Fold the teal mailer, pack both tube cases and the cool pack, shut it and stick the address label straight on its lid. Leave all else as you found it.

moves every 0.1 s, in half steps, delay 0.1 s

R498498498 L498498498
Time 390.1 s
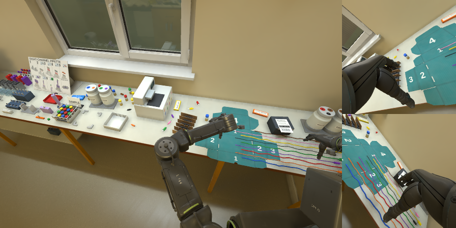C548 R666684353500600500494500600081t513490603i518589604m503590605r489590602l476588586e685595273 L559687387500600500507500400081t513510603i518411604m503410605r489410602l476412586e492645329

B499501495
B497504481
B495509463
B493513447
B492515437
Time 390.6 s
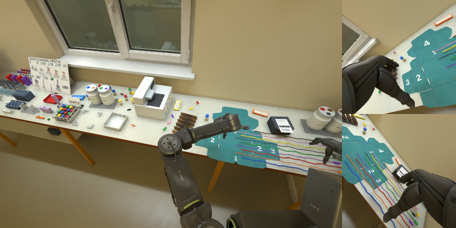C548 R672684346500600500501500600081t513490603i518589604m503590605r489590602l476588586e685595266 L567687387500600500499500400081t513510603i518411604m503410605r489410602l476412586e495645332

B492515433
B492515436
B493513446
B495509461
B497504480
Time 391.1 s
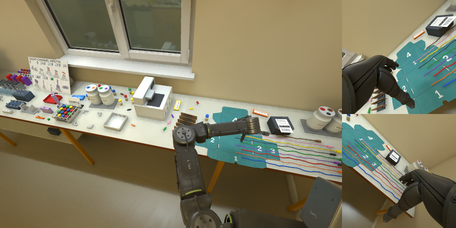C548 R684684318500600500522500598081t513490603i518589604m503590605r489590602l476588586e680595238 L591687381500600500478500402081t513510603i518411604m503410605r489410602l476412586e509645344

hold
hold
hold
hold
L496498497
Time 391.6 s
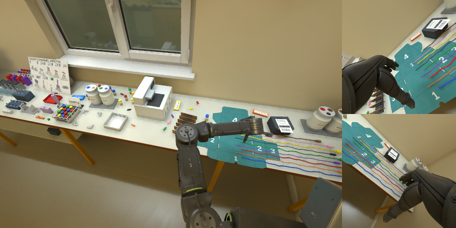C548 R685684316500600500524500597081t513490603i518589604m503590605r489590602l476588586e678595233 L593687380500600500476500403081t513510603i518411604m503410605r489410602l476412586e512645345

hold
hold
hold
hold
L498498504498504500500
L498496514496510500500
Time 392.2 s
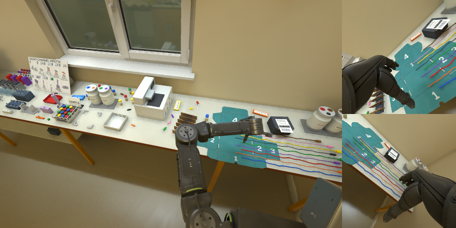C548 R685684315500600500524500597081t513490603i518589604m503590605r489590602l476588586e678595233 L593687380500600500476500403081t513510603i518411604m503410605r489410602l476412586e512645345

L498492530490518501500
L498488549488528499500
L496480569487540495500
L492472588491548489500
L484464607496552480500
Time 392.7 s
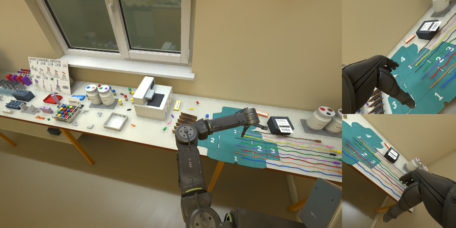C548 R685684315500600500524500597081t513490603i518589604m503590605r489590602l476588586e678595233 L593685388499600493460493409081t513510603i518411604m503410605r489410602l476412586e512645345

L474456624507552473500
L460452636520548465500
L445450646532542462500e504514500
L429452645542530463500e502512500
L414456641549518468500e504508502
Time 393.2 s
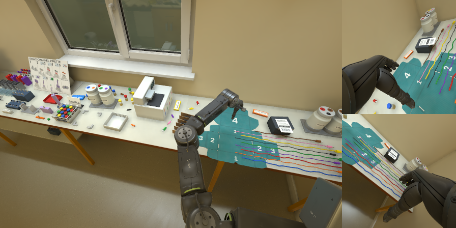C548 R685684315500600500524500597081t513490603i518589604m503590605r489590602l476588586e678595233 L588677413516599497432509427081t513510603i518411604m503410605r489410602l476412586e512647345

L408464626549506474500e500508500
L410474605546500482500e500508498
L423484580537496488500e502506500
L446490553525494493500
L469496528
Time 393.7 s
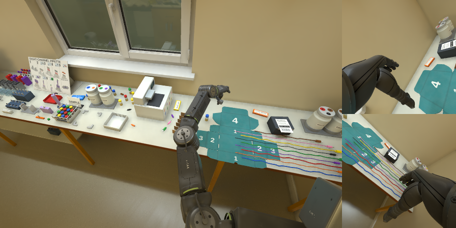C548 R685684315500600500524500597081t513490603i518589604m503590605r489590602l476588586e678595233 L573671436531592524432539438081t513510603i518411604m503410605r489410602l476412586e512648345

hold
L494498501
L498498496502500500500
L498498496
hold
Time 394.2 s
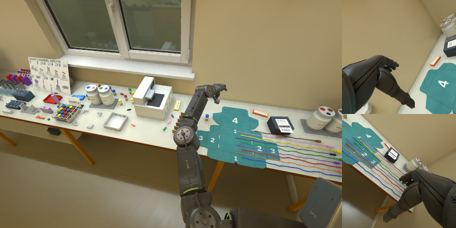C548 R685684315500600500524500597081t513490603i518589604m503590605r489590602l476588586e679595233 L570671439531591528434542438081t513510603i518411604m503410605r489410602l476412586e512649345

hold
R502496500502500500500
R513494505506502499500e509514493
R530488513512506501500e520530482
R551484520518508502500e531550470
R570482526524512501500e542572463
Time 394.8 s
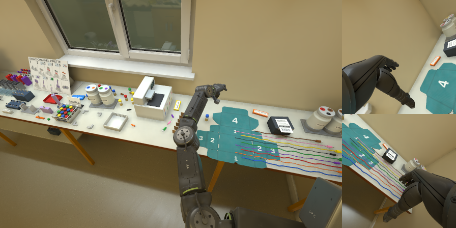C548 R687683317500600503526497597081t513490603i518589604m503590605r489590602l476588586e679596232 L570671439531591528434542438081t513510603i518411604m503410605r489410602l476412586e512649345

R587484534529514503500e552596460
R599492541531516504500e558620463
R604502548533516506500e559644473
R602518558533516508500e557664491
R590532576531514510500e552680518
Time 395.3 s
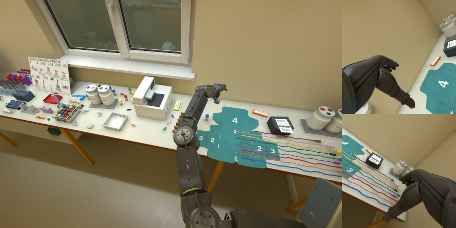C548 R705681325498597523535479591081t513490603i518589604m503590605r489590602l476588586e689614224 L570671439531591528433542438081t513510603i518411604m503410605r489410602l476412586e512649345

R570548596529510511500e544686551
R541558624525502511500e530688587
R506562650522496512500e512676621
R467556679517488510500e495652658
R425540702513480505500e476618686
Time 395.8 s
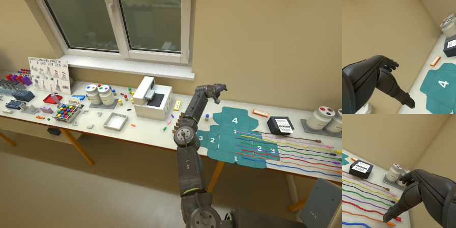C548 R715692350489591540540467585081t513490603i518589604m503590605r489590602l476588586e696655239 L571671439531591529433542438081t513510603i518411604m503410605r489410602l476412586e512649345

R389516715510472499500e456586705
R357488718507468491500e436552711
R332462709506464485500e420522707
R318438693506462479500e408490694
R315420669505464475500e402466677
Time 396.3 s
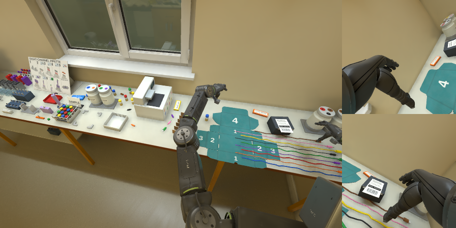C548 R694693388484590541523463590081t513490603i518589604m503590605r489590602l476588586e689666270 L571671439531591528434542438081t513510603i518411604m503410605r489410602l476412586e512649345

R320410644505466473500e398450655
R333408617505470471500e401444629
R354412590507474473500e410444603
R379424565505478475500
R408440543506484481500
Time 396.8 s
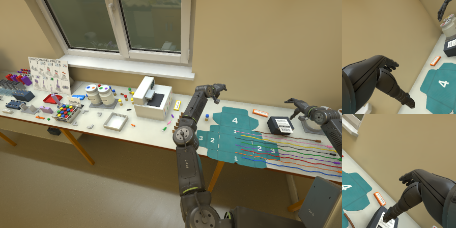C548 R662677414490591541496459591081t513490603i518589604m503590605r489590602l476588586e671657299 L570671439531591528434542438081t513510603i518411604m503410605r489410602l476412586e512649345

R441460525503488488500
R467476512
hold
hold
hold
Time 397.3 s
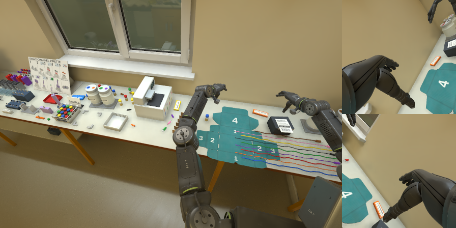C548 R652671419494591541487458590081t513490603i518589604m503590605r489590602l476588586e663652306 L570671439531591528434542438081t513510603i518411604m503410605r489410602l476412586e512649345

hold
hold
R499498494
R499498492
hold
R499498492
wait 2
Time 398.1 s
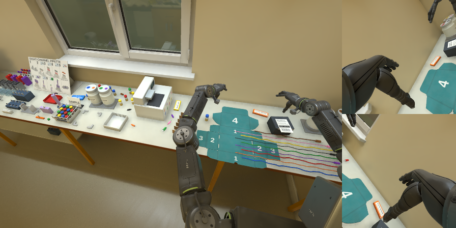C548 R652671419494591541487458590081t513490603i518589604m503590605r489590602l476588586e664652306 L570671439531591528434542438081t513510603i518411604m503410605r489410602l476412586e512649345

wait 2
R498502496 L499502494
R498510496e496512502 L499512494e508512501
R498524496e496524502 L499524494e508524499
R500536496e494538503 L498536496e508540501
R500550496e494552503 L498548496e508552501
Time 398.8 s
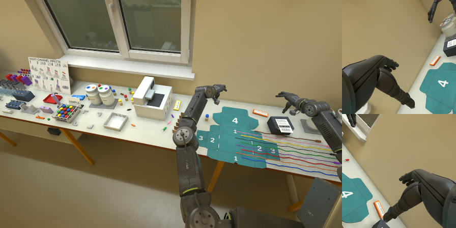C548 R652672419494591542487458590081t513490603i518589604m503590605r489590602l476588586e664654306 L570672439531591528434542438081t513510603i518411604m503410605r489410602l476412586e511650345

R500560496e494562503 L500562496e508564501
R500572496e494570503 L499572494e508570501
R500574496e494572503 L499576494e508572501
R500574496e494570503 L499572494e508570501
R498566496e494568503 L499566494e508566501
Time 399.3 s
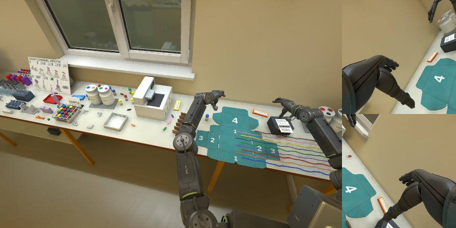C548 R652684419494591541487458590081t513490603i518589604m503590605r489590602l476588586e664665306 L570685439531591528434542438081t513510603i518411604m503410605r489410602l476412586e511662345

R498562496e494564503 L499562494e508564501
R498562496e494566503 L500562496e510564501
R498562496e494564503 L500562496e510564501
R500562496e494564503 L500562496e510564501
R500560496e494564503 L499560494e508564501
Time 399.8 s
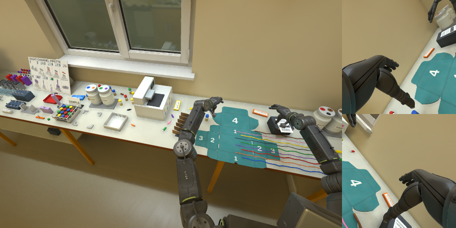C548 R652698419494591541487458590081t513490603i518589604m503590605r489590602l476588586e664678306 L570698439531591528434542438081t513510603i518411604m503410605r489410602l476412586e512675345

R500560496e494562503 L499558494e508562501
R500558496e494560503 L499558494e508560501
R498556496e494558503 L500556496e508558501
R498558496e494560503 L500558496e508560501
R498556496e495560505 L500556496e508560501
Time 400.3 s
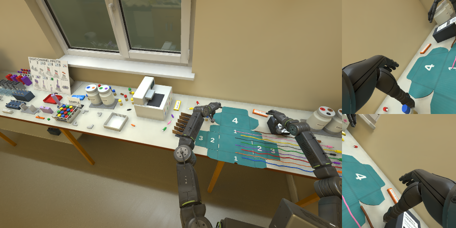C548 R652711419494591541487458590081t513490603i518589604m503590605r489590602l476588586e664692306 L570711439531591528434542438081t513510603i518411604m503410605r489410602l476412586e512689345

R500560496e494564503 L500560496e508564501
R500560496e494564503 L500560496e508562501
R500558498e494562503 L500558496e508562501
R500552498e495558505 L500550496e506558501
R500540498e495548505 L499540494e508548499
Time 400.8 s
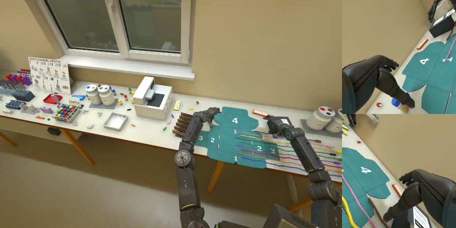C548 R652723419494591541487458590081t513490603i518589604m503590605r489590602l476588586e664704306 L570723439531591528434542438081t513510603i518411604m503410605r489410602l476412586e512701345

R498528496e494536503 L499528494e506536499
hold
R498506496
hold
hold
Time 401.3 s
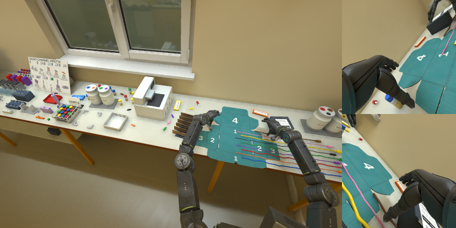C548 R652727419494591541487458590081t513490603i518589604m503590605r489590602l476588586e664709306 L570727439531591528434542438081t513510603i518411604m503410605r489410602l476412586e512705345

hold
hold
R496532497502500500500 L495530495
R492560499 L493558491500498502500
R492572499 L491570491
R492560501 L493562491
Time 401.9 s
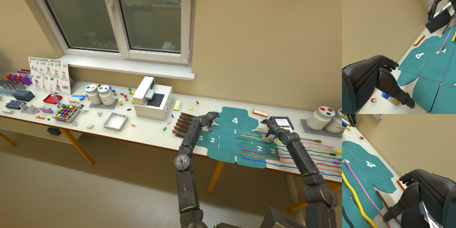C548 R651732419494591542487458590081t513490603i518589604m503590605r489590602l476588586e664711306 L570733438531591529434542438081t513510603i518411604m503410605r489410602l476412586e511707345

R494540497 L495540493
R495526493 L499524490502500500500
R494514483 L502512482
R491506473 L500506470
R489504455 L497502454
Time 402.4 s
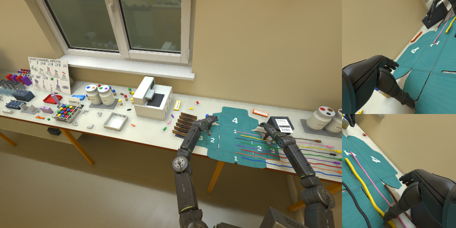C548 R650739418494590542487457590081t512491604i518589604m503590605r489590602l476588586e663715305 L569740437530591529434542438081t512510603i518411604m503410605r489410602l476412586e508712344

R489504443 L495502442
R490504433t501497499e554512449 L492502432e423498481
R489504427500500500500t502496499 L493502426
R489504425 L491502425t502502499
R491504425t502495498 L491502425
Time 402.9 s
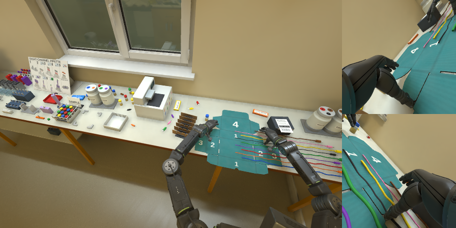C548 R648739407494590542487457590081t512492604i518589604m503590605r489590602l476588586e673718297 L568740426530591530434542438081t511509604i518411604m503410605r489410602l476412586e495713341

R492504434t502495498 L492502432
R494504446t502495498 L493502444t502504499
R496500464t501495499 L496500464t503504499
R498498480 L498498480
R499494492 L501492494
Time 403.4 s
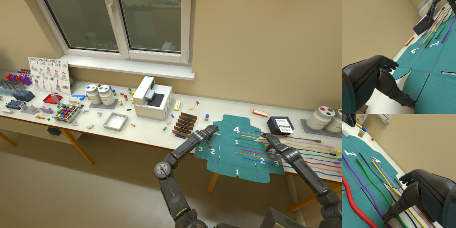C548 R647739396494590542487457590081t513489603i518589604m503590605r489590602l476588586e680719288 L566739415530591530434542438081t513511603i518411604m503410605r489410602l476412586e484712337

R500486498 L502484500
R500468498 L502466498
R499450494t499501500 L499452494t499499501
R499456494t499503501 L497456492t498498501
R499472494
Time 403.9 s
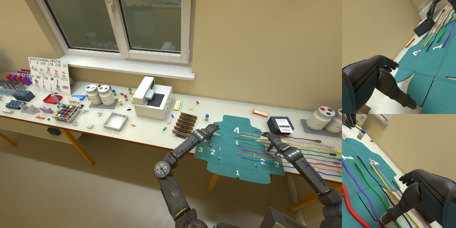C548 R647735396494591542487458590081t513486602i518589604m503590605r489590602l476588586e680718288 L567735415530591529434542438081t514512603i518411604m503410605r489410602l476412586e484711336

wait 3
L500498498
hold
hold
R500498500
L500496496
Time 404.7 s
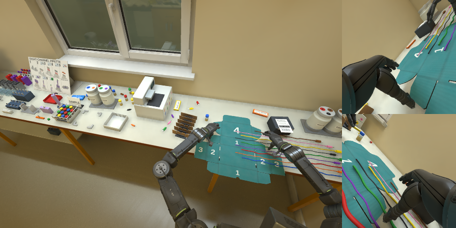C548 R647733396494591542487457590081t513489603i518589604m503590605r489590602l476588586e681717288 L566733415530591529434542438081t513511603i518411604m503410605r489410602l476412586e483709336

hold
hold
L500498498
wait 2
B496500500
B487500501
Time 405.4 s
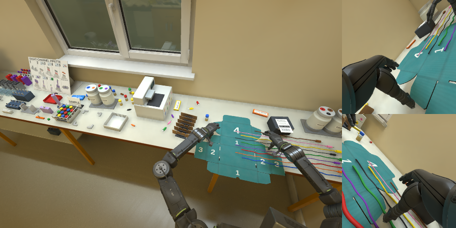C548 R647732396494591542487457590081t513489603i518589604m503590605r489590602l476588586e681717288 L566732414530591529434542438081t513511603i518411604m503410605r489410602l476412586e483709336

R498498496 B477499502
B477499503
B486500502
hold
L503510510
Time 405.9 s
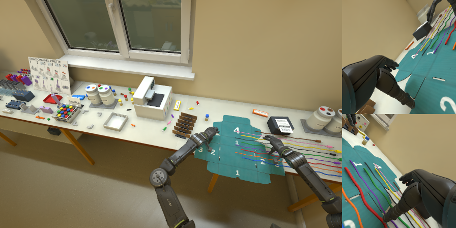C548 R644732387494590542487457589081t513489603i518589604m503590605r489590602l476588586e678717281 L563732405530591530434543438081t513511603i518411604m503410605r489410602l476412586e481709328

hold
hold
hold
hold
hold
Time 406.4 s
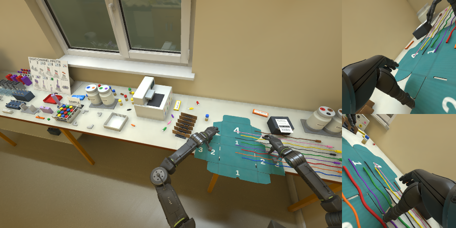C548 R644732388494590542487457589081t513489603i518589604m503590605r489590602l476588586e678717281 L563732406530591530434542438081t513511603i518411604m503410605r489410602l476412586e481709328

R500500500
hold
hold
R454498501484502498500 L506504451504500498500t500499500r500504500l500502501
R410500505467502496500 L515510406505502495500t500489503i500505502m500503501r500506500l500504502
R376500507457504495500 L522516364507504493500t500498501i500502501m500502500r500502500l500501501
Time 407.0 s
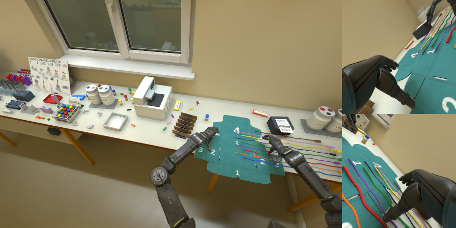C548 R643733389494591541487459590081t513489603i518589604m503590605r489590602l476588586e678716282 L564732405530591530434542438081t513510603i518411604m503410605r489411602l476413586e480709328

R372500507457504493500 L522516350507504493500t500495501i500505501m500507500r500504500l500503502
R384504506461504493500 L526516344509504493500t500497499i500504500m500509499r500505500l500505503
R400508506465504494500 L527516342509504493500t500493500i500506500m500506500r500507500l501508504
R416514504469502496500 L527516342509504491500t500492499i500506499m500505500r500505500l500503501
R432516502475502497500 L525516342509504491500t499497499m500505500r500505500l500503501
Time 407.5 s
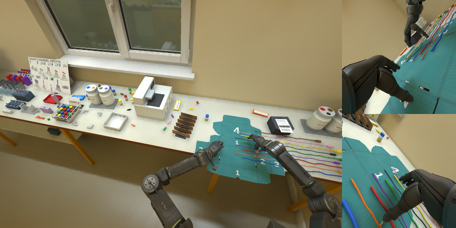C548 R620734390498599514488485598081t513489603i518589604m503590605r489590602l476588586e662711297 L568736379534587535435549441069t513501605i517420607m503420605r490419602l476419590e469716319

R452520500484500498500e453488528 L525516342509504491500t499497500i500506499m500505500r500505500l500505501e483540472
R468526500490500499500 L524516350507504493500t500496500i500503500m500505500r500505500
R484540498 L519510389505504495500i500501500m500501500r500504500
R494552499 Lt501484499i500506500m500504500
R500552498 Lt500499500i500501500m500502500
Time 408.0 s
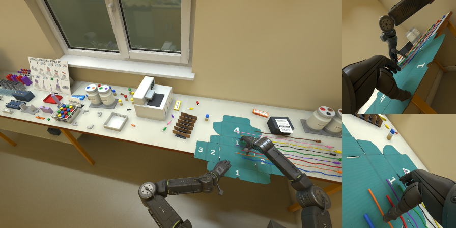C548 R610740390500600502489498599081t513489603i518589604m503590605r489590602l476588586e653711303 L573739349540583539437556446055t513494604i517427606m503426605r490427602l478429593e466724314

R500544498 L503500490t500488499i500506500m500505500
Lt499506500i500499500m500501500
Lt500505500
R502520500t500501500
Rm501499501
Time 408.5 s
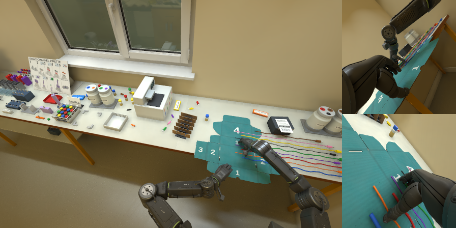C548 R610744390500600503489497599081t512489603i518589604m503590604r489590602l476588586e653713303 L573739346540583539436556447048t512490604i517430606m504429605r490427602l478429593e466724313

hold
Rt501502501
Rm501499502
Rt501503501
L502500502
L502500504
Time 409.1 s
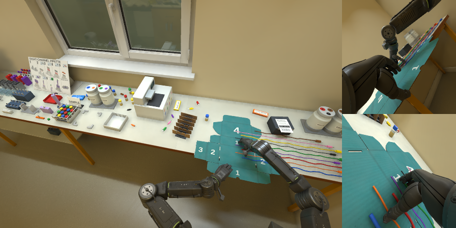C548 R610744390500600504489496599081t512488603i518589604m503590605r489590602l476588586e653713303 L573739346540583539436556447052t513493604i517429606m503429605r490427602l477429593e466724314

Rt501503501
hold
Rt501504501m501499502
Rt501505501
hold
Rt501506501
hold
Rt501506501
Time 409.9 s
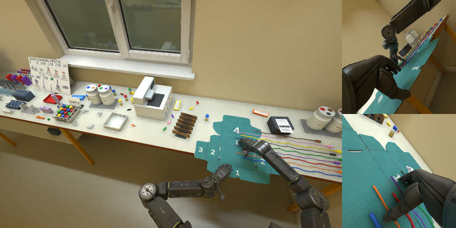C548 R610744390500600504489496599081t513490603i518589604m503591606r489590602l476588586e653713303 L574739347540583539436556447052t513493604i517429606m503429605r490427602l477429593e466724314

Rm501498501
Rt501504501
hold
Rm501497501
L502506500
R500526500 L504532502
R500528498t501505501 L509558505
R500530498 L514554518
L518526532
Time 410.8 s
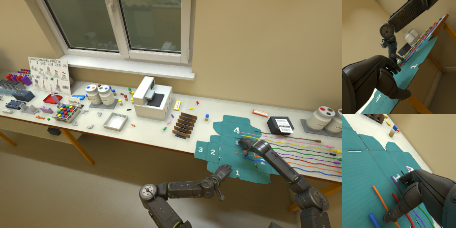C548 R610744390500600503489497599081t512489603i518589604m503590605r489590602l476588586e653713303 L574744347540583539436556447052t513493604i517429606m503429605r490427602l477429593e467728313

R502530500 L516476536498500498500
L514436533496502498500t500502500i500498500m500498500r500499500l499496499
L512412535492504497500
L513408545487506495500t499501500i500497500m500497500r500498500l499495499
Rm501496502 L516418563483506494500i500497500r500498500l500497499e516436534
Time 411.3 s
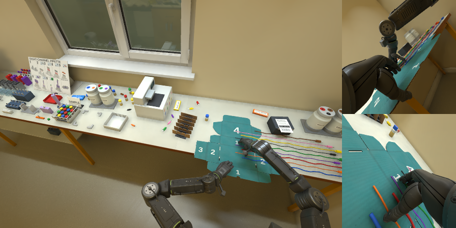C548 R610744390500600503489497599081t512489602i518589604m503591605r489590602l476588586e653713303 L577737353542584536436555446060t515500604i517427606m503427605r490427602l477425592e470723318

R502530500498500500500 L519430576481506494500t496498501i500496500m500497500r500496500l500497499
L523450590481504494500t496497501r500497500l500497499
Rt502504501m502495502 L526470600481504494500t495495501m500498500
L526494602485502496500
L524512600488498497500t495494501i500497500m500497500r500497500l500497499
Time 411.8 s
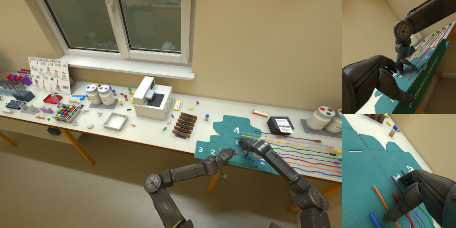C548 R610744390500600503489497599081t512490603i518589604m503591605r489590602l476588586e653713303 L581727365545586525436551442067t515504604i518423606m503424605r490423602l477422591e474715323

L522528586492496499500m500497500
Rm501494502 L518536568496494500500t495494500
L511530545t495493500
L507520525t495492500
Lt494489501
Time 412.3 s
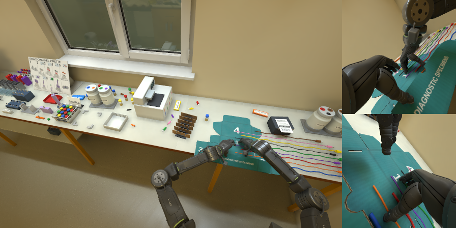C548 R610744390500600503489497599081t513489603i518589604m504591605r489590602l476588586e653713303 L584730380545587520438547438073t515506604i518421606m503421605r490420602l476419590e482715328

Rm501493502 L499510506t494490501i500501500m500502500r500502500l500502501
L474496485504504498500t496489502i500502500
L443482460505506495500t497477502i500508501m500505500r500503500l500503501
Rm501492502 L414484438512506497500t498464498i500516500m500509499
L396498426514504498500t499463493i500518499m500510499e390486422
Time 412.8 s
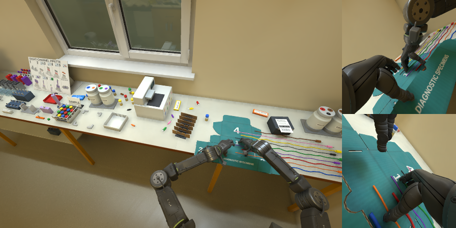C548 R610744390500600503489497599081t513489603i518589604m504591605r489590602l476588586e653713303 L581729379546587520437547438062t516498605i518423606m503423605r490422602l476421590e479715326

L388528441508498499500t499483497i500507500m500503500r500499500l500499500
L389548465500494496500t497515502i500490501m500493501r500496500l500497499
L417546484495492495500t497536504i500479500m500486501r500494500l500495498
Rm501492503 Lt497536501r500495500l500495498
L482514498498498498500t498524498r500497500
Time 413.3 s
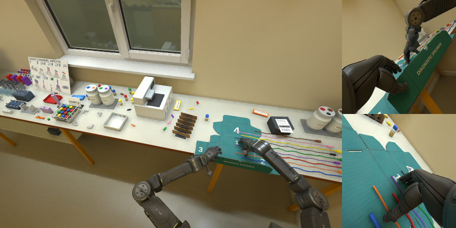C548 R610744390500600503489497599081t513489602i518589604m503590605r489590602l476588586e653713303 L561733369547584525440552439047t514484606i518427607m503424606r490420602l476420590e460713311

Lt499508498
hold
Lt500498500
hold
hold
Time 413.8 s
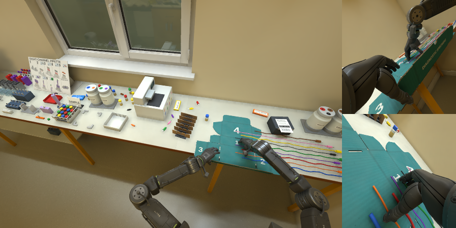C548 R610744390500600504489496599081t513489602i518589604m503590605r489590602l476588586e653713303 L559734369548584525441552438075t512505604i518418606m503417605r489417602l476416588e458713309

L502504502
hold
hold
hold
hold
hold
Rm501491502
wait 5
L508494533
L519486562
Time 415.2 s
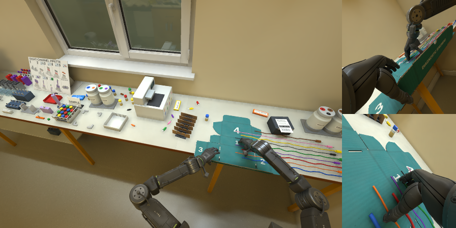C548 R610744390500600504489496599081t513489602i518589604m503590605r489590602l476588586e653713303 L559735369548584525441552438075t512505604i518418606m503417605r489417602l476416588e458713309

L540478580495500505500
L562476577491498509500
L583480557486494516500
L599490533480486518500e600484577
L603504504478480521500t500497501e603490568
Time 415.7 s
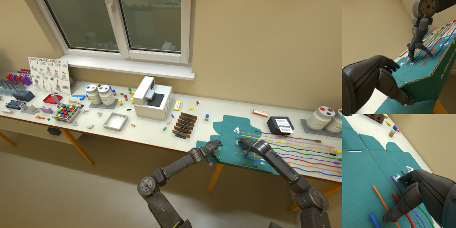C548 R610744390500600504489496599081t513489602i518589604m503590605r489590602l476588586e653713303 L566731381545587521439547436077t512507604i518418606m503417605r489417602l476416588e469712320

L598518480476478521500t501497501e597492557
L579528454480480518500t502496501
L557534441484484514500
Rt501505501 L534526450
L516518468t503499501
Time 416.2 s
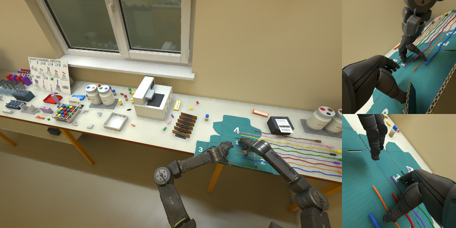C548 R610744390500600504489496599081t513489602i518589604m503590605r489590602l476588586e653713303 L584735375530595512443528422073t511503605i518418606m503417605r489417602l476416588e486712330

Lt503500500
L500500500t503501500
L479476529505506495500t502502499
R500528498 L452452554515512488500
R500514498m501491502 L416444558522520483500t500503499
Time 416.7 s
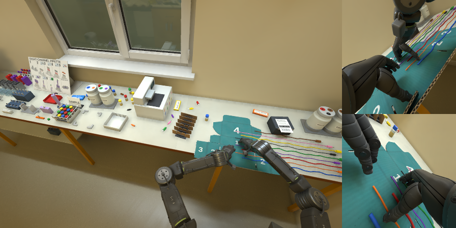C548 R610744390500600504489496599081t513489602i518589604m503590605r489590602l476588586e653713303 L584736373529595511444527422072t514502605i518418606m503417605r489417602l476416588e486712330

R500500498 L387448548524524481500t499499500i500502500m500502500r500502500l500502501
R496494497 L374462541521532491500t499494501m500501500r500503500l500503501
R490490487m501491502 L374470545518538502500t499481501i500509501m500505500r500505500l500505502
R476490454e517496492 L392476553517542510500t499496500i500503500l500503501
R464492422498496500500t499498501e538482481 L414480559518542512500t500492500i500505500
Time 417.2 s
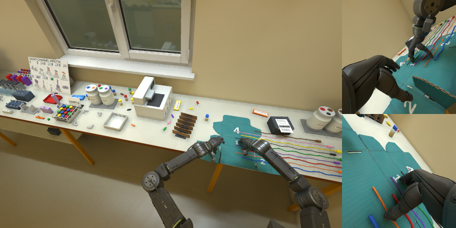C548 R610743390500600503489497599081t514493603i518589604m504586606r489590602l476588586e653712303 L565727384539591517434541437065t513497605i518421606m503419605r490420602l476420590e470709321

R456494404t499497500m500504499e548466476 L451488566521538506500t501478497i500513500m500508500
R458500404498494500500t499497500m499507498e542466479 L485496576526532497500t500500499i500499500m500501500
R469508429m499507498 L513506595533526488500t499510499i500496499l501502501
R485514457m499505499 L529514609536520482500i500492499
R494514481500498500500 L534526603532514482500l501501501
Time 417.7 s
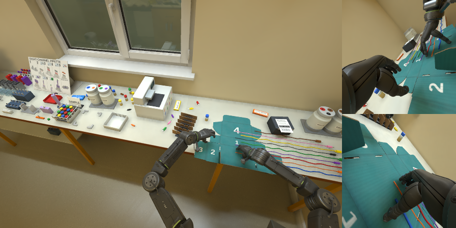C548 R602743375500600503487497599081t513490603i518589604m504587606r489590602l476588586e661708299 L555725398542589521420546462050t513488605i518426606m503425605r490422602l476421590e474711324

R499510490504500500500m500501500 L534538585524508485500l500499500
R499506492512500497500 L537558556
R499504492520500496500 L540574533e564534515
R499502490531500492500t501499500 L552570514e552526510
R499500488539500491500 L559550501
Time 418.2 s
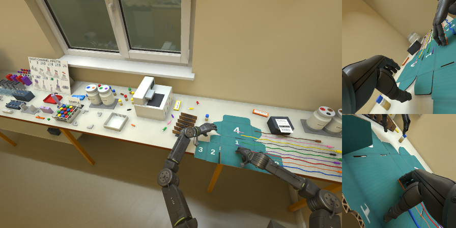C548 R601744373501600507486493599081t512490603i518589604m503590605r489590602l476588586e662709298 L562733414551580530423559475062t512498604i518423605m503423605r490422602l477422590e491720330

L548526496
R501506494516498496500t502499500 L530512494
R502512500496498500500 L512504497502500500500
R502518504482500504500 L508500497
R503526508469500508500 L520486496498502502500t502500500
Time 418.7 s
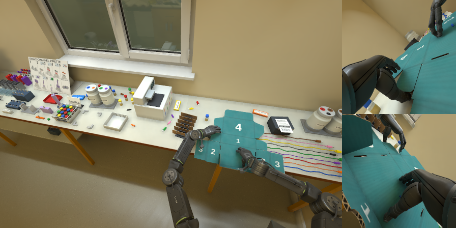C548 R601743372505597522485479597081t512490603i518589604m503590605r489590602l476588586e665710296 L569739415551580531423559475062t511498604i518423605m503423605r490422602l477421590e496722331

R503534508463500510500m500498501 L537470494493502507500
R503532506471500508500 L555452489489504509500
R504530502483500506500t503500500m501499501 L569444486487504512500
L581454484488506514500t504498501
Rt504500500 L587472484486506514500
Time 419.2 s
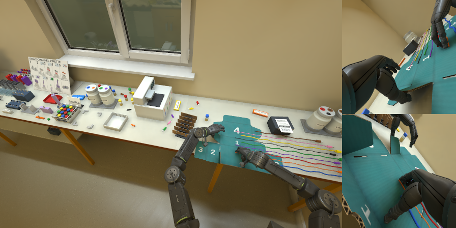C548 R601744373500600503486497599081t511489603i518589604m502590604r489590602l476588586e661709299 L576733413549583526420555474064t511500604i518423605m503423605r490422602l477421590e500717334

R502528498m501499502 L589498483484506514500t503498501
L587520484484504514500
Rt504501501m501499502 L575540485485504512500
L559552489489502509500t502497500
L537546494493502507500t501497500
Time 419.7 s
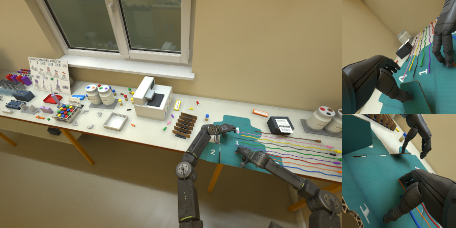C548 R601744373500600504486496599081t512489603i518589604m504590605r489590602l476588586e662709298 L593734409541590515414543472064t514499605i518423605m503423605r490422602l477421590e517711336

Rt504501501
L508514499
L498500500502500500500t500499500
Rm500498502 L472474505505498495500t499500500e464494502
Rt504501501 L443446513511496489500e430488500
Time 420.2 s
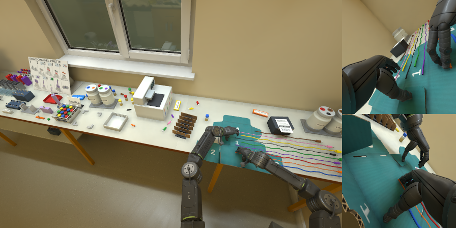C548 R601744373500600504486496599081t512489603i518589604m504590605r489590602l476588586e662709298 L596738409538591513413540472061t514497605i518423605m503423605r490422602l477421590e521712336

L406438521516494484500t499501500
Rt504502501 L388450523518494484500
Rm500498503 L410472519t499501500
L445488511507498493500t499501500
L478496505
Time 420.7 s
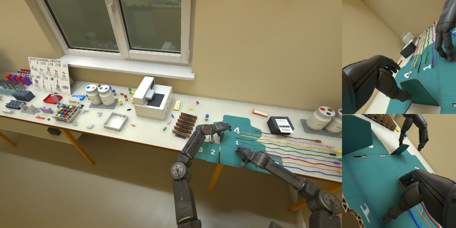C548 R601744373500600504486496599081t512489603i518589604m503590605r489590602l476588586e662709298 L581729412545586522418550473062t513498605i518423605m503423605r490422602l477421590e505712335

hold
Rt505502501
Rm501498501
hold
hold
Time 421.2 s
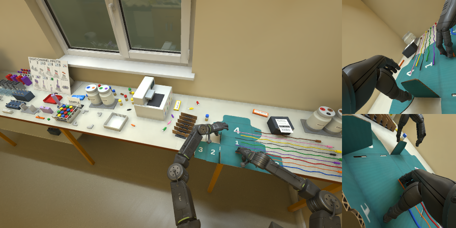C548 R601744373500600505486495599081t512489603i518589604m503590606r489590602l476588586e662709298 L578728413546585524418552474063t512498605i518423605m503423605r490422602l477421590e503713335

L463502480496498500500i500501500r500503500l500502501
L425504459492498503500t501490500i500506500m500503499r500505500l500504501
L392506440490498503500t500499500i500502500m500502500r500502500l500501501
L381506432488498503500t500497500i500505500m500505500r500505500l500504501
Rt505503501 L381510428488498503500t500499500i500502500m500501500l500503500e374502440
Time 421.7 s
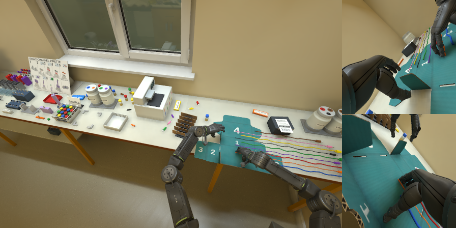C548 R601744373500600504486496599081t513489603i518589604m503590605r489590602l476588586e662709298 L567729407545587522418550471055t513494605i518427605m503425605r490426602l477424591e487714330

Rt505503501 L382510423t500487499i500507500m500503500r500506500l500505500e379498434
L384514421492500501500t500500499i500502500m500502500r500501500l500502500e384496425
L385516417t500501500r500502500l500502500
L385520411t501485497i500510499m500507499l500501500
Rt505504501 L391528410t500499500i500501500m500503500
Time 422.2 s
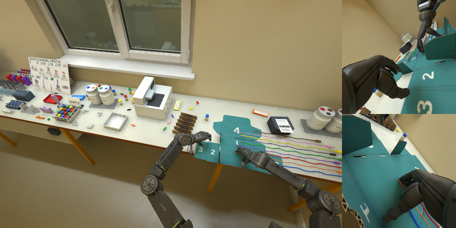C548 R601744373500600504486496599081t512489603i518589604m503590605r489590602l476588586e662709298 L547730393544588518418548468048t513491604i518431605m504429605r490430602l477429592e468714319

L419548429
L455568457
L496574484
Rt506505502 L524562501
L539526505498500502500
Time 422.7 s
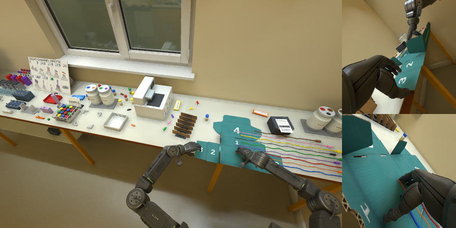C548 R601744373500600504486496599081t512489603i518589604m503590605r489590602l476588586e662709298 L532740381544588518418548468044t513489604i518432605m504432605r490431602l477430592e455715305

Rt506506502 L539486505
L534448502e510478519
Rt506507502 L530426498498500502500
L537414494498500504500
L547410492t501497500
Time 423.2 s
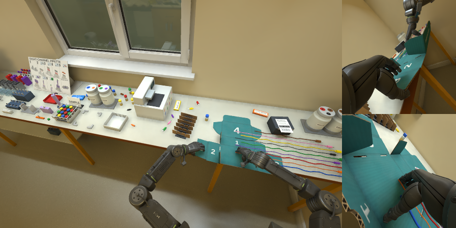C548 R601744373500600504486496599081t512489603i518589604m503590605r489590602l476588586e662709298 L539738381543589517418547468047t512492604i518432605m504432605r490431602l477430592e458714308

Rt506508502 L563410490498500504500t501496501
Rm501497501 L575410491498500504500
L585416490499500506500t502495501
L593422489499500506500
Rt506507502 L601436486499500506500t501496500e557466552
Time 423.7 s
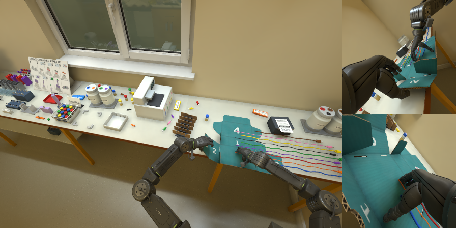C548 R601744373500600503486497599081t512489603i518589604m503590605r489590602l476588586e662709298 L550720379541590516416544467046t512490605i518432605m504432605r490431602l477430592e463709315

Rt506506501 L607448483498500504500e560462551
L609464483498500504500e566468549
Rt506505501m501497502 L601476484498500504500t500497499
Rt506504501 L573488487
Rm501496503 L534496496t501499499
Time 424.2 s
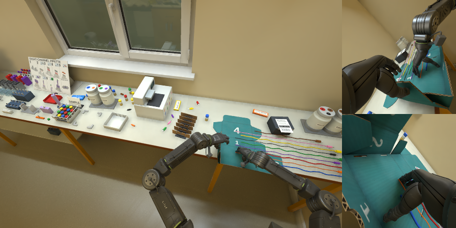C548 R602744373500600503486497599081t513489603i518589604m504591604r489590602l476588586e662709298 L570710376537592514414540467044t513488605i518432605m504432605r490431602l477430592e475702325

L477502509500500498500
R500520500m500495503 L426506521501502494500
R500484500e500482502 L387516532503504492500
R500440500t505504500m500495502e502442504 L369526536505506489500t500501500
R502404498e502408502 L375532533505508489500e440530451
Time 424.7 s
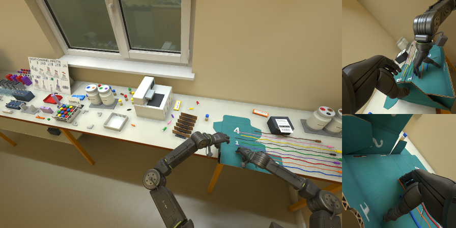C548 R602744373500600503486497599081t515490603i518589604m504590606r489590602l476588586e662708298 L566710378538591515415541468043t513488604i518432605m504432605r490431602l477430592e473704324

R507382491500498500500t497499500m500500499e503392496 L391530517503506492500t499503500i500498500m500498500r500498500l500498500e448518454
R518394480502498502500t497497500m500503498e516414482 L425512481500492502500t499505500i500496500m500496500r500496500e452496453
R535416472507496505500t497499501i500498501m500501498r500498500l500498501 L462494450495478513500t499503500i500498500m500498500r500498500l500498500
R561436450515494510500t497500501 L501486441490468521500t500507500i500494500m500494500r500494500l500494499
R586450429524492515500r500498500 L535488452487464524500t500502500i500498500m500498500r500498500l500497500
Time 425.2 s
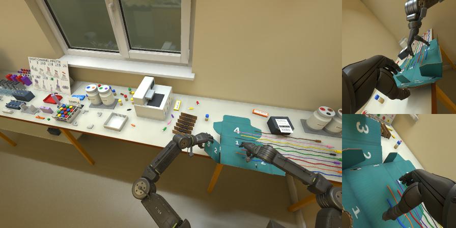C548 R603726371499600503485497599081t515490603i518589604m504588606r489590602l476587586e664692296 L546715379541590516416544467050t513492604i518429605m503429605r490428602l477428592e461706314

R600462414531488521500 L572498465487462524500t500507500i500493500m500493500r500493500l500494499
R604474407535486524500t499503501i500497501m500498500r500498500 L605506471486460522500t500502500i500498500m500498500r500499500l501501501
R590488409539486524500t500506502r500498500l500499501 L632512474486460522500t500507500i500493500m500493500r500494500l500495498
R574502413541484523500t500520503i500490502m500494500r500498500 L646516477486460520500t500502500i500499500m500499500r500499500l500499499e623472588
R557518417541484523500t500504501i500499500m500498500 L651522486484462520500t500507500i500494500m500494500r500493500l500494497e647466587
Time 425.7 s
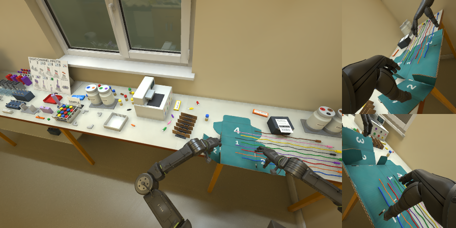C548 R620718357485596523480474595079t512493604i518585606m504586605r490586602l476586587e685697273 L559715372522596515422526444062t512498604i518423606m503423605r490423602l477423591e468700320

R543528424539484522500t500515501i500494501m500495500 L649532500482462520500t500502500i500498500m500498500r500498500l500498499e662464577
R532540444530486517500t500490498i500505499m500502500 L643546515478462521500t500507500i500493500m500493500r500493500l500494497e669460563
R520554467520490512500 L630560529478464519500t500507499i500493499m500492500r500493500l500494497e664460545
R515576504 L594576527484474514500e622484528
R511594529 L555592520e574510515
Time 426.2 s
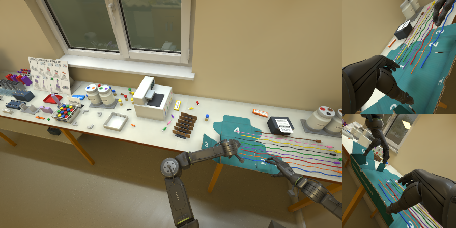C548 R629723345471585543476450583072t513499606i518584606m504583605r490585602l476585588e694704249 L587722372505600505436507423080t512507604i518414605m503415605r489414603l477415587e498693334

R506580534 L521602510e531538508
L504606502500498500500
L498592498
L498574496
L498552498
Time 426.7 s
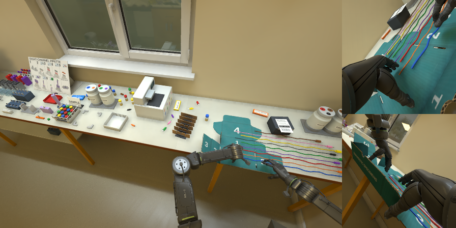C548 R630736350469584544476449582078t513494605i518585606m504584605r490585602l476585588e693709250 L594741375501600501441502419081t512510603i518412605m503411605r489411603l477413586e506698336

L498536498
L498532498
hold
Lt502499500
hold
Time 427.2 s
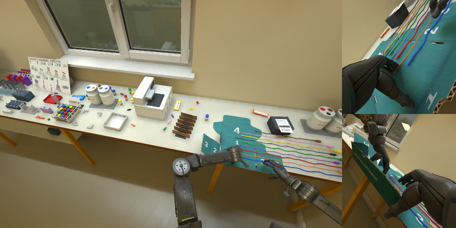C548 R630736349469584544476449582078t513494605i518585606m504584605r490585602l476585588e693709251 L595744374502600503442503419081t511511603i518412605m502411604r489411603l477413586e507701337

hold
Lm502500502
Lt503498501
R499500506
Lt503497501m502500503
Lt503496501
Lt503495501
hold
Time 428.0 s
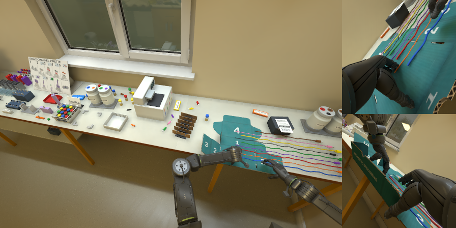C548 R630736350469584544476449582078t513494605i518585606m504584605r490585602l476585588e693709251 L595744374502600503442504419081t512510603i518412605m503411605r489411603l477413586e506701336

Lt504496501
R500502504500500500500
R501500508
R507492527 L498530502m501501501
R510482553e491482541 L498528502
R507472578496500498500 Lm501502501
R495466589494502497500
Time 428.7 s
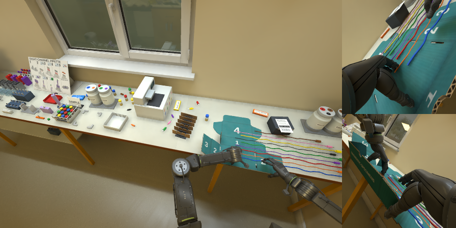C548 R631735352469584544476448582078t513494605i518585606m504584605r490585602l476585588e693709253 L594744374502600503441503419081t512510603i518412605m503410605r489411603l477413586e506701336

R470470590485504496500 L498526500
R449476583479510494500
R427490567475514493500
R415502546473518493500t501502501
R410518519473520493500t501503501
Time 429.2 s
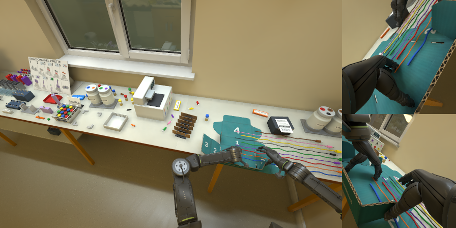C548 R626730368472589536478458588080t512492604i518585606m504584605r490585602l476585588e686704271 L594744374502600503441503419081t513510603i518412605m504411605r489411603l477413586e506701336

R413530496475520495500
R429534478481516496500t502504501 L500526500
R450530472488510497500
R471522477e493500509
R489510489
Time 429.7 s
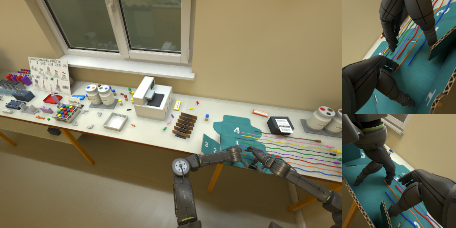C548 R610735368479595525487472595076t512496605i518585606m504584605r490585602l476585588e678705284 L594744375502600503441503419081t513510603i518412605m504411605r489411603l477413586e506701336

R505496505500500500500t502498500
R524480515504496502500 Lt503496500m500502502
R556460517514490502500t502497499
R588444510525482505500t500500499m500498500r500497500l500498501
R612446493529476505500t499501499i500498499 Lt504496501
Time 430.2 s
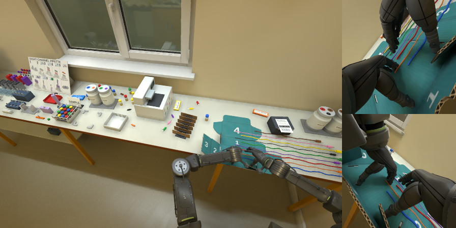C548 R612734368479594525486471595076t514496605i518585606m504584605r490585602l476585588e679704283 L594744375502600503441503419081t513510603i518412605m504411605r489411603l477413586e506701336

R622458477526472501500t499504500i500498500m500495500r500495500l500497502
R626474479517468494500i500497499l500497501 L500520502
R622482492510462487500t500505500i500496500m500495500r500495500l500497501 L500514502t504495501m500502501
R608488511508460483500i500496500l500497501 L500510502
R588490530508460483500t500504500 L498506502500500502500
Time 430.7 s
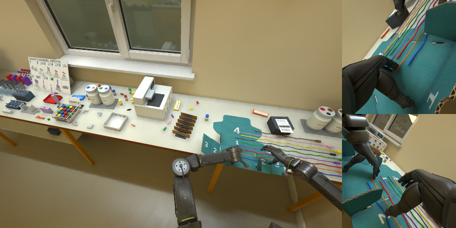C548 R634726366474590534468459585068t513499605i518581605m504579605r490580602l477579590e689702266 L595744375502600503441504419081t513511602i518412605m503411605r489411603l477413586e506701336

R563494553517466488500t500518500i500490501m500494500 L498504498508500499500
R541500576525472493500t500504500i500499500m499499500e470534554 L498502496518500496500t502497501e486498500
R528508599536476498500t500497500i500500499e454546574 L495502493531498492500t501496501
R523516610540482501500i500503499 L495502491539498489500m500499500
R516526603536488502500 L497504490533500490500t500496501
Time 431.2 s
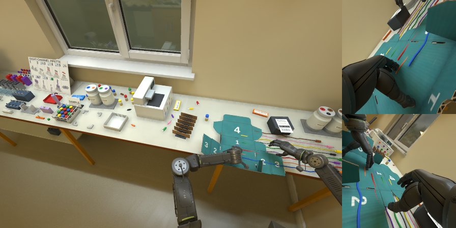C548 R648725377473588538447453570055t513508605i518576606m503575605r490577602l477575592e685707273 L595743375503599510441510420081t515510602i518412605m504413606r489411603l477413586e505701336

R506540584526494501500 Lt500496501
R491560561 Lt499496501m500499500
R477574545508500499500 L498510498504500500500
R462566533 L498510500m500499499
R451548526 Lt499496500
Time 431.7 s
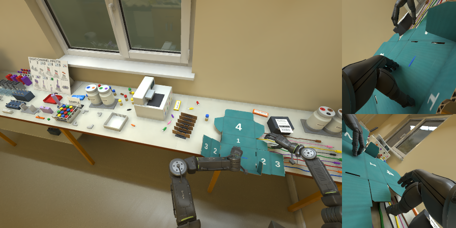C548 R649732393469580551444441558061t513502605i518576605m503576605r490577602l477575592e674716286 L594743374507597524442523422081t514509603i518412605m503412606r489411603l477413586e502702336

R458526517 Lt499497500
hold
Lt498497500
hold
R496502500
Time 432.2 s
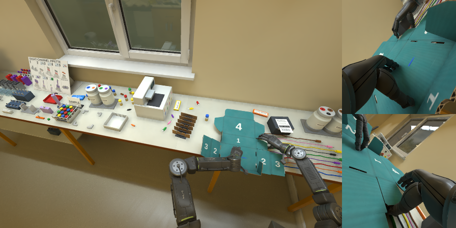C548 R643738397469580552444441558062t512502605i518576605m503576605r490577602l477575592e671720289 L594743374506597524442523422081t514509602i518412605m503411605r489411603l477413586e503702336

Lm501500501
hold
Lm501501501
L498510504498500500500t498497501
L498512504494500501500
L501516506486500502500m501501500
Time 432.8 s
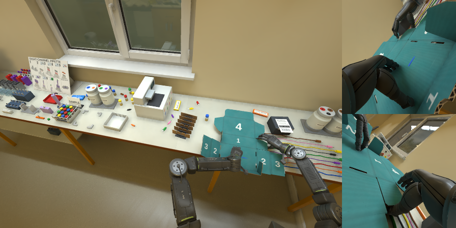C548 R643738397469580552444441558062t512501605i518576605m503576605r490577602l477575592e670720289 L594743374506597524442523422081t514509602i518412605m503411605r489411603l477413586e503702336

R492496503 L499522508478502505500
R477482509494498499500t502501500 L499528510467502508500t498497500
R457464513490496497500e485458526 L499532510463502508500m502500500
R440448519485494496500 L499532508
R428444523483494494500t503503500 L498528504484500502500t497496501
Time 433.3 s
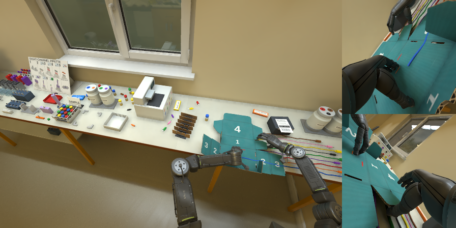C548 R640737397469581549443443559063t511500604i518576605m503576605r490577602l477575592e669718290 L595744374502600508442508419081t513509602i518412605m503411605r489411603l477413586e506700336

R418458526481494494500 Lt497496501m502500501
R413482527479496494500t502502500
R413508527479496494500
R418530524479496494500 Lm502500502
R434546520483496496500
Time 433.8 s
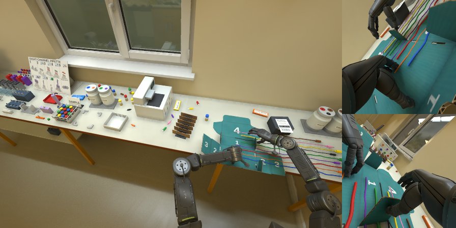C548 R625730402470588538438453563062t513501604i518576605m503576605r490577602l477576591e660709299 L595744375501600502442502418081t513510602i518412605m503411604r489411603l477413586e507700337

R452552516488496497500t501503501 Lm502500503
R471540510 L498526500
R487520506
R500502500 Lm501500502
R520484496504502502500 Lt496496500
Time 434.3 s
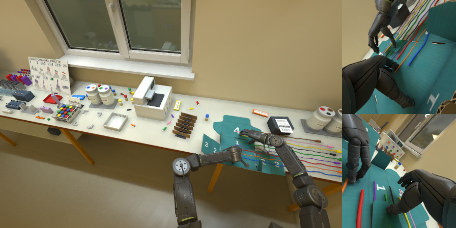C548 R615738404471591530436459565060t514504605i518576605m503576605r490577602l477576591e651710305 L595744375502600503442503418081t513509602i518412605m504411606r489411603l477413586e507700336

R553458486512504503500t500499500e559490469
R586442478521506506500e583492454 Lm501500501
R601444472523508505500t499498500
R595458473519508506500
R566470478510510503500
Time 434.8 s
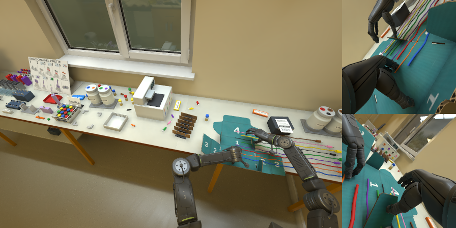C548 R626730401471588538439452563060t514503605i518576605m503576605r490577602l477576591e661708299 L595744375502600503442503418081t513509602i518412605m503411606r489411603l477413586e507700336

R539476485502510502500
R517476490498512502500
R509476491494514503500
R505476489490518503500
R503476488484520504500
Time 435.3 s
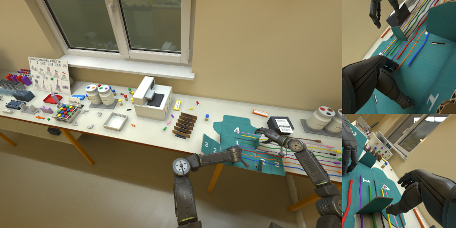C548 R634724398472586543444449566061t513502605i518576605m503576605r490577602l477576591e669707293 L595744375502600503442503418081t513509602i518412605m503411605r489411603l477413586e507700337

R498472486480522504500
R496472484475522507500 Lm502500501
R496470484467524508500
R496472484465524508500e496438498
R497480490473518507500e494452501
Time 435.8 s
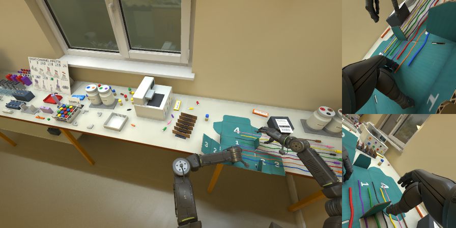C548 R634719394475590535457457579061t513502605i518576605m503576605r490577602l477576591e672699290 L595744375502600503442503418081t513509602i518412605m503411605r489411603l477413586e507700337

R499490494e498472498
Re500490498
R500500500498502500500
R500502502
hold
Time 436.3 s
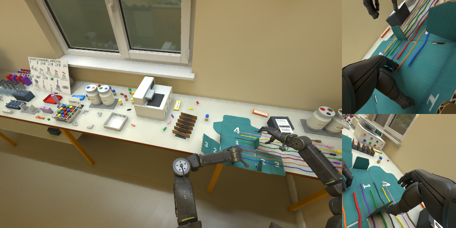C548 R634716392474593526465465587061t513502605i518576605m503576605r490577602l477576591e672693290 L595744375502600503442503418081t513509602i518412605m503411605r489411603l477413586e507700337

hold
Lt496496500
hold
R500504502
hold
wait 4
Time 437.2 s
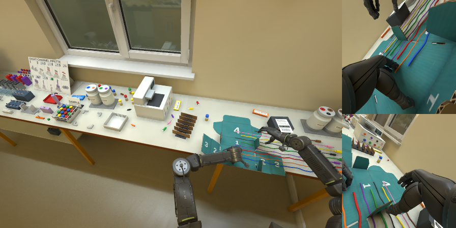C548 R634717393474593526465466587061t513502605i518576605m503576605r490577602l477576591e671693290 L595744375502600503442503418081t513510602i518412605m503411605r489411603l477413586e507700337

Lt495495501
hold
hold
hold
hold
hold
hold
Lt495496500
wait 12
Lm501500502
hold
hold
hold
hold
Ri500501500
Rt500497500i499503501m500492499r500496500 Lm502500501
Rt499493499i497507500m501474488r500480495l501491502
Rt500490499i496510499m502465472r501461478l504467495
Rt500490498i496509498m502470462r502463462l506456474
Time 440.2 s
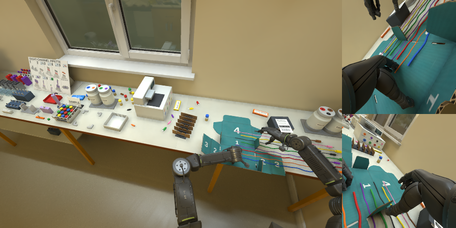C548 R634717393474593526465466587059t513498605i516582606m503559599r490565600l478570593e671693290 L595744375502600503442503418081t513509602i518412605m503411605r489411603l477413586e507700337

Rm502485470r502477462l504469459
Rr501493477l501490463
Rl499502483
Rm500500498l500501496
Rr500500496l500500498
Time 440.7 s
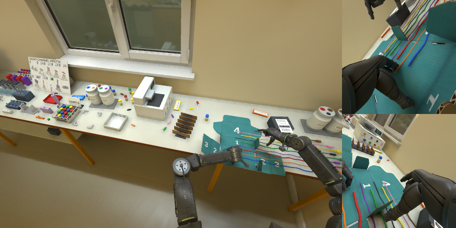C548 R634717393474593526465466587060t513490603i513589604m505537563r492533559l482533552e672693290 L595744375502600503442503418081t513509602i518412605m503411605r489411603l477413586e507700337

hold
R500502500502494496500t500502501i500498501r500500498 L498522500
R498502500509484487500r500500499 L498510500
R498502500514472478500t500504501i500496501 L500500502
R498502498517466472500t500503501 L504496502
R498500496517464472500t500504501i500497501 L518494498498500502500
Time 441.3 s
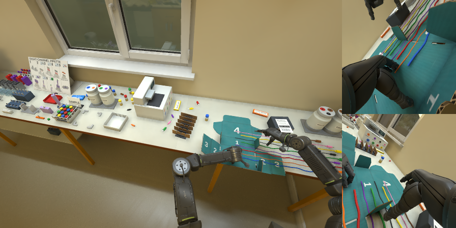C548 R634717393477593528457465583057t513492604i513587605m505537563r492533556l482533550e671694290 L595744375502600502442503418081t511508602i518412605m504412605r489411603l477413586e507700336

R497500494517466472500t500507501i500494501m500500499 L541494491498498502500t502502501
R497500494515466474500t500502500i500497500 L553496488498496500500t504504501m501498500e555492504
R497500494515468474500t500507501i500493501 L543502491m500499500
R495502495515470474500t501519501i501481501m500500498r500500498l501500498 L523512493m499500499
R494504497513472476500t500502500i500498500m500500501r500501500l501500500 L508526497500498500500
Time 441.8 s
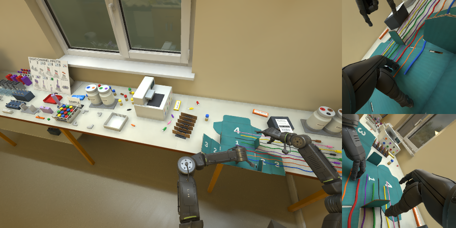C548 R635717393488593534433467567048t513498605i513580606m505537562r492533556l482533550e670695292 L602743374501600501443502418081t511509603i518412605m505411606r489411603l477413586e513699337

R496506497513472476500t500505500i500495500m500499500r500501499 L502534498t501500500m499500499
R498506498512474478500t499491498i499509498m500500501r500500501l500500501 L500532498
R500508498512476480500t500498499i500501499
R498508500510476483500t500499499i500501499 Lm500501501
R498510500510478483500t501512500i501488500m500500499r500500499l500500499 Lt503499501
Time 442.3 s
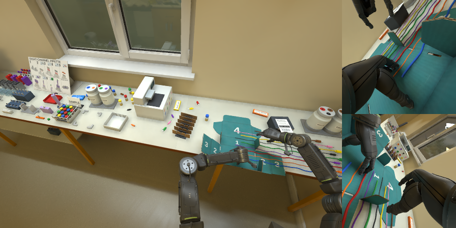C548 R634718392496591541418474550040t513503605i513575606m505537562r492533555l482533550e669697293 L603744374501600502444503417081t511511603i518412605m503411604r489411603l477413586e515700337

R498510500508480483500t500501500i500499500m500500501r500501500l500501500 Lm501501502
R500512500508482485500t500504500i500497500l500500501 Lt504499501
R500510500507484487500t500508499i500492499m500500499r500500499l501500500 Lm501501503
R500512500507486489500t500499500i500499500m499500500r500499500l500499500 Lt504498501
R500512500507488489500t500502500i500499500m499500500 Lt504498501
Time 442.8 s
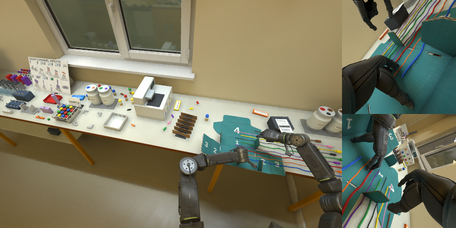C548 R634720392500589546409481536026t513512605i513565605m505537562r492534555l482533550e667698294 L603744374501600503444503417081t511511603i518412605m503411604r489411603l477413586e515700337

R500514502505488491500t500510499i500490499m500500499r500500499l500500499 Lt505498501
R500514502505490491500t500501500i500498500m501500500r500501500l500501500
R500514502503492494500t500504500i500498500
R500516502m500500501r500500501l500500501 Lm501501503
R500518502502496496500t499500500i500499500 Lt505497501
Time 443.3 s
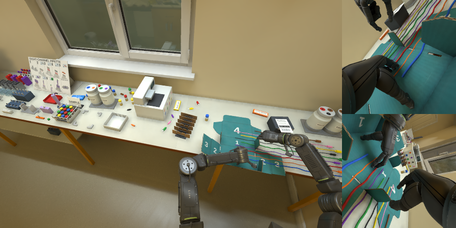C548 R634722392501587550405485529022t513515605i513562605m506537562r492534555l482533550e667699295 L603744374502600503444504417081t512511603i518412605m503411605r489411603l477413586e515700337

R501526506t500510498i501488498m500500499r500500499l500500499e496506502
R500538516t500502500i500498500m500500501r499500500l501500500e488510514 Lt506497501
R502558532t500505499i500497499m500500501r499500500e471518524
R500562536t502518495i502484495m500500499r500500499l500500499
R501548528t500500501i499500500m499500500r501500500l500500501 Lm500501501
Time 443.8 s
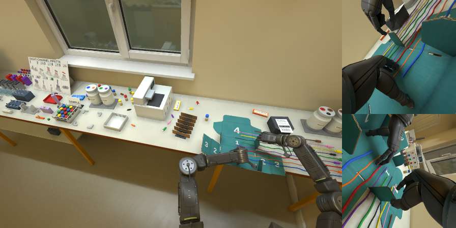C548 R634727394502586550405486527015t513520604i513558605m505537563r491534555l482533550e666701296 L603744374502600504444504417081t512511603i518412605m504411606r489411603l477413586e515700337

Rt501513496i501487496m500500498r500500499l500500499
Rt499491503i498509503m500500501r500500501l500500501 Lt506496501m500501501
Rt499498501i499504502
Rt500505499i500497500m500500499r500500499l500500499
Rt500501501i500498501m500500501r500500501l501500500
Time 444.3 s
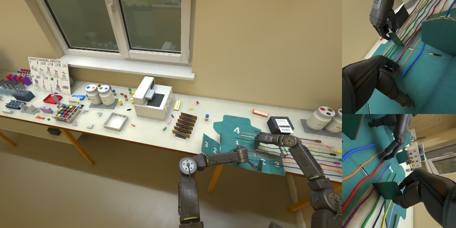C548 R634733397502586550405486527006t513526604i513553605m505537562r492534555l482533550e662703299 L603744374502600504444504417081t512511603i518412605m504411605r489411603l477413586e515700337

Rt501511497i502490497m500500499r500500499l501500499 Lt507495501
Rt500497501i500503501m500500501r500500501l500500501 Lt507494501
Lt507495501
Rt500500501i499500500
Rt502519493i503482492m500500498r500500498l500500499 Lm500503502
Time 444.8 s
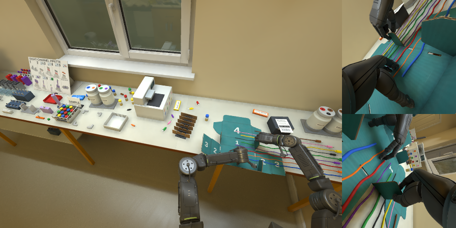C548 R634733397502586550405486527001t513530603i514550605m505537562r492534555l482533550e662703299 L603744374502600503444503417081t512510603i518412605m504410605r489411603l477413586e515700337

Rt500500501i500501501m499500500r500501500l501500500
Rt500504499i500498500m499500500r500501500
Rt502518491i503484492m500500499r500500499l500500499
Rt505532481i507470481m501500497r500500498l500500498
Rt505534478i507468477l501500498
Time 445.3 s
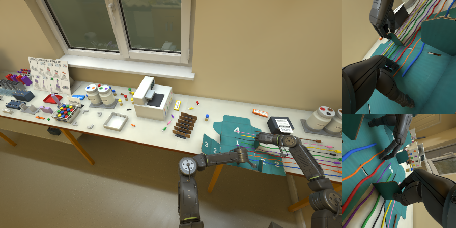C548 R634733397502586550405486527000t513534603i514546604m505537562r492534555l482533550e662703299 L603744374501600503444503417081t512510603i518412605m504410605r489411603l477413586e515700337

Rt506533477i508468476m500500497r500500498l501501498 Lm500504502
R500498496502500500500t506534477i508468476m500500497r500500498l501500498
R496492480509498495500r500500498l500500498
R492488465515498490500i508467475m500500497r500500498l500500498 Lt507496500
R486488451519496488500 Lm499504502
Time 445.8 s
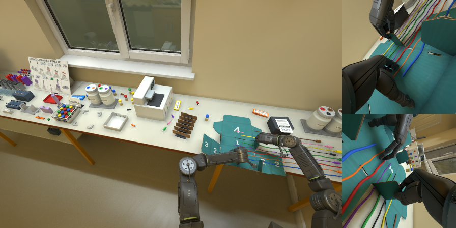C548 R634733397502586551405487527000t513536602i514545604m505537557r492534552l483533547e663703298 L603744374502600503444503417081t512510603i518412605m504410605r489411603l477413586e515700337

R483494446519498488500m500500498r500500498l500500498
R481502440519498488500m500500498r500500498 Lm499504502
R480510436518500486500 Lt506496501
R480520430520502485500 Lt505495501m499505502
R479530428522504485500m500501499r500501499l500501499e549490440 Lt504495501
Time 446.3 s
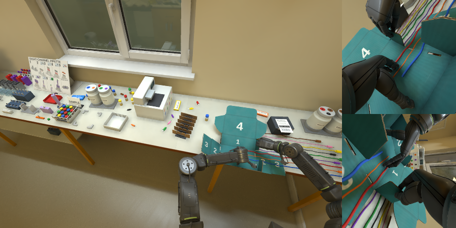C548 R631730387509577563404492525000t510537602i514546604m505537554r492534549l482533544e675703287 L603744374502600503444503417081t512511602i518412605m503410605r489411603l477413586e515700337

R477542428525506487500
R479542440523504489500 Lm500505502
R483534460
Rt510532478r499501499l500501499 Lm501506502
hold
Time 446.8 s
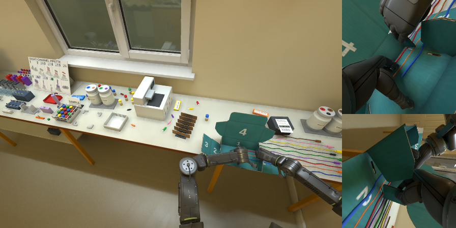C548 R628735375518565574404495528000t510537602i514546604m505538553r492535548l482534543e683702277 L603744374501600503444503417081t512511602i518412605m503410605r489411603l477413586e515700337

hold
R500504498498500500500
R500504498
Lm500506503
hold
hold
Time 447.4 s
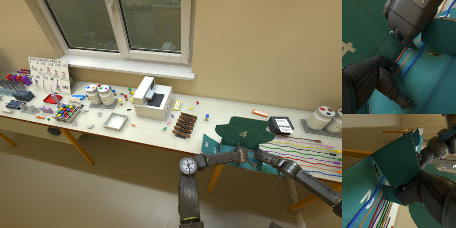C548 R627736375518564575404495527000t511537602i514546604m505538553r491536547l482535543e684703276 L603744374502600503444503417081t512511602i518412605m503411605r489411603l477413586e515700337

hold
Lm501506502
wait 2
Lt504495501m501507502
Rt510532477i509466474r500501500
L498524498t504493502i500502501m500509503r500502500l500502501
L497484494501496494500m500510503
R498504498500500500500 L495438491505492487500t502493503m500508501l500501501
L494402481510490481500t501494503i500502500m500507500r500502499l500502501
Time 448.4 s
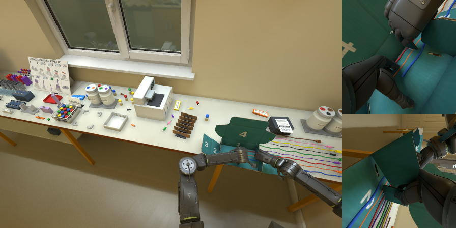C548 R627736375518564575404495527000t512537602i514546604m505538553r491536547l482535543e684703276 L603744374503600503445504417081t513509603i518413605m503414607r489413603l477414587e514700337

R498504496502500498500 L490382471515488474500t499496501i500502500m500498498l499500500e461454495
R498504498 L490402449519486472500i500504500m500500499r500504500l500501501e461468495
L490426431523486469500t499490501i500504501r500506500l500504502e457476493
L491450406524486467500t499500500i500502500r500503500l500499500e465470492
L493470392524488469500t499497500i500502500r500503500l500502501e477454491
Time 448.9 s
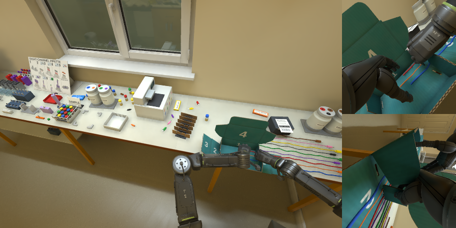C548 R627736375518563576404495527000t512537602i514546604m505538553r491536547l482535542e684703276 L602725366519597516455523414069t513500605i518418606m503418605r490419602l477417588e507694336

R500504498 L496504412517492476500t500481500i500511501m500506500l500503502e491452491
Rt510531478 L498538446t500501499i500501500m500502500l501500500e502474496
L501554490t500494500i500504500m500503500r500501500l500503501e506496499
L504550520t500510499i500497499m500499500e508514503
L509530539496500502500t500506499l500502501
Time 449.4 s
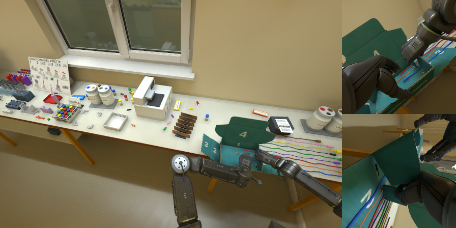C548 R627736375518563576404495527000t512537602i514546604m505538553r491536547l482535542e684703276 L602728355530592526462537415059t513494605i518424606m504422605r490421602l477419589e505687335

R498504500502500498500 L512512547492500503500t500507499l500501501
R498506498512500497500 L512494547489500505500
R498508498521502493500 L509484543485500506500
R498510496529502490500 L506482532
R498510496531502490500 L500484516492500503500
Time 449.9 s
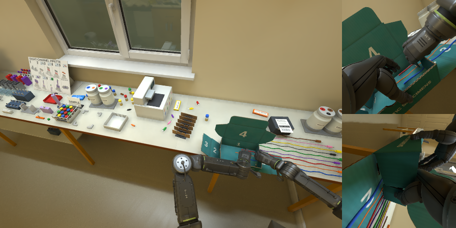C548 R627736375520557580404495527000t512537602i514546604m505538553r491536547l482535542e684705275 L604729363528594520461530413069t513503604i518422605m504421605r490421602l477421590e507688335

R500508496525502493500 L483480496t500497500l500499500
L462470484
L440460483502506502500t500496500
R500510500504500498500 L423456493506514503500t500496500i500502500m500503500r500502500l500501500
R500510500 L410456505511526507500t500491501i500504500m500502500
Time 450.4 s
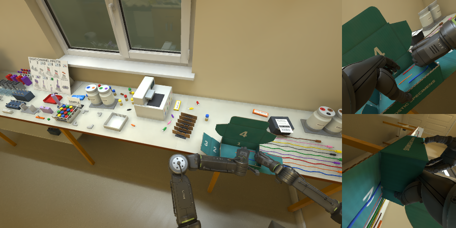C548 R627735374522546586404495527000t512537602i514546604m505538553r491536547l482535542e685711272 L598724362527595518460528413066t513500604i518422605m504421605r490421602l477421590e503685334

L401458512515536508500t500499500i500501500m500502500r500502500
L391462517517544508500
L388466521517548506500t500501500i500501500m500503500r500503500l499500500
L385472532515548504500t500495500i500503500m500501500
L387478546514548500500t500484500i500508500m500503500l500499500
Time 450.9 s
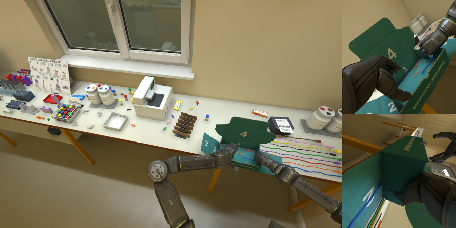C548 R627735374522546586404495527000t512537602i514546604m505538553r491536547l482535542e685711272 L579716365527594520438533429060t513497604i518424605m504424605r490424602l477425592e480685326

Rt511531478 L386482558514548498500t500496500i500501500m500501500
L385486566513548494500t500501500i500501500m500503500r500503500l500501500
L380490561513546492500i501500500m500503500
L375498551513544490500i500501500m500503500
L372512541513542488500
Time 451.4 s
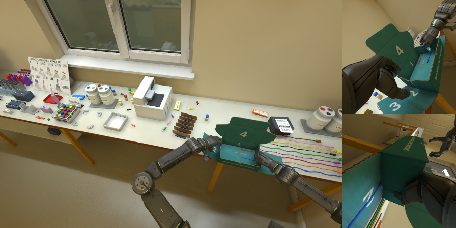C548 R627735374522546586404495527000t513537602i514546604m505538553r491536547l482535542e685711272 L556714376535592518420539455051t513492605i518428605m504428605r490428602l477427592e464691316

L369526534510540485500t500498500i500502500m500502500r500503500l500502500e468548470
L366544528508538481500t500495500
L372550523508534479500t501480497i500510499m500505499
L405542515506524483500t500494500i500503500m500502500
L447524508t500504500i500499500
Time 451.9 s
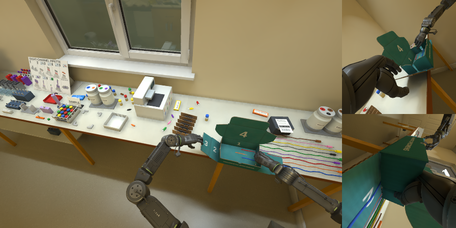C548 R627735374522546586404495527000t513537602i514546604m505538553r491536547l482535542e685711272 L531720383549586512416550478036t513482604i518434605m504432605r490431602l477429592e457701309

hold
L496502498
hold
hold
L507536507498502500500
L512568513498504500500
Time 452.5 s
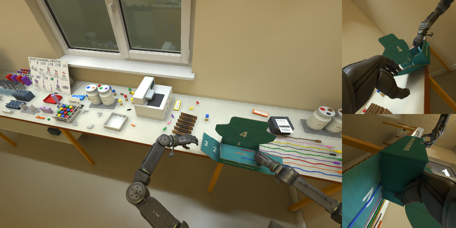C548 R627735374522546586404495527000t513537602i514546604m505538553r491536547l482535542e685711272 L526722383552585512417553482046t513490604i518431605m504432605r490431602l477429592e456703309

L518576512500506500500
L525558505
L540530495
L553508488500502500500
L563480486500506496500
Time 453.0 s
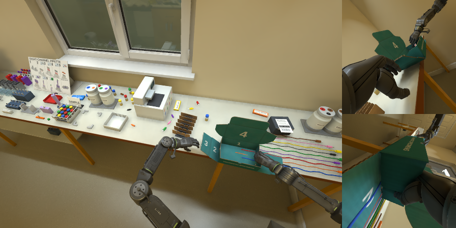C548 R627735374522546586404495527000t513537602i514546604m505538553r491536547l482535542e685711272 L530733385552585510417553484046t513490604i518431605m504432605r490431602l477429592e459708311

L567458486501510492500
L571446488503514490500e530506531
L577448489503516490500e536512534
L583458488501516490500e540512535
L587468488501516492500
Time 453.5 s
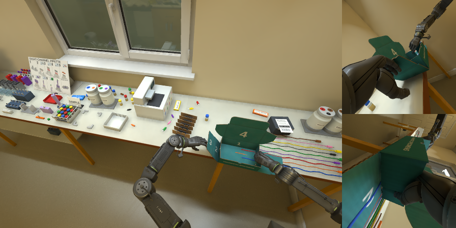C548 R627735374522546586404495527000t513537602i514546604m505538553r491536547l482535542e685711272 L543727382557582507418557490046t513490604i518431605m504432605r490431602l477429592e463708315

L591480487499516492500
L591490487499516494500t500498500i500502500m500501500r500502500l500501500e555520540
L593502489500518498500t500493500i500503500m500502500l500502500
Rt511531479i510466473 L592512491500520502500t501485498i500507499m500504499
L584520494502522514500t500501500i499500500m500501500
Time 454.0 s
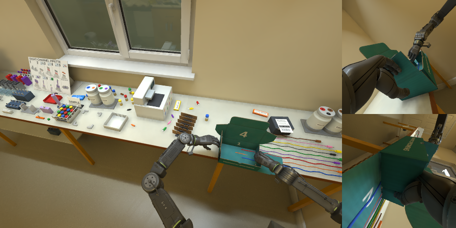C548 R627735374522546586404495527000t513537602i514546604m505538553r491536547l482535542e685711272 L560723380561580500420561499042t513488604i518433605m504432605r490432602l477430592e473711323

L572526493503524526500t500502500i500499500r500502500l500501500
L558532493504522538500t499506501i500495501m500500501l500502500
L542532495505518546500i500494501m500501500
L528532497508516549500i500495501
L518532498508512551500i500502500m500502500r500503500
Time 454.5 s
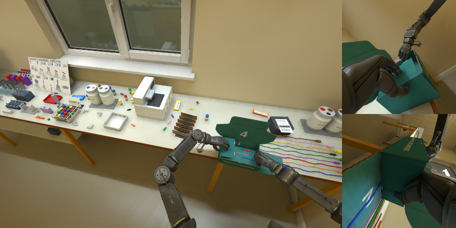C548 R627735374522547586404495527000t513537602i514546604m505538553r491536547l482535542e685711273 L573728379544590493411544514040t512487605i517434605m504435605r490434602l477433592e488708332

L512536499510510553500t501490499i500505500r500506500l500505500e551456520
L506540501510508551500e546460517
L500542500505504544500t501490499e542468513
L498542500496502533500r500501500
L496538498487500526500r500502500
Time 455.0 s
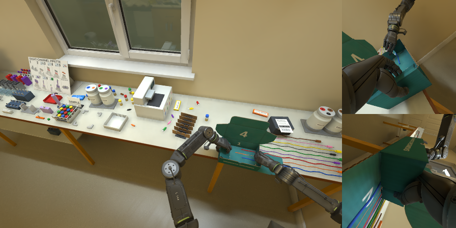C548 R627735374522547586404495527000t513537602i514546604m505538553r491536547l482535542e685711273 L574734379515599496403515521036t512485604i517438605m504436605r490439602l477437592e496701334

L494530499482498518500t501490499i500504500m500503500l500503500
Re500510498 L494522499483498512500t501489498i500504499r500501500e527496505
L494512499t501488498i500505499m500504499r500502500l500503500
L494508501492500503500t501487497i500505499m500504499l500503500
L496504500494500499500r500503499
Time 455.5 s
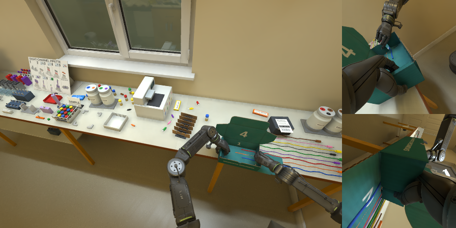C548 R627735374522547586404495527000t513537602i514546604m505538553r491536547l482535542e685711273 L572739379503599488402505520027t512480604i517442605m504439605r490439602l477440592e501700336

L496504500494500497500t502487497i500505499m500504499r500503499
Lt502487497i500505499r500503499l500502499
L496502498495500495500t502486497i500506499m500504500
L496502498495500495500t502485496i500507498m500504499
L496502500495500495500t502483495i500507498m500505499r500503500
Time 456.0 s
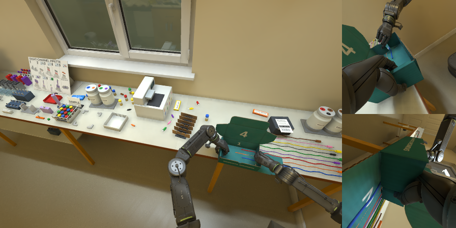C548 R627735374522546586404495527000t513537602i514546604m505538553r491536547l482535542e685711272 L572739379504599484402507520021t512477603i517444605m504442604r490441602l477442592e502700336

L496500500495498495500t502482495i500508498m500505499
L496500500495498495500t502481494i500509498m500506499
L496500500495498495500t502480493m500506498r500504499l500502500
L496500500495500495500t502480493i499510497r500505499
L496498500495500495500t502479492i499511496m500507497
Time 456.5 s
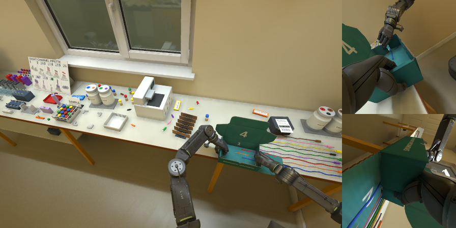C548 R627735374522546586404495527000t513537602i514546604m505538553r491536547l482535542e685711272 L571739379507598481403511520019t513475603i518445605m503442605r490441602l477442591e502702336

L496498500t503477492i499513496m500508498
L496498500t503477491m500508498r501505499
L496498500498498498500t503476491i500513496m500508498r501505499l500503500
L498498500498498500500t503476490i500514495m501508497r500505499
Lt503475489i500514495m501508497r500505499l500503500
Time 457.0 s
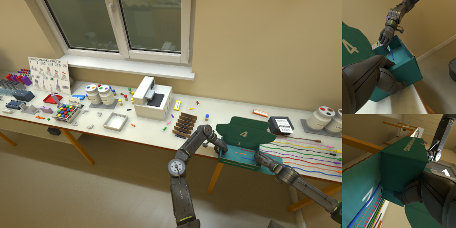C548 R627735374522546586404495527000t513537602i514546604m505538553r491536547l482535542e685711272 L571739379509597479403513520012t513472603i517448604m503446605r490444602l477443591e502702336

L500500500500500502500t503475488i500514495m501508497r500505499l500503500
L500500500500500504500t503474488l500503500
L500500500501500506500t503473487i499513495m500507498r500504499l500503500
Rt510530480 Lt503472486i499513495l500503500e504488502
Lt503471484i499514494m500507498r500503499l500503499
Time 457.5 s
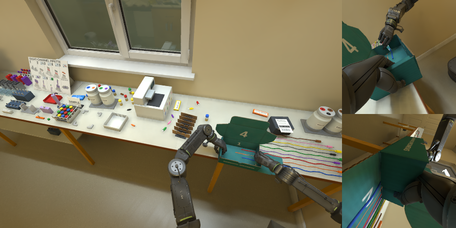C548 R627735374522546586404495527000t513537602i514546604m505538553r491536547l482535542e685711272 L570739379507598479403511520004t513468603i518452604m504451603r490449601l477447592e502702336

Lt504470483i499515493m500508497r500504499l500503499
Lt504468482i499516493m500509497
Lt504467481i500517492
Lt505466480m500509496r501504499
Lt505466479i501518492r501505499
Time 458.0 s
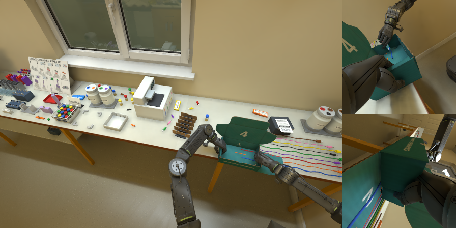C548 R627735374522546586404495527000t513537602i514545604m505538553r491536547l482535542e685711272 L570739379506598479403510520004t512468603i516453604m504451604r489450601l476448591e503701336

Lt505465478i498518491
L500498496
L500496496t505464477m501510495r500506498l500503500
hold
hold
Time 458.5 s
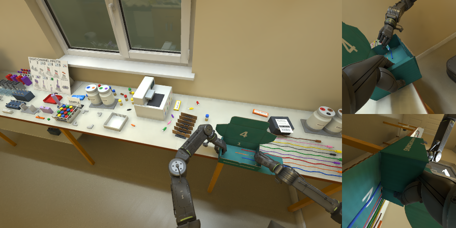C548 R627735374522546586404495527000t513537602i514545604m505538553r491536547l482535542e685711272 L570739379506598479403510520004t513468603i517453604m503451604r490450602l477448591e502701336

hold
Lr501506498l501504499
hold
Ri510465472
L500504500500498502500t504470483i500515493m500507496r501505498
Re498512500 L502510500501498508500t502474487i500512495m500506497l500503500e508490501
L502516498501498512500t501478490i499509496m500505498r501504499e510488501
L502520498t500480492i496507497m500504499r500503499e510486501
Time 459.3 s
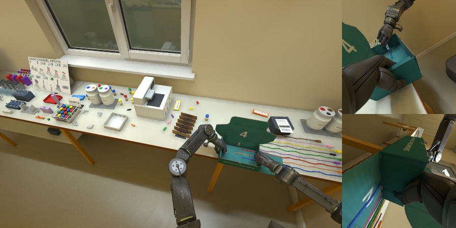C548 R627735374522546586404495527000t513537602i514546604m505538553r491536547l482535542e685711272 L570739379504598480402508520004t513469603i520453604m503452604r490451602l477449592e503701336

L500528500t500482493m500503499
L500534500t500483493i499506498l501503499
L500538500498498502500t502483494r500501500l500502500
L500536500t502484494
Lm500503499
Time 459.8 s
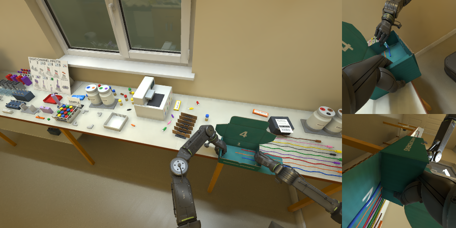C548 R627735374522547585404495527000t514537602i514545604m505538553r491536547l482535542e685710273 L570742379501598481402505520005t513469604i518453604m503451604r490450602l477449592e504699336

L498530498t502485494i499505498
R500508502 Lm500502499l500503499
L498528498
Lt501485495
hold
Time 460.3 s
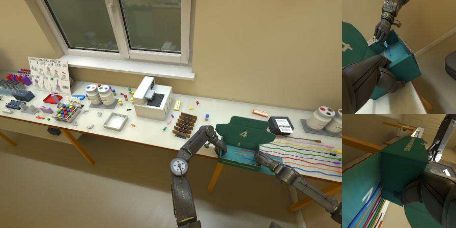C548 R627735374522547585404495527000t514537602i514545604m505538553r491536547l482535542e685710273 L570742379501598482402505520005t513470604i517453604m503451604r490450602l476450592e504699336

Ll501502500
hold
hold
hold
Rt509528483i509467475
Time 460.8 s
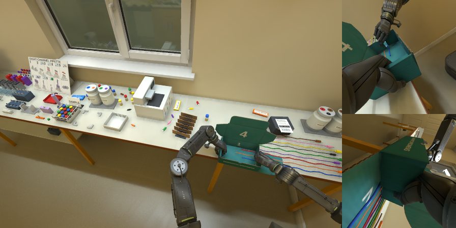C548 R627735374522547585404495527000t514536603i514545604m505538553r491536547l482535542e685710273 L570742379501598482402505520005t513470604i517453604m503452604r490450602l477450592e503699336

Rt508524486i507471481
Rt507513495i502488495m500496509r500498503l500499501
Rt502489504i500513504m499506534r500495523l503494512
Rt499466504i501531504m497536550r498516549l502500534
Rt498462502i502536502m498549542r498550551l498527547
Rt498468498i502524498m499545523r498554533l489556532
Rt499479496i502509497m500534506l492553511
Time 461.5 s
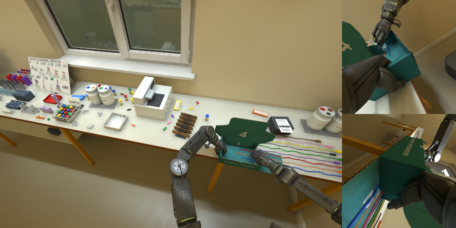C548 R627735374522546586404495527055t513505607i515584606m503562604r489561602l478541586e685711273 L570742379501598482402505520005t513470604i517453604m503451604r490450602l477451592e504699336

Ri503506498m501519500r500517499
Ri503506498m500512498r500510498l501510495
Rm500510498r500506499l501504498
Rt500501500i501500500m500505498r500501499l501501499 Lt501486495
R500486500498502500500i499500500m500502500r500498500 Lt501493498i500502499m500501500l500501500
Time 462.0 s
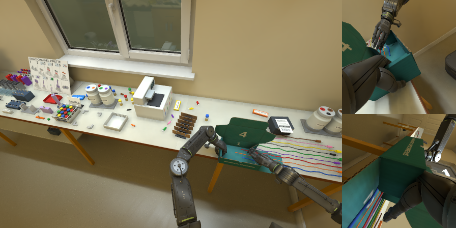C548 R627735374522547586404495527081t513490603i518587605m503593604r489590602l477586587e685711273 L570742379501598482402505520005t513470604i517453604m503451604r490450602l477451592e503699336

R498452496490506503500t500503501i499500500m500497501r500500499l500499501 L498522498t500501500i500499500m500499500r500499500l500499500
R497428492483508508500t500503501m500496501r500497500 L496518498
R494422487477512513500t500510502i500498501m500495501r500496500l499499500 L496514498t500499500
R502438480476512517500t500512502i500496501m500495501 L496510498t500499500i500499500m500499500r500499500l501499500
R509456475474514521500t500512502i500495501r500497500l500499501 L496506498
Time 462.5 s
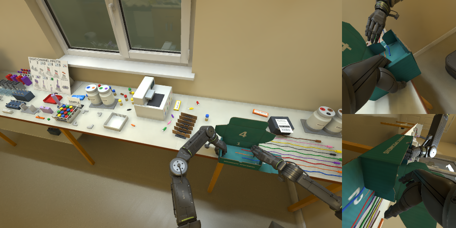C548 R627725372523557579406493533074t513499606i517584606m504588605r489585602l476583588e685703273 L570743379501598483402505520008t513472604i517451604m503450604r490450602l476450592e503699336

R526468467473516525500t500498499i500500499r500498500l500499501e513470474 L496502497t500506499i500494500m500494500r500493500l501493500e506506501
R540476461473518529500i500499499m500496499r500497500e520476461 L496498497t499509500i500492501m500493501r500493500l500491500e506500501
R555480455474518531500t500495498i500498499r500497500 L498486496t499507500e508490501
R563484450474518533500t500499499i500497500m500496500r500497500l500498501 L498470496t500505501i500494501m500495501r500495500l500495500e508484501
R569488450474518535500t500502500i500497500m500494500r500497500l500497501 L500448496t500504500i500494500m500494500r500495500l500494499
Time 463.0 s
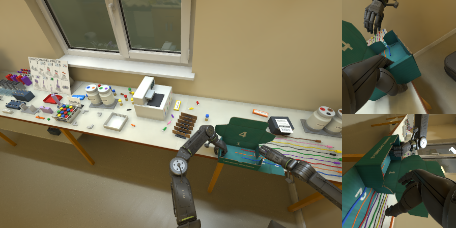C548 R633721365520572566412484544070t513499605i517580605m504583605r489581602l476582589e688699268 L570742379500598481402504519023t512479604i518444605m503444605r490443602l476441592e503699336

R569490450474516537500t500511501i500494501m500496501r500495500l500495502 L500426496500498500500t500505500i500494500m500494500r500494500l500495500
R567494454474514539500t501524500i500488501m500493500 L502418498504490500500r500496500l500496500e495454495
R562500458476512539500t500502500i500497500m500496500r500497500 L506418499512480501500t500504500i500496500m500496500r500496500l500496500
R558512463478510539500t500497499i500499499m500495500r500497500l500497501 L510432501516470500500t500505500i500495500m500496500r500496500l501495500
R555522467479508541500t499494499i500504499m500499500r500499500 L516448500518462500500t500504500m500495500r500496500l501494500
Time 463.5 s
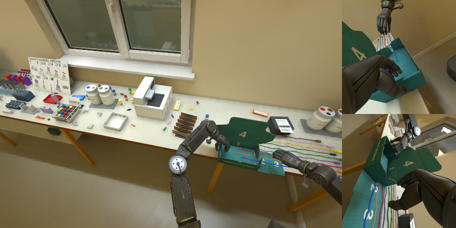C548 R646720356505586551423471556049t513512605i517572606m504576605r490576602l476577591e693699256 L571728379501599483401504513036t512485604i518436605m503436605r490435602l476434592e502692335

R555538469481508543500i500498500m500496500r500495500l501496501 L520466500518458502500t500505500i500496500m500496500r500496500
R553548470481508543500t500511499i500494500r500494500l501496500 L526476499514454502500i500497500m500496500r500496500l500497500
R553560472483508544500t500502500i500497500r500498500 L532484498512452503500t500505500i500495500m500496500r500495500l500497500
R553566472483508546500t500504500i500499500r500497500l500497500 L538486497512452503500t500504500i500497500m500496500l500497500
R544558479488506538500t501516497i500491499m500493499 L540490497510450503500t500505500i500496500m500496500r500496500l500497499e507458491
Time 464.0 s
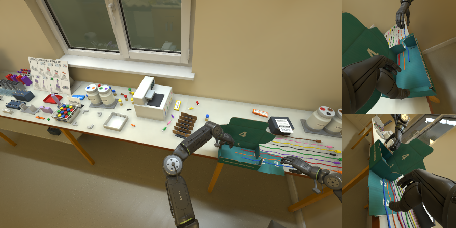C548 R656729350482590540436458565045t513513604i517569605m504571605r490571602l477571592e694703247 L576722380502600494401501484049t512491604i518430605m503430605r489429602l477427592e496684332

Rt500498500i500498500m500497500 L540492497508450503500t500505500i500497500m500496500l500496499e517452490
R513516492497502510500 L538494496506452501500t500505500i500495500m500496500r500496500e521450489
L534498496506454499500t500505500i500495500m500496500l500497499
L530502496504454500500i500495500m500496500r500495500l500496498
R498500498 L528508497502452500500t500505500i500495500l500495498
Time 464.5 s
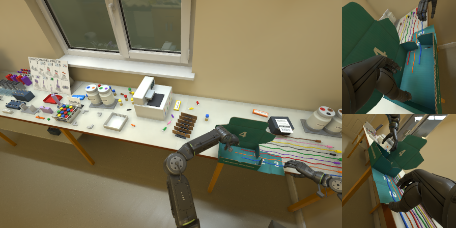C548 R660735347470588537444453568044t513511604i517567605m504568605r490569602l477570592e695706243 L584721380501600500412501453062t512498604i518423605m503424605r489424602l477423591e498675330

L528514497502450500500t501505500i500495500m500495500r500494500l499494498
L526520497500450500500t500506500i500495500m500497500l499496498
L524528497500452500500i500496500m500494500r500495500l499495498e551464490
L520534496500458500500t500504500i500496500m500497501r500496500l500496498
L516542496500466500500t500504499i500496499m500494500r500495500l500494497
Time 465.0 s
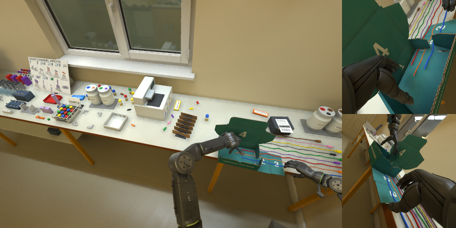C548 R660735347470588537444453568045t513511604i517568605m504568605r490569602l477570592e695707243 L590725380501600501434501425078t512506604i518415605m503417605r489416602l477417589e508666328

L510548497500476500500t501504499i500496499m500494500r500494500l500495497
L506564497e516530516
L500582498
L498586498t500501500
L498578498e501556524
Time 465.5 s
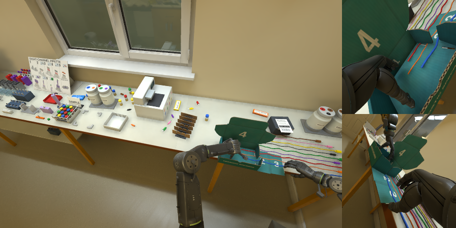C548 R660735347470588537444453568045t513511604i517568605m504568605r490569602l477570592e695706243 L591736380500600501442501419081t513510603i518411604m503411605r489410602l477415587e511668329

L500560498e496550519
L498544498
L498528498
Lm501499501
hold
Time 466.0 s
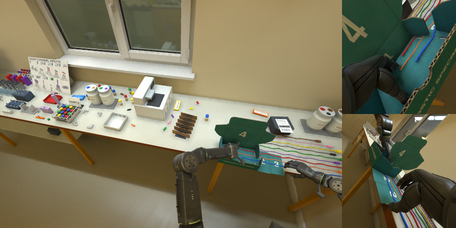C548 R660734347470588537444453568045t513511604i517568605m504568605r490569602l477570592e695706243 L591744379501600503442503419081t512511603i518411604m503410604r489410602l477415587e511675333

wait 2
L496522498496500500500
Lt501498501m501499502
Lm502499502
R496498500498500500500
Lt501497501m502499502
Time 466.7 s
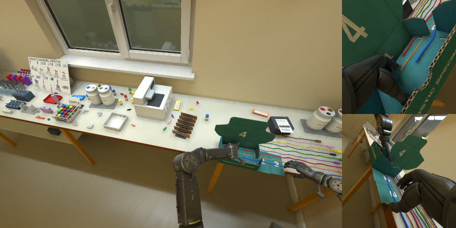C548 R660735347470588537444453568045t513511604i517568605m504568605r490569602l477570592e695707244 L591744379502600503442504418081t512512603i518411604m503411604r489410602l477415587e511676333

hold
hold
R498506504 Lm501499502
R497540512500498500500 L498524500
R493572523 Lt501497501
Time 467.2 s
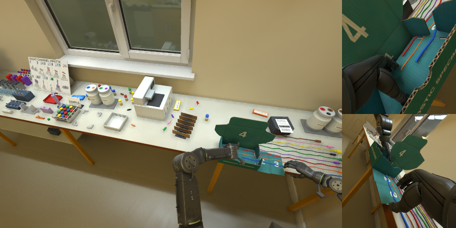C548 R660735347470588536444453568045t513511604i517568605m504568605r490569602l477570592e695707244 L591744379502600503442504418081t512511603i518411604m503410605r489410602l477415587e511676333

R476570533
R462540539e491514543
R464492533e494494535
R470452522500500498500e498478520 Lt501496501
R473426513498500498500e500468516
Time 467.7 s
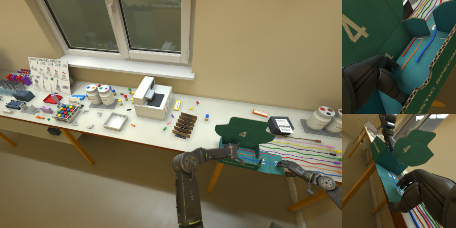C548 R655741353470588536443453568046t512510604i517568605m504568605r490569602l477570592e693709251 L591744380502600504442504418081t513512603i518411604m503411606r489410602l477415587e511676333

R469412512
R456408517496500498500t501502500 Lm501498501
R442406523496500497500 Lt501495502
R431408528496500497500t501503500
R421412532495500495500
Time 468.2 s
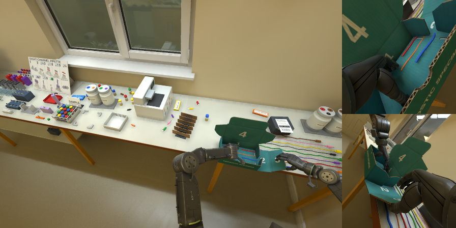C548 R648726355471589534442455568047t512509604i517568605m504568605r490569602l477570592e693704254 L591744379502600504442504418081t513511603i518411604m503411606r489410602l477414587e511676333

R411422535 Lm501498500
R404432536496500497500t501504500e472452568
R390446539496500497500t501505501e465452575
R386460542496500497500e457452580
R404476536 Lt501495502
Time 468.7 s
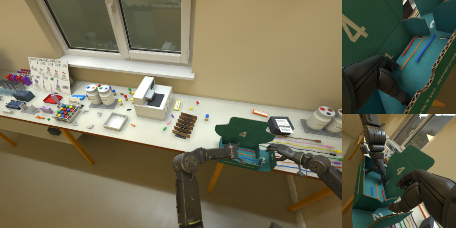C548 R630712362474591531441459570044t512511605i517568605m504568605r490569602l477570592e689695266 L591744380502600503442504418081t513511603i518411604m503411605r489410602l477414587e511676333

R436488524t500499500 Lm501498501
R483498508
R524502497
R571508484504498503500
R608514475507496505500
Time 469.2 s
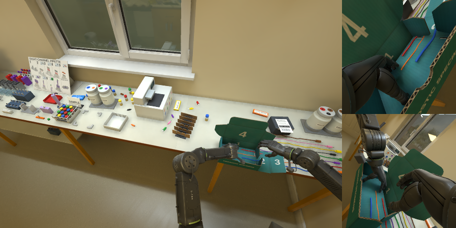C548 R622709365474592530441460570044t513511605i517568605m504568605r490569602l477570592e684691274 L591744380502600503442504418081t513511603i518411604m504410605r489410602l477414587e511676333

R629528469509494507500 Lt501494502
R631534468509492509500e532544430 Lm500498502
R616512474
R599482482505494505500
R581472484
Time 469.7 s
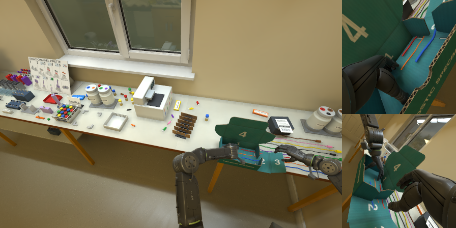C548 R645713359469589534440453565044t513511605i517568605m504568605r490569602l477570592e691699261 L591744379502600503442504418081t513510603i518411604m503410605r489410602l477414587e511676333

R573482483502496502500
R568506476502494502500
R565530468504490503500
R564566458505486507500
R561590454507484507500
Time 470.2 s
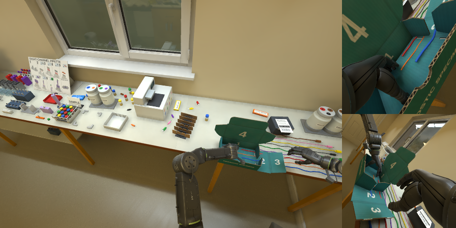C548 R659712354465587535438451561044t513511605i517568605m504568605r490569602l477570592e693701256 L591744379502600503442504418081t513510603i518411604m503410606r489410602l477414587e511676333

R544578465505488507500
R524548479502492504500
R509520493 Lm501497500
hold
hold
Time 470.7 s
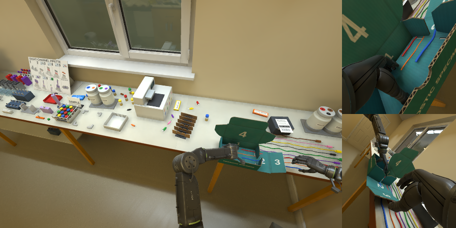C548 R666723348460585535436447556044t513511605i517568605m504568605r490569602l477570592e694707250 L591744379502600503442504418081t513510603i518411604m503410605r489410602l477414587e511676333

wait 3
R498502504
Lt501495501
hold
R498502504 Lm501498501
hold
hold
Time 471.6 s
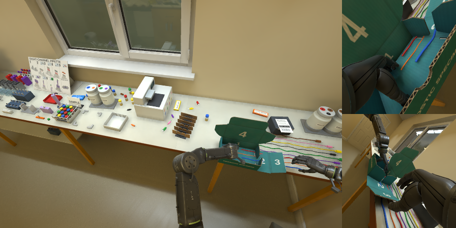C548 R666723348460585535436447556044t513511605i517568605m504568605r490569602l477570592e694707250 L591744379502600503442504418081t513511603i518411604m503410605r489410602l477414587e511676333

hold
Lt501494502
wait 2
R461494525494514501500t500497500i500503500m500502500r500502500l500502500e499490508 Lt501493502
R423488547488528503500m500503500l500503500e498480516
R393480563484540504500t500495500i500504500m500504500r500504500
R385480566484542504500l500503500 Lt501492502
R391480563486542504500t500496500i500504500m500504500r500504500l500504499
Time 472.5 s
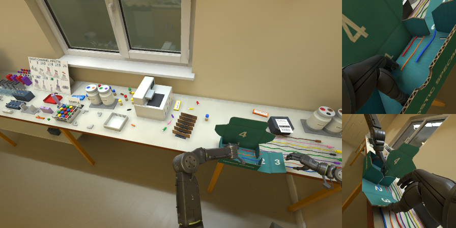C548 R658722354463586535443450565050t512508605i517571605m504571605r490571602l477573592e693704253 L591744379502600503442504418081t513511603i518411604m503410605r489410602l477413587e511676333

R398482560489538505500r500503500l500502500
R406486556491534505500t500496500i500505500m500504500r500504500l500503499 Lt502492502
R415488550491532505500t500496500i500504500m500504500r500504500l500504499 Lt502491502
R427492543490528503500t500495500i500504500m500505500r500505500l500505498e474452553 Lm501498502
R438494538492524503500i500503500 Lt501492502
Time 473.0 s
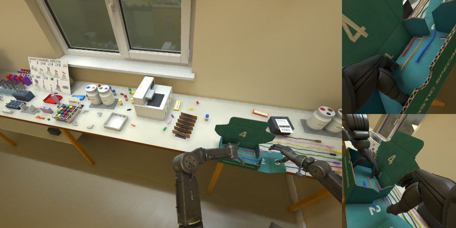C548 R639719365469589535463455582061t512503605i517577605m504576605r490577602l477577591e690697263 L591744379502600503442503418081t513511603i518411604m503410605r489410602l477413587e511676333

R449496532494520503500t500496500i500504500m500504500r500504500l500504498 Lt501493502
R461498527494516503500t500496500i500504500m500504500r500504500l500504498 Lt501494501
R472504519 Lt501495501
R483512512i500502500 Lt501496500
R491538507498504500500 Lm500499500
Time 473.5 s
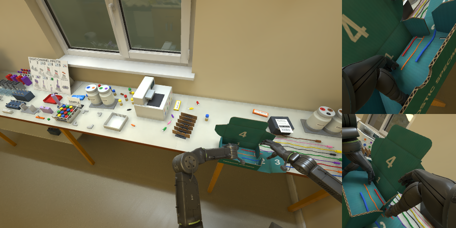C548 R629718371473590535475459588073t512496605i518582605m504582605r489583602l477581589e685691272 L591744379502600503442504418081t513510603i518411604m504410606r489410602l477413587e511676333

R495560507 Lt500496500
R481558512
R464538520500500500500
R446518523e476506539 Lt501495502
R440506519e474502539
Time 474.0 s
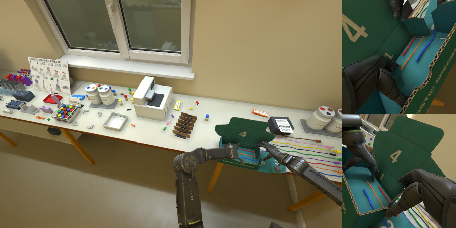C548 R626726372473590534477459588075t512496605i518583605m504583605r489583602l477582589e684695275 L591744379502600503442503418081t513511602i518411604m503410605r489410602l477413587e511676333

R451504512e479500531
R468502506e488500518 Lt501495501m501499501
Rt501500499
R500500500
R528500497 Lt500495501
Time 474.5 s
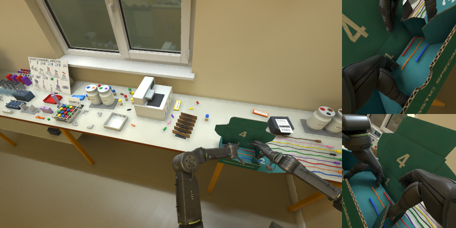C548 R617727375473590534477459588075t512496605i518583605m504583605r489583602l477582589e681695280 L591744380502600503442503418081t513511602i518411604m504410605r489410602l477413587e511675333

R557500489t500502500i500498500m500497500r500497500l500499501
R584494476504494498500t500506501m500498500 Lm500500502
R598488462507488495500t500519501i500491501m500495500r500494500l500496502
R608480445511476493500t500503500i500499500m500498500r500498500l500499500
R613478432517468492500t500502500i500495500m500495500r500495500l500497501
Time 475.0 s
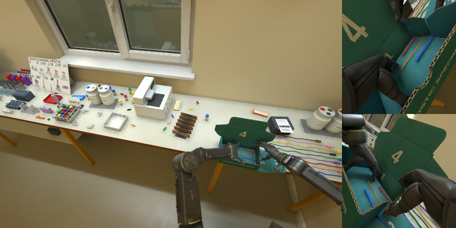C548 R628726371473590535474458587065t513502605i518580606m504580605r489580602l477580590e685694273 L591744379502600503442503418081t513511602i518411604m503410605r489410602l477413587e511675333

R616484424519464494500t500499499i500499499m500495500r500495500l500495502
R615496420519464494500i500495500m500493500l499495501
R617512418519464494500i500496500r500495500l499496500
R609522419518466496500t500504500i500496500m500495500r500495500l500497500
R579518440514474496500i500496500m500496500r500495500l500498500
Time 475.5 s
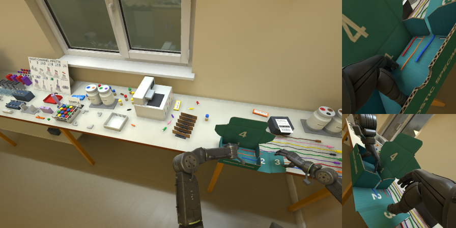C548 R650724357470587539454451574054t513507604i518574606m504572605r490573602l477572592e693701253 L591744379502600503442504418081t513511602i518411604m503410605r489410602l477413587e511676333

R546512464i500496500r500497500l500499500
Rt500507500
Rt501520497i500491499m500495499
Rt500503500i500499500m500499500 Lm501501501
Rt500495500
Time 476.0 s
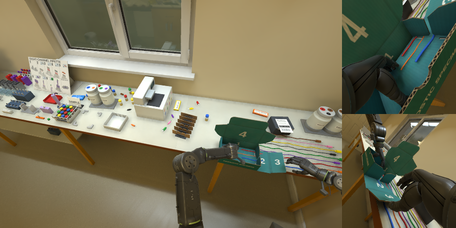C548 R660726349467585541446447565039t513516604i517567605m504568605r490569602l477570592e695704244 L591744379502600503442504418081t512511602i518411604m503410605r489410602l477413587e511675333

Rm500502500
Rt500493500
hold
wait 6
R498506504
R491538509
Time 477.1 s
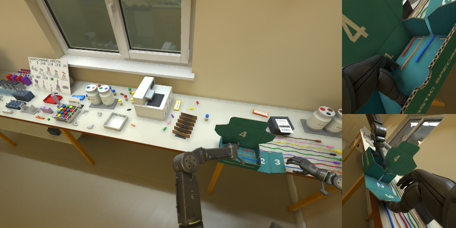C548 R660726349467585541446447565045t513510604i518568606m504568605r490569602l477570592e695704244 L591744379502600503442503418081t513511602i518411604m503410605r489410602l477413587e511676333

R480568517
R461564527 L498524500m501502502
R445534533e494504537
R441490531
R443456527 Lt501495501
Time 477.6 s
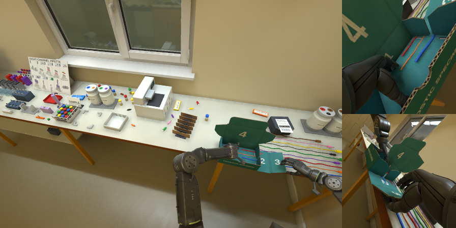C548 R654735353466585541446447565045t513510604i518568606m504568605r490569602l477570592e694706249 L591744379502600503442503418081t512511602i518411604m503410605r489410602l477413587e511676333

R442434523498500498500
R435426526
R425424529496500497500
R413426532
R406432535496500497500t500502501e477450563
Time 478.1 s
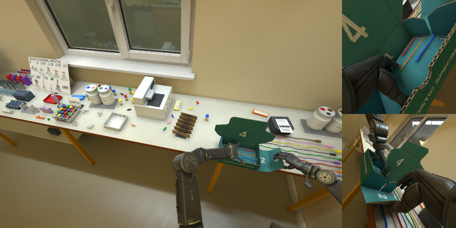C548 R644724357467586540445449566046t513509604i518568606m504568605r490569602l477570592e693701255 L591744379502600503442503418081t513511602i518411604m503410605r489410602l477413587e511676333

R398442538496500497500e470444570
R388460542496500497500t500504500e463440575
R384476540496500497500
R405490533t500504500
R438496523t501504500 Lm501503502
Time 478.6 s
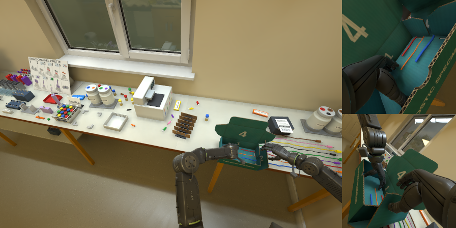C548 R624713364469588537444452567046t512510605i518568606m504568605r490569602l477570592e687691269 L591744379502600503442503418081t513511602i518411604m503410605r489410602l477413587e511676333

R485498510t501503500
R528496497498498498500
R575494485498496498500
R612492475500494500500
R629492470504492503500
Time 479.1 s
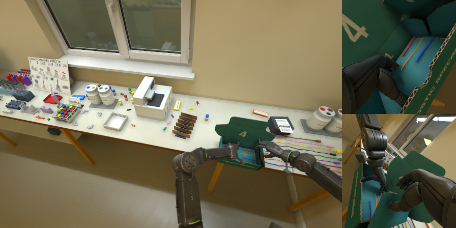C548 R621712365470589535443454568043t513512605i518568606m504568605r490569602l477570592e685689272 L591744379502600503442504418081t513511602i518411604m504410605r489410602l477413587e511676333

R629492470507492507500e532540434
R612474475t500499500
R594456481504496503500
R582462478502494502500t500498500
R579490470502490502500
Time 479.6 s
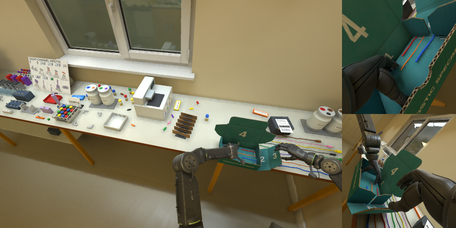C548 R644708360466587537441450564043t513512605i518568606m504568605r490569602l477570592e691696260 L591744379502600503442504418081t513511602i518411604m503410605r489410602l477413587e511676333

R581534456502484504500
R582564446505482505500 Lm501503501
R561560456502484504500
R535540474
R513518490500496500500
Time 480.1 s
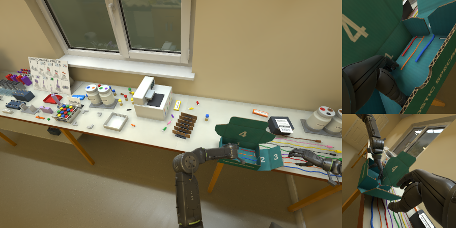C548 R660713351460585536437447556045t513511605i518568606m504568605r490569602l477570592e694702252 L591744379502600503442503418081t513511602i518411604m503410605r489410602l477413587e511676333

hold
hold
R498500502 Lm501504502
hold
hold
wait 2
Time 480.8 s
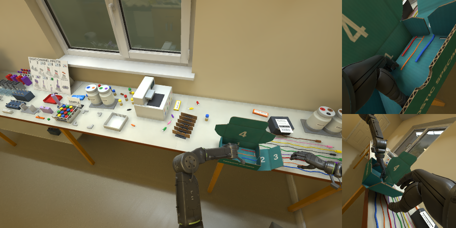C548 R661714350460585535436447556045t513511605i518568606m504568605r490569602l477570592e694702251 L591744379502600503442503418081t513511602i518411604m503410605r489410602l477413587e511676333

Lm501504503
hold
hold
Lt500495501
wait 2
R500542502e502506496
R500578502e501516492
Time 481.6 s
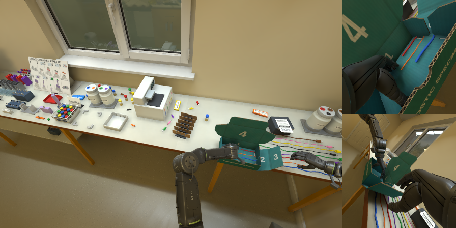C548 R661714350460585535436447556045t513511605i518568606m504568605r490569602l477570592e694702251 L591744379502600503442504418081t513511602i518411604m503410606r489410602l477413587e511676333

R500590502
R494574503 Lm501504501
R477546509
R457524513
R440500521502494504500
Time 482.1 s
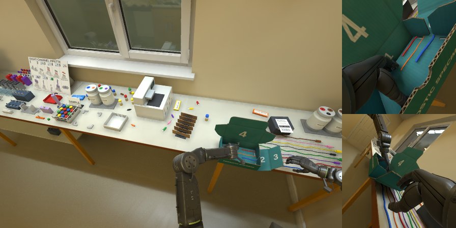C548 R660727350460585535436447556045t513511605i518568606m504568605r490569602l477570592e694705251 L591744379502600503442504418081t513511602i518411604m503410605r489410602l477413587e511676333

R433482526505490505500
R427472531507486507500
R421470534507484509500
R418474536505484509500
R416482536505484507500
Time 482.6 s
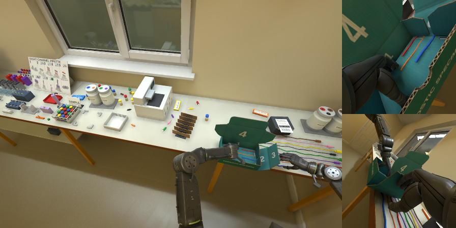C548 R647724355455582535435443550045t513511605i518568606m504568605r490569602l477570592e692706257 L591744379502600503442503418081t513511602i518411604m503410605r489410602l477413587e511676333

R414492538503484506500
R414502538503484506500e469528562
R418512540500482502500e462530571
R428518539500478496500t500502500i500498500m500498501r500498500l500498500e458524571
R442522535492476485500t500509499i500495499m500498500e456502572 Lm501504502
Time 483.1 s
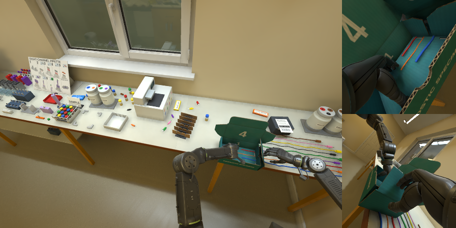C548 R631723362448579531432439541044t513511605i517568606m504568605r490569602l477570592e687710270 L591744379502600503442503418081t513511602i518411604m503410605r489410602l477413587e511676333

R451526528487476473500t501521496i500489498m500495499e456480572
R462528521484478464500t500499500i500501500m500499500e459464563
R472530515483482458500t500496501i500501501m500499501r500498500l500498500
R477532513482486454500t500492501i500503501
R483534510482488452500i500499500m500498500r500497500l500498500 Lm501505503
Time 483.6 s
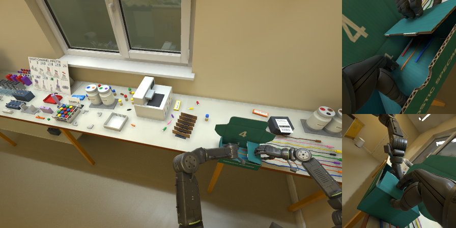C548 R622727366458589517418454533035t512516604i518564605m504565605r490566602l477568592e679707283 L591744379502600503442503418081t512511602i518411604m503410605r489410602l477413587e511676333

R491536507482490452500t501509499i500496499r500493500l500494500
R497540506482494452500t501511499r500494500
R502542504481496462500
R504544502479500474500t500508499m500498500
R504540500476502487500i500499500m500499500 Lm501505502
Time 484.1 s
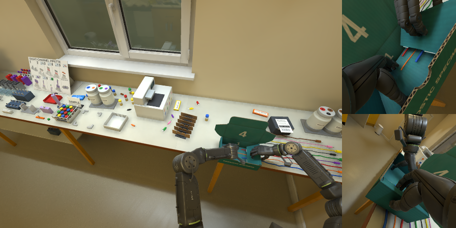C548 R621734367486599504406485531033t513516604i517561604m504563605r490560602l477561592e672700291 L591744379502600503442504418081t513511602i518411604m503410606r489410602l477413587e511676333

R506532497475502495500t500507499i500496500m500498500r500498499l500498500
R506522499480502498500t501508499i500495500r500497499
R506514499486502502500t501510499m500497500r500498500l500498500
R504508500492500503500t501511498i500496499m500497499l500498500 Lm500505501
R504506500497500504500t501512497i500496499m500496499l500497500
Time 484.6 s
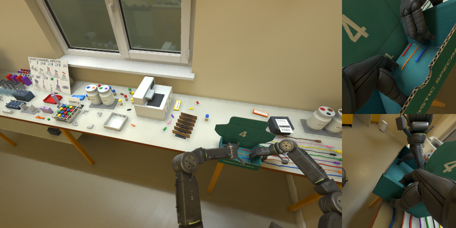C548 R622739366492599491406495533025t512521604i517557605m504561605r490559602l477559592e667700295 L591744379502600503442504418081t513511602i518411604m504410606r489410602l477413587e511676333

R504504500497500504500t501512497i500494499m500496499r500497500
R504504500497500506500t502513497r500496499
Rt502513496i500493498m500496499
R504504500499500506500t502515496i500491498m500495499r500496499
R504504500499500506500t502516495
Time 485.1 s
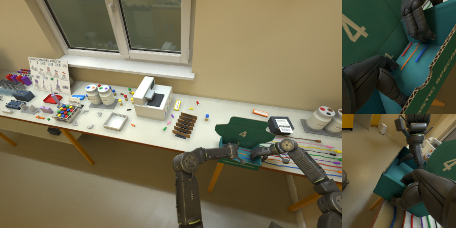C548 R623739366489599488406493533021t512524603i518557605m504559605r489559602l477558592e667701295 L591744380502600503442503418081t513511602i518411604m503410605r489410602l477413587e511676333

R506504499499502508500t502517495i499491498m500495499l500498500
R506502499499502508500t502519494i499490497m500495499r501496499e504500498 Le504510503
R506502499497500508500t502520494i499489497m500494499
R506502499t503521493i500488497m500493498l501497499
R506502499497500506500t503521492i500487496m500492497
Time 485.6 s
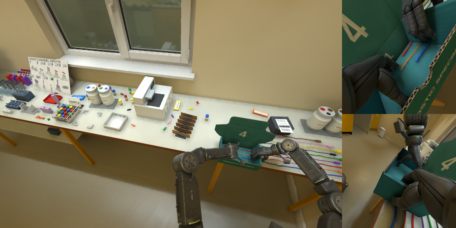C548 R623739366484598488406489533019t512525603i517556605m504558605r490559602l476558592e668702294 L591744379502600503442503418081t513511602i518411604m503410605r489410602l477413587e511676333

R506502499t503522491i500486495r500495499 Lm501505503
R506500499498502504500t503523491i500485495m500491497l500498500
R506500499t503524490
Lm500505502
R506502499498502500500t504526489i499483494m501490497r500494499l500497500
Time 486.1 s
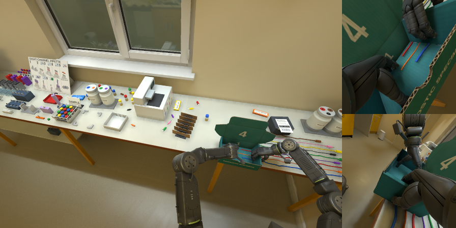C548 R623739366482597486406487532017t512526603i518555605m503557605r489558602l477558592e667702295 L591744380502600503442504418081t513511602i518411604m504410605r489410602l477413587e511676333

R506502499498502498500t504526489i499483494l500497500
R506502499498502496500t504527488i499482494m501490497r501495499l500497500
R504500500500500496500t504528487i500482493r501495499l500496499
R502500500500500496500t504528486i500482493m500491497r501495499 Lm500505502
R500500500t504528485i499483493m500491497r500495499l500496499 Lt499495501
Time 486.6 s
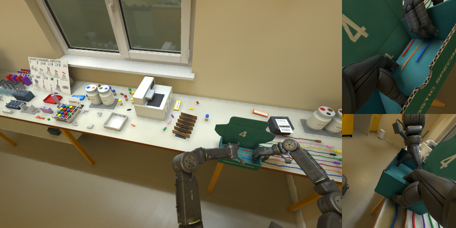C548 R624739365483597486406488533007t513531603i518550604m504552604r490554601l477555592e667702295 L591744380502600503442504419081t513511602i518411604m503410605r489410602l477413587e511676333

Rt504528484i498483492m500492497r500498500
Rt504530483r500498500
Rt505531482i501482492m500492497r500497499
Rt507532481i503481492l501498500
Rt507533480i503480491m500491496
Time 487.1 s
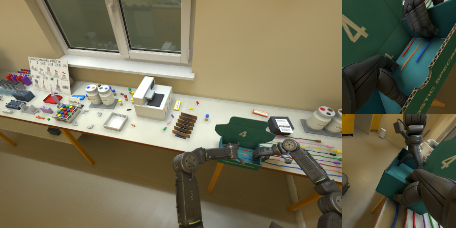C548 R624739365484598486406490533004t511532603i514548604m504549604r490551601l476553591e667701295 L591744379502600503442504419081t512511602i518411604m503410605r489410602l477413587e511676333

Rt507532481i502482491m500492496
R500506502497502494500t505527486i501485493m500493497
R498514502495502491500t504522490i500488495m500495498r500499500l500498500
R498520500495502489500t503519491i498490495m500496498
R498528500t502517493i496491496m500497499l499498500
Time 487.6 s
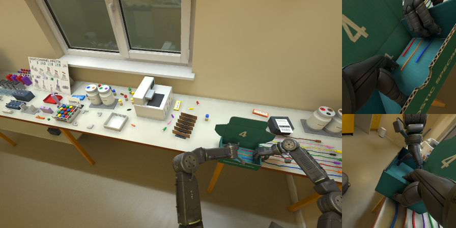C548 R624739366486598485406492533004t513532603i521548604m503549604r490551601l477552591e667701295 L591744379502600503442504418081t513511602i518411604m503410605r489410602l477413587e511676333

R500534500t502516494
R500540500496500498500t502514495i499492497
R500540500i500493498r500499500l501498500
R500534500i500494498m500497499 Lm501506501
Rt502514495
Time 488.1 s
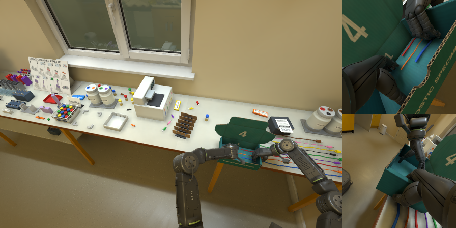C548 R624742365489598484406495533005t513532603i518548604m503550604r490551601l476552592e666702296 L591744379502600503442504418081t512511602i518411604m503410605r489410602l477413587e511676333

Lt500496500
hold
Rt501513495 Lt500496501m501507502
Rm500498499 Lm501508502
Lt501495501
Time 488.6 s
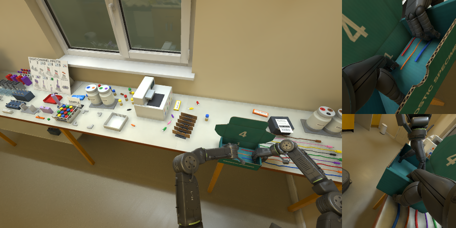C548 R624742365489598485406495533005t513531603i517548604m503550604r490551602l477552592e666702295 L591744379502600502442503418081t512510602i518411604m503409605r489410602l477413587e511676333

hold
Lt501495501m501508503
Lm501509503
hold
hold
Lm501510502
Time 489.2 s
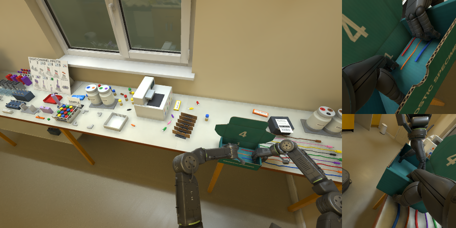C548 R624742365489598485406495533005t513531603i517548604m503550604r490551602l477551592e666702295 L591744379502600503442503418081t512510602i518411604m503409605r489410602l477413587e511676333

hold
Rt502515494i500493498m500497499r500499500
R500524500t502514495i500494498 Lm501511502
R500522500t501506498i500497499m500499500l500499500
R500520500t500499500i499500500m501500500r500500499l500501500
R502516500i500501500m500501500r500501500
R502514500t500501500 Lt501495501
R502508500t500501500r500501500 Lm501511502
R502504500t500501500i500501500m500501500r500501500l501501500
R502492500t500493500i500507500m500507500r500507500l500506500 Lm501511502
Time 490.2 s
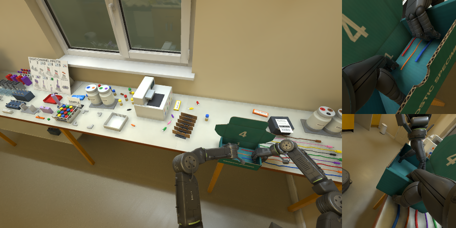C548 R624742365489598485406495533008t513529604i518550604m503551604r490552601l476553592e666702295 L591744379502600503442503419081t513511602i518411604m504410605r489410602l477413587e511676333

R500480500t500492501i500508501m500506501r500505501l501506500
R500458500t500492500m500506500r500506500l501508500e496466500 L498514498
R498434500498500500500t500497501m500502501r500502500l501503500e496450498 L498500498m501511503
R496420502504508498500t500494500i500506500m500506500r500506500l500506500e503442494 L502492496498498502500
R493416505509518495500t500497500i500504500m500504501r500503500l500502500e512442482 L509486495500496500500
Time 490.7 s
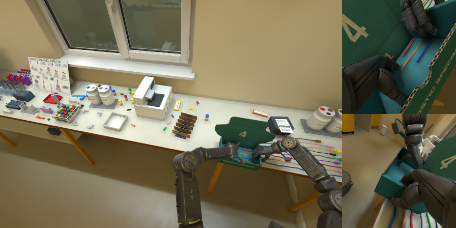C548 R624735366489598483406495534024t513521604i518557605m503558605r490559602l477560592e666698296 L591744380502600502442503418081t513508603i518411604m504412606r489410602l477413587e511675332

R490426503515530492500t500494500i500506500m500506500r500505500l500505500e523450475 L531484488502486500500t499501501m500508502
R490440501517538490500t500491500i500509500m500509500r500509500l500507500 L558484483505476495500t499503501
R496456498515542492500t500491500l500509500 L564486494507474495500t499504500m499493498
R502468496515542494500t500499500i500499500m501500500r500499500l500503500 L550494514m499491498
R505474493513542494500t500497500i500502500m500501500r500501500l500502499 L533498540m499492498
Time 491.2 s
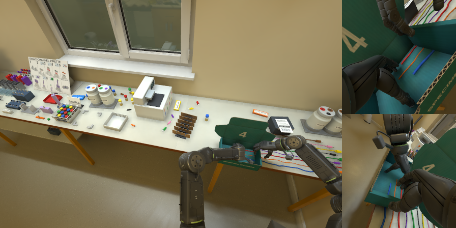C548 R624722367492600495417496555045t512511604i518568605m503569605r490569602l477571592e672687289 L600741379503600505453506412081t513510603i518411604m504415606r489410602l477413586e520674332

R509478489511542495500t500495500i500505500m500504500r500505500l500504500 L523500562m500496499e534548514
R514482486509544495500m500506500 L519500572m500498499
R520484482510546497500t500499500i500501500m500501500r500501500l500501500 L519500574
R527488477508546499500t500496500i500503500m500504500r500503500l500502499e527470453 L516500565
R531492472506546499500t500496500i500503500m500504500r500503500l500504499 L512500551
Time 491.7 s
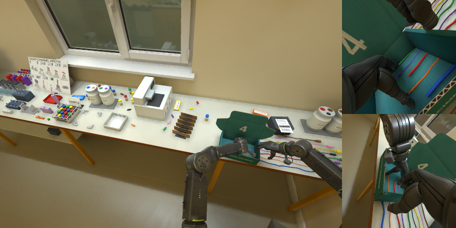C548 R626719365495600503434495575052t512507604i518572605m503571605r490572602l477573592e677682282 L604741391503600505454506411081t513510603i518411604m504411605r489410602l477413586e525680334

R525496477504538500500i500504500r500504500 L503492524
L495480495
R505498493 L492478481
hold
hold
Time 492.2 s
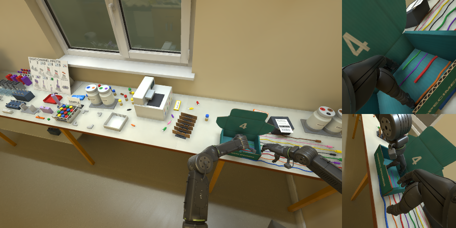C548 R631718362496600506450493586060t512503604i518575606m503576605r489576602l477577591e680678275 L605739394503600506454507412081t513510603i518411604m504410605r489410602l477413586e528683334

L498496496
hold
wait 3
R498498496
R497498494 L496500497
hold
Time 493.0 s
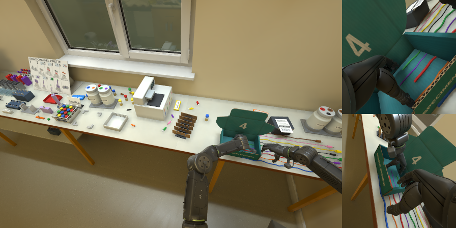C548 R631718362496600506450493586060t512503604i518575606m503576605r489576602l477577591e680678275 L605738393503600506454507412081t513510603i518411604m504410605r489410602l477413586e527682334

R499498494
hold
hold
R498498498
hold
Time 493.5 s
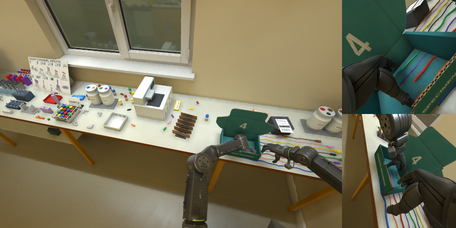C548 R631718362496600506450493586060t512503604i518575606m503576605r489576602l477577591e681678274 L605738393503600506454507412081t513510603i518411604m504410605r489410602l477413586e527682334

L498498498
R498492498e498494504 L498492498e506492499
R498482498e498482504 L498482498e506482499
R498466498e498466504 L498466498e506466499
R498450498e498454504 L498450498e504456500
R498436498e497444504 L498436498e504446500
R498432498e497442504 L498432498e502446500
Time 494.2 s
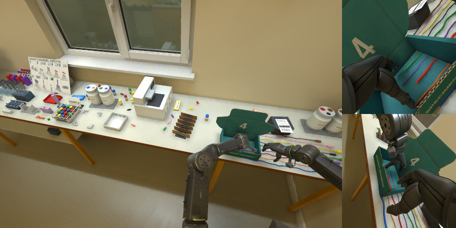C548 R631714362496600506450493586060t512503604i518575606m503576605r489576602l477577591e681674274 L605734393503600506454507412081t513510603i518411604m504410605r489410602l477413586e527677334

R498436498e498444504 L498436498e502446500
R498436498e498444504 L498436498e502446500
R498442498e498444504 L498442498e504448502
R498442498e498444504 L498442498e504448502
R498444498e498444504 L498444496e504448502
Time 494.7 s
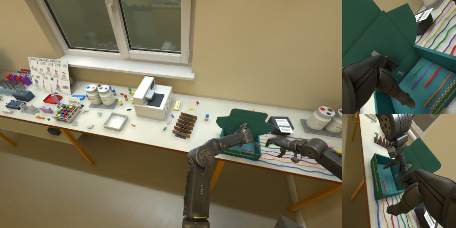C548 R631701362496600506450493586060t512503604i518575606m503576605r489576602l477577591e680662274 L605722393503600506454507412081t513510603i518411604m504410605r489410602l477413586e527665333

R498442498e498444504 L498442496e504446502
R498440498e498444504 L498440498e504446500
R498442498e498444504 L498442498e504448502
R498442498e498444504 L498442498e504448502
R498442498e498444504 L498442498e504446502
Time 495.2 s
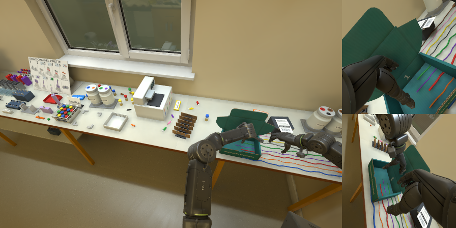C548 R631690362496600506450493586060t512503604i518575606m503576605r489576602l477577591e680651274 L605710393503600506454507412081t513510603i518411604m504410605r489410602l477413586e527654333

R498444498e498444504 L498442498e504446502
R498450496e500446504 L498450498e504448502
R498464496e500456504 L498464496e504462502
L498480496
R498490498
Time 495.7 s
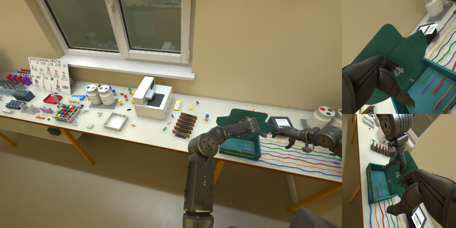C548 R631680362497600506450493586060t512503604i518575606m503576605r489576602l477577591e681640274 L605700393503600506454507412081t513510603i518411604m504410605r489410602l477413586e527643334

hold
hold
hold
hold
R504490479500516500500 L485496459
R507484461500532500500 L473498425500498500500
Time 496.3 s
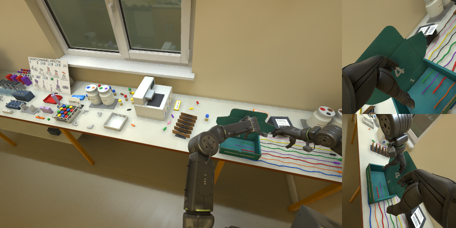C548 R631679362497600506450493586060t512503604i518575606m503576605r489576602l477577591e681639274 L605699393503600506454507412081t513510603i518411604m504410605r489410602l477413586e527642334

R511478444500544500500 L459498410
R512476434500548500500 L450496421500498500500m500501500r500502500l499500500
R512476434500550500500 L447498440500496500500t500492502i500504501m500503500e449474492
R513476438500552500500 L446500452498494500500t500499500i500501500m500502500e452474490
R515476440500552500500 L445500458498492500500t500489503i500506502m500504501l500499499
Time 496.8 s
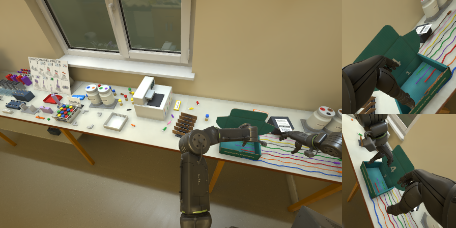C548 R633676352498600507474493596060t512503604i518575606m503576605r489576602l477577591e684635265 L598699380503600507455508411081t513509604i518412605m504411605r489412602l476414587e516636332

R515474438500552500500t500498500i500502500m500502500r500502500l500502499e503474461 L443500460498490500500t500501500i500501500m500501500r500502500l501500500
R515474436500552500500 L441500461500488500500l500499500
R515474436500552498500 L439500463500486500500i500499500r500501500
R515476436500552498500 L437500465500482502500
R515476438498552498500e493468473 L438500469498480502500t500499500i500498499m500502500r500502500l500501500
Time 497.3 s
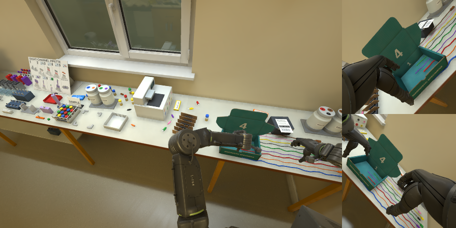C548 R636671340500600508509492599063t512502605i518577606m503577605r489577602l477576591e685630257 L587699372503600507461508408078t513506605i518418606m504414605r489414602l477415588e507632330

R515476438498552500500e486458469 L438500471498478502500t500495501
R513478440498548500500e482452468 L436500471498476500500t500484502i500505501m500505500
R508482453498536500500e485462476 L434502472500474500500t500499500i500497499m500501500
L432500474500472500500t500491501i499500500m500503500r500502500l499498499
L431502476500470500500t500507498i500493498m499500500
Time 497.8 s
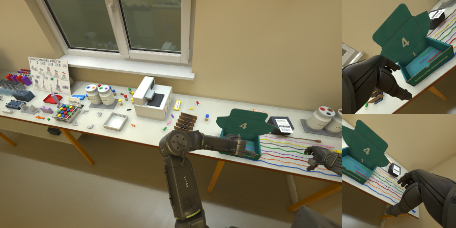C548 R639667329502600507541492591063t512501604i518577606m503577605r489578602l477576591e683624251 L575700367502600507475507403065t513497606i517422607m504417605r489415602l477419589e498630328

L429502480500468500500t500501500i500496499m500502500
L427502480500466500500t500489500i500502500m500504500e464494484
L425502481500464502500t500502499i501499499m500501500r500502500l500499500
L423502481500462502500i501498499
L421502483500460502500m500499500
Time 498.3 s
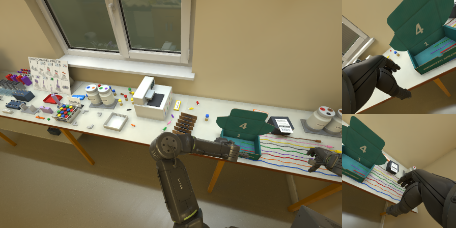C548 R640667328503600506544493589063t512501604i518577606m503577605r489578602l477576591e683622250 L561700363501600507497507400060t513493606i517422607m503420605r489418602l477419589e490629325

L420502485498458500500e475482479
L418502488498456500500t500499500i500496498m500502500r500502500l500501501e481474476
L416502488500454500500t500499500e489462471
L414502488500452502500t500488501i500497499m500503500e489466473
L412502490500448502500t500499500i500494498m500501500e493464473
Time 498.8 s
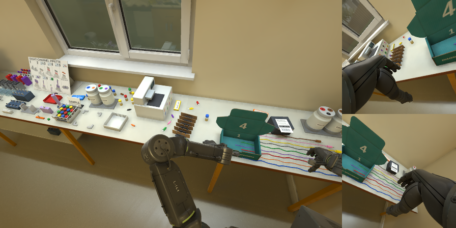C548 R640667328503600506544493589063t512501605i518577606m503577605r489578602l477576591e683622250 L546701360499600507525507403067t513501604i518421607m503421605r490420602l477420590e484626320

L414502492500450502500t500501500i500497498e493470475
L437502493500462502500i500497498m500499500
Li500497498
L486498498i500497498
Lt500501500i500496498
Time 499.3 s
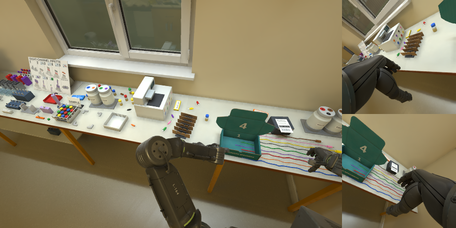C548 R640667328503600506544493589063t512501604i518577606m503577605r489578602l477576591e683623250 L531702359496600506552507415066t512500605i517421607m503421605r490421602l477421590e482621316

L498498498t500495500i500495498m500502500
Lt501479500i500503501m500506500
Lt502465496i500511502m500510500
Lt500506499i500497498m500498500 B505502500
B513505500
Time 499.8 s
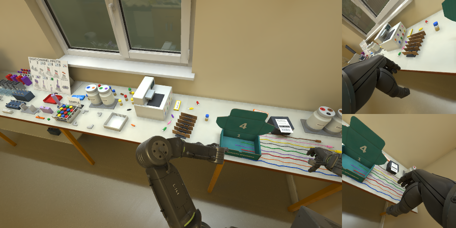C548 R640667328503600506544493589063t512501604i518577606m503577605r489578602l477576591e683623250 L531702359496600506552508415045t513482605i517424608m503426605r490421602l477421590e482621316

Lt499524501i500492497 B523508500
Lt500508500i500497499m500498500 B531511500
Lt500504500i500502500m500499500 B539514500
B546517500
B552519500
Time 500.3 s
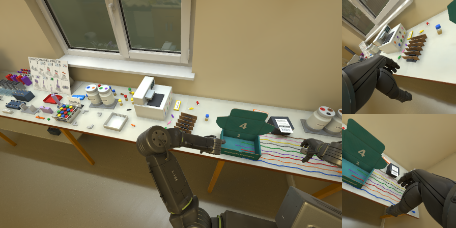C548 R638667341503600506544493589063t512501604i518577606m503577605r489578602l477576591e681623264 L529701372496600506552508415066t513499605i517419605m503421605r490421602l477421590e481621329

B556520500
B559521499
B560521499
B559521500
B557520500
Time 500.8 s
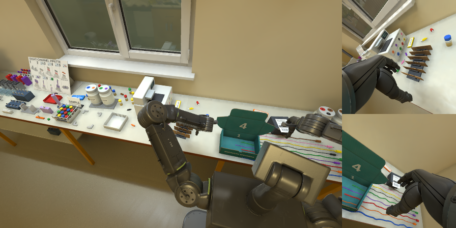C548 R635667372503600506544493589063t512501604i518577606m503577605r489578602l477576591e678622294 L526702403496600506552508415067t513500605i517421605m503421605r490421602l477421590e478621360

B553519500
B548517500
B541515500
B534512500
B526509500
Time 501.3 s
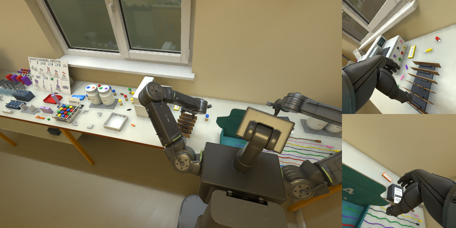C548 R632667400503600506544493589063t512501605i518577606m503577605r489578602l477576591e675622322 L523702432496600506552507415067t513500605i517421605m503421605r490421602l477421590e475621388

B516506500
B507503500
hold
hold
hold
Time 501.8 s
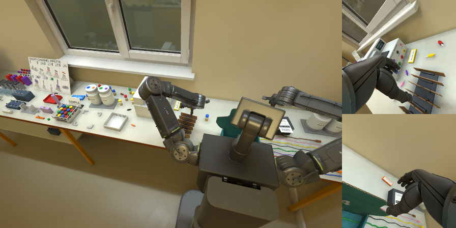C548 R631666408503600506544493589063t512501604i518577606m503577605r489578602l477576591e674623330 L522702439496600506552507415067t513500605i517421605m503421605r490421602l477421590e474621396

hold
hold
hold
hold
hold
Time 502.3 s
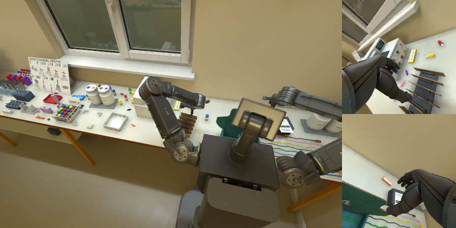C548 R631667408503600506544493589063t512501604i518577606m503577605r489578602l477576591e674623330 L523702439496600506552507415067t513500605i517421605m503421605r490421602l477421590e474621396

R523502538 L488500534503486496500
R545508577498500500500 L476502571507470491500
R563514609496500502500e490510554 L468506603511458489500
R570522618e487510560 L463510613512454486500
R570526617498500500500 L463512611512454486500
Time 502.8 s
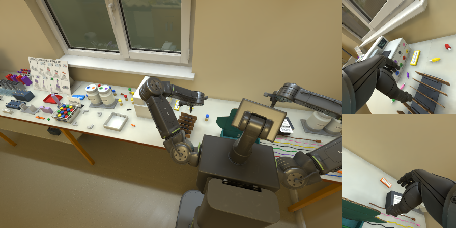C548 R636667416502600505544495590063t512501605i518577606m503577605r489578602l477576591e674624334 L520702447498600508562507422067t513501605i517421605m503421605r490421602l477421590e475623398

R567532609498500500500 L462512607512454486500
R563538603 L462514607512454486500e537536536
R560544598 L463518611512454486500e545540539
R557550594500500500500 L463524615514452486500
R555554588500500500500 L462528617514450486500
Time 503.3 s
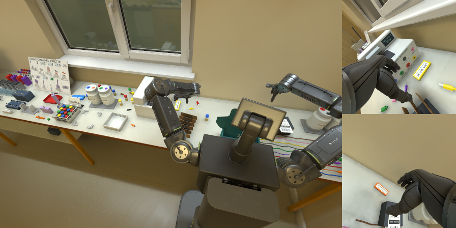C548 R649674438501600502544498590063t512501605i518577606m503577605r489578602l477576591e671627347 L513705470504599515584505445067t513501605i517421605m503421605r490421602l477421590e480630404

R550558581e476534567 L463534611515452488500
R545562575500500500500e474536566 L468542601513458488500
R540566568500500500500 L475550577511468491500
R538570562 L482560552509478493500
R533574555500500500500 L489580527506486497500e531578523
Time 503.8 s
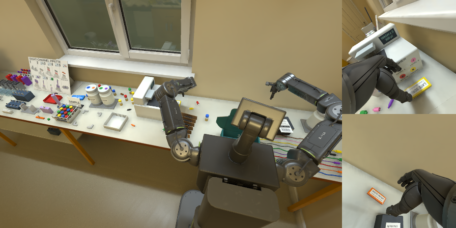C548 R659685455501600501544499590063t512501605i518577606m503577605r489578602l477576591e666634359 L507712491506597524596501473067t513501605i517421605m503421605r490421602l477421590e491642413

R530576549 L495594513e520584516
R525580541500500500500 L496578502
R520582536 L498548498
R515582528
R513584521
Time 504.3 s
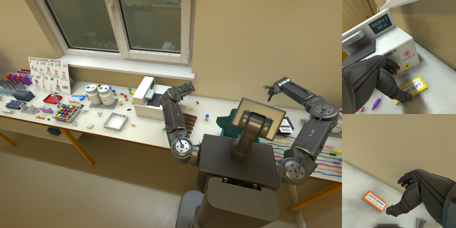C548 R665700465500600500544500590063t512501605i518577606m503577605r489578602l477576591e662644368 L506727495506596527598500479067t513501605i517421605m503421605r490421602l477421590e494655416

R510586513e481550526
R505590507e481548526
R502598502e486560522
R500602500e488570518
R500580496
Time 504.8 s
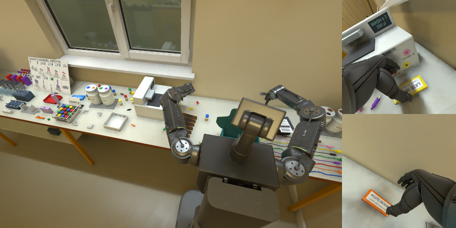C548 R667718468500600500544500590063t512501604i518577606m503577605r489578602l477576591e659653373 L506728495506596527598500479067t513501605i517421605m503421605r490421602l477421590e494655416

hold
R500518496
hold
hold
hold
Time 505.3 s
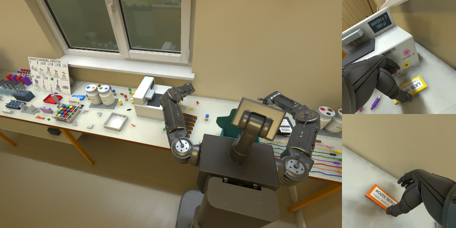C548 R667728468500600500544500590063t512501605i518577606m503577605r489578602l477576591e659660375 L506728495506596527598500479067t513501605i517421605m503421605r490421602l477421590e494655416

hold
hold
hold
R500496496 L502498496
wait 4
R497526494 L498526496500502500500t500499500m500501500r500502500l500501500
R497552492500502500500t500502500i500498500m500498500r500498500l499501500 L496552497500504500500t500494500i500503500m500502500r500504500l500502501e500548502
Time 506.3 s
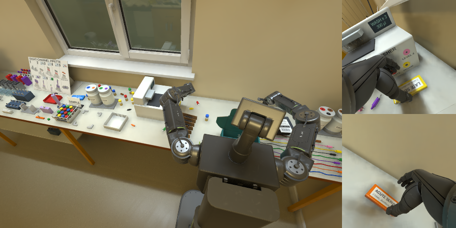C548 R667728468500600500544500590063t512501604i518577606m503577605r489578602l477576591e659660374 L506728495506596527598500479067t513501605i517421605m503421605r490421602l477421590e494655416

R497570492t500504500i500499500m500499500 L494570497t500496500i500504500m500504500
R499572494t501509500i500496500m500498500r500496500l500499500 L494570497t500496500i500502500m500502500r500505500l500502501
R500560496t500503500m500496500 L496560497t500499500i500501500m500502500r500502500
R500550496t500504500m500498500 L500548496t500499500r500502500e512548501
R500532496t500498500m500498500 L500532496t500493500i500504500m500502500e508540499
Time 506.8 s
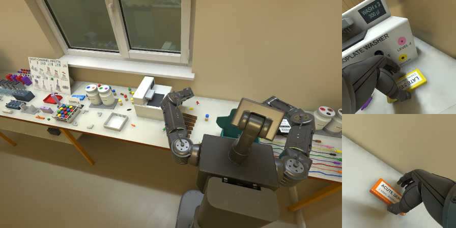C548 R667739468500600500545500589054t513508605i518574606m503575605r490574602l477575592e657667376 L505739495506596526597500477059t513496605i517424605m503424605r490426602l477425592e495664416

Rm500499500 Lt500501500i501500500m500501500
R500504496 Lt500494500i500503500m500502500
Rt500502500i500498500m500497500r500497500l500496500 Lt500499500m500502500r500502500l500501500
Rt500505500i500496500m500495500r500495500l500494500 Lt500496500i500504500m500505500r500505500l500504500
Ri500496500m500495500r500495500l500494500 Lt500496500i500504500m500505500r500505500
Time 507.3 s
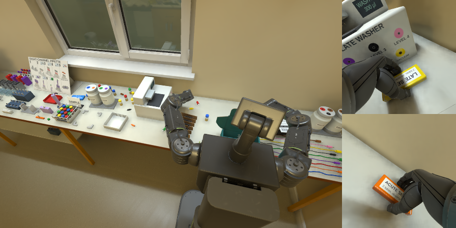C548 R667744468500600500545500589054t513506605i518573606m503573605r490573602l477574592e656670377 L505743495506596527597500477052t513491605i517427605m503426605r490427602l477426592e495668416

Rt500504500i500496500m500495500r500495500l500495500 Li500504500m500505500r500505500l499504500
Rt500504500i500495500m500495500r500495500l500494500 Lt500496500i500505500m500505500r500505500l499504500
Rt500504500i500495500m500495500r500495500l500494500 Lt500496500i500505500m500505500r500505500l500504500
Rt500504500i500495500m500495500r500495500l500495500 Li500505500m500505500r500505500l500504500
Rt500499500i500494500m500499500r500495500l500495500 Lt500501500i500505500m500505500r500505500l500504500
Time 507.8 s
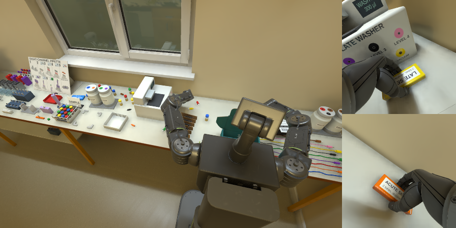C548 R667744467500600500545500589041t513512605i518566606m503565605r490565602l477564592e656670377 L505743495506596527597500477041t513487605i517434605m503434605r490434602l477433592e495668416

Ri500497500m500501500r500499500l500495500 Lt500498500i500501500m500501500r500505500l500505500
Rt500507499m500499499l500499500 Lt500491499i500503500r500501500
Rt500515498i500497499m500497499r500499500 Lt500483497i500504499m500501499
Rt501519497i500494499m500495499 Lt500482497i500506499m500503499r500501500
Rt500516497r500497499 Lt500483497i500509499m500505499
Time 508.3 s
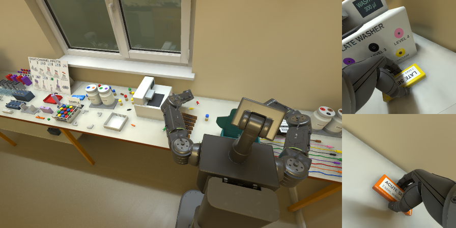C548 R667744467500600500545500589039t513513604i518564606m503564605r489563602l477559592e656670377 L505743495506596527597500477038t513487605i517436606m503436605r490437602l477438592e495668416

Ri499491498m500494499l500499500 Li500510498m500506499
Ri499490498
Lt499484497m500505499
Rt500516497i500492499 Li500508499
hold
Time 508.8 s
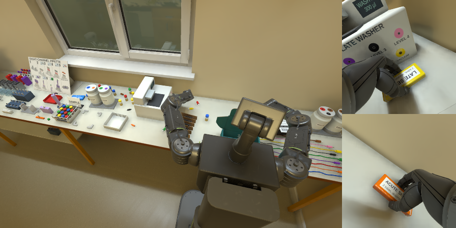C548 R667744467500600500545500589037t513513604i517563605m503563605r489563602l477559592e656670377 L505743495506596527597500477037t514486605i517436605m503436605r490437602l477438592e495668416

hold
R498476496 L500480498
R498450496 L500456498
R500412496 L500422498
R500384496 L500394496
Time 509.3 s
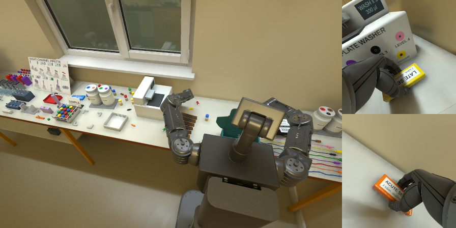C548 R667740468500600500545500589037t513513604i518563605m503563605r489563602l477559592e657668376 L505740495506596527597500477037t514486605i517436605m503436605r490437602l477438592e494667416

R500376496e514432486 L501384494500502500500e477434495
R497382494e509436489 L501384490e477434493
R497398494e507446489 L507396473496508502500e472432485
R497408492500498500500e507456489 L510406452495514505500e465426480
R495416493500496500500e507462489 L519418425491520507500e460416470
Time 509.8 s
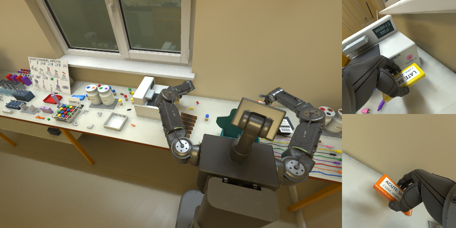C548 R667718467500600500545500589037t513513604i518563605m503563605r489563602l477559592e661656373 L506719493506596526597501475037t513486605i517436605m503436605r490437602l477438592e488654414

R495418489500494500500e507464487 L525426402489526509500t498484497l501501500e464406466
R494420487500492500500 L527436386487530512500e463412462
R492422485500492502500 L530448378485532512500e471416459
R490424483500490500500t499516497 L530462376486532514500e479424460
R488426483500490500500 L530472378484532514500e490430463
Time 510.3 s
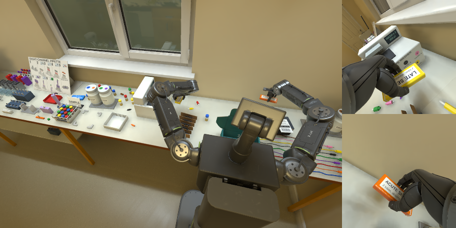C548 R666703465500600501541500591037t513513604i518563605m503563605r489563602l477559592e663648369 L511706474504598519590505457037t513486605i518436605m503436605r490437603l477437592e480637407

R487428479500488500500 L532478377484532514500e496436466
R487428479500486502500 L531482375483534512500e500438466
R485430476500484502500 L535488369483536512500e512434464
R485432474502484500500 L533492371483534512500e522434467
R483434472502482500500 L523496403487526510500e523452477
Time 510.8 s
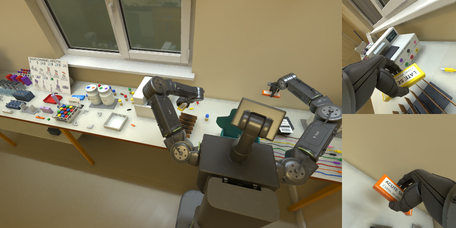C548 R664689462499600501533500595037t513513604i518563605m503563605r489563602l477559592e665642365 L517702450498600509578507437037t513486605i518436605m503436605r490437603l477437592e478624400

R482434470502480500500 Le514472486
R480438468500478500500
R478440466500478500500
R476442465500476500500 Lr500503499l499501500
R475442463500474502500
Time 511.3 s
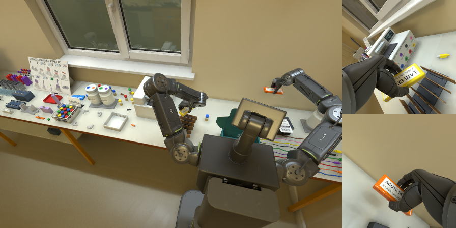C548 R660677456500600502519498598037t513513604i518563605m503563605r489563602l477559592e668637359 L519702440495600505572507431037t513486605i518436605m503436605r490437603l477437592e480617396

R475444459500474502500 L500498496
R475446459502472502500
R473450457502470500500
R470452455502470500500
R470454453500468500500
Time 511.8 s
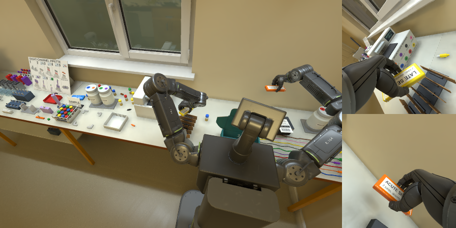C548 R655667449499600503501497600037t513513604i518563605m503563605r489563602l477559592e672635353 L519702440495600505572507431037t513486605i517436605m503436605r489437602l476438592e480617396

R470456451500466502500e511492473
R468458449500464502500
R466460448502464502500
R463462446502462502500
R463464444502462502500 Ll501502500
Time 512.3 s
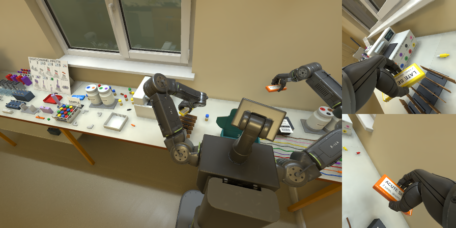C548 R649659440498600503478496597037t513513604i518563605m503563605r489563602l477559592e674634346 L519702440495600505572507431037t513486605i517436605m503436605r489437602l476438592e480617396

R463468442500460500500
R463472440500458500500
R460474438502458500500
R460476436502456502500
R458478435502456502500
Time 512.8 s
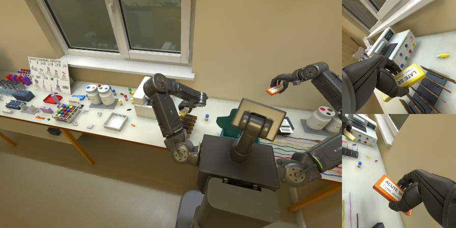C548 R642653429497600504452495588037t513513604i518563605m503563605r489563602l477559592e677635341 L519702440495600505572507431037t513486605i517436605m503436605r489437602l477438592e480617396

R458482433500454502500e508504483
R456486431500452502500e508504483
R453488429500450502500
R453490429502450502500
R456494431502450502500
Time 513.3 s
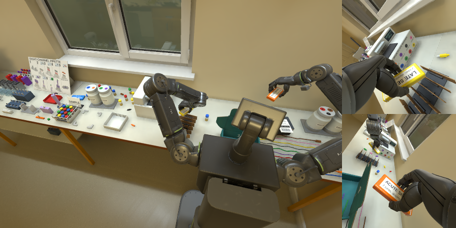C548 R634650416495600504427494568037t513513604i518563605m503563605r489563602l477559592e679637337 L519702440495600505572507431037t513486605i517436605m503436605r489437602l477438592e480617396

R468496447500464500500
R480498468500478500500
hold
hold
hold
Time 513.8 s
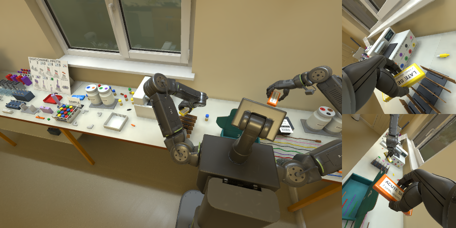C548 R629649408494600504415493553037t513513604i518563605m503563605r489563602l477559592e680639335 L519702440495600505572507431037t513486605i517436605m503436605r489437602l477438592e480617396

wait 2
B499500500
Rt498516497r500498500 B494497500
B483492500
B470486499
B459480499
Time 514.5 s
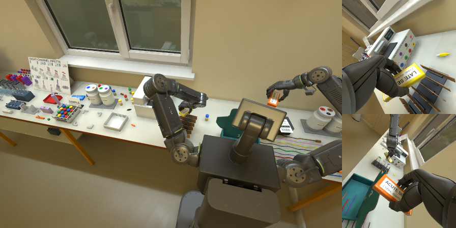C548 R629650406494600503415493553037t512513604i518563605m503563605r489563602l477559592e681639332 L520702438496600504572506431037t513486605i517436605m503436605r489437602l477438592e481617393

L503492488502500502500 B450476499
B444474499
Rt501516497m501494498 B442473498
B442472498
B446474499
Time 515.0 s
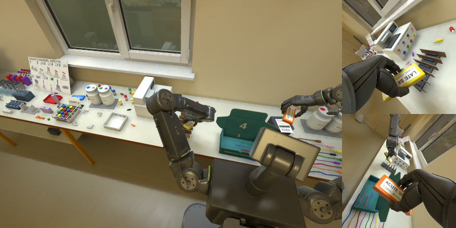C548 R635649376494600504416493553037t512513604i518563605m503563605r489564602l477559592e687639304 L526701409495600505571507430037t513486605i517436605m503436605r489437602l477438592e487617366

B452477499
B460481499
B471486499
B483492500
hold
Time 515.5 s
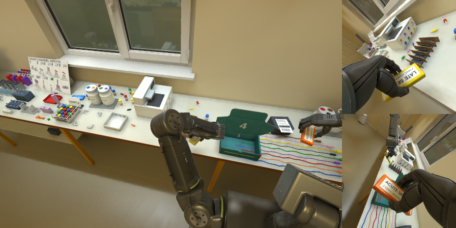C548 R641649350494600504416493553037t512513604i518563605m504563605r489563602l477559592e692639278 L532701383495600505571508430037t513486605i517436605m503436605r489437602l477438592e493617341

hold
hold
hold
hold
R483532512500496498500
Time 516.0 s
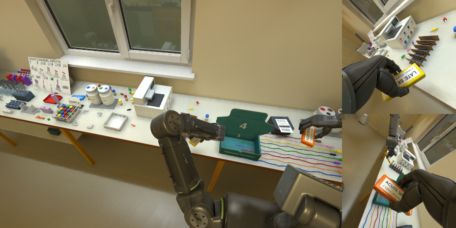C548 R641649350494600504416493553037t512513604i518563605m504563605r489563602l477559592e692639277 L532702383495600505571507430037t513486605i517436605m503436605r489437602l477438592e493617340

R467570540500492498500 Lt497484496m501504499r501502499l500501500
R453604562498490496500
R448614569498490496500e483522562
R445616565500490496500t501516498m500494499e480522565
R445616563500488498500e474522570 Lt499484497r500501500
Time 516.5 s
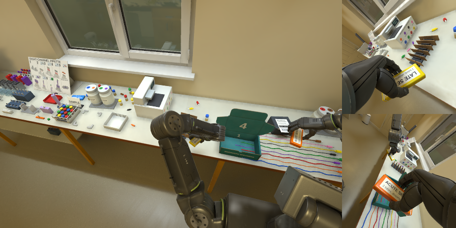C548 R636662357495600502413495550037t512513604i518563605m504563605r489563602l477559592e691641284 L532702383495600505571507430037t512486604i518437605m504436605r490437602l477437592e493617339

R445616563500488498500
R446618567500488496500
R444620569500490496500 Lt500483497
R442620571500490496500
R442620569500490496500
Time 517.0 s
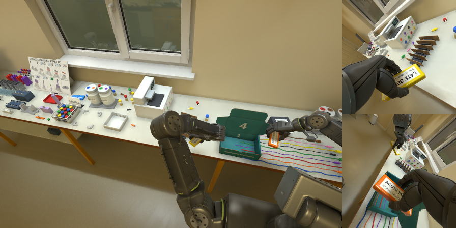C548 R625685370497600501410497543037t513513605i518563605m504563605r489563602l477559592e685647298 L532702383495600505571507430037t512486604i518437605m504436605r490436602l477437592e493617339

R444618567502490496500e437550584
R447618565502488496500e435554576
R453616562502486498500e432562571
R460614557502482498500e429568565 Lt501484497
R466612550502480500500e428574557
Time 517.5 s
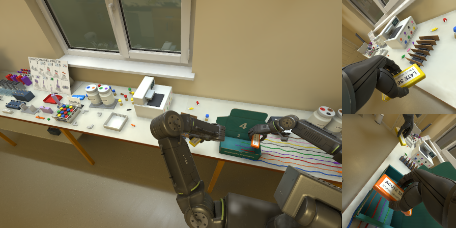C548 R615708384500600500407500536037t513513605i518563605m504563605r489563602l477559592e673657314 L532702383495600505571507430037t512486604i518437605m504436605r490436602l477437592e493617339

R476612537502482500500e437572544
R487612524
R495608513
R501598506
R502582504
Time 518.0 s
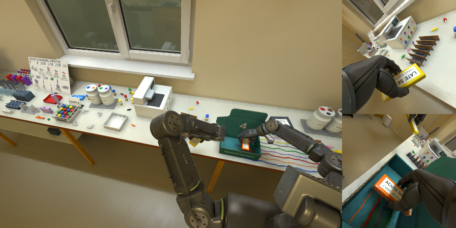C548 R610730392500600500403500526037t513513605i518563605m504563605r489563602l477559592e662670322 L532702383495600505571507430037t513486604i518437605m504436605r490436602l477437592e493617339

R503564506t500512498i500494499m500496499
R503540506t500504500i500498500m500498500r500499500
Rt500499500i500501500m500501500r500501500l500501500
Rt500499500i500502500r500502500l500502500
Rt500499500i500502500m500502500r500503500l500503500
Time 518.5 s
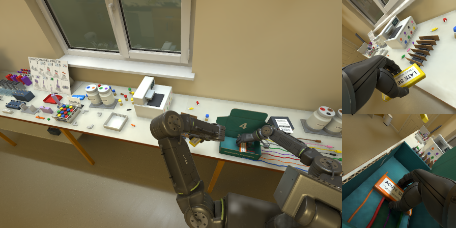C548 R611742393500600500403500526039t513512605i518564606m503564605r489563602l477559592e658678323 L532702383495600505571507430037t513486604i518437605m504436605r490436602l477437592e493617339

Rt500498500i500503500m500503500r500503500l500503500
Rt500496500i500504500m500505500r500505500l500506500 Lt501483497l500501500
Rt500498500m500504500l501507500
Rm500502500
Rl500504500
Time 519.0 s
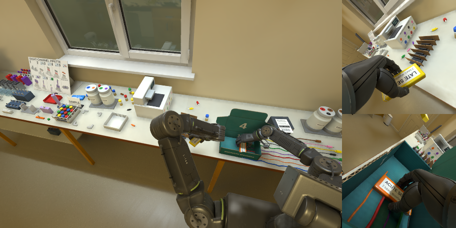C548 R611743393500600500403500526047t513509605i518569606m503569605r489569602l477566592e658678323 L532702383495600505571507430037t513486604i518436605m504436605r490436602l477437592e493617339

Rl499504500
Rt500501500l499503500
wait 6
R500472500
R498444498t500498500i500502500m500502500r501502500l500502500e507466505
R499404492e524444495
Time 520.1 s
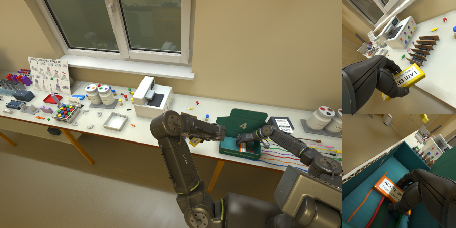C548 R611740394500600500403500526047t513509605i518569606m503569605r489570602l477572592e659677323 L532702383495600505571507430037t513486604i518436605m504436605r490436602l477437592e493617339

R502382480r500501500e535430490
R502384470e540432483
R504402463
R505426461
R506442463498502500500t500498500i500502500m500502500r500502500l500502500
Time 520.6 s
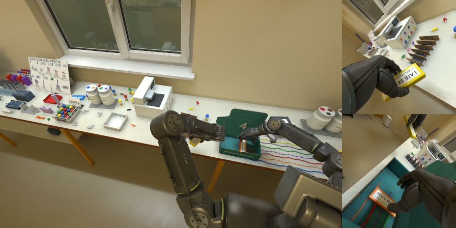C548 R611720389500600501403500526051t513508605i518571606m503571605r489571602l477573592e667664319 L532702383495600505571507430037t513486604i518436605m504436605r490436602l477437592e493617339

R508454465498504500500
R510458465498508502500
R510462465500510502500
R512464464500512502500
R514466464500512500500
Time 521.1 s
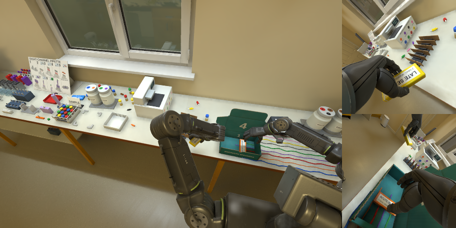C548 R613712382500600500405499531054t513506605i518573606m503573605r489573602l476575592e673659314 L532702383495600505571507430037t513486604i518436605m504436605r490436602l477437592e493617339

R516466466500514500500 L508498499
R518468466500516500500e530472466 L547500503505500493500e544492511
R520470465500518502500t500498500i500502500m500502500r500502500l500501500e530472464 L591500507509498487500e583486518
R522472467500520502500 L624504509512498482500e606490526
R524474467500522502500 L638506512512496480500e610502529
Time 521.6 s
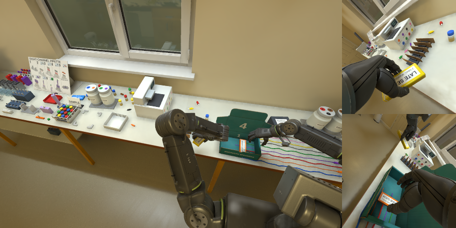C548 R616706377500600501408499540056t513505605i518574606m503574605r489574602l476576592e679655308 L540702384499600508572506431037t513486604i518436605m504436605r490436602l477437592e498616341

R524476467502524502500 L636510512512494480500i499508498m499504499l501501500e604514528
R524478467502526502500 L628512513512494480500
R526478467500530502500 L620514514512492482500
R528478468500530502500 L613516517510492485500
R530482468500532502500 L605520518508490485500
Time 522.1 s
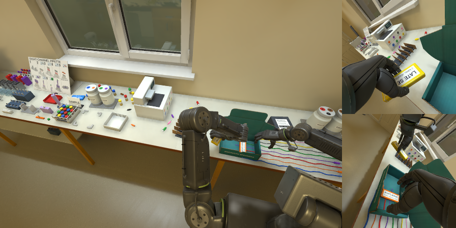C548 R621702371498600502417498555057t513504605i518574606m503574605r489575602l476576592e685650300 L566704387510598516575503434037t513486604i517436605m503436605r490436602l477438592e519618346

R530484468502534502500t500498500i500502500m500502500r500502500l500502499 L597524519509490487500
R531486470502536502500 L589526520507488489500e582542512
R533486470502538502500 L581528519507488491500
R535488470500540502500l500503499 L575532519505486493500
R537488469502540502500 L567540520503486496500
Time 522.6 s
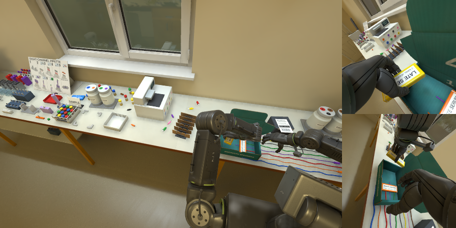C548 R629699364498600504434495575061t513503605i518576606m503576605r489577602l477575592e691647287 L586710391515597521581500441037t513486604i517436605m503436605r490436602l477438592e538627349

R537490471500542502500 L561560523504482498500e564588517
R539490473502544500500 L551582524502478498500e561610519
R539492473502546502500e515496454 L535602520e547620521
R541494473502548502500t500498500i500502500m500502500r500502500l500502499 L518610514502488500500e532616516
R543494473502550502500 L505608507e516604512
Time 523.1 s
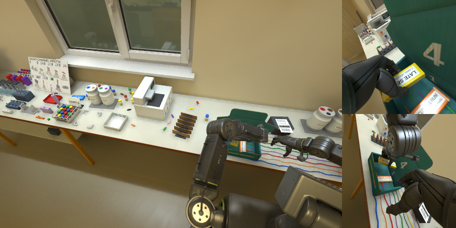C548 R636697360498600506457494590061t513503605i518576606m503576605r489577602l477578591e694647279 L596723396514596523587500450037t513486604i517436605m503436605r490436602l477438592e548642352

R541496473502548502500 L498598504t499484497m501504499l499500500e513594509
R530496480502536500500 L497582506e507582505
R517498488500522500500 L499564508t499488498i500507499m501503499e506566501
L499540506t500496500i500502500m500501500r500501500l501500500e502546498
L498520504t501500500i500499500m499500500r500499500
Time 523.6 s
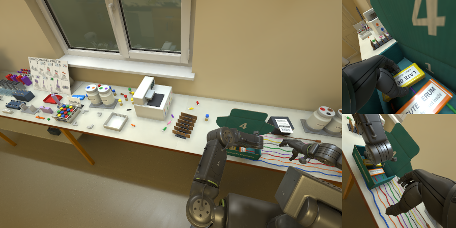C548 R643697356498600507481493598065t513501605i518578606m503578605r489578602l477578591e696648272 L597740397513596524588501452038t513486604i517436605m503436605r490436602l476437592e550660353

Lt501501500i500498500m499499500r500498500l501499500
Lt500501500i500498500m500498500r500497500l500498500
Lt500502500i500498500m500497500r500497500l500497500
Lt500503500i500497500m500497500r500497500l500496500
Li500498500m500497500r500497500l500495500
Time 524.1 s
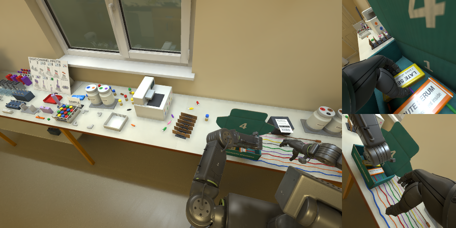C548 R643697356499600507482493598065t513501605i518578606m503578605r489578602l477578591e696648272 L597742398513596525588501452043t513489605i517433605m503433605r490433602l477435592e551663353

Ll500495500
Li501499500
Lt499500500
hold
hold
Lm501500500
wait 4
R496498500 L496500498
hold
hold
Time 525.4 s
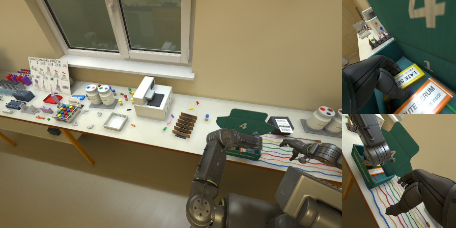C548 R643697356499600507482493598065t513501605i518578606m503578605r489578602l477578591e696648272 L597742398513596525588501452047t512491605i518431605m504431605r490431602l477429592e551663353

R496500498
hold
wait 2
R490508469 L496472498e500478500
R483516442 L495444495e496448498
R476524418 L492406487e491410495
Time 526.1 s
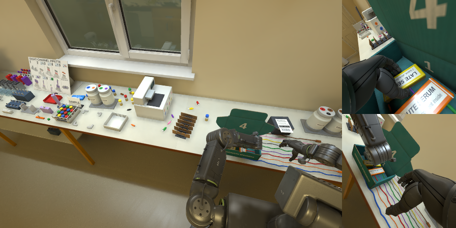C548 R642698353499600507482493598065t513501605i518578606m503578605r489578602l477578591e696649270 L596739398513596525588501452047t512491605i518431605m504431605r490431602l477429592e550660354

R475526412 L487384477t500503500i500497500m500497500r500497500l500497500e487392491
R480520434 L481382474498500500500e480392488
L475396475t500502500i500498500e476400485
L473416479e474422487
L472430481498502500500e474432487
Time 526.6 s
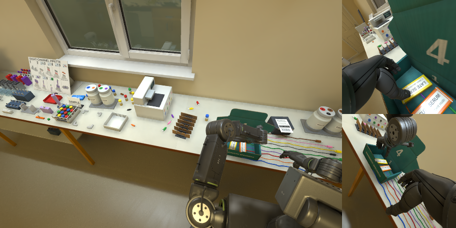C548 R639702342499600507482493598065t513501605i518578606m503578605r489578602l477578591e698653264 L594720394513596524587500451052t512493605i518428605m504428605r490428602l477426592e547643352

L470440481498504502500e476436483
L470444481500506502500e481434478
R498498496 L469448479500508502500e477440479
L470448481500510502500t500502500i500498500m500498500r500498500l500499500e472448483
L468452482498512502500e466456486
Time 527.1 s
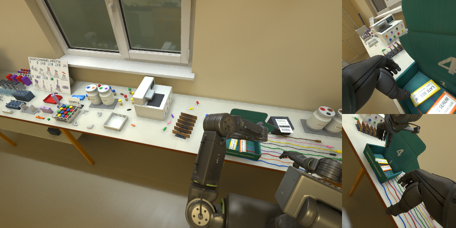C548 R639702342499600507482493598065t513501605i518578606m503578605r489578602l477578591e698653263 L589709391514596524586501448052t512493605i518428605m504428605r490428602l477426592e542629349

L468454484498514504500
L466456486498514504500l500499500
L466458486498516504500
L466460484499518506500
L464462484499520506500
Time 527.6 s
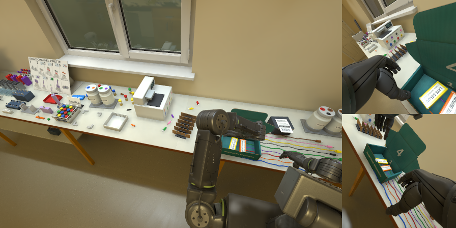C548 R639702342499600507482493598065t513501605i518578606m503578605r489578602l477578591e698653263 L583700388513597522580502440056t512495605i518426605m504426605r490426602l477425592e535621346

L464464484499522506500
L462466486499524506500t500502500i500498500m500498500r500498500l499498499
L462468486497526506500
L460468489497528506500e455466475
L460470489497530508500
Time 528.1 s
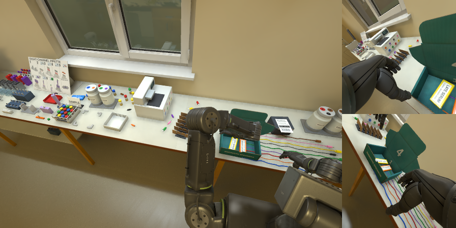C548 R639702342499600507482493598065t513501605i518578606m503578605r489578602l477578591e698653263 L576694385512597519570505428059t512496605i518425605m504425605r490425602l477425592e525615343

L460472489499530508500
L458474487499532508500
L456476489499534508500
L456480489497536508500
L454482489497536510500t500502500i500498500m500499500r500498500l500496499
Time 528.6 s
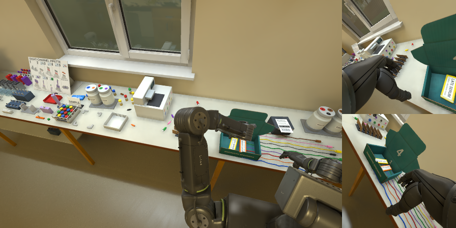C548 R639702342498600507482493598065t513501605i518578606m503578605r489578602l477578591e698653263 L568689383511598515552508415059t512496605i518425605m504425605r490424602l477426592e514609338

L454482489497538510500
L455484491497540510500i500499500m500499500
L455486491497542510500e410522491
L453488492497544510500e401538494
L451490494497546510500e395552496
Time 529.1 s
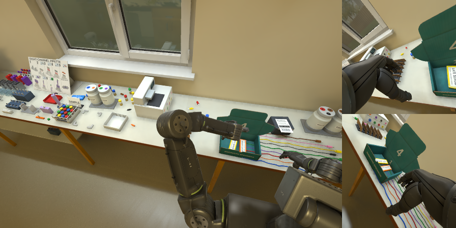C548 R639702341498600507482493598065t513501605i518578606m503578605r489578602l477578591e698653263 L560686381507599511527509404062t512498605i518423605m504424605r490423602l477422591e499609335

L449492494497546512500e394560492
L449494494497548512500e394572490
L449496494497546512500e402578488
L463498496499534508500e428562490
hold
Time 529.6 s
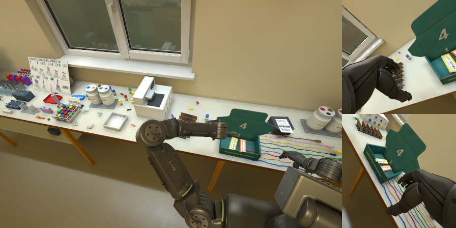C548 R639702342499600507482493598065t513501605i518578606m503578605r489578602l477578591e698653263 L550684380502600507495507400062t512498605i518423605m504424605r490423602l477422591e479621333

L490500497500508502500
hold
hold
L500498498
hold
B501503500
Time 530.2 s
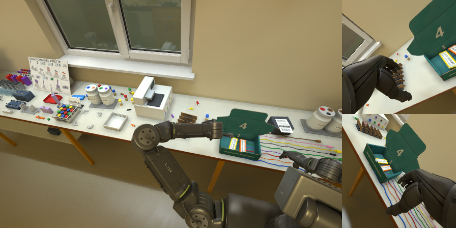C548 R639702342499600507482493598065t513501605i518578606m503578605r489578602l477578591e698653263 L548684380501600507489507401062t512498605i518423605m504424605r490423602l477422591e473626332

B502507500
B502513500
B503518500
B504523500
B506528500
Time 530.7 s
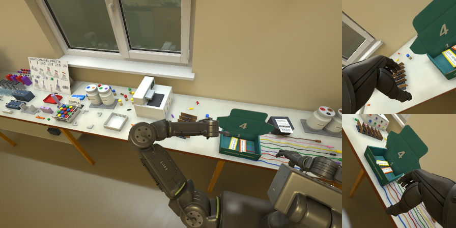C548 R633702344498600507482493598065t513501605i518578606m503578605r489578602l477578591e693653265 L543684383501600507489507401062t512498605i518423605m504424605r490423602l477422591e469626334

B506533500
B507538500
B508543500
B509547500
B509551500
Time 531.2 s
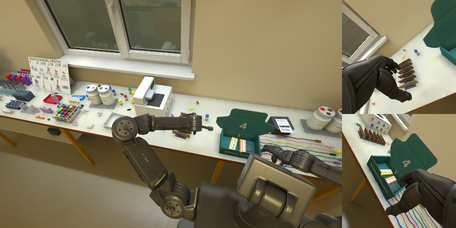C548 R616702352498600507482493598065t513501605i518578606m503578605r489578602l477578591e677653273 L525684391501600507489507401062t512498605i518423605m504424605r490423602l477422591e453626342

B510555501
B511559501
B512562500
B512565500
B512568500
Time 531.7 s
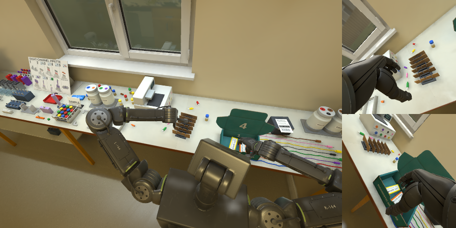C548 R588702365499600507482493598065t513501605i518578606m503578605r489578602l477578591e650653286 L497684404501600507489507401062t512498605i518423605m504424605r490423602l477422591e426626354

B513570500
B514572500
B514573500
B513575500
B514576500
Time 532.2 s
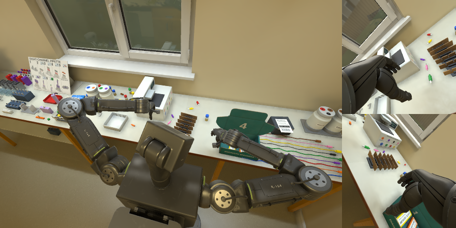C548 R553702381499600507482493598065t513501605i518578606m503578605r489578602l477578591e616653301 L463684420501600507489507401062t512498605i518423605m504424605r490423602l477422591e392626370

B514577501
B514577501
B514577500
B515576500
B514575500
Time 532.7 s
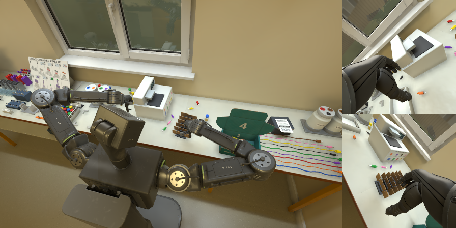C548 R516702398499600507482493598065t513501605i518578606m503578605r489578602l477578591e579653318 L425684437501600507490507401062t512498605i518423605m504424605r490423602l477422591e355626386

B514574500
B513572500
B513570500
B512568500
B512566500
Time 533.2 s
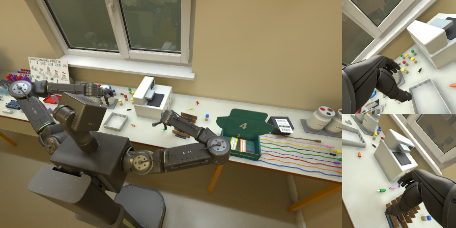C548 R481702414499600507481493598065t513501605i518578606m503578605r489578602l477578591e544653334 L390684453501600507490507401062t512498605i518423605m504424605r490423602l477422591e319626403

B512562501
B511559501
B510555500
B509552499
B509547500
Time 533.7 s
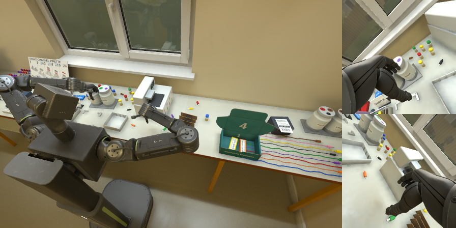C548 R452702427499600507481493598065t513501605i518578606m503578605r489578602l477578591e514653348 L361685466501600507490507401062t512498605i518423605m504424605r490423602l477422591e290626416

B508543500
B507538500
B506534500
B506529500
B505524500
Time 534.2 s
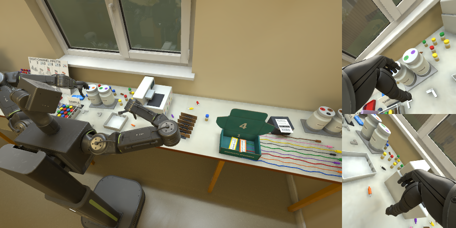C548 R433702436499600507481493598065t513501605i518578606m503578605r489578602l477578591e494653357 L342685475501600507490507401062t512498605i518423605m504424605r490423602l477422591e270626425

B503518500
B502513500
B501508500
hold
hold
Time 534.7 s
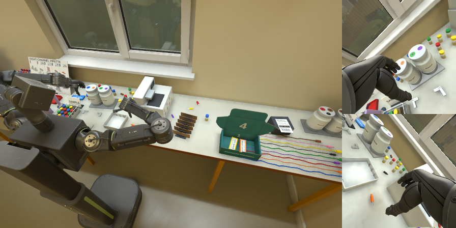C548 R426702439499600507481493598065t513501605i518578606m503578605r489578602l477578591e486653361 L335684478501600507490507401062t512498605i518423605m504424605r490423602l477422591e261626429

hold
hold
hold
hold
L465500528e473530495
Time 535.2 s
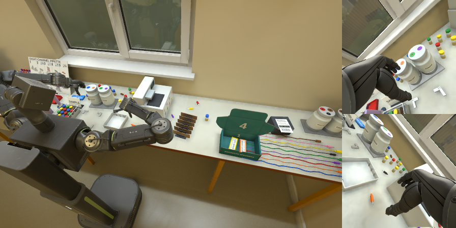C548 R426702439499600507481493598065t513501605i518578606m503578605r489578602l477578591e486653361 L336684478501600507490507401062t512498605i518423605m504424605r490423602l477422591e261626429

L432500558498500500500e452556490
L405504584e440578487
L394508591496500500500t500502500i500498500m500497500r500498500l499497499e446576486
L394512591496498500500e456572489
L398514587
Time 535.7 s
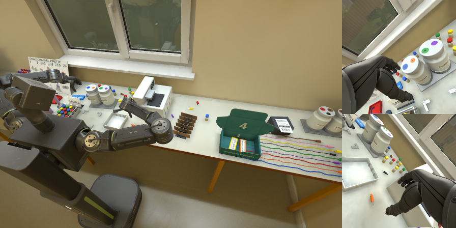C548 R426702439499600507481493598065t513501605i518578606m503578605r489578602l477578591e486653361 L322685490501600505489505401064t512499605i518422605m504422605r490422602l477421590e254635427

L403518582
L409520577498500502500
L414522575
L420524570498500502500t500502500i500498500m500498500r500498500l500499499
L425528565
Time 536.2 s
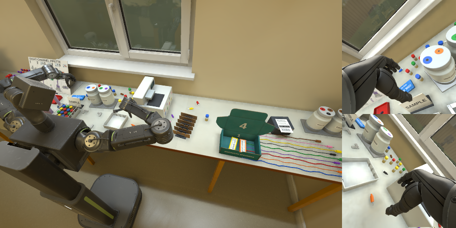C548 R426702439499600507481493598065t513501605i518578606m503578605r489578602l477578591e486653361 L304689506501600503490503401067t512500605i518421605m504421605r490421602l476419590e249644426

L431530561500498500500i500498500
L436534556500498500500
L440536553
L445540549
L451542544498500500500t501502500i500498500m500498500r500497500l499495498
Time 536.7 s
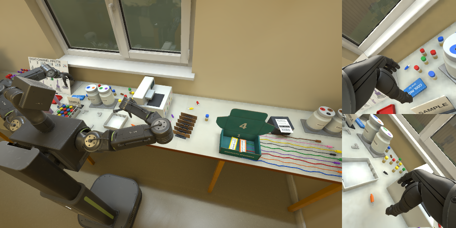C548 R426702439499600507481493598065t513501605i518578606m503578605r489578602l477578591e486653361 L291696518501600501490501400070t512502605i518419605m504419605r490419602l477421590e250647428

L454544538
L460544533r500498500
L465546528t500501500
L473550523
L476554519
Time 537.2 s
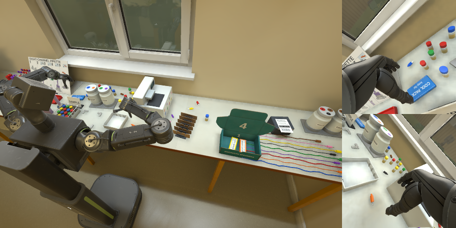C548 R426702439499600507481493598065t513501605i518578606m503578605r489578602l477578591e486653361 L283705526501600500490500400075t513504605i518417605m504417605r489416602l476416588e253651432

L482556514500500502500t500502500i500498500m500498500r500498500l500499499
L487558510
L493564505m500498500
L496580502l500498499
L498594500
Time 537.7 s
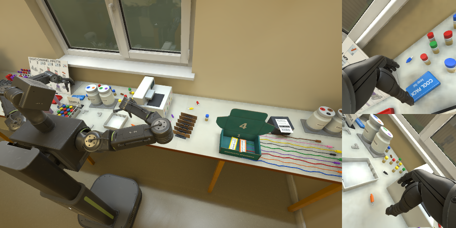C548 R426702439499600507481493598065t513501605i518578606m503578605r489578602l477578591e486653361 L279717528500600500490500400079t513507604i518415605m504415605r489415602l477418589e255655435

L500576498
L500546498
hold
hold
hold
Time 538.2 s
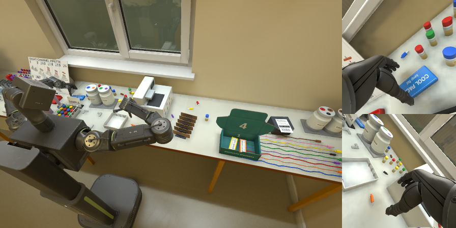C548 R426702439499600507481493598065t513501605i518578606m503578605r489578602l477578591e486653361 L279728529500600500490500400079t513506604i518415605m504415605r489415602l477416588e257660437

hold
hold
hold
L502498496
L503498496
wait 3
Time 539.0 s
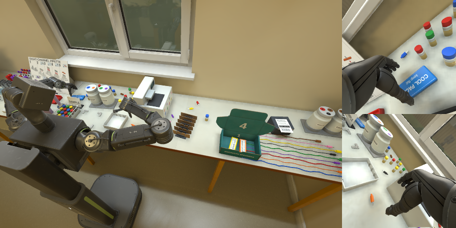C548 R426702439499600507481493598065t513501605i518578606m503578605r489578602l477578591e486653361 L280728528500600500490500400079t513506604i518415605m504415605r489415602l477416588e256660437

L506526499e513504510
L510552499500498500500t500498500i500503500m500503500r500503500l500501501
L512570499t500496501i500503501m500501500
L510570499t500491502i499505501m500503500r500505500l500503501
L506560497t500497500i500503500m500504500l500502501
L502548498t500498500i500501500m500501500
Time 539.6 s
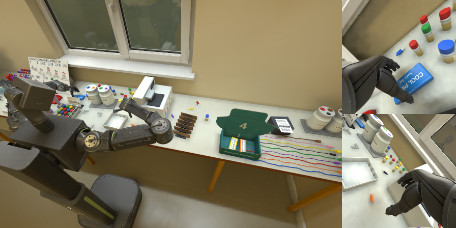C548 R426702439499600507481493598065t513501605i518578606m503578605r489578602l477578591e486653361 L281737529500600500491500400073t513503605i518418606m504417605r489418602l477418589e259663440

L500532496t500494500i500503500m500502500
L500516498t500501499i500500499
Lt500499500i500501500m500502500
Lt500504499m500502500r500503500l500501501
Lt500499499i500505500m500505500r500505500l500504502
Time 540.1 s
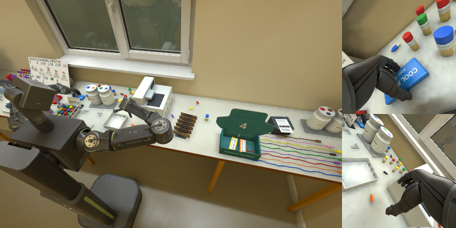C548 R426702439499600507481493598065t513501605i518578606m503578605r489578602l477578591e486653361 L281744529500600500491500400066t513499605i518421605m504420605r489420602l477419589e261666441

Li500503500m500505500r500506500
Lt500497500i500503500m500505500r500505500l500505502
Lt500495500i500504500m500505500r500505500l500504501
Lt500495500i500503500m500505500r500505500l500505501
Li500503500m500505500r500505500l500504500
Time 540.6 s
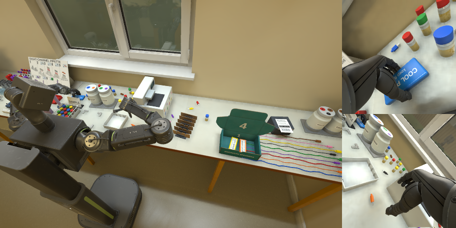C548 R426702439499600507481493598065t513501605i518578606m503578605r489578602l477578591e486653361 L281744529500600500491500400056t513496605i518426606m504427605r490428602l477426592e261666441

Lt500499500i500503500m500505500r500505500l500504500
Lt500501500i500503500m499500500r500499500l500504500
Li500504500m500499500r500499500l500504500
Li500504500l500504500
Lt499498500i500499500m500501500l500501500
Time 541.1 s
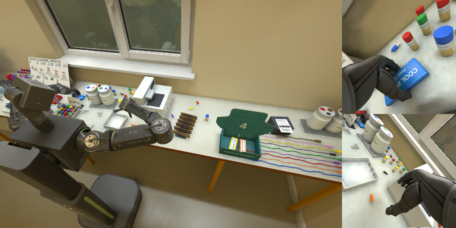C548 R426702439499600507481493598065t513501605i518578606m503578605r489578602l477578591e486653361 L281744529500600500491500400054t513496604i518430606m503430605r489430602l477432592e261666441

Lt500492500i500502500m500502500r500501500
Lt500486499i500505499m500504499r500502500
Lt501483499i500508499m500505499
Lt501485499r500502500
Lt501484499i500510499m500507499l500502500
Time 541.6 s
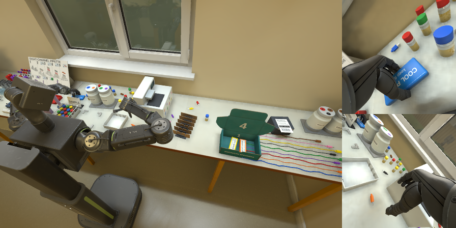C548 R426702439499600507481493598065t513501605i518578606m503578605r489578602l477578591e486653361 L281744529500600500491500400051t513493604i518430605m503430605r489430602l477433592e261666441

Lr500502500
Lt500484499m500506499
Lr500502500
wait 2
L500478498
L500454498
L500422498e484466486
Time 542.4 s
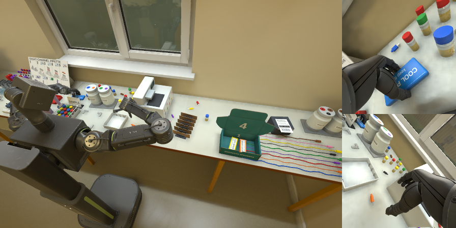C548 R426702439499600507481493598065t513501605i518578606m503578605r489578602l477578591e486653361 L281744529500600500491500400050t514494605i518431605m503431605r489431602l477434592e261666441

L500398496e480454482
L502378496e480448482
L502366496
L502358498
L502360496
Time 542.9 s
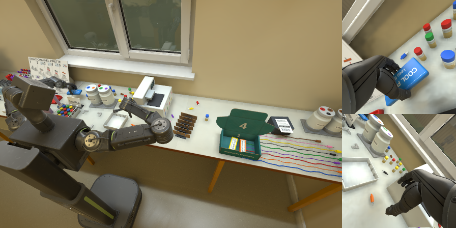C548 R426702439499600507481493598065t513501605i518578606m503578605r489578602l477578591e486653361 L281725529500600500491500400050t514494605i518431605m503431605r489431602l477435592e257657437

L501394490500502500500
L504434479500504500500
L505468461500506500500
L509484443500510498500
L513490420500514498500e453502445
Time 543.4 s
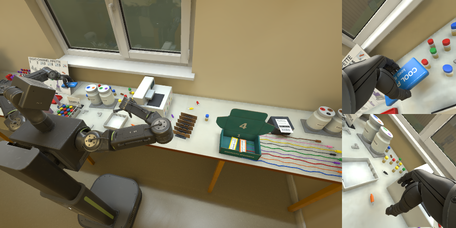C548 R426702439499600507481493598065t513501605i518578606m503578605r489578602l477578591e486653361 L282706526500600500490500401050t514494605i518431605m503431605r489431602l477435592e253652433

L514492400500518498500
L518494381500522500500
L521496369500524500500t499483498
L525496358500528498500
L527498352500530498500
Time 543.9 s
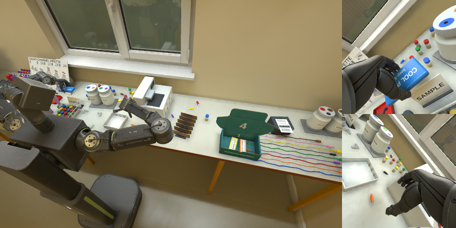C548 R426702439499600507481493598065t513501605i518578606m503578605r489578602l477578591e486653361 L284705508500600501478501402050t513494605i518431605m503431605r489431602l477435592e242655419

L530498349500534498500
L531496351500536498500
L531498357500538498500
L532496363500538498500e483558407
L534498377500538498500e491552421
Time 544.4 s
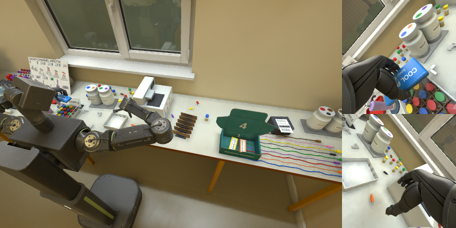C548 R426702439499600507481493598065t513501605i518578606m503578605r489578602l477578591e486653361 L290704480501600502458502409050t513494604i518431605m503431605r489431602l477435592e233666399

L533498391500538498500e496546432
L534498411500540498500
L532496432500540498500
L533496456500538498500
L535496476500538498500
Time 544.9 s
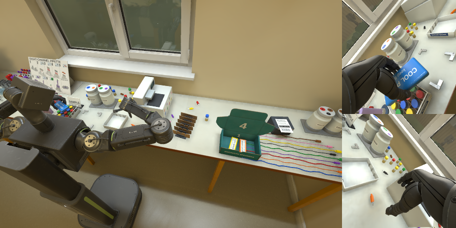C548 R426702439499600507481493598065t513501605i518578606m503578605r489578602l477578591e486653361 L296704460503600502436503423050t513494604i518431605m503431605r489431602l477435592e232674386

L543496489500538498500
L550494498500540498500
L561494501500542498500
L569494504502542498500
L577494505502544498500
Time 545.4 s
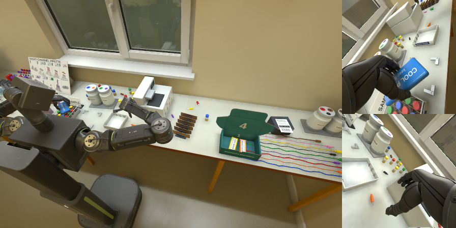C548 R426702439499600507481493598065t513501605i518578606m503578605r489578602l477578591e486653361 L305703457504600501418504443050t513494604i518431605m503431605r489431602l477435592e232670391

L583492506502546498500
L590492507502548498500
L596492509502548496500
L598494511502550496500e553434606
L596494511502548496500
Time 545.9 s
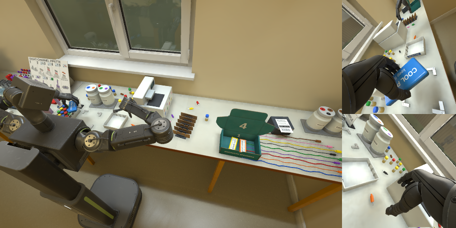C548 R426702439499600507481493598065t513501605i518578606m503578605r489578602l477578591e486653361 L321702459505600501404505471050t513494604i518431605m503431605r489431602l477435592e237660409

L571494508502536498500
hold
hold
L504498498
hold
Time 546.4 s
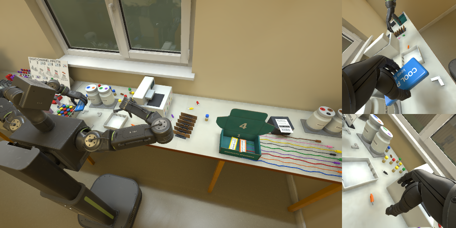C548 R426702439499600507481493598065t513501605i518578606m503578605r489578602l477578591e486653361 L334702460507600500400507493050t513494604i518431605m503431605r489431602l477435592e245652423

hold
hold
hold
L498498498
hold
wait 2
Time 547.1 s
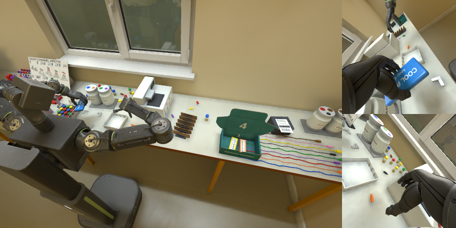C548 R426702439499600507481493598065t513501605i518578606m503578605r489578602l477578591e486653361 L334702460507600500400507493050t513494604i518431605m503431605r489431602l477435592e245652423

hold
B500499500
B499495500
B498490500
L502498498 B497484500
B496479500
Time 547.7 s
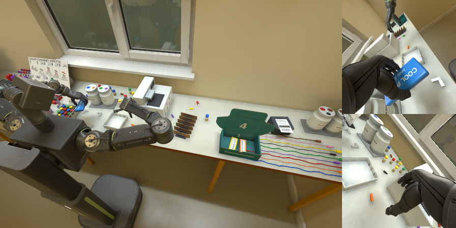C548 R427702438499600507481493598065t513501605i518578606m503578605r489578602l477578591e488653360 L335702460507600500401507493050t513494604i518431605m503431605r489431602l477435592e246652422

L504498498 B495473500
B494468500
B494463500
Lt501483499i499509500m501505500r501503499 B493459500
B492454500
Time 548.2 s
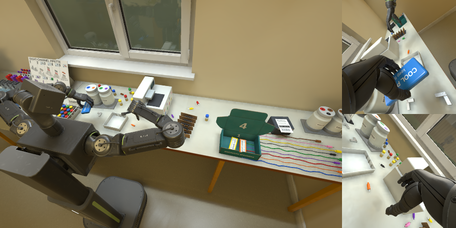C548 R441702432499600507481493598065t513501605i518578606m503578605r489578602l477578591e501653354 L349702454507600500400507493050t513494604i518431605m503431605r489431602l477435592e260652416

B491450500
B490446500
B489442500
B489438500
B488435500
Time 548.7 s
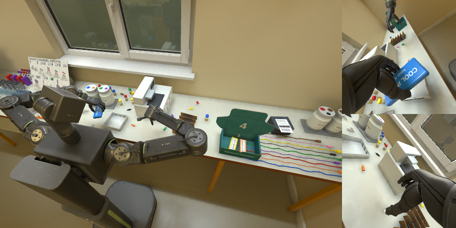C548 R466702421499600507481493598065t513501605i518578606m503578605r489578602l477578591e526653343 L373702443507600500400507493050t514494605i517431606m504431606r490431602l477435592e284652405

B488433500
B487430500
B487428500
B487426500
B487425500
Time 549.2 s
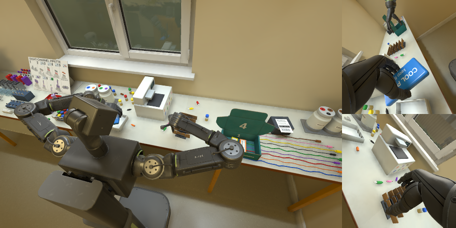C548 R499702406499600507481493598065t513501605i518578606m503578605r489578602l477578591e559653328 L406702428507600500400507493050t514494605i517431606m504431606r490431602l477435592e317652390

B486424500
B486423500
B486423500
B486424500
B486425500
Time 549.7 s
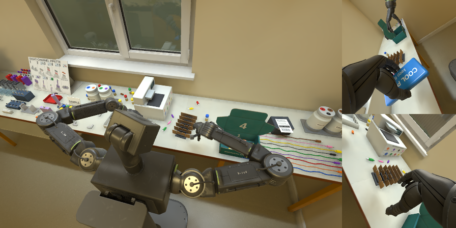C548 R536702390499600507481493598065t513501605i518578606m503578605r489578602l477578591e595653312 L443702411507600500400507493050t514494605i517431606m504431606r490431602l477435592e354652373

B487425500
B487426500
B487428500
Lt499483499i500509499m500506499r499502500 B487431500
B488433500
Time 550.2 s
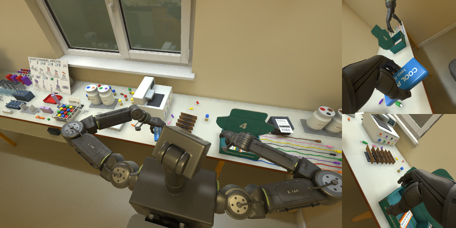C548 R572702373499600507481493598065t513501605i518578606m503578605r489578602l477578591e631653295 L479702395507600500400507493050t514494605i517431606m504431606r490431602l477435592e390652357

B489436500
B489440500
B490443500
B490447500
B491451500
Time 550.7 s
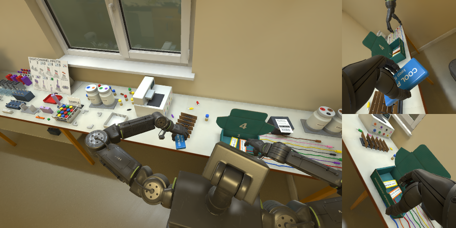C548 R602702360498600507481493598065t513501605i518578606m503578605r489578602l477578591e662653282 L510702381507600500400507493050t513494605i517431606m503431606r489431602l477435592e420652344

B492456500
B493460500
B494465500
B494470500
B495475500
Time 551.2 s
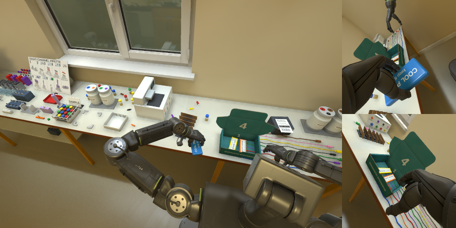C548 R623702350498600507481493598065t513501605i518578606m503578605r489578602l477578591e682653272 L531702372507600500400507493050t513494605i517431606m503431606r489431602l477435592e441652334

B496480500
B498486500
B499492500
hold
hold
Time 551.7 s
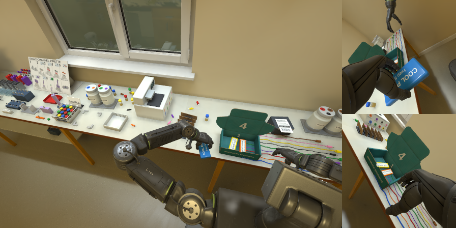C548 R632702346498600507481493598065t513501605i518578606m503578605r489578602l477578591e691653268 L539702368507600500400507493050t513494605i517431606m503431606r489431602l477435592e450652330

hold
hold
hold
hold
B499495499
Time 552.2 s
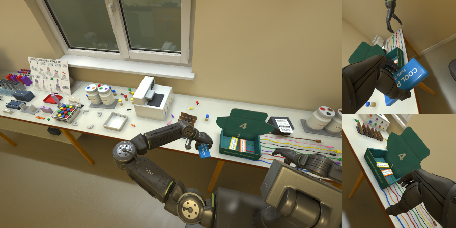C548 R631702346499600507481493598065t513501605i518578606m503578605r489578602l477578591e691653268 L539702368507600500400507493050t513494605i517431606m503431606r489431602l477435592e450652330

B498485498
B496476497
B496476497
B498486498
hold
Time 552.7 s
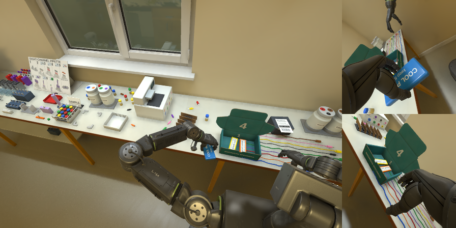C548 R640702343499600507482493598065t513501605i518578606m503578605r489578602l477578591e698653264 L547702365507600500400507494050t513494605i517431606m503431606r489431602l477435592e458652328

hold
hold
hold
hold
hold
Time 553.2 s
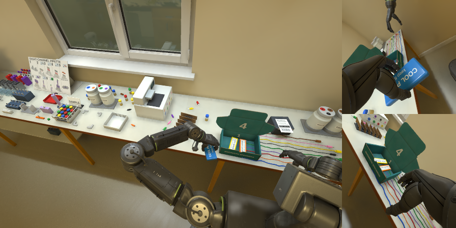C548 R639702343499600507482493598065t513501605i518578606m503578605r489578602l477578591e699653264 L547702365507600500400507494050t513494605i517431606m503431606r489431602l477435592e458652328

hold
hold
hold
hold
hold
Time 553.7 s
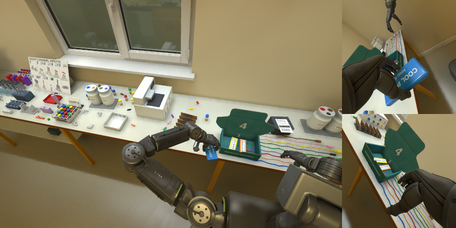C548 R640702343499600507482493598065t513501605i518578606m503578605r489578602l477578591e699653264 L548702365507600500400507494050t513494605i517431606m503431606r489431602l477435592e459652328

L543498519500502502500
L583500540500504504500
L618504557501506506500
L630508561501508506500e625462606
L628510557501510506500e630474595
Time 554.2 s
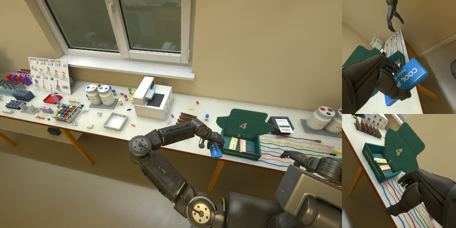C548 R640702342499600507482493598065t513501605i518578606m503578605r489578602l477578591e699653264 L557702370505600500400505496050t513494605i517431606m503431606r489431602l477435592e467648337

L619512554502512504500e627486582
L611516549502512504500
L604520548502514502500
L598524547502514502500
L590526546502516502500
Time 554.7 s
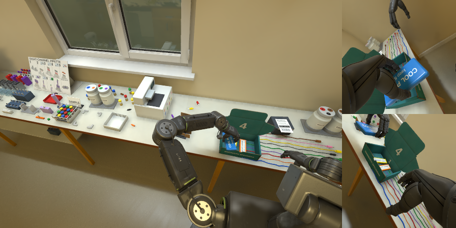C548 R640702342499600507482493598065t513501605i518578606m503578605r489578602l477578591e699652264 L580705381501600499400501503050t513494605i517431606m503431606r489431602l477435592e491645353

L582530543502516502500
L575534539502518500500
L569544536502520500500
L563556535502520498500e597556519
L552578528502520500500
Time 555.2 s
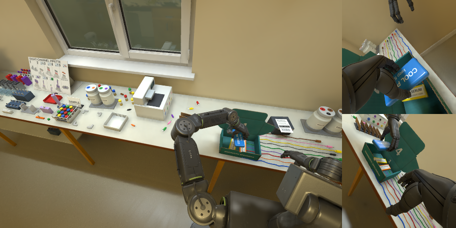C548 R640702342499600507482493598065t513501605i518578606m503578605r489578602l477578591e699652264 L596711390500600500401500515050t513494605i517431606m503431606r489431602l477435592e510653360

L539598524502518500500
L524606515
L509604511
L503588508
L501568506t500487499i500506499m500504499r501501500
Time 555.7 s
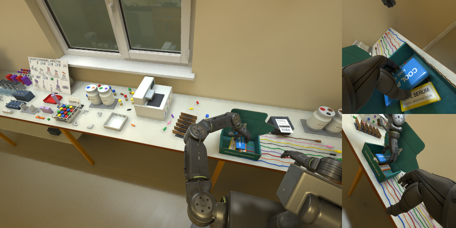C548 R641702342499600507482493598065t513501605i518578606m503578605r489578602l477578591e699653264 L604729394499600500403499525050t513494605i517431606m503431606r489431602l477435592e524666361

L498542504t500496500i500502500m500501500
L498522500t500501500i500499500m500499500r500499500l500499500
Lt500501500i500499500m500499500r499499500l500498500
Lt500502500i500498500m500498500r499498500l500497500
Lt500502500i500498500m500497500r500497500l500497500
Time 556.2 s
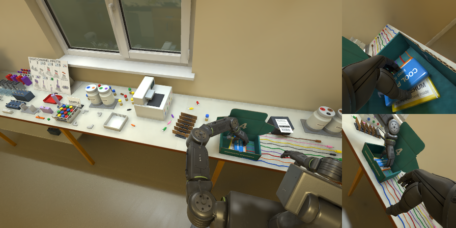C548 R640702342499600507482493598065t513501605i518578606m503578605r489578602l477578591e699653264 L604738395500600500403500525054t513496605i517430606m503430606r489430602l477434592e527673360

Lt500504500i500496500m500496500r500496500l500497500
Lt500502500i500495500m500495500r500494500l500494500
Lt499500500r500496500l500494500
Lt500499500
Ll500496499
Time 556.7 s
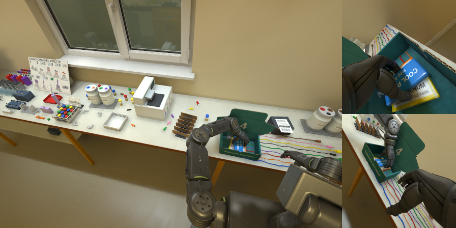C548 R640702342499600507482493598065t513501605i518578606m503578605r489578602l477578591e699653264 L604739395500600500403499525062t513499605i518424606m503424606r489424602l477426592e527673360

Lt500499500
hold
hold
L498470496e496478502
L495440495t500502500i500498500m500498500r500497500l500498499e489460505
L488404483e466434506
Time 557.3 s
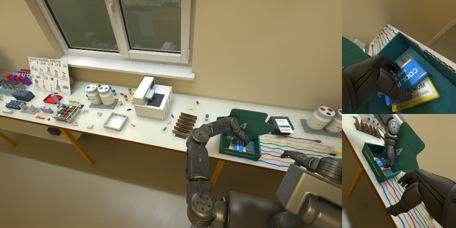C548 R640702342499600507482493598065t513501605i518578606m503578605r489578602l477578591e699653264 L604737395499600500403499525061t513498605i518424606m503424606r489424602l477422591e526670361

Re500498502 L481386474e454426503
L473392473498498498500e448430500
L467410480494494497500
L462430488489488493500
L459444495485482492500t500498500i500501500m500502500r501502500l500502501
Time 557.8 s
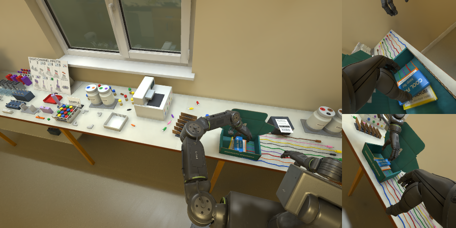C548 R640702342499600507482493598065t513501605i518578606m503578605r489578602l477578591e699653264 L601719392500600500403500524065t513500605i518422606m503422606r489421602l477420590e518659361

L453454497480476488500t500495500i500502500m500501499
L450460500478472486500t501480499i500509500m500505499r500502500
L448464502474468483500t500496500i500501500m500501500
L446468506472464481500t500504500
L447472508471462479500
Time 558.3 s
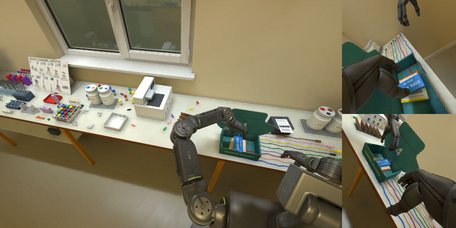C548 R640702342499600507482493598065t513501605i518578606m503578605r489578602l477578591e699653264 L593710391509599488401510508048t513487605i518428606m503425605r489423602l477422591e506657359

L447474508471460479500t500504500i500501500m500501500r500502500l500502501e433506480
L449474508473462477500
L453474508473462477500
L457474507475464477500
L461474507477466479500e445526476
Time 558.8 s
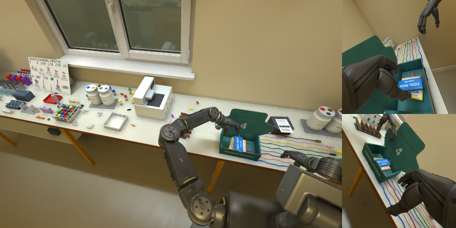C548 R640702342499600507482493598065t513501605i518578606m503578605r489578602l477578591e699653264 L583704393530592474406524477057t513495605i518426606m503425605r489425602l477424591e489659354

L465472508481468476500
L467472508481470474500
L467470510483470472500e452540469
L469470512482470470500e456544471
L469470512484470468500e458546469
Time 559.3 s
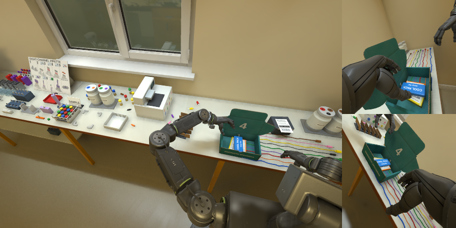C548 R640702342499600507482493598065t513501605i518578606m503578605r489578602l477578591e699652264 L577698395550581471418534453057t513495605i518426606m503426605r489425602l477424591e479665349

R494494503i500499500m500498500r500498500l499500500 L471472513484468466500e462550468
R474468521504502500500t500503500m500499500 L474470515484468464500e466550468
R451442542506504501500t500516500i499492500m500495500r500496500l500499501 L474472517484466464500e470554467
R433424562508506501500t500502500i500497500m500497500 L474472519483468462500e476556469
R424418573508508501500t500501500i500497500m500495500r500496500l500498500 L474474521485468461500e480556468
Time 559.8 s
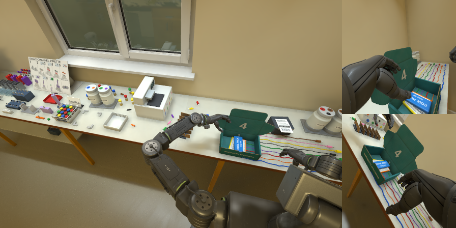C548 R638698345499600508483492598059t513504605i518576606m503576605r489576602l477576591e698650268 L573693398571566475437544435057t513495605i518426606m503426605r489425602l477424591e473673343

R425420579508510501500t500503499i500497500 L476476521486468463500e484554470
R427424583508510501500t501518498i500491500m500495500r500496500l500496500 L480476520486468463500e489552473
R432432589508510501500t500500499i500497500m500497500 L482478520484470466500e495550476
R434438592508510501500t500502500i500498500m500497500r500496500l500496500 L483480524484470468500e500548480
R437446598508512501500t499494500m500498500 L485480526484472470500e504544483
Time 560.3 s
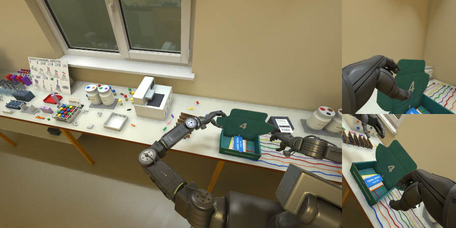C548 R624683361499599513489487599039t513517604i518567606m503570605r489571602l477572591e689636289 L569687403589544487464548420057t513495605i518426606m503426605r489425602l477424591e470683338

R441454600506512501500t500501500i500497500m500497500l500497500 L487482526485472472500e507538489
R444460603506514501500t500504500m500499500r500497500l500498500 L491484525485474476500e507530493
R448468605506514501500t501516498i500492499m500496499r500495500l500496500 L491486527485476480500
R450476609506514499500t500502500i500497500m500496500 L495488527486480484500
R453482612504514500500t501510498i500492499m500495499r500496500l500496500 L495490529484482488500
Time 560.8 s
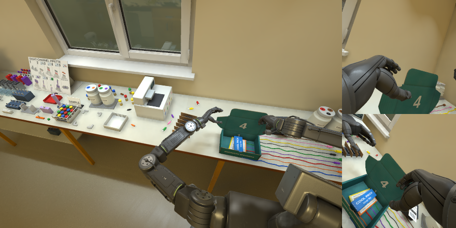C548 R612674381500599516498484599036t513517604i518564606m503567605r489566602l477567591e674629305 L567683409596526500488543411057t513495605i518426606m503426605r489425602l477424591e470689335

R454490622502516500500t499495501i500499500m500499500 L500492530481484492500
R457496628502518500500t500502500i500498500m500499500r500496500l500497500 L500494536477488497500
R466506619502516500500t501513497i500493499m500496500e397526569 L503498544470492504500
R475518598504514500500t500501500i500497500r500495500l500496500e412530557 L505500556463496508500
R487546564t499500501i500497500m500496500r500495500l500495500e446534539 L508500566455498513500
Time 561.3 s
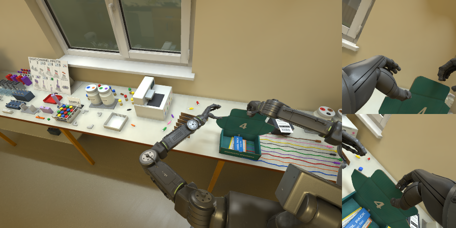C548 R603672405502599516508484598024t513523604i518558605m503562605r489561602l477563591e654631321 L567682416597522506499531405057t513495605i518426606m503426605r489425602l477424591e471682339

R498574530t499497502i500498501m500496501r500494500l500495500e475540527 L509502573453498514500e549398555
R503590510m500496501r500495500l500495500e494542519 L509504575459498513500
R504588500t500503500i500495500m500496500r500494500l500495500e502540514 L511516573469500512500
R502568498t500504500i500495500m500494500l500495500 L514550565481500508500
R502546498t500505500i500494500m500494500r500494500l500495500 L517586554
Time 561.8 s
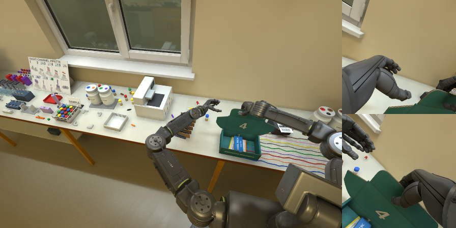C548 R601685414502598517512483598016t513525605i518553606m503556606r489553602l477555592e648637326 L568684430596529499498503400057t513495605i518426606m503426605r489425602l477424591e479666349

Ri500494500m500495500r500494500l500495500 L514608531
R502512496t500505500i500494500m500494500r500494500l500495500 L509606511e538594501
Rt500505500i500494500m500494500r500494500l500495500 L504576498e522568495
Rt500505500m500494500l500495500 L501542494500498500500e511542495
Rt500503499i500496499m500498499r500497500l501495500
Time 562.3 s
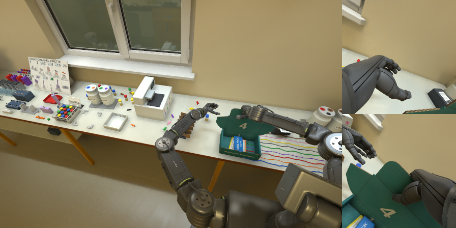C548 R601691414502598518512482598002t513531605i518546606m503547606r489544603l476548592e649640327 L570701437595531497498499400057t513495605i518426606m503426605r489425602l477424591e488679352

Rt502519491i499487494m500496497r500496499l501495500
Rt505533480i498479489m501493495
Rt506540472i497475486m501490494r502493497
R502498498t506538474i497475486r502492496l501498499
hold
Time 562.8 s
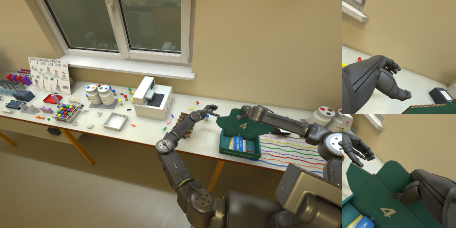C548 R601691414502598517512482598000t514534604i518544606m505544604r489542603l477542592e649640327 L571704437595531498498499400057t513495605i518426606m503426605r489425602l477424591e488681351

R504498498i497474485 L502496496
R505496495 L503496496
hold
hold
L502496496
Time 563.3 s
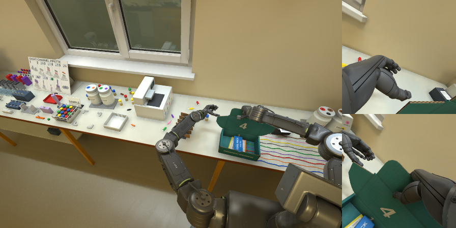C548 R601691413502598517511482598000t514534604i518544606m506543604r489540602l478541591e649640327 L571703436595531498498499400057t513495605i518426606m503426605r489425602l477424591e488681351

hold
hold
R502504498
R502512498 L501498494
L504496481502504500500
R502510496 L504496465502510500500t500504500i500496500m500497500r500497500l499497499
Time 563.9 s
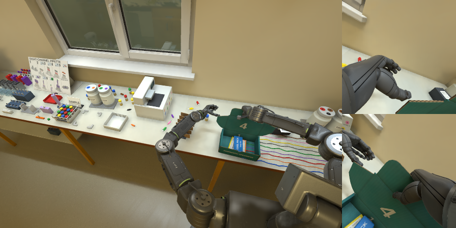C548 R601691413502598518511482598000t514535604i518544606m506543604r489540602l478541591e649640327 L571703436595531498498499400057t513495605i518426606m503426605r489425602l477424591e488681351

L503498443
R502510498t504537475r503492496 L507500427502508500500t500502500i500498500m500499500r500499500l500498499
L521500421500508500500
L538498427500514500500m500503500r500503500l500502501
Rr500494497 L547498442500520500500t500500499i500503500m500503500r500503500l500502501
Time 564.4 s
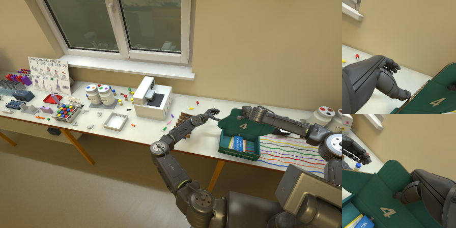C548 R601692413502598518511482598000t514535604i518544606m506543604r491540602l478541591e649641327 L573703423595531492492500400058t512494605i518423606m503424605r489424602l477422591e481680347

L551498458500522500500t500498500m500505500r500505500l500505501
L545500472500520500500i500503500
Rr502493496l501499500 L540500481500516500500t501497500i500503500m500505500r500505500l500505500
L535500486500512500500t501499500i500503500r500504500
L531498486500510500500t501497500i500503500m500505500r500505500l500505500
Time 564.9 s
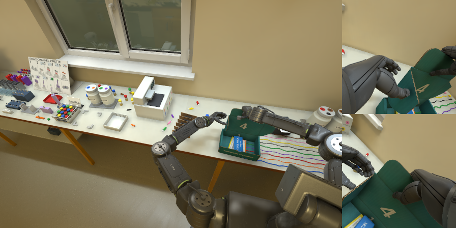C548 R601692413502598518511482598000t514535604i518544606m506543604r490540602l478541591e649641327 L580703417593531481480500402048t512489605i518427606m503430605r489430602l477429592e484682348

Rm498490495r501494497 L525498489500508500500t501498500i500503500m500504500r500504500
L523498491500508500500t501497500i500506500m500505500r500505500l500505500
L524498495500508500500t501497500i500504500m500504500r500504500
L522500495500508500500t501496500i500505500m500505500r500505500l500505500
L522500497500508500500t501496500i500505500m500504500r500504500e522498512
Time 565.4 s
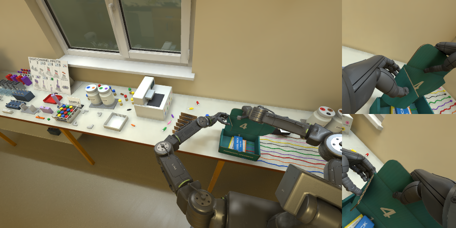C548 R601692413502598518511482598000t514535604i518544606m507543604r491540602l478541591e649641327 L585703415592531475474500403038t512486604i517433606m503437605r489436602l477435592e487683350

L520500500500506500500t501496500i500506500m500505500r500505500l500505500e519498510
L516498502500506500500t501502500i500507500m500504500r500504500e519500510
L514498502t501497499i500503499m500501499r500505500l499505500
L511494505t501493499i500503499m500500499
L511492505t501491499i500503499m500501500r500504500l500504500
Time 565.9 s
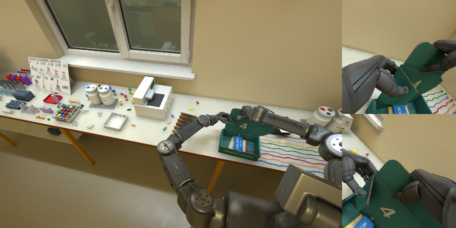C548 R601692413502598518511482598000t514535604i518544606m507543604r491540602l478541591e649641327 L587703416591531471470500405029t512483604i517441605m503442605r489443602l477441592e490684351

Rm498489494l502499499 L507490505m500502500
L507490505t502493499
Rm499491494 L504492503t502493499i500502500m500502500r500502500l500502500
Rm501495498l501500500 Lm500502500
Lt502493499l500502500
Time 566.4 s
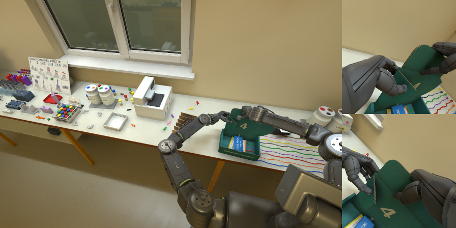C548 R601692413502598518511482598000t514535604i518544606m504543604r491540602l479541591e649641327 L589701417591531471470500405022t511479604i517445605m503444605r489447602l477445592e491683352

Rt504536475m499491495l500501500 Li500502500m500502500r500502500l500502500
Rt503536476m501492496r500493496l500500499 Lt502493499
Rm501494496 Li500502500m500502500r500502500l500502500
Lt502493499i500502500m500502500r500502500
Rm501492495r502492496l500501500 Ll500502500
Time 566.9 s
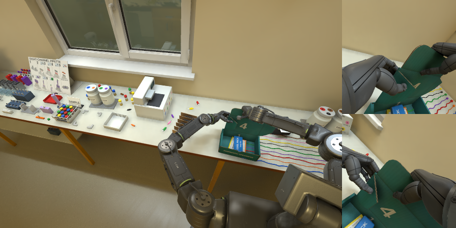C548 R601692413502598518511482598000t514535603i518545606m503543604r489541602l478542591e649641327 L589701417591531471470500405017t512477604i517447605m503447605r489449602l477448592e492683352

Rt504535476i497473484m501493496r503491496l499501500 Lt501493499i500502500m500502500r500502500
Ll500502500
Lt501492498i500502499m500502499r500502500
Lt502491497i500503499m500502499l500502500
Lt502490497i500503499m500503499
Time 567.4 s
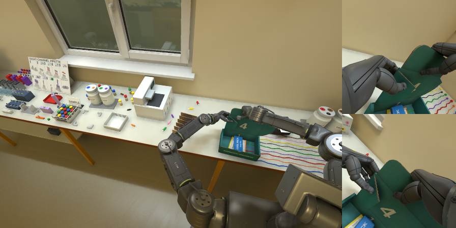C548 R601692413502598518511482598000t514535603i518545606m502543604r489540603l477543591e649641327 L589701417591531471470500405012t512474604i517450604m504449604r489451602l477450592e492683352

Lt502490497i500503499r500502499
Lt501490497i500503499r501503499
Li500504499m500502500
Rt503535477m502494497 Lt501490497i500505499
Lt501490497m500503499r500503499l500501500
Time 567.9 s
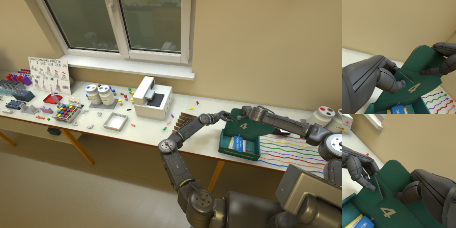C548 R601692413502598518511482598000t514535603i518545606m503543604r489540603l477543591e649641327 L589701417591531471470500405005t513469603i518452604m503451604r490452602l477451592e492683352

Lt501489497i500506498m500504499
Rm500492496 Lt501489496i499508497m500505498r500503499l500502500
Lt501488495m500505498r500504499
Lt501486495i499509497m500506498l500502500
L500500498t501493498i500504499m500503499r500502499l500501500
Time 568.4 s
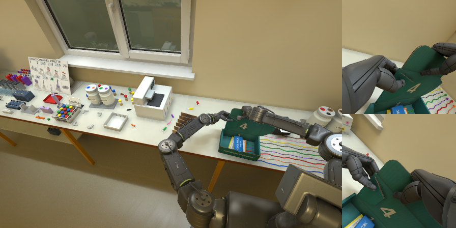C548 R601692413502598518511482598000t514535603i518545606m502543604r489540602l477543591e649641327 L589701417591531471470500405002t512467603i517453604m503453604r489453602l477453592e492683352

Rt502535477i497473484m501494497 L498504496t501500500i501500500m500499500r500499500l500499500
L495508495i501499500
L493510495t500501500i500498500m500498500r500498500l500498500
L492510497t499499499i500501499m500501499r500501500l500500499
L490508499t499499499i500501499m500501499r500501499l500500499
R504508500498502500500t500520491i498485494m501497499r501495498 L484504500502496502500t499503499i500497499m500496499r500496499l500496500
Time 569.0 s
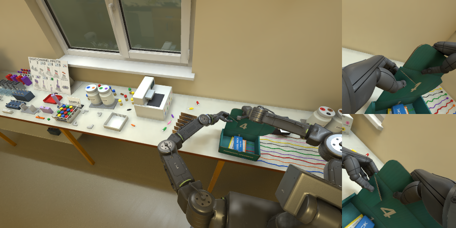C548 R601692413502598518511482598000t514535603i518544606m502543604r489540602l477543591e649641327 L588702416591531471470500405008t514470604i518450605m503449605r489450603l477450592e491684352

R504506500498506500500t500501500i500499500m500499500r500499500 L478502503502494500500t499511500i500489500m501488500r501488499l499488500
R504504498498508500500t500499500i499501500m500501500r500501500l500501500 L470500506500490500500t499513501i499487501m501487500r500488499
R502502498500508500500t499499500i496502500m499502500r500502500l500502500 L463500512500490500500t499512501i500491501m501492501r501491500l500490500
R517496492500506500500t499502499i498498499m500499499r500499499l500499500 L461498515500492502500t499509501i500498501m500498501r500497500
R539490485t499502499i499499499m500500499r500499500l500501500 L462496517502494502500t500503500m500501500
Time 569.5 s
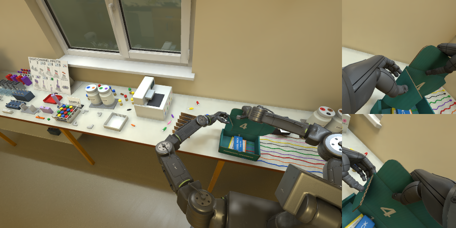C548 R601692413503598517515483597000t515532604i519546606m502544605r489542603l477544591e649641327 L583703418592531475474500404033t512483604i517437605m504437605r489438602l477439592e488684350

R573486473t499495499i500506499m500505500r499508501l500506500e557486471 L467492514505496507500t501498500r500501500
R606484463t498488499i500516499m500513500r501517499l499512501e583486456 L473486507508498515500t501496500
R628484457500502502500t498493500i500508499m500507501r500510500l499507501e598488442 L480478500513500525500
R634488456501502506500t499492501i499507500m501508501r501509499l499509501e603500435 L486470498516502534500t500498500
R632490458502502516500t500496501m501505501r500505500l500507500e604510427 L488466497521502540500
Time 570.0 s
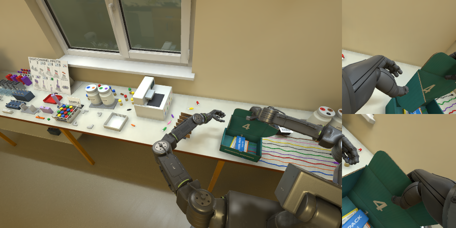C548 R615690409503598518516482597018t513524603i518557605m502553604r489554603l476552591e660638321 L577702421590538479476502403033t513484604i518439606m504438605r490438602l477436592e484680349

R628492461504502530500t500491500i500507500m501510500r500509499l501511500e605522419 L491464495522504546500
R617496468505502542500t500495500i500503500m500505500r500505500l501507500 L493464495524504546500
R600498476506502548500t500491500i500507500m500508500r500508500l501509500 L497466494522502546500
R581502488508502549500i500506500m500506500r500507500 L502468496521502544500
R564506500508502549500l500505500 L506470497521502542500e525416509
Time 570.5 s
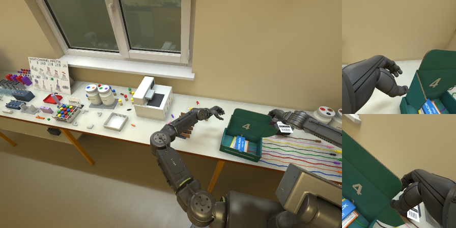C548 R639688402484597520520484596033t512516604i517562605m503562605r489562602l477564592e680642306 L575696420575564484472509404032t513483604i518439606m504438605r490438602l477436592e483663351

R554510512508504549500l500503500 L508472499521502542500e529426509
R547516519506504552500t500496500i500504500m500504500r500504500l500503500 L512470499521502542500e535428508
R541518523508504551500l500503500 L514472498519502542500e539436507
R535520522510504551500l500503500 L518474498519502542500e543440507
R529522521512506549500t500497500i500503500m500503500r500502500l500503500 L522478495519502542500e547444506
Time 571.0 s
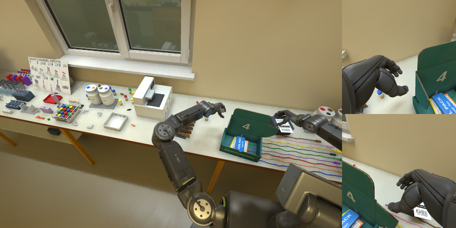C548 R649690405453585524527488595048t513509604i518570605m503569605r489570602l477571592e687652300 L576692421554584494468513406032t513483604i518439606m504438605r490438602l477436592e488648352

R522524517514508549500i500502500 L521482493521502542500
R520528514514512547500 L535486488521504542500
R516532512514514547500 L556492481523504544500
R513534510512516547500 L585498470523504544500
R513538510512518549500 L616502460521502542500e632456512
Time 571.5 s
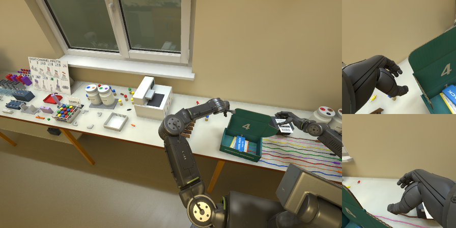C548 R652695409430563534536490593053t512507604i518572605m503572605r489572602l477574592e688664299 L581689420528596505462516409032t513483604i518439606m504438605r490438602l477436592e498638354

R511540509510522549500 L632504456518502534500t500496500i500504499m500504500r500504500l500504500
R507544507510522549500 L633504454
R504536503507520539500 L624506457t500496500i500505500m500504500r500504500l500505500
R500524502505514526500 L610506461502500504500t500496500i500504500m500504500r500504500l500505500
L589506467t500496500m500504500r500504500l500505500e579528505
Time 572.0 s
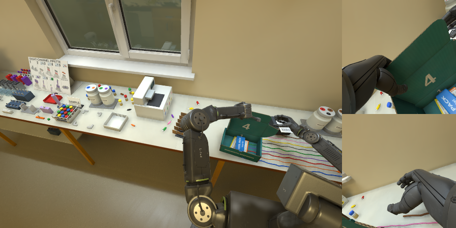C548 R655702412419536547550498587053t513507604i518572605m503572605r489572602l477574592e687679297 L604690413508598515457517411025t513480604i518442605m504442605r490442602l477440592e522633355

L560504477t500496500i500505500m500504500r500504500l500505500
L533502486t500496500m500504500r500504500l500504500
Lt500496500i500504500m500504500r500504500
Lt500499500i500501500m500499500
Lt501489497i500506498m500502499
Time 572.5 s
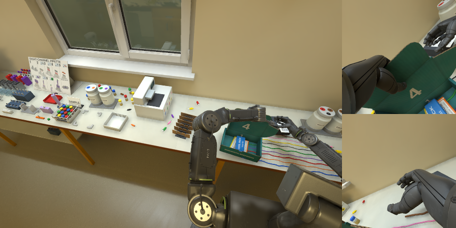C548 R655703412419531550553500585053t512507604i518572605m503572605r489572602l477574592e687681296 L616691409507599516457517411013t513474604i518448605m504448605r490448602l477447592e532636356

Lt500499500i500502500m500502500r500501500l500502500
Lt500497500i500504500m500504500r500504500l500505500
Lt499500501m500503501
Lt500498501i500504501m500504501r500504500l500505500
Lt500497500i500504500m500504500r500504500l500505500
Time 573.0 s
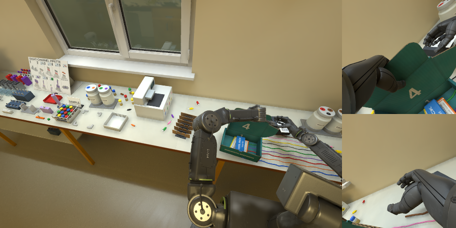C548 R655703412419531550553500585053t512507604i518572605m503572605r489572602l477574592e687681296 L616691409507598516457517411005t513470604i518453605m504451605r490452602l477451592e532636356

Lt500496500i500505500m500505500r500504500
Li500503499r500504500l500503500
Lt502482493i499511496m500504498r500505500l500504500
Lt504468481i498519490m500507495r501507498
Lt507459471i498522487m500510494
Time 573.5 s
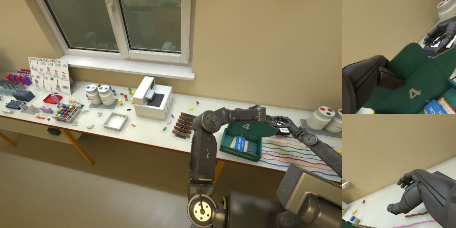C548 R655703412419531550553500585053t512507604i518572605m503572605r489572602l477574592e687681296 L616691409507598516457517411000t513468605i518457606m504456605r489457602l477457592e532636356

Lm500508495r501506497l501503499
Lt507460472i498524486m502510494
Lt506461473i498525486m503510495l502504498
Ll501503499
R496498497 Ll501502499
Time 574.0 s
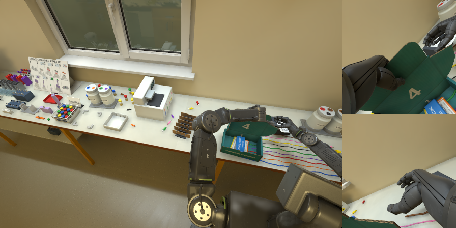C548 R655703412419531550553500585053t512507604i518572605m503572605r489572602l477574592e687681296 L616691409507599516457517411000t513466604i517456606m501457604r489459602l477459592e532636356

R494498497 L496498498
hold
hold
hold
L496506498
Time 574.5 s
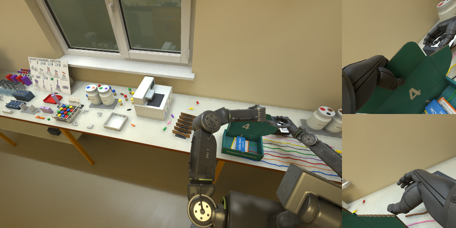C548 R654703412419531550553500585053t512507604i518572605m503572605r489572602l477574592e687681296 L616691409507599516457517411000t513466604i517456606m501458604r489459602l477460591e532636356

R497496494t500498500i500502500m500502500r500503500l500503499 L496512497
R504496481502496500500t500497500i500503500m500503500
R510496467t500498500i500502500m500502500 L496512498t505461473i498527485l500501500
R502500449502494500500t500496500i500503500m500503500r500503500l500503499
R485500439i500503500
R459500440502494500500t500496500
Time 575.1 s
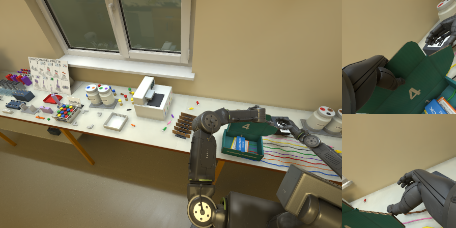C548 R656703408418530549551499586057t513505604i518575605m503575605r489575602l477577591e689682293 L616691408507598516457518412000t513466604i517456606m501458604r489459602l476460592e532636356

R440498451500492500500t500500501i500501500m501500500r500498500l500498501
R432500468500486500500t500506500i500496500m500498500
R432500484500480500500t501515499i500492500m500495500r500496500l500495501
R439500497500478500500t502527495i500485499m500492499
R448498504500480500500t503530492i500481498m500488499r500495500l500496500
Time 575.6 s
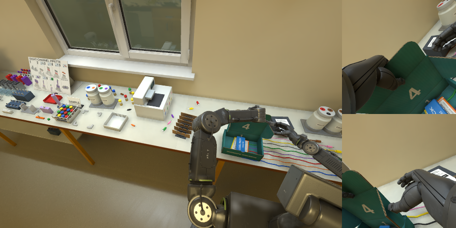C548 R646703399415530544546498589049t512512605i518573605m503575605r489575602l477576591e692679288 L616691408507598516457518411000t513466604i517456606m502458604r489459602l476460592e532636356

R459498507500486500500t501488501i500501500m500497500
R464498506500488500500i500504501m500498501r500495500l500496500
R468500506t500467505i500507501m500501501e490504517 Lt504461473
R468502506500492498500t500473503i500498500m500497500r500495500l500495500
R475500507500494498500t501483500m500497500
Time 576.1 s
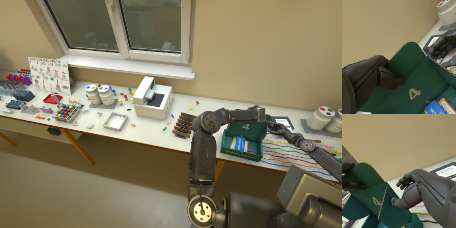C548 R638703399411530535536498593037t512517604i518567606m503567605r489568602l477570592e689684291 L616691409507598516457518411000t513466604i517457606m502458604r489459602l476460592e532636356

R479500507500492498500t501499500l500497500
R481498508500492500500t501510500i500497500m500497500r500496500l500497500
R483498508500492500500t501513500i500495500m500495500r500495500l500495500
R485498510500494500500t501513500r500495500
R487500510500494500500t501513500i500495500m500495500r500494500l500494500
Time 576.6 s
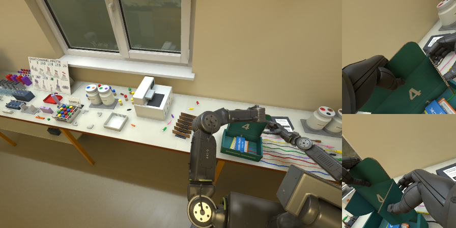C548 R634703401410531530531498595041t512508604i518562605m503562605r489562602l477564591e687685294 L616691409507598516457518412000t513466604i517456606m501458604r489459602l476460592e532636356

R489498511t501505500i500498500m500499500r500494500l500494500
R493496511t501507499i500497499m500499499
R495494511t501509499i500495499m500497500r500496500l500496500
R497492510t501509499m500497500r500496500l500496500 L498512498
R499490508500500500500
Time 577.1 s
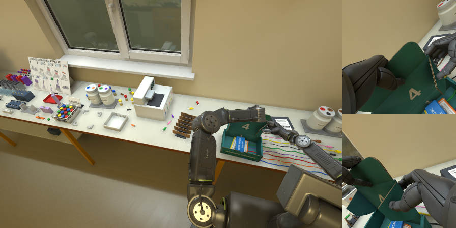C548 R633703402409531527528498596030t512514604i518556605m503558605r489555602l477556592e685687296 L616691409507598516457518412000t513466604i517456606m501458604r489459602l476460592e532636356

R499492506t502508499i500497500m500497500r500496500l500496500
R498494504t502508499 Lt504461474m503510495r501506497l502502499
Rt502508499i500497500m500497500
Rt502508499i500497500m500497500r500498500l500498500
Rt502508499r500498500l500498500
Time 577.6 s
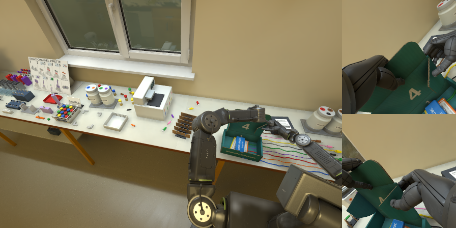C548 R633702403409531527528498596021t511518604i518551605m503554605r489550602l476551592e685686297 L616691409507598516457518412000t513466604i517456606m501458604r489459602l476460592e532636356

Rt502508499i500498500m500498500r500497500l500497500
Rt502509499i500498500m500498500r500497500l501497500
Ri500497499m500497499r500497500
Rt502509498r500497500l500498500
R500498500i500497499m500498499l500498500
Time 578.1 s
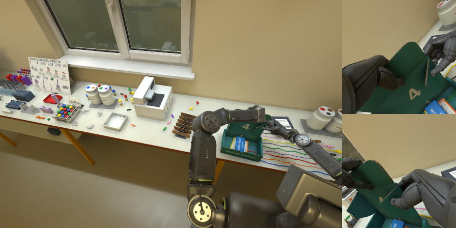C548 R632701403409531527528498596015t512521604i518547604m503550605r489546602l477548592e685686297 L616691409507598516457518412000t512466604i517456606m501458604r489459602l476460592e532636356

Rt501509498i500498500
Rt501509498i500498500m500499500r501497499
Rt501510498i500497500m500498500l500499500 Lt503461474i498527484r502506497l500502499
Rt502511497i500496499m500498500
Rt502512497i499495498m500497500r500497499l500498500
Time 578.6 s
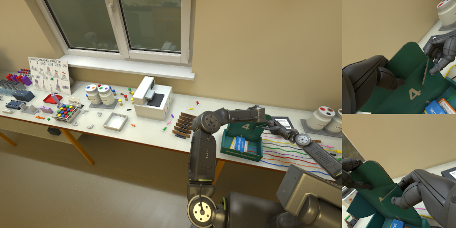C548 R633701403409531527528498596010t512524604i518546604m503548604r489545603l477546592e685686297 L616691409507598516457518412000t512466604i517456606m501458604r489459602l476460592e532636356

Rt502513497i499493498m500497500
Rt501512496m500497499r500496498
Rt501513496i500491497m500496499r501495498l500498500
Rt501513496i500490496m500496499l500498500
Rt501514495i499489496l500498500
Rt501517494i499489495m501495498l501498500
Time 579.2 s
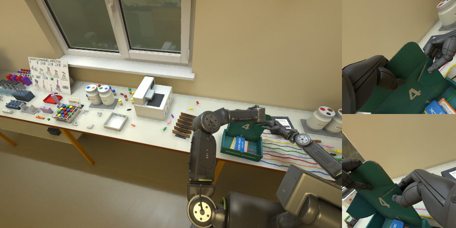C548 R633701404409531527528498596001t513529604i518543605m503544604r489543602l476542592e685686297 L616691409507598516457518411000t512466604i517457606m501458604r489459602l476460591e532636356

Rt502518493i498488495m501495498 Lt501469482i498521489m503508495r501504498l501501500
Rt502520492i499487494r501495498 L502510498t500488496i500507497m501503499r500502499l500501500
L505508495t500501500i500499500m499500500r500499500l500499500
R498504500498500500500t503522491i502485493m500494497l501498499 L509504493t500501500m497499500r500498500l499498500
R500506502496500500500t503524490 L513498492r500499500
R500508502494500501500 L513490492i500499500m500499500r500499500l500498500
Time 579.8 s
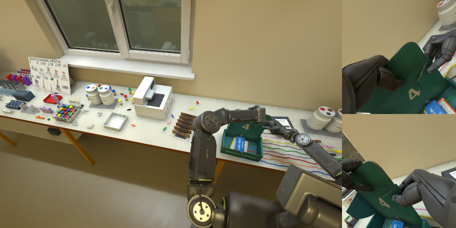C548 R633701404409531527528498596001t512529604i515542604m504542604r490542602l477541592e685686297 L616692408507598516457517411000t512469605i518455606m502457605r489458602l476459592e533636356

R500510502494500501500t502527488i500485493 L513482490t500502499i499497499m499497499r500497500l500497500
R500512504492502501500 L515478490502498498500t500508500i500490499m499489500r499488501l500487500
R500514504t502529486i499485492m500494497l499500500 L515474490504496498500t500503500i500495499m501494500r501493500l501494500
R498514504494502501500 L517470492510490497500t500506500i500491498m501492500r501492500l501492500
R498514502496500500500t502530485i498483491 L517468492513486494500i500497500m502497500l501495500
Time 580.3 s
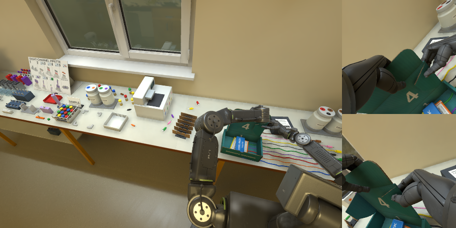C548 R633702404408531526528502596000t514529604i517542605m503542604r490542602l477541592e685685298 L619689407508598516458518411013t512473604i517448605m501448605r488449603l475449592e535635355

L521468489519484492500t500509500i500493500m501492500r500491500l500490500
Rt501531484i498482490m501493496l500499500 L526474485523488489500t500505501i500498501m501497501r500495500l500494500
Rt500532483i497481490m502492496r501495498 L537482475531498486500t500509500i500494500m501493500r500492500l500491500e529484487
Rt500533482i497480489 L546490464535506486500t501503500i500498500m501498500r500497500l501496500
L530498446527512489500t501507500i500493500m501493500r500493500l501492500
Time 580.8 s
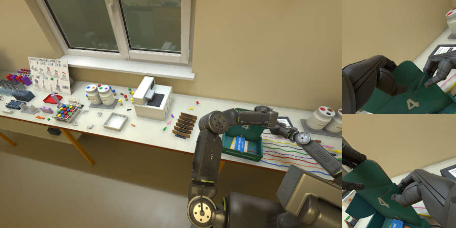C548 R633702405408530526528503596000t515529604i518542605m503542604r490542602l477541592e684686298 L624683405511595530466532411027t512481605i517441605m503441605r489441602l476440592e539632353

Rt501534480i497479487m499491495l501499500 L506504433517516494500t500502500i500498500m500498500r500498500l500498500
Rt501536479 L481518428508516497500t500507500i500493500m500493500r500493500l500495500
L471532429502518498500t500503500i501498500m500497500r500498500
Rt502539476l500498499 L472552437498518500500t500508500i501494500m500493500r500493500l500492500e458524519
L474568447498520500500t500504500i501499500m500497500l500496500e461542525
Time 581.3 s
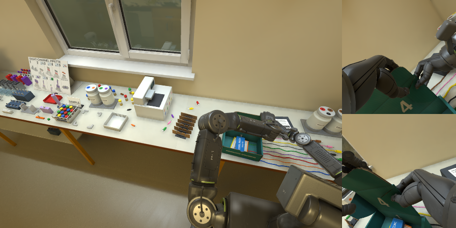C548 R633702404408530526528503596000t514527604i518539604m505541604r490541602l477541592e684686298 L626684394519589540461545420046t513488604i517429605m503430605r489432602l477432592e537630353

Rt503541474 L477582462498522500500t500508500i501495500m501493499r501490499l501495499
L479586478498522500500t500512500i501492500m501489499r501486499l500492497
L486568488496518502500t500512500i501490499m501487499r501487499l500491497
Rt502539476i497478487m499491495r500495497l502499499 L491544495496510502500t500508500i501492500m501491500r500494500
Lm501496500l500496498
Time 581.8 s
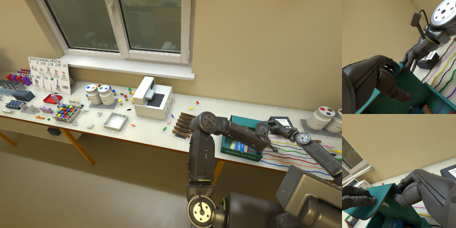C548 R633702405408531526528503596000t515529604i518541605m505542604r490542603l477540592e684686299 L622698386525589538450545426078t512503605i518414604m503412604r490415602l477419589e530639357

Lm501501501r499502501l500498499
Rt501538477i497476485m500490494l501499500 Li500502500m501504501
Li500503501m501505502
Li500503501m501507502
Li499503501m501507502r500502500
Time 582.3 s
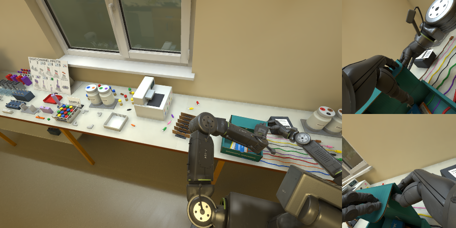C548 R633702405408530526528502596000t514530604i518541605m502542604r489542602l477541592e684686299 L622699386525589537449545426081t512505605i518413605m503410604r490415602l477418589e530640357

Li499503501m500509502
Li499503500m500509502r501500500
Li500502500m500510501r500499500
Lm500511501
R496512497500500498500t500538476r501495498 L498508498m500512501
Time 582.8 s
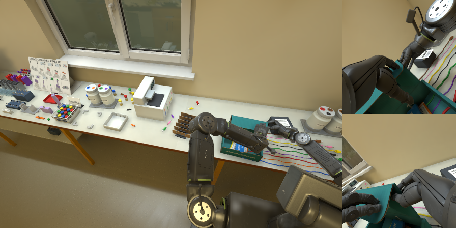C548 R633702405408530526528502596000t514529604i518541605m502542604r489542602l477540592e684686298 L622699386525589537449545427078t512505605i517417606m504412605r490417602l477418589e530640357

R493512489511498495500 L493514489498504500500m500512501
R489512477523496491500 L487522477500506500500
R486512469533494488500 L484530468502508498500m500510501e489516505
R486512463539492485500t506539475i498479488r502494497l500498499 L482534464504508498500m500508500
R483514462541492485500 L481536462505508495500m500506500
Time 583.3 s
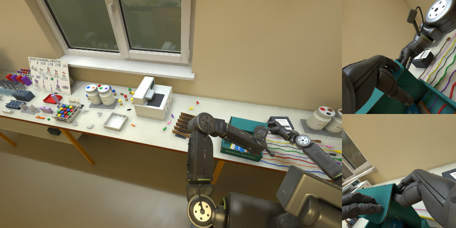C548 R632702402409531528526492596000t513529604i518541605m502542604r489542602l477540592e684690296 L621701383527589537448546428074t512505605i518417605m504419605r489416602l477418589e528641358

R483516462541490485500 L481536462505506495500m500503500
R483516462541490485500t504538475i498477486l501499500 L482538464507506493500m500500501
R483518462540492483500 L484540464507506493500m500494500
R484520464540492483500 L484542468507506493500m500493500e495538509
R484522464540492483500 L486544469507506493500r500502501e503538506
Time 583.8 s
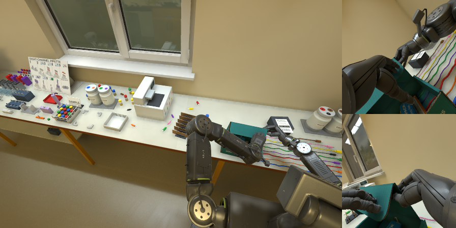C548 R630703395410532531518463591000t515530603i517542605m502542604r490541602l477539591e681703288 L618707375533585541446552434072t513505605i518417605m504423606r489415602l477418589e526647360

R486524465538492483500 L487544471507506493500r500503501
R486524467538494483500e461554474 L487546473507506493500
R486526469536494484500t503538476r500496498l502500500 L487546477505506493500
R489526471536494484500 L487548479505506495500e491558505
R489528473536494482500e471532489 L490548483503506496500e482570504
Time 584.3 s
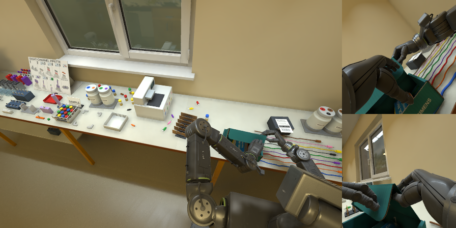C548 R628707388413533536509439579000t515530604i517542605m502542604r490541602l477539591e673715283 L616714369539581545447559439075t513505605i518417605m504417606r490417602l477418589e526654361

R489528475534494482500l500499499e460538487 L490546485e476576503
R489528477532494482500e461534491 L490542487502504500500e476570499
R489528477530496484500e461532491 L490540487e480560498
R491528479531496486500 L491538489r499499500e485554496
R492526483529498487500 L493536491500502500500r499498499e485546496
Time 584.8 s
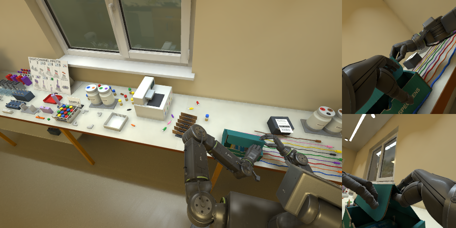C548 R626712384415534540498422563000t514530604i517542605m502542604r489541602l478538591e666722280 L615722365542579545446562443075t513505605i518417605m504417606r490419603l477418589e523667361

R492526485527498489500 L493532491r499497499e487546493
R492524487525500489500 L493528493r499496499e487542493
R494524487523500491500 L493526493e489538493
R495522489521500491500 L495522495r498495500e489536493
R495516491
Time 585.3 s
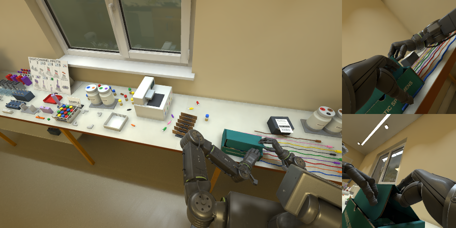C548 R625716381417532546492412547000t514530604i517542605m502542604r489541602l478538591e661726279 L614728363543578545446562443075t513505605i518417605m504417606r490420602l477418589e520676360

Lr498494499
Lr498494499
L496502502r498493499
hold
Lr499492499
L498494502500496502500
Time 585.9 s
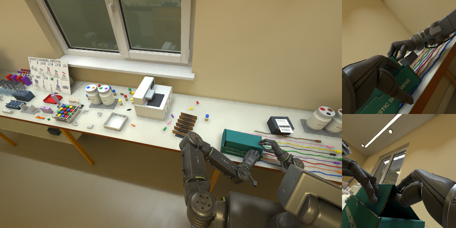C548 R625718380418531548490409541000t514530604i517542605m502542604r489541602l478538591e659727278 L614730362543579544446562443075t513505605i518417605m504417606r489418602l477418589e519679359

L495470495497490504500r499492498e498504498
L493440495493482507500e498496500
L482412518489476511500e487468506
Rt501529486i499483491m502492495r501498499 L469406548486474514500e477430511
Rt500509497i500495498m501498499r500499500 L458436571485474512500e467434508
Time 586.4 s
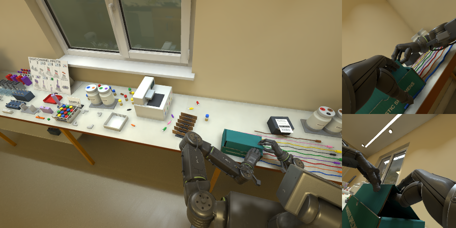C548 R625718380418531548490409541000t514530604i517542605m502542604r489541602l478538591e659727278 L613723362538581545448559438075t513505605i518417605m504417606r489413601l477418589e519678360

Rt500499500i500501500m500501500r500501500l500501500 L451478576487478510500r500501501e460454503
R500502498i500502500m500502500r500502500l500502500 L454514554491484507500r501505501
R504502498i500500499m500500499r500500499l500501500 L461532527
R515500494t500501500i500500499m500501500r500501500l500501500 L475528507
R529498490t500498499i500503500m499504500r500504500l499504500 Lr500502500
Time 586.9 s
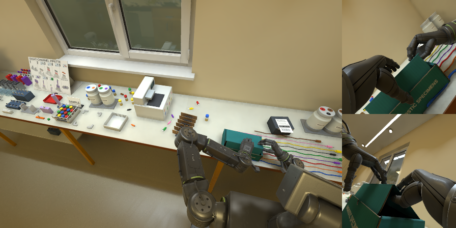C548 R625718380418532548489410541006t514526604i517545605m501544604r489543602l478539591e659727278 L604719374526587542454550427075t513505605i518417605m504417606r489415602l477418589e512671360

R552496482t499496499i500510500m499511500r500511500l498513501
R570492476t499499499i500508499m501508500r500506499l498511501 L500506496
R569484474495496495500t499495500i500509500m501509501r499511500l499512501 L497520490
R562474477491492489500t499498501m502504501r500506500l501508500 L494538485
R550462478483486480500t499500501i500502501l501507500 L494552483e507534495
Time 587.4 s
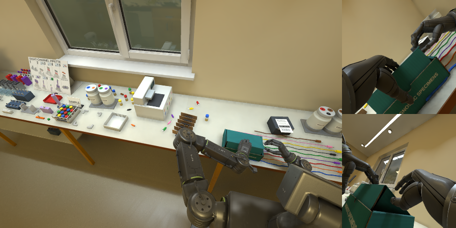C548 R635717377418532548489410542019t513522604i517554605m501554605r489552602l476551592e663725276 L603721374526587543454550426076t513505605i518415605m504416605r489417602l477418589e511672360

R542454479479482474500t500500501i500502500m501503500r501504500l501506500 L494556485i500502501e509534495
R534450480474480469500 L497552488i500503501m499501500e510526497
R530450480474482469500t500499500m501502500 L497544492
R526454481476488471500 L497532494i500503500
R524460481481494474500e554438496 L498522496
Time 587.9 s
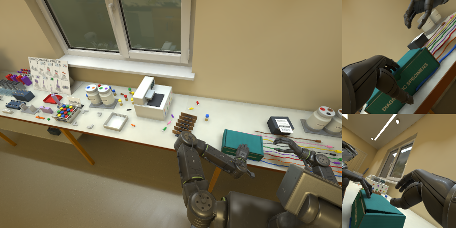C548 R644710373421551533470420551025t513520605i517558605m503558605r489559602l477560592e677714276 L602730371526587543454550426076t513505605i518416606m503416605r489417602l477418589e513678359

R520464482483500478500 L498512498
R520468483485506480500 L498508498m501502500
R518472484487510479500 Lm501503500
R518472486489514479500 Li499504501m501504500
R514474486489518479500 Lm501505501
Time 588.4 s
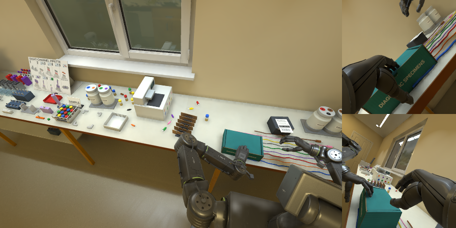C548 R648703369430567526458432560026t513520605i517558605m504558605r489559602l477560592e686704273 L602733371526586543455551427077t513505605i518415605m503414605r489417602l477418589e513679359

R514476486492522481500
R512478484492526481500 Li500505501m501506501
R510480487494530481500
R507480487496534482500 Li500506501m501507501
R505484487498538482500
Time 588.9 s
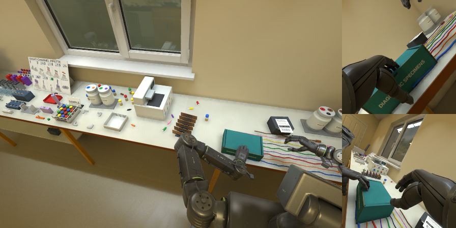C548 R652699367446578531460443572026t513520605i517558605m504558605r489559602l477560592e694692265 L602733371527586544455551427077t513505605i518416605m503414604r489417602l477418589e513679359

R503486488500542482500 Lm502508501
R499488488502542484500
R497490490503530490500 Lm502508501
R495492495 Lm502509501
hold
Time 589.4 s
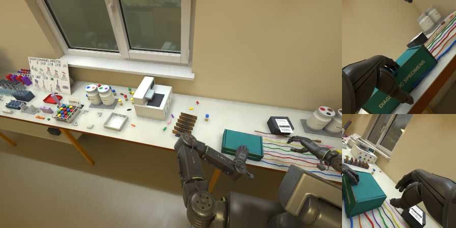C548 R654697365463583542473447580026t513520605i517558605m504558605r489559602l477560592e697682258 L602733371527586544455551427077t513505605i518416605m503415605r489417602l477418589e513679359

hold
Lm501510502
Li499506502
hold
Lm501510501
R498500500
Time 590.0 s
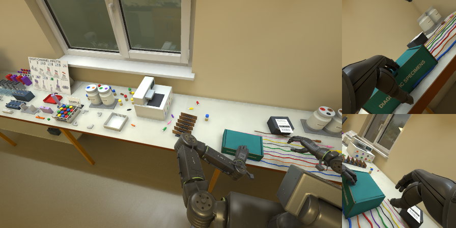C548 R653697365465583543475447581026t513520605i517558605m504558605r489559602l477560592e698681257 L602732371527586544455551427076t513505605i517417606m503415606r489417602l477418589e513679359

R500502500 Lm502511501
Li500505500m502511500
R500500500
hold
Lm501511500
hold
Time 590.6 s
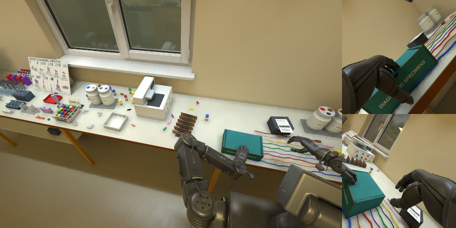C548 R654697365464583543475447581026t513520605i517558605m504558605r489559602l477560592e698681257 L602733371527586544455551427076t513505605i518417605m503416605r489417602l477418589e513679359

hold
R497496504500508496500 L500500498m501512501
R496490515499520492500 L504490500i500505501m501511501r500502500l500501500
R495486525501532490500 L500468498496498500500t500497500i500503500m500503500r500504500l500502501
R495480529501540488500 L489440495t500487502i500507501m500503500r500506501l500504502
R496476533503544488500e485540546 L471416495t501474501i500512501m500504500r500506501l500503501e466446504
R496474533502546486500 L451410492500500500500t502460495i499521500m500510500r500505500l500503501e448438500
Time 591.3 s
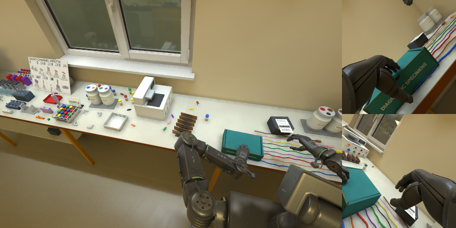C548 R654696368474585547483448584026t513520605i517558605m504558605r489559602l477560592e697683260 L602729371526587543455550426067t513501605i518422606m504421605r489420602l477420590e512678359

R496476533504546485500 L437416495500502500500t500508498i500498499m500502500r500502500
R496476535502546486500 L432430500498504502500t499512499i500500499m500507500r500508500l500507501
R496478535503544488500 L430444506496508502500t499513500i501498499m500507500r500509500l499506501
R496478535502544486500 L429450514494510503500t500503499i500500499m500504500r500504500l500505501
R497482527503536490500e471528562 L430456520492514503500t500498500i500503500m500503500r500502500l500504500e397450460
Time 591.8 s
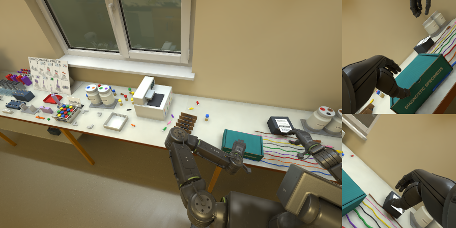C548 R654692375497585552504448585026t513520605i517558605m504558605r489559602l477560592e692692272 L592714371526587542454549426048t513491605i518431606m504430606r490430602l477428592e499667358

R496488515501524492500e477520547 L429460527491518505500t500495500i500505500m500506500r500505500l500505500e395450450
L427464533489522505500t500490500i500505500m500505500r500505500l500509500e398452442
L426468541489524507500t500490500i500505500m500506500r500505500l500504500e404452437
L425470549487528508500t500490500i500505500m500506500r500505500l500504500
L426474555485530508500t500496500i500505500m500506500r500506500l500504500
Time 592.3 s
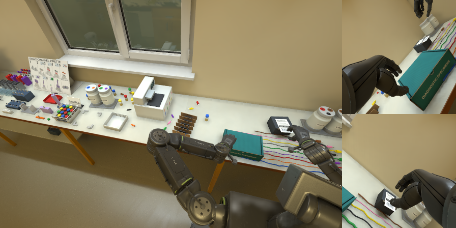C548 R654690379509585552515447583026t513520605i517558605m504558605r489559602l477560592e688696281 L578707376527590533443543430033t513482605i518437605m504437606r490436602l477437592e479657348

L426478559483532506500t500495500i500509500m500506500r500510500l500510500
L431482561481534506500t500496500i500505500m500506500r500505500l500504500e469440459
L437484560483534506500t500495500i500505500m500506500r500506500l500505500e495424474
L445484559486528504500t500495500i500505500m500506500r500506500l500506500e513426488
L455482558490522503500t500494500i500505500m500506500e512460499
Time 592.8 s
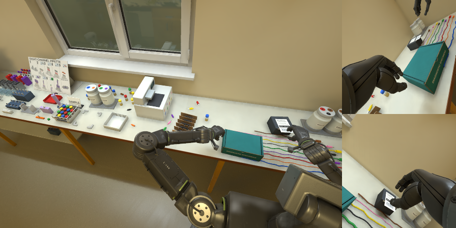C548 R654690379509585552515447584026t513520605i517558605m504558605r489559602l477560592e688696281 L564704387526595515426530440016t513474605i518446605m504446606r490445602l477444592e469647338

L458486553492520503500i500506500r500505500e500508504
R500498498 L465490542492520503500t501490497i500505499m500504499
L475494525492516501500t500499500i500503500m500501500
Li500501500m500501500
Lt499503501
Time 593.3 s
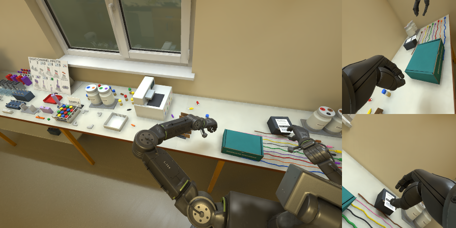C548 R654690379509585552515447584026t513520605i517558605m504558605r489559602l477560592e688696281 L556702397526596505418525449000t513465604i518453605m504453605r490452602l477450592e469646338

L500498496500502500500
hold
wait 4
L502500498
R502498496 L504500498
hold
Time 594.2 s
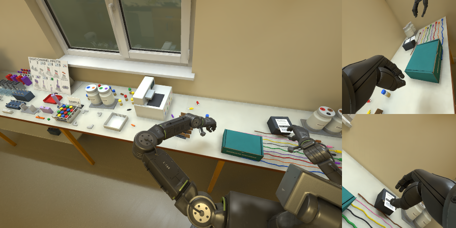C548 R654690379509585552515447584026t513520605i517558605m504558605r489559602l477560592e688696281 L555702397526596503417524450002t513468605i518453605m504453606r490452602l477450592e469647338

hold
hold
hold
R500500498 B500495500
B499484500
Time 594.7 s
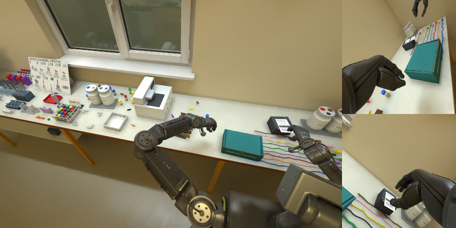C548 R654689379509585552515447584026t513520605i517558605m504558605r489559602l477560592e688696281 L555702397526596503417524451002t513468605i518453605m504453606r490452602l477450592e469647339

B498468501
B497454502
L511496493 B497445502
B497442501
B497445501
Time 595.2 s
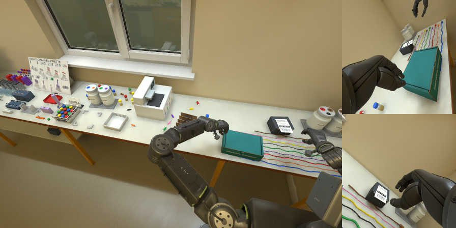C548 R674690373509585552515447584026t513520605i517558605m504558605r489559602l477560592e705696275 L575702390526597504417524450002t513468605i518453605m504453606r490452602l477450592e486646333

B497454501
B498467501
B499483500
hold
hold
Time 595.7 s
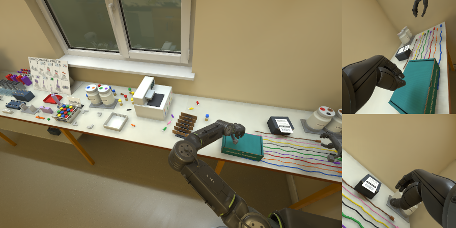C548 R691690367509585552515447584026t513520605i517558605m504558605r489559602l477560592e725696270 L592702385526597504417524450002t513468605i518453605m504453606r490452602l477450592e505647326

hold
hold
hold
hold
hold
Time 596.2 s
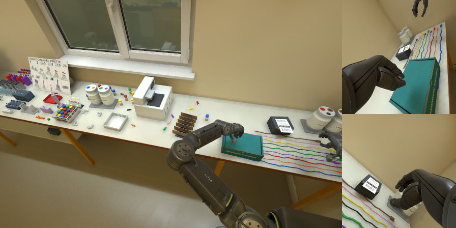C548 R690690368509585552515447584026t513520605i517558605m504558605r489559602l477560592e724696270 L591702385526597504417524450002t513468605i518453605m504453606r490452602l477450592e505647326

hold
R491520507514496496500
R484542516527490493500
R479562525539486489500
R477568529541486489500
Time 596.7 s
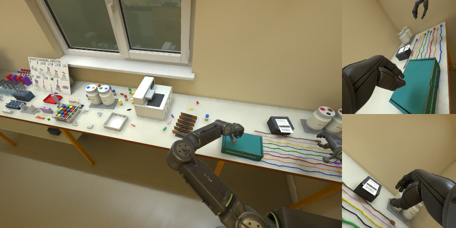C548 R689693370509580559511441580026t513520605i517558605m504558605r489559602l477560592e724698269 L591702385526596503417524450002t513468605i518453605m504453606r490452602l477450592e505647326

R476568533539486489500
R478568537537486490500
R481568543533488490500
R485566544529488490500
R488566548525490491500
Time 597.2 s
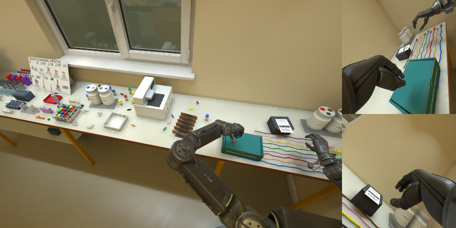C548 R684707379508561579499421561026t513520605i517558605m504558605r489559602l477560592e713715263 L591702385526597504417524450002t513468605i518453605m504453606r490452602l477450592e505647326

R490562550521492493500
R490562552518494496500
R490560554514496496500
R493560557
R495558561
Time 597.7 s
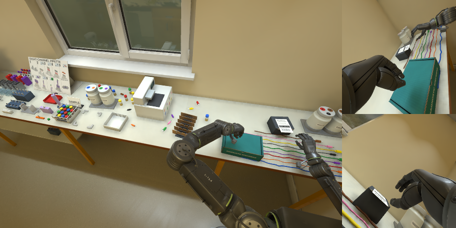C548 R683717389506551586494415552026t513520605i517558605m504558605r489559602l477560592e700724266 L591702385526597504417524450002t513468605i518453605m504453606r490452602l477450592e505647326

R500554564
R502550564502500500500
R502536548
hold
hold
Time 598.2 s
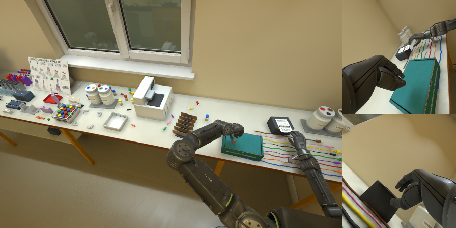C548 R683728401506550587493414550026t513520605i517558605m504558605r489559602l477560592e684729276 L591702385526597504417524450002t513468605i518453605m504453606r490452602l477450592e505647326

hold
hold
hold
R504498516
R504498534t500503499i500498500m500497500r500498500l500498500
R506498548t500505499i500499500m500499500r500497500
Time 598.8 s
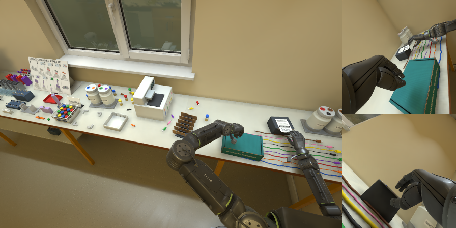C548 R683728402506550587493414550026t513520605i517558605m504558605r489559602l477560592e682729278 L591702385526596503417524450002t513468605i518453605m504453606r490452602l477450592e505647326

R504500550t500508499i500498500
R502500536t500499500i500501500
Rt500503500i500498500m500498500
R501498506t500497500i500499500m500498500
Rt500503500m500499500r500496500l500496500
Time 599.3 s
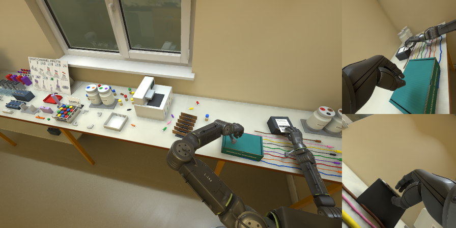C548 R683728411506550587493414550020t513524604i517557605m504557605r489556602l477558592e677725287 L591702385526596503417524450002t513468605i518453605m504453606r490452602l477450592e505647326

Rt500500501i500499500m500498500r500498500l500498500
Rt500503500i500496500m500495500r500496500l500495500
Rt500504500r500496500l500495500
Rt500505500i500496500m500495500r500496500l500495500
Ri500496500m500495500r500495500l500495500
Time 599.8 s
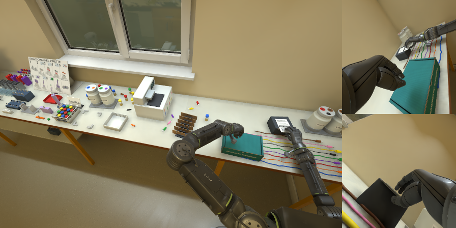C548 R683728411506550587493414550011t513528604i517552605m504551605r489551602l477552592e677725287 L591702385526596503417524450002t513468605i518453605m504453606r490452602l477450592e505647326

Rt500504500i500496500m500495500r500495500l500495500
Rt500505500i500496500m500495500r500495500l500495500
Ri500495500m500499500r500495500l500495500
Rt500505500i500495500r500496500
Rt500503499i500499499m500498499r500497500
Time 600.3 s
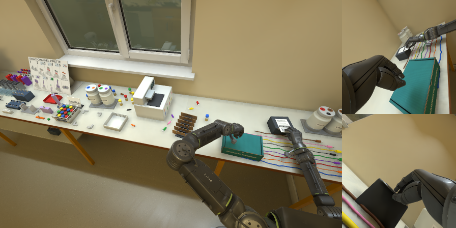C548 R683728411507550587493414550003t513532605i517548606m504547606r489545602l476546592e677725287 L591702385526596504417524450002t513468605i518453605m504453606r490452602l477450592e505647326

Rt500506497i500497498m500497498
hold
Rt501507498i500495499m500495499l501498500
hold
Rr500498499
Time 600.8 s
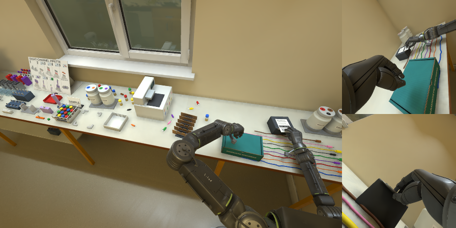C548 R683728411507549587493414550001t513534604i518548605m503547605r489543602l477544592e677725287 L591702385526596503417524450002t513468605i518453605m504453606r490452602l477450592e505647326

Rm500496499l500499500
hold
hold
R501488494
R501474488
R500450482
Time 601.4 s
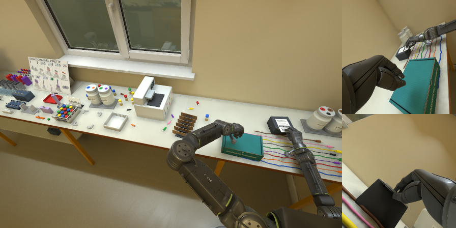C548 R683728411507549587493414550000t513535604i518547606m503546606r489542602l477542592e677725287 L591702385526596503417524450002t513468605i518453605m504453606r490452602l477450592e505647326

R499428474
R498398466
R498386464e621440488
R496402464e604442490
R490432465t499504499e573458487 L500502502
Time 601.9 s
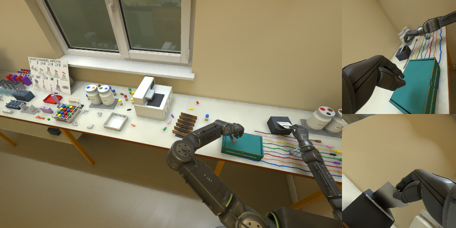C548 R683713407507549587493414550000t513536604i518546605m503544606r489541601l477542592e693720284 L591702385526596504417524450002t513468605i518453605m504453606r490452602l477450592e505647326

R476462465500500500500e533486486 L499506512500504500500
R460482467502502500500 L497514527500508500500
R437492465502504500500 L495520539500512500500
R417498466504506500500 L493524545500512500500
R397498464506508499500 L494524547500512500500
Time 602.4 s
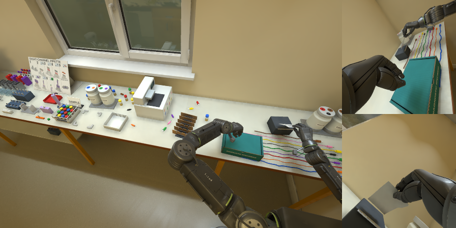C548 R678705400508549587494413550000t513536604i518546605m503545606r489541601l477542592e701717281 L590704389526597502415524453002t513468605i518453605m504453606r490452602l477450592e506649328

R381500462506510499500e417548498 L494524547502512500500
R369498461508510499500e403548501 L494524547502512500500
R358498460508512499500e396542504 L496524547502512500500
R353498463508512499500e399532512 L496524547500512500500
R349500464508512499500e397522514 L495522545500512500500
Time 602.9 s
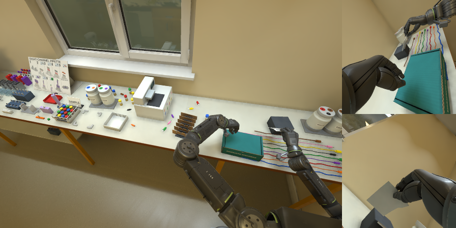C548 R655705393514546588496412547000t513536604i518546605m503545606r489541601l477542592e685726280 L589709398526597500411524460002t513468605i518453605m504453606r490452602l477450592e512656334

R349498464508512499500e393516515 L498516532
R351498465508512499500 L500508516502506500500
R359498466508512499500e399502518
R367498469508510499500e424486535
R382498472508508499500e447474549 L500498498500500500500
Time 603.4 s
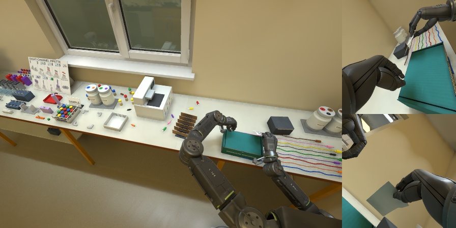C548 R626705387522542588499410543000t513536604i518546605m503545606r489541601l477542592e664730283 L588712404526596499409524466002t513468605i518453605m504453606r490452602l477450592e517660338

R396500476506508499500e462466553
R419500481e470466550
R438502487502504500500e477468543
R466514498e492472537
R485532508e504474534
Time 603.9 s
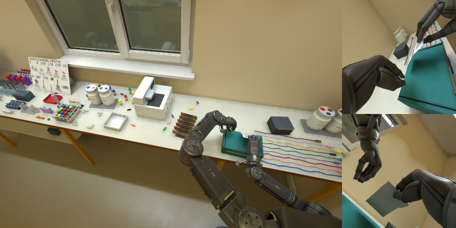C548 R606705383527538589501408539000t513536604i518546605m503545606r489541601l477542592e656724291 L588712405526596498409524466002t513468605i518453605m504453606r490452602l477450592e517660338

R497552510e516474532
R503564508500500500500e518476530
R502566498e510488517
R501560488e502500502
R498554480e495508491
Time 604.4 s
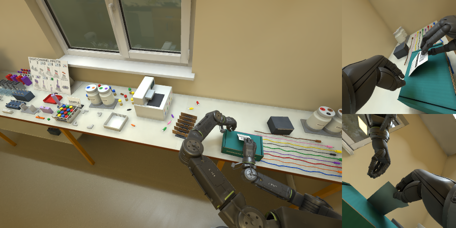C548 R604714385527537589501408538000t513536604i518546605m503545606r489541601l477542592e658720297 L588712405526596498409524466002t513468605i518453605m504453606r490452602l477450592e517660338

R496546480
R498532484
hold
hold
hold
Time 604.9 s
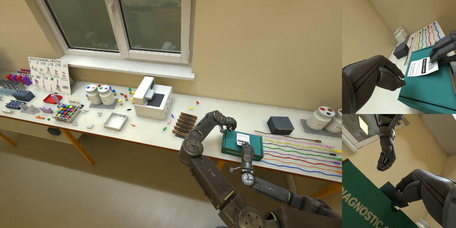C548 R603723382527537589501408539000t513536604i518546605m503545606r489541601l477542592e657721295 L588712404526596498409524466002t513468605i518453605m504453606r490452602l477450592e517660338

hold
hold
hold
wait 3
R504498500 L545502487
L586506478
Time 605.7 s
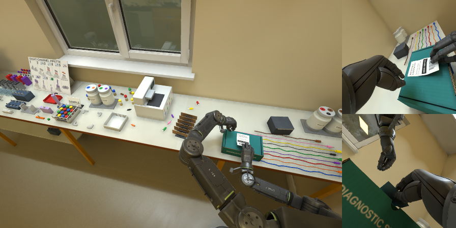C548 R603723382527538589501408539000t513536604i518546605m503545606r489541601l477542592e657722295 L588712405526596498409524466002t513468605i518453605m504453606r490452602l477450592e517660338

R506498501500498498500 L614512472e552494528
L612520475e556492528
L590528481
L565538488
L540552497
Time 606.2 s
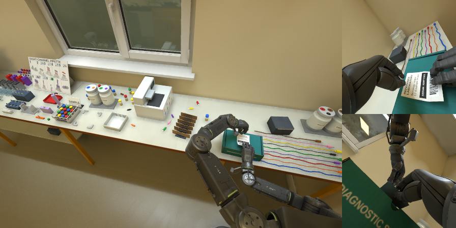C548 R604723382527538589500408539000t513536604i518546605m503545606r489541601l477542592e658721295 L607716401526597498409524466002t513468605i518453605m504453606r490452602l477450592e525659342

L522562501
L510558503
Rt499502499 L504546502
R502496498t500501500i500499500m500499500 L502526500
R502494498t500499500i500501500m500501500r500501500l500501500
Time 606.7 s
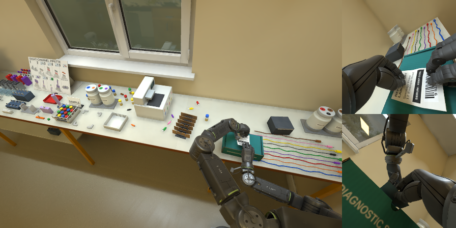C548 R604723382527538589500408539000t513535604i518546605m503544606r489541601l477542592e658721295 L611725401527596499409524466001t514466604i518453605m504453606r490452602l477450592e530665344

R502492500t500499500i500502500m500502500r500502500l500502500 Lt499503501
R502492500t500501500i500501500m500501500r500501500l500501500 Lt499505501
Rt500501500i500501500 Lt498505501
R502494500t500498499i500504500m500504500r500503500l500503500 Lt498506501m499500499
R500494498t501491499i500508500m500509500r500508500l500510500 Lt498506502
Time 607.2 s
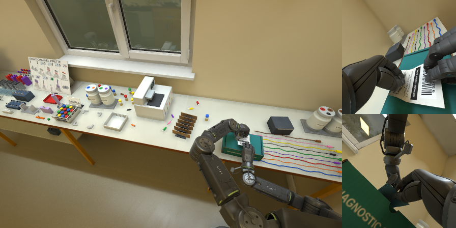C548 R604722382527537589500408539000t512534605i518547605m503546606r489542601l477543592e658721295 L611725401527596499409525466000t514466603i518453605m504453605r490452602l477450592e530666344

R499494494t501489498i500506500m500508499r500508500l500511500 Lt498507502m499499500
R496494486t500491498i500503500r500509501l500507500 L504514498m500499500
R495496476t500495499m500501500l500505500 Lt497508503
R489494461t499499499 Lt496509503
R486494447t499501499 Lt495510503
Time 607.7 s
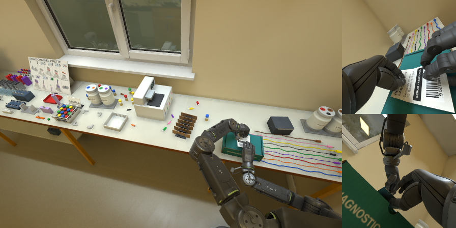C548 R604721381527537589500408539021t513520604i518554605m503554605r489553602l477554592e658721295 L611725401526596499409524466000t516465603i518453605m503452605r490452602l477450592e530666344

R480496436t499503499 Lt492511503
R475498428t500505499e491532459 Lt490512502
R479496440t500506499e489528461 Lt487512502
Rt500504501e491520473 Lt486514502
Lt486515502
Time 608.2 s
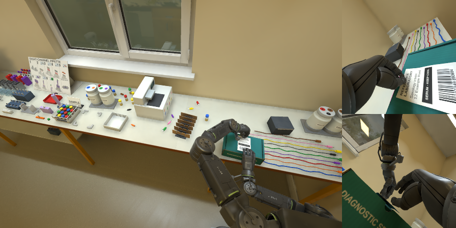C548 R600721369527537589500408539017t513524603i518554605m503554606r489554602l477555592e658726289 L611725401527596498409525466000t517464603i518453606m503452605r490452602l477450592e530666344

Lt486516502
Lt485517502
Lt485517502
Lt485518502
Lt485519502
R500502502 Lt485520502
R498502504 Lt485521502
Lt485521501
R500502504 Lt486521501
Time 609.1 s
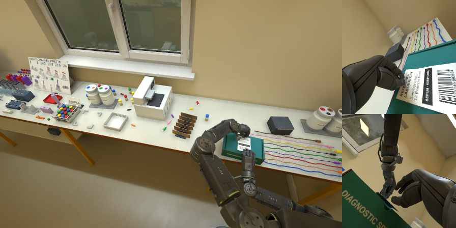C548 R600721369527537589500408539016t513525605i518554605m503554606r489554602l477555592e657727288 L611725401527596499409525466000t513465604i518453605m503452605r490452602l477450592e530666344

R500502504 Lt486522501
hold
Lt487522501
hold
R505494495496500502500t500497500i500503500m500503500r500503500l500503500 Lt487522501
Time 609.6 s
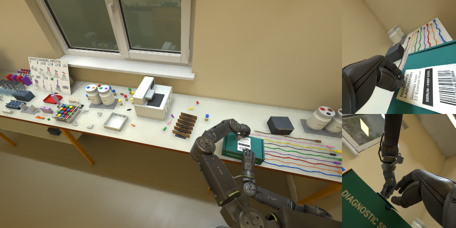C548 R600721370527537589500408539016t513525605i518554605m503554606r489554602l477555592e657727288 L612725401527596498409525466001t512466603i518453605m503452605r490452602l477450592e531666344

R525476477487500510500e521516473
R547456456476498517500t500497500r500503500l500503500e530532444 Lt488522502
R566442446468498522500t500496500i500504500m500504500r500504500l500504500e527542420
R578438446464496522500i500503500m500503500r500503500l500503500e513542410 L496512500
R587440455464498520500t500494500i500506500m500506500r500506500l500506500e498538412 L496500500
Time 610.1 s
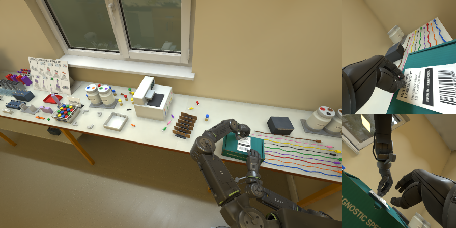C548 R605716364523548585506413548022t512522605i518557605m503557606r489558602l477559592e661730282 L612725401527596498409525466002t512467603i518453605m503452605r490452602l477450592e531666344

R594444463464498518500t500498500i500502500m500502500r500502500l500502500e487530421 L495490489
R599450470463496514500t500493500i500506500m500506500r500506500l500507500e481522438 L491490455500502500500t490520502
R606452475463494510500t500498500i500502500m500502500r500502500l500502500e483512460 L489498427t494516502
R610454479463492508500t500493500i500507500m500507500r500507500l501506500e486504482 L490514431t500510502
R615458484463490506500t500498500i500501500m500502500r500501500l500501500e484498504 L495526454500502500500t505505502
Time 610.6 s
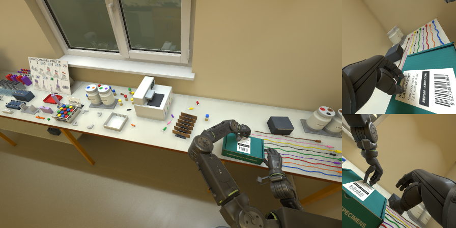C548 R623706357513571569514429569036t512515605i518564605m503564606r489564602l476566592e659736268 L611724397526596499409524466015t501480605i518453605m503452605r490452602l477450592e527663343

R610464491466488504500t500493500i500506500m500506500r500506500l500506500e444496507 L497528478t509501502
R580478497476490501500t500490500i500509500m500509500r500509500l500507499e438496503 Lt513500502
R546490501e448498500 Lt516499502
Lt519498502
Lt521497502
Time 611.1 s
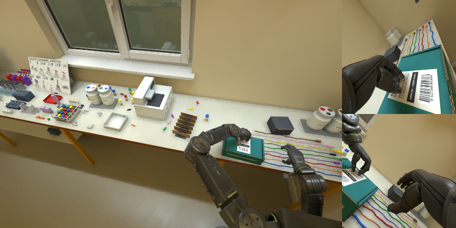C548 R641700354506584555511445583056t512505605i518574606m503574606r489574602l477574591e651735268 L609724392526597500409524467011t497476604i518453605m503452605r490452602l477450592e524662342

Lt521497502
Lt519498501
Lt513502501
hold
Lt506507502
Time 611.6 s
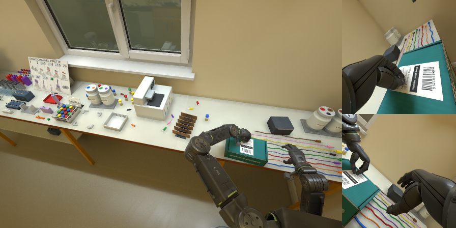C548 R642701355507584554511446583060t512503605i518575605m503575606r489576602l477575591e650735268 L610726392526597499409524467000t515464603i518453605m503452605r490452602l477450592e524663342

R502498496 Lt505509502m500501501
L503512494t503510503
R502498496 Lt503511503
Lt502511503m501500501
Lt501512503
R502500498 Lt500513503
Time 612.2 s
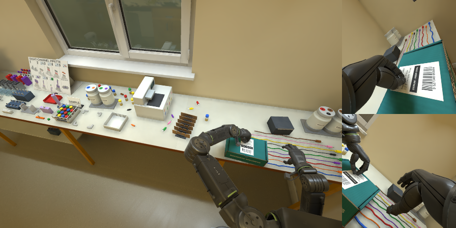C548 R642700354507584554511446583060t512503605i518575605m503575606r489576602l477575591e650735268 L610726392527596499409525467000t517464603i518452606m503453605r490452602l477450592e524663342

Lt500514503
Lt499514503
L501504494t499515503
L501492494t498516503m499498501
L510488479t498516503
L519490457498500502500t498515503e504468502
L523508453t498510502m500500499e506478503
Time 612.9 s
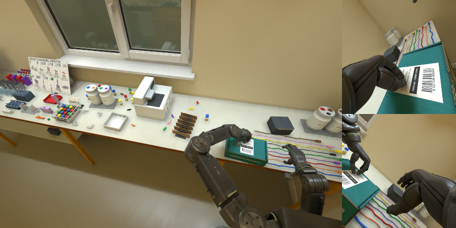C548 R642700354507584554511446583060t512503605i518575605m503575606r489576602l477575591e650735268 L610725391527596499409525467006t514471605i518453605m503453606r490452602l477450592e524662341

Re492498499 L518530464t499505501m500501500e511498505
L510538481t500501500
L505538489t503500500
L505522495t504501501
L505500495t503504502
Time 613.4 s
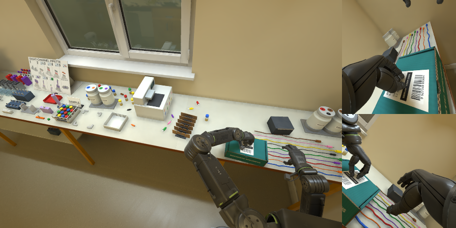C548 R641700353507584554510445583060t512503605i518575605m503575606r489576602l477575591e649735267 L612725386526597499409524467005t510471604i518453605m503453606r490452602l477450592e525659342

L502490486t502506503
L497490472t501506502
L492506469
L493528475
L496534486t501502500
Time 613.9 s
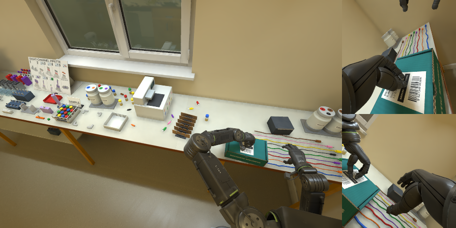C548 R642700355507584554511446583060t512503605i518575605m503575606r489576602l477575591e649735267 L612725383526597498409523467006t513471605i518453605m503453606r490452602l477450592e523657341

Lt502503501
L504516498
L505496495
L502488486t502508503e496482497
L497490472m500500499e491474493
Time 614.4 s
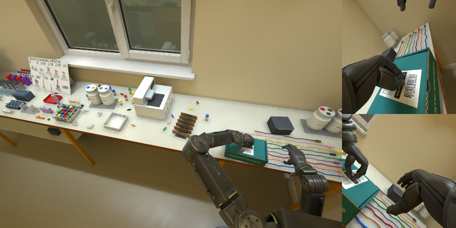C548 R641700354507584554510446583060t512503605i518575605m503575606r489576602l477575591e649735267 L611726382526597498409524467000t512466604i518453605m503453606r490452602l477450592e522658341

L492506469t503507502
L493528475
L496534486t501503500
hold
L503516496t502507501
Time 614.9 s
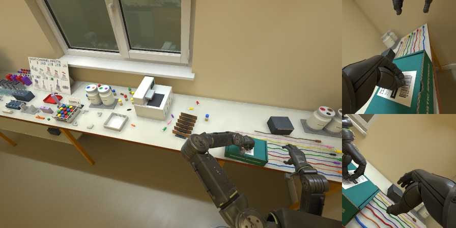C548 R641700354507584554510445583060t512503605i518575605m503575606r489576602l477575591e649735267 L610726378526597499409524467001t512467604i518453605m503453605r490452602l477450592e521656340

L508494497t502510503
L504486485t502511503m500500501
L499488472t501507502
L492506467t501505501
L493526475
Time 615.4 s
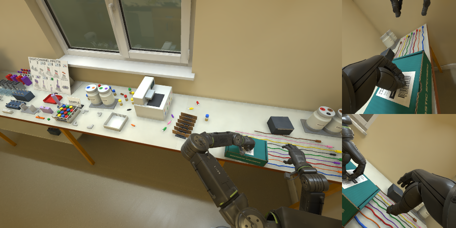C548 R642701355507584554511446583060t512503605i518575605m503575606r489576602l477575591e649736267 L611725377526597498409523467006t514471605i518453605m503453605r490452602l477450592e520654339

L497534488t499498500
hold
hold
Lt501505502
L506526497
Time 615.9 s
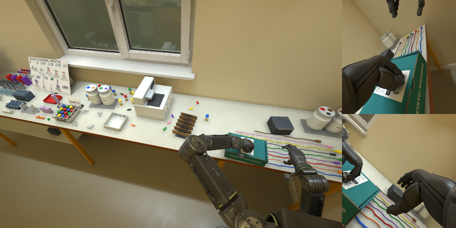C548 R641700354507584554510445583060t512503605i518575605m503575606r489576602l477575591e649735267 L609726374526596499409524467000t513464603i518453605m503453605r490452602l477450592e519655339

Lt499509503
Lt499510503
Lt499512504
Lt498513504m500498502
Lt498514504
L503512496t498516504
L503488496t497518504m501497503
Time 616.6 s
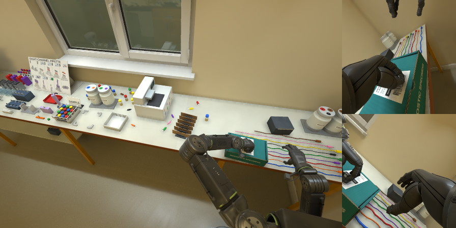C548 R642700354507584554511445583060t512503605i518575605m503575606r489576602l477575591e649736267 L609726374527596499409525467000t514462603i518452606m503454604r490452602l477450592e519655339

L502466496t497522504i500498500m501494503r500497500l500498500e500472496
L496448497t498523503m501493502e495460491
L488438499500498502500t499519500i500496500m500496499r500496500l500496500e484458484
L478438503500494502500t501500499i500496500r500496500l500496500
L469440508500490502500t501491498e471474475
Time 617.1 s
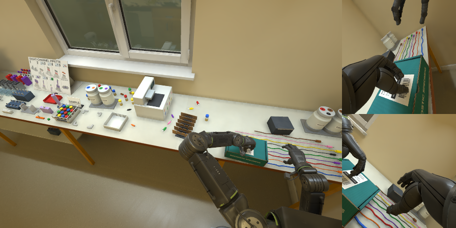C548 R642700354507584554511446583060t512503605i518575605m503575606r489576602l477575591e649736267 L608719374526597498409523466024t512486606i518450606m504448606r490449602l477447592e518649337

L457444513500488504500t501492499i500495500m499496500r500495500l500495500e462482470
L446448517502484504500t500497499i500495500m499495500r500495500l500495500e456492465
L434450518503482506500t500502500i500494500m500494500r500494500l500494500e445504458
L422454521503476506500i500497500m500497500r500497500l500497500e440514453
L413458527503474508500t500505500i500495500m500495500r500495500l500495500e438522449
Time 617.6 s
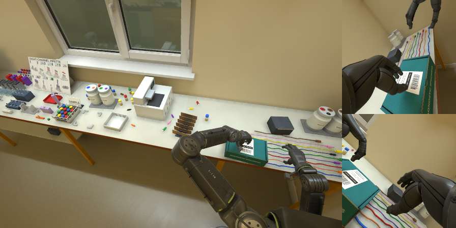C548 R642700354507584554511446583060t512503605i518575605m503575606r489576602l477575591e649735267 L598709378523597501412522458024t512479605i518442606m503442606r490442602l477440592e510646331

L403464530503470508500t500503500i500497500m500497500r500497500l500497500e439530447
L391468535503468510500t500506500i500494500m500494500r500494500l500494499e443534446
L382474538503464510500t500502500i500498500m500498500r500498500l500498499e447530444
L372480541505462511500t500507500i500494500m500494500r500494500l500494500e451522441
L387486536505466509500i500495500
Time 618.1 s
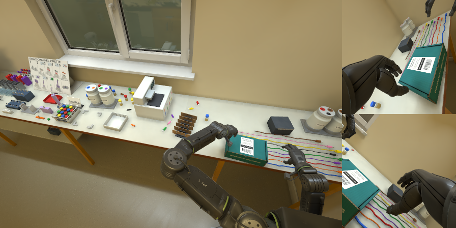C548 R642700354507584554511446583060t512503605i518575605m503575606r489576602l477575591e649735267 L578703385517598507422518440035t512484605i518437606m503436606r489436602l477434591e498651320

L426492523l500496500
hold
hold
hold
L500498498
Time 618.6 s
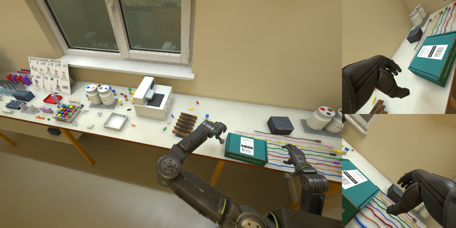C548 R642700354507584554511446583060t512503605i518575605m503575606r489576602l477575591e649735267 L566701389513599511429517432045t512489605i518432606m503432606r489432602l477430592e493653314

hold
hold
hold
hold
hold
hold
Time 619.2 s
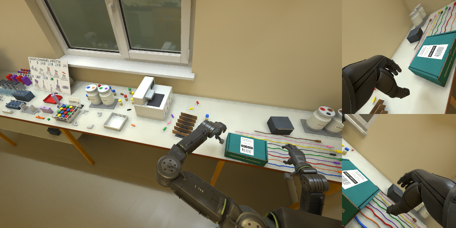C548 R642700354507584554511446583060t512503605i518575605m503575606r489576602l477575591e649735267 L565701389513599511429517432045t512489605i518432606m503432606r489432602l477430592e493653314

hold
hold
hold
hold
hold
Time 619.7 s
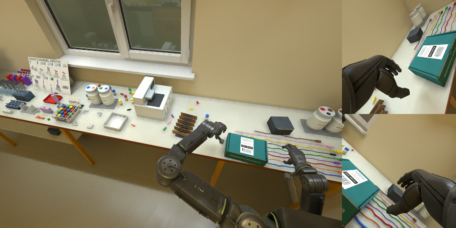C548 R642700354507584554511446583060t512503605i518575605m503575606r489576602l477575591e649735267 L565701389513599511429517432045t512489605i518432606m503432606r489432602l477430592e493653314

done
